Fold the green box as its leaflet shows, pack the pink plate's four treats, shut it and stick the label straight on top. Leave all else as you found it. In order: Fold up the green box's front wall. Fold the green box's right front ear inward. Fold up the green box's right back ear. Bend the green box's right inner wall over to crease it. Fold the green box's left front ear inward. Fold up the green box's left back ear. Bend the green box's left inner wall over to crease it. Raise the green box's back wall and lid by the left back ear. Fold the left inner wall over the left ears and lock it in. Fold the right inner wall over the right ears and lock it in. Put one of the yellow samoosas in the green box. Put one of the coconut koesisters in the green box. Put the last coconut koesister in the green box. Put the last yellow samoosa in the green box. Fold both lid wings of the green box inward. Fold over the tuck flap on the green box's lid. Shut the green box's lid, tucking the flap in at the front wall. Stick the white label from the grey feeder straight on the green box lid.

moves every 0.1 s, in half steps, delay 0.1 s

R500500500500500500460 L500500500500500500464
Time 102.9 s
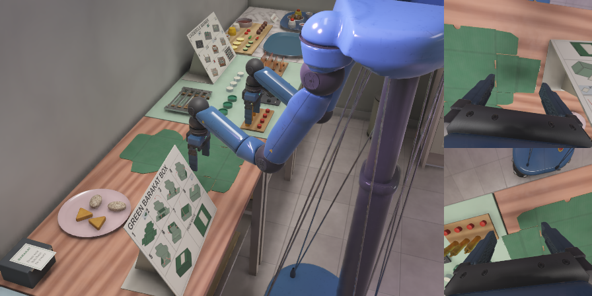C534 R531753681500600500461500408094e592718635 L477754601500600500461500408094e536713549

R500504479500488500460 L502502504502512501500
R499510445500472500460 L504506511506534502500
R501516418500458500500 L506510515509546502500
R500520403500450500460 L504512517507550504500
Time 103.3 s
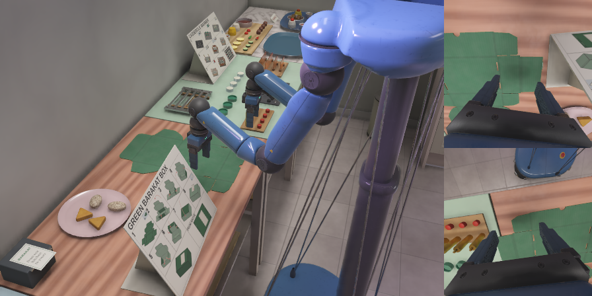C534 R531755674500600500474500403078e594719632 L478755603499600503446502416067e536713549

R500520398500446500460 L506512518507552504500
R499520395499446502460 L506512518509552502500
R498522397497446500460 L505514519510552503500
R500522398498446499472 L505514519509550505500
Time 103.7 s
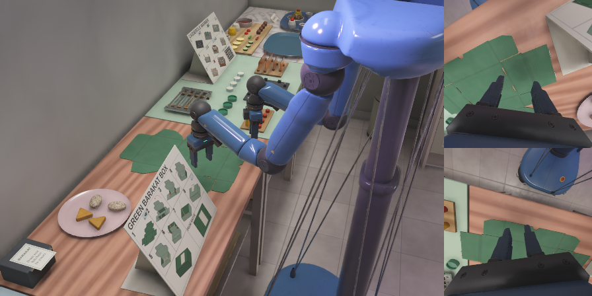C534 R531760651500600500515501401021e603720626 L479758606500600509418505444058e537713548

R500522398500446500500 L506512518507550504500
R498520397499446502500 L504510517507552504500
R498520397497446500500 L504510517510552503500
R498522397497446500500 L505512519510552503500
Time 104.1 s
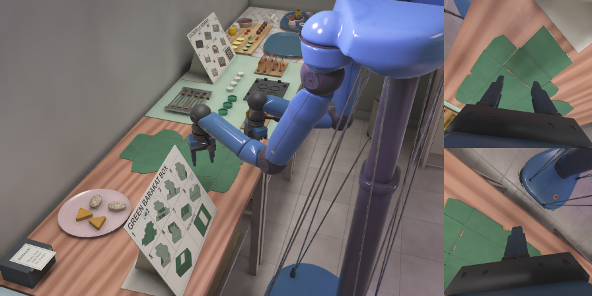C534 R531765625500600501558500418000e609719625 L480761611502599517401505485058e538713548

R499522395497446500500 L505512519507552504500
R499522395498446499500 L505512519507550504500
R497520404500450500500 L506512518509550502500
R498516412499454502500 L504512517509550502500
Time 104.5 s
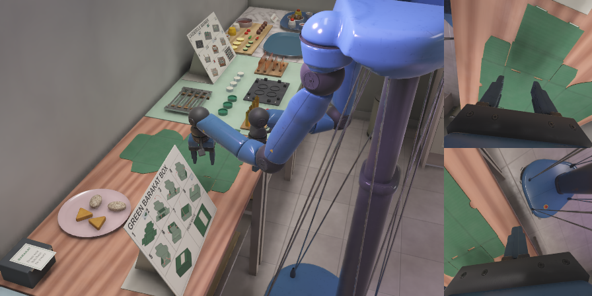C534 R531770603500600501585500448000e607720626 L481764615507598521403502524058e536712549

R497512438497468500500 L503508513506536502500
R499504473
R500500494 L502500501502502501500
L501500498
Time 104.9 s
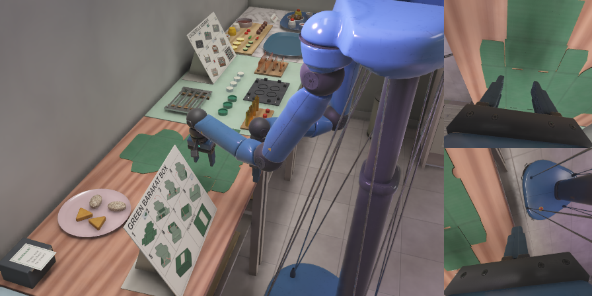C534 R530771595500600500592500460000e604720625 L481766617510597522408500539058e535712550

R500500500500500500500
B501496501
B505487504
B509474507
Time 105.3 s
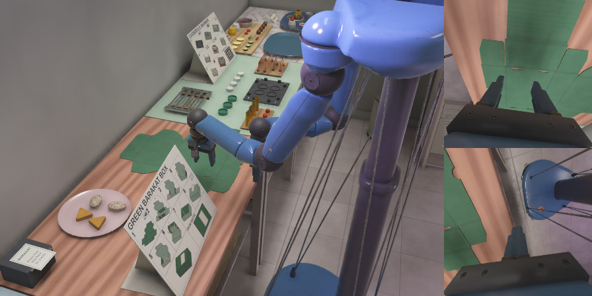C534 R530771596500600501592500461000e604720627 L481765617509597523408500539058e536712552

R501500508 B513461510
B517451513
B520446515
B520444516
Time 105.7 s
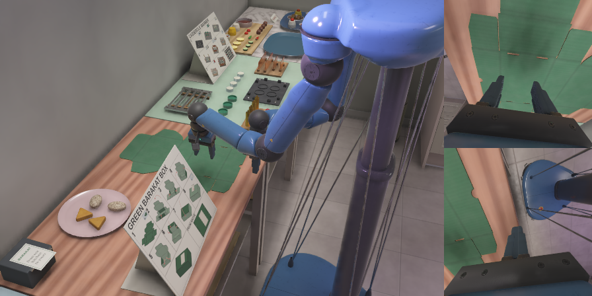C534 R531771612500600500593500464000e604720642 L481765632509597523407500536058e537712565

B520444516
B518448515
B516456513
B512465510
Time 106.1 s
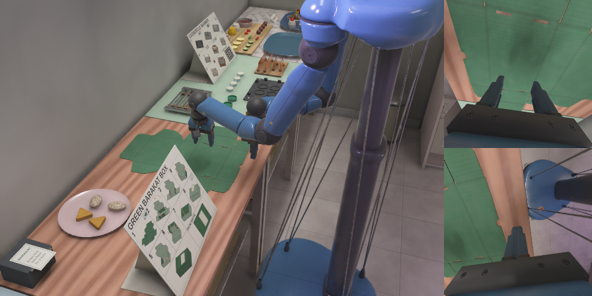C534 R530771637500600500595500469000e601720673 L479766654507597523405500531058e539712592

B509476507
B504488503
hold
hold
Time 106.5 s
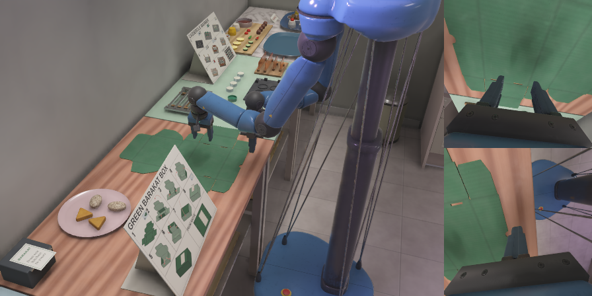C534 R530771644500600499595500470000e600720680 L478766661507597523405500530058e539712599

hold
hold
hold
hold
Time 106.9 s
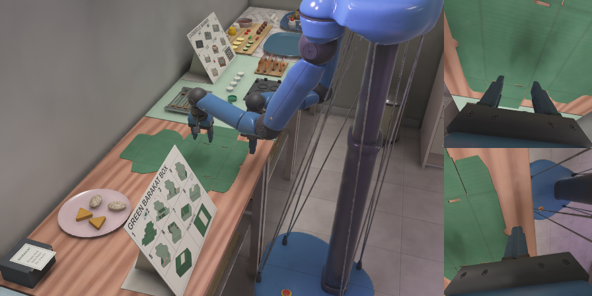C534 R530771642500600500595500470000e600720679 L479765658507597524405500530058e539712598

hold
hold
hold
R497512500 L495516486509500497500
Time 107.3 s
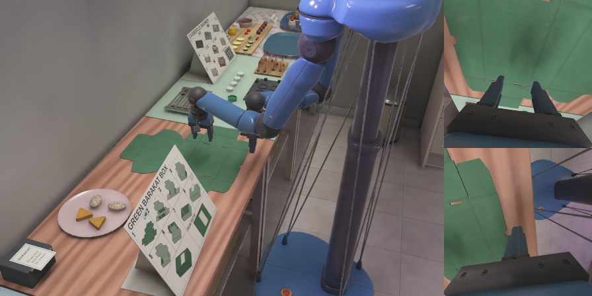C534 R530771643500600500595500470000e600720680 L479766659507597523405500530058e539712599

R491526506 L490534479516500496500
R487534510 L488542476517500495500
R487536510 L486542474518502493500
R487536510 L486542472518502493500
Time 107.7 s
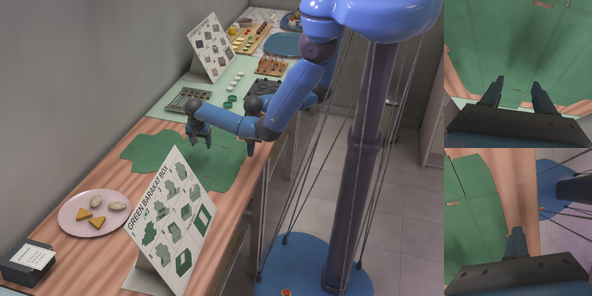C534 R528777644500600500595500470000e600720679 L476773655511594534405500530058e539713595

R487532507 L486540472518500496500
R490526504 L489538474518500496500
R494520503500502500500 L492534480514500495500
R497514503 L495528489
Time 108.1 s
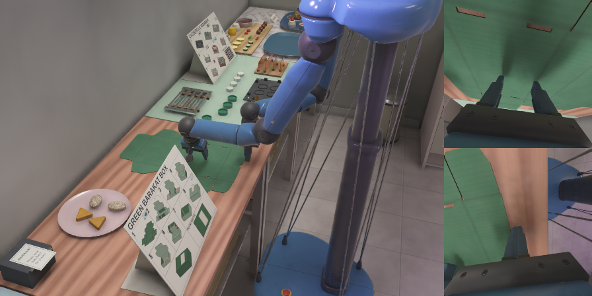C534 R525784646500600500595500470000e598720679 L474782649515587546405500531058e537713591

R500512503 L499522496
R500510503 L500520500
R500510500 L501524501500500500500
R497506500 L501526501
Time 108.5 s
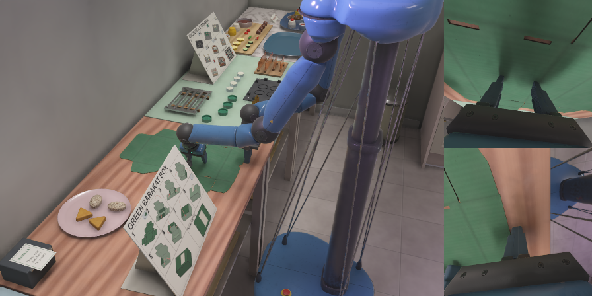C534 R526786646500600500595500469000e597719679 L473785648515586548405500531058e535712591

R493502501
R487502504
R483502505
R483500505
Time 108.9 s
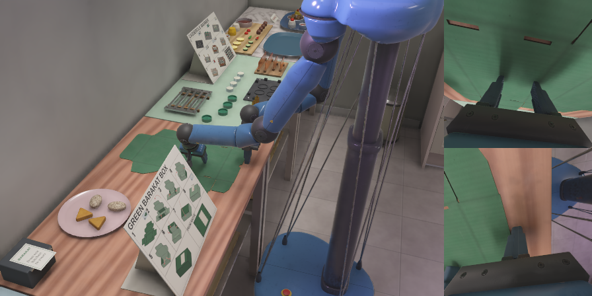C534 R524787646500600500595500469000e596719678 L473785648516586548405500531058e534712591

R483498505
R484488504
R484476504
R480468505501500501500
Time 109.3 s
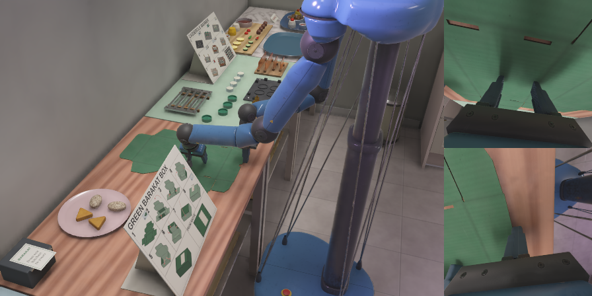C534 R523784647501600500595499469000e595719678 L473785648516586549405500531058e534712591

R476464507
R469462508
R462460509
R452460513
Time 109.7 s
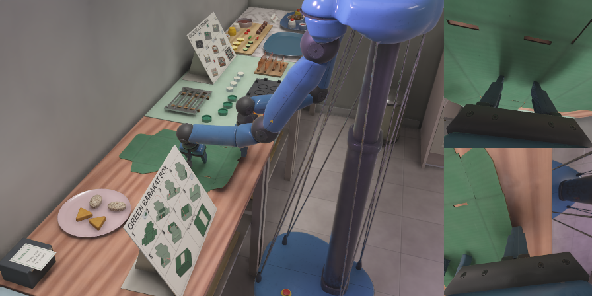C534 R521778648501600500595499469000e594719677 L473785648515586548405500530058e534712591

R443464516500500506500
R432478519503500514500
R426494522507502524500
R425514523511502531500
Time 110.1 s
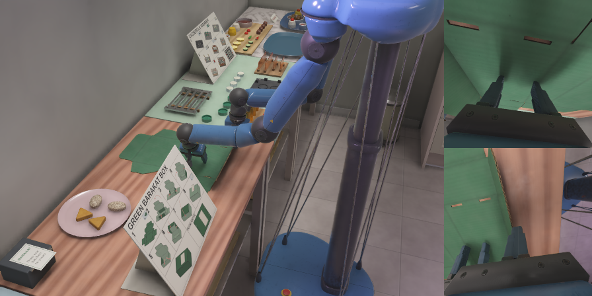C534 R509770651492600503595508469000e588718676 L473785648515586548405500530058e534712591

R432526522511500531500
R445530518509500530500
R456534515508500528500
R467534512507500521500
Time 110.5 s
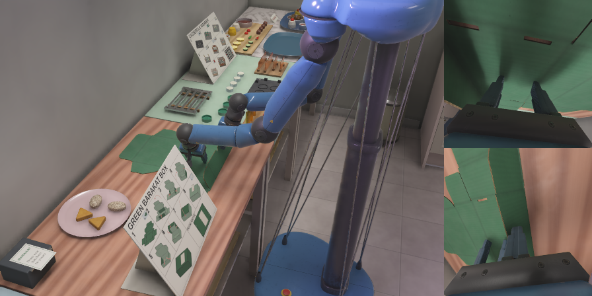C534 R497775655470595510590532471000e589719676 L473785648515586548405500530058e534712591

R480528508505500514500
R513506507
R547486508500500497500
R568480515
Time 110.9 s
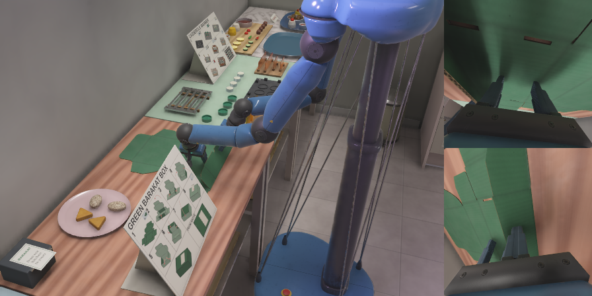C534 R501776656464593512588538472000e595719678 L473785648516586549405500530058e534712591

R575480525
R574496545501500501500
R568516562503500509500
R550528566503500509500
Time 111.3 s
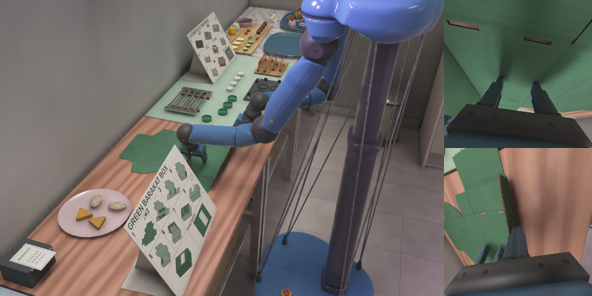C534 R515774663463592512588539472000e609719683 L473785648515586549405500530058e534712591

R530532560501500504500
R511534554
R502534548
R498522530
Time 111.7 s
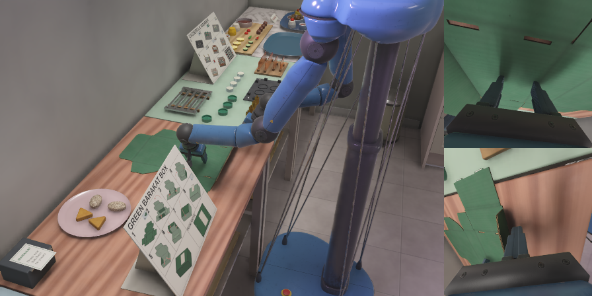C534 R522780676460591513586542472000e622717685 L473785648515586548405500530058e534712591

hold
hold
hold
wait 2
R491502503
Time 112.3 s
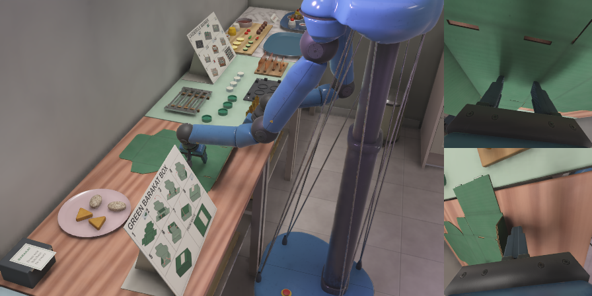C534 R522782678460591513586542472000e623717684 L473785648515586548405500530058e534712591

R489504503
hold
hold
hold
R479492515500500497500
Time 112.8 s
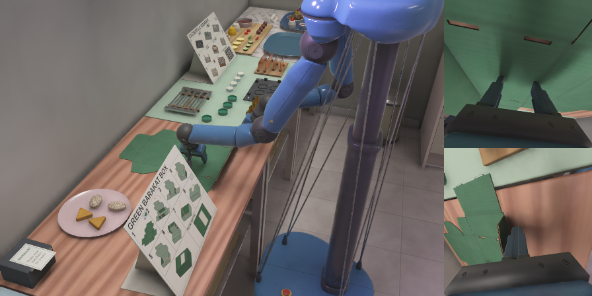C534 R522782678460591513586542472000e622717684 L473785648515586549405500530058e534712591

R459484526499500496500
R445478523499500496500
R440478510
R438480493
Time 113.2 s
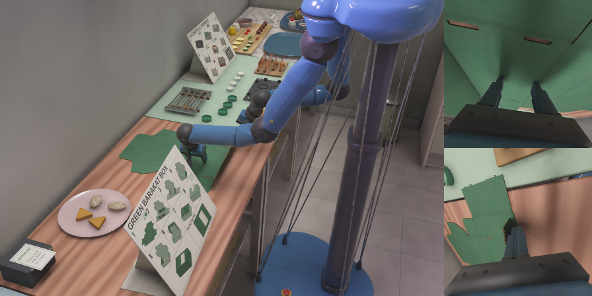C534 R515779682462591512587540472000e616718681 L473785648515586548405500530058e534712591

R441482477499498501500
R450488460491496503500
R460494450483492505500
R475502443477490508500
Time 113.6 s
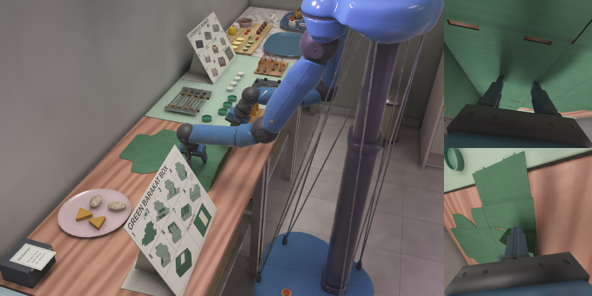C534 R504775677461591510587540472000e605719680 L473785648515586548405500530058e534712591

R490508440476490507500
R502512453480490505500
R508512468484492504500
R512514475486494503500
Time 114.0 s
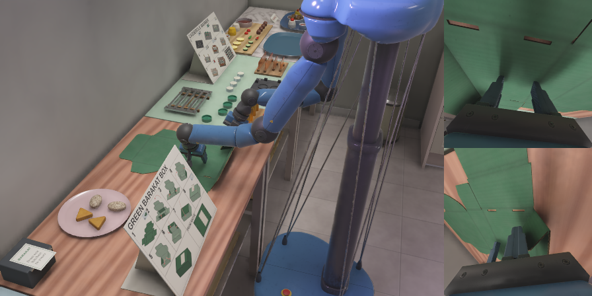C534 R501775665456589492587541473000e606719681 L473785648515586548405500530058e534712591

R507510482490496501500
R490498510503504497500
R468484536513516490500
R451472545509534480500
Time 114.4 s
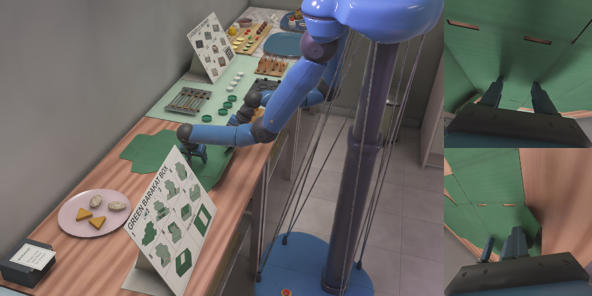C534 R503776662455588487587540472000e608719681 L473785648515586548405500530058e534712591

R446466542499552473500
R444464540493560470500
R446466542492562469500
R447476546490564473500
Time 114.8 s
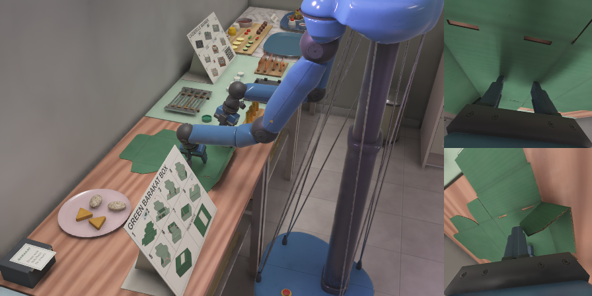C534 R493769671470595501578526443000e589719679 L473785648515586549405500531058e534712591

R450488554492564480500
R455506566492566486500
R458520574492568491500
R459528579492568494500
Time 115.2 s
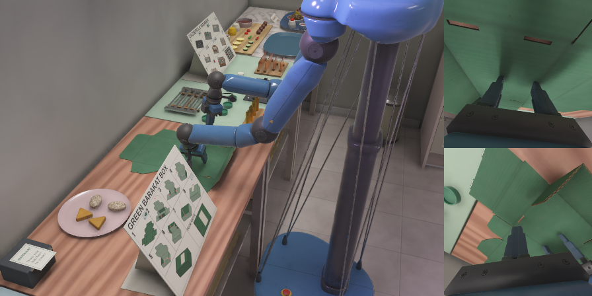C534 R483766683487599505544510411000e570714680 L473785648515586549405500531058e534712591

R459532579492566497500
R464534572493562498500
R469536560494558497500
R480542539494546497500
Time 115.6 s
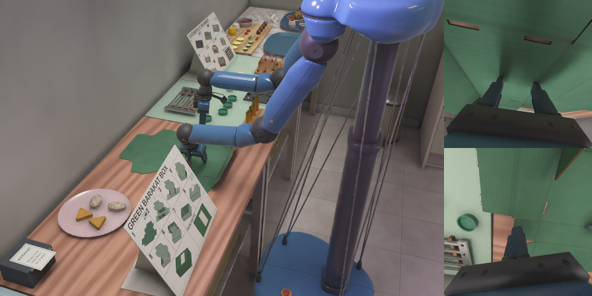C534 R475772700492600503495503400000e558709686 L473785648515586548405500531058e534712591

R490546518497532497500
R494532506499516499500
R494512503500506500500
R496504501
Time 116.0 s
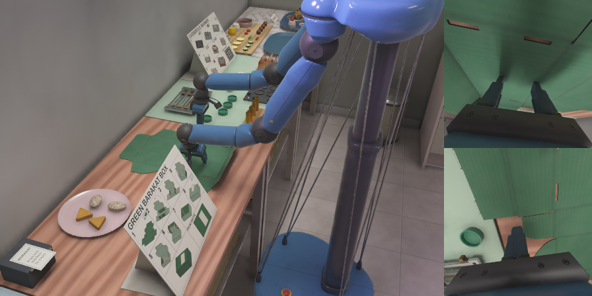C534 R473780705495600502470500405000e552705689 L473785648515586548405500531058e534712591

hold
hold
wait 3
R494506503
hold
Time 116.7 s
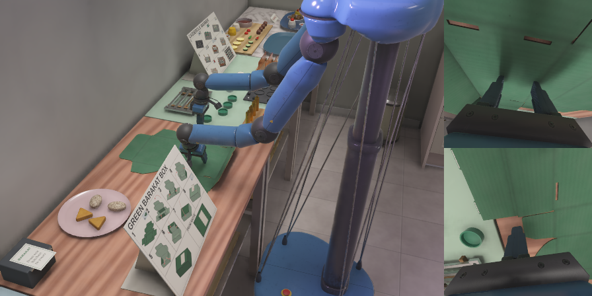C534 R473780705495600502469501405000e552705689 L473785648515586548405500531058e534712591

hold
hold
R494520500
R493534498
R493534498499498499500
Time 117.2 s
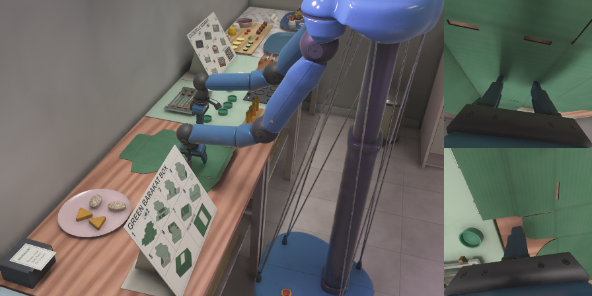C534 R473783705495600502469501405000e551704689 L473785648515586548405500531058e534712591

R493524501
R494514503500500500500
R494506500
R493504493
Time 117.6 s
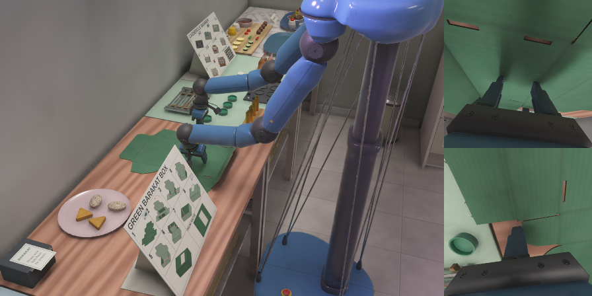C534 R473787705495600502470500405000e549703690 L473785648515586548405500531058e534712591

R492502486
R492490486500500500500
R490478484
R488470481499498504500
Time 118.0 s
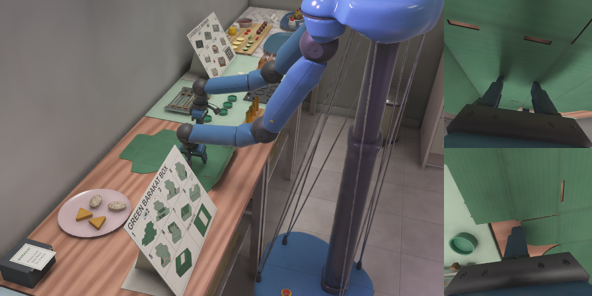C534 R472786704495600503469501405000e550703689 L473785648515586548405500531058e534712591

R486468477
R482468470499500504500
R479468462497500506500
R475470452498498507500
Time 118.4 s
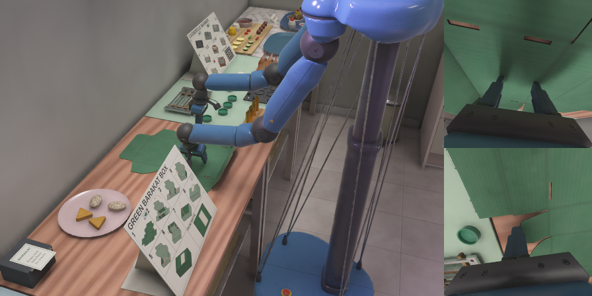C534 R472778702493600505469502405000e552705687 L473785648515586548405500531058e534712591

R471478442498498507500
R468494433494500508500
R467504434491500508500
R471520439484498512500
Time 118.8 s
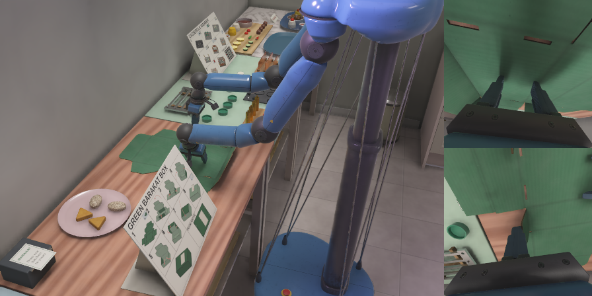C534 R467772690488599503470500405000e553706683 L473785648516586549405500531058e534712591

R473536443476496515500
R477546456474496514500
R481546469479496512500
R486540480483496511500
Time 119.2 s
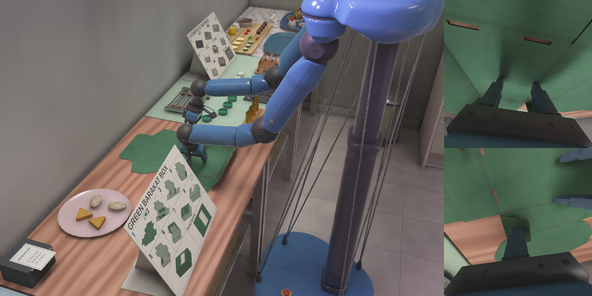C534 R462779677478596486474481406000e552706682 L473785648515586549405500531058e534712591

R492528491489496505500
R503496514500500497500
R516464537509502489500
R527456557516502482500
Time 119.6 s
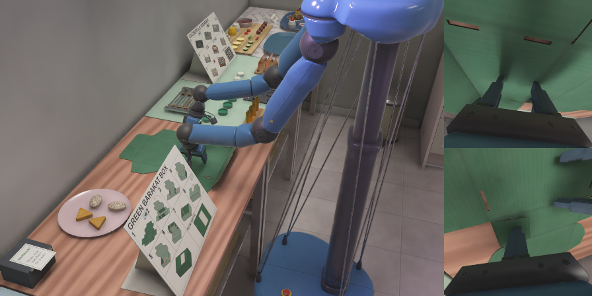C534 R462780677476595482475476406000e554707683 L473785648516586549405500531058e534712591

R534462570520504475500
R540474578519502473500
R546486581517500475500
R558498580514498480500
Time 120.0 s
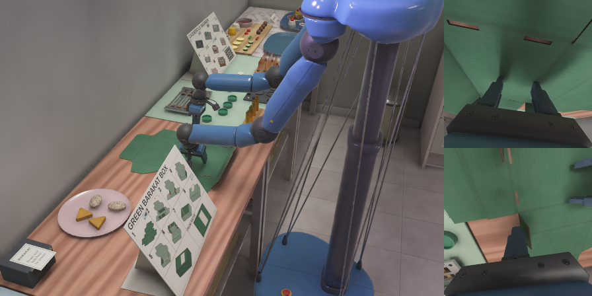C534 R470773690490599493472491405000e554707685 L473785648515586549405500531058e534712591

R568506573509496486500
R574510565504494493500
R576512560500492497500
R576516558500492497500
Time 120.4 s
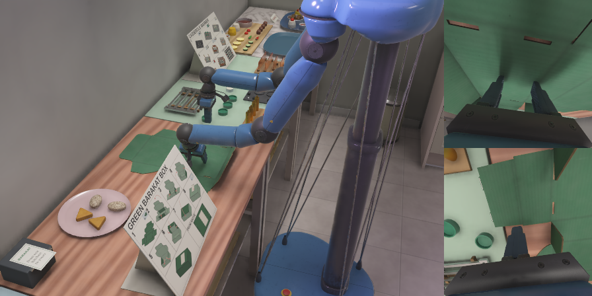C534 R485773706499600500474500403000e562711688 L473785648515586549405500531058e534712591

R573518555501492499500
R557528542501494499500
R535538527
R514528514500498500500
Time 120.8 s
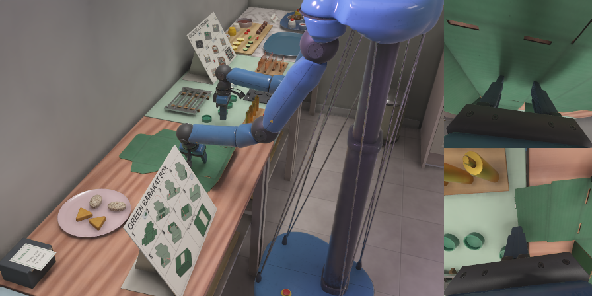C534 R502777717500600500479500402000e577716689 L473785648515586548405500531058e534712591

hold
hold
R493502501500500497500
hold
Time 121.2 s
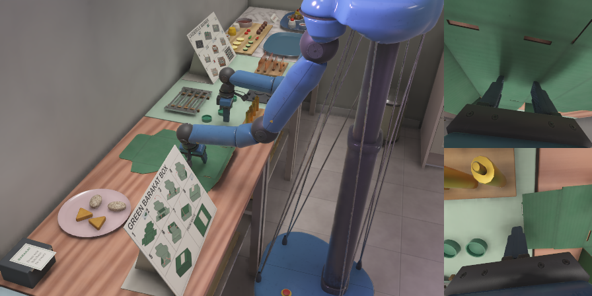C534 R504780718499600500480500402000e578716689 L473785648515586548405500531058e534712591

hold
R497522500
R497540497
R496538499
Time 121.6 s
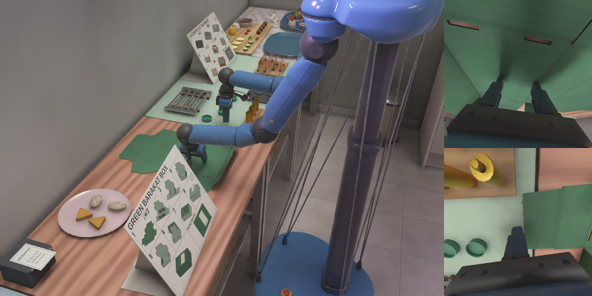C534 R504782718500600500480500402000e577716689 L473785648515586548405500531058e534712591

R494526500
R494514500
R496506499
R494504491
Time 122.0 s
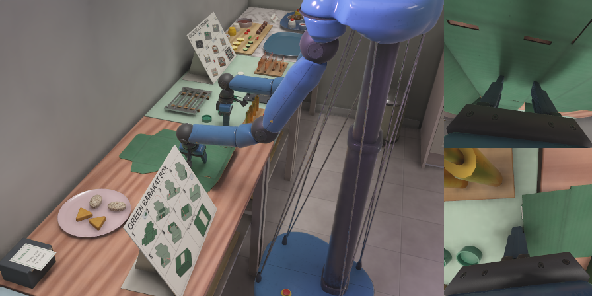C534 R503787718500600500480500402000e576716689 L473785648515586548405500531058e534712591

R490502484500500503500
R489490486501500513500
R490476487503500523500
R490468484504506524500
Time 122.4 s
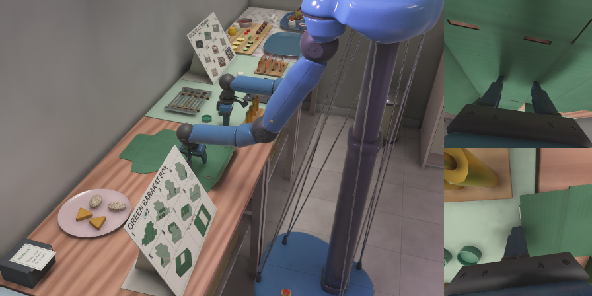C534 R503786717496600502479501402000e579717688 L473785648515586548405500531058e534712591

R489466480503514520500
R488466476500518511500
R488462473497518506500
R485452464497510503500
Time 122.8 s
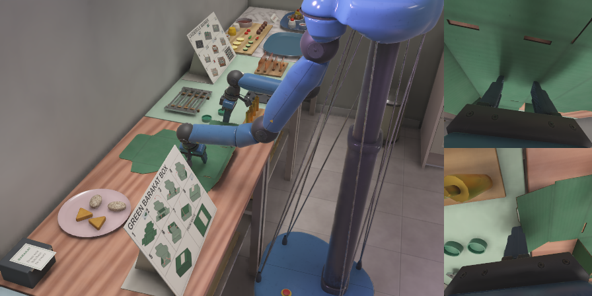C534 R503776714482598508468502405000e588719684 L473785648515586548405500531058e534712591

R481442457
R478438446
R473436435
R469442422
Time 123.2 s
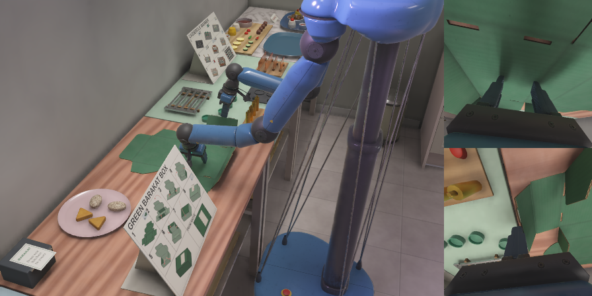C534 R500765706482598508466501406000e587718683 L473785648515586548405500531058e534712591

R465454412
R463472405
R463490402
R465510409
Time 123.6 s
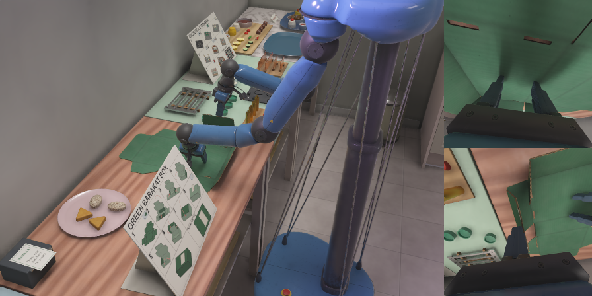C534 R493754684482598508465501406000e580717679 L473785648515586548405500531058e534712591

R470524420
R474532433
R479532450
R493508493
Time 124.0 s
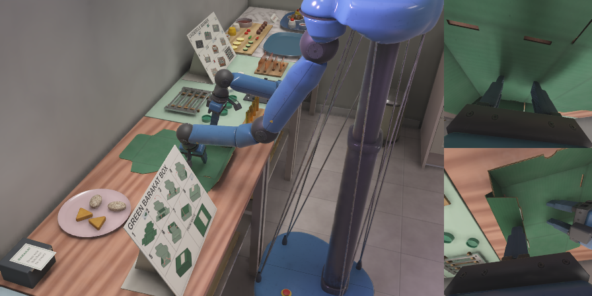C534 R489758668482598508465501406000e576716676 L473785648515586549405500531058e534712591

R505478534500496500500
R512462555500494500500
R512456561500494500500 L501524501
R512456558500496500500 L501516501
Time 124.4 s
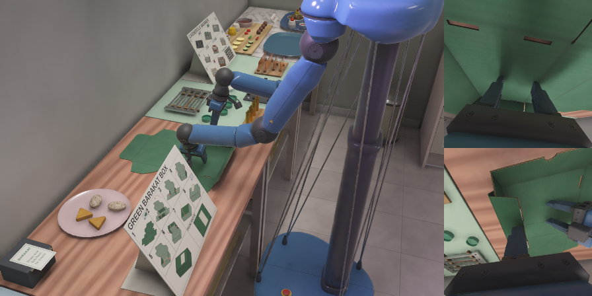C534 R490753673481598507468500405000e578717678 L473785648515586549405500531058e534712591

R511462551501494501540 L503510506499498501500
R505478540501478501540 L508508520
R502490528501460501540 L512508538
R505498526503452503540 L518508550
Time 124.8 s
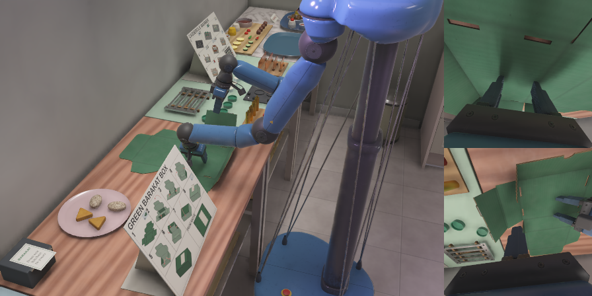C534 R492746682479598506476501403000e579717680 L473784649515587548405500530058e535712591

R505500528503452503540 L519508554
R505500528501452501540 L519508551
R502498525503450503540 L518508550
R501498524503450503530 L515508550
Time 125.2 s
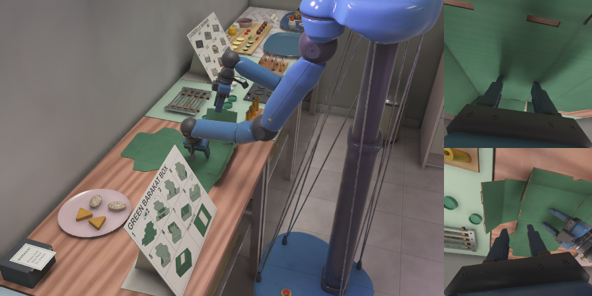C534 R494745688477597498518502402054e581717682 L476784659515587547405500530058e535711596

R501498521503456503500 L513508545
R501500516501474501500 L511508531
hold
hold
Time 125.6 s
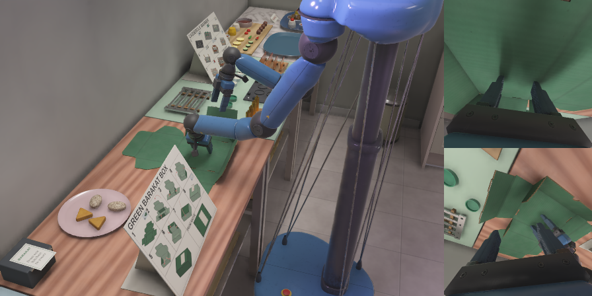C534 R494745692476597493543504410077e581717683 L479784666515587547405500530058e535710598

hold
hold
hold
R501500501
R503498503
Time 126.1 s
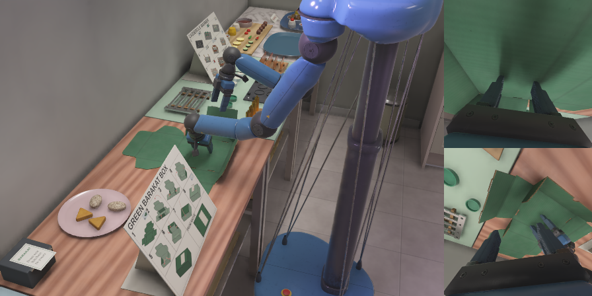C534 R494745692476597493542504409077e581717683 L479785666515587548405500530058e535711598

hold
hold
R500502500 L508508520500502500500
L512508536500506500500
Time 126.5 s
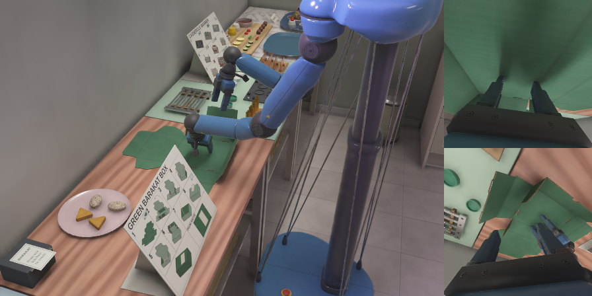C534 R495745692476597493542504409077e582717683 L479784667515587547405500531058e534710599

L514508543501506499500
L515508544503506500500
L518508544500508500500
L515508547500508500500
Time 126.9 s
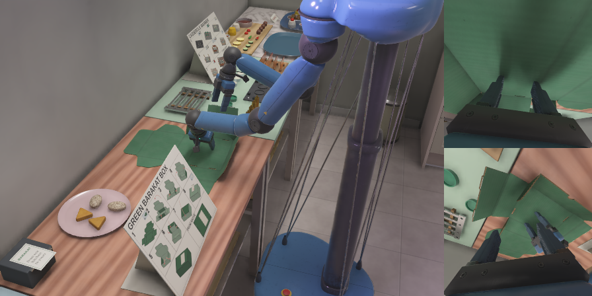C534 R495745691476597494542504409077e582718683 L482784675518587546407500536058e532708604

L513508545500506500500
R499500501499498499500 L514504540500506500460
R493502493496488499500 L508482506499500501460
R486504483494478500500 L499456473494492503460
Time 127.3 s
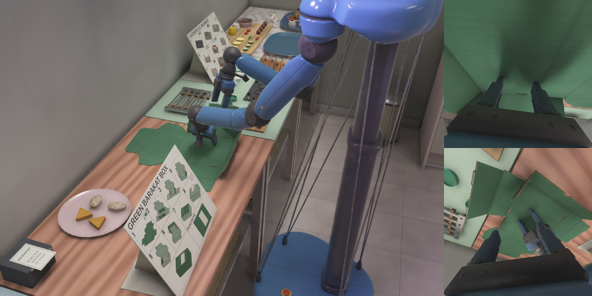C534 R494745691477597491546503411077e581717683 L484783681519587545408500539058e532707607

R485506476493474501500 L495432446489488506500
R488508470493474501500 L497424431484488507460
R488514459496472501500 L505430419484488510462
R484524449494468503500 L517442414483490514500
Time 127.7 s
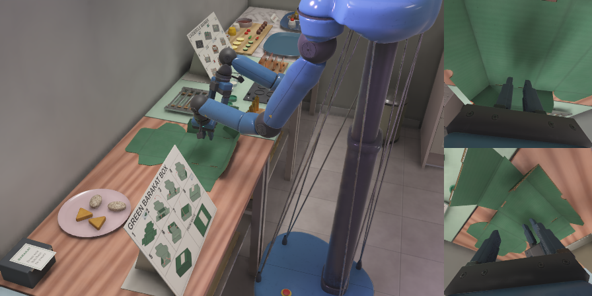C534 R491746686479596483561499420077e578717684 L483770670511592538405499531018e539712600

R481540443491464506500 L531462408481492521500
R484554443489464508500 L540478406481494524500
R487562449487466510500 L545486406480494525500
R488566456487470510500 L548488406481494527500
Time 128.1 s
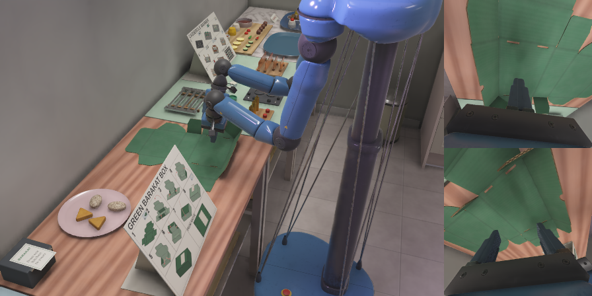C534 R487756673481594471580498440077e577716682 L491763650494596526404487526000e554718588

R491568462487472510500 L548490406481496527500
R491570465486474508500 L549494407481496527500
R489570466484474510500 L553506420487496530500
R491568467484474510500 L557520436494498531500
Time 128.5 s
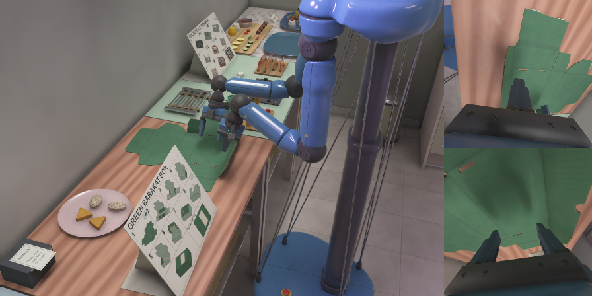C534 R484774664483588456592498461077e574716683 L503762628471595512409468526000e579718567

R493558473489480508500 L557536456501498530500
R495544480491486506500 L548548472505500528500
R497532489497492503500 L514560489505500517500
R499522499 L477568503503500506500
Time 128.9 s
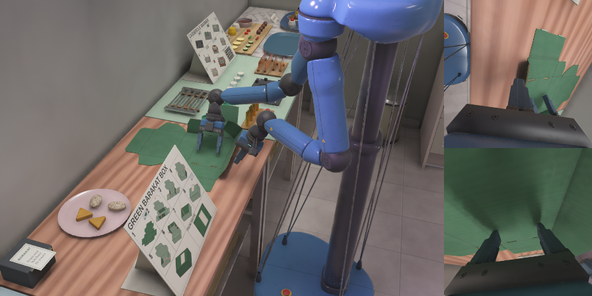C534 R483784659485584448596500472077e569714683 L512772621453587514416451524000e589713551

R500520503500500500500 L462566509
R500526503 L465558509500500500500
L476534507
hold
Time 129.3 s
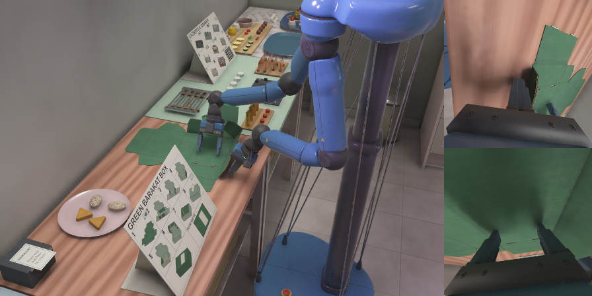C534 R483784659484583447596500472077e568713683 L506783622452587514417450524000e587715558

R500526503
hold
hold
hold
L493502504
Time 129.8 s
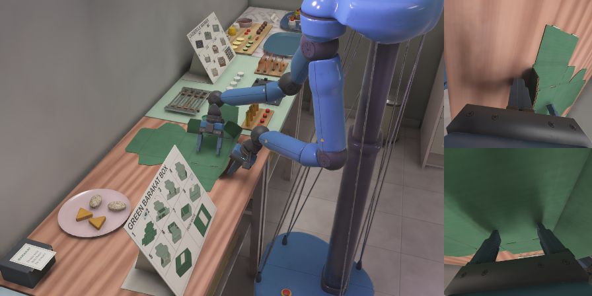C534 R483784659484583447596500472077e568713683 L506783622452587514417450524000e587715558

L490502504
L490502504
hold
hold
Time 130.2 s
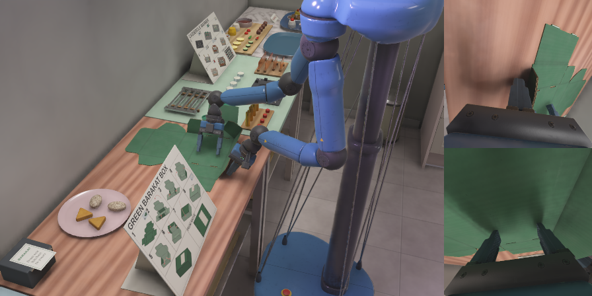C534 R483784659484583447596500472077e568713683 L505783623452587514417450524000e586716558

L473490495500498500500
L452478491500494500500
L445472503
L447472520
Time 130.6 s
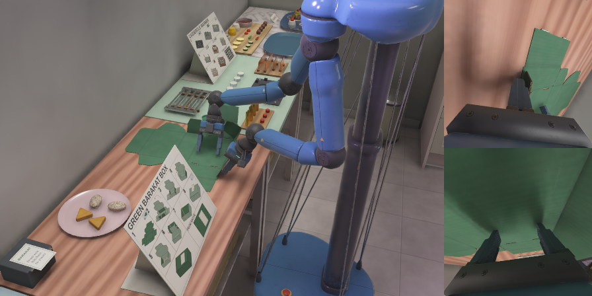C534 R483784659484583447596500472077e568713683 L499780621452587513416450522000e586716561

L454472539
L467478552501500501500
L481486561508506500500
L493492565517510495500
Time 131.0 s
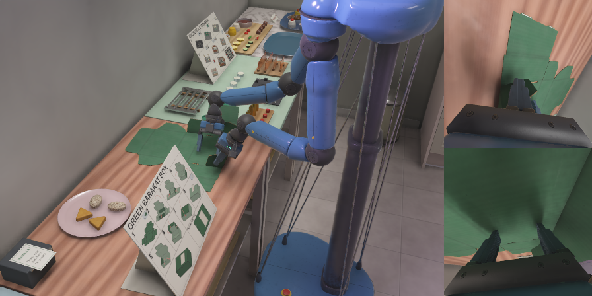C534 R483784659484583447596500472077e568713683 L492775630451586514417449522000e579718567

L509500561521512493500
L522506557524514493500
L526514539520512495500
L522516523513508496500
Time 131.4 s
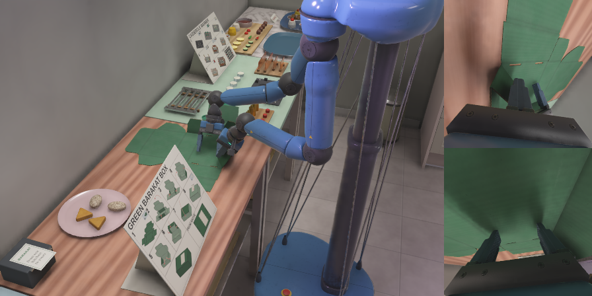C534 R483784659484583447596500472077e568713683 L495774642457584532417449522000e577719569

L521516516510508496500
L515512513509506497500
L484498498497496497500
L452482488486482494500
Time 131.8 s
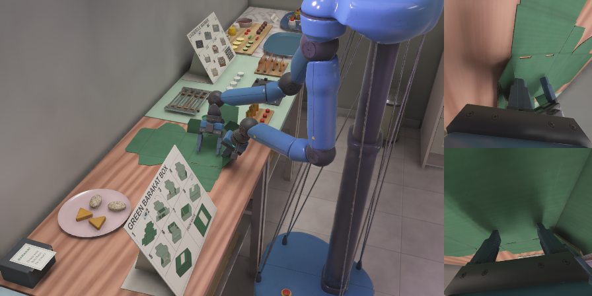C534 R483784659484583447596500472077e568713683 L499776644460583538416450521000e578718567

L434470489483464483500
L431468495486450469500
L431466498489442463500
L431468498491440462500
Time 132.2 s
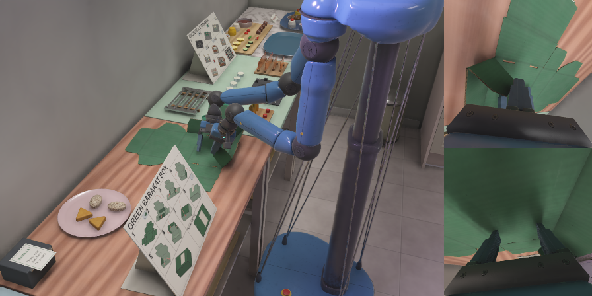C534 R483784659484583447596500472077e568713683 L487770643466592519406465500000e569720577

L429476491493438465500
L428488483498438469500
L425506472500436477500
L421520462503432483500
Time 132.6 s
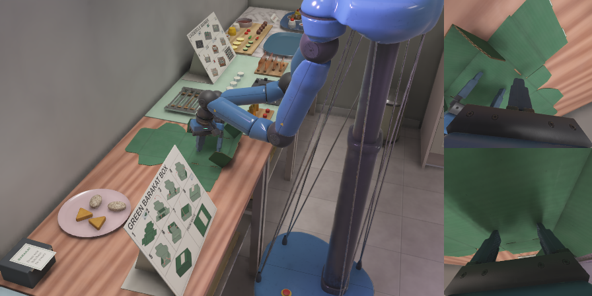C534 R483784659484583447596500472077e568713683 L473765639484599505411488456000e549716591

L420528455504430487500
L421532454504432493500
L428536458504436493500
L437538464504440493500
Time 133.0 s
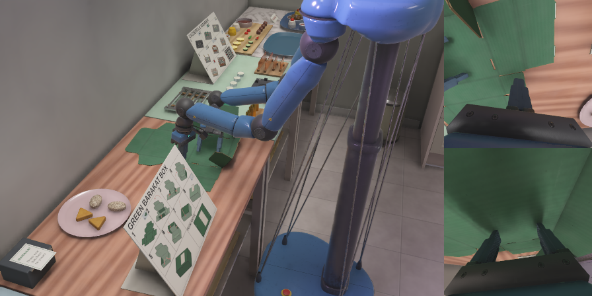C534 R483784659484583447596500472077e568713683 L456771629492600502444497417000e534711594

L458544477501452496500
L480546491500466497500
L493532498500482497500
hold
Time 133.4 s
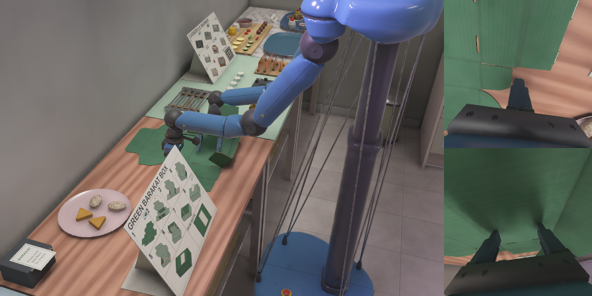C534 R483784659484583447596500472077e568714683 L450780625495600501474500403000e525707595

hold
hold
L496504501500500500500
hold
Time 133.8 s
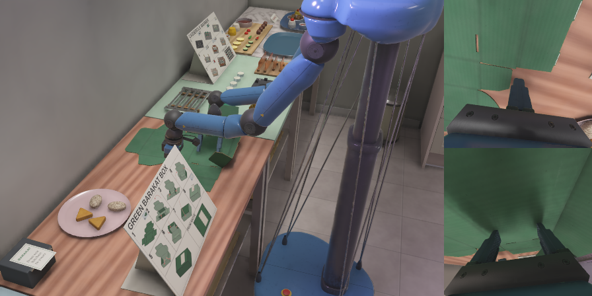C534 R483784659484583447596500472077e568713683 L450780625495600502475500403000e525707595

L494514503
L493528507
L493534507
L496530504
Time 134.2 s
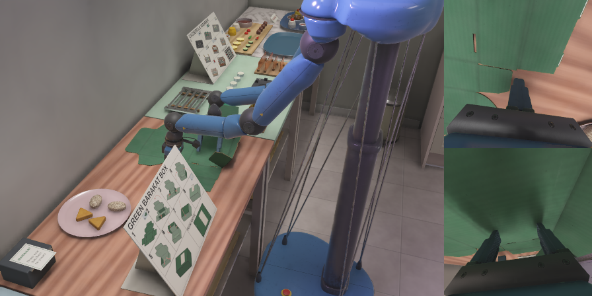C534 R483784659484583447596500472077e568713683 L450784625495600502475500403000e524706595

L494518503
L494508503
L496504507
L500504514
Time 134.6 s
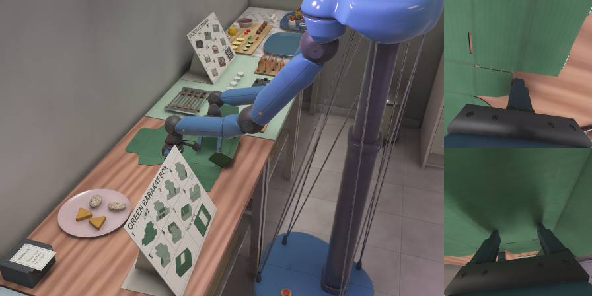C534 R483784659484583447596500472077e568713683 L450786626495600502475500403000e523705596

L500498517
L498484513500500500500
L498474516501500501500
L498470521503500503500
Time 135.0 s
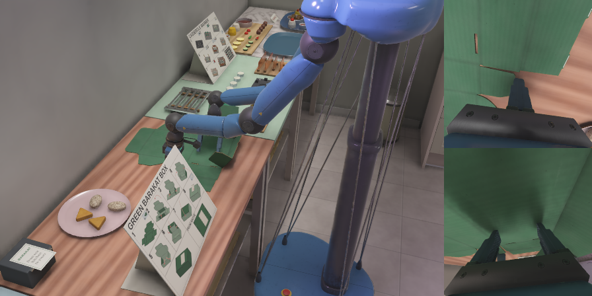C534 R483784659485584447596500472077e568713683 L450783627494600501475499403000e524706596

L498468527503500503500
L499466534503502503500
L502468545504502504500
L505472557506500506500
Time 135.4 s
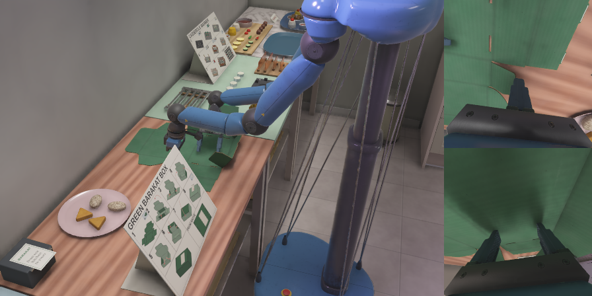C534 R483784659485584447596500472077e568713683 L451774632491600501475499403000e527707597

L505484568507500504500
L506502575510500504500
L506522578517502503500
L506532569525504500500
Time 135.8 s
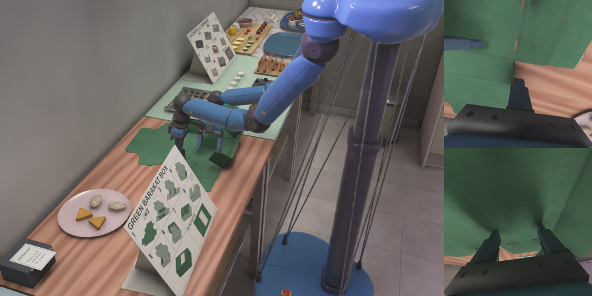C534 R483784659484583447596500472077e568713683 L454772645488599506474503403000e528707600

L503540558530504499500
L504546544528504500500
L501544533523504500500
L498536521516504499500
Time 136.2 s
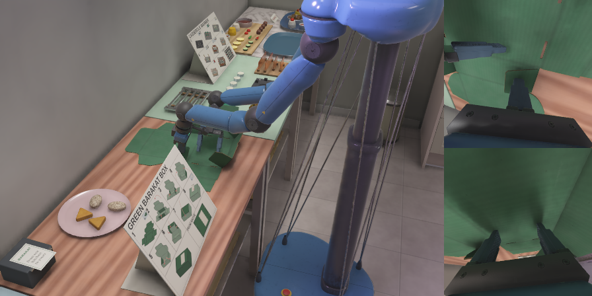C534 R483784659484583447596500472077e568713683 L456781656488595528471524407000e529707601

L494512500506502497500
L493478473492498497500
L494460448480496494500
L491458431475498491500
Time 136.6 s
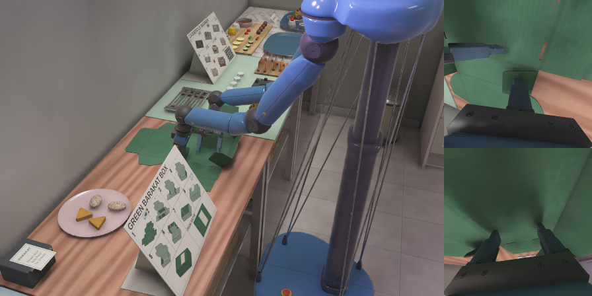C534 R483784659484583447596500472077e568713683 L456779653490596526471523407000e529708599

L491468419470498490500
L491482411469498488500
L499494404475500488500
L511502403483504491500
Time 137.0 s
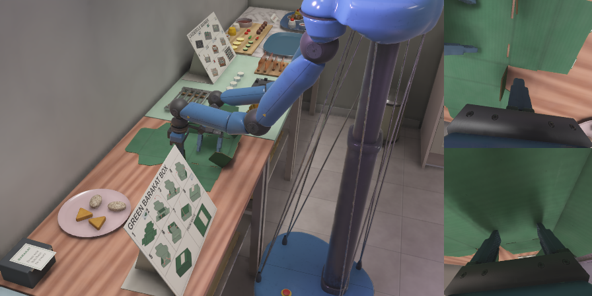C534 R483784659484583447596500472077e568713683 L455772631497600505474504404000e528708596

L524510404490506496500
L532514407494508497500
L535516410497508497500
L534516411499508499500
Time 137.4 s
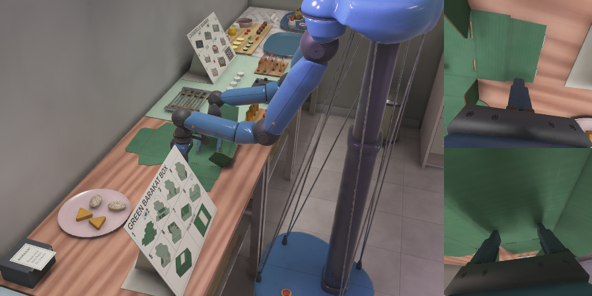C534 R483784659484583447596500472077e568713683 L462773613500600500469500405000e535713589

L528522425500506500500
L519536448499504499500
L507534470499504499500
L500518489
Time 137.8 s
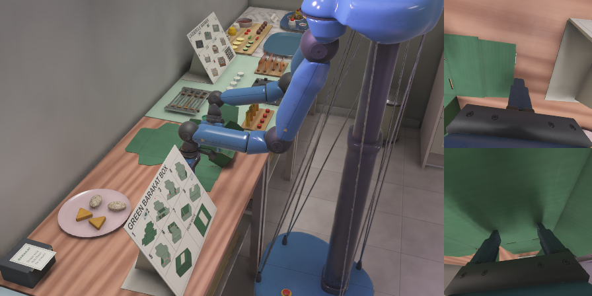C534 R483784659484583447596500472077e568713683 L468779598500600501464501407000e546717582

hold
hold
L494504503
hold
L494514503
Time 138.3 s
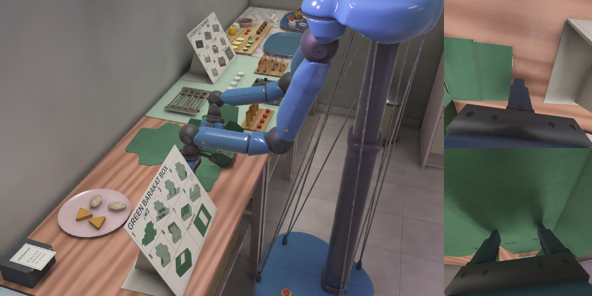C534 R483784659484583447596500472077e568713683 L469780597500600500464500407000e546717582

L496532504
L499538504
L496532504
L496520504
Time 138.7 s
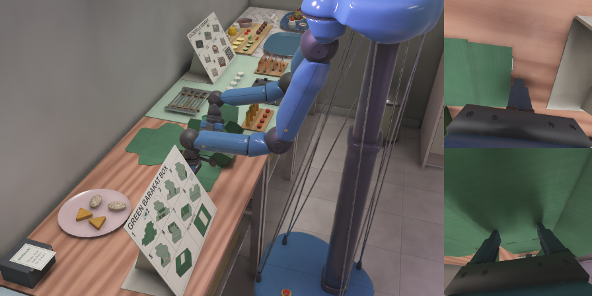C534 R483784659484583447596500472077e568713683 L469786598500600500464500407000e545717582

hold
L498504507
L498504516
L498496518503500506500
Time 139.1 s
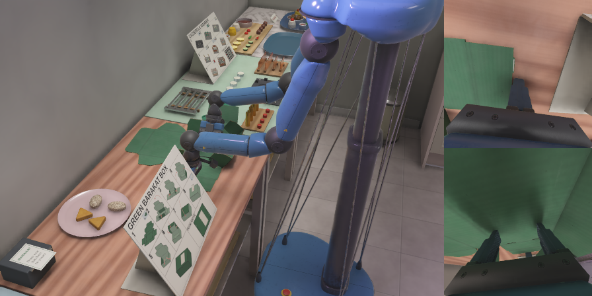C534 R483784659484583447596500472077e568713683 L469787599500600500464500407000e546717582

L497484514508500517500
L497472514510496521500
L500468517508488520500
L501466521505482514500
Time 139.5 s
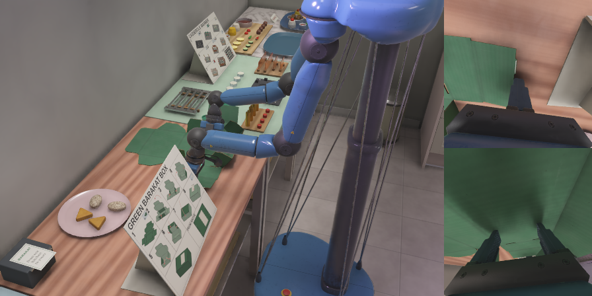C534 R483784659485584447596500472077e568713683 L470781600485599504469499405000e555719580

L502464525504480507500
L502456531503486503500
L505446540503494500500
L508438551
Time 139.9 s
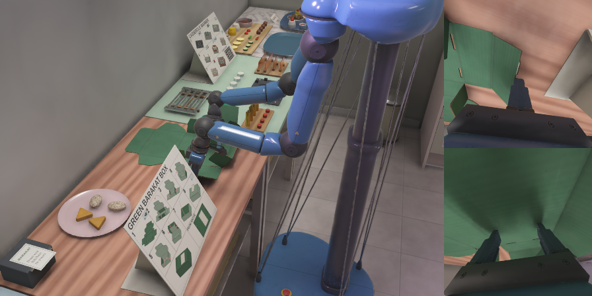C534 R483784659484583447596500472077e568713683 L471772604481598503479499402000e558719580

L510434565
L513440577
L516448588
L518462596
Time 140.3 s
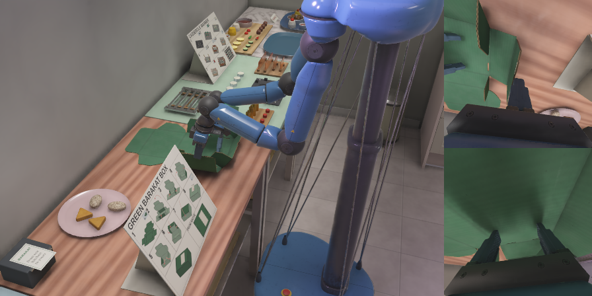C534 R483784659484583447596500472077e568713683 L475758618481598504479500402000e556719583

L520480604
L520500601
L517518589
L514530578
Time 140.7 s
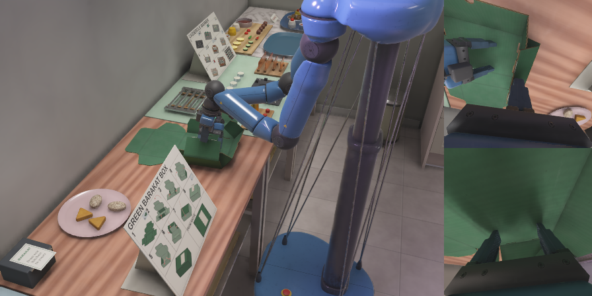C534 R483784659484583447596500472077e568713683 L480754640481598504479500402000e552717589

L510536565
L501520533
L490488484500502500500
L479460450500504500500
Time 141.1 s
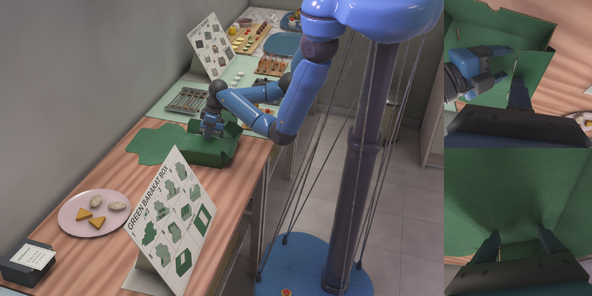C534 R483784659484583447596500472077e568713683 L483757648480598504479500402000e551716593

L477452436500506500500
L464456446500506500500
L444470468500504500500
L421488496
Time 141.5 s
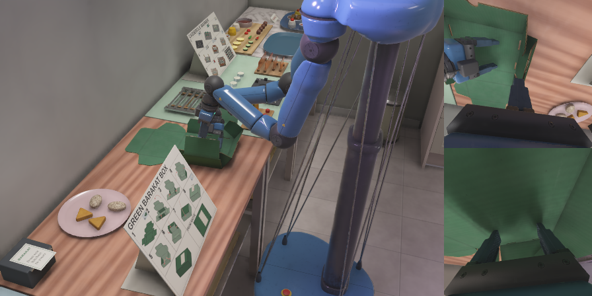C534 R483784659484583447596500472077e568713683 L477748637480598505475500403000e550717590

L404508521499502499500
L393516534499502496500
L391520539
L395526538499500499500
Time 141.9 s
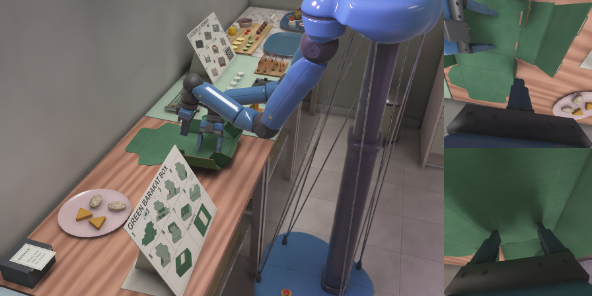C534 R483784659484583447596500472077e568713683 L457749642482598505474500403000e536711597

L403538535499500496500
L423552527499500496500
L456570515499500496500
L482568507499500496500
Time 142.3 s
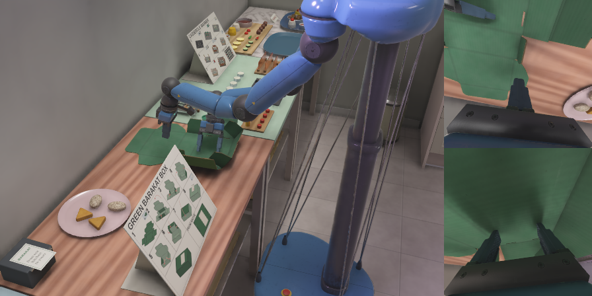C534 R483784659484583447596500472077e568713683 L440758648485599504474500403000e518699606

L491538503
hold
hold
hold
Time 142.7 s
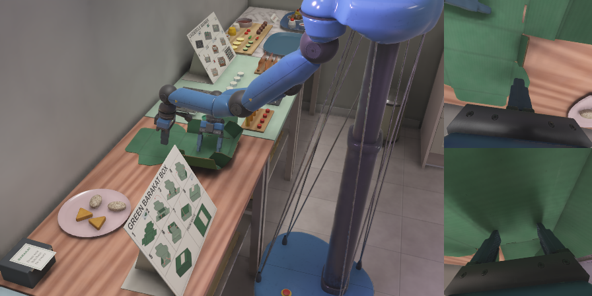C534 R483784659484583447596500472077e568713683 L439765648486599504474500403000e515696607

hold
hold
L494508503
hold
hold
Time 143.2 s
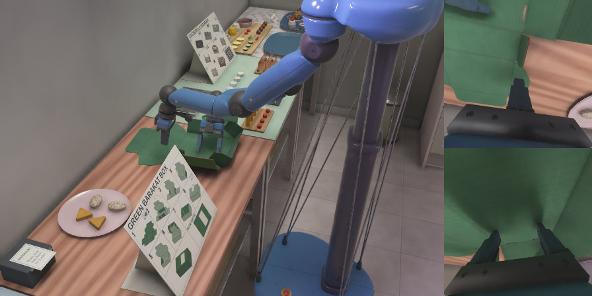C534 R483784659484583447596500472077e568713683 L439765648486599504474500403000e515696607

hold
L499532501
L504556501
L511544500
L517514497501500501500
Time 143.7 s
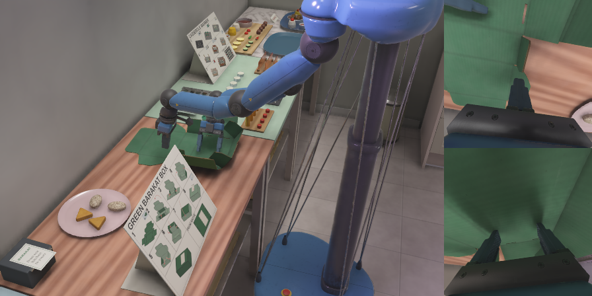C534 R483784659484583447596500472077e568713683 L440771648486599503474500403000e515695608

L526490495501500504500
L534480492501500504500
L543482489500500503500
L548490487500500503500
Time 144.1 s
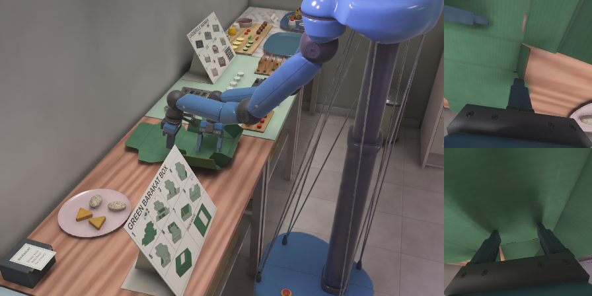C534 R483784659484583447596500472077e568713683 L445768647482598505474500403000e523703604

L553498485
L555506485500500500500
L554514487501500501500
L553524485500500500500
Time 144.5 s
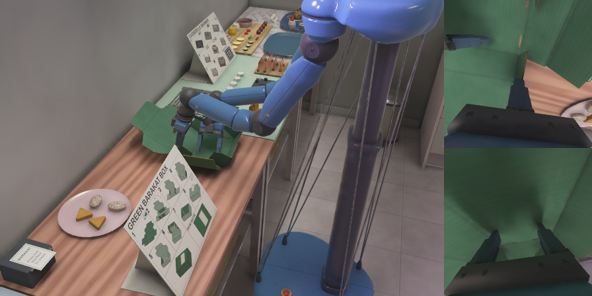C534 R483784659484583447596500472077e568713683 L457764644477597506474500403000e538712597

L548530487499500501500
R501522504504500499482 L541534488500500503500
R505494511513500499500 L524528493
R510458521523498500500
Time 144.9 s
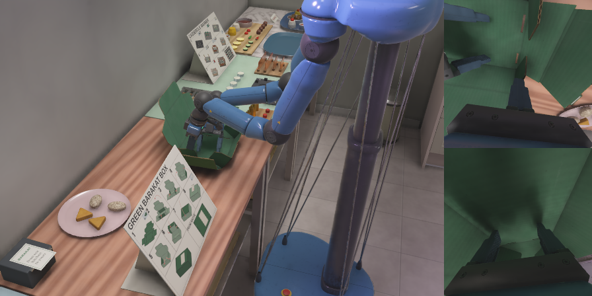C534 R483784659485584448596500472076e569714683 L467767641474596507474500403000e547716592

R515420533530498502500
R526408544534500503500
R537418561535500502500
R546432576537502501500
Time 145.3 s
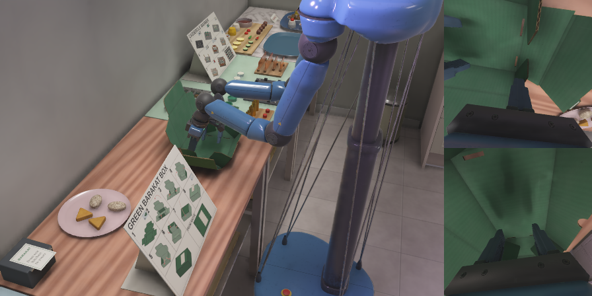C534 R487770666484592465596507474059e577716681 L467767641474596506474500403000e547716592

R550452586537504498500
R554470590535504493500
R551492587530504491500
R541508574524504490500
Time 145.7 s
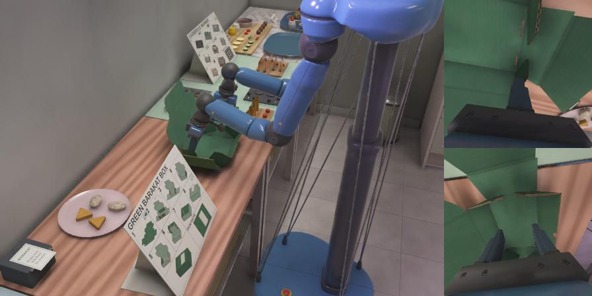C534 R500758686485599494596513475059e587718682 L467767641474596507474500403000e547716592

R525510546516502493500
hold
hold
hold
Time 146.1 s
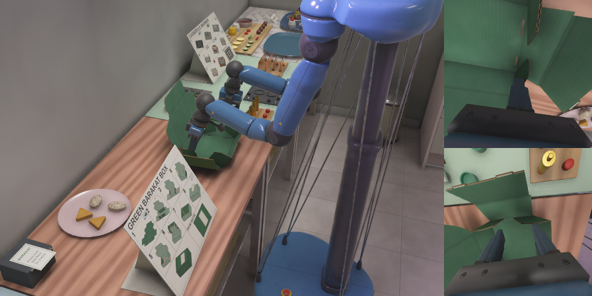C534 R505760693488599503596512475059e588719682 L467767641474596506474500403000e547716592

hold
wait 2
R496502501
hold
hold
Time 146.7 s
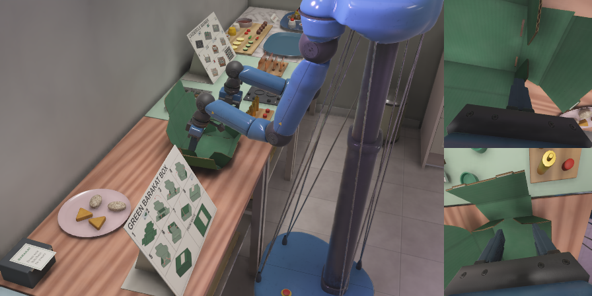C534 R504760693489599503596512475059e588719682 L467767641474596506474500403000e547716592

hold
R494514503 L500516503
R491526503500500497500 L500520503
R486526505499500496500 L500522506
R480522505497500494500 L500524506
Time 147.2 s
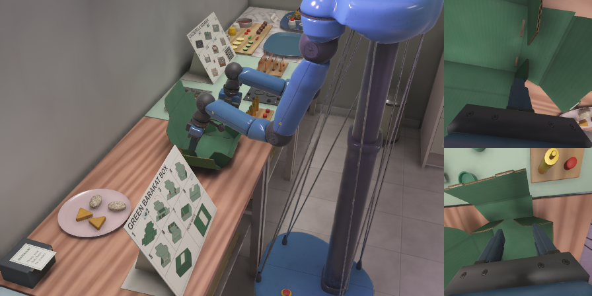C534 R504763694489599503596511475059e587719682 L467768641474596506474499403000e547716592

R476518507497500491500
R472518508499500490500
R472520508499500490500
R474522508497500491500 L496522504
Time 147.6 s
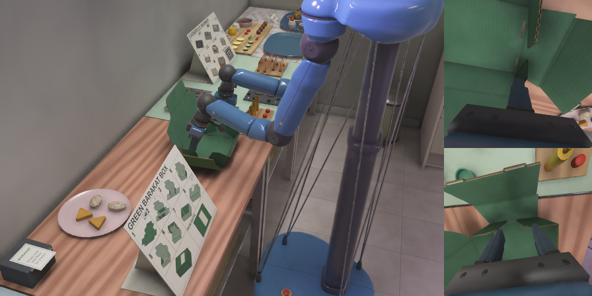C534 R499766695496600502597505475058e578717683 L468768641474596506475499403000e547716592

R479524507497500494500
R484526504499500496500 L497516503
R490526498 L501488496503500503500
R489526494 L507456485503500506540
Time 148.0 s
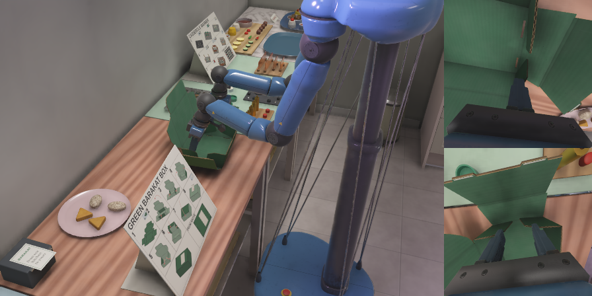C534 R495768696500600501597500475057e573715684 L468768641474596506474499403000e547716592

R490528496 L505428468504500510540
R493528496 L501422449504500513540
L492450424504500513540
L480484402504500513540
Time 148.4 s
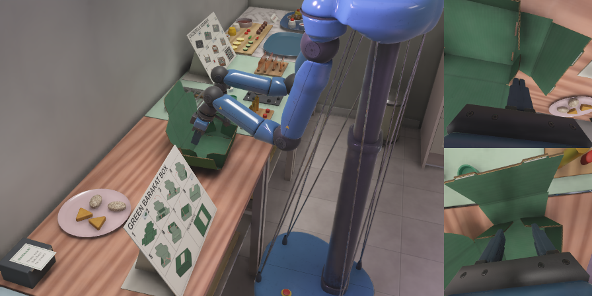C534 R495768696498600502596502474057e573715684 L471754634466594509474500403008e554718587

L475500394503500514540
L475504394503498514528
L476516401503498511500
L477534413501500510500
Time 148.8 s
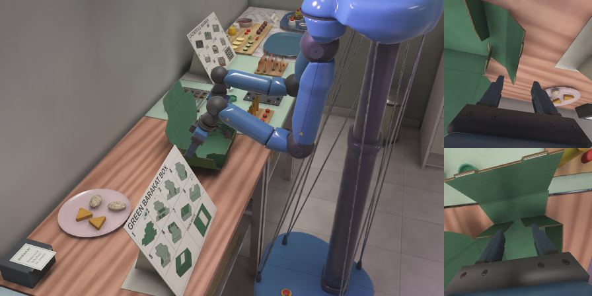C534 R494767695498600502596503474057e573715684 L468751611456589512475501403064e565719578

L478558449500500508500
L482572484
L489550503
L493520504
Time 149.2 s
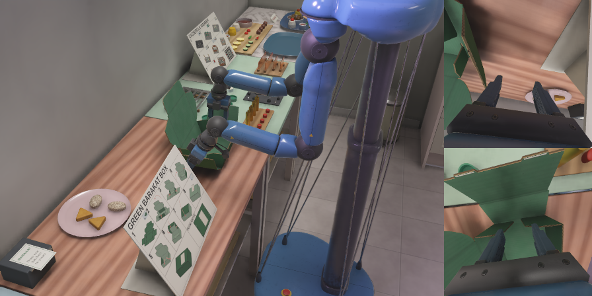C534 R494767695498600502596503474057e573715684 L464763599451586513474500403064e570720577

hold
hold
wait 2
L490502504
hold
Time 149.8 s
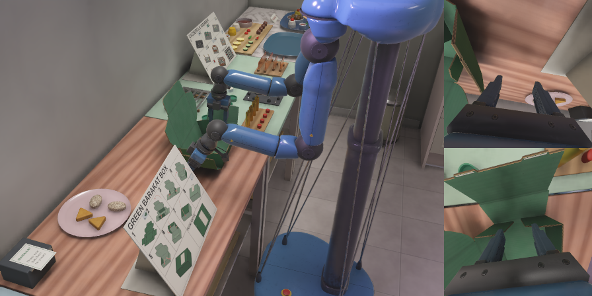C534 R494767695498600502596503474057e573715684 L465763599451586513475500403064e571719577

hold
hold
R500532497496498493480
R501534496494498491500
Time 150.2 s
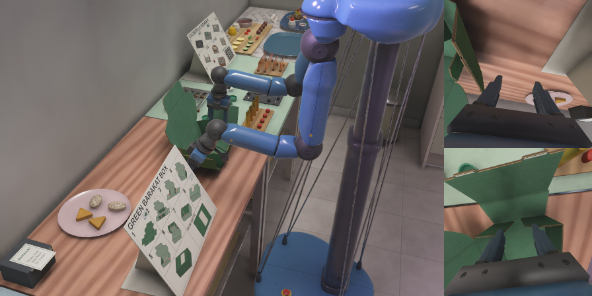C534 R494768695498600502596503474057e573715684 L464763599451586513475500403064e570720577

R504538496495498489500
R506540494
R503532494496498493500
R504526496
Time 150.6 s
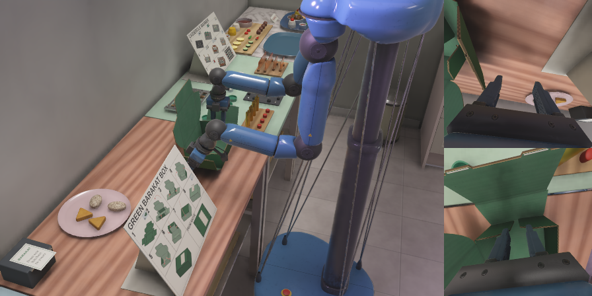C534 R495769695502600501597498474034e572715684 L464764599451586513475500403064e570720577

hold
hold
hold
hold
L504502527499500499520
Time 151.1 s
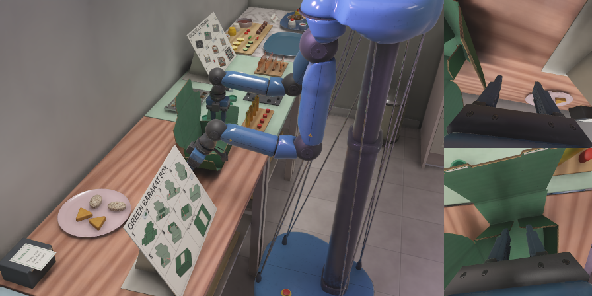C534 R495769694503600501597498474035e572715684 L464763599451586513475500403064e570720577

L511498554
L513486565
L515474570
L514478575501500499500
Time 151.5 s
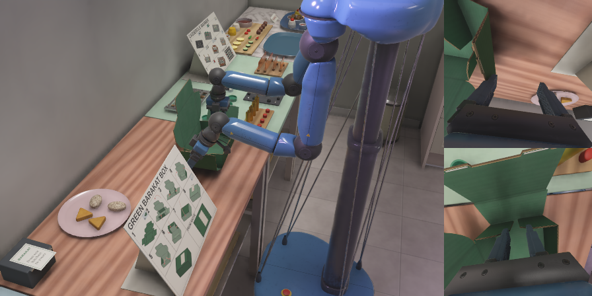C534 R495769694502600501597498474036e572715684 L468760612451587512475499403084e569720577

L513482577
L512482572
R506530497497498497494 L512484569
L512498567
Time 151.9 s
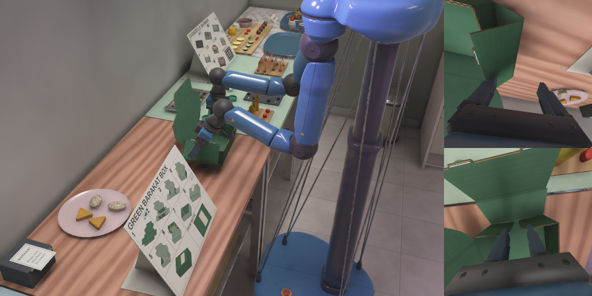C534 R494769694501600501597499474036e572715684 L471756627451586512475500403084e566719579

R507530499 L510512562
R508530500 L509528555
L508540548
L505544537
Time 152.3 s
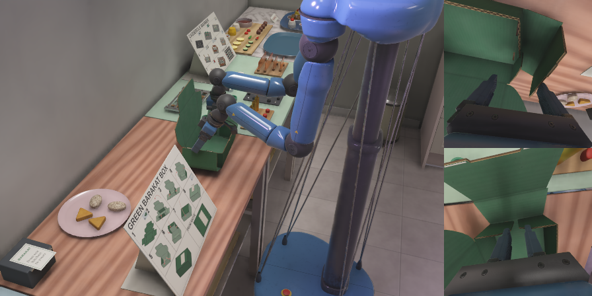C534 R495770694502600500597498475030e572715684 L474760638452587512475500403085e564719581

L502546523
R508526503 L498550507
L496550496500500500460
L496548490500500500460
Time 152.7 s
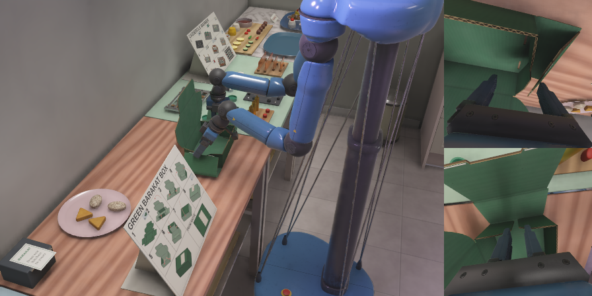C534 R495770694502600500597498475029e572715684 L475769641451586512475500403085e563719582

R508526500 L496546493501500499460
L499546499
L499544504
L498528507500500497462
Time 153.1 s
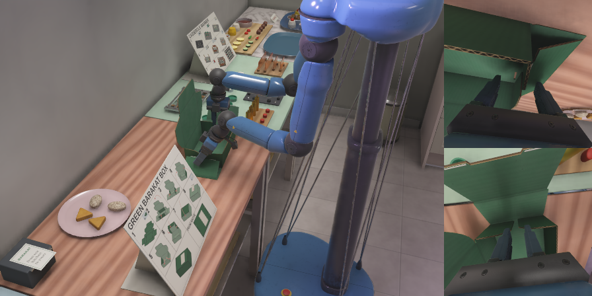C534 R495770694502600500597498475029e572715684 L474779640451586513475500403063e563719581

L498510507501500499460
L500502508501500499460
L500500508501500499460
L498504507
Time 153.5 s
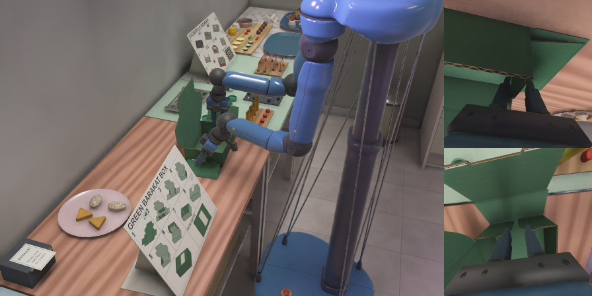C534 R495770694502600501597499475030e572715684 L474780640450586511475498403028e563719582

L498508507
hold
hold
hold
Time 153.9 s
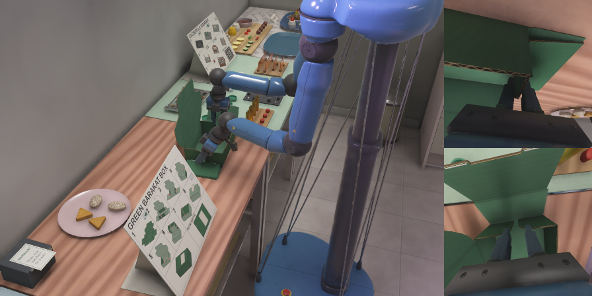C534 R495770694502600501597498475031e572715684 L474780639450586508476495403019e562719582

hold
L501508513511502495510
L501512513
hold
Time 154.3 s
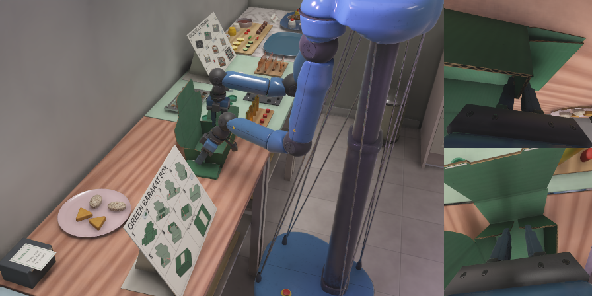C534 R495770694502600501597499475031e572715684 L474781639450586508476495403019e562719582

L501510513511502495481
hold
hold
hold
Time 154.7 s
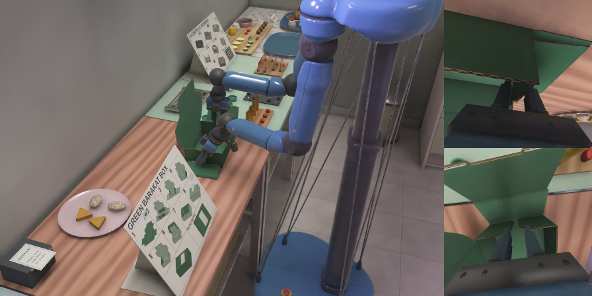C534 R495770694502600500597498475029e572715684 L475782641451587512475499403029e562719582

hold
hold
hold
hold
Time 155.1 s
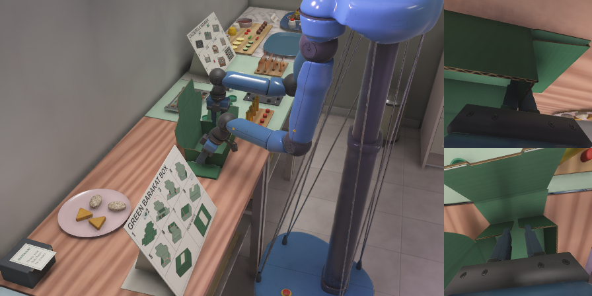C534 R495770694502600500597498475030e572715684 L474782640451586510475497403007e562719582

hold
hold
hold
hold
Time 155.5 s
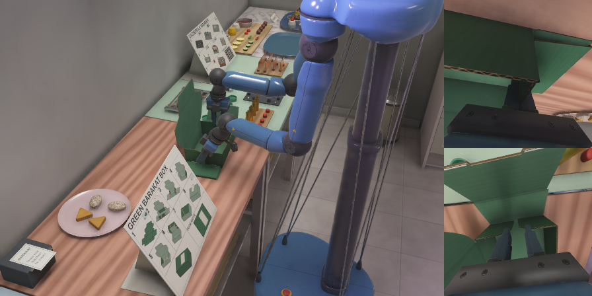C534 R495770694502600500597498475030e572715684 L475782641451587512475499403007e562719582

hold
hold
L497512500501500499508
L497522500
L497530500
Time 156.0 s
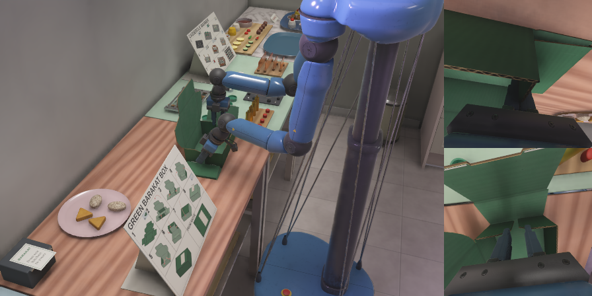C534 R495770694501600500597499475030e572715684 L475782641451587512475499403006e562719582

L496540499501500499508
L497548497
L497550497
hold
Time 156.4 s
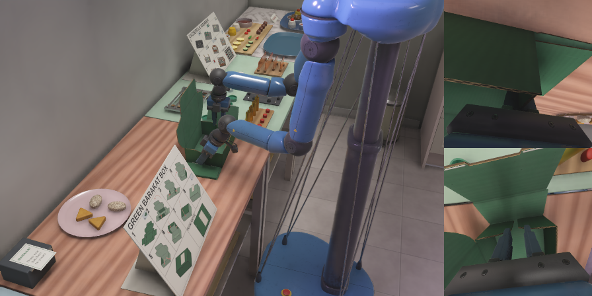C534 R495770694501600500597499475028e572715684 L475783641451586513475500403008e562719582

L494542497
hold
hold
L494544497500500497509
L494548497
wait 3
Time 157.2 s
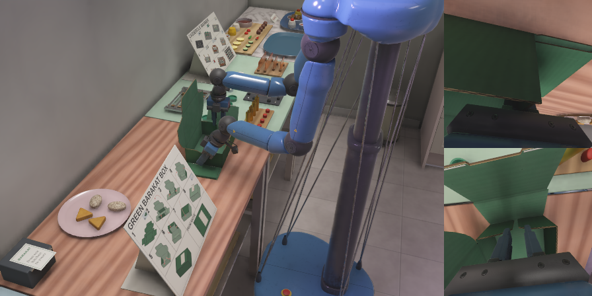C534 R495770694501600500597499475029e572715684 L475784641451586513475501403007e562719582

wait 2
L493536498497500497510
L494522500497500497504
L494508500
L493492501500500497500
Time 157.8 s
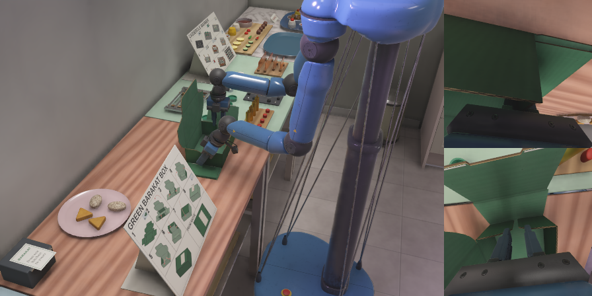C534 R495770694502600500597498475029e572715684 L475784641451586513475500403010e562719582

L496478499
L499462504
L500456503500502500497
L500450500
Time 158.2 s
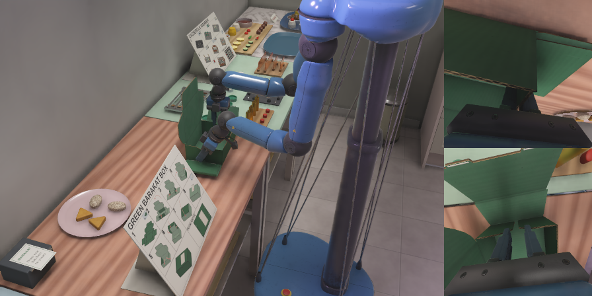C534 R495770695502600500597498475029e572715684 L475778642452587513475500403010e563719582

L497440497500500500500
L496428496503500500540
R503522494499500499500 L493414490506502500540
R504518496499500499514 L490402481509502497540
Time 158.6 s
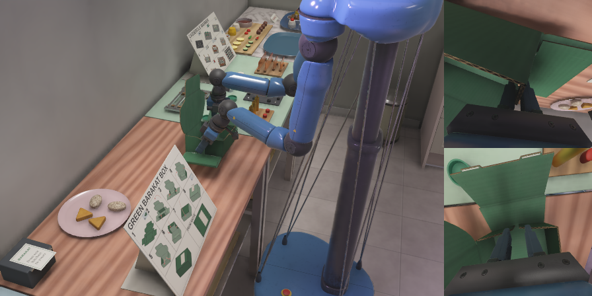C534 R495771694503600500597497475031e572715684 L474763639451587508475495403019e563719582

R504512499 L486406460511502497540
R503510497 L485420439514502497540
R500504497 L483458411509500497527
R499500496 L477484399
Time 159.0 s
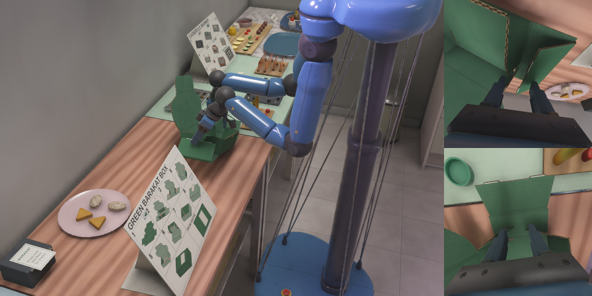C534 R495772694503600500597497475044e572715684 L472747629451587511474498403058e563719580

R497500494 L476498403
R499498496 L480500419
L489500455
L496500487500500500500
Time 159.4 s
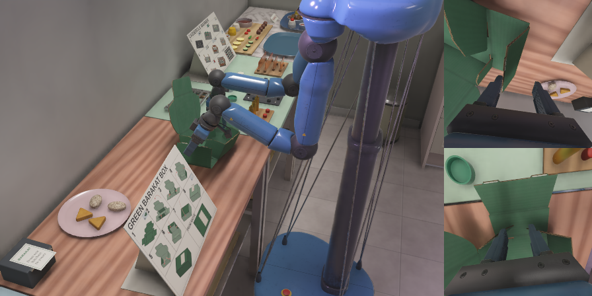C534 R495771694503600500597497475044e572715684 L467746610452587513475500403064e567720577

R501504501
hold
hold
hold
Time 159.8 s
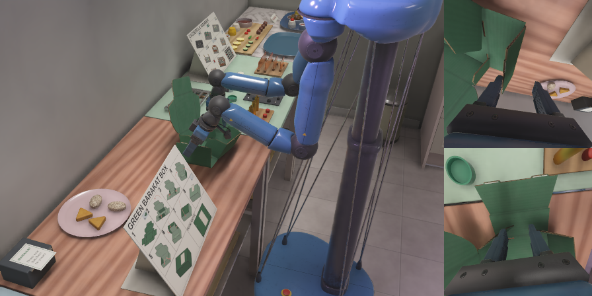C534 R495771694503600500597497475044e572715684 L467746609452587513474500403064e567720577

L503500500
L506500497
L506500497
L504500499
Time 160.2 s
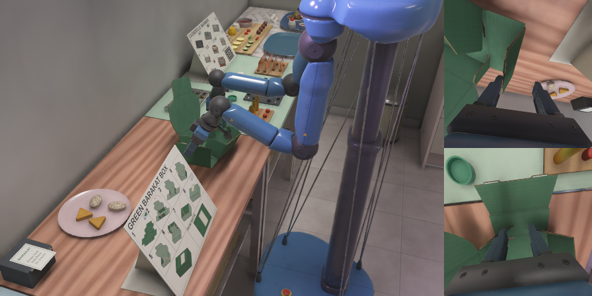C534 R495771694503600500597497475044e572715684 L468746609452587513474500403064e568720577

hold
hold
R500500494 L499494501
R499496490 L500490503
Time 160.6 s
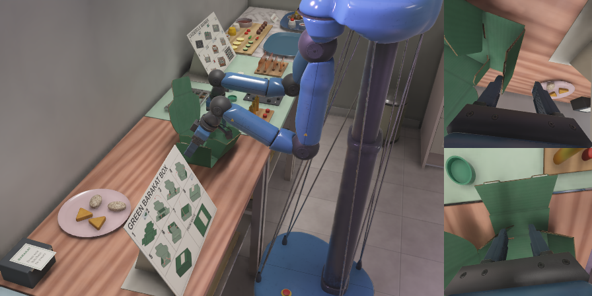C534 R495771694503600500597497475044e572715684 L468745609452587513474500403064e568720577

R496494487 L501488504
R496494487 L501490504
R496494487 L500494503
R496496487
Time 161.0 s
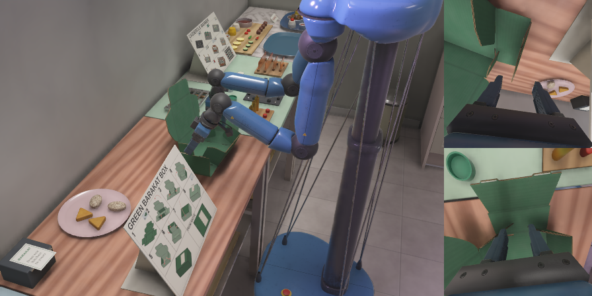C534 R494770691503600500597497475044e571715683 L468743610452587513474500403064e567720577

R496496487 L500500500
R496496487
R497498483
R499498479
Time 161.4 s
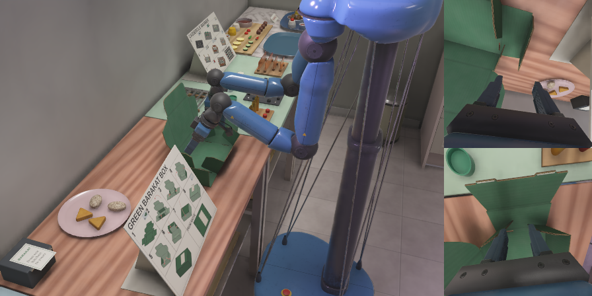C534 R493768688503600500597497475044e571714682 L468743610452587513474500403064e567720577

R500500475
R500502472
R500504472
R499506473
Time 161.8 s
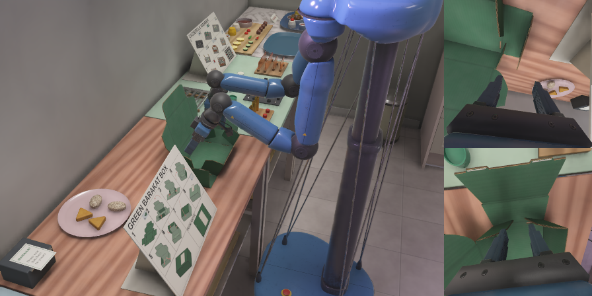C534 R493768683503600500597497475044e571715681 L468743610452587513474500403064e567720577

hold
R499506493
R499504499
hold
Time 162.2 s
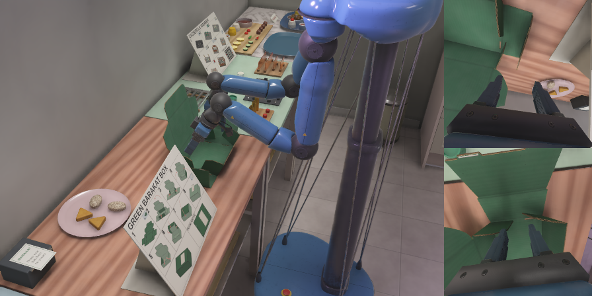C534 R493768680503600500597497475044e571715680 L468743610452587513474500403064e567720577

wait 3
L499500501
hold
hold
R500500500499500499532 L495520486496504490476
R500498500499500496500 L490540473492510480500
R500494500497500494500 L489550466490514476500
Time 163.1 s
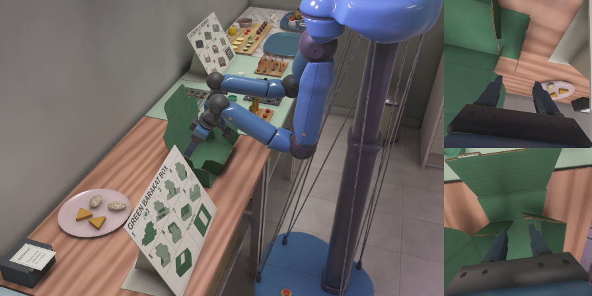C534 R493768681504600500597496475045e571715680 L468746608456589512472499404064e566720578

R499496501497496494500 L489554463490514476500
R504502513497484497500 L486558466490512476500
R505510523499476499500 L486560472489510474500
R504514518501482504500 L490560479490508476500
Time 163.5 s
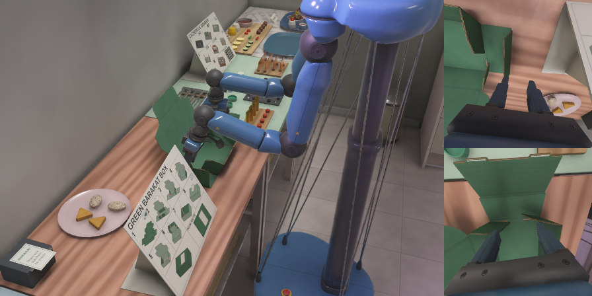C534 R494766682505600499598495482075e570714681 L465758600475596509462499407040e558719579

R501518507501494510500 L495560486490506479500
R500518494501504507500 L499560493492502480500
R496518487500508500500 L499560499493500482500
R493518482499510496500 L496558499495500483500
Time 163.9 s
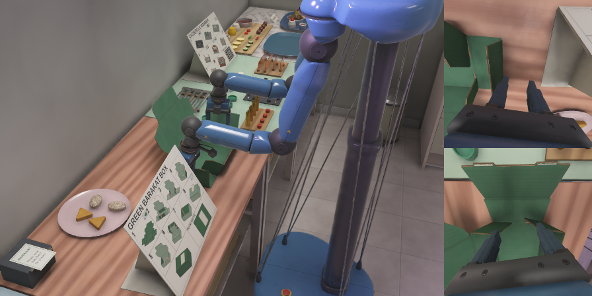C534 R494766683499600501599502485075e574715681 L465772597491600503459499409040e549717581

R495520480500510497500 L496552499495500486500
R497526486499508499500 L496532499497500491500
R500530492
hold
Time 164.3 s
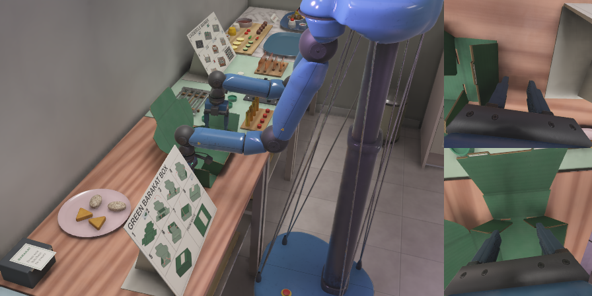C534 R492766680498600501598502479074e572715680 L465781597500600501459501409040e542716582

hold
R506530500
hold
hold
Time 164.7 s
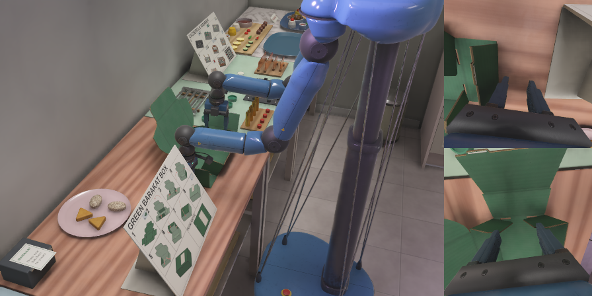C534 R492766680498600501598502479074e572715680 L465780597500600501459500409040e543716582

R506530500499500496500
L494502503
L493504504
hold
hold
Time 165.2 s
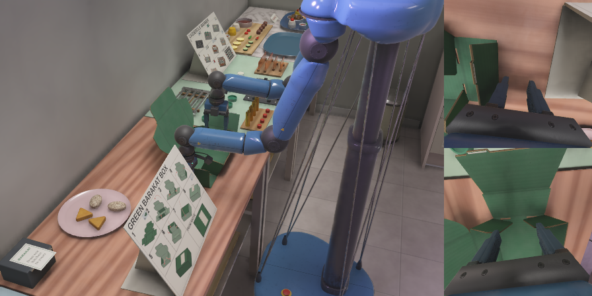C534 R492766680499600501598502479074e572715680 L464781597500600501459500409040e542716582

hold
L498518507
L501532510
L501532510
L500524508
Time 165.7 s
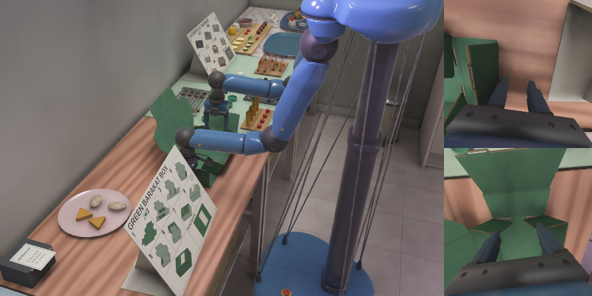C534 R492766680499600501598502479074e572715680 L465784598500600501459500409040e542716582

L498512510
L500504514
L501502516
L500500514500500500500
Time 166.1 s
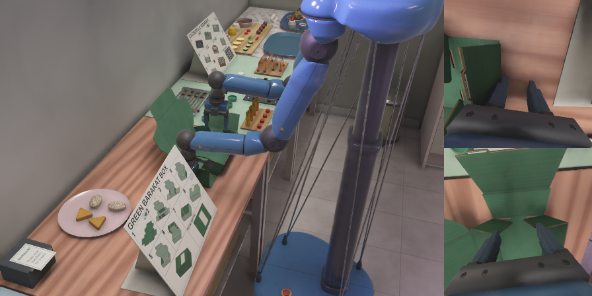C534 R492766680499600501598502479074e572715680 L466787600500600501459500409040e542716583

L500494511505500511500
L498484510511500523500
L501480513514498528500
L501480516517496529500
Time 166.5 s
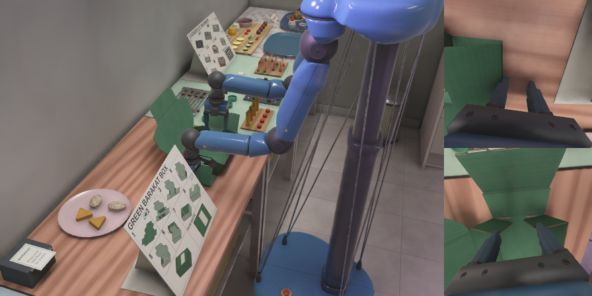C534 R492766679499600502598502479075e572715680 L466785601491599504459500409039e548717582

L503482517522494526500
L505484520527492522500
L504484524529490516500
L504484527531490509500
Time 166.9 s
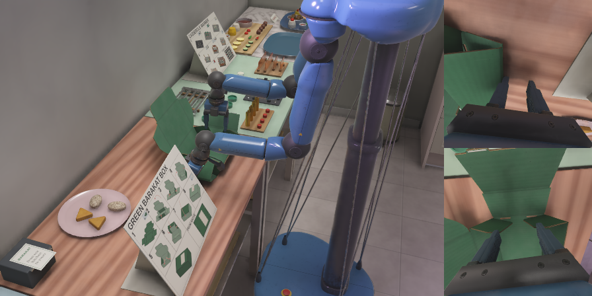C534 R492766679499600501598502479075e572715680 L467780603468593520465508407038e564719578

L502486531532492505500
L501486533534494503500
L499488537535496499500
L498490538535498496500
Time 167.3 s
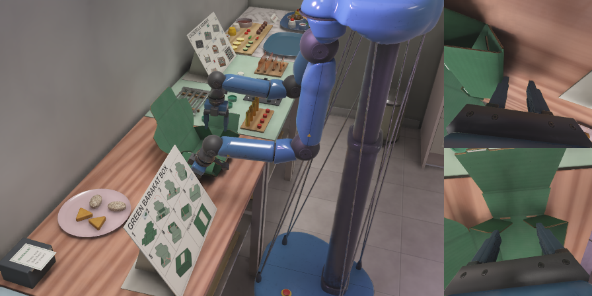C534 R492766679499600501598502479075e572715680 L468776608462585537470526408039e568720577

L498492541534498492500
L498494538531498489500
L497498525520500495500
L497500511507500499500
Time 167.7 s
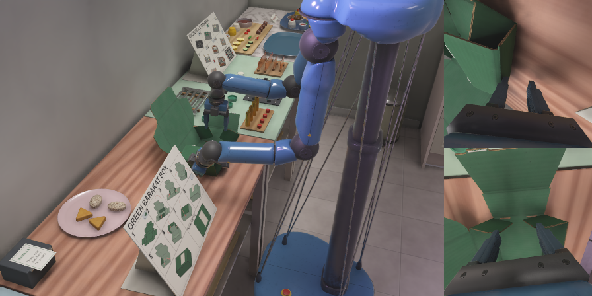C534 R492766680499600501598502479075e572715680 L469774616466574558474552419039e567720577

hold
hold
R506530503497502497488
R506532503497502497476
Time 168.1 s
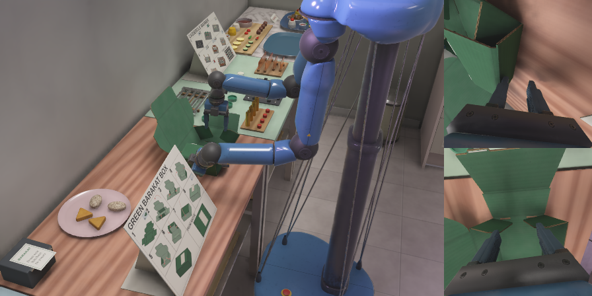C534 R492766680499600501598502479075e572715680 L469774616466573559474553419039e567720577

R506534503
R506538503499502496464
R507540504497502494500 L496498507501500499500
R506534503497502494475 L496494513504502499500
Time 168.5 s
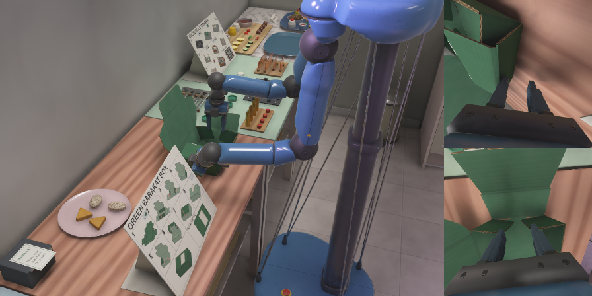C534 R492768680499600501598501479044e572715680 L469774616466573559474553419039e567720577

R504530501 L496490515504502499500
R504526501500502497493 L497490514504500499500
R506528500499502496500 L496486513504500499500
R503524500497502497500 L497484514504500499500
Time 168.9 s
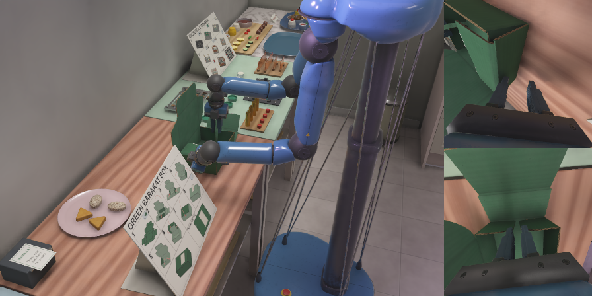C534 R493770680501600501597499478017e571715680 L469771619468572562474556421039e566720577

R504524499 L497484523
R504524499 L500488528
L500492531496500501500
L502496534491500503500
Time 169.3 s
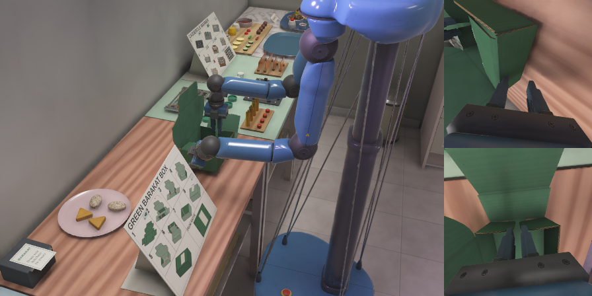C534 R493770680501600500597499477017e571715680 L469768623468571562474557422039e566719577

L505500540486500503500
L509504541483500503500
L511508537490502501500
hold
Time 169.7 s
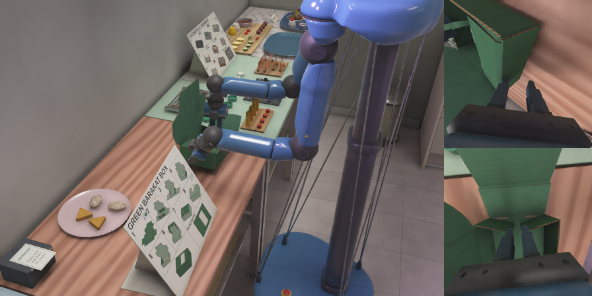C534 R492770679501600501597499477020e571715680 L469765626464576555473547416037e567719577

hold
hold
hold
R506524506 L505520520497504497500
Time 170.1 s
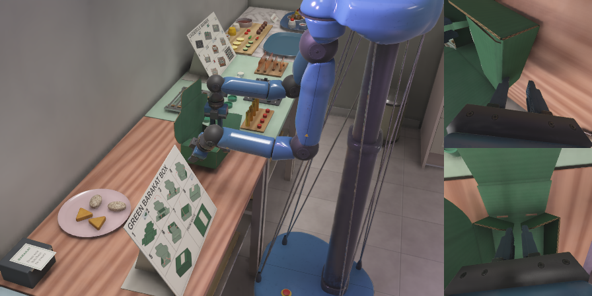C534 R493770680501600501597499477019e571715680 L469766628464576554472547416037e567720577

R507524513 L507528524494506500500
R508522517 L508530526494506500500
R510520519 L508526526496506499500
R510518516 L508522523496504499500
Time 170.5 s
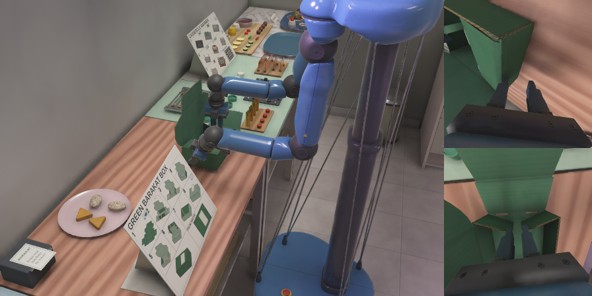C534 R493771683502600500597498477019e572715681 L470770631465577553469544415038e567720578

R508516514 L508518520496502499500
R508514514 L508516520497500500500
R508512514 L505514517497500500500
L500510500497502500500
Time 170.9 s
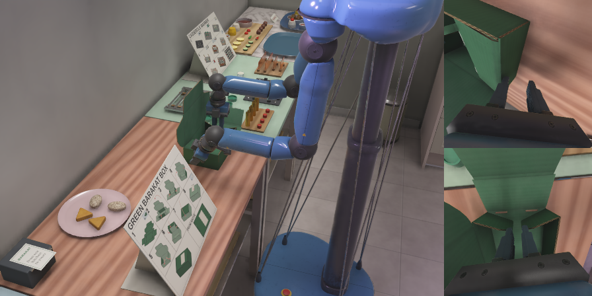C534 R494771685502600500597498477019e573715681 L471772633464578551469541414039e567720578

L496508484497502500500
L490504473494500500500
L486502466493500501500
L485504462493500501500
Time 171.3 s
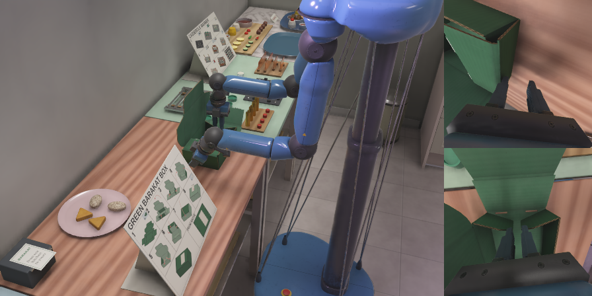C534 R495771686502600500597498477018e573715682 L469773629464580549468539413040e567720578

L484508457493500501500
L482506456496500501500
R503512503 L482498459499500501512
L485478473507500499500
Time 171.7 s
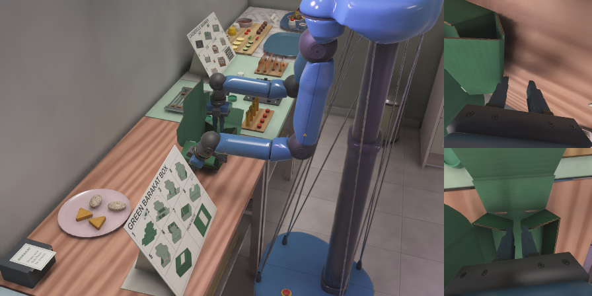C534 R495771686502600500597498477018e573715682 L465774618463581546468535412040e565719578

L492462491517500495500
L498464513524500490500
L507474530527500488500
L509484538530500488500
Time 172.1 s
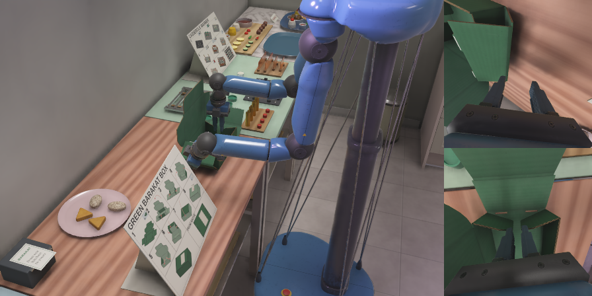C534 R495771686502600500597498477018e573715682 L465767619467575557470549418052e564719578

L508490537528500489500
L503496523517500495500
hold
L500500503
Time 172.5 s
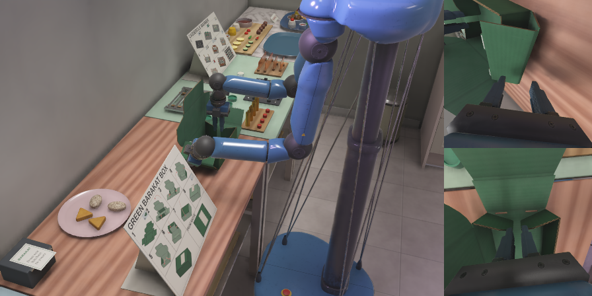C534 R495771686502600500597498477018e573715682 L466765624472567568473563427052e562719578

hold
L500504503
L503518514504500499500
R503512503500500500505 L507530530507500496500
L512524541506500497500
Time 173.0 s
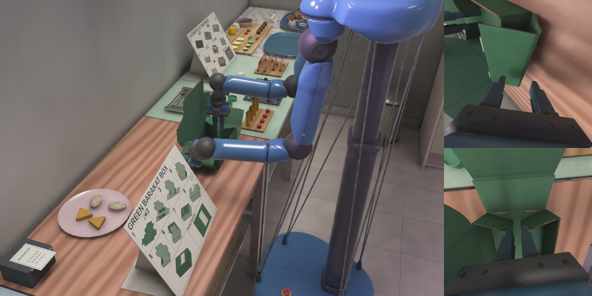C534 R495771686502600500597498477018e573715682 L467767626472566570474565429052e562719578

R504514501 L515508547
L515494547489502503500
R504516501500500497500 L515486544477502508500
L512488538472500511500
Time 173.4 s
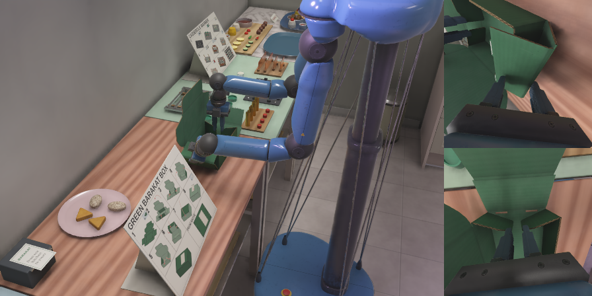C534 R495771686501600500597499477022e573715682 L471768637471570566472559425052e564719578

L509496533469500511500
L508502528467500512500
L508506526467500512500
L507512524467500512500
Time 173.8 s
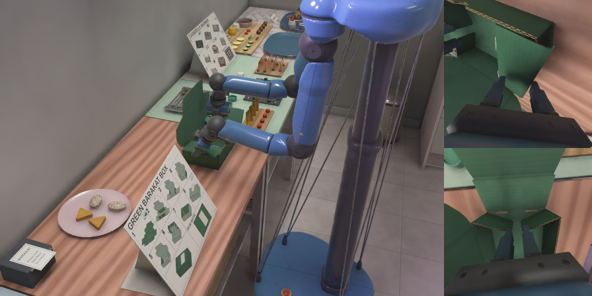C534 R495771686502600500597498477022e573715681 L473767642465580549468539414052e565719579

L505518520467500512500
L500524506466500511500
L496528493469500511480
L492532486474500508500
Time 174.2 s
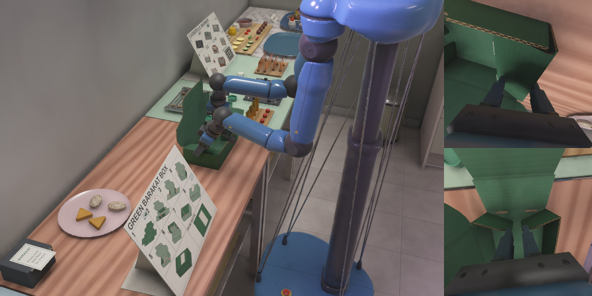C534 R495771686502600500597498477022e573715681 L474772644456586526465510407052e563719581

L490536481482500507500
R504516504 L492540483489500503500
L495540489
L496524496
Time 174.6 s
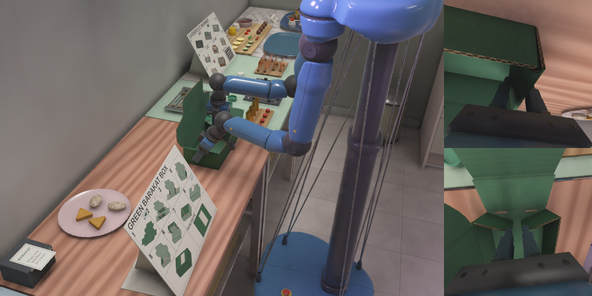C534 R495771686502600500597498477022e573715681 L472779641453587518465500406032e562719582

L497512497499500501468
hold
L496508490
L496506490
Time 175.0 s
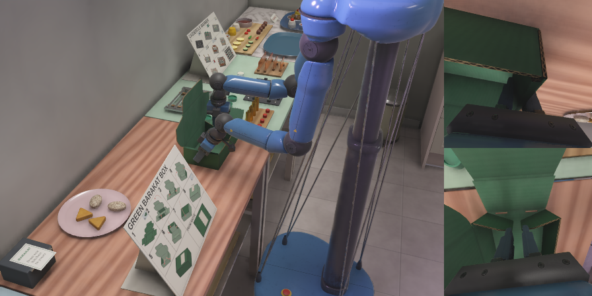C534 R495771686501600500597499477022e573715682 L473780642453586521465503407019e562719582

hold
L496504493492498500500
hold
hold
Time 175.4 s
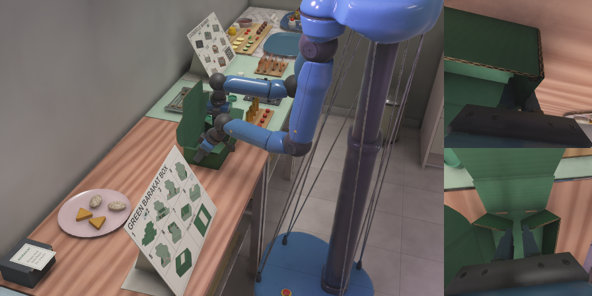C534 R495771686502600500597498477022e573715682 L473780642454586521465504407018e562719581

hold
L494508491492498500510
L494508491492498500506
hold
L496508496493500501490
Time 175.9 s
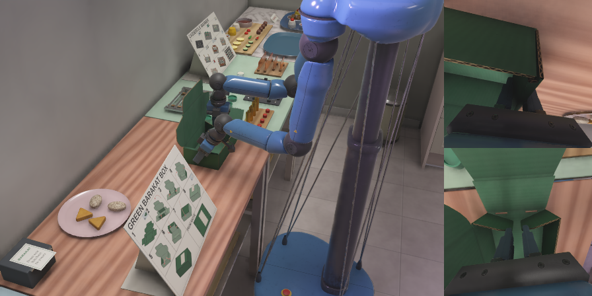C534 R495771686502600500597498477022e573715681 L473780641454586519465502406028e562719582

L496502499496500501472
hold
hold
hold
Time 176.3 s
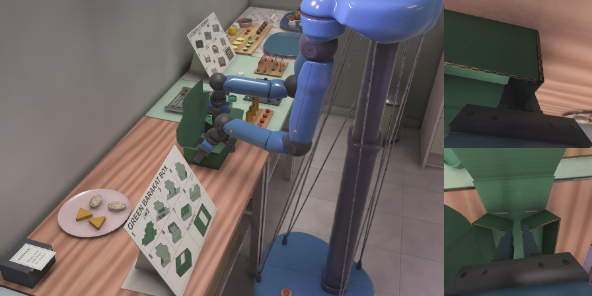C534 R495771686502600500597498477022e573715682 L473780642454586520464503407017e562719582

hold
hold
hold
L499502501500500500500
hold
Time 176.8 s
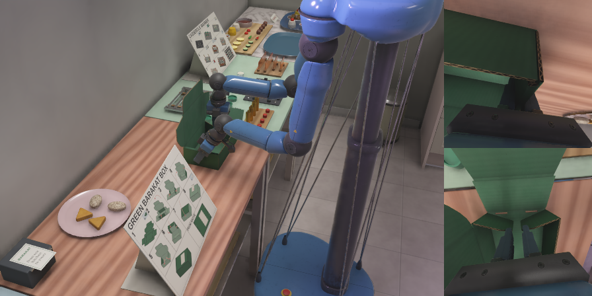C534 R495771686502600500597498477022e573715682 L473780642454586520464503407016e562719582

L497502500
hold
L499500501500500500500
hold
hold
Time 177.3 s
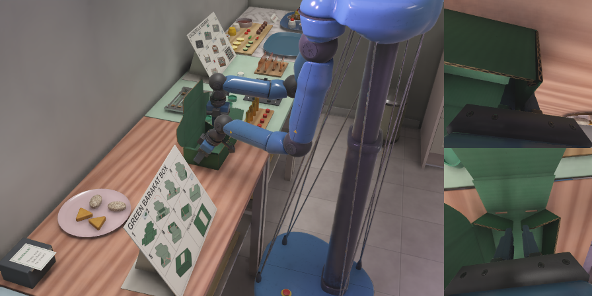C534 R495771686502600500597498477022e573715681 L473780641454586521465504407015e563719581

hold
L499500504500500500510
L499500504500500500508
hold
hold
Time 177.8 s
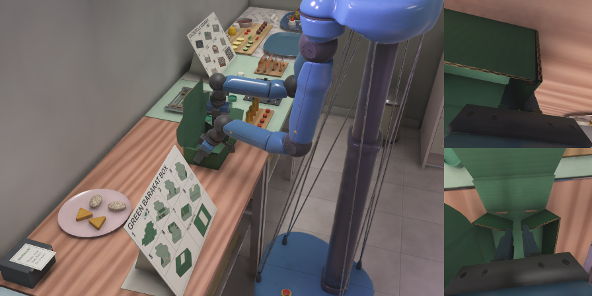C534 R495771686502600500597498477022e573715682 L473780641454586521465504407016e563719581

hold
L499502501
L497504500496500501500
L497510497489500503500
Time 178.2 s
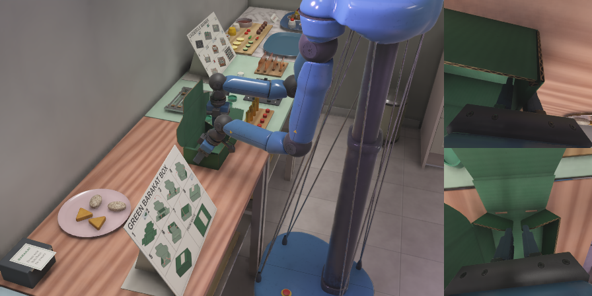C534 R495771686502600500597498477022e573715682 L473781642454586520464503407023e562719582

L494514497484498504500
L496510499489498503500
L499502501496500501500
L499502501
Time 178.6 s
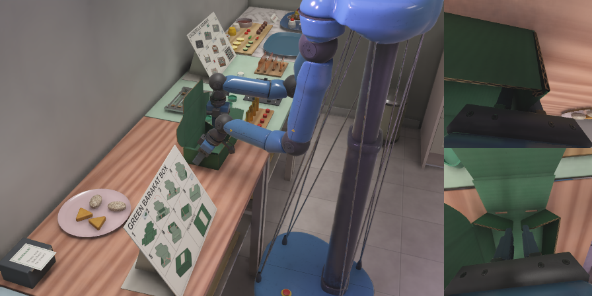C534 R495771686502600500597498477022e573715682 L472782641452587514465495406023e561719583

L499502501500500500477
hold
hold
hold
hold
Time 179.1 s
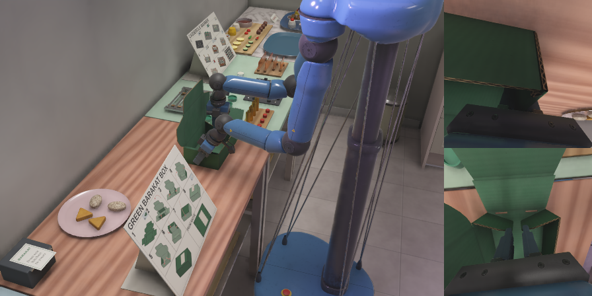C534 R495771686502600500597498477022e573715682 L472782641453587516465498406014e561719583

hold
hold
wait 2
L499502501501500499500
L499500501507500499500
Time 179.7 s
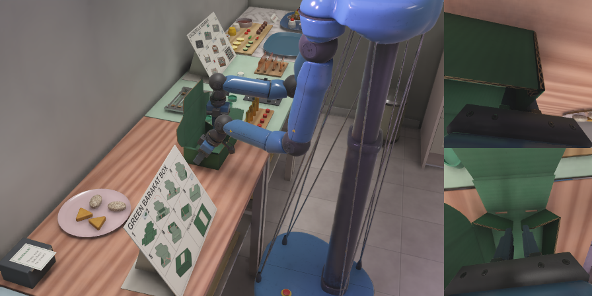C534 R495771686502600500597498477022e573715682 L472782641453587516465498406013e561719583

L499500501506500497500
L497500500504500499500
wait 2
L497508500503500500508
L497516500
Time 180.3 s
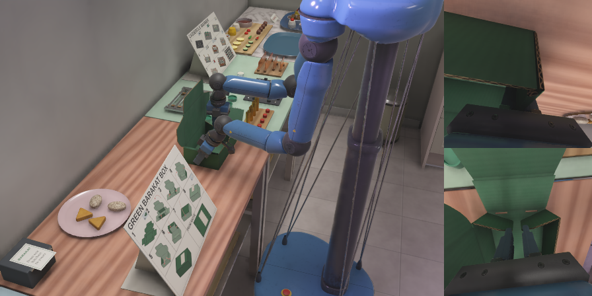C534 R495771686502600500597498477022e573715682 L472782641453587518465500406013e562719582

L497526500
L497534500
L497542500500500500500
L499546499499500501508
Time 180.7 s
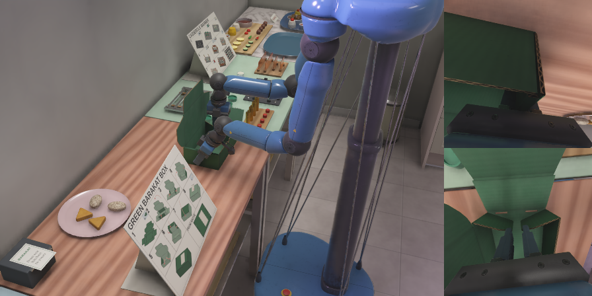C534 R495771686501600500597499477022e573715682 L472783641453586518465500406014e561719583

L499546499
hold
hold
R505492514500508503500 L497534500500500500518
R507468527503516509500 L497528500
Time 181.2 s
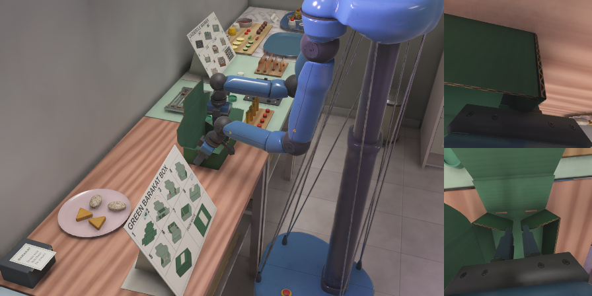C534 R495771686500600500597500476022e575716682 L473784641454587518465500406021e560719583

R509448535503526517500 L494524500
R508436540504538524540 L494522500
R511444545504546527540
R511456551500552528540
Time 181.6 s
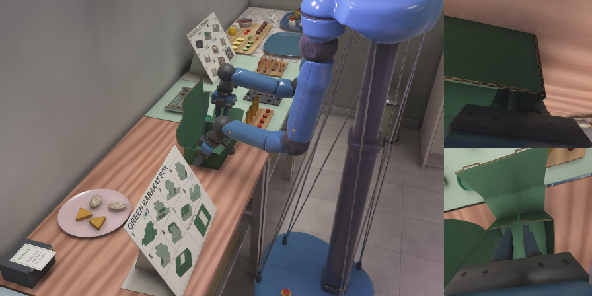C534 R498759694486599504588514455023e585718682 L473784641456588517464501407032e561719583

R512472558493558524540
R513486565487558521540
R513496568484558521526
R513500568483558520500
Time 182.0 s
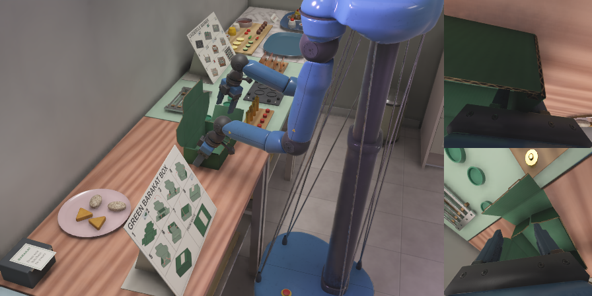C534 R502753705472596507562524425072e592719682 L473784641455588517464501407032e561719583

R513502568484558518500
R513502568483558517500
R513502568481558518500
R513502568484556518500
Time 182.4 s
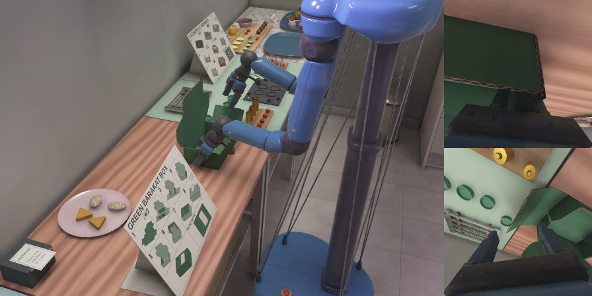C534 R506753722461591510513516402084e598719681 L473784641455588517464501407032e561719583

R513506568484556518500
R513516565483554517500
R505546548489540511500
R494570525494524506500
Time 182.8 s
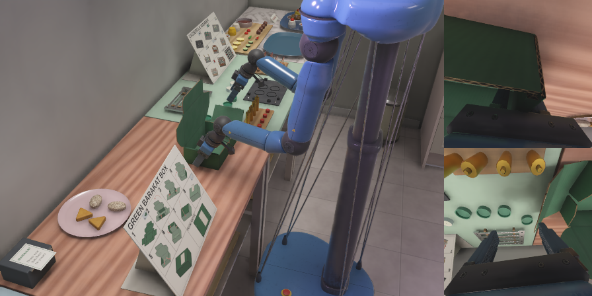C534 R510755736454587516472502404084e600720681 L473784641455588517464500407032e561719583

R485560490
R478534460500502500500
R475506449
R475484449
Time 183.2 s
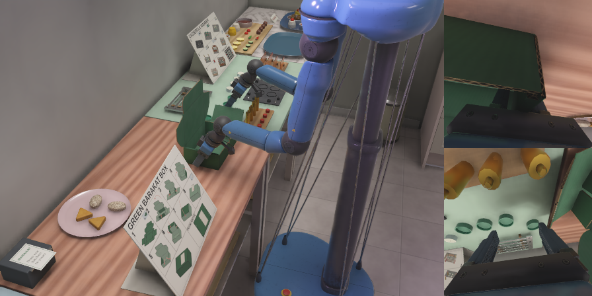C534 R507765732453587518465500407083e602720679 L473784641455588517464500407032e561719583

R477478450
R479480456
R485490473
hold
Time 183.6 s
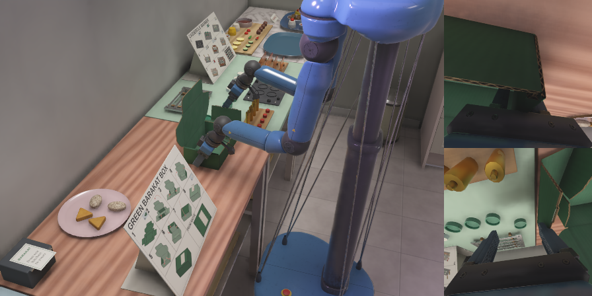C534 R503760722453587518465500406083e602720679 L473784641455588517464500407032e561719583

hold
hold
R489508489487498496469
R483512477473498490500
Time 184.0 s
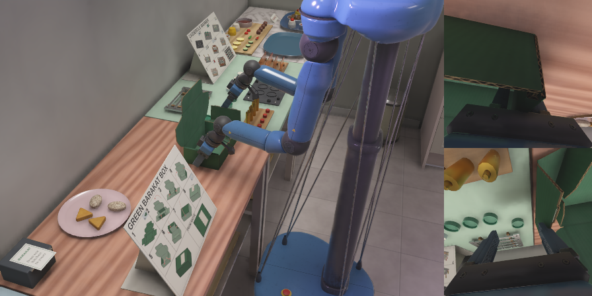C534 R503760722453587517465499406083e602720679 L473784641455588517464500407032e561719583

R481514474468498487500
R481516474469498488500
R482516479469496488500
R483516483469494488500
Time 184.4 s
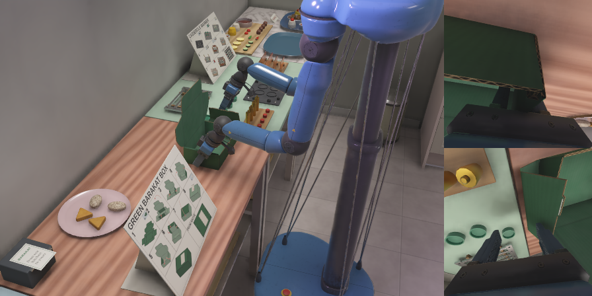C534 R500763715462592491466478409059e592719684 L473784641455588517464500407032e561719583

R485518484469494491500
R485518484469494491500
R485520484469494491500
R482522484469492494500
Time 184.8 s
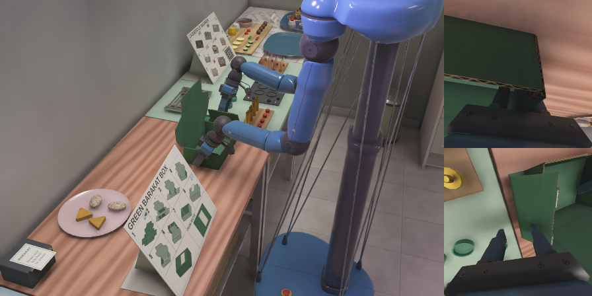C534 R498766712469589467468458415052e584717690 L473784641455588517464500407032e561719583

R480524483469492494500
R482524484469492494500
R483528483469494500500
R482532484472498505500
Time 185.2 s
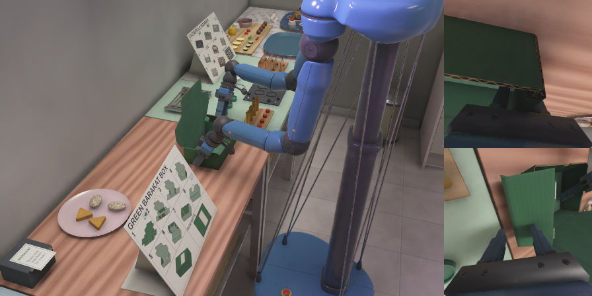C534 R495770708475581447472441424052e577715695 L473784641455588517464500407032e561719583

R487522490484500504500
hold
R493504501
hold
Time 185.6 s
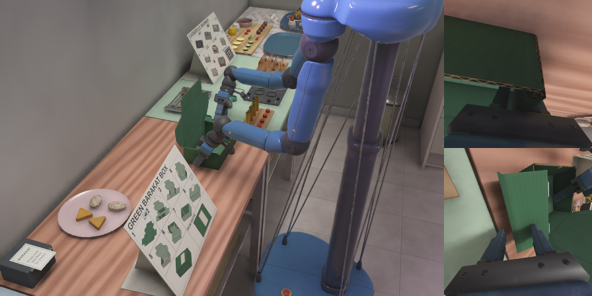C534 R494773706473574438474433431052e574714698 L473784641455588517464500407032e561719583

R492504500
R489496491504504501500
R488486481507506504500
R486484474508508506500
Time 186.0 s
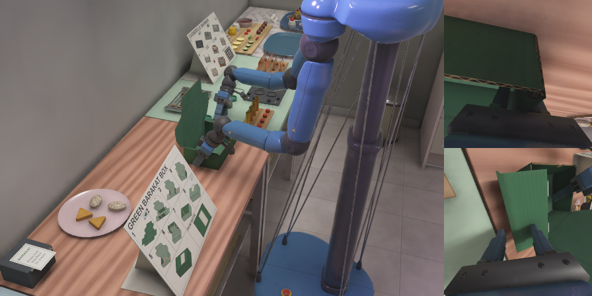C534 R493772705472575440474434430052e574714697 L473784641455588517464500407032e561719583

R488484473513510507500
R488486473521512507500
R489490472524512507500
R489494474527510507500
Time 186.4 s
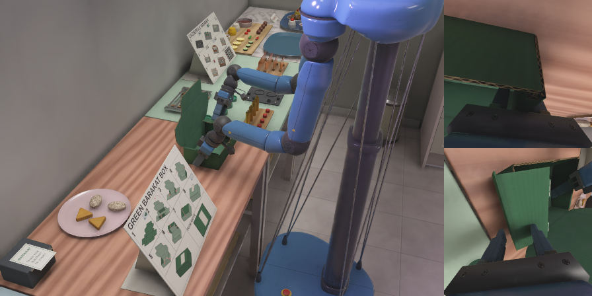C534 R491768698462580454471443423052e584718688 L473784641455588517464500407032e561719583

R490498479530510508500
R490500481532510508500
R492502480532510508500
R493506482531508509500
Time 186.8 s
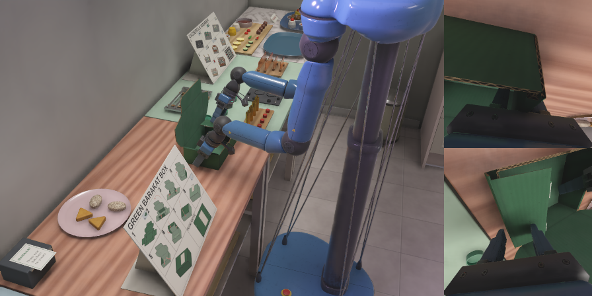C534 R490767694455585475468458415052e591719684 L473784641455588517464500407032e561719583

R499510484531508509500
R502514487530506507500
R502518490530504505500
R501524501531502498500
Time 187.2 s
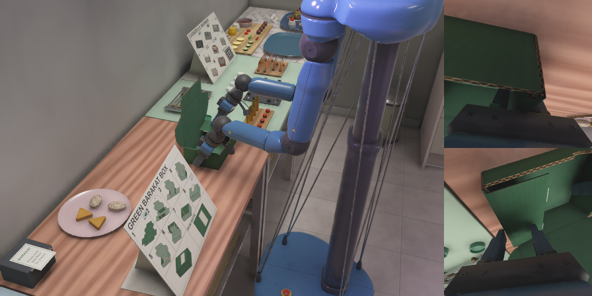C534 R491769690448585500466479409052e600720680 L473784641455588517464500407032e561719583

R503530511530500491480
R504534518526500489500
R504536521520500492471
R503536517511500495500
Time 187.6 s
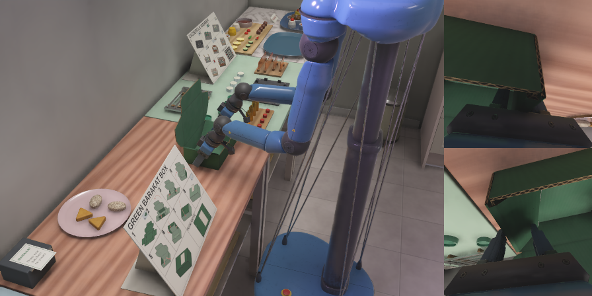C534 R492774693452586516465497407052e600720680 L473784641455588517464500407032e561719583

R501536513506500494500
R500534508506500494500
R501538510509500494500
R501540510507500493495
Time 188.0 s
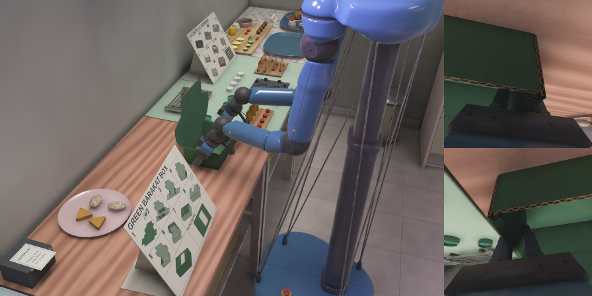C534 R492777694452586520465502406027e599719680 L473784641455588518464500407032e560719583

R501540510504502493490
R501540510504502493490
R503540511504502493490
R503540511506502492490
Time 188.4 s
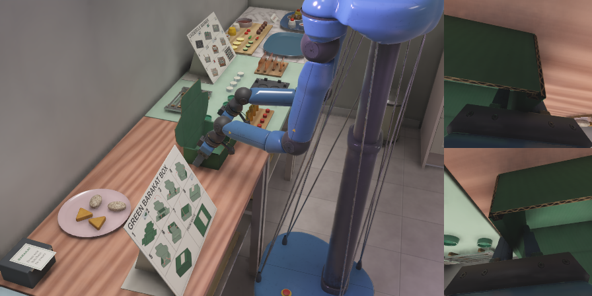C534 R492777693452585519466502406025e599719680 L473784641455588518464501407032e560719583

R503540511506502492490
R503540511500502494500
R503540511494502497500
R503540511496502496490
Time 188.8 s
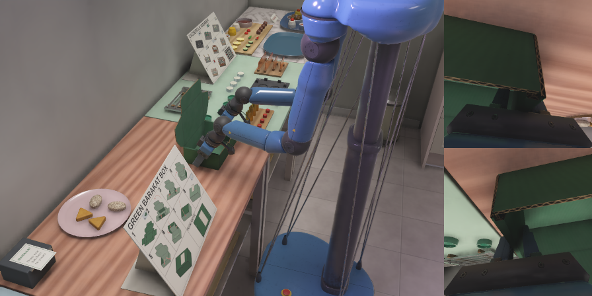C534 R492777694451585517466499406022e599719680 L473784641455588518464501407032e560719583

R503540511502502493490
R501540510504502493490
R501540510504502493490
R501538510504502493512
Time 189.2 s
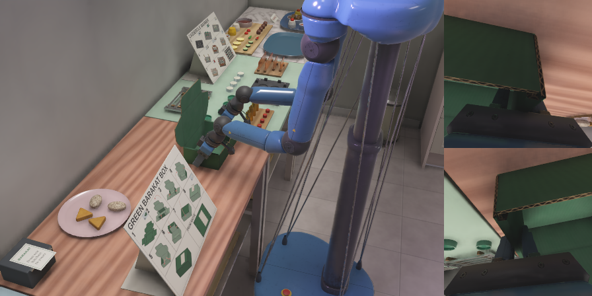C534 R492777694450585514466495406019e600720680 L473784641455588517464501407032e560719583

R501530507
R500520506506502492500
R494504503507502493500
R492482497506502497500
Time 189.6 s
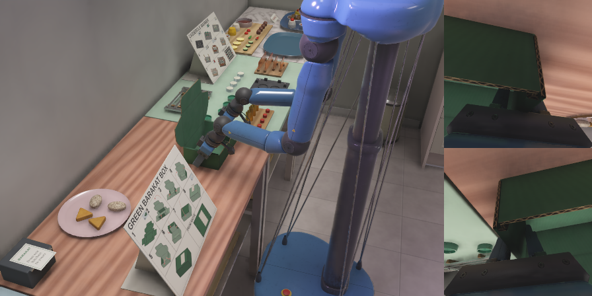C534 R493779694453587516465498406032e600720680 L473784641456588517464500407032e561719583

hold
hold
R496512501503500497500
R496524501504500499500
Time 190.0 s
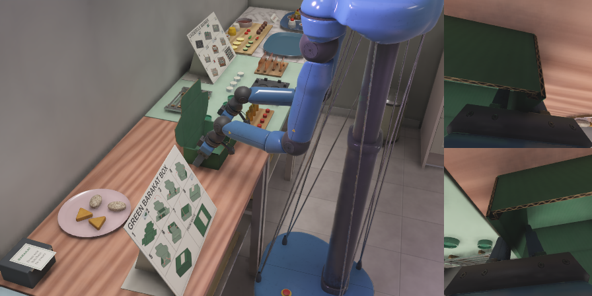C534 R493778693453587518465501406032e599720680 L473784641455588517464500407032e561719583

R494530500504500499500
R497528500
R497514506501500499497
R501504513501500499509
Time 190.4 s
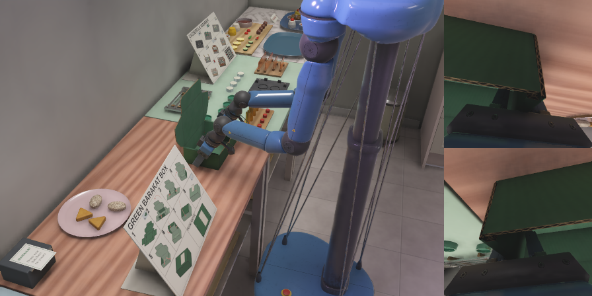C534 R492782693453586520465503406032e598719680 L473784641455588517464501407032e561719583

R501502513
R500502511503500497490
R500504511503500497470
hold
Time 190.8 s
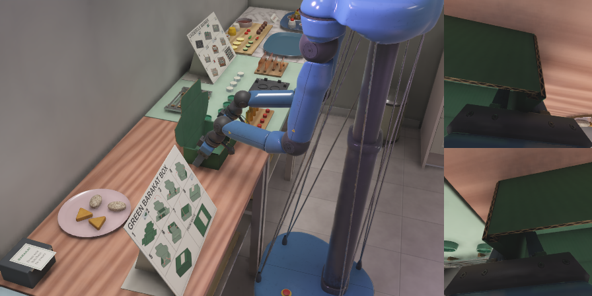C534 R493782694454586520465503406032e598720680 L473784641455588517465500407032e561719583

hold
hold
hold
R498506507507502496500
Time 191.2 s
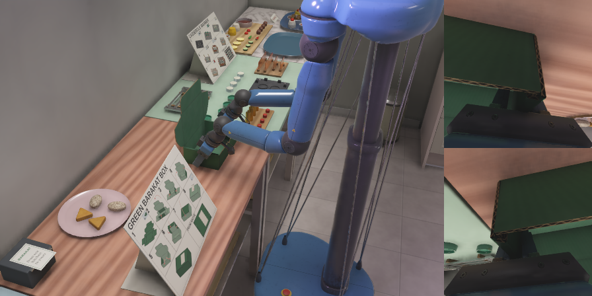C534 R493781694453586517466500406018e599719680 L473784641455588517464501407032e561719583

R498506507503502497500
R498504507500502500500
R498502507500502500500
R497502506
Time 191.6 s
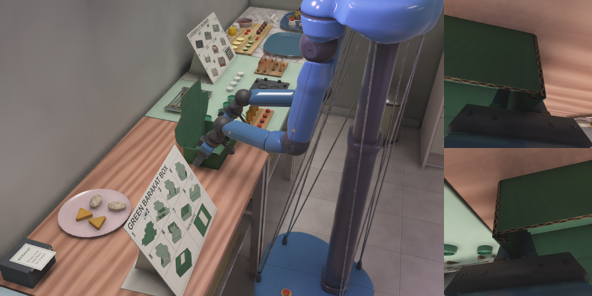C534 R493781694452586515465497406015e599720680 L473784641456588517464501407032e561719583

hold
hold
R497502503501500499510
R497502503501500499509
hold
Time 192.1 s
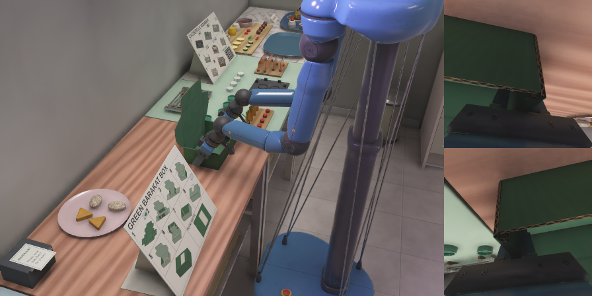C534 R493782694452586515465497406014e599720680 L473784641455588517464500407032e561719583

hold
hold
hold
R496502501501500499500
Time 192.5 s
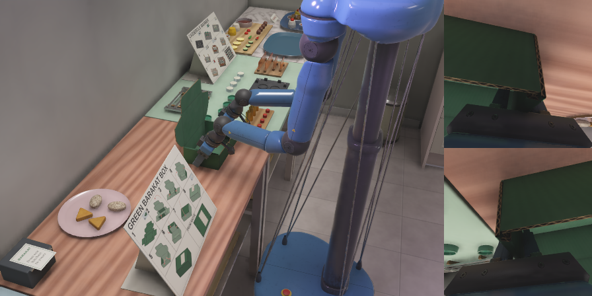C534 R493782695453587516465498406023e599720680 L473784641455588517464501407032e561719583

R496504501507500496500
R496506501513500496500
R496504501510500496500
hold
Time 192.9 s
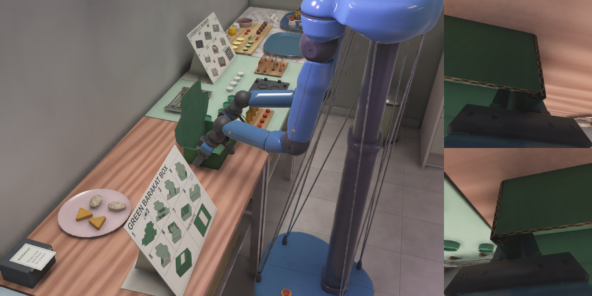C534 R493782695455586522465505406023e598720680 L473784641455588517464501407032e561719583

hold
R496504501500500500477
hold
hold
hold
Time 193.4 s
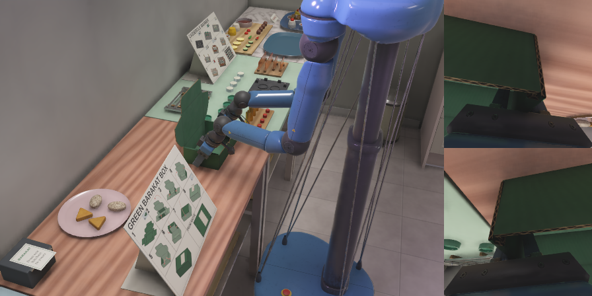C534 R493782695455586522465506407023e598719680 L473784641455588517464500407032e561719583

hold
hold
hold
hold
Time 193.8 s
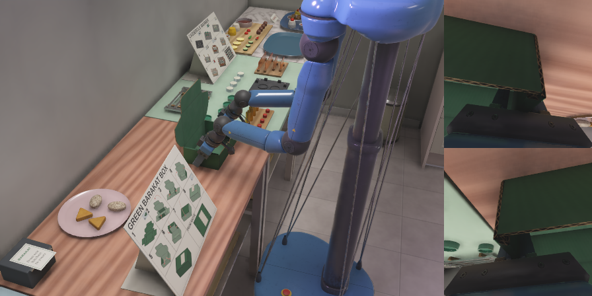C534 R493782695454586520466503406013e599719680 L473784641456588518464501407032e561719583

hold
R496504501500502500500
R496504501493502501500
R496502501493502501500
hold
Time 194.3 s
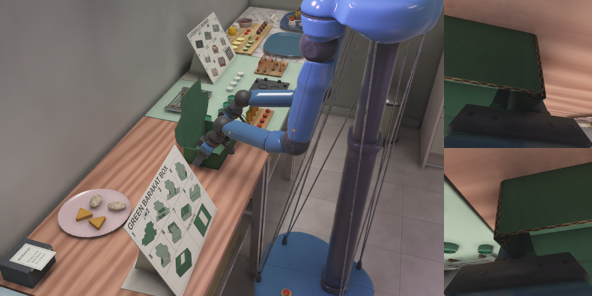C534 R493782695453586518465500406013e599720680 L473784641456588518464501407032e561719583

hold
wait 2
R496510501497500500508
R496518501
R496526501500500500500
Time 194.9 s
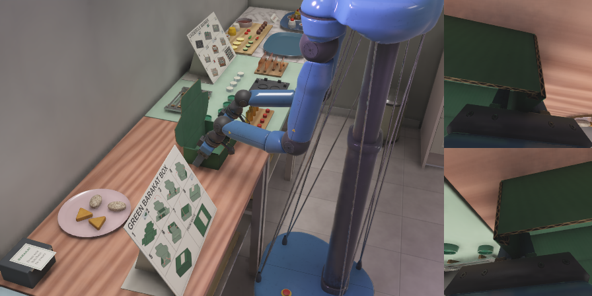C534 R493782695453586517465500406013e599719680 L473784641455588518464500407032e561719583

R496534501
R496542501499500499508
R497548503500500497500
hold
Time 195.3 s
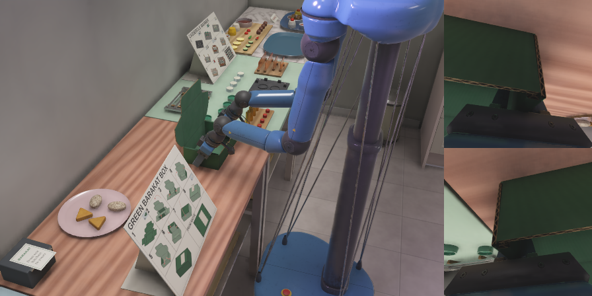C534 R493783695453586518465500406014e598719680 L473784641455588518464501407032e560719583

R497544503500500500508
hold
hold
R497534503500500500518 L494518500
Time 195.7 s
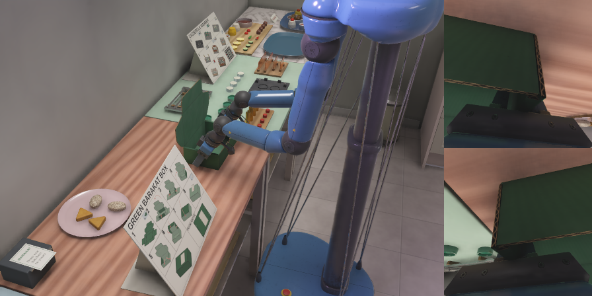C534 R493783695454587518465500406014e598719680 L473784641455588518464501407032e560719583

R497528503 L494510500
R494518503 L494502500
R493510504 L494490500
R493504504 L497460500
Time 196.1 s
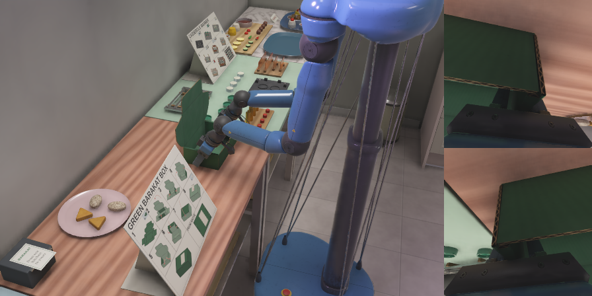C534 R493784694455588517465500406032e598720680 L473783641455588517465500406032e561719583

R494494503 L500428500500500500500
R499466501 L503408497500498497500
R503434500500500500500 L511404489499496496534
R504412499500498497500 L532430458499486490500
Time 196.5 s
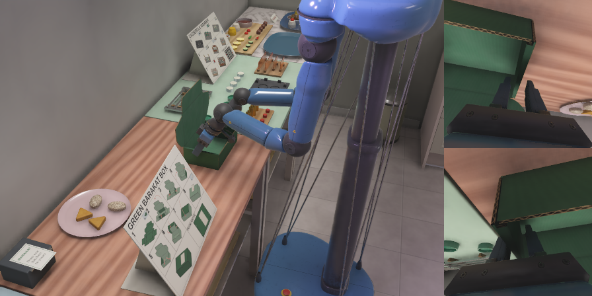C534 R493778695454587517465500406032e599720680 L473767640455588517466501406032e562719582

R507406502500494497500 L551458429497474486500
R508424514500478494500 L561476413497468483500
R509448533502460493500 L562482409497466483500
R509466544503446494500 L562486409496466482500
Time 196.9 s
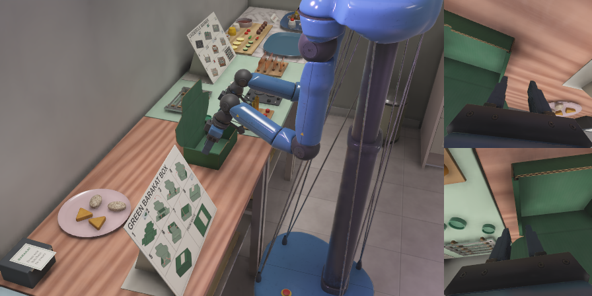C534 R495759698455589510481502402032e599720680 L486757622464593507487502401058e571719575

R508476548504442493500 L561486413496466482500
R508480548504440493500 L555486422497470483500
R508478548504438493500 L546490433497474486500
R505480545504440493500 L527496459499484493500
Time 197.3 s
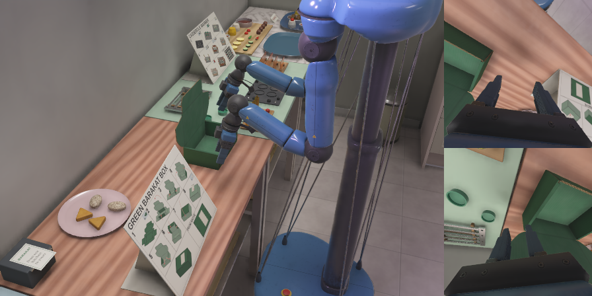C534 R496753709459591493527504404032e592719683 L498753605475597498510501400066e581718571

R501482544504440496500
R494482542504440499500
R488484542506440500500 L499500501499500499500
R484488541506440500500
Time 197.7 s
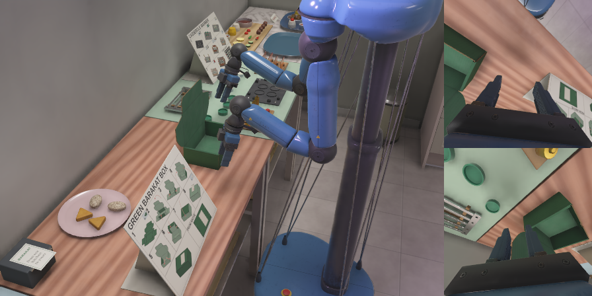C534 R496750717466592480562506422032e584718689 L499753604476597497512500401066e582718570

R481488538506440503500
R480488534504442504500
R481490529504448504500
R488492520503468503500
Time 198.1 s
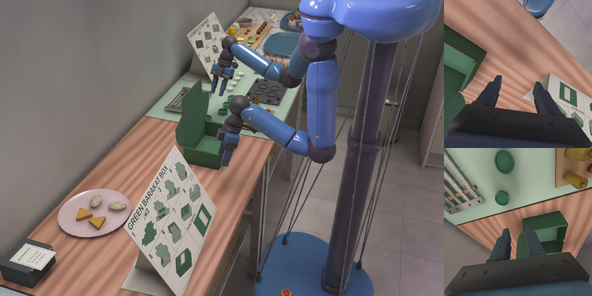C534 R492747725476592470590510457032e572713699 L499753604476597497512500401066e581718570

hold
hold
hold
hold
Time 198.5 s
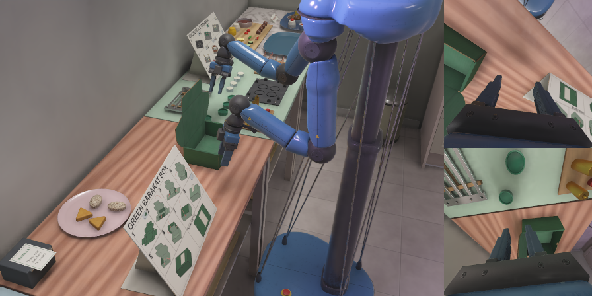C534 R491747727478592468593511465032e568711702 L499753604476597497512500401066e581718570

L501500499
R500500497 L503500497
R501500496 L504500496
hold
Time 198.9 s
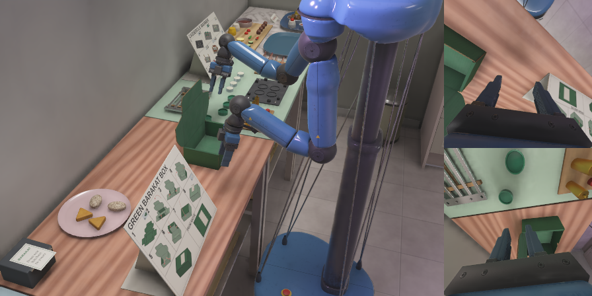C534 R491747727477592469593511465032e568711702 L499753603476597497512500401066e582718570

hold
hold
B500501499
B500505491
B500512479
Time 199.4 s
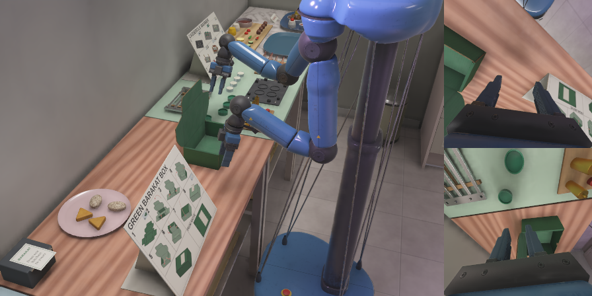C534 R491747726477592469593511465032e569711701 L499753603476597497512500401066e582718570

B500519466
B499526455
B499531445
B500535438
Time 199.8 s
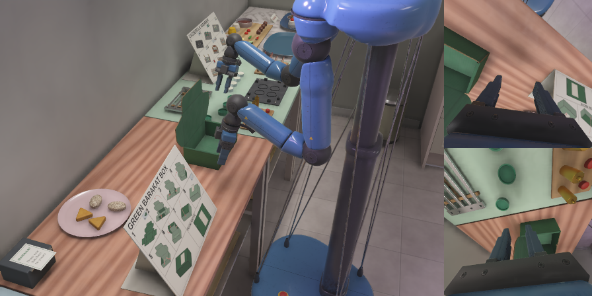C534 R501747730474592471588511454032e577711695 L495753607476597500500500400066e571718563

B501538431
L497500501 B501541427
B501542425
B501541425
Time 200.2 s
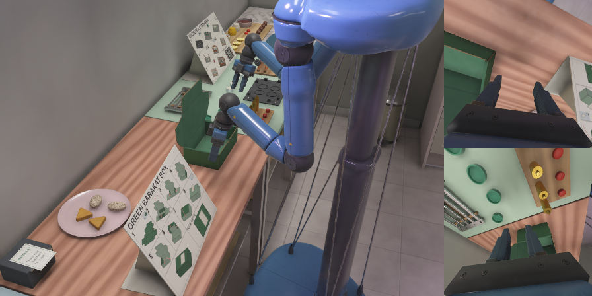C534 R518746733469592477578511439032e584711686 L489753613476597505482500402066e558718556

B501540427
B501538432
B501534439
B500529447
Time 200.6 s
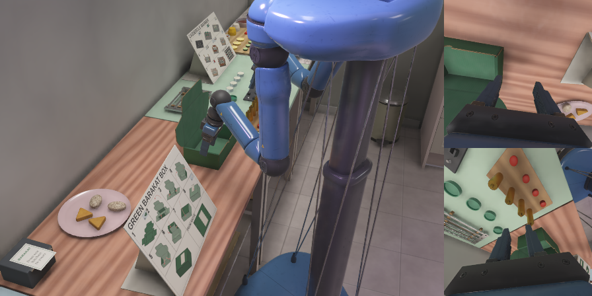C534 R538746732465592484563511423032e592711672 L483753622478597510460500408066e538718552

B500524457
B500517468
B500510480
B499504491
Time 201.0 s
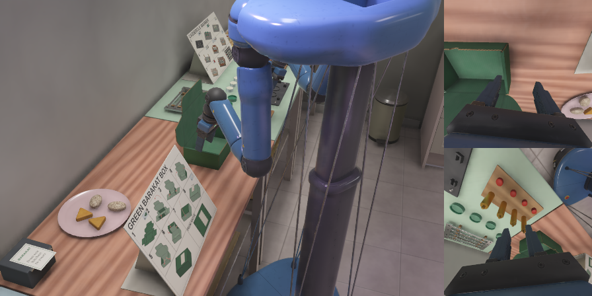C534 R550746730463592489551511415032e596711663 L480753628479597513448500415066e525718551

hold
hold
hold
hold
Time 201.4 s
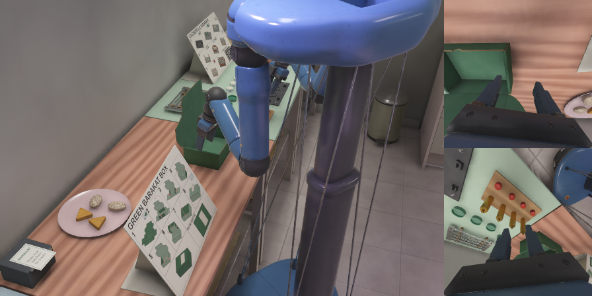C534 R552747730463592490550511414032e596711662 L481753629479597513447500415066e524718551

hold
L468498482500496500500
L436498462500490500500
L413496450500486500500
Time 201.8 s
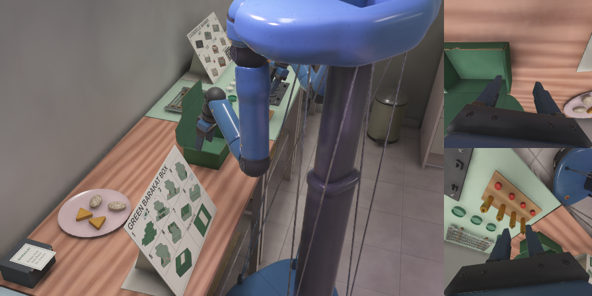C534 R552747730463592490550511414032e596711661 L478753628479597513448500415066e525718552

L398496444500486500500
L385498448498486500500
L382500462498486498500
L379504488496490496500
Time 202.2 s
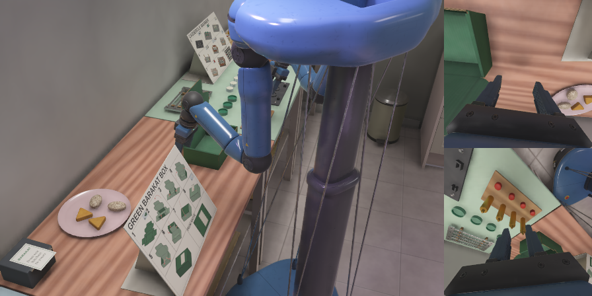C534 R552746730463592490550511414032e596711661 L456753616479597511457500410066e525719559

L378510512495492493500
L382512530495494491500
L386512543495496489500
L386514547495498489500
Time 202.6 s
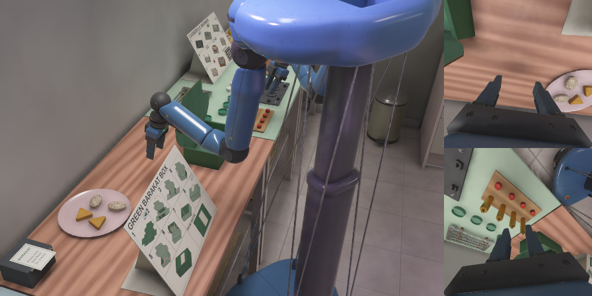C534 R552747730463592490550511414032e596711661 L427755619485599506463500407066e499717577

L386514543495498489503
L384514525495500489500
L385516501497500492500
L400516460497502494500
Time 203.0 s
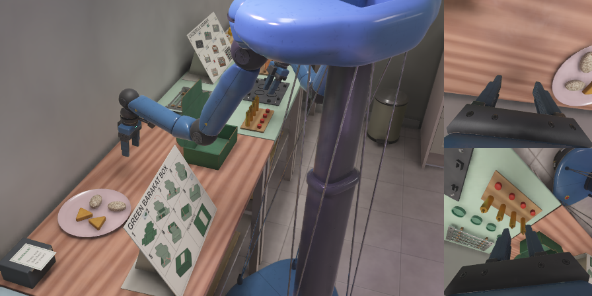C534 R552747730463592490550511414032e596711661 L402759626494600502464500407069e473705588

L419514420498506496500
L440512394500508498500
L457512384500508500500
L468512381500508500500
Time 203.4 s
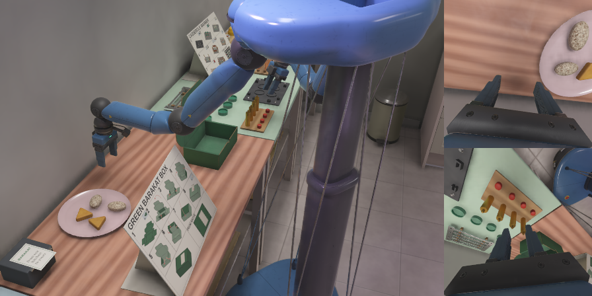C534 R551747730463592490550511414032e596711661 L387762611497600502460500408069e464700584

L468510381500508502500
L466514381500508502500
L467516385500508502500
L472520394500506502500
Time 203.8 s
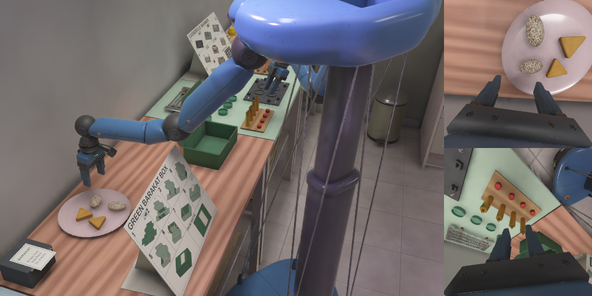C534 R552747730463592490550511414032e596711661 L379765584497600502455501411069e460699573

L477526407
L479528419502500504500
L485526436501500506500
L494516463
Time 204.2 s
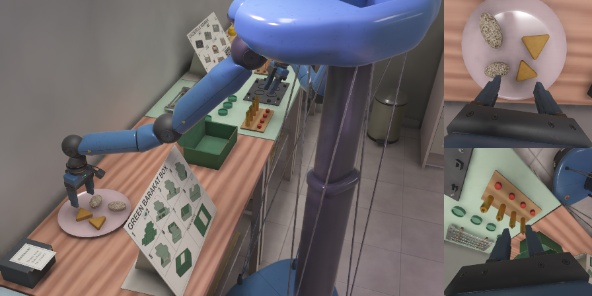C534 R552747730463592490550511414032e596711661 L373771561495600504452501412069e454693562

hold
L500498500
hold
hold
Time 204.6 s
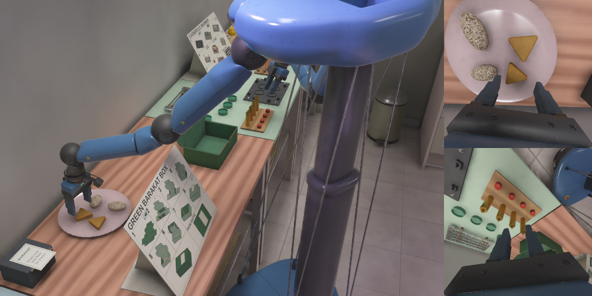C534 R552747730463592490550511414032e596711661 L373772558494600503452500412069e453693561

hold
hold
L502500502
hold
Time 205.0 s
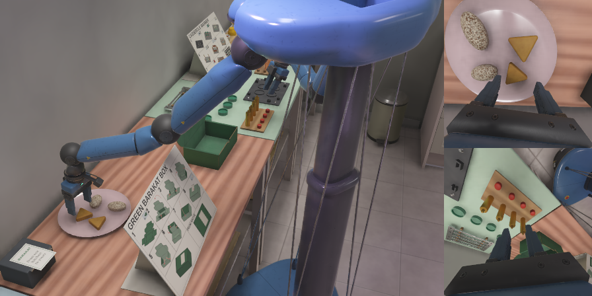C534 R552747730463592490550511414032e596711661 L373772558494600503452500412069e453693561

hold
hold
L498516500502504502496
L496534502503508506500
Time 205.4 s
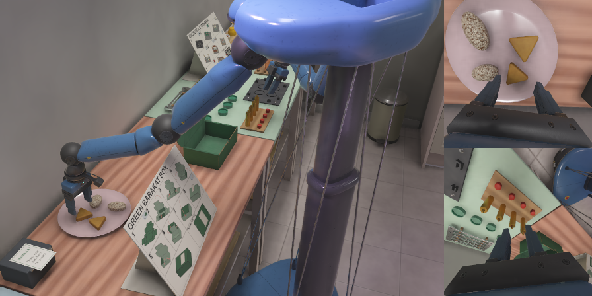C534 R552747730463592490550511414032e596711661 L373773559493600503452500412069e454693562

L498538500505506509500
L500534500505502507500
L500532500503502506500
L500528500501500506478
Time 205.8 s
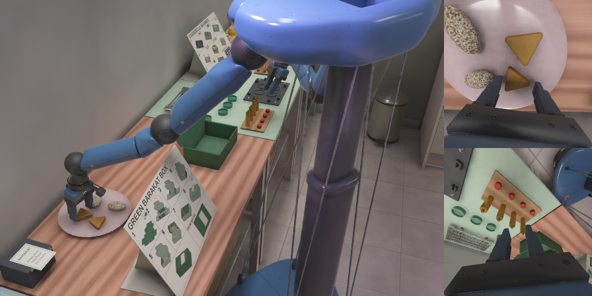C534 R552747730463592490550511414032e596711661 L372781559489599507449500414065e453693561

L502518500
L500506498
hold
hold
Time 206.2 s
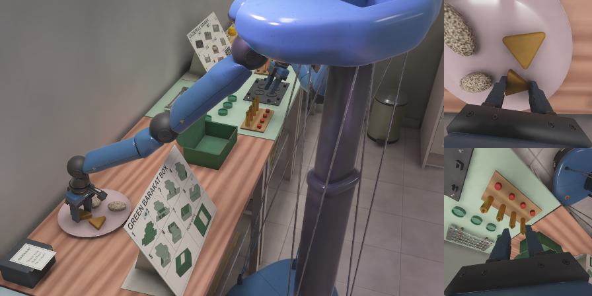C534 R552747730463592490550511414032e596711661 L372784559486599508449499414047e452691560

hold
L502506500
hold
L502502500
L502480500498500496500
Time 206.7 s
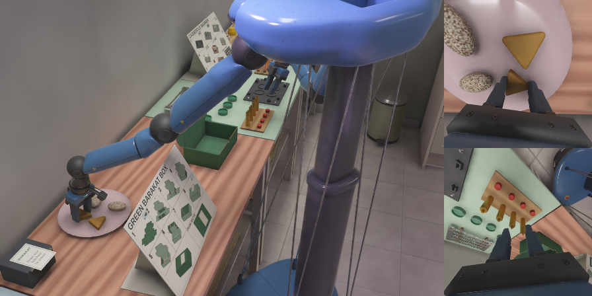C534 R552747730463592490550511414032e596711661 L372784559486599508449499414045e452692560

L502454502495500491500
L501436512493500489500
L505430529493500489500
L514438556495498491500
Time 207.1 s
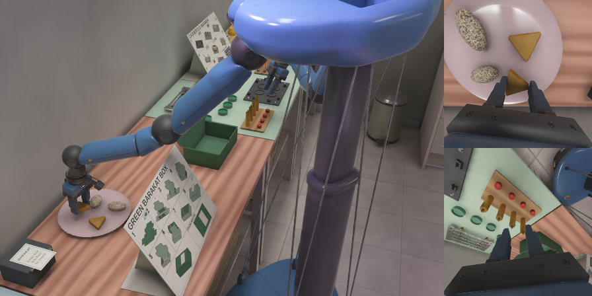C534 R551747730463592490550511414032e596711661 L373771562493600503449500414045e454694563

L522454583497496492500
L530470604498494496500
L533482617500492498500
L536490623500492498500
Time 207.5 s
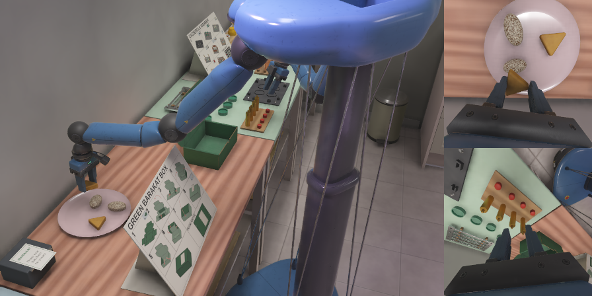C534 R552747730463592490550511414032e596711661 L378764580497600502452500412045e458697570

L538490623500492500500
L538488621500490500500
L538488619502490500500
L547486614502492500500
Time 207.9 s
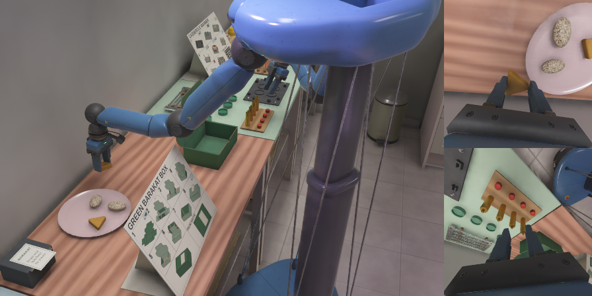C534 R552747730463592490550511414032e596711661 L386762607497600501458499409045e463700581

L565486602502492502500
L589482569503494506500
L609482529505498509500
L618482490507500511500
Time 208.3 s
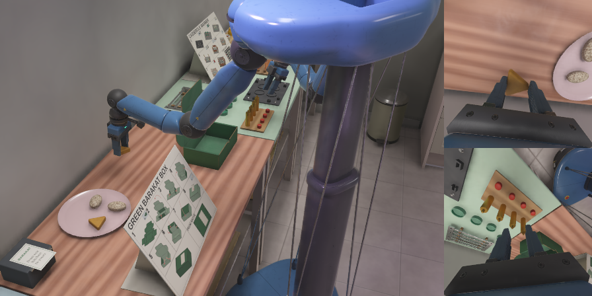C534 R551747730463592490550511414032e596711661 L405758627492600503463499407045e480709586

L619482464507500511500
L616484451505502511500
L615486449505502511500
L616490455503502508500
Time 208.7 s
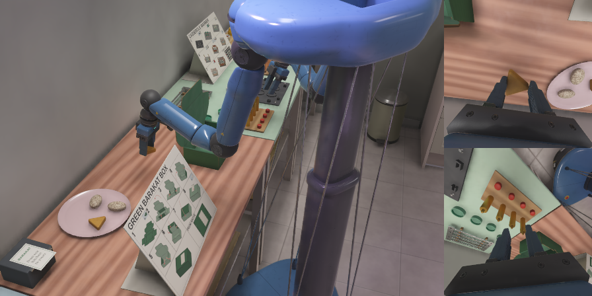C534 R552746730463592490550511414032e596711661 L431754618483598507462500407045e506719573

L619492464503502508500
L622500476503500506500
L624508490502498504500
L621514514
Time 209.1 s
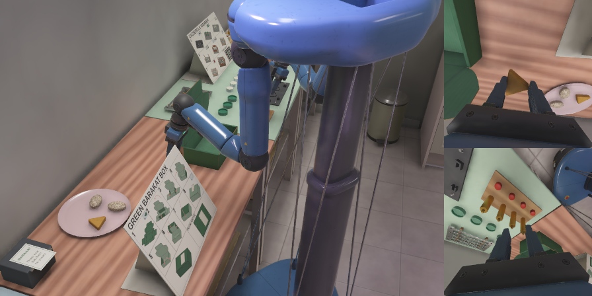C534 R552747730463592490550511414032e596711662 L458754613477597509463500407045e528718556

L612518537500498498500
L586520573500496496500
L559520602498498496500
L534516623498500496500
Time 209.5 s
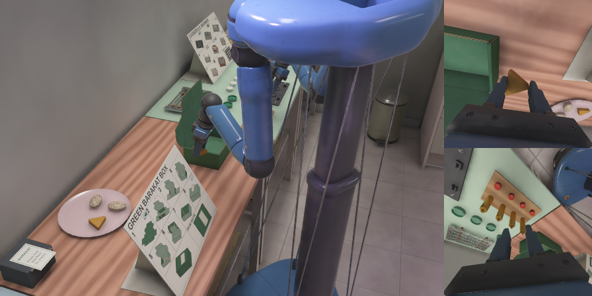C534 R552746730463592490550511414032e596711661 L476757624478597508464500407045e527718549

L517512631499500494500
L511508632
L509508630500500496500
L509508628500500496500
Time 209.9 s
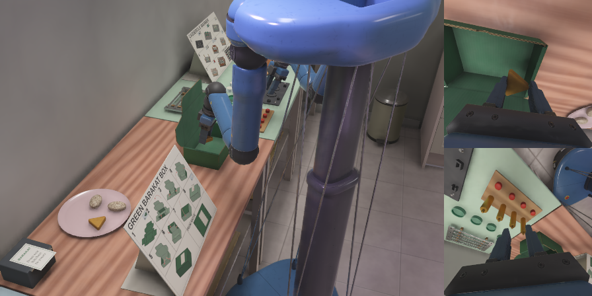C534 R551747730463592490550511414032e596711661 L481760652480598507465499406045e516719570

L509506626500500496500
L507504612500500496500
L504504589500500496500
L500502550
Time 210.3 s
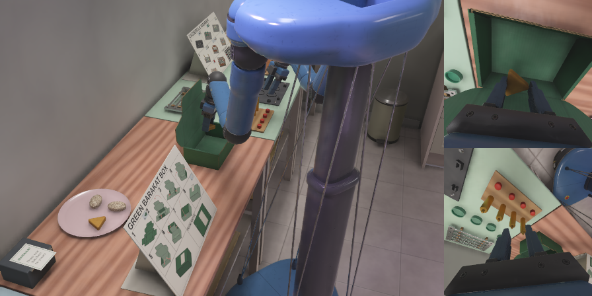C534 R552747730463592490550511414032e596711661 L483762677483598506465500406045e511715594

L500500516
hold
hold
hold
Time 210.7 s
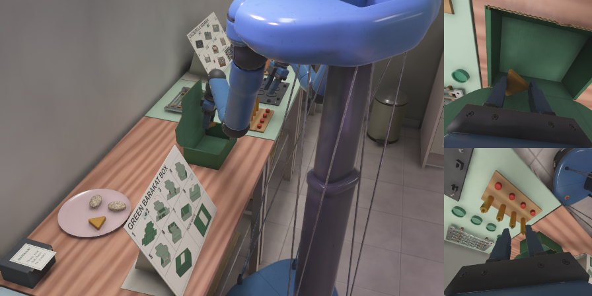C534 R552747730463592490550511414032e596711661 L483762681484598506465500406045e510712600

hold
L498534502
L498568500
L500584498
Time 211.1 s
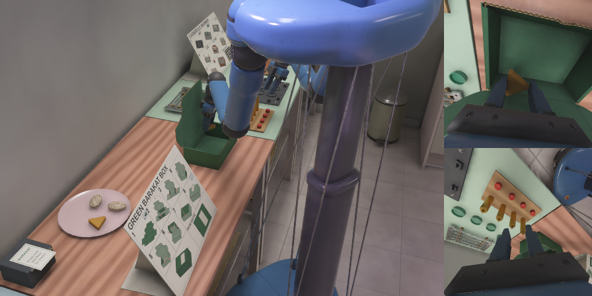C534 R552747730463592490550511414032e596711661 L483767681484598506465500406045e510713600

L500582498
L500564498
L500542498500500500515
L500520500
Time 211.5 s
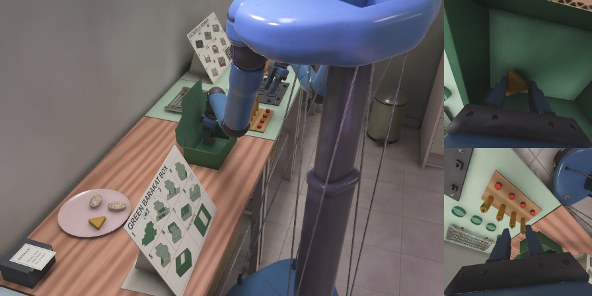C534 R552747730463592490550511414032e596711661 L483783681484598506465500406045e510712600

hold
hold
hold
hold
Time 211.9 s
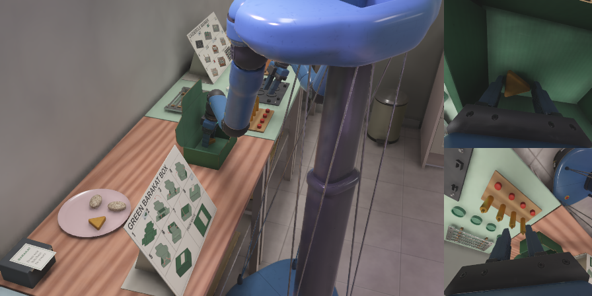C534 R552747730463592490550511414032e596711661 L483785681484598506465500406060e510712601

hold
hold
L500494500
L500464500
L500430500
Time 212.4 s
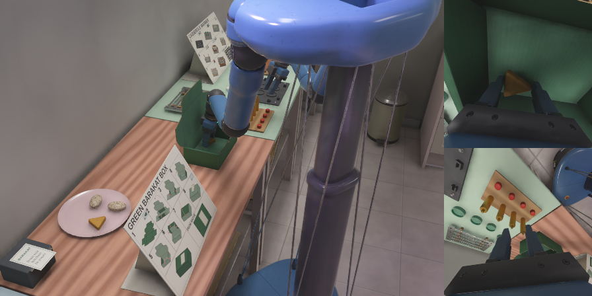C534 R552747730463592490550511414032e596711661 L483784681484598506465500406060e510712601

L500408498
L499404490
L496426449500500502500
L493456407
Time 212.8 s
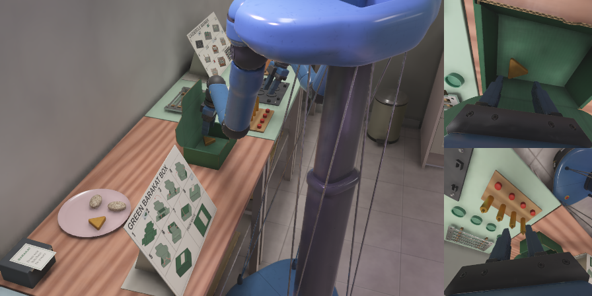C534 R552747730463592490550511414032e596711661 L483766680484598506465500406060e510713598

L492480380500500502500
L491488370502500504500
L489492368
L489494370500500504500
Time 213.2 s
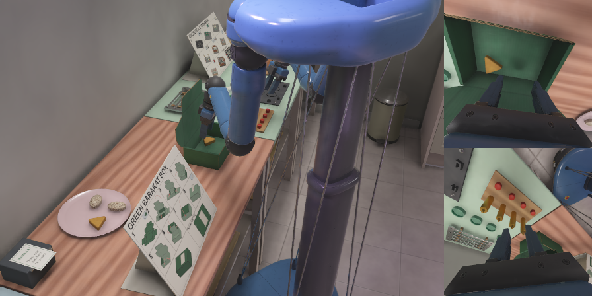C534 R552747730463592490550511414032e596711662 L481759657482598508465501406060e514719577

L489494370500500504500
L483492371500500504500
L459488382500502504500
L434486398500502504500
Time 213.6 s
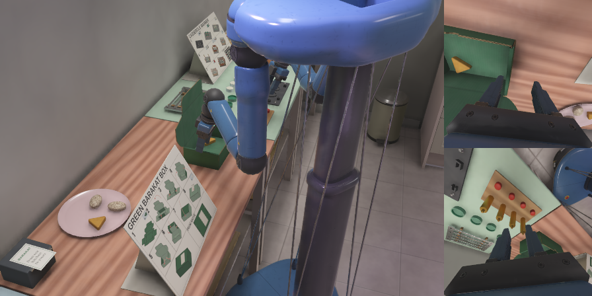C534 R552747730463592490550511414032e596711661 L478757629479597509465501407060e523719553

L403484430500502502500
L383484464
L372488491496500498500
L370496509495498493500
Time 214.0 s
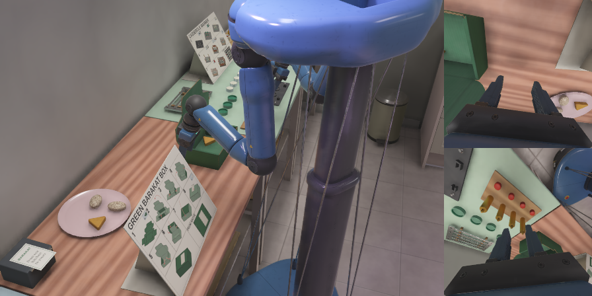C534 R552746730463592490550511414032e596711661 L456753612479597510463501407060e524719560

L372504525495494489500
L379510536494490485500
L382512543494488483500
L386512545494488485500
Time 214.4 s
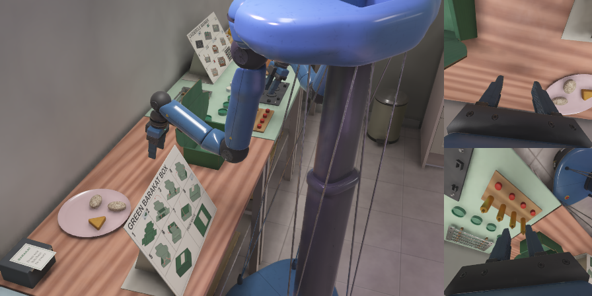C534 R552747730463592490550511414032e596711661 L431755618487599506467501406060e504718574

L395512540496488485500
L403514533496488483500
L417516504495486477506
L436520462495482471500
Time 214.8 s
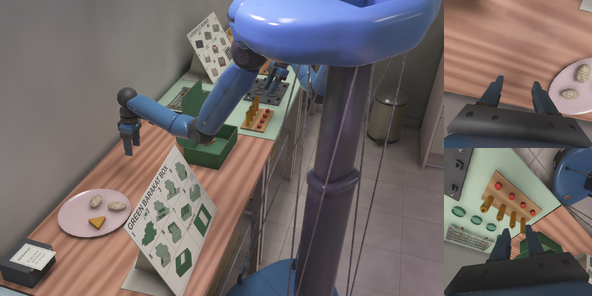C534 R552747730463592490550511414032e596711661 L408758626500600501476501403060e478707587

L456522426496480467500
L488520398496482467500
L516516379495484471500
L529516375497484473500
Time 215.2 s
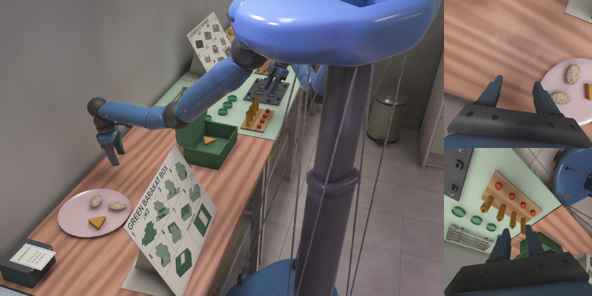C534 R551747730463592490550511414032e596711661 L398762612524597498489501401066e459695586

L526518378497486475500
L515524389498490482500
L501528403499494492500
L490530416
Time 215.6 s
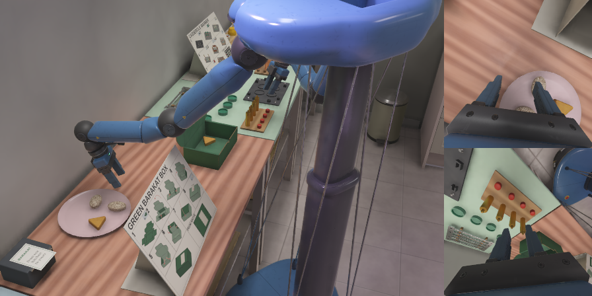C534 R552747730463592490550511414032e596711661 L403768583542591501500501400066e456695572

L486528432498500504500
L492516463
L497504490
hold
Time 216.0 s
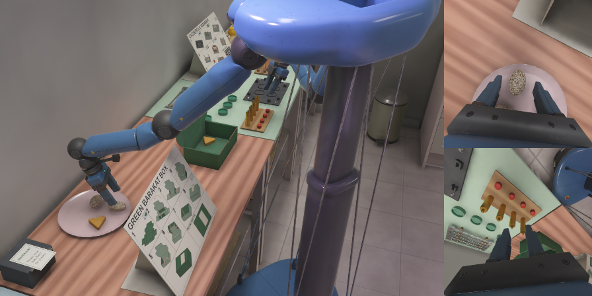C534 R551747730463592490550511414032e596711661 L401773571541591501501500400066e453693568

L500498502500500500500
hold
L500500500
L500504498500500502495
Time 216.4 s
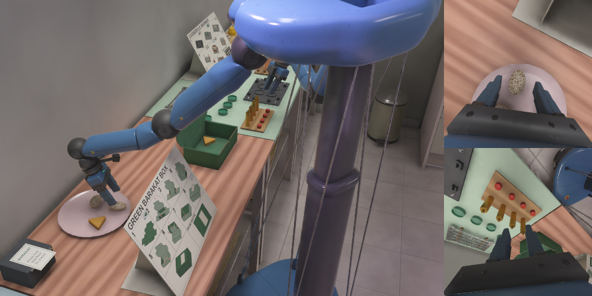C534 R552747730463592490550511414032e596711661 L401772572541591500501500400066e453693568

L502520500500504504500
L502534502499506508500
L500536502501504508500
L500534500501502506500
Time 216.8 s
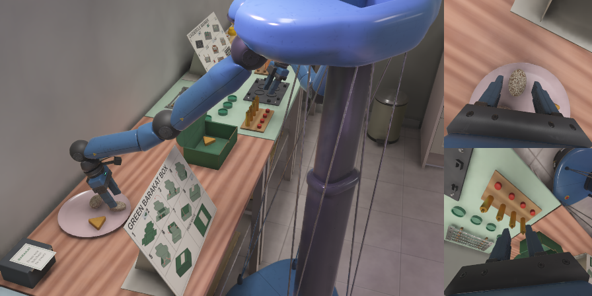C534 R552747730463592490550511414032e596711661 L401777572538593499498500400061e454694568

L500532500499500508500
L500528500499500508474
L500516498
hold
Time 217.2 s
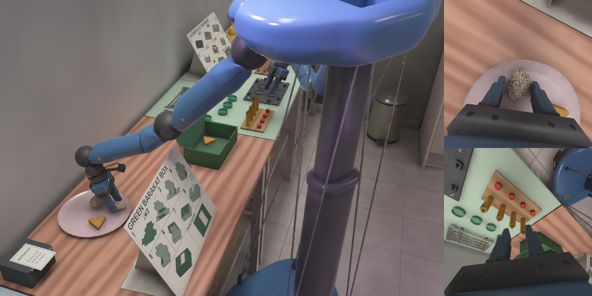C534 R552747730463592490550511414032e596711661 L401784572533594499498500400047e455694569

L500502500
hold
L500502500500500500497
hold
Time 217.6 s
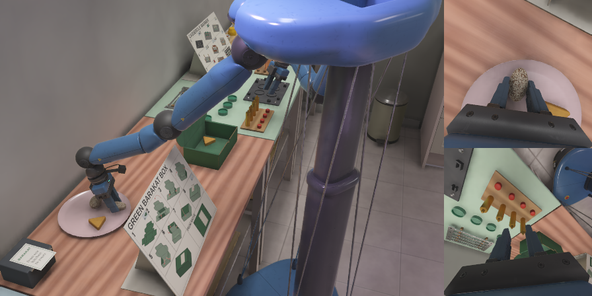C534 R552747730463592490550511414032e596711661 L401784572533595499498500400035e454694569

hold
L500496500500500498500
L500474500501500494500
L500448504501500490500
L502434514499500488500
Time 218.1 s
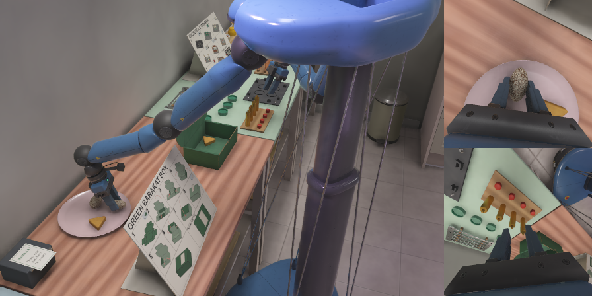C534 R551747730463592490550511414032e596711661 L401779572536593499498500400035e454694569

L504430531499500490500
L501440559500504496500
L496454586502506504500
L489470607503508512500
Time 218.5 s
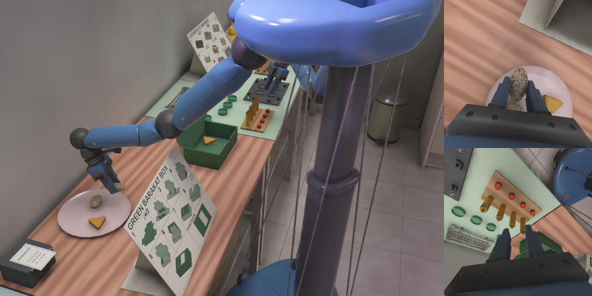C534 R552746730463592490550511414032e596711661 L401766584538592498495500400035e456695574

L482480619504510521500
L480484622503512525500
L484486623503512527500
L498482621505514529500
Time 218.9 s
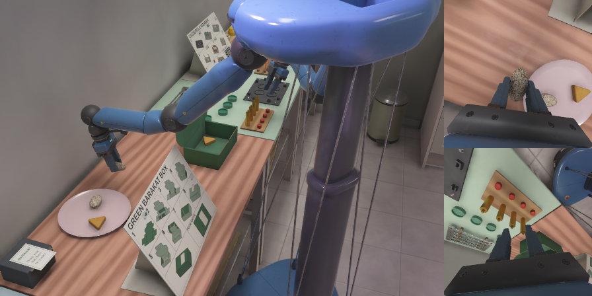C534 R552747730463592490550511414032e596711661 L398762607524597497488501401035e458696583

L518480605506516531500
L547482562507514527500
L568484522505512523500
L583484494506512521500
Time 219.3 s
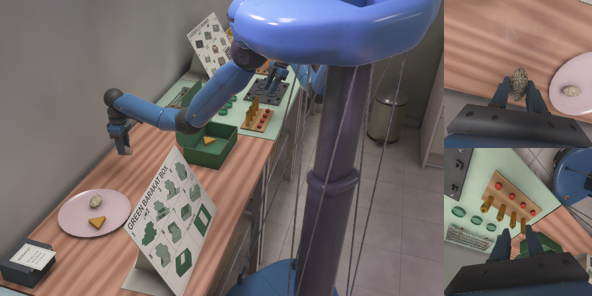C534 R552747730463592490550511414032e596711662 L406758626501600500476500403035e476706588

L598484471506512519500
L608484456506510517500
L613486451506510515500
L614488455504510515500
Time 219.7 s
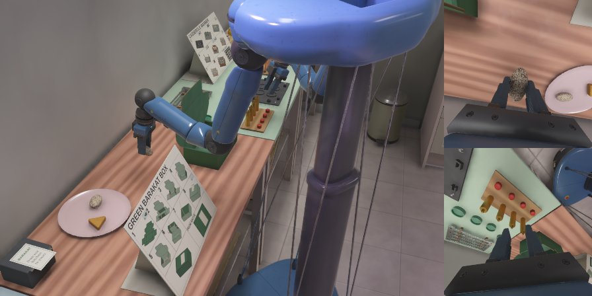C534 R552747730463592490550511414032e596711662 L429754619487599506467501405035e502718575

L615492461504510515500
L618498470503506510500
L621506484501502506500
L621512502
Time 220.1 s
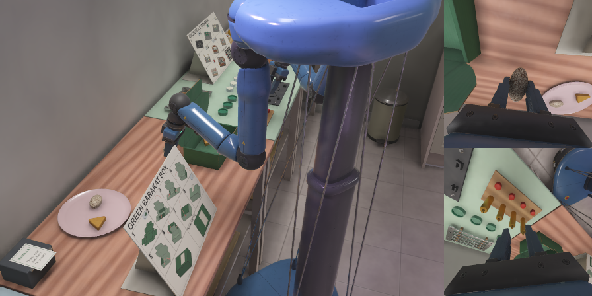C534 R552747730463592490550511414032e596711661 L455753613478597509463500407035e526719558

L618518524500498498500
L607520549499498494500
L590518577495498487500
L571516599494498481500
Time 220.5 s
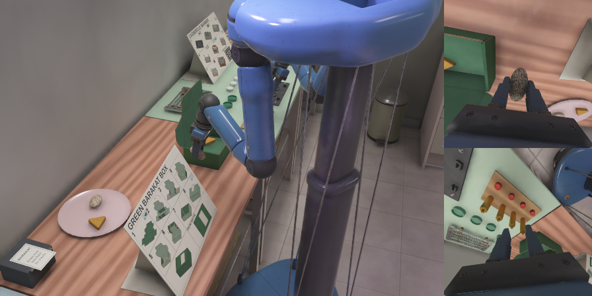C534 R552746730463592490550511414032e596711661 L478757622481598507464500407035e526718550

L553514615492498479500
L542512622491500477500
L540510622493500477500
L540508622493500477500
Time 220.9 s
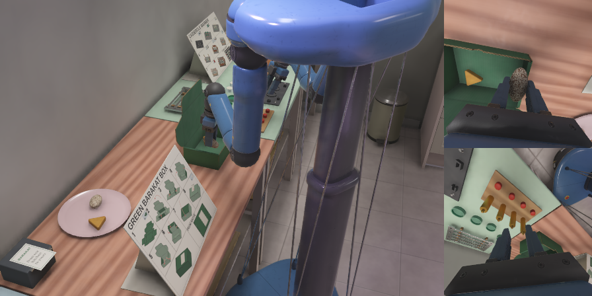C534 R551747730463592490550511414032e596711661 L489760648496600501465500406035e515719573

L538506621493500477500
L535506615492500479500
L531504598494500481500
L524502573498498486500
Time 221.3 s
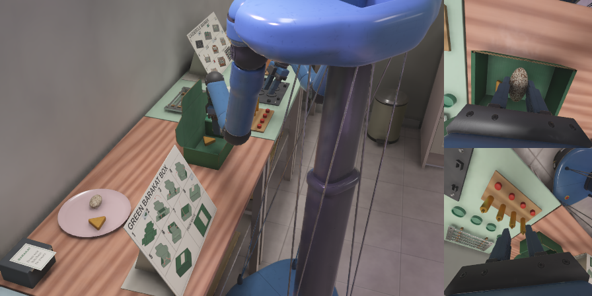C534 R552747730463592490550511414032e596711661 L497762672511599495464499407035e510713598

L510500537
L501498510500500498500
hold
hold
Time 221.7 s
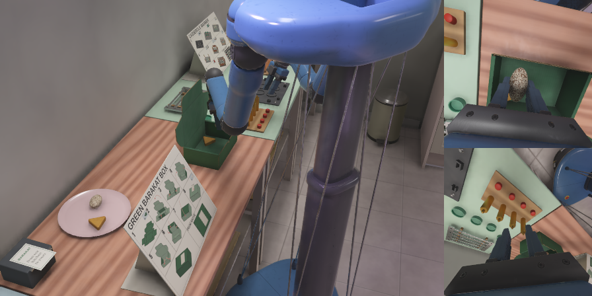C534 R552747730463592490550511414032e596711661 L498762676514599494465500406035e509711602

hold
hold
L500500502
L500500502
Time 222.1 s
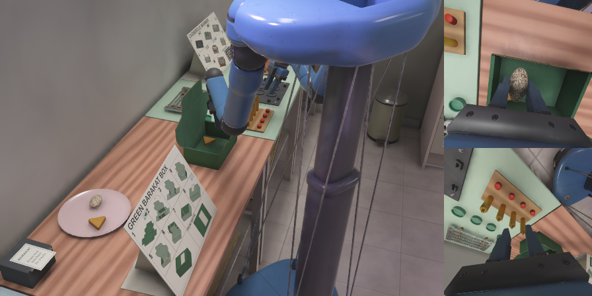C534 R552747730463592490550511414032e596711661 L498762676514599495465500406035e509711602

hold
hold
L498532500
L496566502
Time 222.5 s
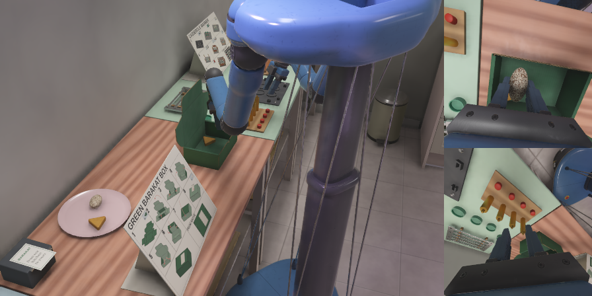C534 R552747730463592490550511414032e596711661 L498765677514599495465500406035e508711602

L496584502
L498582502
L498564500
L500542500500500500516
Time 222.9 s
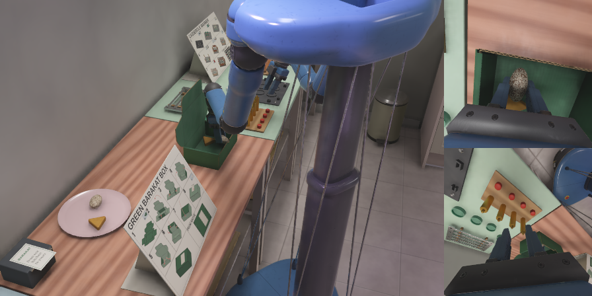C534 R552747730463592490550511414032e596711661 L498781677515599494465500406035e508711603

L500520500
hold
L500500500502500500500
hold
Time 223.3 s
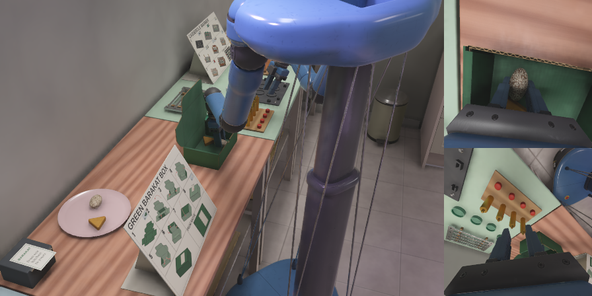C534 R552747730463592490550511414032e596711661 L497784677515599494465500406039e508710605

hold
hold
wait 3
L500494498
L500466498
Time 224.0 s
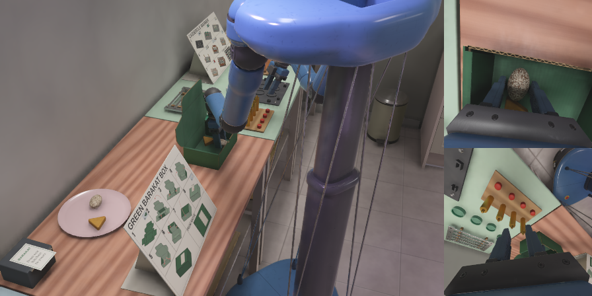C534 R552747730463592490550511414032e596711661 L497784677515599495465500406051e508710604

L500432500
L500410500
L499404490500500502500
L487426454501500508500
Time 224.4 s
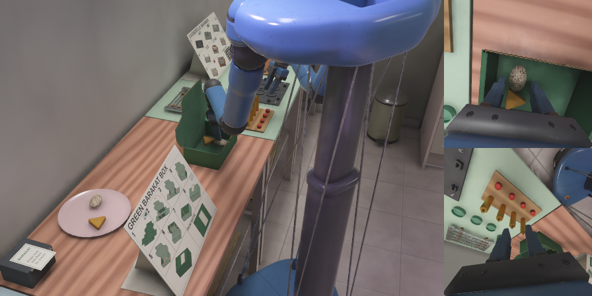C534 R552747730463592490550511414032e596711661 L497769677514599495465500406051e508712602

L472456412504500515500
L463478387506500519500
L460488377508500521500
L460492375508500521500
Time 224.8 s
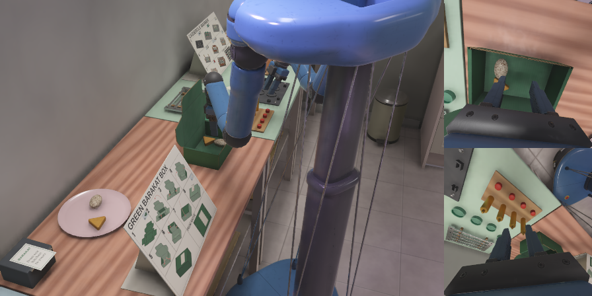C534 R552747730463592490550511414032e596711662 L492760661505600499465500406051e511717586

L460492375506500521500
L458492376506500521500
L453492382508502521500
L436490392506502521500
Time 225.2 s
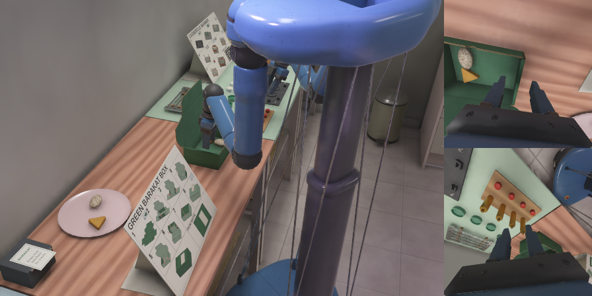C534 R552747730463592490550511414032e596711661 L482758631488599506465501406051e523719554

L416486406504502517500
L395484433501502510500
L380484462499502506500
L372488489498500502500
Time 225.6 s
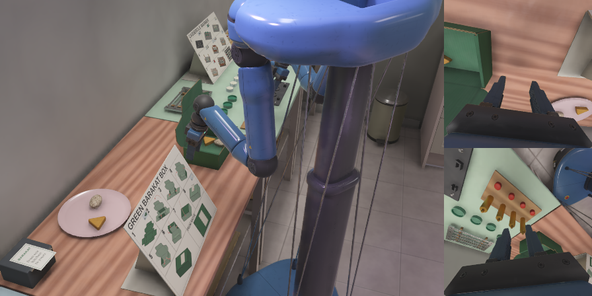C534 R552746730463592490550511414032e596711661 L466755614479597509463501407051e530718551

L370494509496498498500
L372502523497496494500
L377508534497492492500
L382512543495490489500
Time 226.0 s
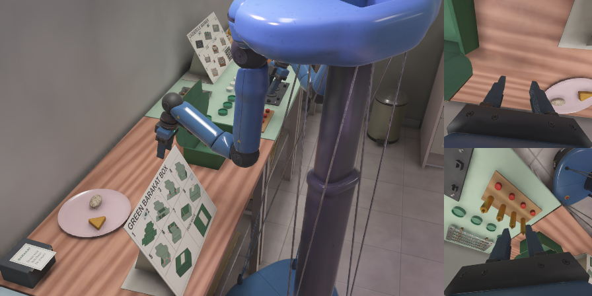C534 R552747730463592490550511414032e596711661 L439754615481598508464501407051e513719568

L384514547495490487500
L382514543495490487500
L381516534495490487540
L391518505495488487540
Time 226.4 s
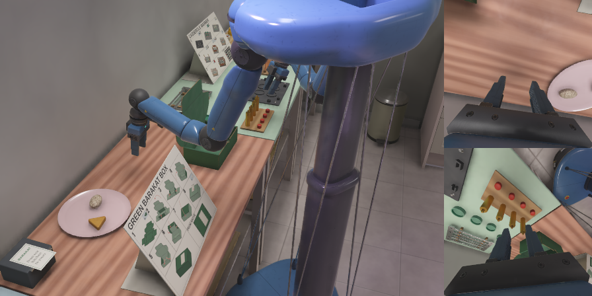C534 R552747730463592490550511414032e596711661 L410757626492600503472500404051e480709586

L402520474496486485540
L421520436498486486537
L441518400498486486500
L460520380498488486500
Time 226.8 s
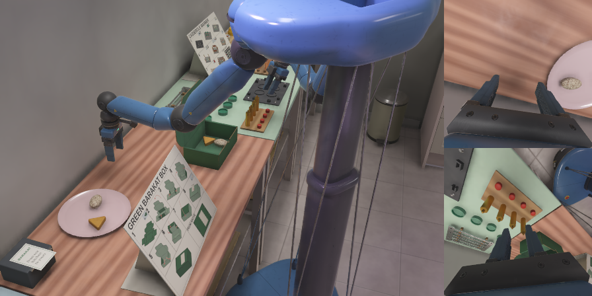C534 R551747730463592490550511414032e596711661 L392761620502600500480500402084e464699588

L470520378497488488500
L475524386499490492500
L478528399
L480530415498498500500
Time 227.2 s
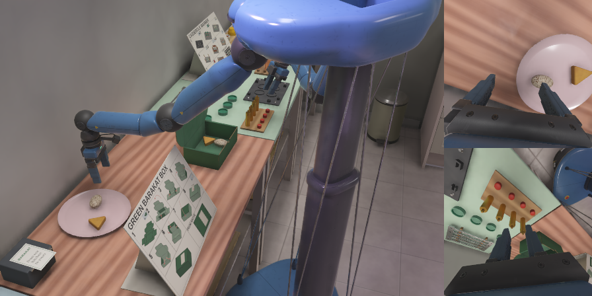C534 R552747730463592490550511414032e596711661 L384767591512599499490501401092e453692576

L485530426498498504500
L490520450500500504500
hold
L498498498
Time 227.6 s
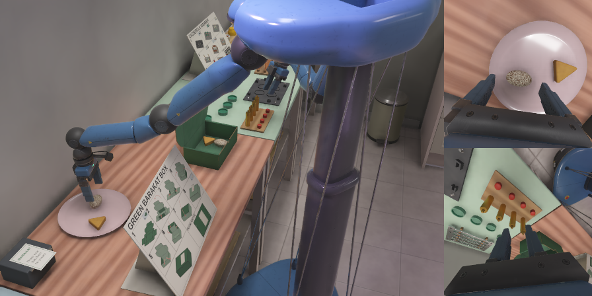C534 R552747730463592490550511414032e596711661 L381773578511599499490500400092e451690572

hold
hold
hold
hold
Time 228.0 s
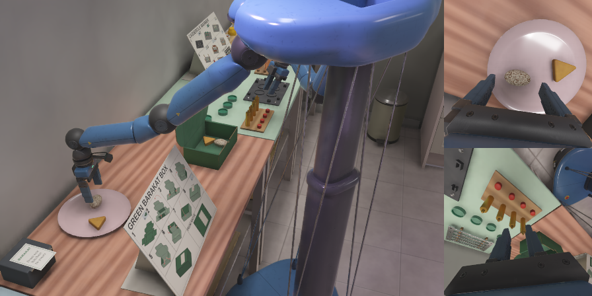C534 R552747730463592490550511414032e596711661 L381772578511599499490500400092e450690572

hold
hold
L502518500502500504495
L500536500501500508500
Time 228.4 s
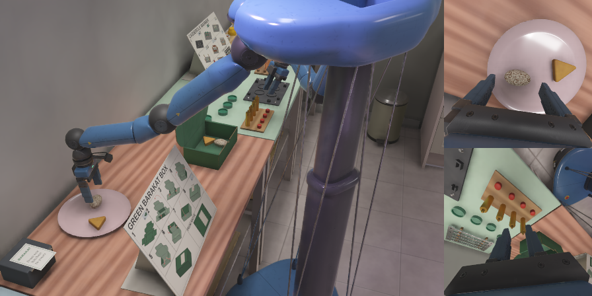C534 R552747730463592490550511414032e596711661 L381774578509600499490500400092e451690572

L500538500501500508500
L498532500501500508500
L500532500501500508500
L500530500499500506473
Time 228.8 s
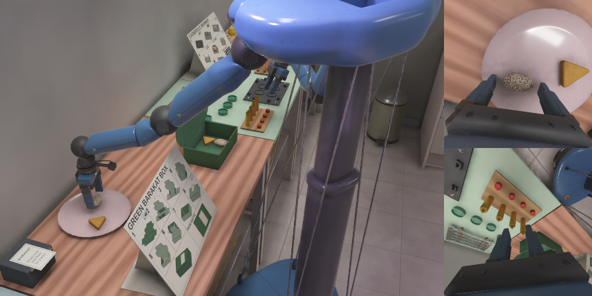C534 R552747730463592490550511414032e596711661 L381782578503600500490500400087e452691571

L500518500500500504500
hold
hold
L500502500500500500495
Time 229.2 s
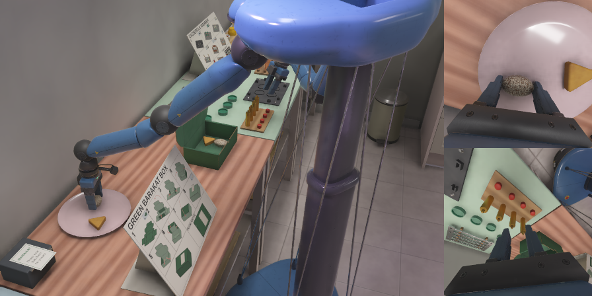C534 R552747730463592490550511414032e596711661 L381784578502600500490500400063e451691572

hold
L500502500500500500490
hold
L500502500500500500503
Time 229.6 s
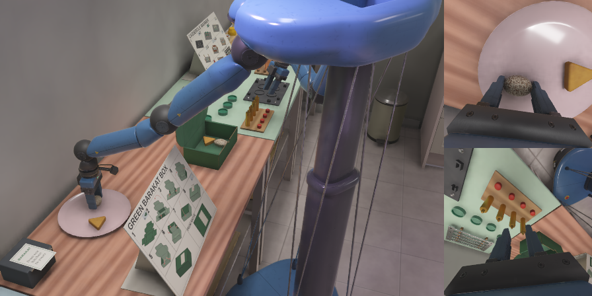C534 R552747730463592490550511414032e596711661 L381784578502600500490500400055e451691572

hold
hold
L500500500
hold
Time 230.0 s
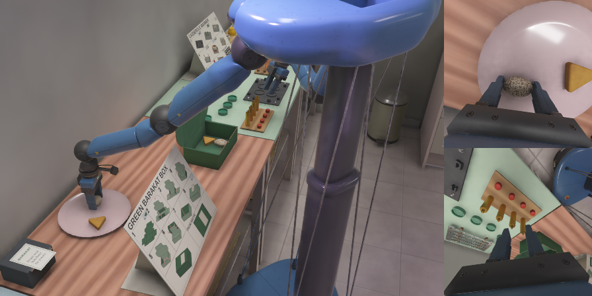C534 R552747730463592490550511414032e596711661 L381785578502600500490500400060e451691572

hold
hold
hold
L500498500500500500495
hold
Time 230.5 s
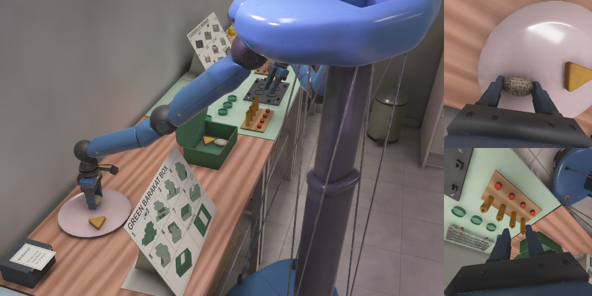C534 R552747730463592490550511414032e596711661 L381784578502600500490500400060e451691572

hold
hold
hold
hold
hold
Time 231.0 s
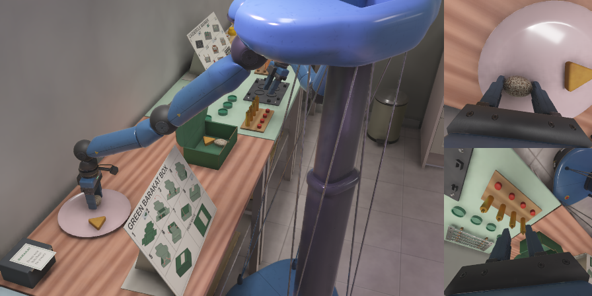C534 R552747730463592490550511414032e596711661 L381784578502600500490500400056e451691572

hold
L500496500
L500486500500500498500
L500486500
L500492498500500498500
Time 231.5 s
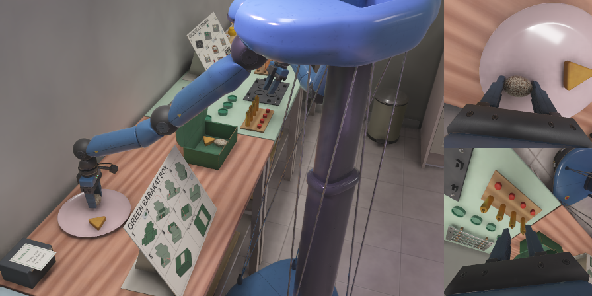C534 R552747730463592490550511414032e596711661 L380782578502600500490500400056e452691572

hold
hold
L500496500
L500474500500500496500
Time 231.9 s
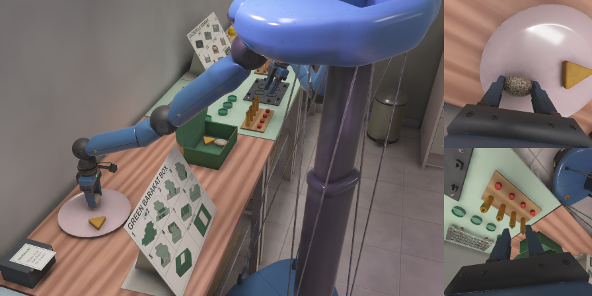C534 R552747730463592490550511414032e596711661 L380782578503600500490500400056e452691571

L502450504499500490500
L504436521497502488500
L509434541499502490500
L516446570501504494500
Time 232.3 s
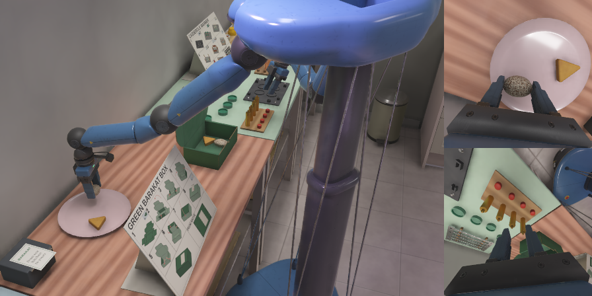C534 R552747730463592490550511414032e596711661 L381771581510600499489500401056e451691572

L523462595500506500500
L527474610501508506500
L531482616503508510500
L535484617503508512500
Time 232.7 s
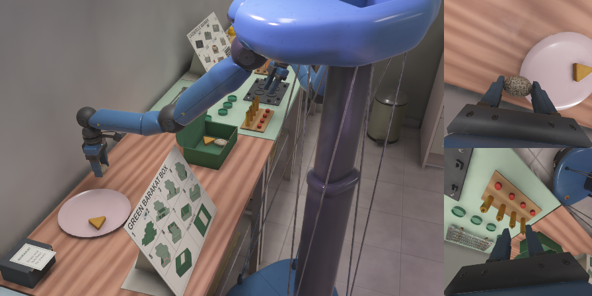C534 R552747730463592490550511414032e596711661 L387763606506600499484500401056e459696583

L543482610503510512500
L564480590504512515500
L587480563504514517500
L606480521504512515500
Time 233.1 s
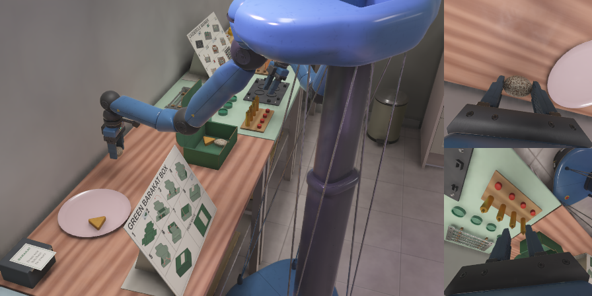C534 R551747730463592490550511414032e596711661 L401759626495600501475500403056e474705588

L615482485504512515500
L613484463505510513500
L612484453505510511500
L613486451505510511500
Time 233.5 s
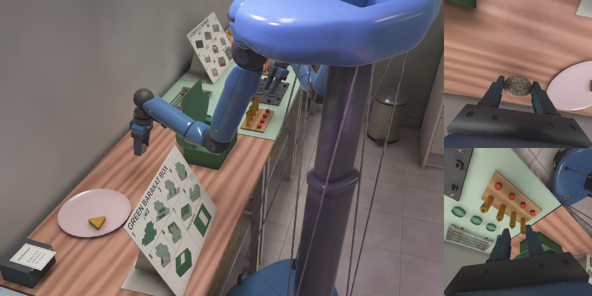C534 R552747730463592490550511414032e596711662 L422755622486599505468500405056e494715580

L612490453505508511500
L615494463503506508500
L620500476501504506500
L622508492
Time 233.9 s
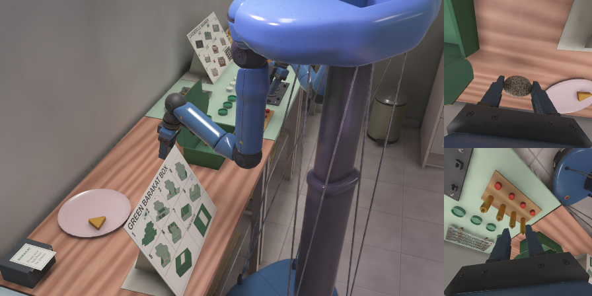C534 R552747730463592490550511414032e596711662 L451753613478597509463500407056e524719560

L618516510500500500500
L604520540500498498500
L582522572500496498500
L547522600498498496500
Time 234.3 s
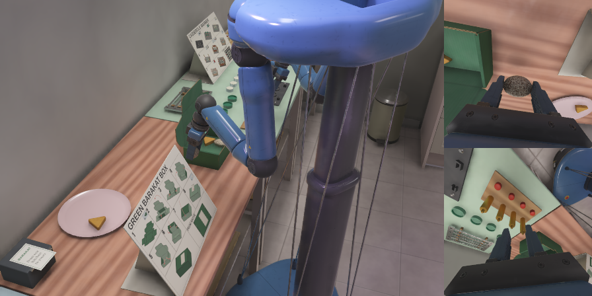C534 R552746730463592490550511414032e596711661 L472756618478597509464500407056e530717549

L514520618497500494500
L497516627499498492500
L491514624499498492500
L491510608
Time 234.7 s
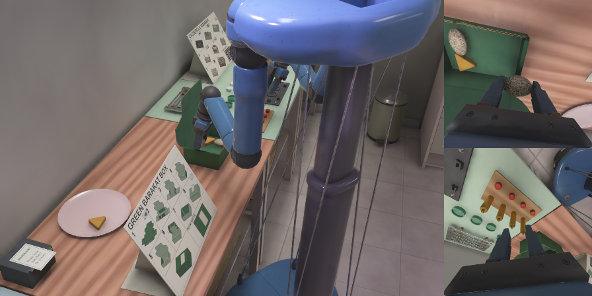C534 R551747730463592490550511414032e596711661 L475761647482598506465499406056e515719570

L492506584500500496500
L497502546
L498500514
hold
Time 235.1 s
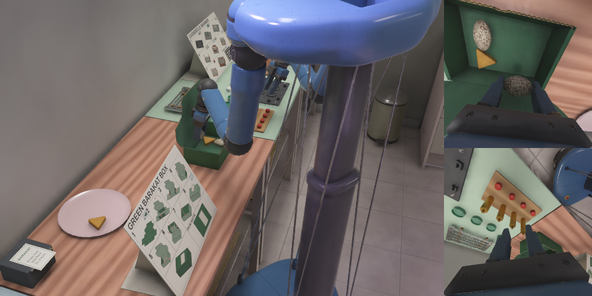C534 R552747730463592490550511414032e596711661 L474762659484598506465500406056e512718581

hold
hold
hold
hold
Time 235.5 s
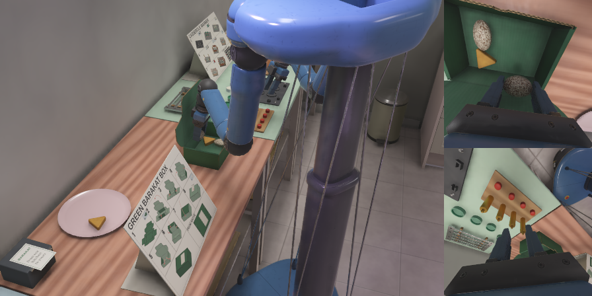C534 R552747730463592490550511414032e596711661 L474762658484598506465500406056e512718581

L498498500
hold
hold
hold
L500534500
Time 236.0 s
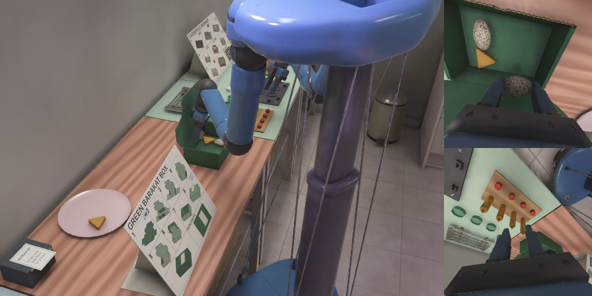C534 R552747730463592490550511414032e596711661 L474762658484598506465500406056e512718581

L502568500
L502584498
L500582498500502500500
L500564498
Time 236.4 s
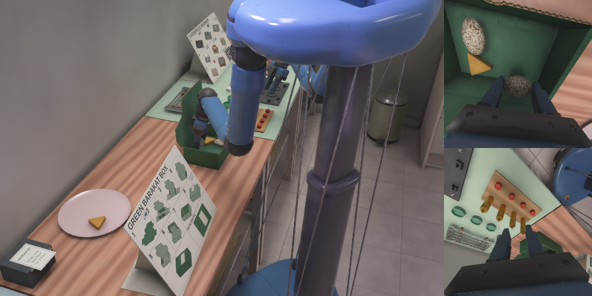C534 R552747730463592490550511414032e596711661 L474774658484598506465500406056e512718580

L500542500500500500520
L502520500
L502506500
hold
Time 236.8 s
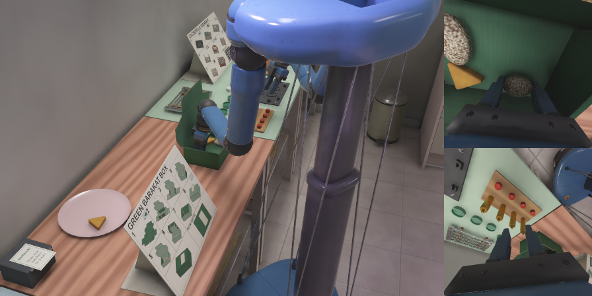C534 R552747730463592490550511414032e596711661 L474785658484598506465500406057e512718581

hold
hold
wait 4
L500494500
L500464500
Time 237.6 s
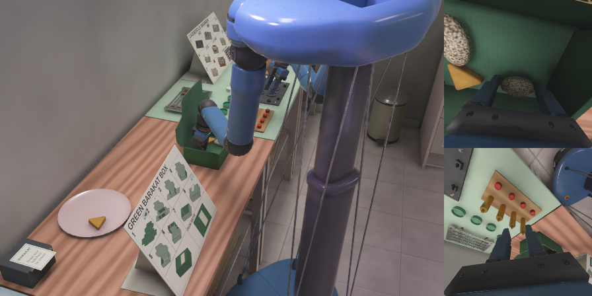C534 R552747730463592490550511414032e596711661 L474785658484598506465500406076e512718581

L500432500
L500410498
L501404490
L503424454502500502500
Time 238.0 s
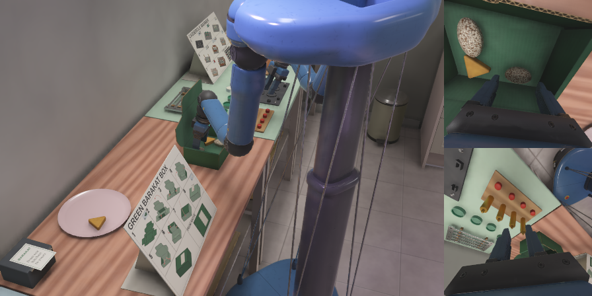C534 R552747730463592490550511414032e596711661 L474769658484598506464500407076e512718580

L506452412502500504500
L510474384502500504500
L509484374502500504500
L499486371501500506500
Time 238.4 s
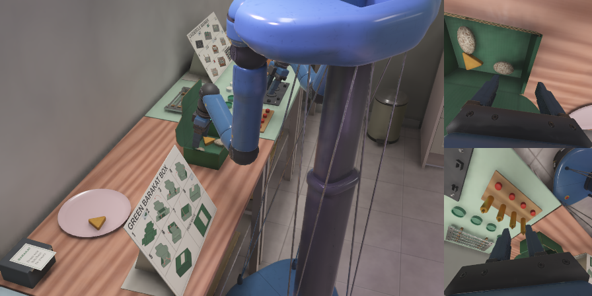C534 R552747730463592490550511414032e596711662 L475760642482598508464501407076e517720566

L480486379501500506500
L445482403500502504500
L409480433498504502500
L387484467
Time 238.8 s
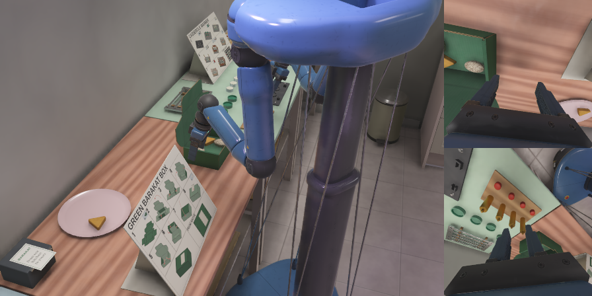C534 R552746730463592490550511414032e596711661 L470756617478597510464501407076e530717549

L376490492498504498500
L372496511496504496500
L374502524493502491500
L379508536493502489500
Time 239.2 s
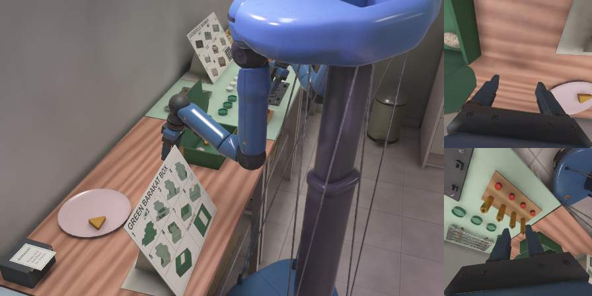C534 R552747730463592490550511414032e596711661 L441754614482598508461500408076e512719569

L384512545493502487500
L388514547494502485500
L388512545494502485493
L394514526491504487500
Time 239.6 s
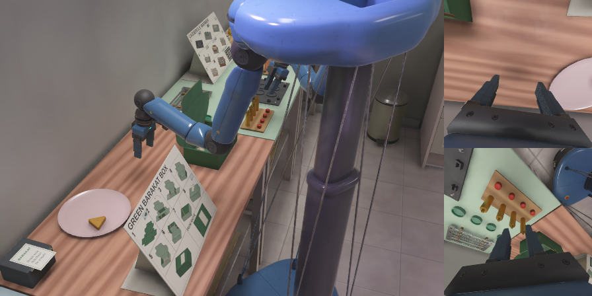C534 R552747730463592490550511414032e596711661 L419756622491600504459500409076e492714581

L403516505492506485500
L419516470492510483500
L439514422490516483500
L463516387488518484500
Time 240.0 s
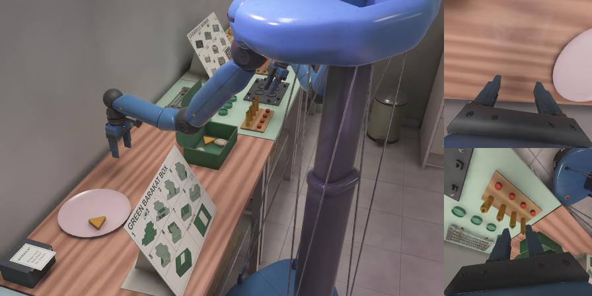C534 R552747730463592490550511414032e596711661 L398760623504600498455500411069e468701590

L485512373489518487500
L499510371491518487500
L501512369489518487500
L501514371489518487500
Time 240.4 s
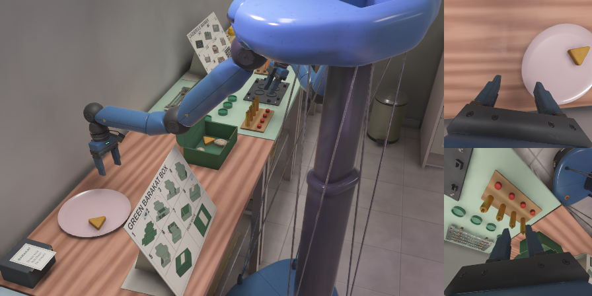C534 R552747730463592490550511414032e596711661 L393763597515598489443499418069e461698581

L499514373489518487500
L494518380491514489500
L490524396496508496500
L486526410500504500500
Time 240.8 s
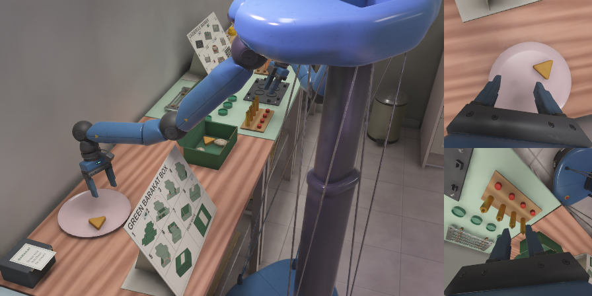C534 R552747730463592490550511414032e596711661 L393766569522595480433500426069e458697572

L487528422500502502500
L488522446500502504500
L495510477
L498502496500500500500
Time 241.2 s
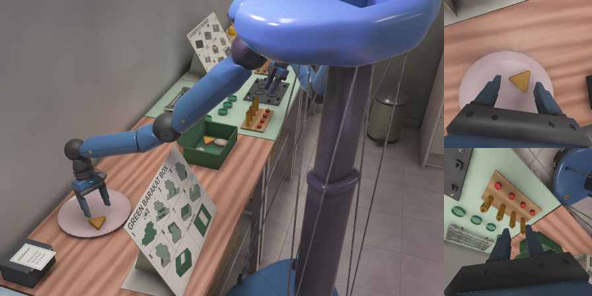C534 R552746730463592490550511414032e596711661 L390772552521596480431500428069e454694565

hold
hold
hold
L500516502504500504500
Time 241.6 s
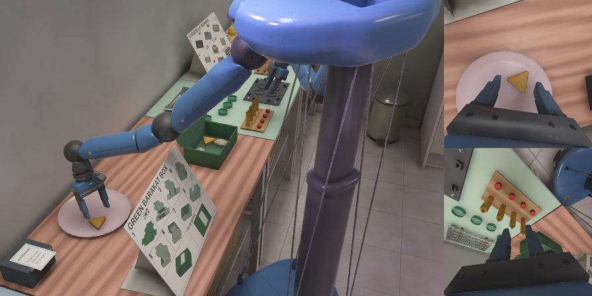C534 R552747730463592490550511414032e596711661 L390773552521596480431500428069e454693564

L500534502505498507500
L502540500505498505500
L500534502505500505500
L500532502505500507500
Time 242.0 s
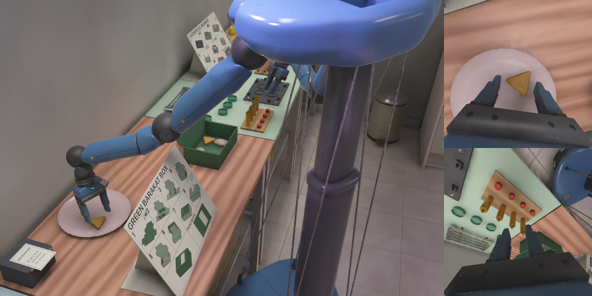C534 R552747730463592490550511414032e596711661 L390779552519597483432500427069e453693564

L500528500503500506475
L500518500
L500504500502500500500
L500500500
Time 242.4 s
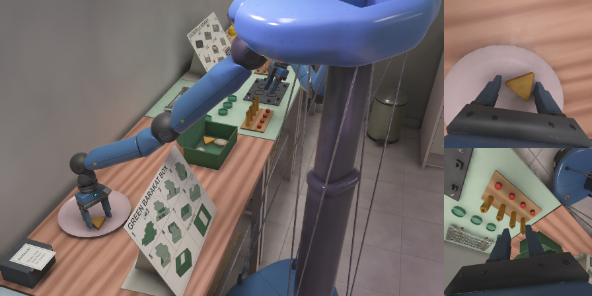C534 R552747730463592490550511414032e596711661 L389784552515598485431500427054e453692563

hold
hold
L500500500500500500497
hold
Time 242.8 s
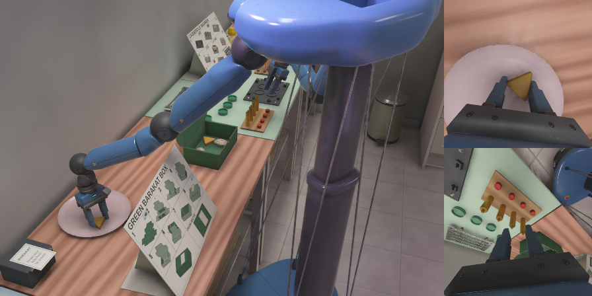C534 R552747730463592490550511414032e596711661 L389784552515598486432500427045e452692563

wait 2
L500496500
L500474500496500498500
L502448502493500493500
L504432515491500491500
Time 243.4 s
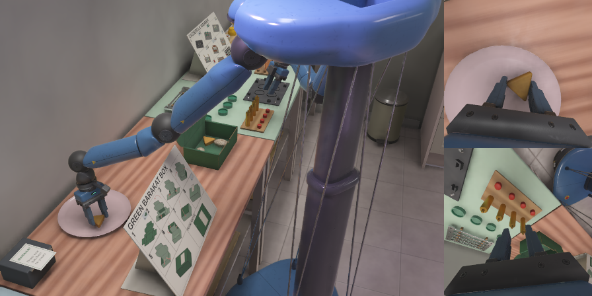C534 R552747730463592490550511414032e596711661 L389779552518597483432500427045e454694564

L506430531491500491500
L507440561495496495500
L505454591500492500500
L507472614504488504500
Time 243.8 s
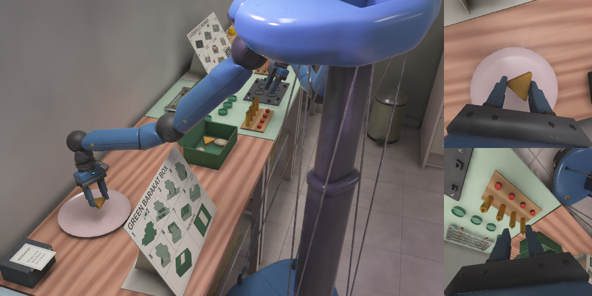C534 R552747730463592490550511414032e596711661 L390767562521596480433499426045e456696568

L505484625507484509500
L505488629509484513500
L505488631511484513500
L507490632511484513500
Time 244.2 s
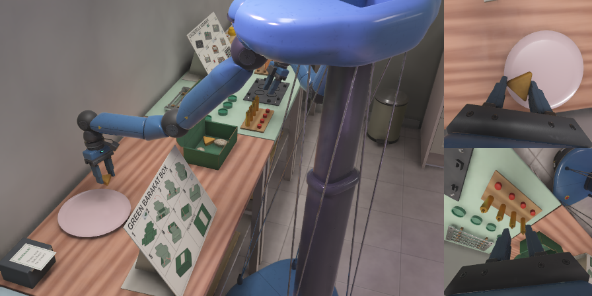C534 R552747730463592490550511414032e596711661 L392763590515598487442498419045e460698578

L507488630511484513500
L517486627511482513500
L533484617510482515500
L561486578512488518500
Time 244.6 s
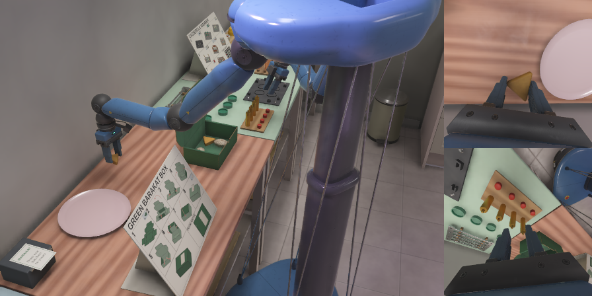C534 R552747730463592490550511414032e596711661 L395760619506600495453499412045e463698588

L583484534512492518500
L599482499510494517500
L608482470508496515500
L614484453506496515500
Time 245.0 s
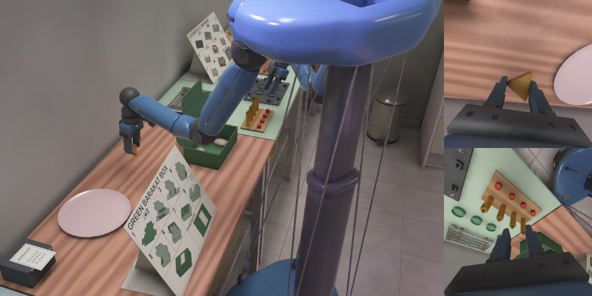C534 R552747730463592490550511414032e596711662 L417756624491600504459500409045e489713582

L615486447506498515500
L618488452507498513500
L620492460505498511500
L622498470503498508500
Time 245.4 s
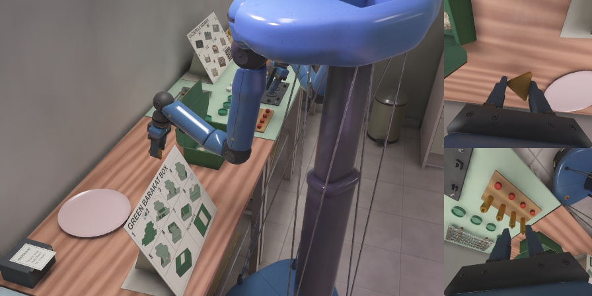C534 R552747730463592490550511414032e596711661 L442753614481598508461500408045e517720566

L627506485501498506500
L624514507500498502500
L619520530498496496500
L604522559497496490500
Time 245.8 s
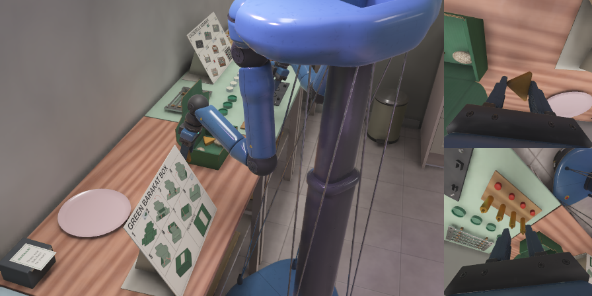C534 R552746730463592490550511414032e596711662 L467755614478597508463499407045e530718553

L584522586494498483500
L564522610493500477500
L548520622491500475500
L537514617491500475500
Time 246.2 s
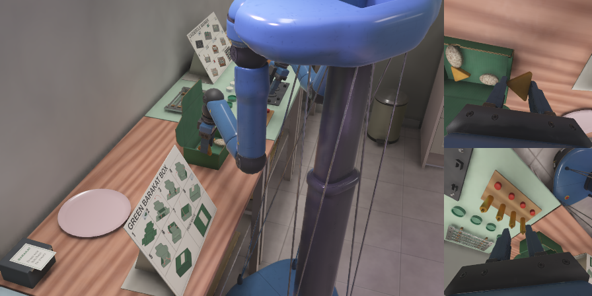C534 R551747730463592490550511414032e596711661 L485760637492600502465499406045e518720563

L529510600492500479500
L518506569496500485500
L509500529
hold
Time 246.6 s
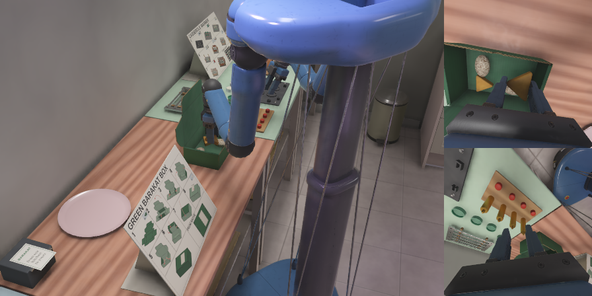C534 R552747730463592490550511414032e596711661 L490762653503600498465499406045e513718579

hold
hold
hold
L500534502499500494500
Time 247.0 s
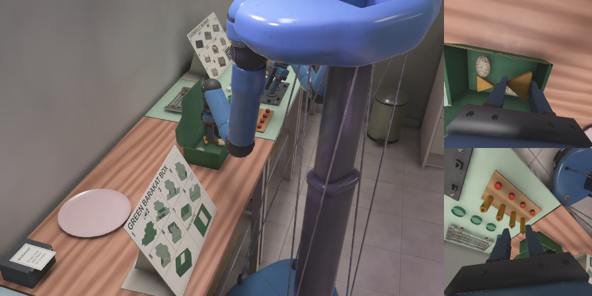C534 R552746730463592490550511414032e596711661 L489762652503600499465500406045e513718579

L500568500495500487500
L500584500496500485500
L500582500496500485500
L500564498497500492500
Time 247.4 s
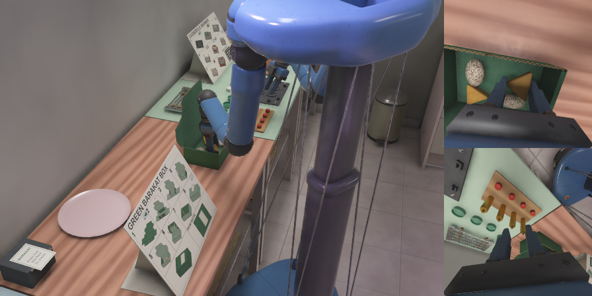C534 R552747730463592490550511414032e596711661 L489779652513599495465500407045e511718581

L500540500498500498515
L500520500500500500500
hold
hold
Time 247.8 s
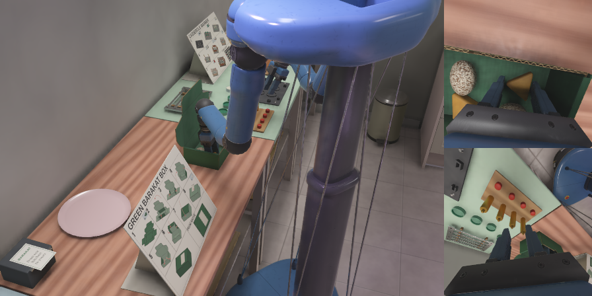C534 R552747730463592490550511414032e596711661 L489785653515599494465500406060e511718582

hold
L500500498
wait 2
L500494500
L500466500503500506500
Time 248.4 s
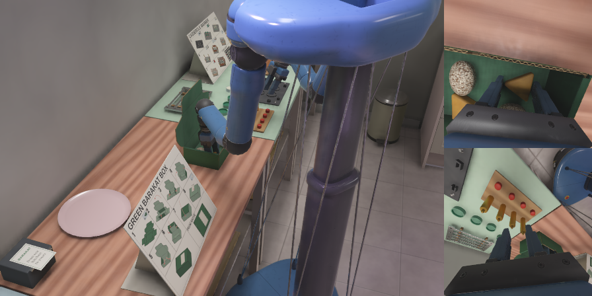C534 R552747730463592490550511414032e596711661 L489784652514599494465500407060e511718582

L500434500505500513500
L500414500506500515500
L500408496506504517474
L496424481508518515500
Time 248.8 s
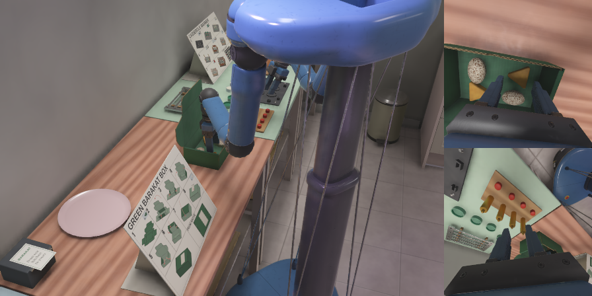C534 R552747730463592490550511414032e596711661 L489770652505600499464500407060e513718579

L490446467509538511500
L486466452509554509500
L483480442509564509500
L481484439509568507500
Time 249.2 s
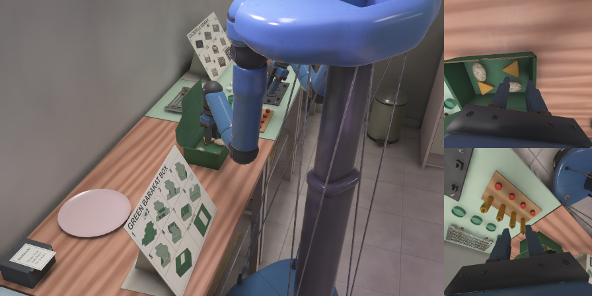C534 R552747730463592490550511414032e596711661 L486759642497600507432503427034e517720566

L483484440509568507500
L483484442511568507500
L483484442509566509500
L484486446509562509500
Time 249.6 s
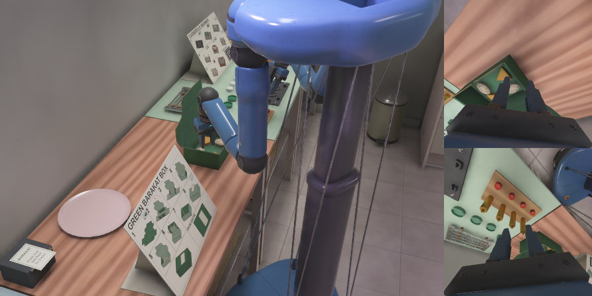C534 R552747730463592490550511414032e596711661 L482755629497599517405502470034e524719554

L486488452507556507500
L491492471504534504500
L497498492
hold
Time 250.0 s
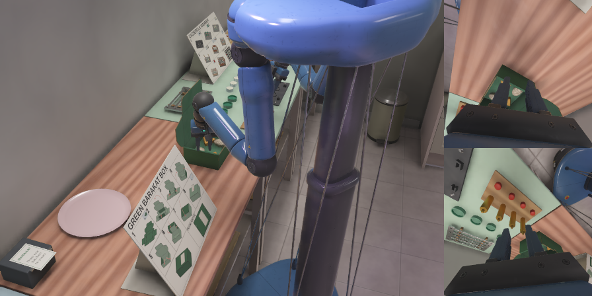C534 R552746730463592490550511414032e596711661 L481753622499598521400500496034e529718551

L500500502500500500500
hold
B500500501
B500496507
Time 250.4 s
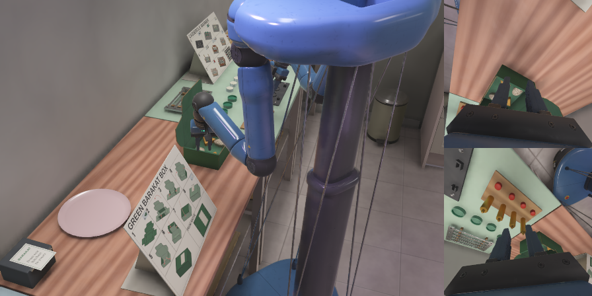C534 R551747730463592490550511414032e596711661 L480753623499598521400500496034e529718551

B501489518
B502481531
B503474544
B504468554
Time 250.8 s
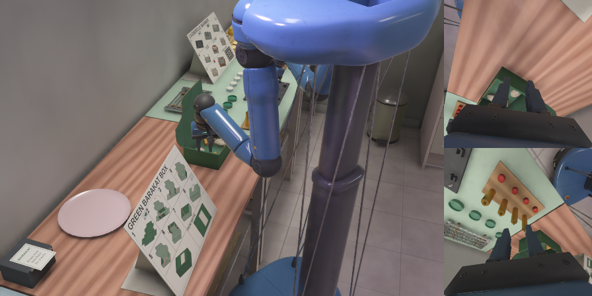C534 R543746732464592487558511419032e594711668 L482753618497598521401500488034e538718552

B505463562
B506460568
B506458573
B506457575
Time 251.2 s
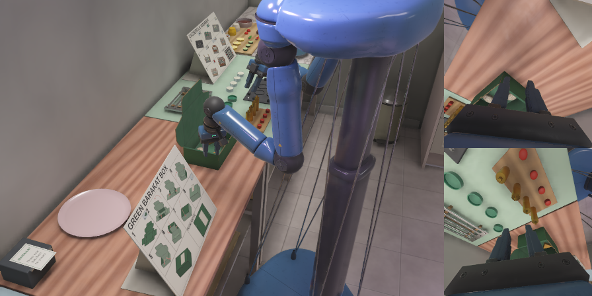C534 R526746735467592479573511433032e588711683 L489753612493598520405500467034e557718557

B506457574
B506459570
B506463564
B505467557
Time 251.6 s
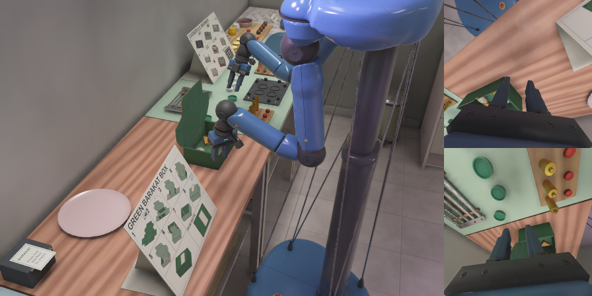C534 R506747734472592473586511450032e579711696 L497753606489598518415500448034e575718567

B504473548
B502479536
B501487523
B500494511
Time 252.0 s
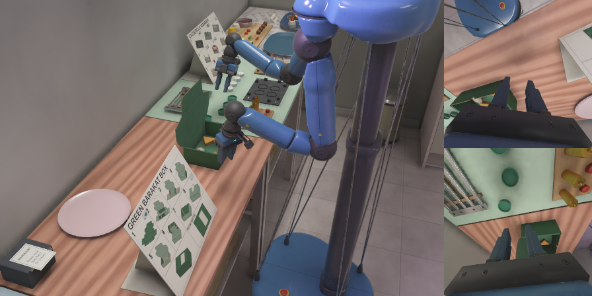C534 R496747732476592470591511460032e572711702 L501753603487598516421500438034e583718573

hold
hold
hold
hold
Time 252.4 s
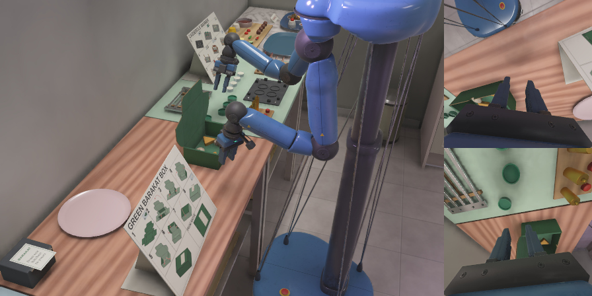C534 R495746731476592470591511461032e572711702 L502753602487598516422500438034e584718573

hold
hold
hold
hold
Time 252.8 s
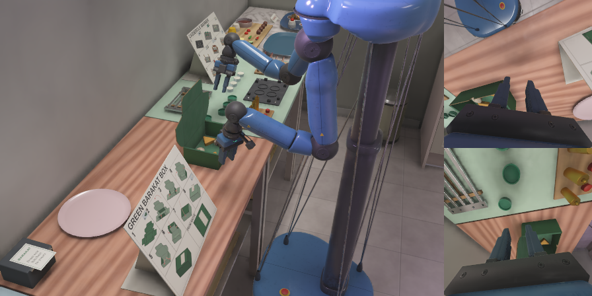C534 R496747731476592470591511461032e572711702 L502753603487598516422500438034e584718574

hold
R497498494 L471498511500512503500
R493498490500498497500 L440494526500526503500
R488500486498498496500 L419492537500534503500
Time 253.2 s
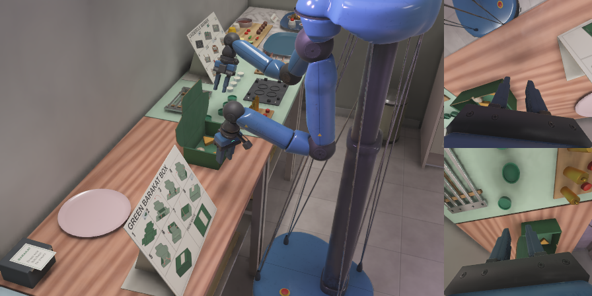C534 R495746730477592470592510461032e571711702 L496753605487598518416499446034e577719575

R484500485497498494500 L411492540499538504500
R482500481497498494500 L408492540500542506500
R484498476497498494500 L409490541503544506500
R486496476497498494500 L414486540504546504500
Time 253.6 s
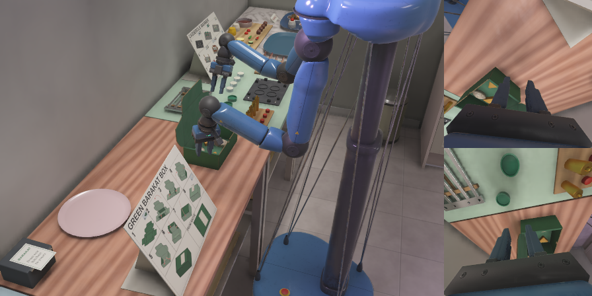C534 R492747726481593468592506462032e569710702 L478751613490597521405496470034e560719580

R485496478498498496500 L416484540506550500500
R484498479498498496500 L425484536508554497500
R484498482498498496500 L433484536510554495500
R490498485498498496500 L442484533511552494500
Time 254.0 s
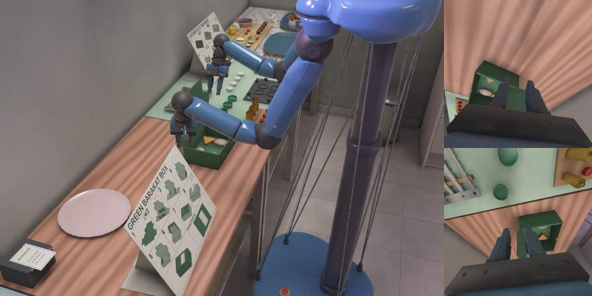C534 R488746722485593466593502464032e565708702 L460748622501596528400498509034e537715586

R494498489498498496500 L450484527511546494500
R497498494 L474490514506526497500
L493496504
L503498500
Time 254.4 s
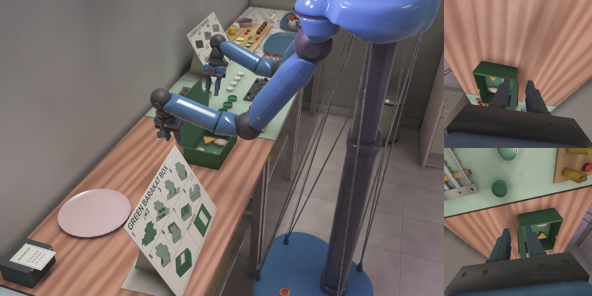C534 R487746720487593465594500465032e563707702 L452746627513594532406501535034e521707589

hold
L501500499500500500500
hold
hold
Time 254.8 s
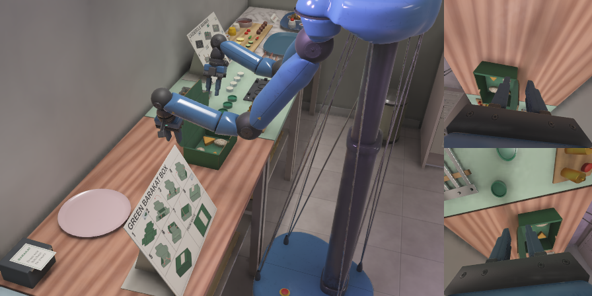C534 R487746720487593465594500465032e563707702 L452746626512594532406500535034e521707589

R499500501
hold
hold
hold
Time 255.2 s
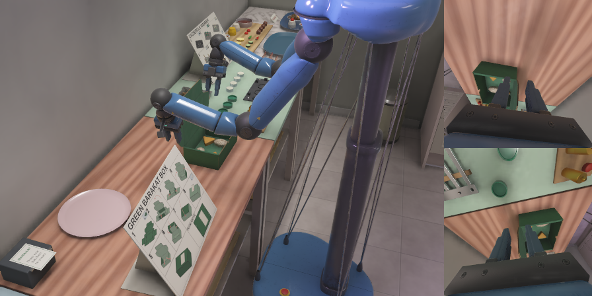C534 R487746720487593465594500465032e563707702 L452746626512594532406500535034e521707589

R495496485499500501500 L506496517503500500500
R488496466496500502500 L511496532507500498500
R485496461496500502500 L514496538508500497500
R485494461496500502500 L515494539507500496500
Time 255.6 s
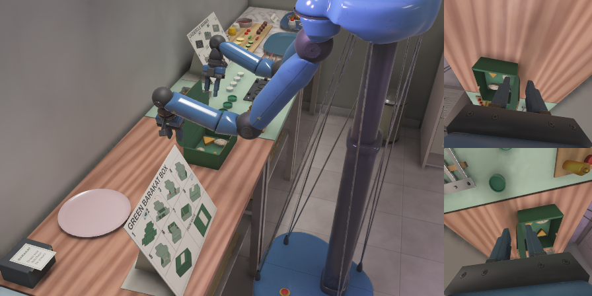C534 R485745715486592463594500465032e563707701 L453745631513593535406500535034e521707590

R485492461496500502500 L515492539507500498500
R487494464496500502500 L514494535507500498500
R494496478 L509496520
R500498494499500501500 L503498506
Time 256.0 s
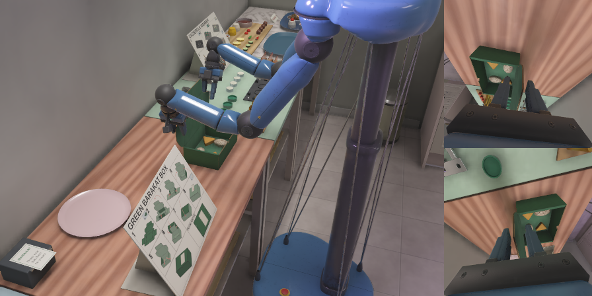C534 R482744707485591461594500465032e562708698 L456744639515591539406500535034e522707592

R500500500
R500500500500500500496 L500500500500500500496
hold
hold
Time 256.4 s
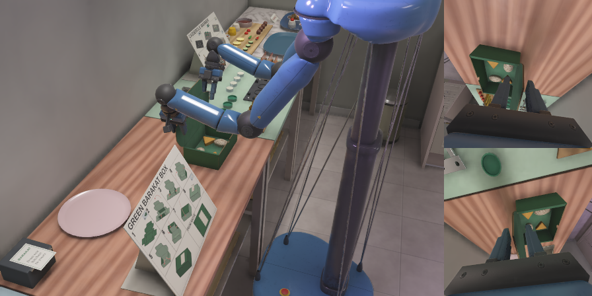C534 R482744707485591461594500465032e562708698 L456744639515591539406500535034e522707592

L500500500500500500496
R500500500500500500496
L500498500500500500496
R500498500500500500496
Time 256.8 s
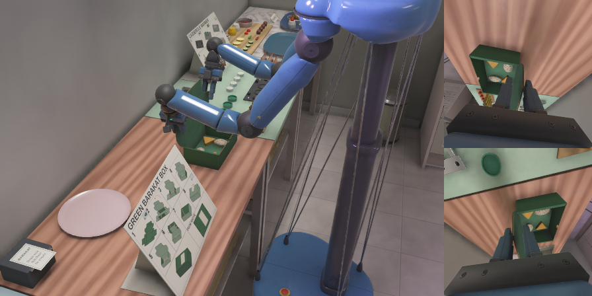C534 R482744707485591461594500465024e562708698 L456744639515591539406500535022e522707592

L500500500500500500496
R501500501500500500496
L501500499500500500496
R500500500500500500496
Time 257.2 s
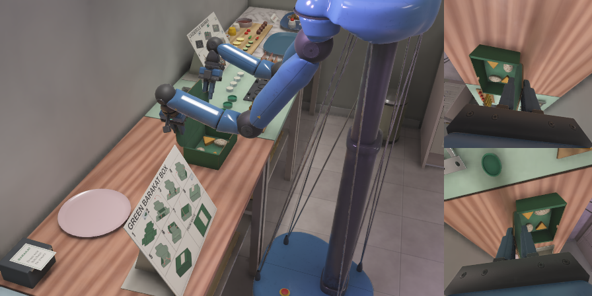C534 R482744707485591461594500465016e562708698 L456744639515591539406500535014e522707592

L501498499500500500496
R501498499500500500497
L500500500500500500497
R500500500500500500497
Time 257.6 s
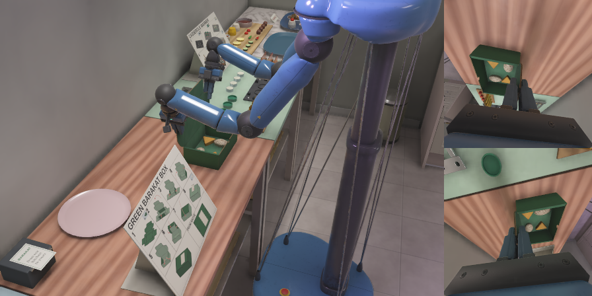C534 R482744707485591461594500465009e562708698 L456744639515591539406500535007e522707592

R500500500
hold
L501500501500500500497
hold
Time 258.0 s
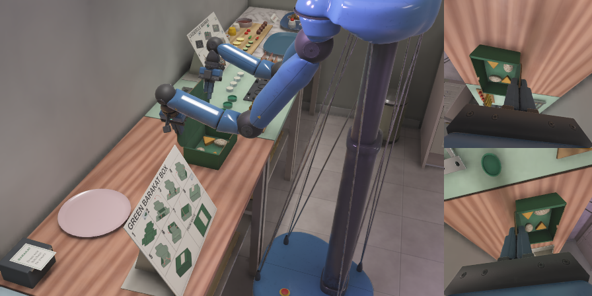C534 R482744707485591461594500465007e562708698 L456744639515591539406500535007e522707592

hold
R506500497500520500500 L507500498500480500500
R511500494500540500500 L513500498500460500500
R515500490500548500500 L518500498500452500500
R517500488500550500500 L520500499501452501500
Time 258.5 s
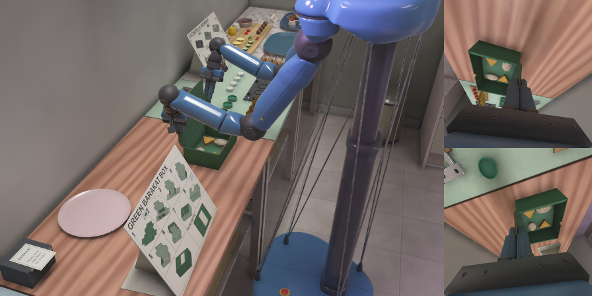C534 R483744707480591463588500452007e566710696 L457744639509591541402500521006e526710591

R515500487500550500500 L520500499501452501500
R512500487501550501500 L518500501500450500500
R511502485500550503500 L519500504501450501500
R512502484502548504500 L521502504502450504500
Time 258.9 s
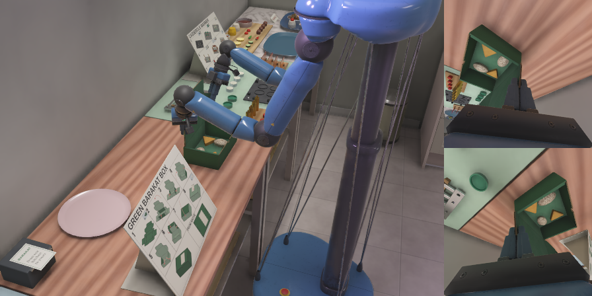C534 R486744704467590473563501423007e576715691 L461744638493590542401499484006e538715588

R512502484500548506500 L521502504503452506500
R512502481500548506500 L521502506504452504500
R511504483502548507500 L520502508504452504500
R509504481500548508500 L517504508506452505500
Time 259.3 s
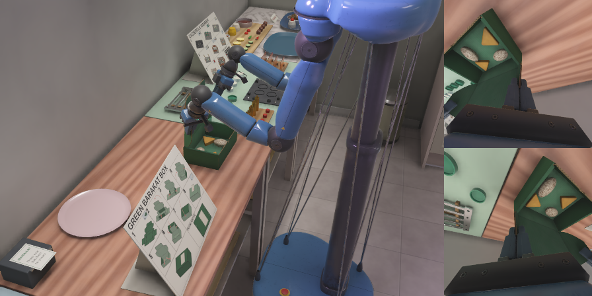C534 R489744701456589488531503405007e587718685 L466744639474589538414497449006e550718586

R508504480497548509500 L517504508507452507500
R508504480497548509500 L519504509507454507500
R508506483498546511500 L519506509510454507500
R508508483499544516500 L519508509512456511500
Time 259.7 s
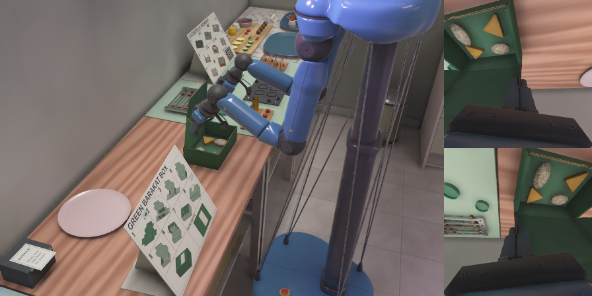C534 R490745697448585506494504400007e596719681 L470745641457585529439496421007e559719583

R514514483501538523500 L523512505516462518500
R519518482502530532500 L527518501519470526500
R525526485507518539500 L527524495520482535500
R527530489513510542500 L528530491518492539500
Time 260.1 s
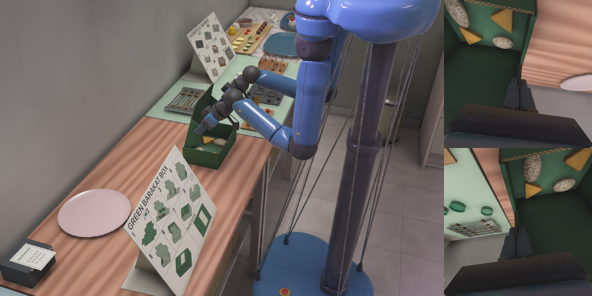C534 R494748693435572525464500407007e613719680 L475748642434572524466500406007e572719572

R527532492514504543500 L527532489517496540500
R524532492514500541500 L522532488517498540500
R520532494513500536500 L517532491514500535500
R514530497510500531500 L514530494514500529500
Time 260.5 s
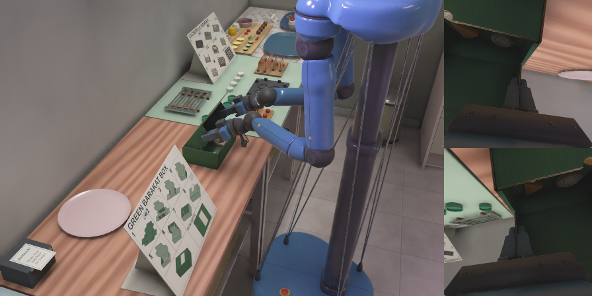C534 R498754691418547533462499408007e625717683 L480754641417547529468501405007e579717562

R511528497509500528500 L510528495511500527500
R508518497505500518500 L508518497508500518500
R504506498
hold
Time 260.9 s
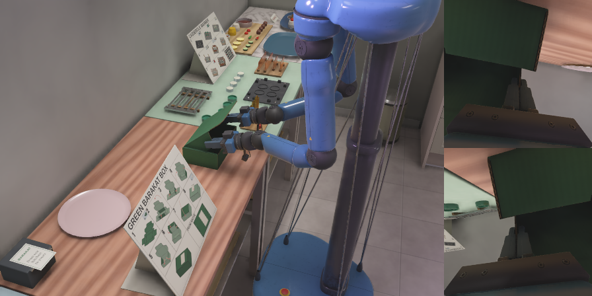C534 R501759689410527535463498407007e627716685 L482759640409527532467502406006e579716559

hold
L500500500501500499514
hold
hold
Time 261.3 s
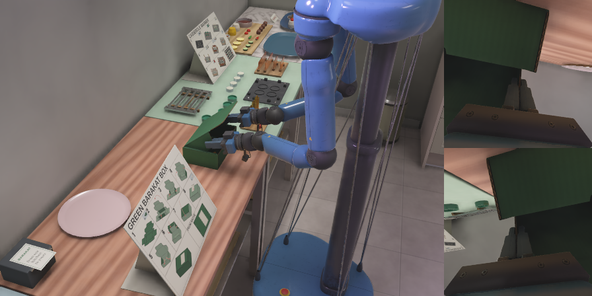C534 R501759689411528535463498407007e627716685 L482759640410527533467502406006e579716559

hold
hold
hold
L510494495499500499500
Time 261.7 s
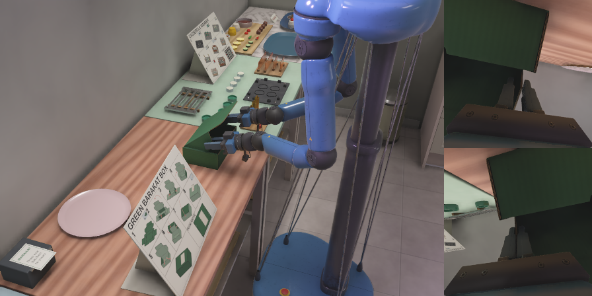C534 R501759689411528535463498407007e627716685 L482760640410528533467503406020e579716559

L531484488496502493500
L542480476487506488500
L534482463474512484500
L518488457464516483500
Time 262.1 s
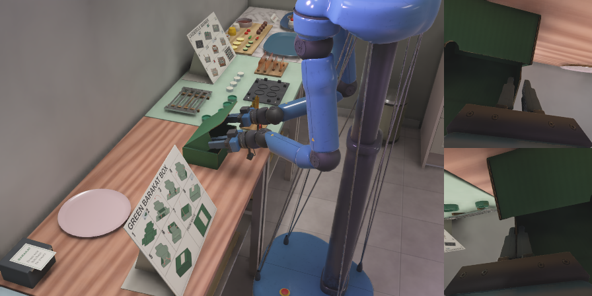C534 R501759690411528535463498407007e627716685 L488757637412534533465500406020e582715553

L502494460463518484500
L492498465463518487500
L488500466464520488500
L481504474463524487496
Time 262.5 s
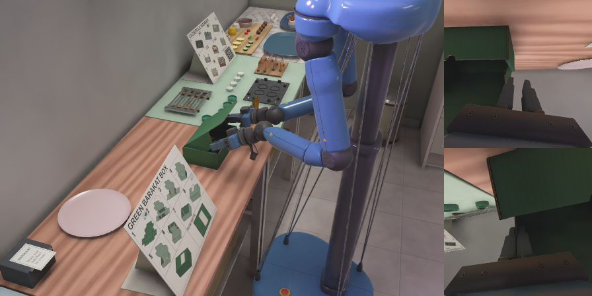C534 R501759689411528535463498407007e627716685 L489755628421553532453480414020e590712553

L470506488464528486500
L462504497466532487500
L452506504464538486500
L431512518460550482496
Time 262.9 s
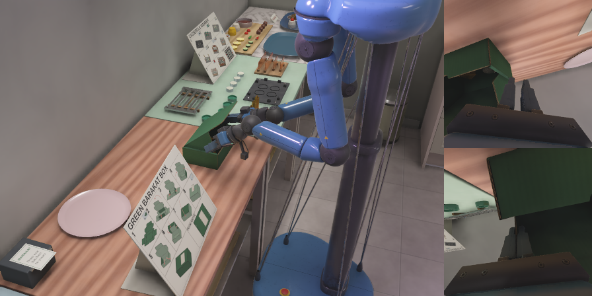C534 R501759689411528535463498407007e627716685 L482756624436570530431464437016e586717567

L412514530455560480500
L403514533454564479497
L408514540455562477500
L424516555462560479497
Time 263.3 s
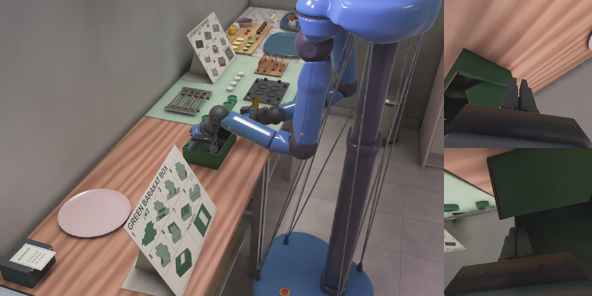C534 R501759690411528535463498407007e627716685 L465759630458586529410463479009e562719580

L449518572471552481500
L486520591487536485497
L515524604500524489500
L526526607505518489500
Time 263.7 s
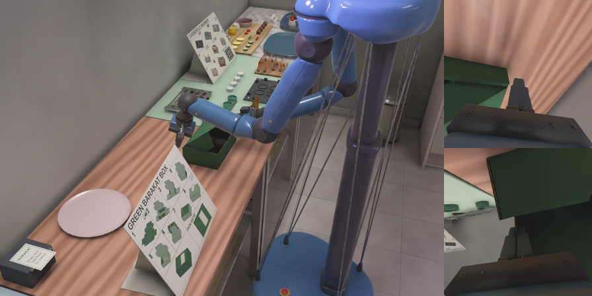C534 R501759689411528535463498407007e627716685 L454764648483596522405477524000e534712597

L527524602505516489500
L526522587507512490500
R500500500500500503513 L525520561504510493500
L526514527
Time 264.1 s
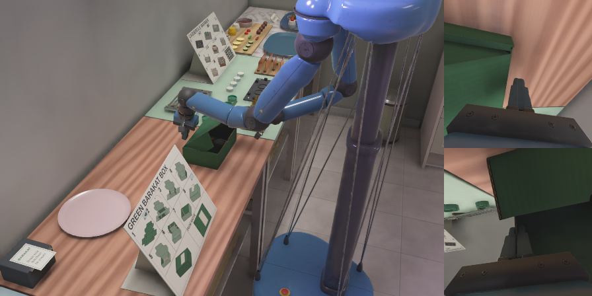C534 R501759689411528535463498407007e627716685 L459769667492596526407483533000e529707605

R500498500500500500500 L524506503
L515504495503500500500
R508494497500500497500 L506500497
R528486491501496487500
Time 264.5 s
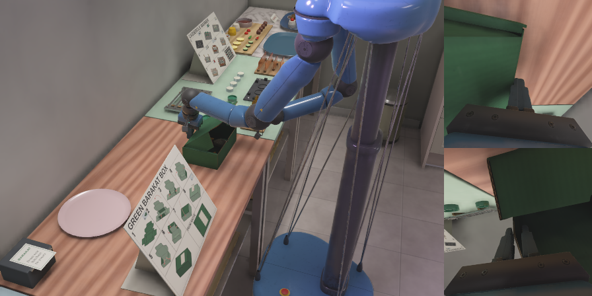C534 R501759690411528535463497407020e627716685 L464771671494596528408484535000e530708606

R549476491498494479500
R564466499496496475500
R570454508493498472496
R570444516489500471500
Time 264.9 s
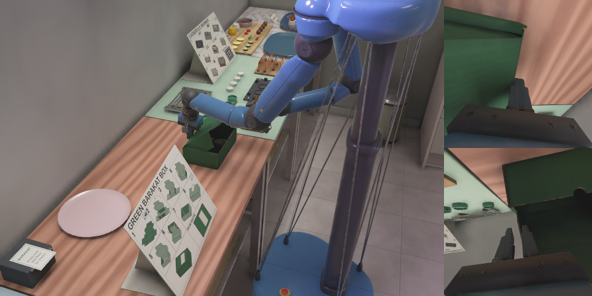C534 R511754689415541532465501406020e637713688 L464771670494596528408484535000e531708605

R558436508486504471500
R525434471489504473500
R492436435492504473500
R473438420495506473496
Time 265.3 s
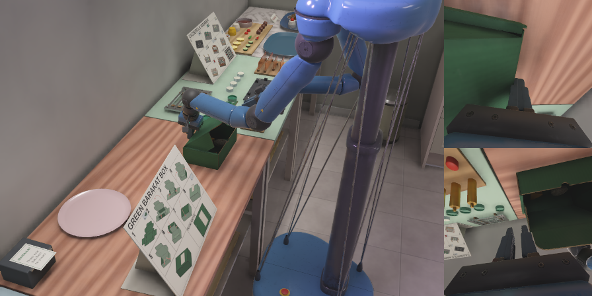C534 R522739686427562529464501407016e638712691 L464771670494596528408484535000e531708605

R460440416494504475500
R446446420492502479497
R434452427492500485500
R431462439491498489497
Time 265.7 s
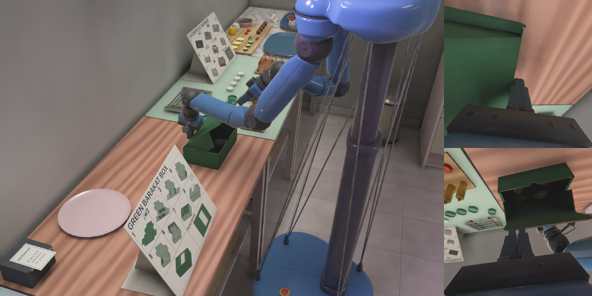C534 R514728670438574527463503407007e616718686 L464771671494596528408484535000e531708605

R442472457493496493500
R468486481
R491496497
hold
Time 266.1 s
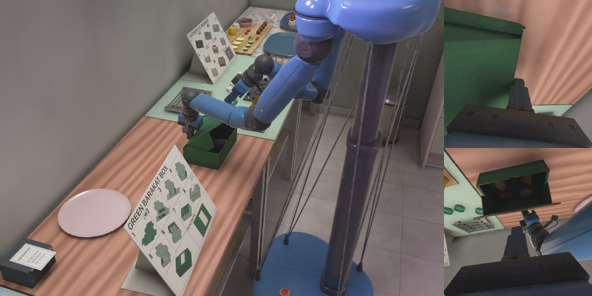C534 R502722661442579522465501406000e597719677 L464771670494596528408484535000e531708605

hold
hold
R508512494
R517526494
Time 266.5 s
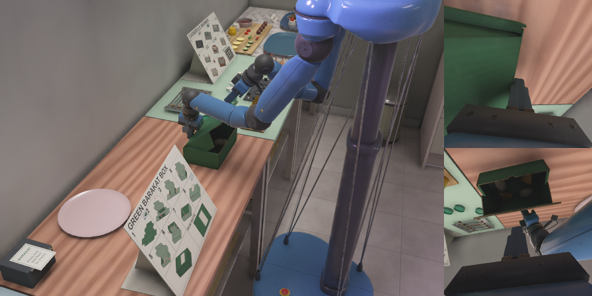C534 R503722661442579522465500406000e598719677 L464771670494596528408484535000e531708605

R520530494 L504500498
R518530495 L510498498
R507526498
R497522503
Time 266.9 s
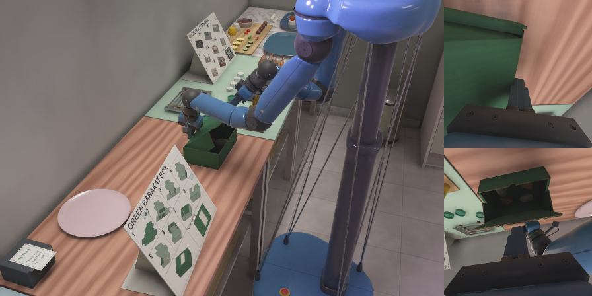C534 R507729659442579522465500406000e604720680 L465771670494596528408484535000e532709605

L500500500503500503500
R499506499 L500502500504500507500
R510516495 L501502499506500508500
R520532494 L503502500506500508500
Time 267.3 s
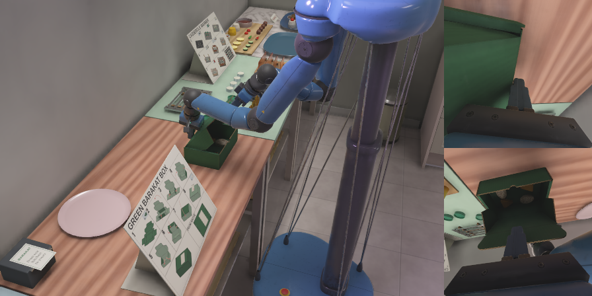C534 R506732660442579522465500406000e604720680 L465770670492595529408482535000e533709604

R521542492 L503502500506502508500
R517544494 L503502500507502510500
R511548497 L501502499507500510500
R504548496 L500502497506500508500
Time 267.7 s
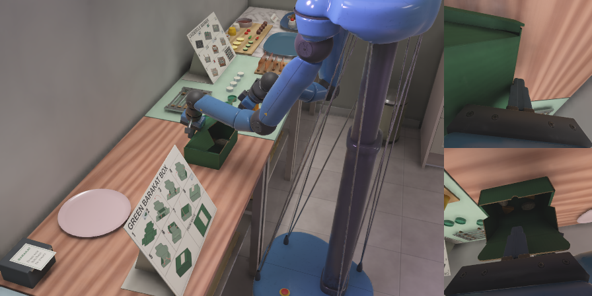C534 R510741658442579522465500406000e610719684 L465770671486593534410474535000e536712601

R497548500 L500502497506500508500
R492546503499500499500 L500504497509500508500
R487538505491498495500 L500504497509500508500
R486530503485494489500 L500504497507502510500
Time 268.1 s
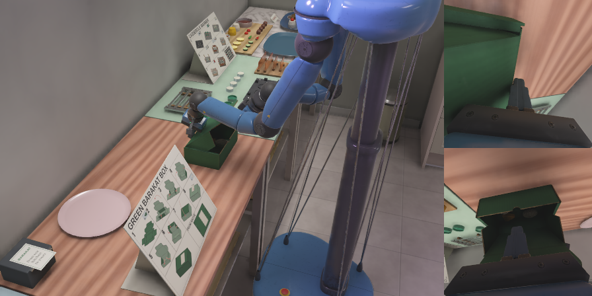C534 R509752659443579521465500406000e612719684 L465770671482591537411468534000e539713599

R485522505481492485500 L501504499507502510500
R485516505478490482500 L501502499507500510500
R486512503475490480500 L501502499509500508500
R487510505474492481500 L501504499509502508500
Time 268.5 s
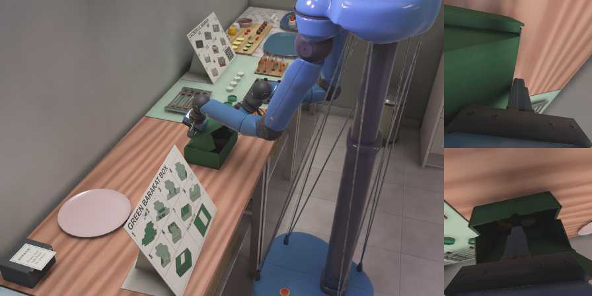C534 R506756660450587507470491405000e609719682 L465769671477588540414462533000e541714598

R486516503474492481500 L501506496507502510500
R486522506474494478500 L504506496506500508500
R485522508480498484500
L503508497501502499500
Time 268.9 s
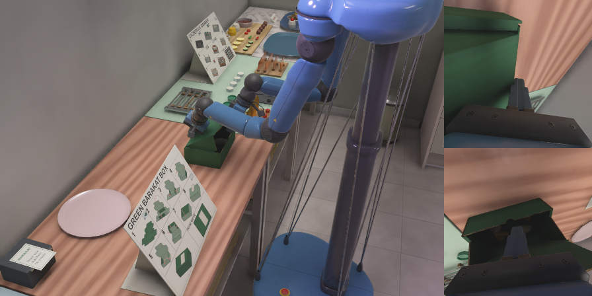C534 R505757660461591489474478406000e604719680 L465769671471584545417454531000e544715596

hold
R499506501496500496500
L503508497
R507502501
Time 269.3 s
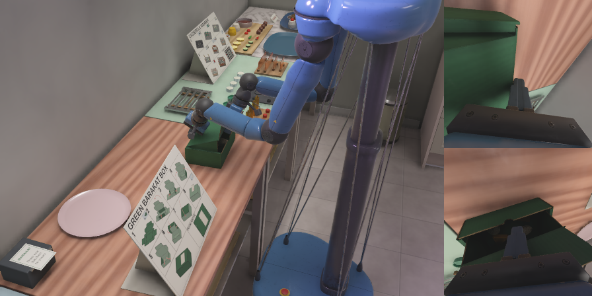C534 R503759660464592486473475407000e602720679 L464769671471584546417454531000e544715595

R518500498
R527496495
R531494493
R542494490
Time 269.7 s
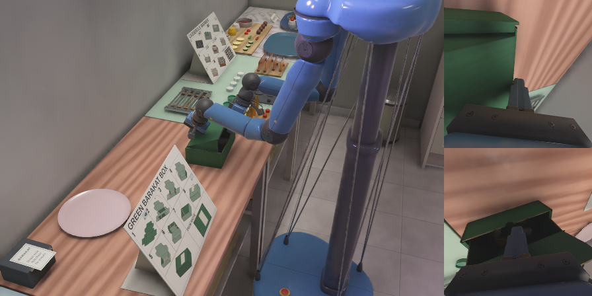C534 R507758660464592485473475407000e605720680 L464769671471584546417454531000e544715595

R555492488
R562488487496502499540
R562478489487508499500
R548460496473516499500
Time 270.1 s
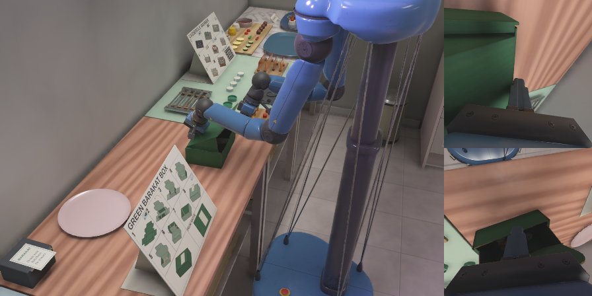C534 R520755657465592483472472408000e619718683 L464769671471584546417454531000e544715595

R530440503455528499500
R513434507445538498500
R503438508443542496500
R496448507443542493500
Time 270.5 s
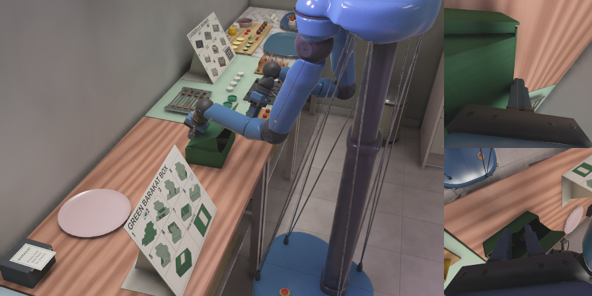C534 R525744657460585464455448427037e626717680 L464769671471584546417454531000e544715595

R490454507445544492500
R489460506447546492500
R488464507449546490500
R488468507450546492500
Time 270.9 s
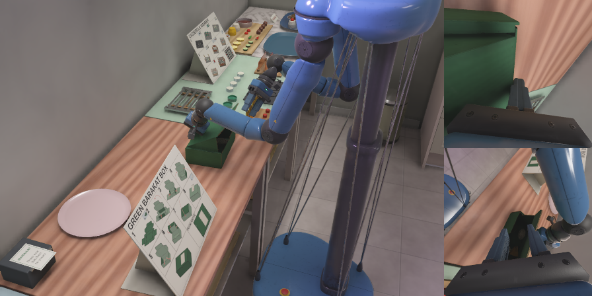C534 R524734659449568447434430473040e629716674 L464769671471584546417454531000e544715595

R488472507453544492500
R490478505467532494500
R496490502486514498500
hold
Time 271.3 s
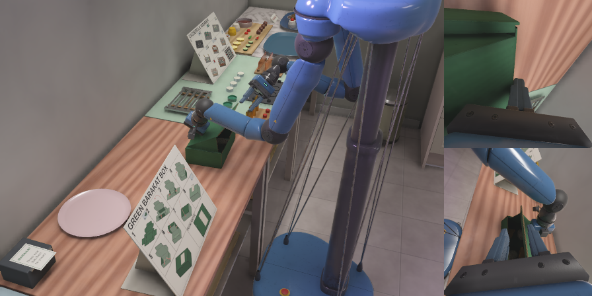C534 R521727661436553445428433519040e634714670 L465769671471584546417454531000e544715595

hold
hold
R482510508497500492500 L503506497493496490500
R462518517495500482500 L501506496487492482500
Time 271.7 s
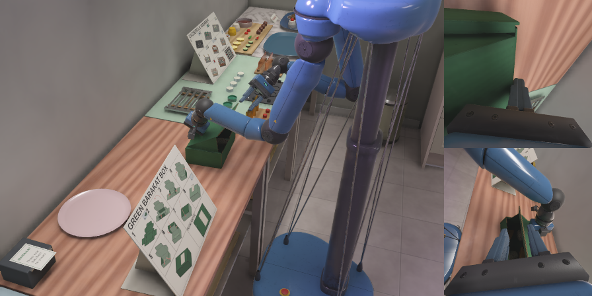C534 R520728661437554444427435520040e631715670 L465769671473586544415457531000e543715596

R457526517497502483500 L500508497484490476500
R459532511497502489500 L497508497484490476500
R466536507 L499506499485492478500
R472536504 L499500499487492479500
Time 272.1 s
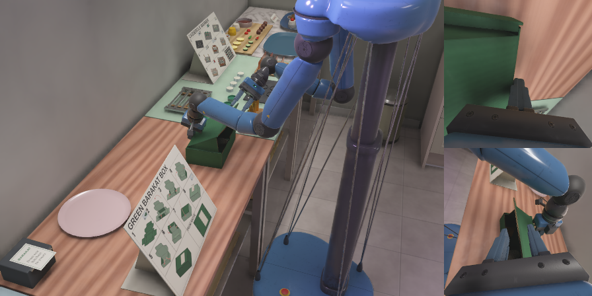C534 R511735664441558443421443523040e620718674 L464771670486594532407476529000e536711602

R476536499 L500498497491494486500
R476534499500500500497 L501498499
R484522499
hold
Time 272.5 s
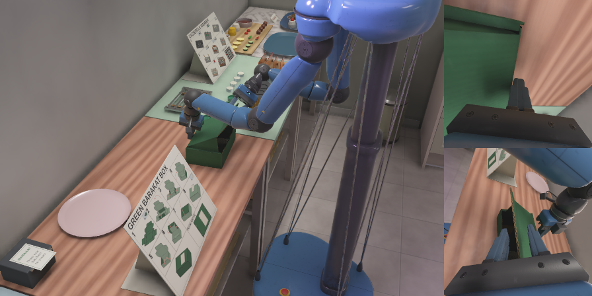C534 R506742664441558443421443523040e617718676 L464771670491596528405483527000e532709604

hold
hold
R501500501500500500497
hold
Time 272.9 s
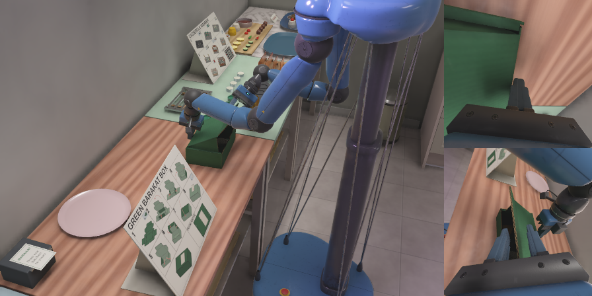C534 R506742664441558443421443523034e617718676 L464771670491596528405483527000e532709604

R500498500500500500497
hold
R500500500500500500497
hold
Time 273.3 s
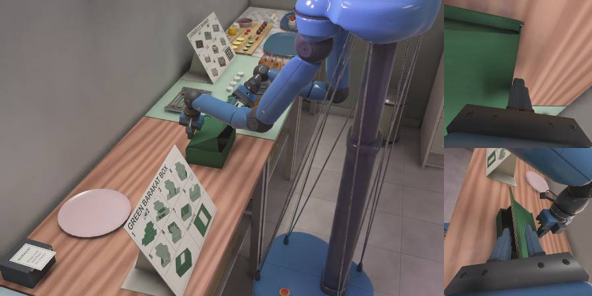C534 R506742664441558443421443523028e617718675 L464771670491595528405483527000e532709604

R501500499500500500497
hold
R500498500500500500497
hold
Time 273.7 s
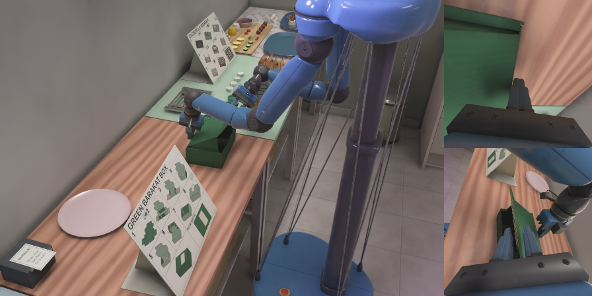C534 R506742664441558443421443523022e617718676 L464771670491595528405483527000e533709604

R500500500500500500497
hold
R500500500500500500497
hold
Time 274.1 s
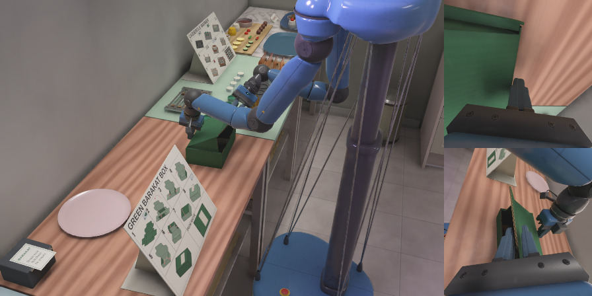C534 R506742664441558443421443523016e617718676 L464771670491595528405483527000e532709604

R500500500500500500497
hold
R500498500500500500497
hold
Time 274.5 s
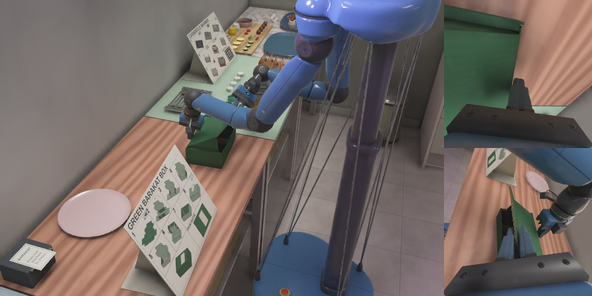C534 R506742664442558443421443523010e616718676 L464771670491595528405483527000e532709604

R500500500500500500497
hold
hold
hold
R500500500500500500497
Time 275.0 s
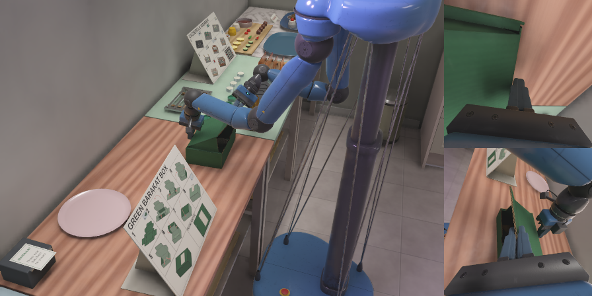C534 R506742664442558443421443522007e616718676 L464771670491595528405483527000e533709604

hold
hold
R501500499500500503500
R504504498505500518500
R507506498508500532500
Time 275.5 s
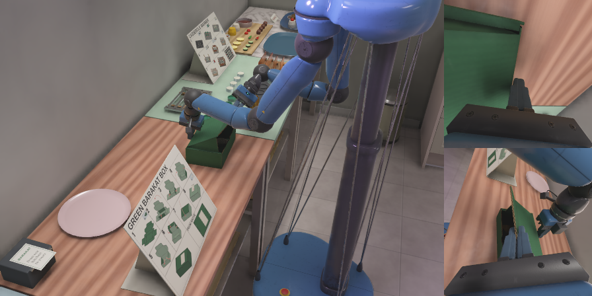C534 R506742664441558443422442522006e617718675 L464771670491595528405483527000e533709604

R507504498510500539500
R504500498511502541500
R500498500511502541500
R497496500511500541500
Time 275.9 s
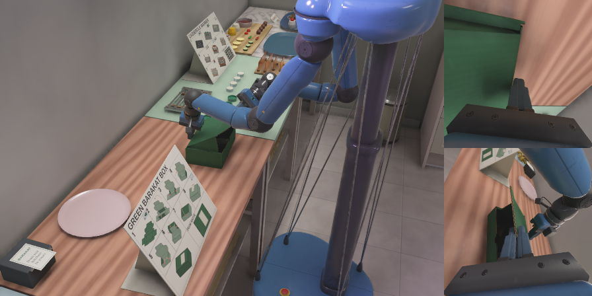C534 R507743664427544447441421517006e627716673 L464771670491595528405483527000e532709604

R496494502511500543500
R496496502511500543500
R493496502513500542500
R493496502513500542500
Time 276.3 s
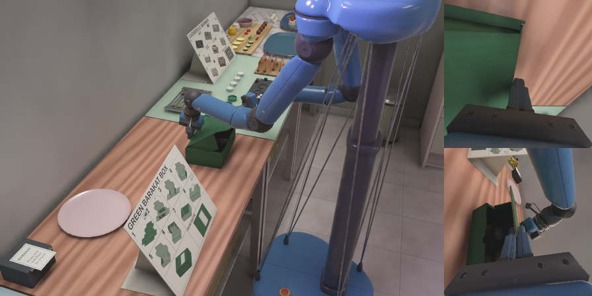C534 R506742664416523450468406509007e631715671 L464771670491595528405483527000e532709604

R490498502511500543500
R489498503511500543500
R490500502513500542500
R492504500513500542500
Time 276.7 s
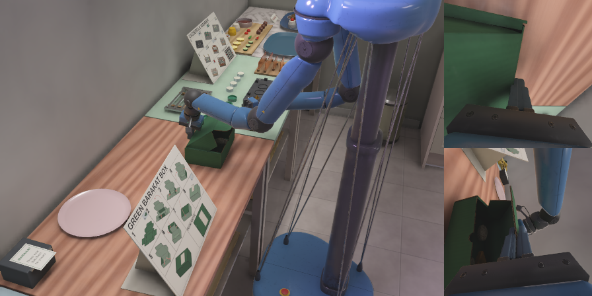C534 R505742664413498451502400500007e627716672 L464771670491595528405483527000e532709604

R493506502513500545500
R494508500513500545500
R494510500513500542500
R494508500511500538500
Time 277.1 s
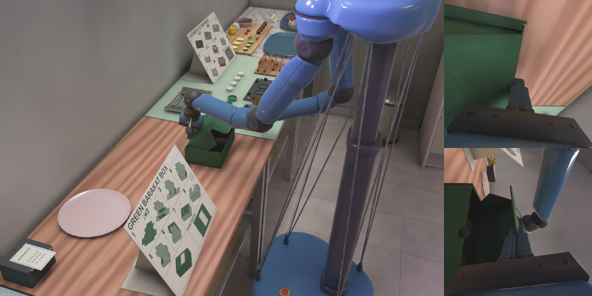C534 R504744665416478451530405492007e620718675 L464771670490595528405483527000e532709604

R494504500508500524500
hold
hold
hold
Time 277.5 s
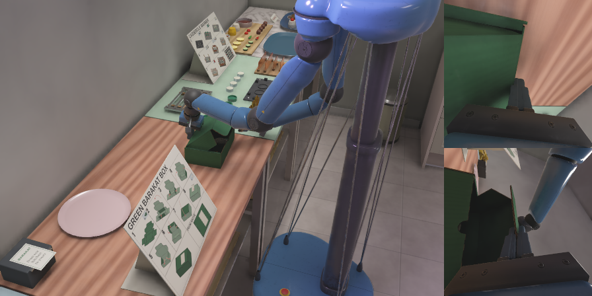C534 R503746665421466449546412487007e612719677 L464771670491596528405483527000e532709604

R501498499501500501525
hold
hold
hold
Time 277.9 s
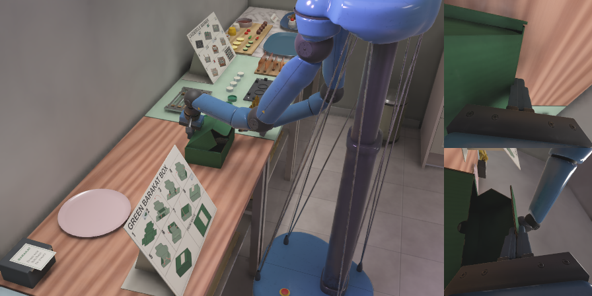C534 R503746665421466449546412487007e612719677 L464771670491595528405483527000e532709604

hold
hold
hold
hold
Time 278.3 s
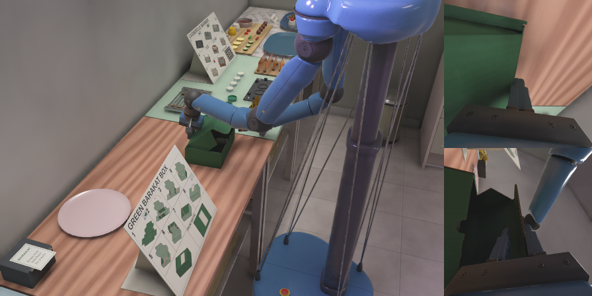C534 R503746665421466449546412486032e612719677 L464771670491596528405483527000e532709604

R501498499498498490500
R507494498492498473500
R510490498489500459500
R511488500487500455500
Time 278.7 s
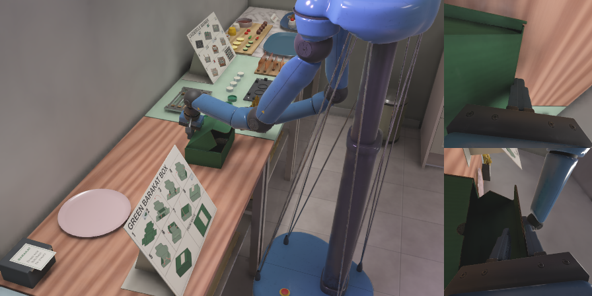C534 R503745665416478450530405491032e620718674 L464771670491596528405483527000e532709604

R510486498487500455500
R507484498487500455500
R506480500487500455500
R507478501487500455500
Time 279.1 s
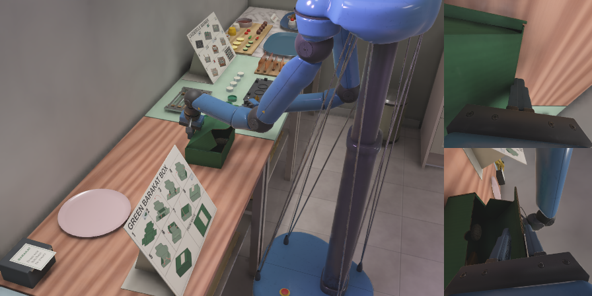C534 R505742665413500451500400499032e628716672 L464771670491595528405483527000e532709604

R514478500487502458500
R527476495487504458500
R541474492490504461500
R552472488496506466500
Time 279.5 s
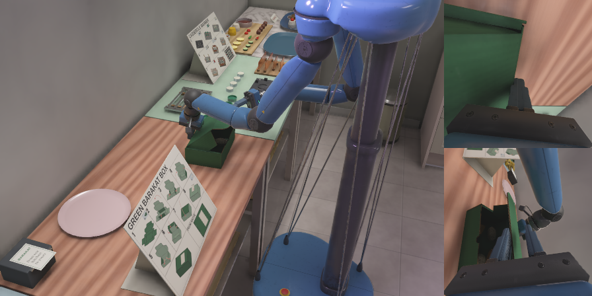C534 R510736664416523451469405509032e634714670 L464771670491595528405483527000e532709604

R548474484512504473497
R532478483539498479500
R516482485558492485500
R507484487566488491497
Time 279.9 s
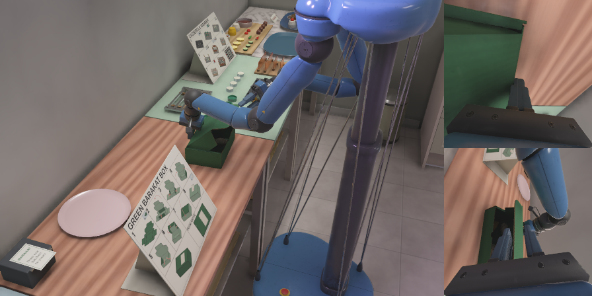C534 R519730660423551461451414486029e643710676 L464771670491595528405483527000e532709604

R498488490569486491500
R490490493569482491497
R486492495569476491500
R483494495568474489497
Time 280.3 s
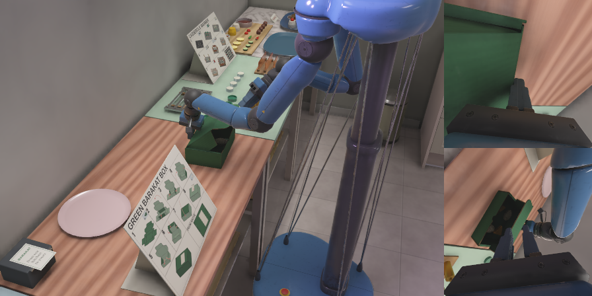C534 R517728658431570482452437439023e630715686 L464771670491596528405483527000e533709604

R481496496566472488500
R481498496563470488497
R483498495562472489500
R484498496559474490497
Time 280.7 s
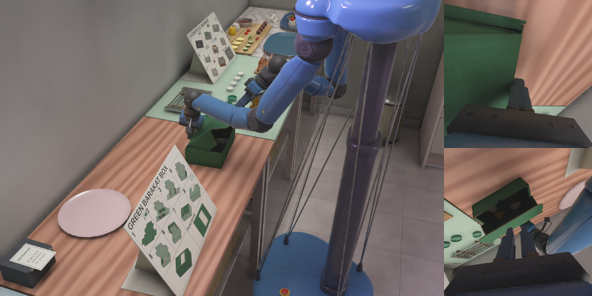C534 R513727657438579506465479409017e613719684 L464771670491595528405483527000e533709604

R487498496545480490500
R494498497521492495497
hold
R501500501500500500497
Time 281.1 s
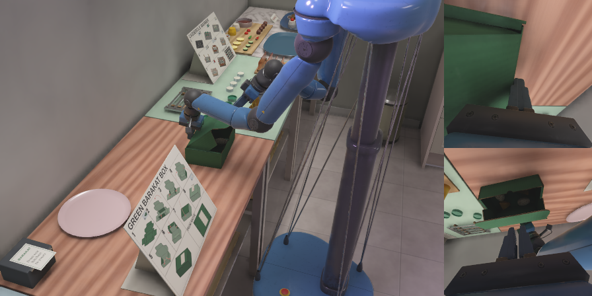C534 R511727657441579517473500404011e607719682 L464771670491595528405483527000e533709604

hold
R501500501500500500497
R500510500 L500500497
R494526500 L498500493500498500500
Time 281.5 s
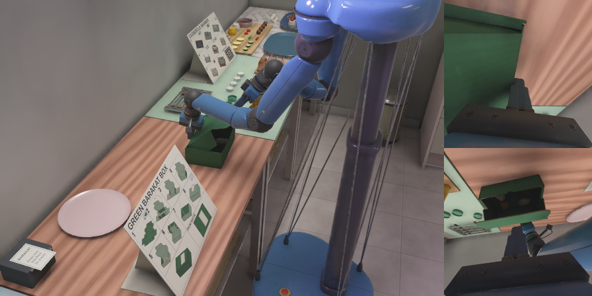C534 R512727657441579517473500404000e607719682 L464771670491595528405483527000e533709604

R490538502500498500500 L498500493500496500500
R492540503
R492536503
R492530503
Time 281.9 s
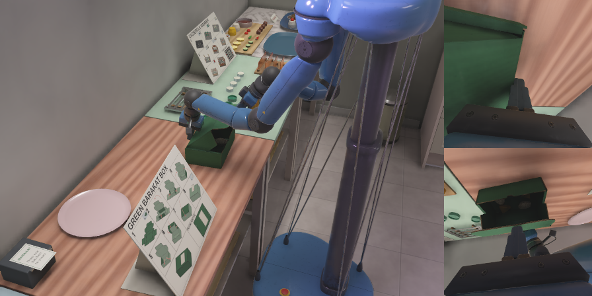C534 R510735657441579517474501404000e609719683 L464771669490595528405483525000e533710604

R494532503
R497538500
R497544500 L500498500502500504500
R493544502 L500498500504502507500
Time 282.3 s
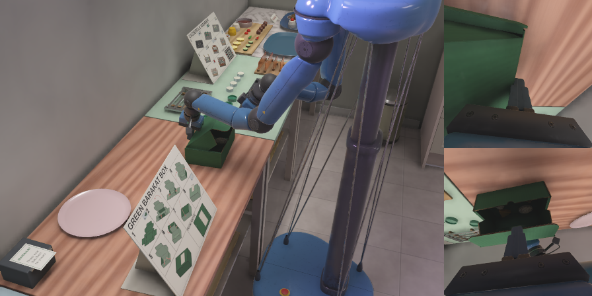C534 R509743658441579516474501403000e611719684 L464771669490595528405482525000e533709604

R490544502496498499500 L501498501506502511500
R489540503493496493500 L500498500507500512500
R487536505487494488500 L500500500507500512500
R487530505481492482500 L500500500507502512500
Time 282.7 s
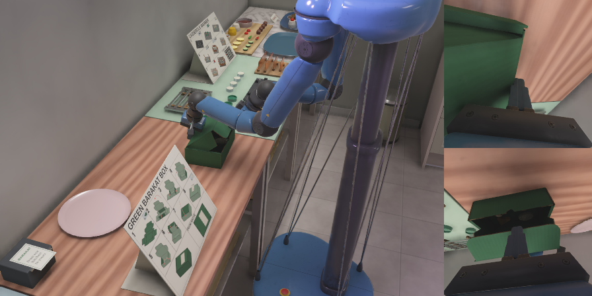C534 R507752658443582512476497403000e612719684 L464770669482593533407473525000e537712601

R487524505478490480500 L500500500507502512500
R485520505477490478500 L500500500509502514500
R485516505477492478500 L500500500509502514500
R486514503477494478500 L501502499509500514500
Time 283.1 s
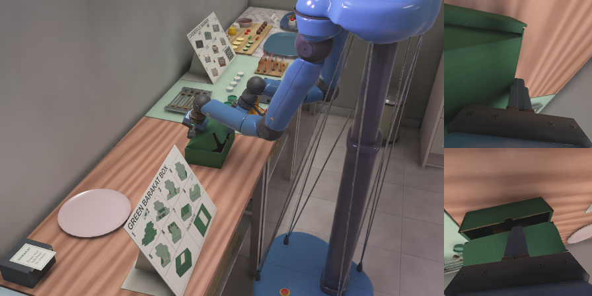C534 R504758659459591491482482403000e605719680 L464770670473588539411462524000e542714597

R489510503481494482500 L500502497507500512500
R493504502490496490500
hold
hold
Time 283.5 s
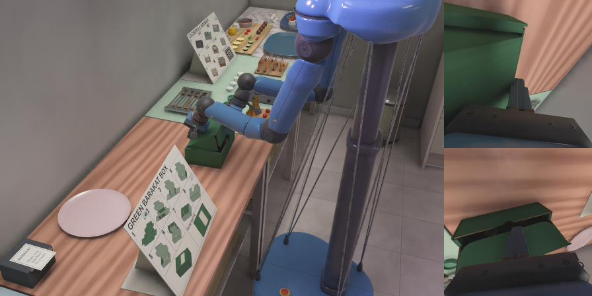C534 R504760659467593481483474405000e601720679 L464769670469585541413457523000e544715595

R496506499499500499500 L500504497504502507500
R497516497494498497500 L500502497509502514500
R500520497494498497500 L500502497509502517500
R501520499497500497500 L498502496509502517500
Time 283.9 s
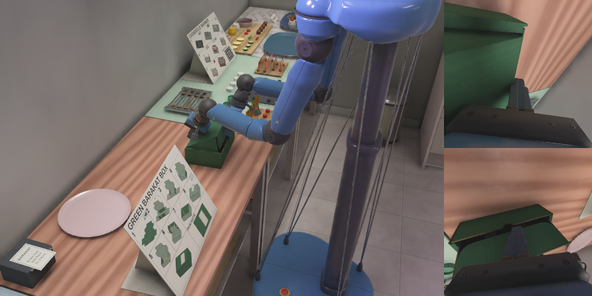C534 R504763659469593478483472406000e600720679 L464769670463581545417449523000e547716593

R501520499 L500504494510502515500
R501518499500500500500 L501504496510502515500
hold
R497502500
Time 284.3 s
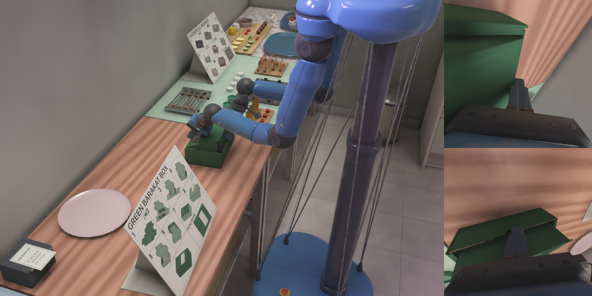C534 R505766659471593477483471406000e601720679 L464769670456575549422441520000e551717591

hold
hold
R512482508500500500500
R526462519500500497500
R522440535498500493500
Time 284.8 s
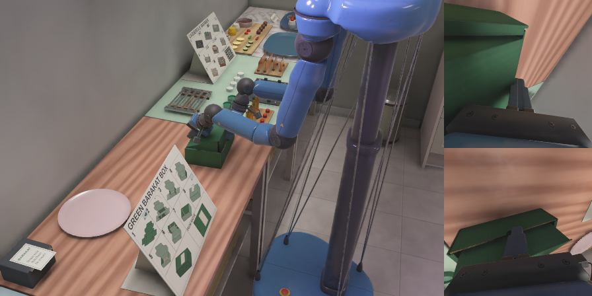C534 R507764660471593477482471406000e603720680 L464768670456575549422441520000e551718590

R506428549498502490500
R473448549498502487500
R449484537500500489500
R458518521504500487500
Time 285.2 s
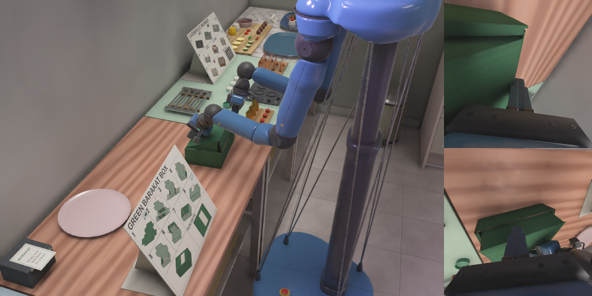C534 R507753669477594476480471407000e597719680 L464768670456575550422441520000e551718590

R483540509507500487500 L497502497
R497546503511502488500 L490488499
R501544499515502490500 L483470498500500503540
R501540499515502490500 L481450485500500506540
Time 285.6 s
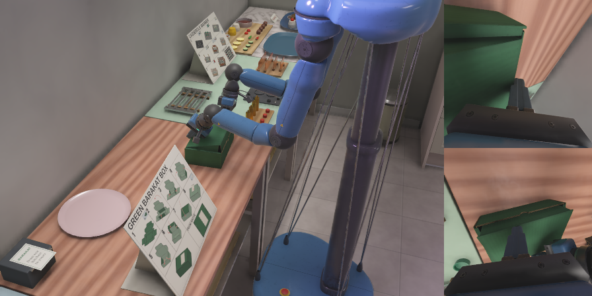C534 R502760671487597481476479405000e587718680 L462766669456574550423440520000e550717590

R501532499511500491500 L488440466500498506540
R500526500508500494500 L493432449497498506540
R500520500508500497500 L497426439497496509540
R500512500 L495422438498496511537
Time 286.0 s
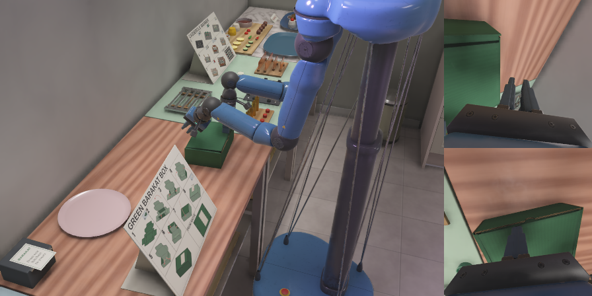C534 R502767671494599489475488404000e585718679 L460753661451573549425437520031e554719586

R500500500 L494422439496496513500
R503476500502500504500 L490420441498496514500
R510450501502500507500 L487418444498496514500
R537444504500500511500 L484416444499496516500
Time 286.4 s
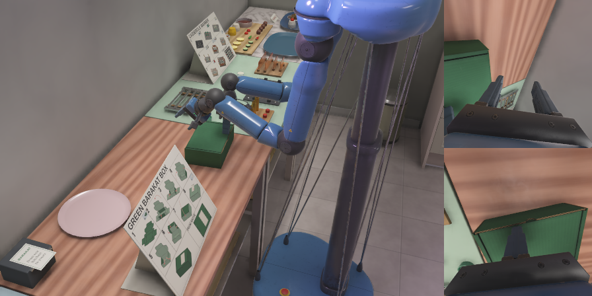C534 R502765671493599491475490404000e586718679 L459737649444569546430431519060e558719583

R563450509501500517500 L481414444499498518500
R580458511502500518500 L483414445498498520500
R584464513502500516500 L484416447499496518500
R575472510500500514500 L484426452499496516500
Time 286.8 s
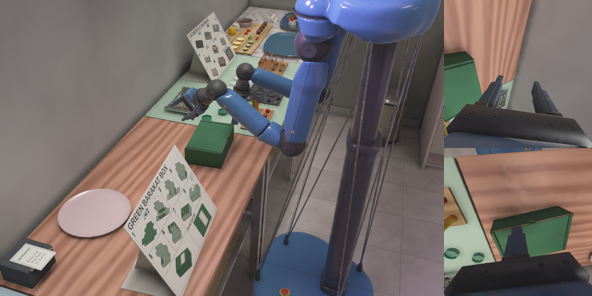C534 R516753673480598493477488404000e607719680 L455716635433560544441421518060e558719581

R561478508500500511500 L485440461499498513500
R533488506502500507500 L491466478499498507500
R509496503
hold
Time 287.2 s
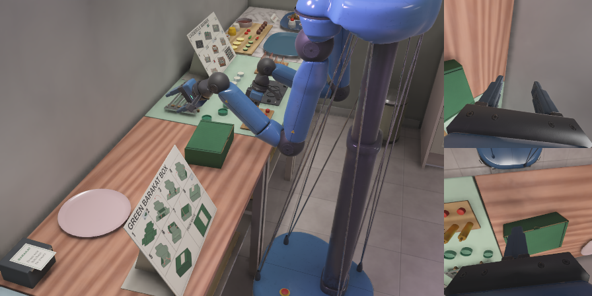C534 R527749675473596493477487403000e619718680 L453706628428555543447417518060e556719582

hold
hold
hold
R503500500
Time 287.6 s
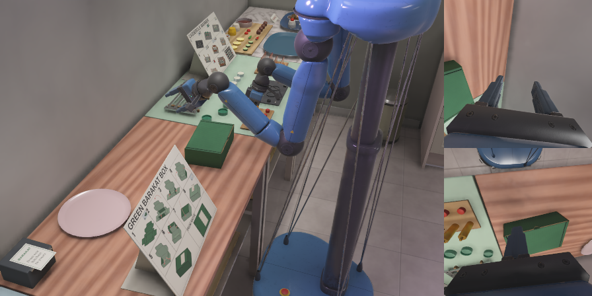C534 R527749675473596493477487403000e619718680 L452706628428555542447417518060e556719582

hold
R501500499 L501500501
hold
R500500500
hold
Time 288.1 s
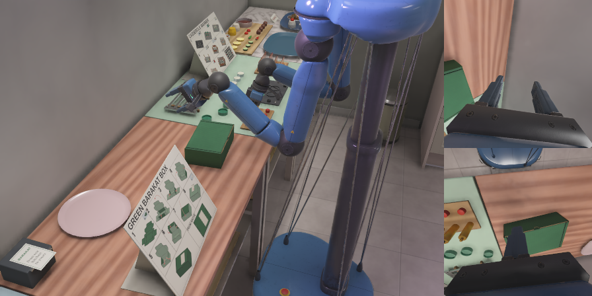C534 R527749675473596493477487403000e619718680 L452706628428555542447417518060e556719582

B500501500
B500504500
B500508500
B500512500
B500517500
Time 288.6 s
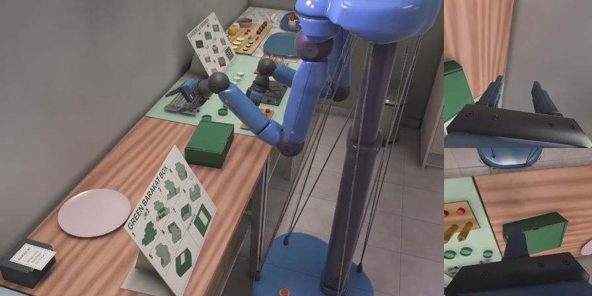C534 R527749673473596493477487403000e618718677 L452706627428555542447417518060e555719579

B499521501
B499525501
B499529501
B499532500
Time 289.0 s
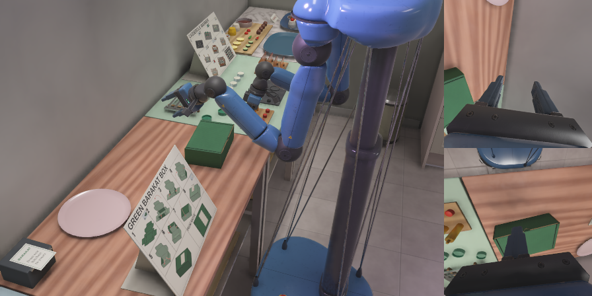C534 R523749663473596493478487403000e614718666 L449706617428555542447417518060e552719568

B499535501
B499539501
B499543501
L498500496 B499545501
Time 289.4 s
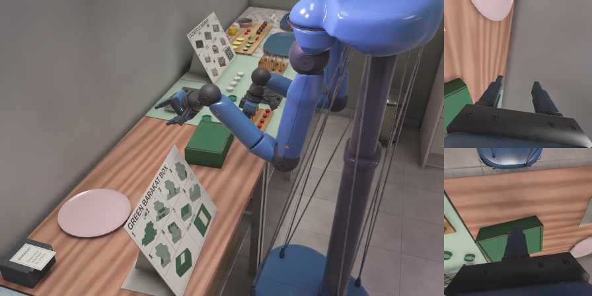C534 R519749650473596493478487403000e610718655 L444706603428555542447417518060e548719557

B499548501
B499550501
B499553501
B498554501
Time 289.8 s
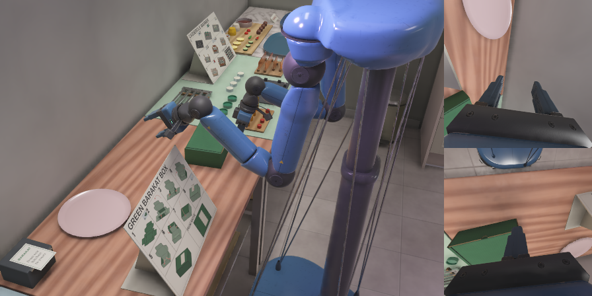C534 R512749630473596493478487403000e603718635 L437706583428555542447417517060e542719537

B498556501
B499558502
B499559502
B498559501
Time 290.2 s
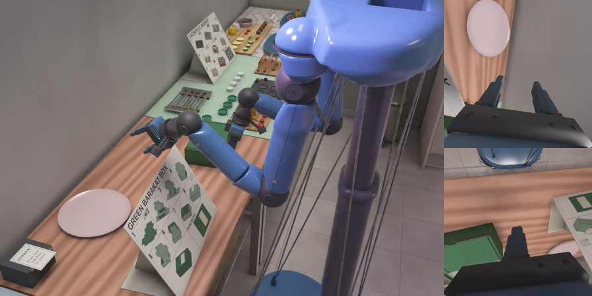C534 R504749606473596493479487403000e595718611 L430706558428555541447417517060e534719513

B498560501
B499560501
B499560501
B498560501
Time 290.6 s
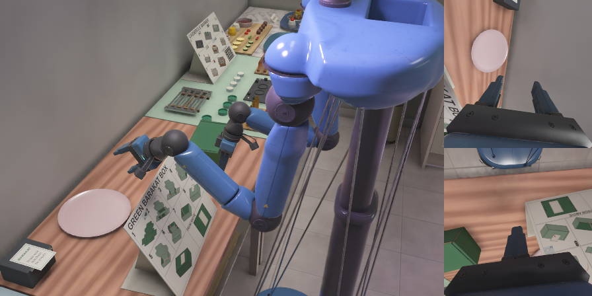C534 R495749580473596493479487403000e587718586 L421706532428555541447417517060e526719487

B498559502
B498559502
B499557501
B499555501
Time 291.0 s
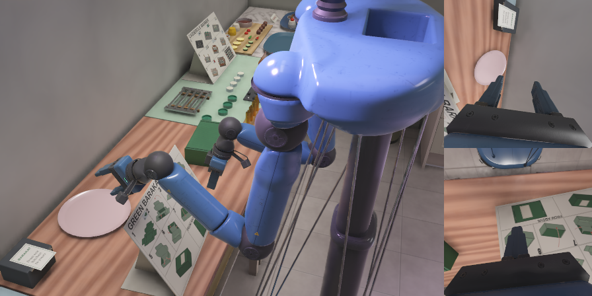C534 R487749554473596493479487403000e579718561 L413706506427555541446417517060e518719462

B499553501
B498552501
B499550501
B499547501
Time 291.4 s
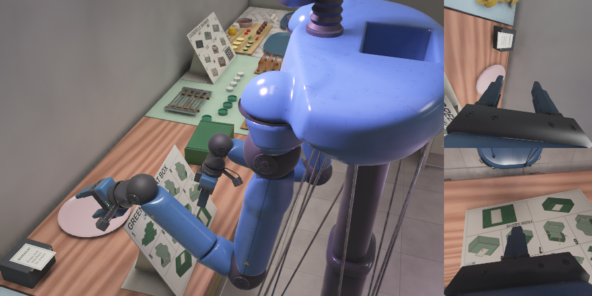C534 R479749529473596493480487403000e569718533 L405706480427555541446417517060e509719434

B499543501
B499540501
B499537501
B499534501
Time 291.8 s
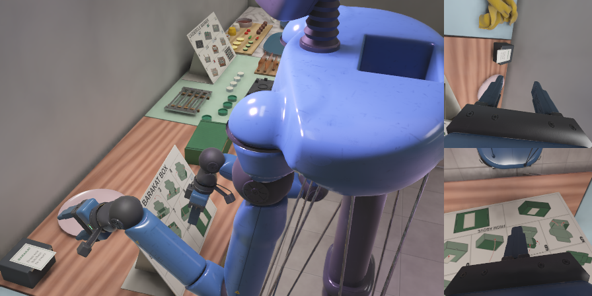C534 R473749510473596493480487403000e564718516 L399706461427555540446417516060e504719416

B499531501
B499527501
B499523500
B500519500
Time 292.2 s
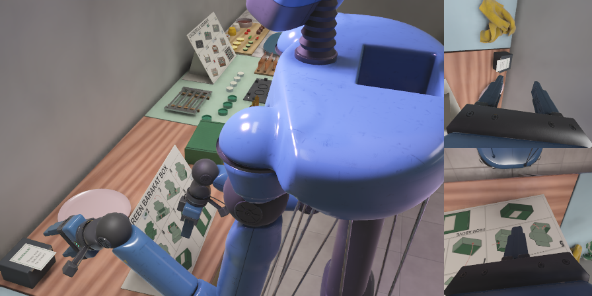C534 R469749499473596493480487403000e561718506 L396706450427555540446417516060e501719407

B500515500
B500510501
B500506500
hold
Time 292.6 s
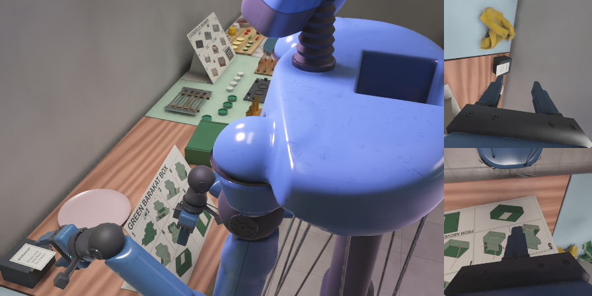C534 R467749492474596493480487403000e559718499 L394706443427555540446417516060e499719399

hold
hold
hold
hold
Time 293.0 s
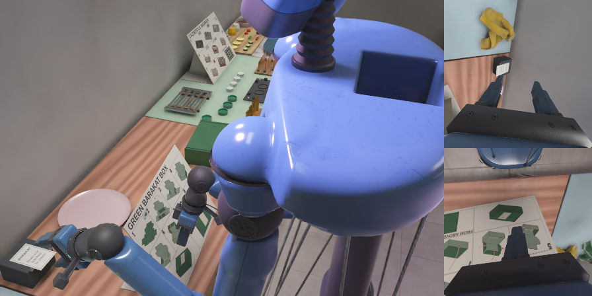C534 R467749492473596492480487403000e559718499 L394706443427555540446417516060e499719399

hold
L486518520
L470538544501502501500
L456552564501504504500
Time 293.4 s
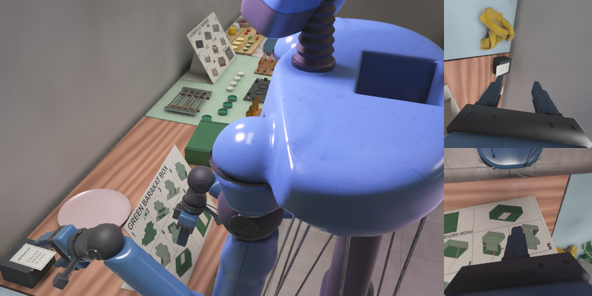C534 R467749492473596493480487403000e559718499 L393707445427555540446417516060e498719400

L448562575503504506500
L448568578503502506500
L449568577503502506500
L454572575501502504500
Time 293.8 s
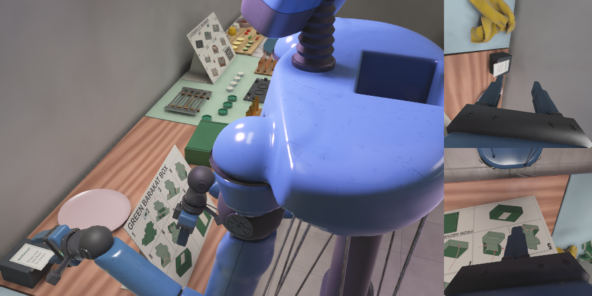C534 R467749492473596492480487403000e559718499 L382721460426552543449415516060e493718403

L461576571501502504500
L473578567
L482580561
L492582554499500501500
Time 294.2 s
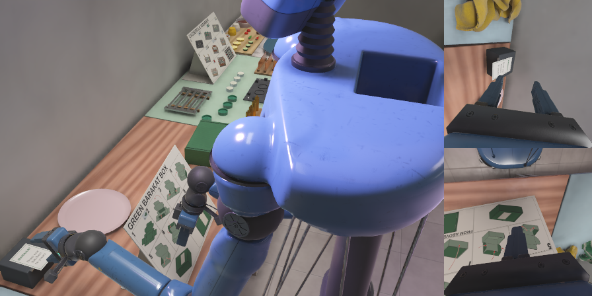C534 R467749492473596493480487403000e559718499 L373737476425550544452414516060e486716410

L499584550499498501500
L503576542499498501500
L503560534
L501536518
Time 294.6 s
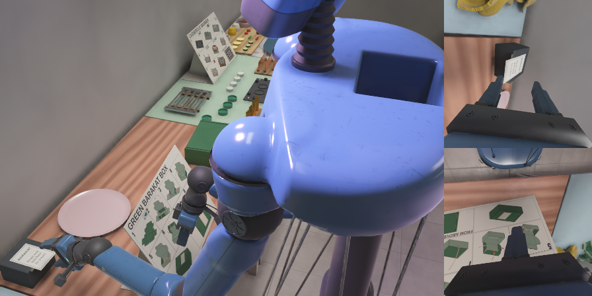C534 R467749492473596493480487403000e559718499 L372755487424549543453413516060e481713416

L501512507
hold
hold
hold
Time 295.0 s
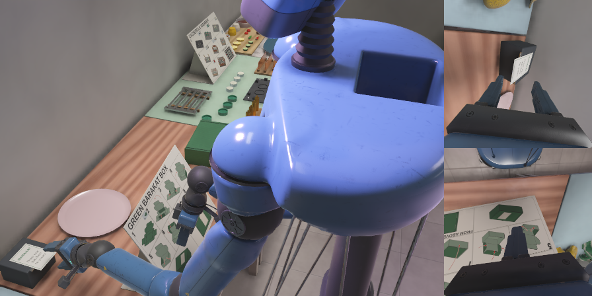C534 R467749492473596492480487403000e559718499 L372760490424549543453413516060e479712418

hold
L499500499
L497500497
hold
L500498500
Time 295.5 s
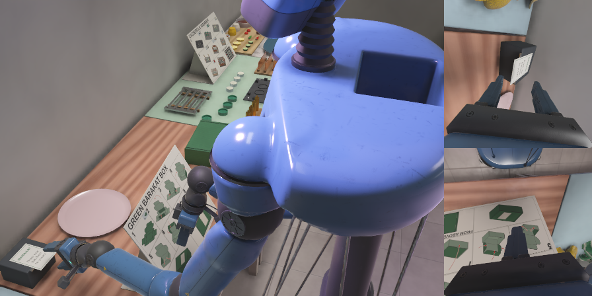C534 R467749492473596492480487403000e559718499 L372760489424549543453413516060e479712418

hold
hold
L493516504
L484532507
L477528509
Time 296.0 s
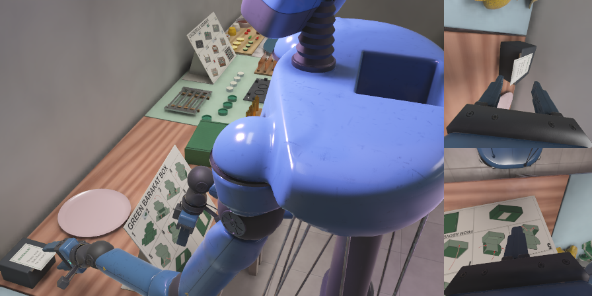C534 R467749492473596492480487403000e559718499 L371762490424549543453413516060e476711420

L469512511
L465504513
L469500511500498500494
L483498506
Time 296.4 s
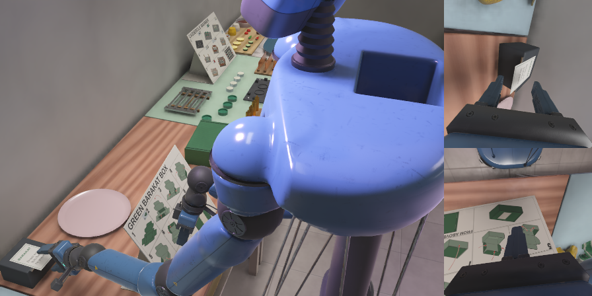C534 R467749492473596492480487403000e559718499 L364765493424549543453413516060e468705425

L496498501
L500500497499500499494
hold
L500498500500500500494
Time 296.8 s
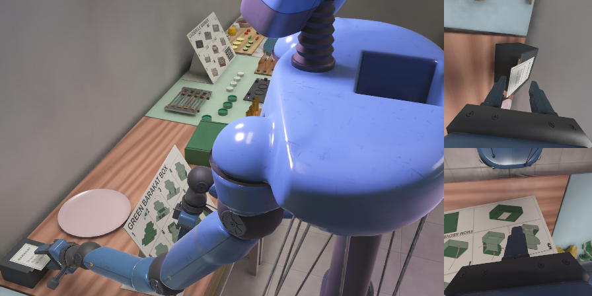C534 R467749492473596492480487403000e559718499 L363765493424550542452414516049e467704425

hold
L501500501500500500494
hold
L500500500500500500494
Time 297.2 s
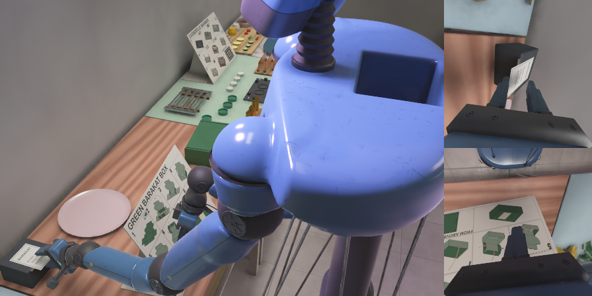C534 R467749492473596492480487403000e559718499 L363765493424550542452414516037e467704425

hold
L500498500500500500494
hold
L500500500500500500494
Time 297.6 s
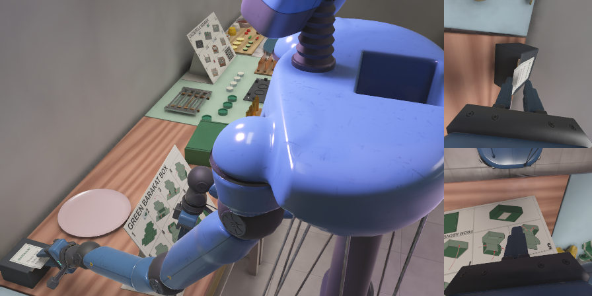C534 R467749492473596492480487403000e559718499 L363765493424550542452414516025e467704426

hold
L500500500500500500494
hold
L500498500500500500495
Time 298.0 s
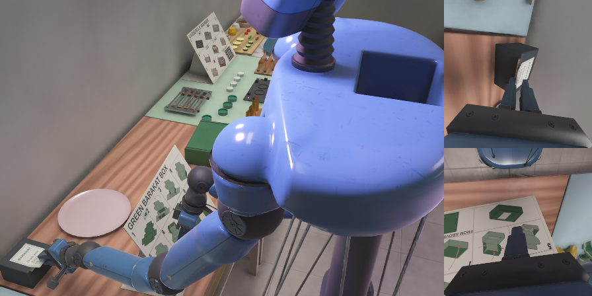C534 R467749492473596492480487403000e559718499 L363765493424550542452414516013e467704426

hold
L501500499500500500497
hold
hold
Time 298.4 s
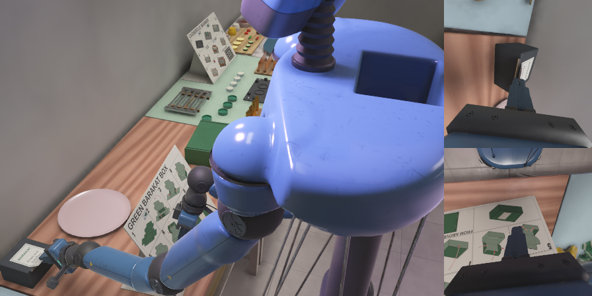C534 R467749492473596492480487403000e559718499 L363765493424550542452414516000e467704426

hold
L501500499500500500500
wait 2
L501498499
L504488499500500500500
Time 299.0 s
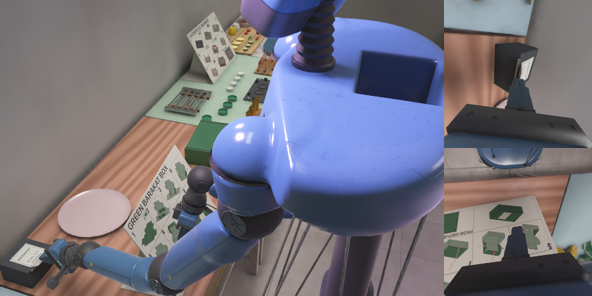C534 R467749492473596492480487403000e559718499 L363765493424549542453413516000e467705425

L507476499501500501500
L508472497
L508470497
L507466499
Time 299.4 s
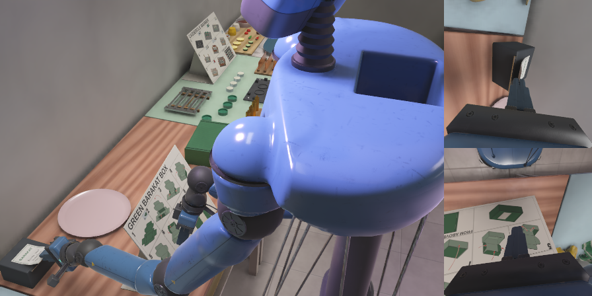C534 R467749492473596492480487403000e559718499 L364761492424549543453413516000e470707423

L507460499500500503500
L507448496500500500500
L506432494
L510422484500502500500
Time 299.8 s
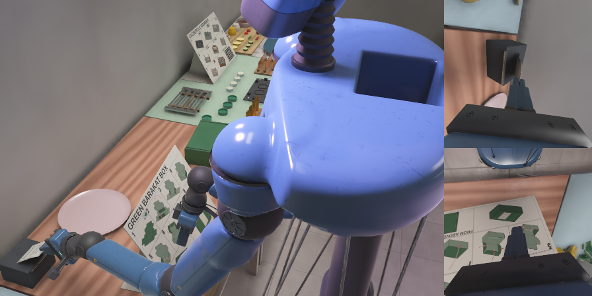C534 R467749492473596492480487403000e559718499 L366750492424549543453413516000e475710420

L514416472501502501500
L520408457504502501500
L525402449503504503500
L538406448503504503500
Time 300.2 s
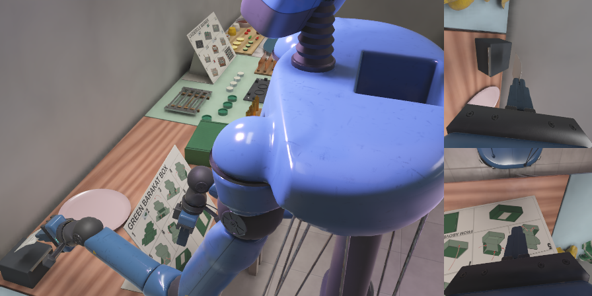C534 R467749492473596492480487403000e559718499 L369733486424548544454413515000e479713416

L549410450503502503500
L563418456501500504500
L576424460501498504500
L582430463500496503500
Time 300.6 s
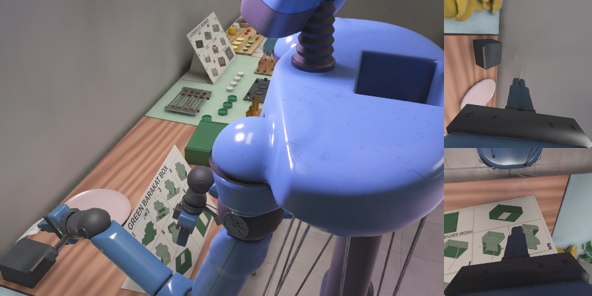C534 R467749492473596492480487403000e559718499 L380713475424545547456411515000e488716409

L583432464500496503500
L575442470500498503500
L558454476500498503500
L530474487
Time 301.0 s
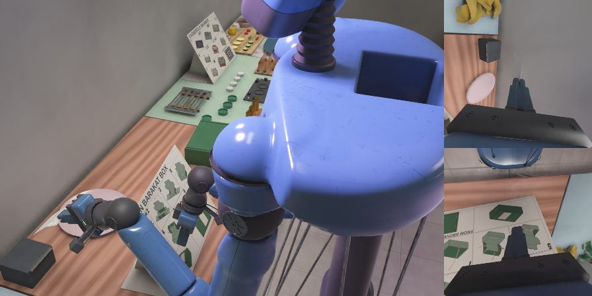C534 R467749492473596492480487403000e559718499 L398699467422544545458410514000e498719404

hold
hold
hold
L500500500
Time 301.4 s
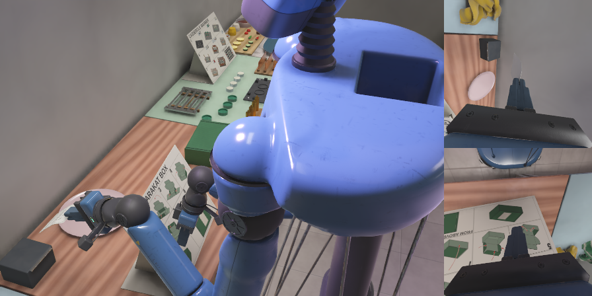C534 R467749492473596492480487403000e559718499 L401696466422543545458410514000e499719403

B500499500
B500496500
B500492500
B499488500
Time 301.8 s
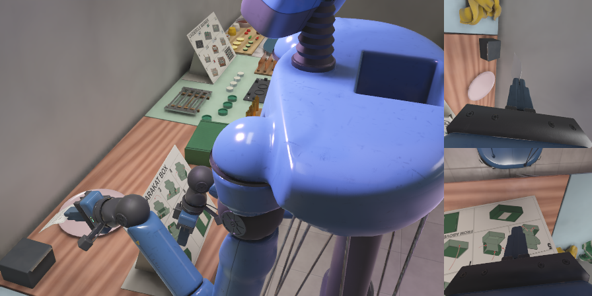C534 R467749492473596493480487403000e559718500 L402696466422543545458410514000e500719403

B499484501
B499480501
B499476501
B499473501
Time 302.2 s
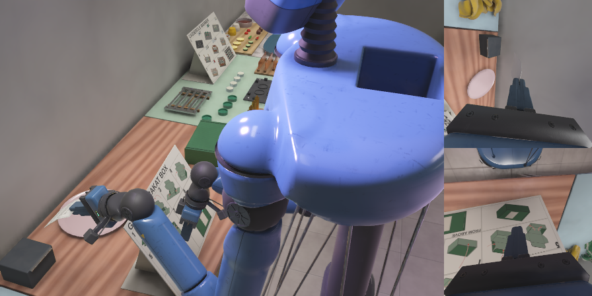C534 R470749500473596493480487403000e562718509 L404696473422543545458410514000e503719412

B499469501
B498466501
B498463501
B498460501
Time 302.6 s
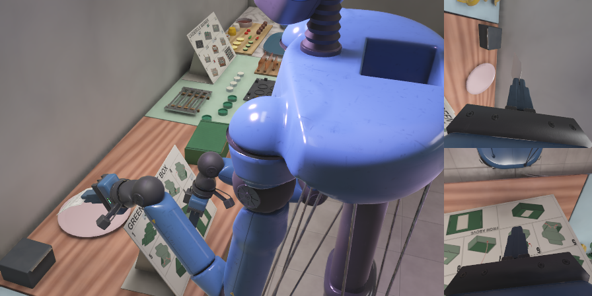C534 R475749512474596492481487403000e567718523 L409696486421543544458410513000e509719426

B498456501
B498454502
B498452502
B498449502
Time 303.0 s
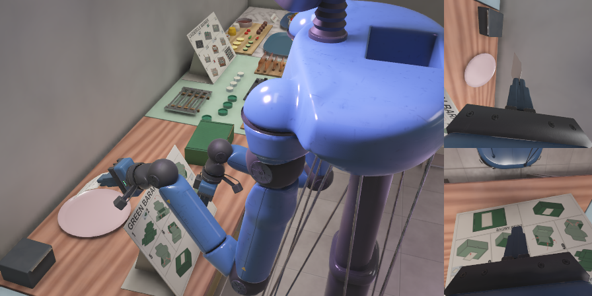C534 R482749531473596492481487403000e574718542 L416696504421543544458410513000e516719444

B498447501
B498446502
B497444502
B497442502
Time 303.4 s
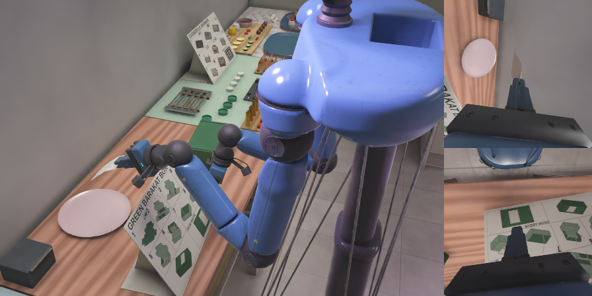C534 R489749550474596492482487403000e580718559 L423696522421543544458410513000e522719461

B497441502
B498441502
B498441502
B498440502
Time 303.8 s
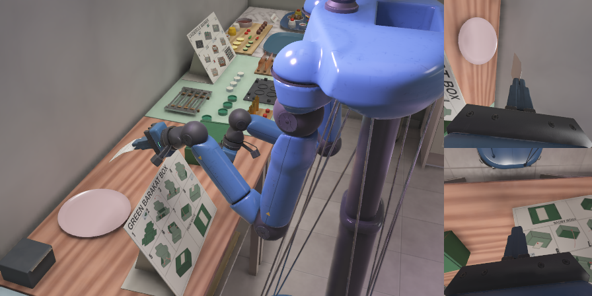C534 R498749574474596492482487402000e589718583 L433696546421543543458410513000e532719485

B497440502
B497441502
B497441502
B497442502
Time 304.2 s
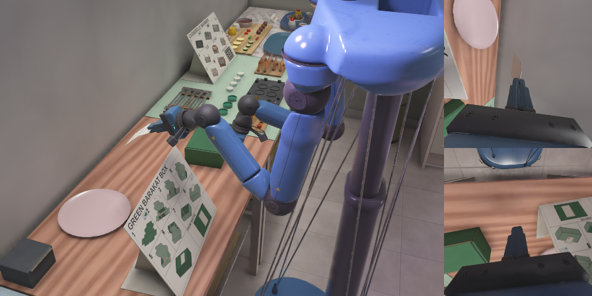C534 R506749598474596492483487402000e597718608 L441696570420543542458410513000e541719510

B498443501
B498445501
B498446502
B497448502
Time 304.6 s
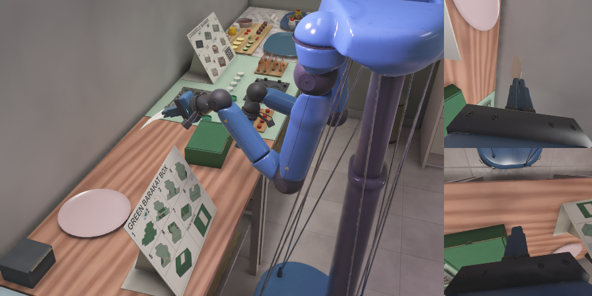C534 R514749622474596492483487402000e605718632 L450696593420543542458410512000e549719534

B498450502
B498453501
B498456501
B498459501
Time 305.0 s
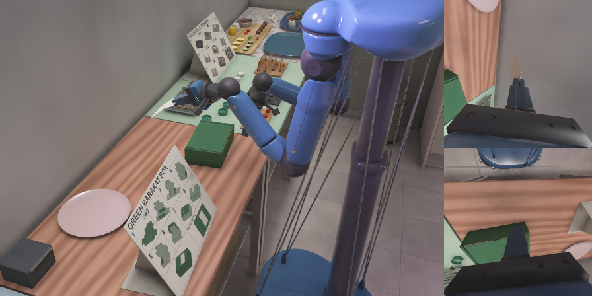C534 R522749645474596491484487402000e614718658 L458696616420543542458410512000e558719559

B498461502
B498464502
B499467501
B499472500
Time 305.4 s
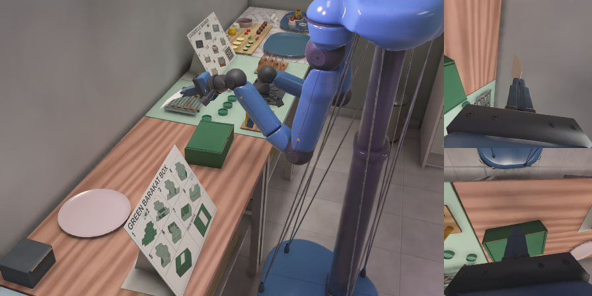C534 R527749660474596491484487402000e619718673 L463696631420543541458410512000e564719574

B499475501
B499479501
B499482501
B499487500
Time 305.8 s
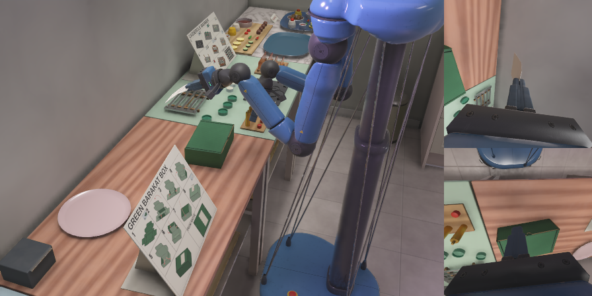C534 R531749670474596491485487402000e622718682 L466696641420543541458410512000e567719583

B500490500
B500494500
hold
hold
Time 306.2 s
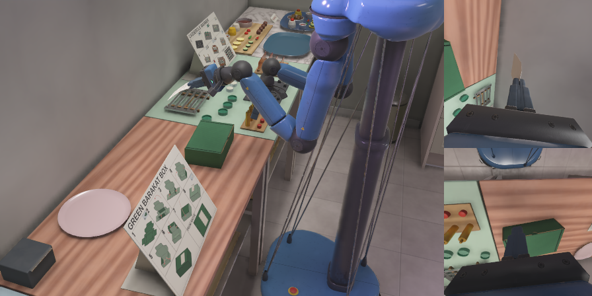C534 R532749674474596491485487402000e623718685 L468696644420543541458410512000e568719586

hold
hold
hold
hold
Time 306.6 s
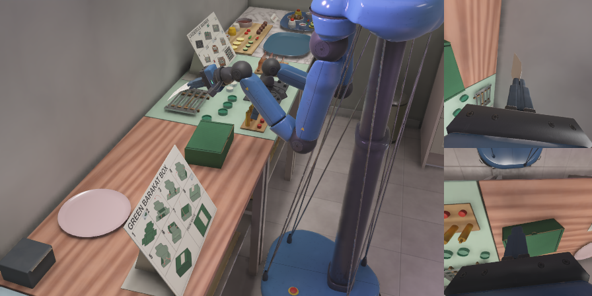C534 R532749673474596491485487402000e623718685 L467696644420543541458410512000e568719586

R474500516497500497500 L514526515
R446502530494502497500 L526556525500498500500
R426502541493504495500 L537580534500496503500
R419502545492504494500 L542592540
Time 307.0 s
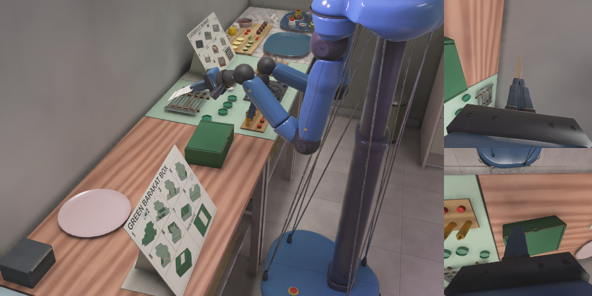C534 R524750678475596489483484403000e611719683 L471704648419543540458410511000e575720582

R415502546492502494500 L545598543500498503500
R415504546492502494500 L546598544
R412506543493502493500 L548600546499498501500
R409508535495502494500 L546598544500496503500
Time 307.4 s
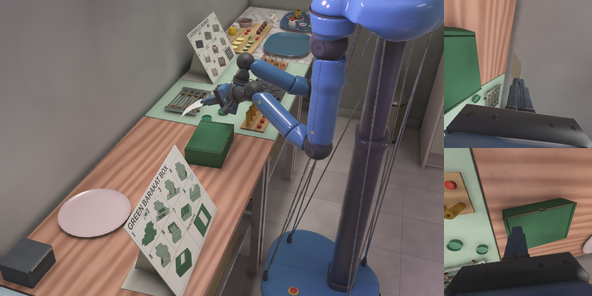C534 R508751687480596483481479404000e595719685 L480723656418541539459409511000e580719576

R407510523497502494500 L545596543
R406512516497502494500 L544590541501498501500
R415512511499500496500 L534572540501498501500
R433510507500500497500 L523552536500500503500
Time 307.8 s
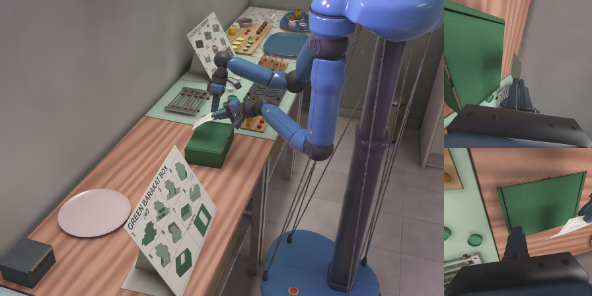C534 R485753693485597480478477405000e569711691 L491746667416540536461408510000e579719576

R462504503 L512528522
R489500500 L504508507
hold
R504498499500500500500
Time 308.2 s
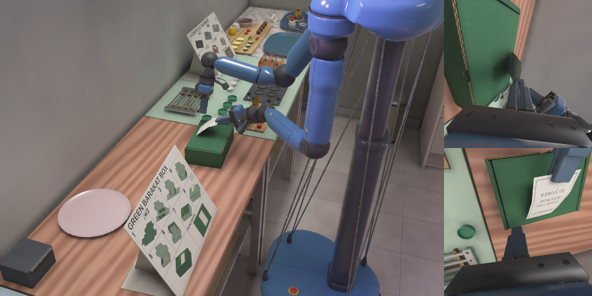C534 R477755694486597480478477405000e564708691 L493751671415539536462408510000e578720578

L501498499
hold
hold
R497502500
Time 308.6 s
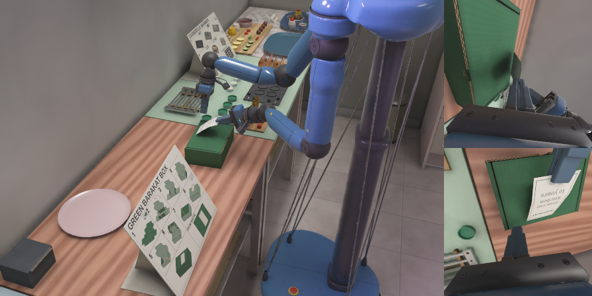C534 R478754694486597480478477405000e564708691 L493751671415539537462408510000e578720578

hold
hold
hold
L503512497
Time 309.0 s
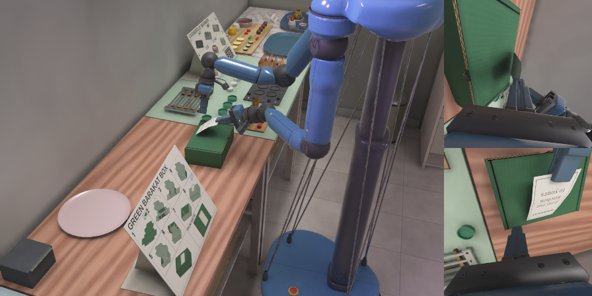C534 R477755694486597480478477405000e563708691 L493751671415539536462408510000e578720578

L507526496503498500500
L510530496
R499500496501500499536 L513530496500500503500
R499504479507500496500 L513530496500500506500
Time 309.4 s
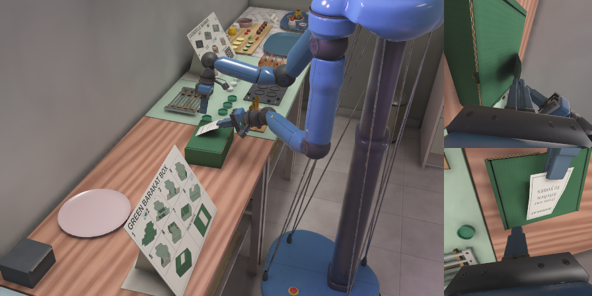C534 R477755693486597480478478405000e563708691 L495756670415538536463408509000e578720578

R502508458512502492500 L511528498501500507500
R502512441518502487500 L507526499502500509500
R501512434522502485500 L504522499503500506500
R500510438519500488500 L501512499
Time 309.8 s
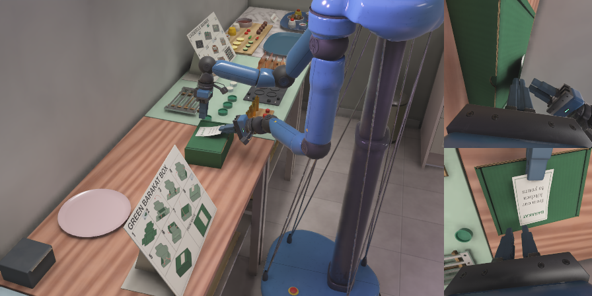C534 R478757683494599491476489403034e560707684 L497763670413533536468406508000e578720578

R499510449516500491500
R500506473
R500500492 L500500500
R503500500499500499500
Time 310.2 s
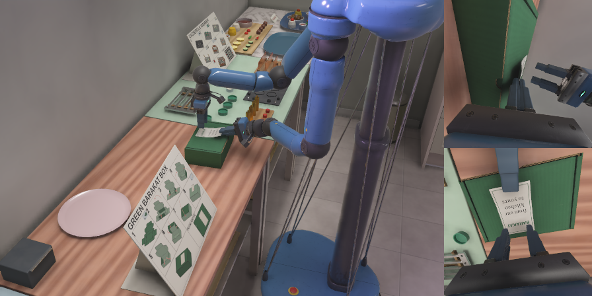C534 R477759675499600500475500403036e557705680 L497763670413532537468406508000e578720578

R501500501
R500500500500500500500
R499502499
R500516500 L503500500
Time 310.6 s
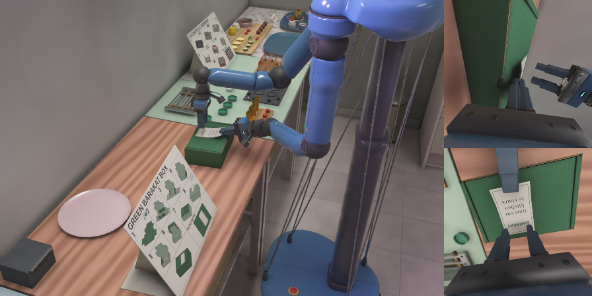C534 R478759675500600500475500403036e557705680 L497764670413533537468406508000e578720578

R503532500 L507500499
R503536500
R503530500 L503498500501500501514
R501524499
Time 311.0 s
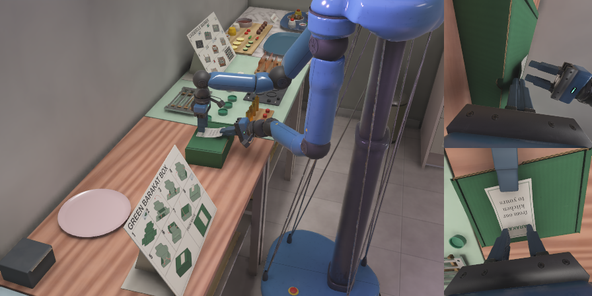C534 R478765675500600500475500403036e558705680 L497764670413532537468406507000e578720578

R500518500 L503496500500500500500
R500510500 L503494500
L503494497499500499500
L508494485498500491500
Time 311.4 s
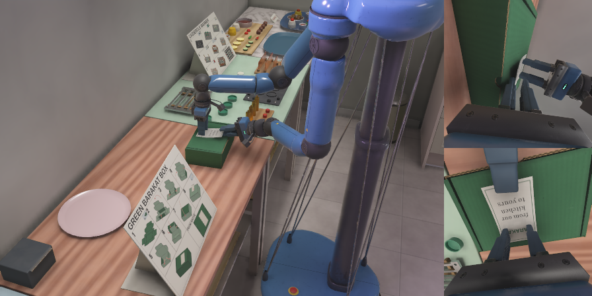C534 R478767675500600500475500403036e557705680 L498763670413532537469405507014e578719578

L514492471496498484500
L517488460496498481500
R503506500 L516486453495500480500
R509496498 L511484433492498477500
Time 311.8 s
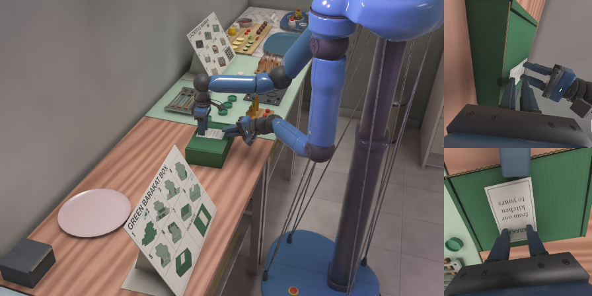C534 R478767675499600500475500403036e558705680 L502761662417543535458410510014e582719569

R519484496 L502482414491496473500
R529482493 L490484403490494471500
R537492490 L481486400488490473500
R534506493 L477488399487488474500
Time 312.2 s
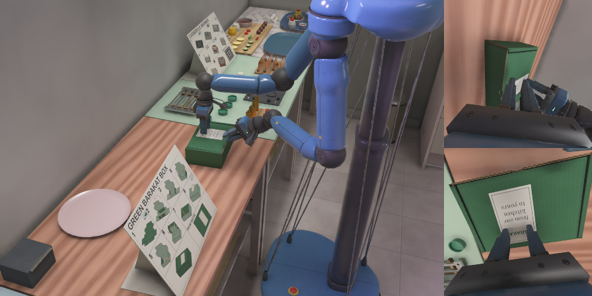C534 R481765674500600500475500403036e562707680 L501757646425559530442420513014e589717562

R523512495 L476490403487490474500
R510516499 L477492413488490475500
R501516499 L479494427489492480500
R499510499 L486498458493494490500
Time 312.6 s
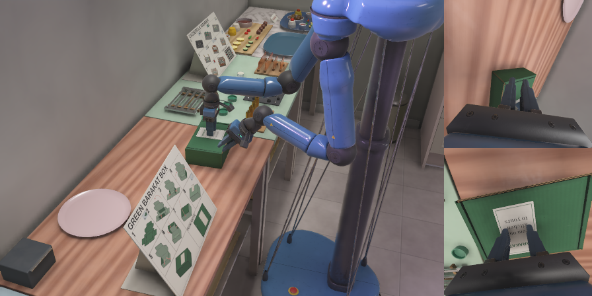C534 R487768673500600500475500403036e567710680 L496755623438576518425436515014e597716566

R500508500 L495500486
L499500499499500499500
R501506499
R507494496
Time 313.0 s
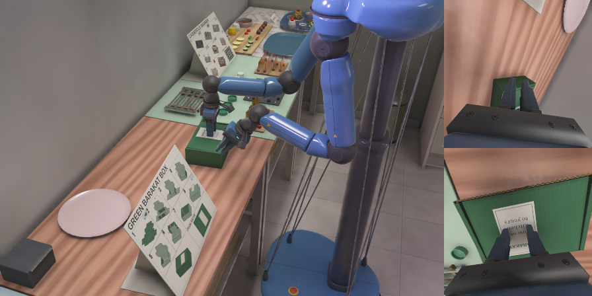C534 R487768673499600500475500403036e567710680 L495754619440579516423438515014e597716567

R517484495
R529484493 L500500500
R540494490
R533504491
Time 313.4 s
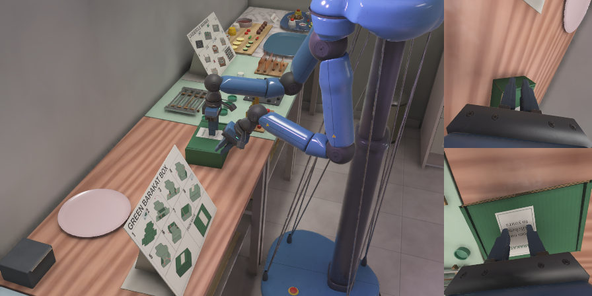C534 R490766672500600500475500403036e570712680 L495755619440579515423439515014e597717567

R520512495
R510516499
R504516499
R501512499
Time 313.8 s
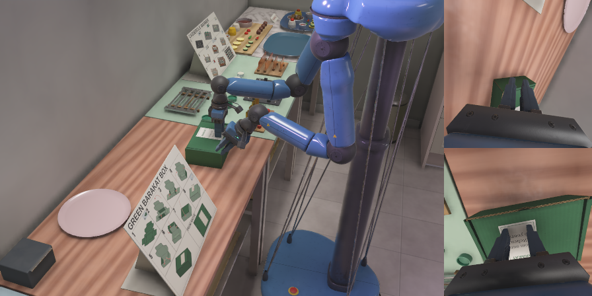C534 R496768670500600500475500403036e575714680 L495754619440579515423438515014e597716567

hold
hold
R500504500
R497488500
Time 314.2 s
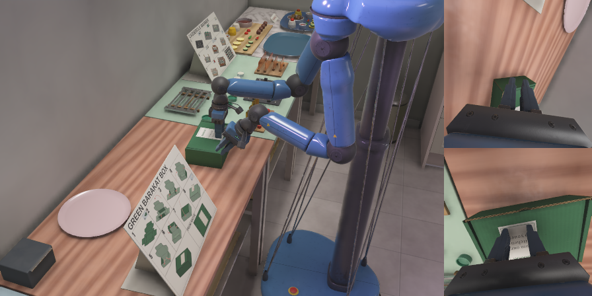C534 R496768670499600500475500403036e575714680 L495754620440579515423438515014e597716567

R491468502
R469450507
R447444513
R441446516
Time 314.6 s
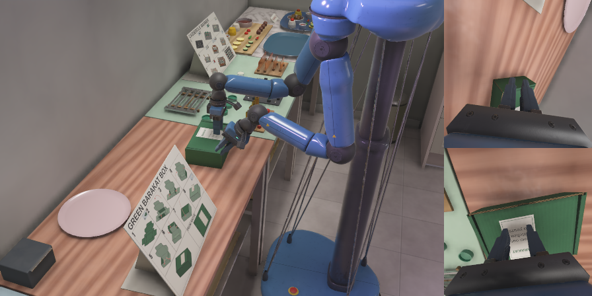C534 R493762671500600500475500403036e572713680 L495755619440579515423438515014e597717567

R447454513
R469474507
R491492502
R500498500
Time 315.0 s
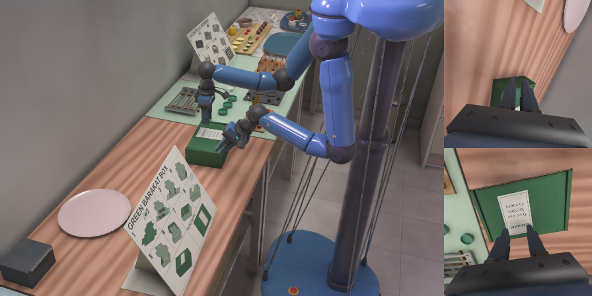C534 R482753674500600500475500403036e561707680 L495755619440579515423439515014e597716567

hold
hold
hold
R522496526501500504540 L500500500500500500540
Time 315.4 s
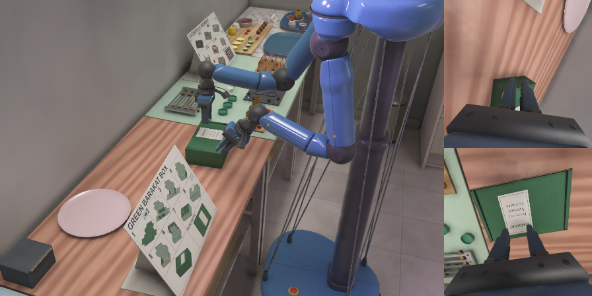C534 R482753674500600500475500403036e561707680 L495754619440579515423438515014e597716567

R546492553502500509540 L500500500500500500540
R562490570504500513540 L501498501500500500540
R570488579504500516540 L503498500500500500540
R573488582504500516540 L503498500499500501540
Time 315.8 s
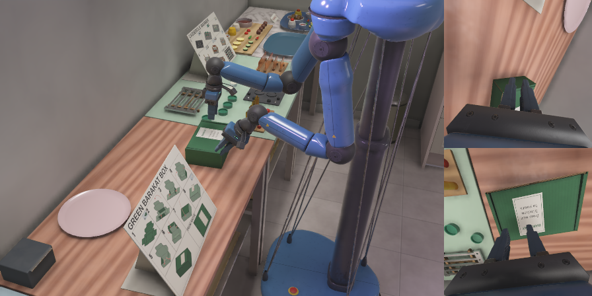C534 R490751683494600502475500403036e571712683 L495755619441579516423439515015e597716567

R570490579505500514530 L500500500499500501540
R561492572505500512500 L499500499500500500536
R550492560504500510500 L499500499
R528494534
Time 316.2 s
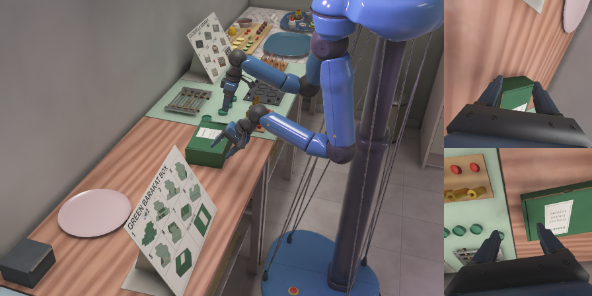C534 R505749701482598504475500403076e590718686 L495754619440579515423438516070e597716567

R509498510
hold
hold
hold
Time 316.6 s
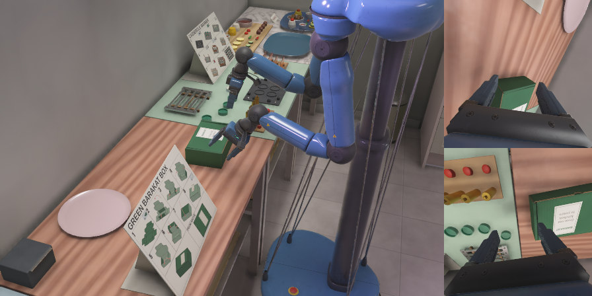C534 R509748705480598505475500403080e594719686 L495754619440579515423438516080e597716567

hold
R500500500
hold
hold
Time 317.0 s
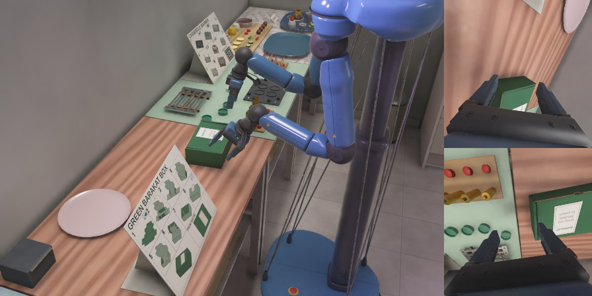C534 R509748705480598505475500403080e594719686 L495755619440579515423438516080e597716567

hold
hold
hold
hold
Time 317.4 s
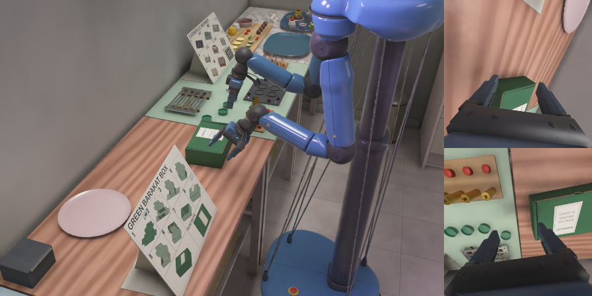C534 R509748705480598505475500403080e594719686 L495755619440579515423438516080e597716567

done
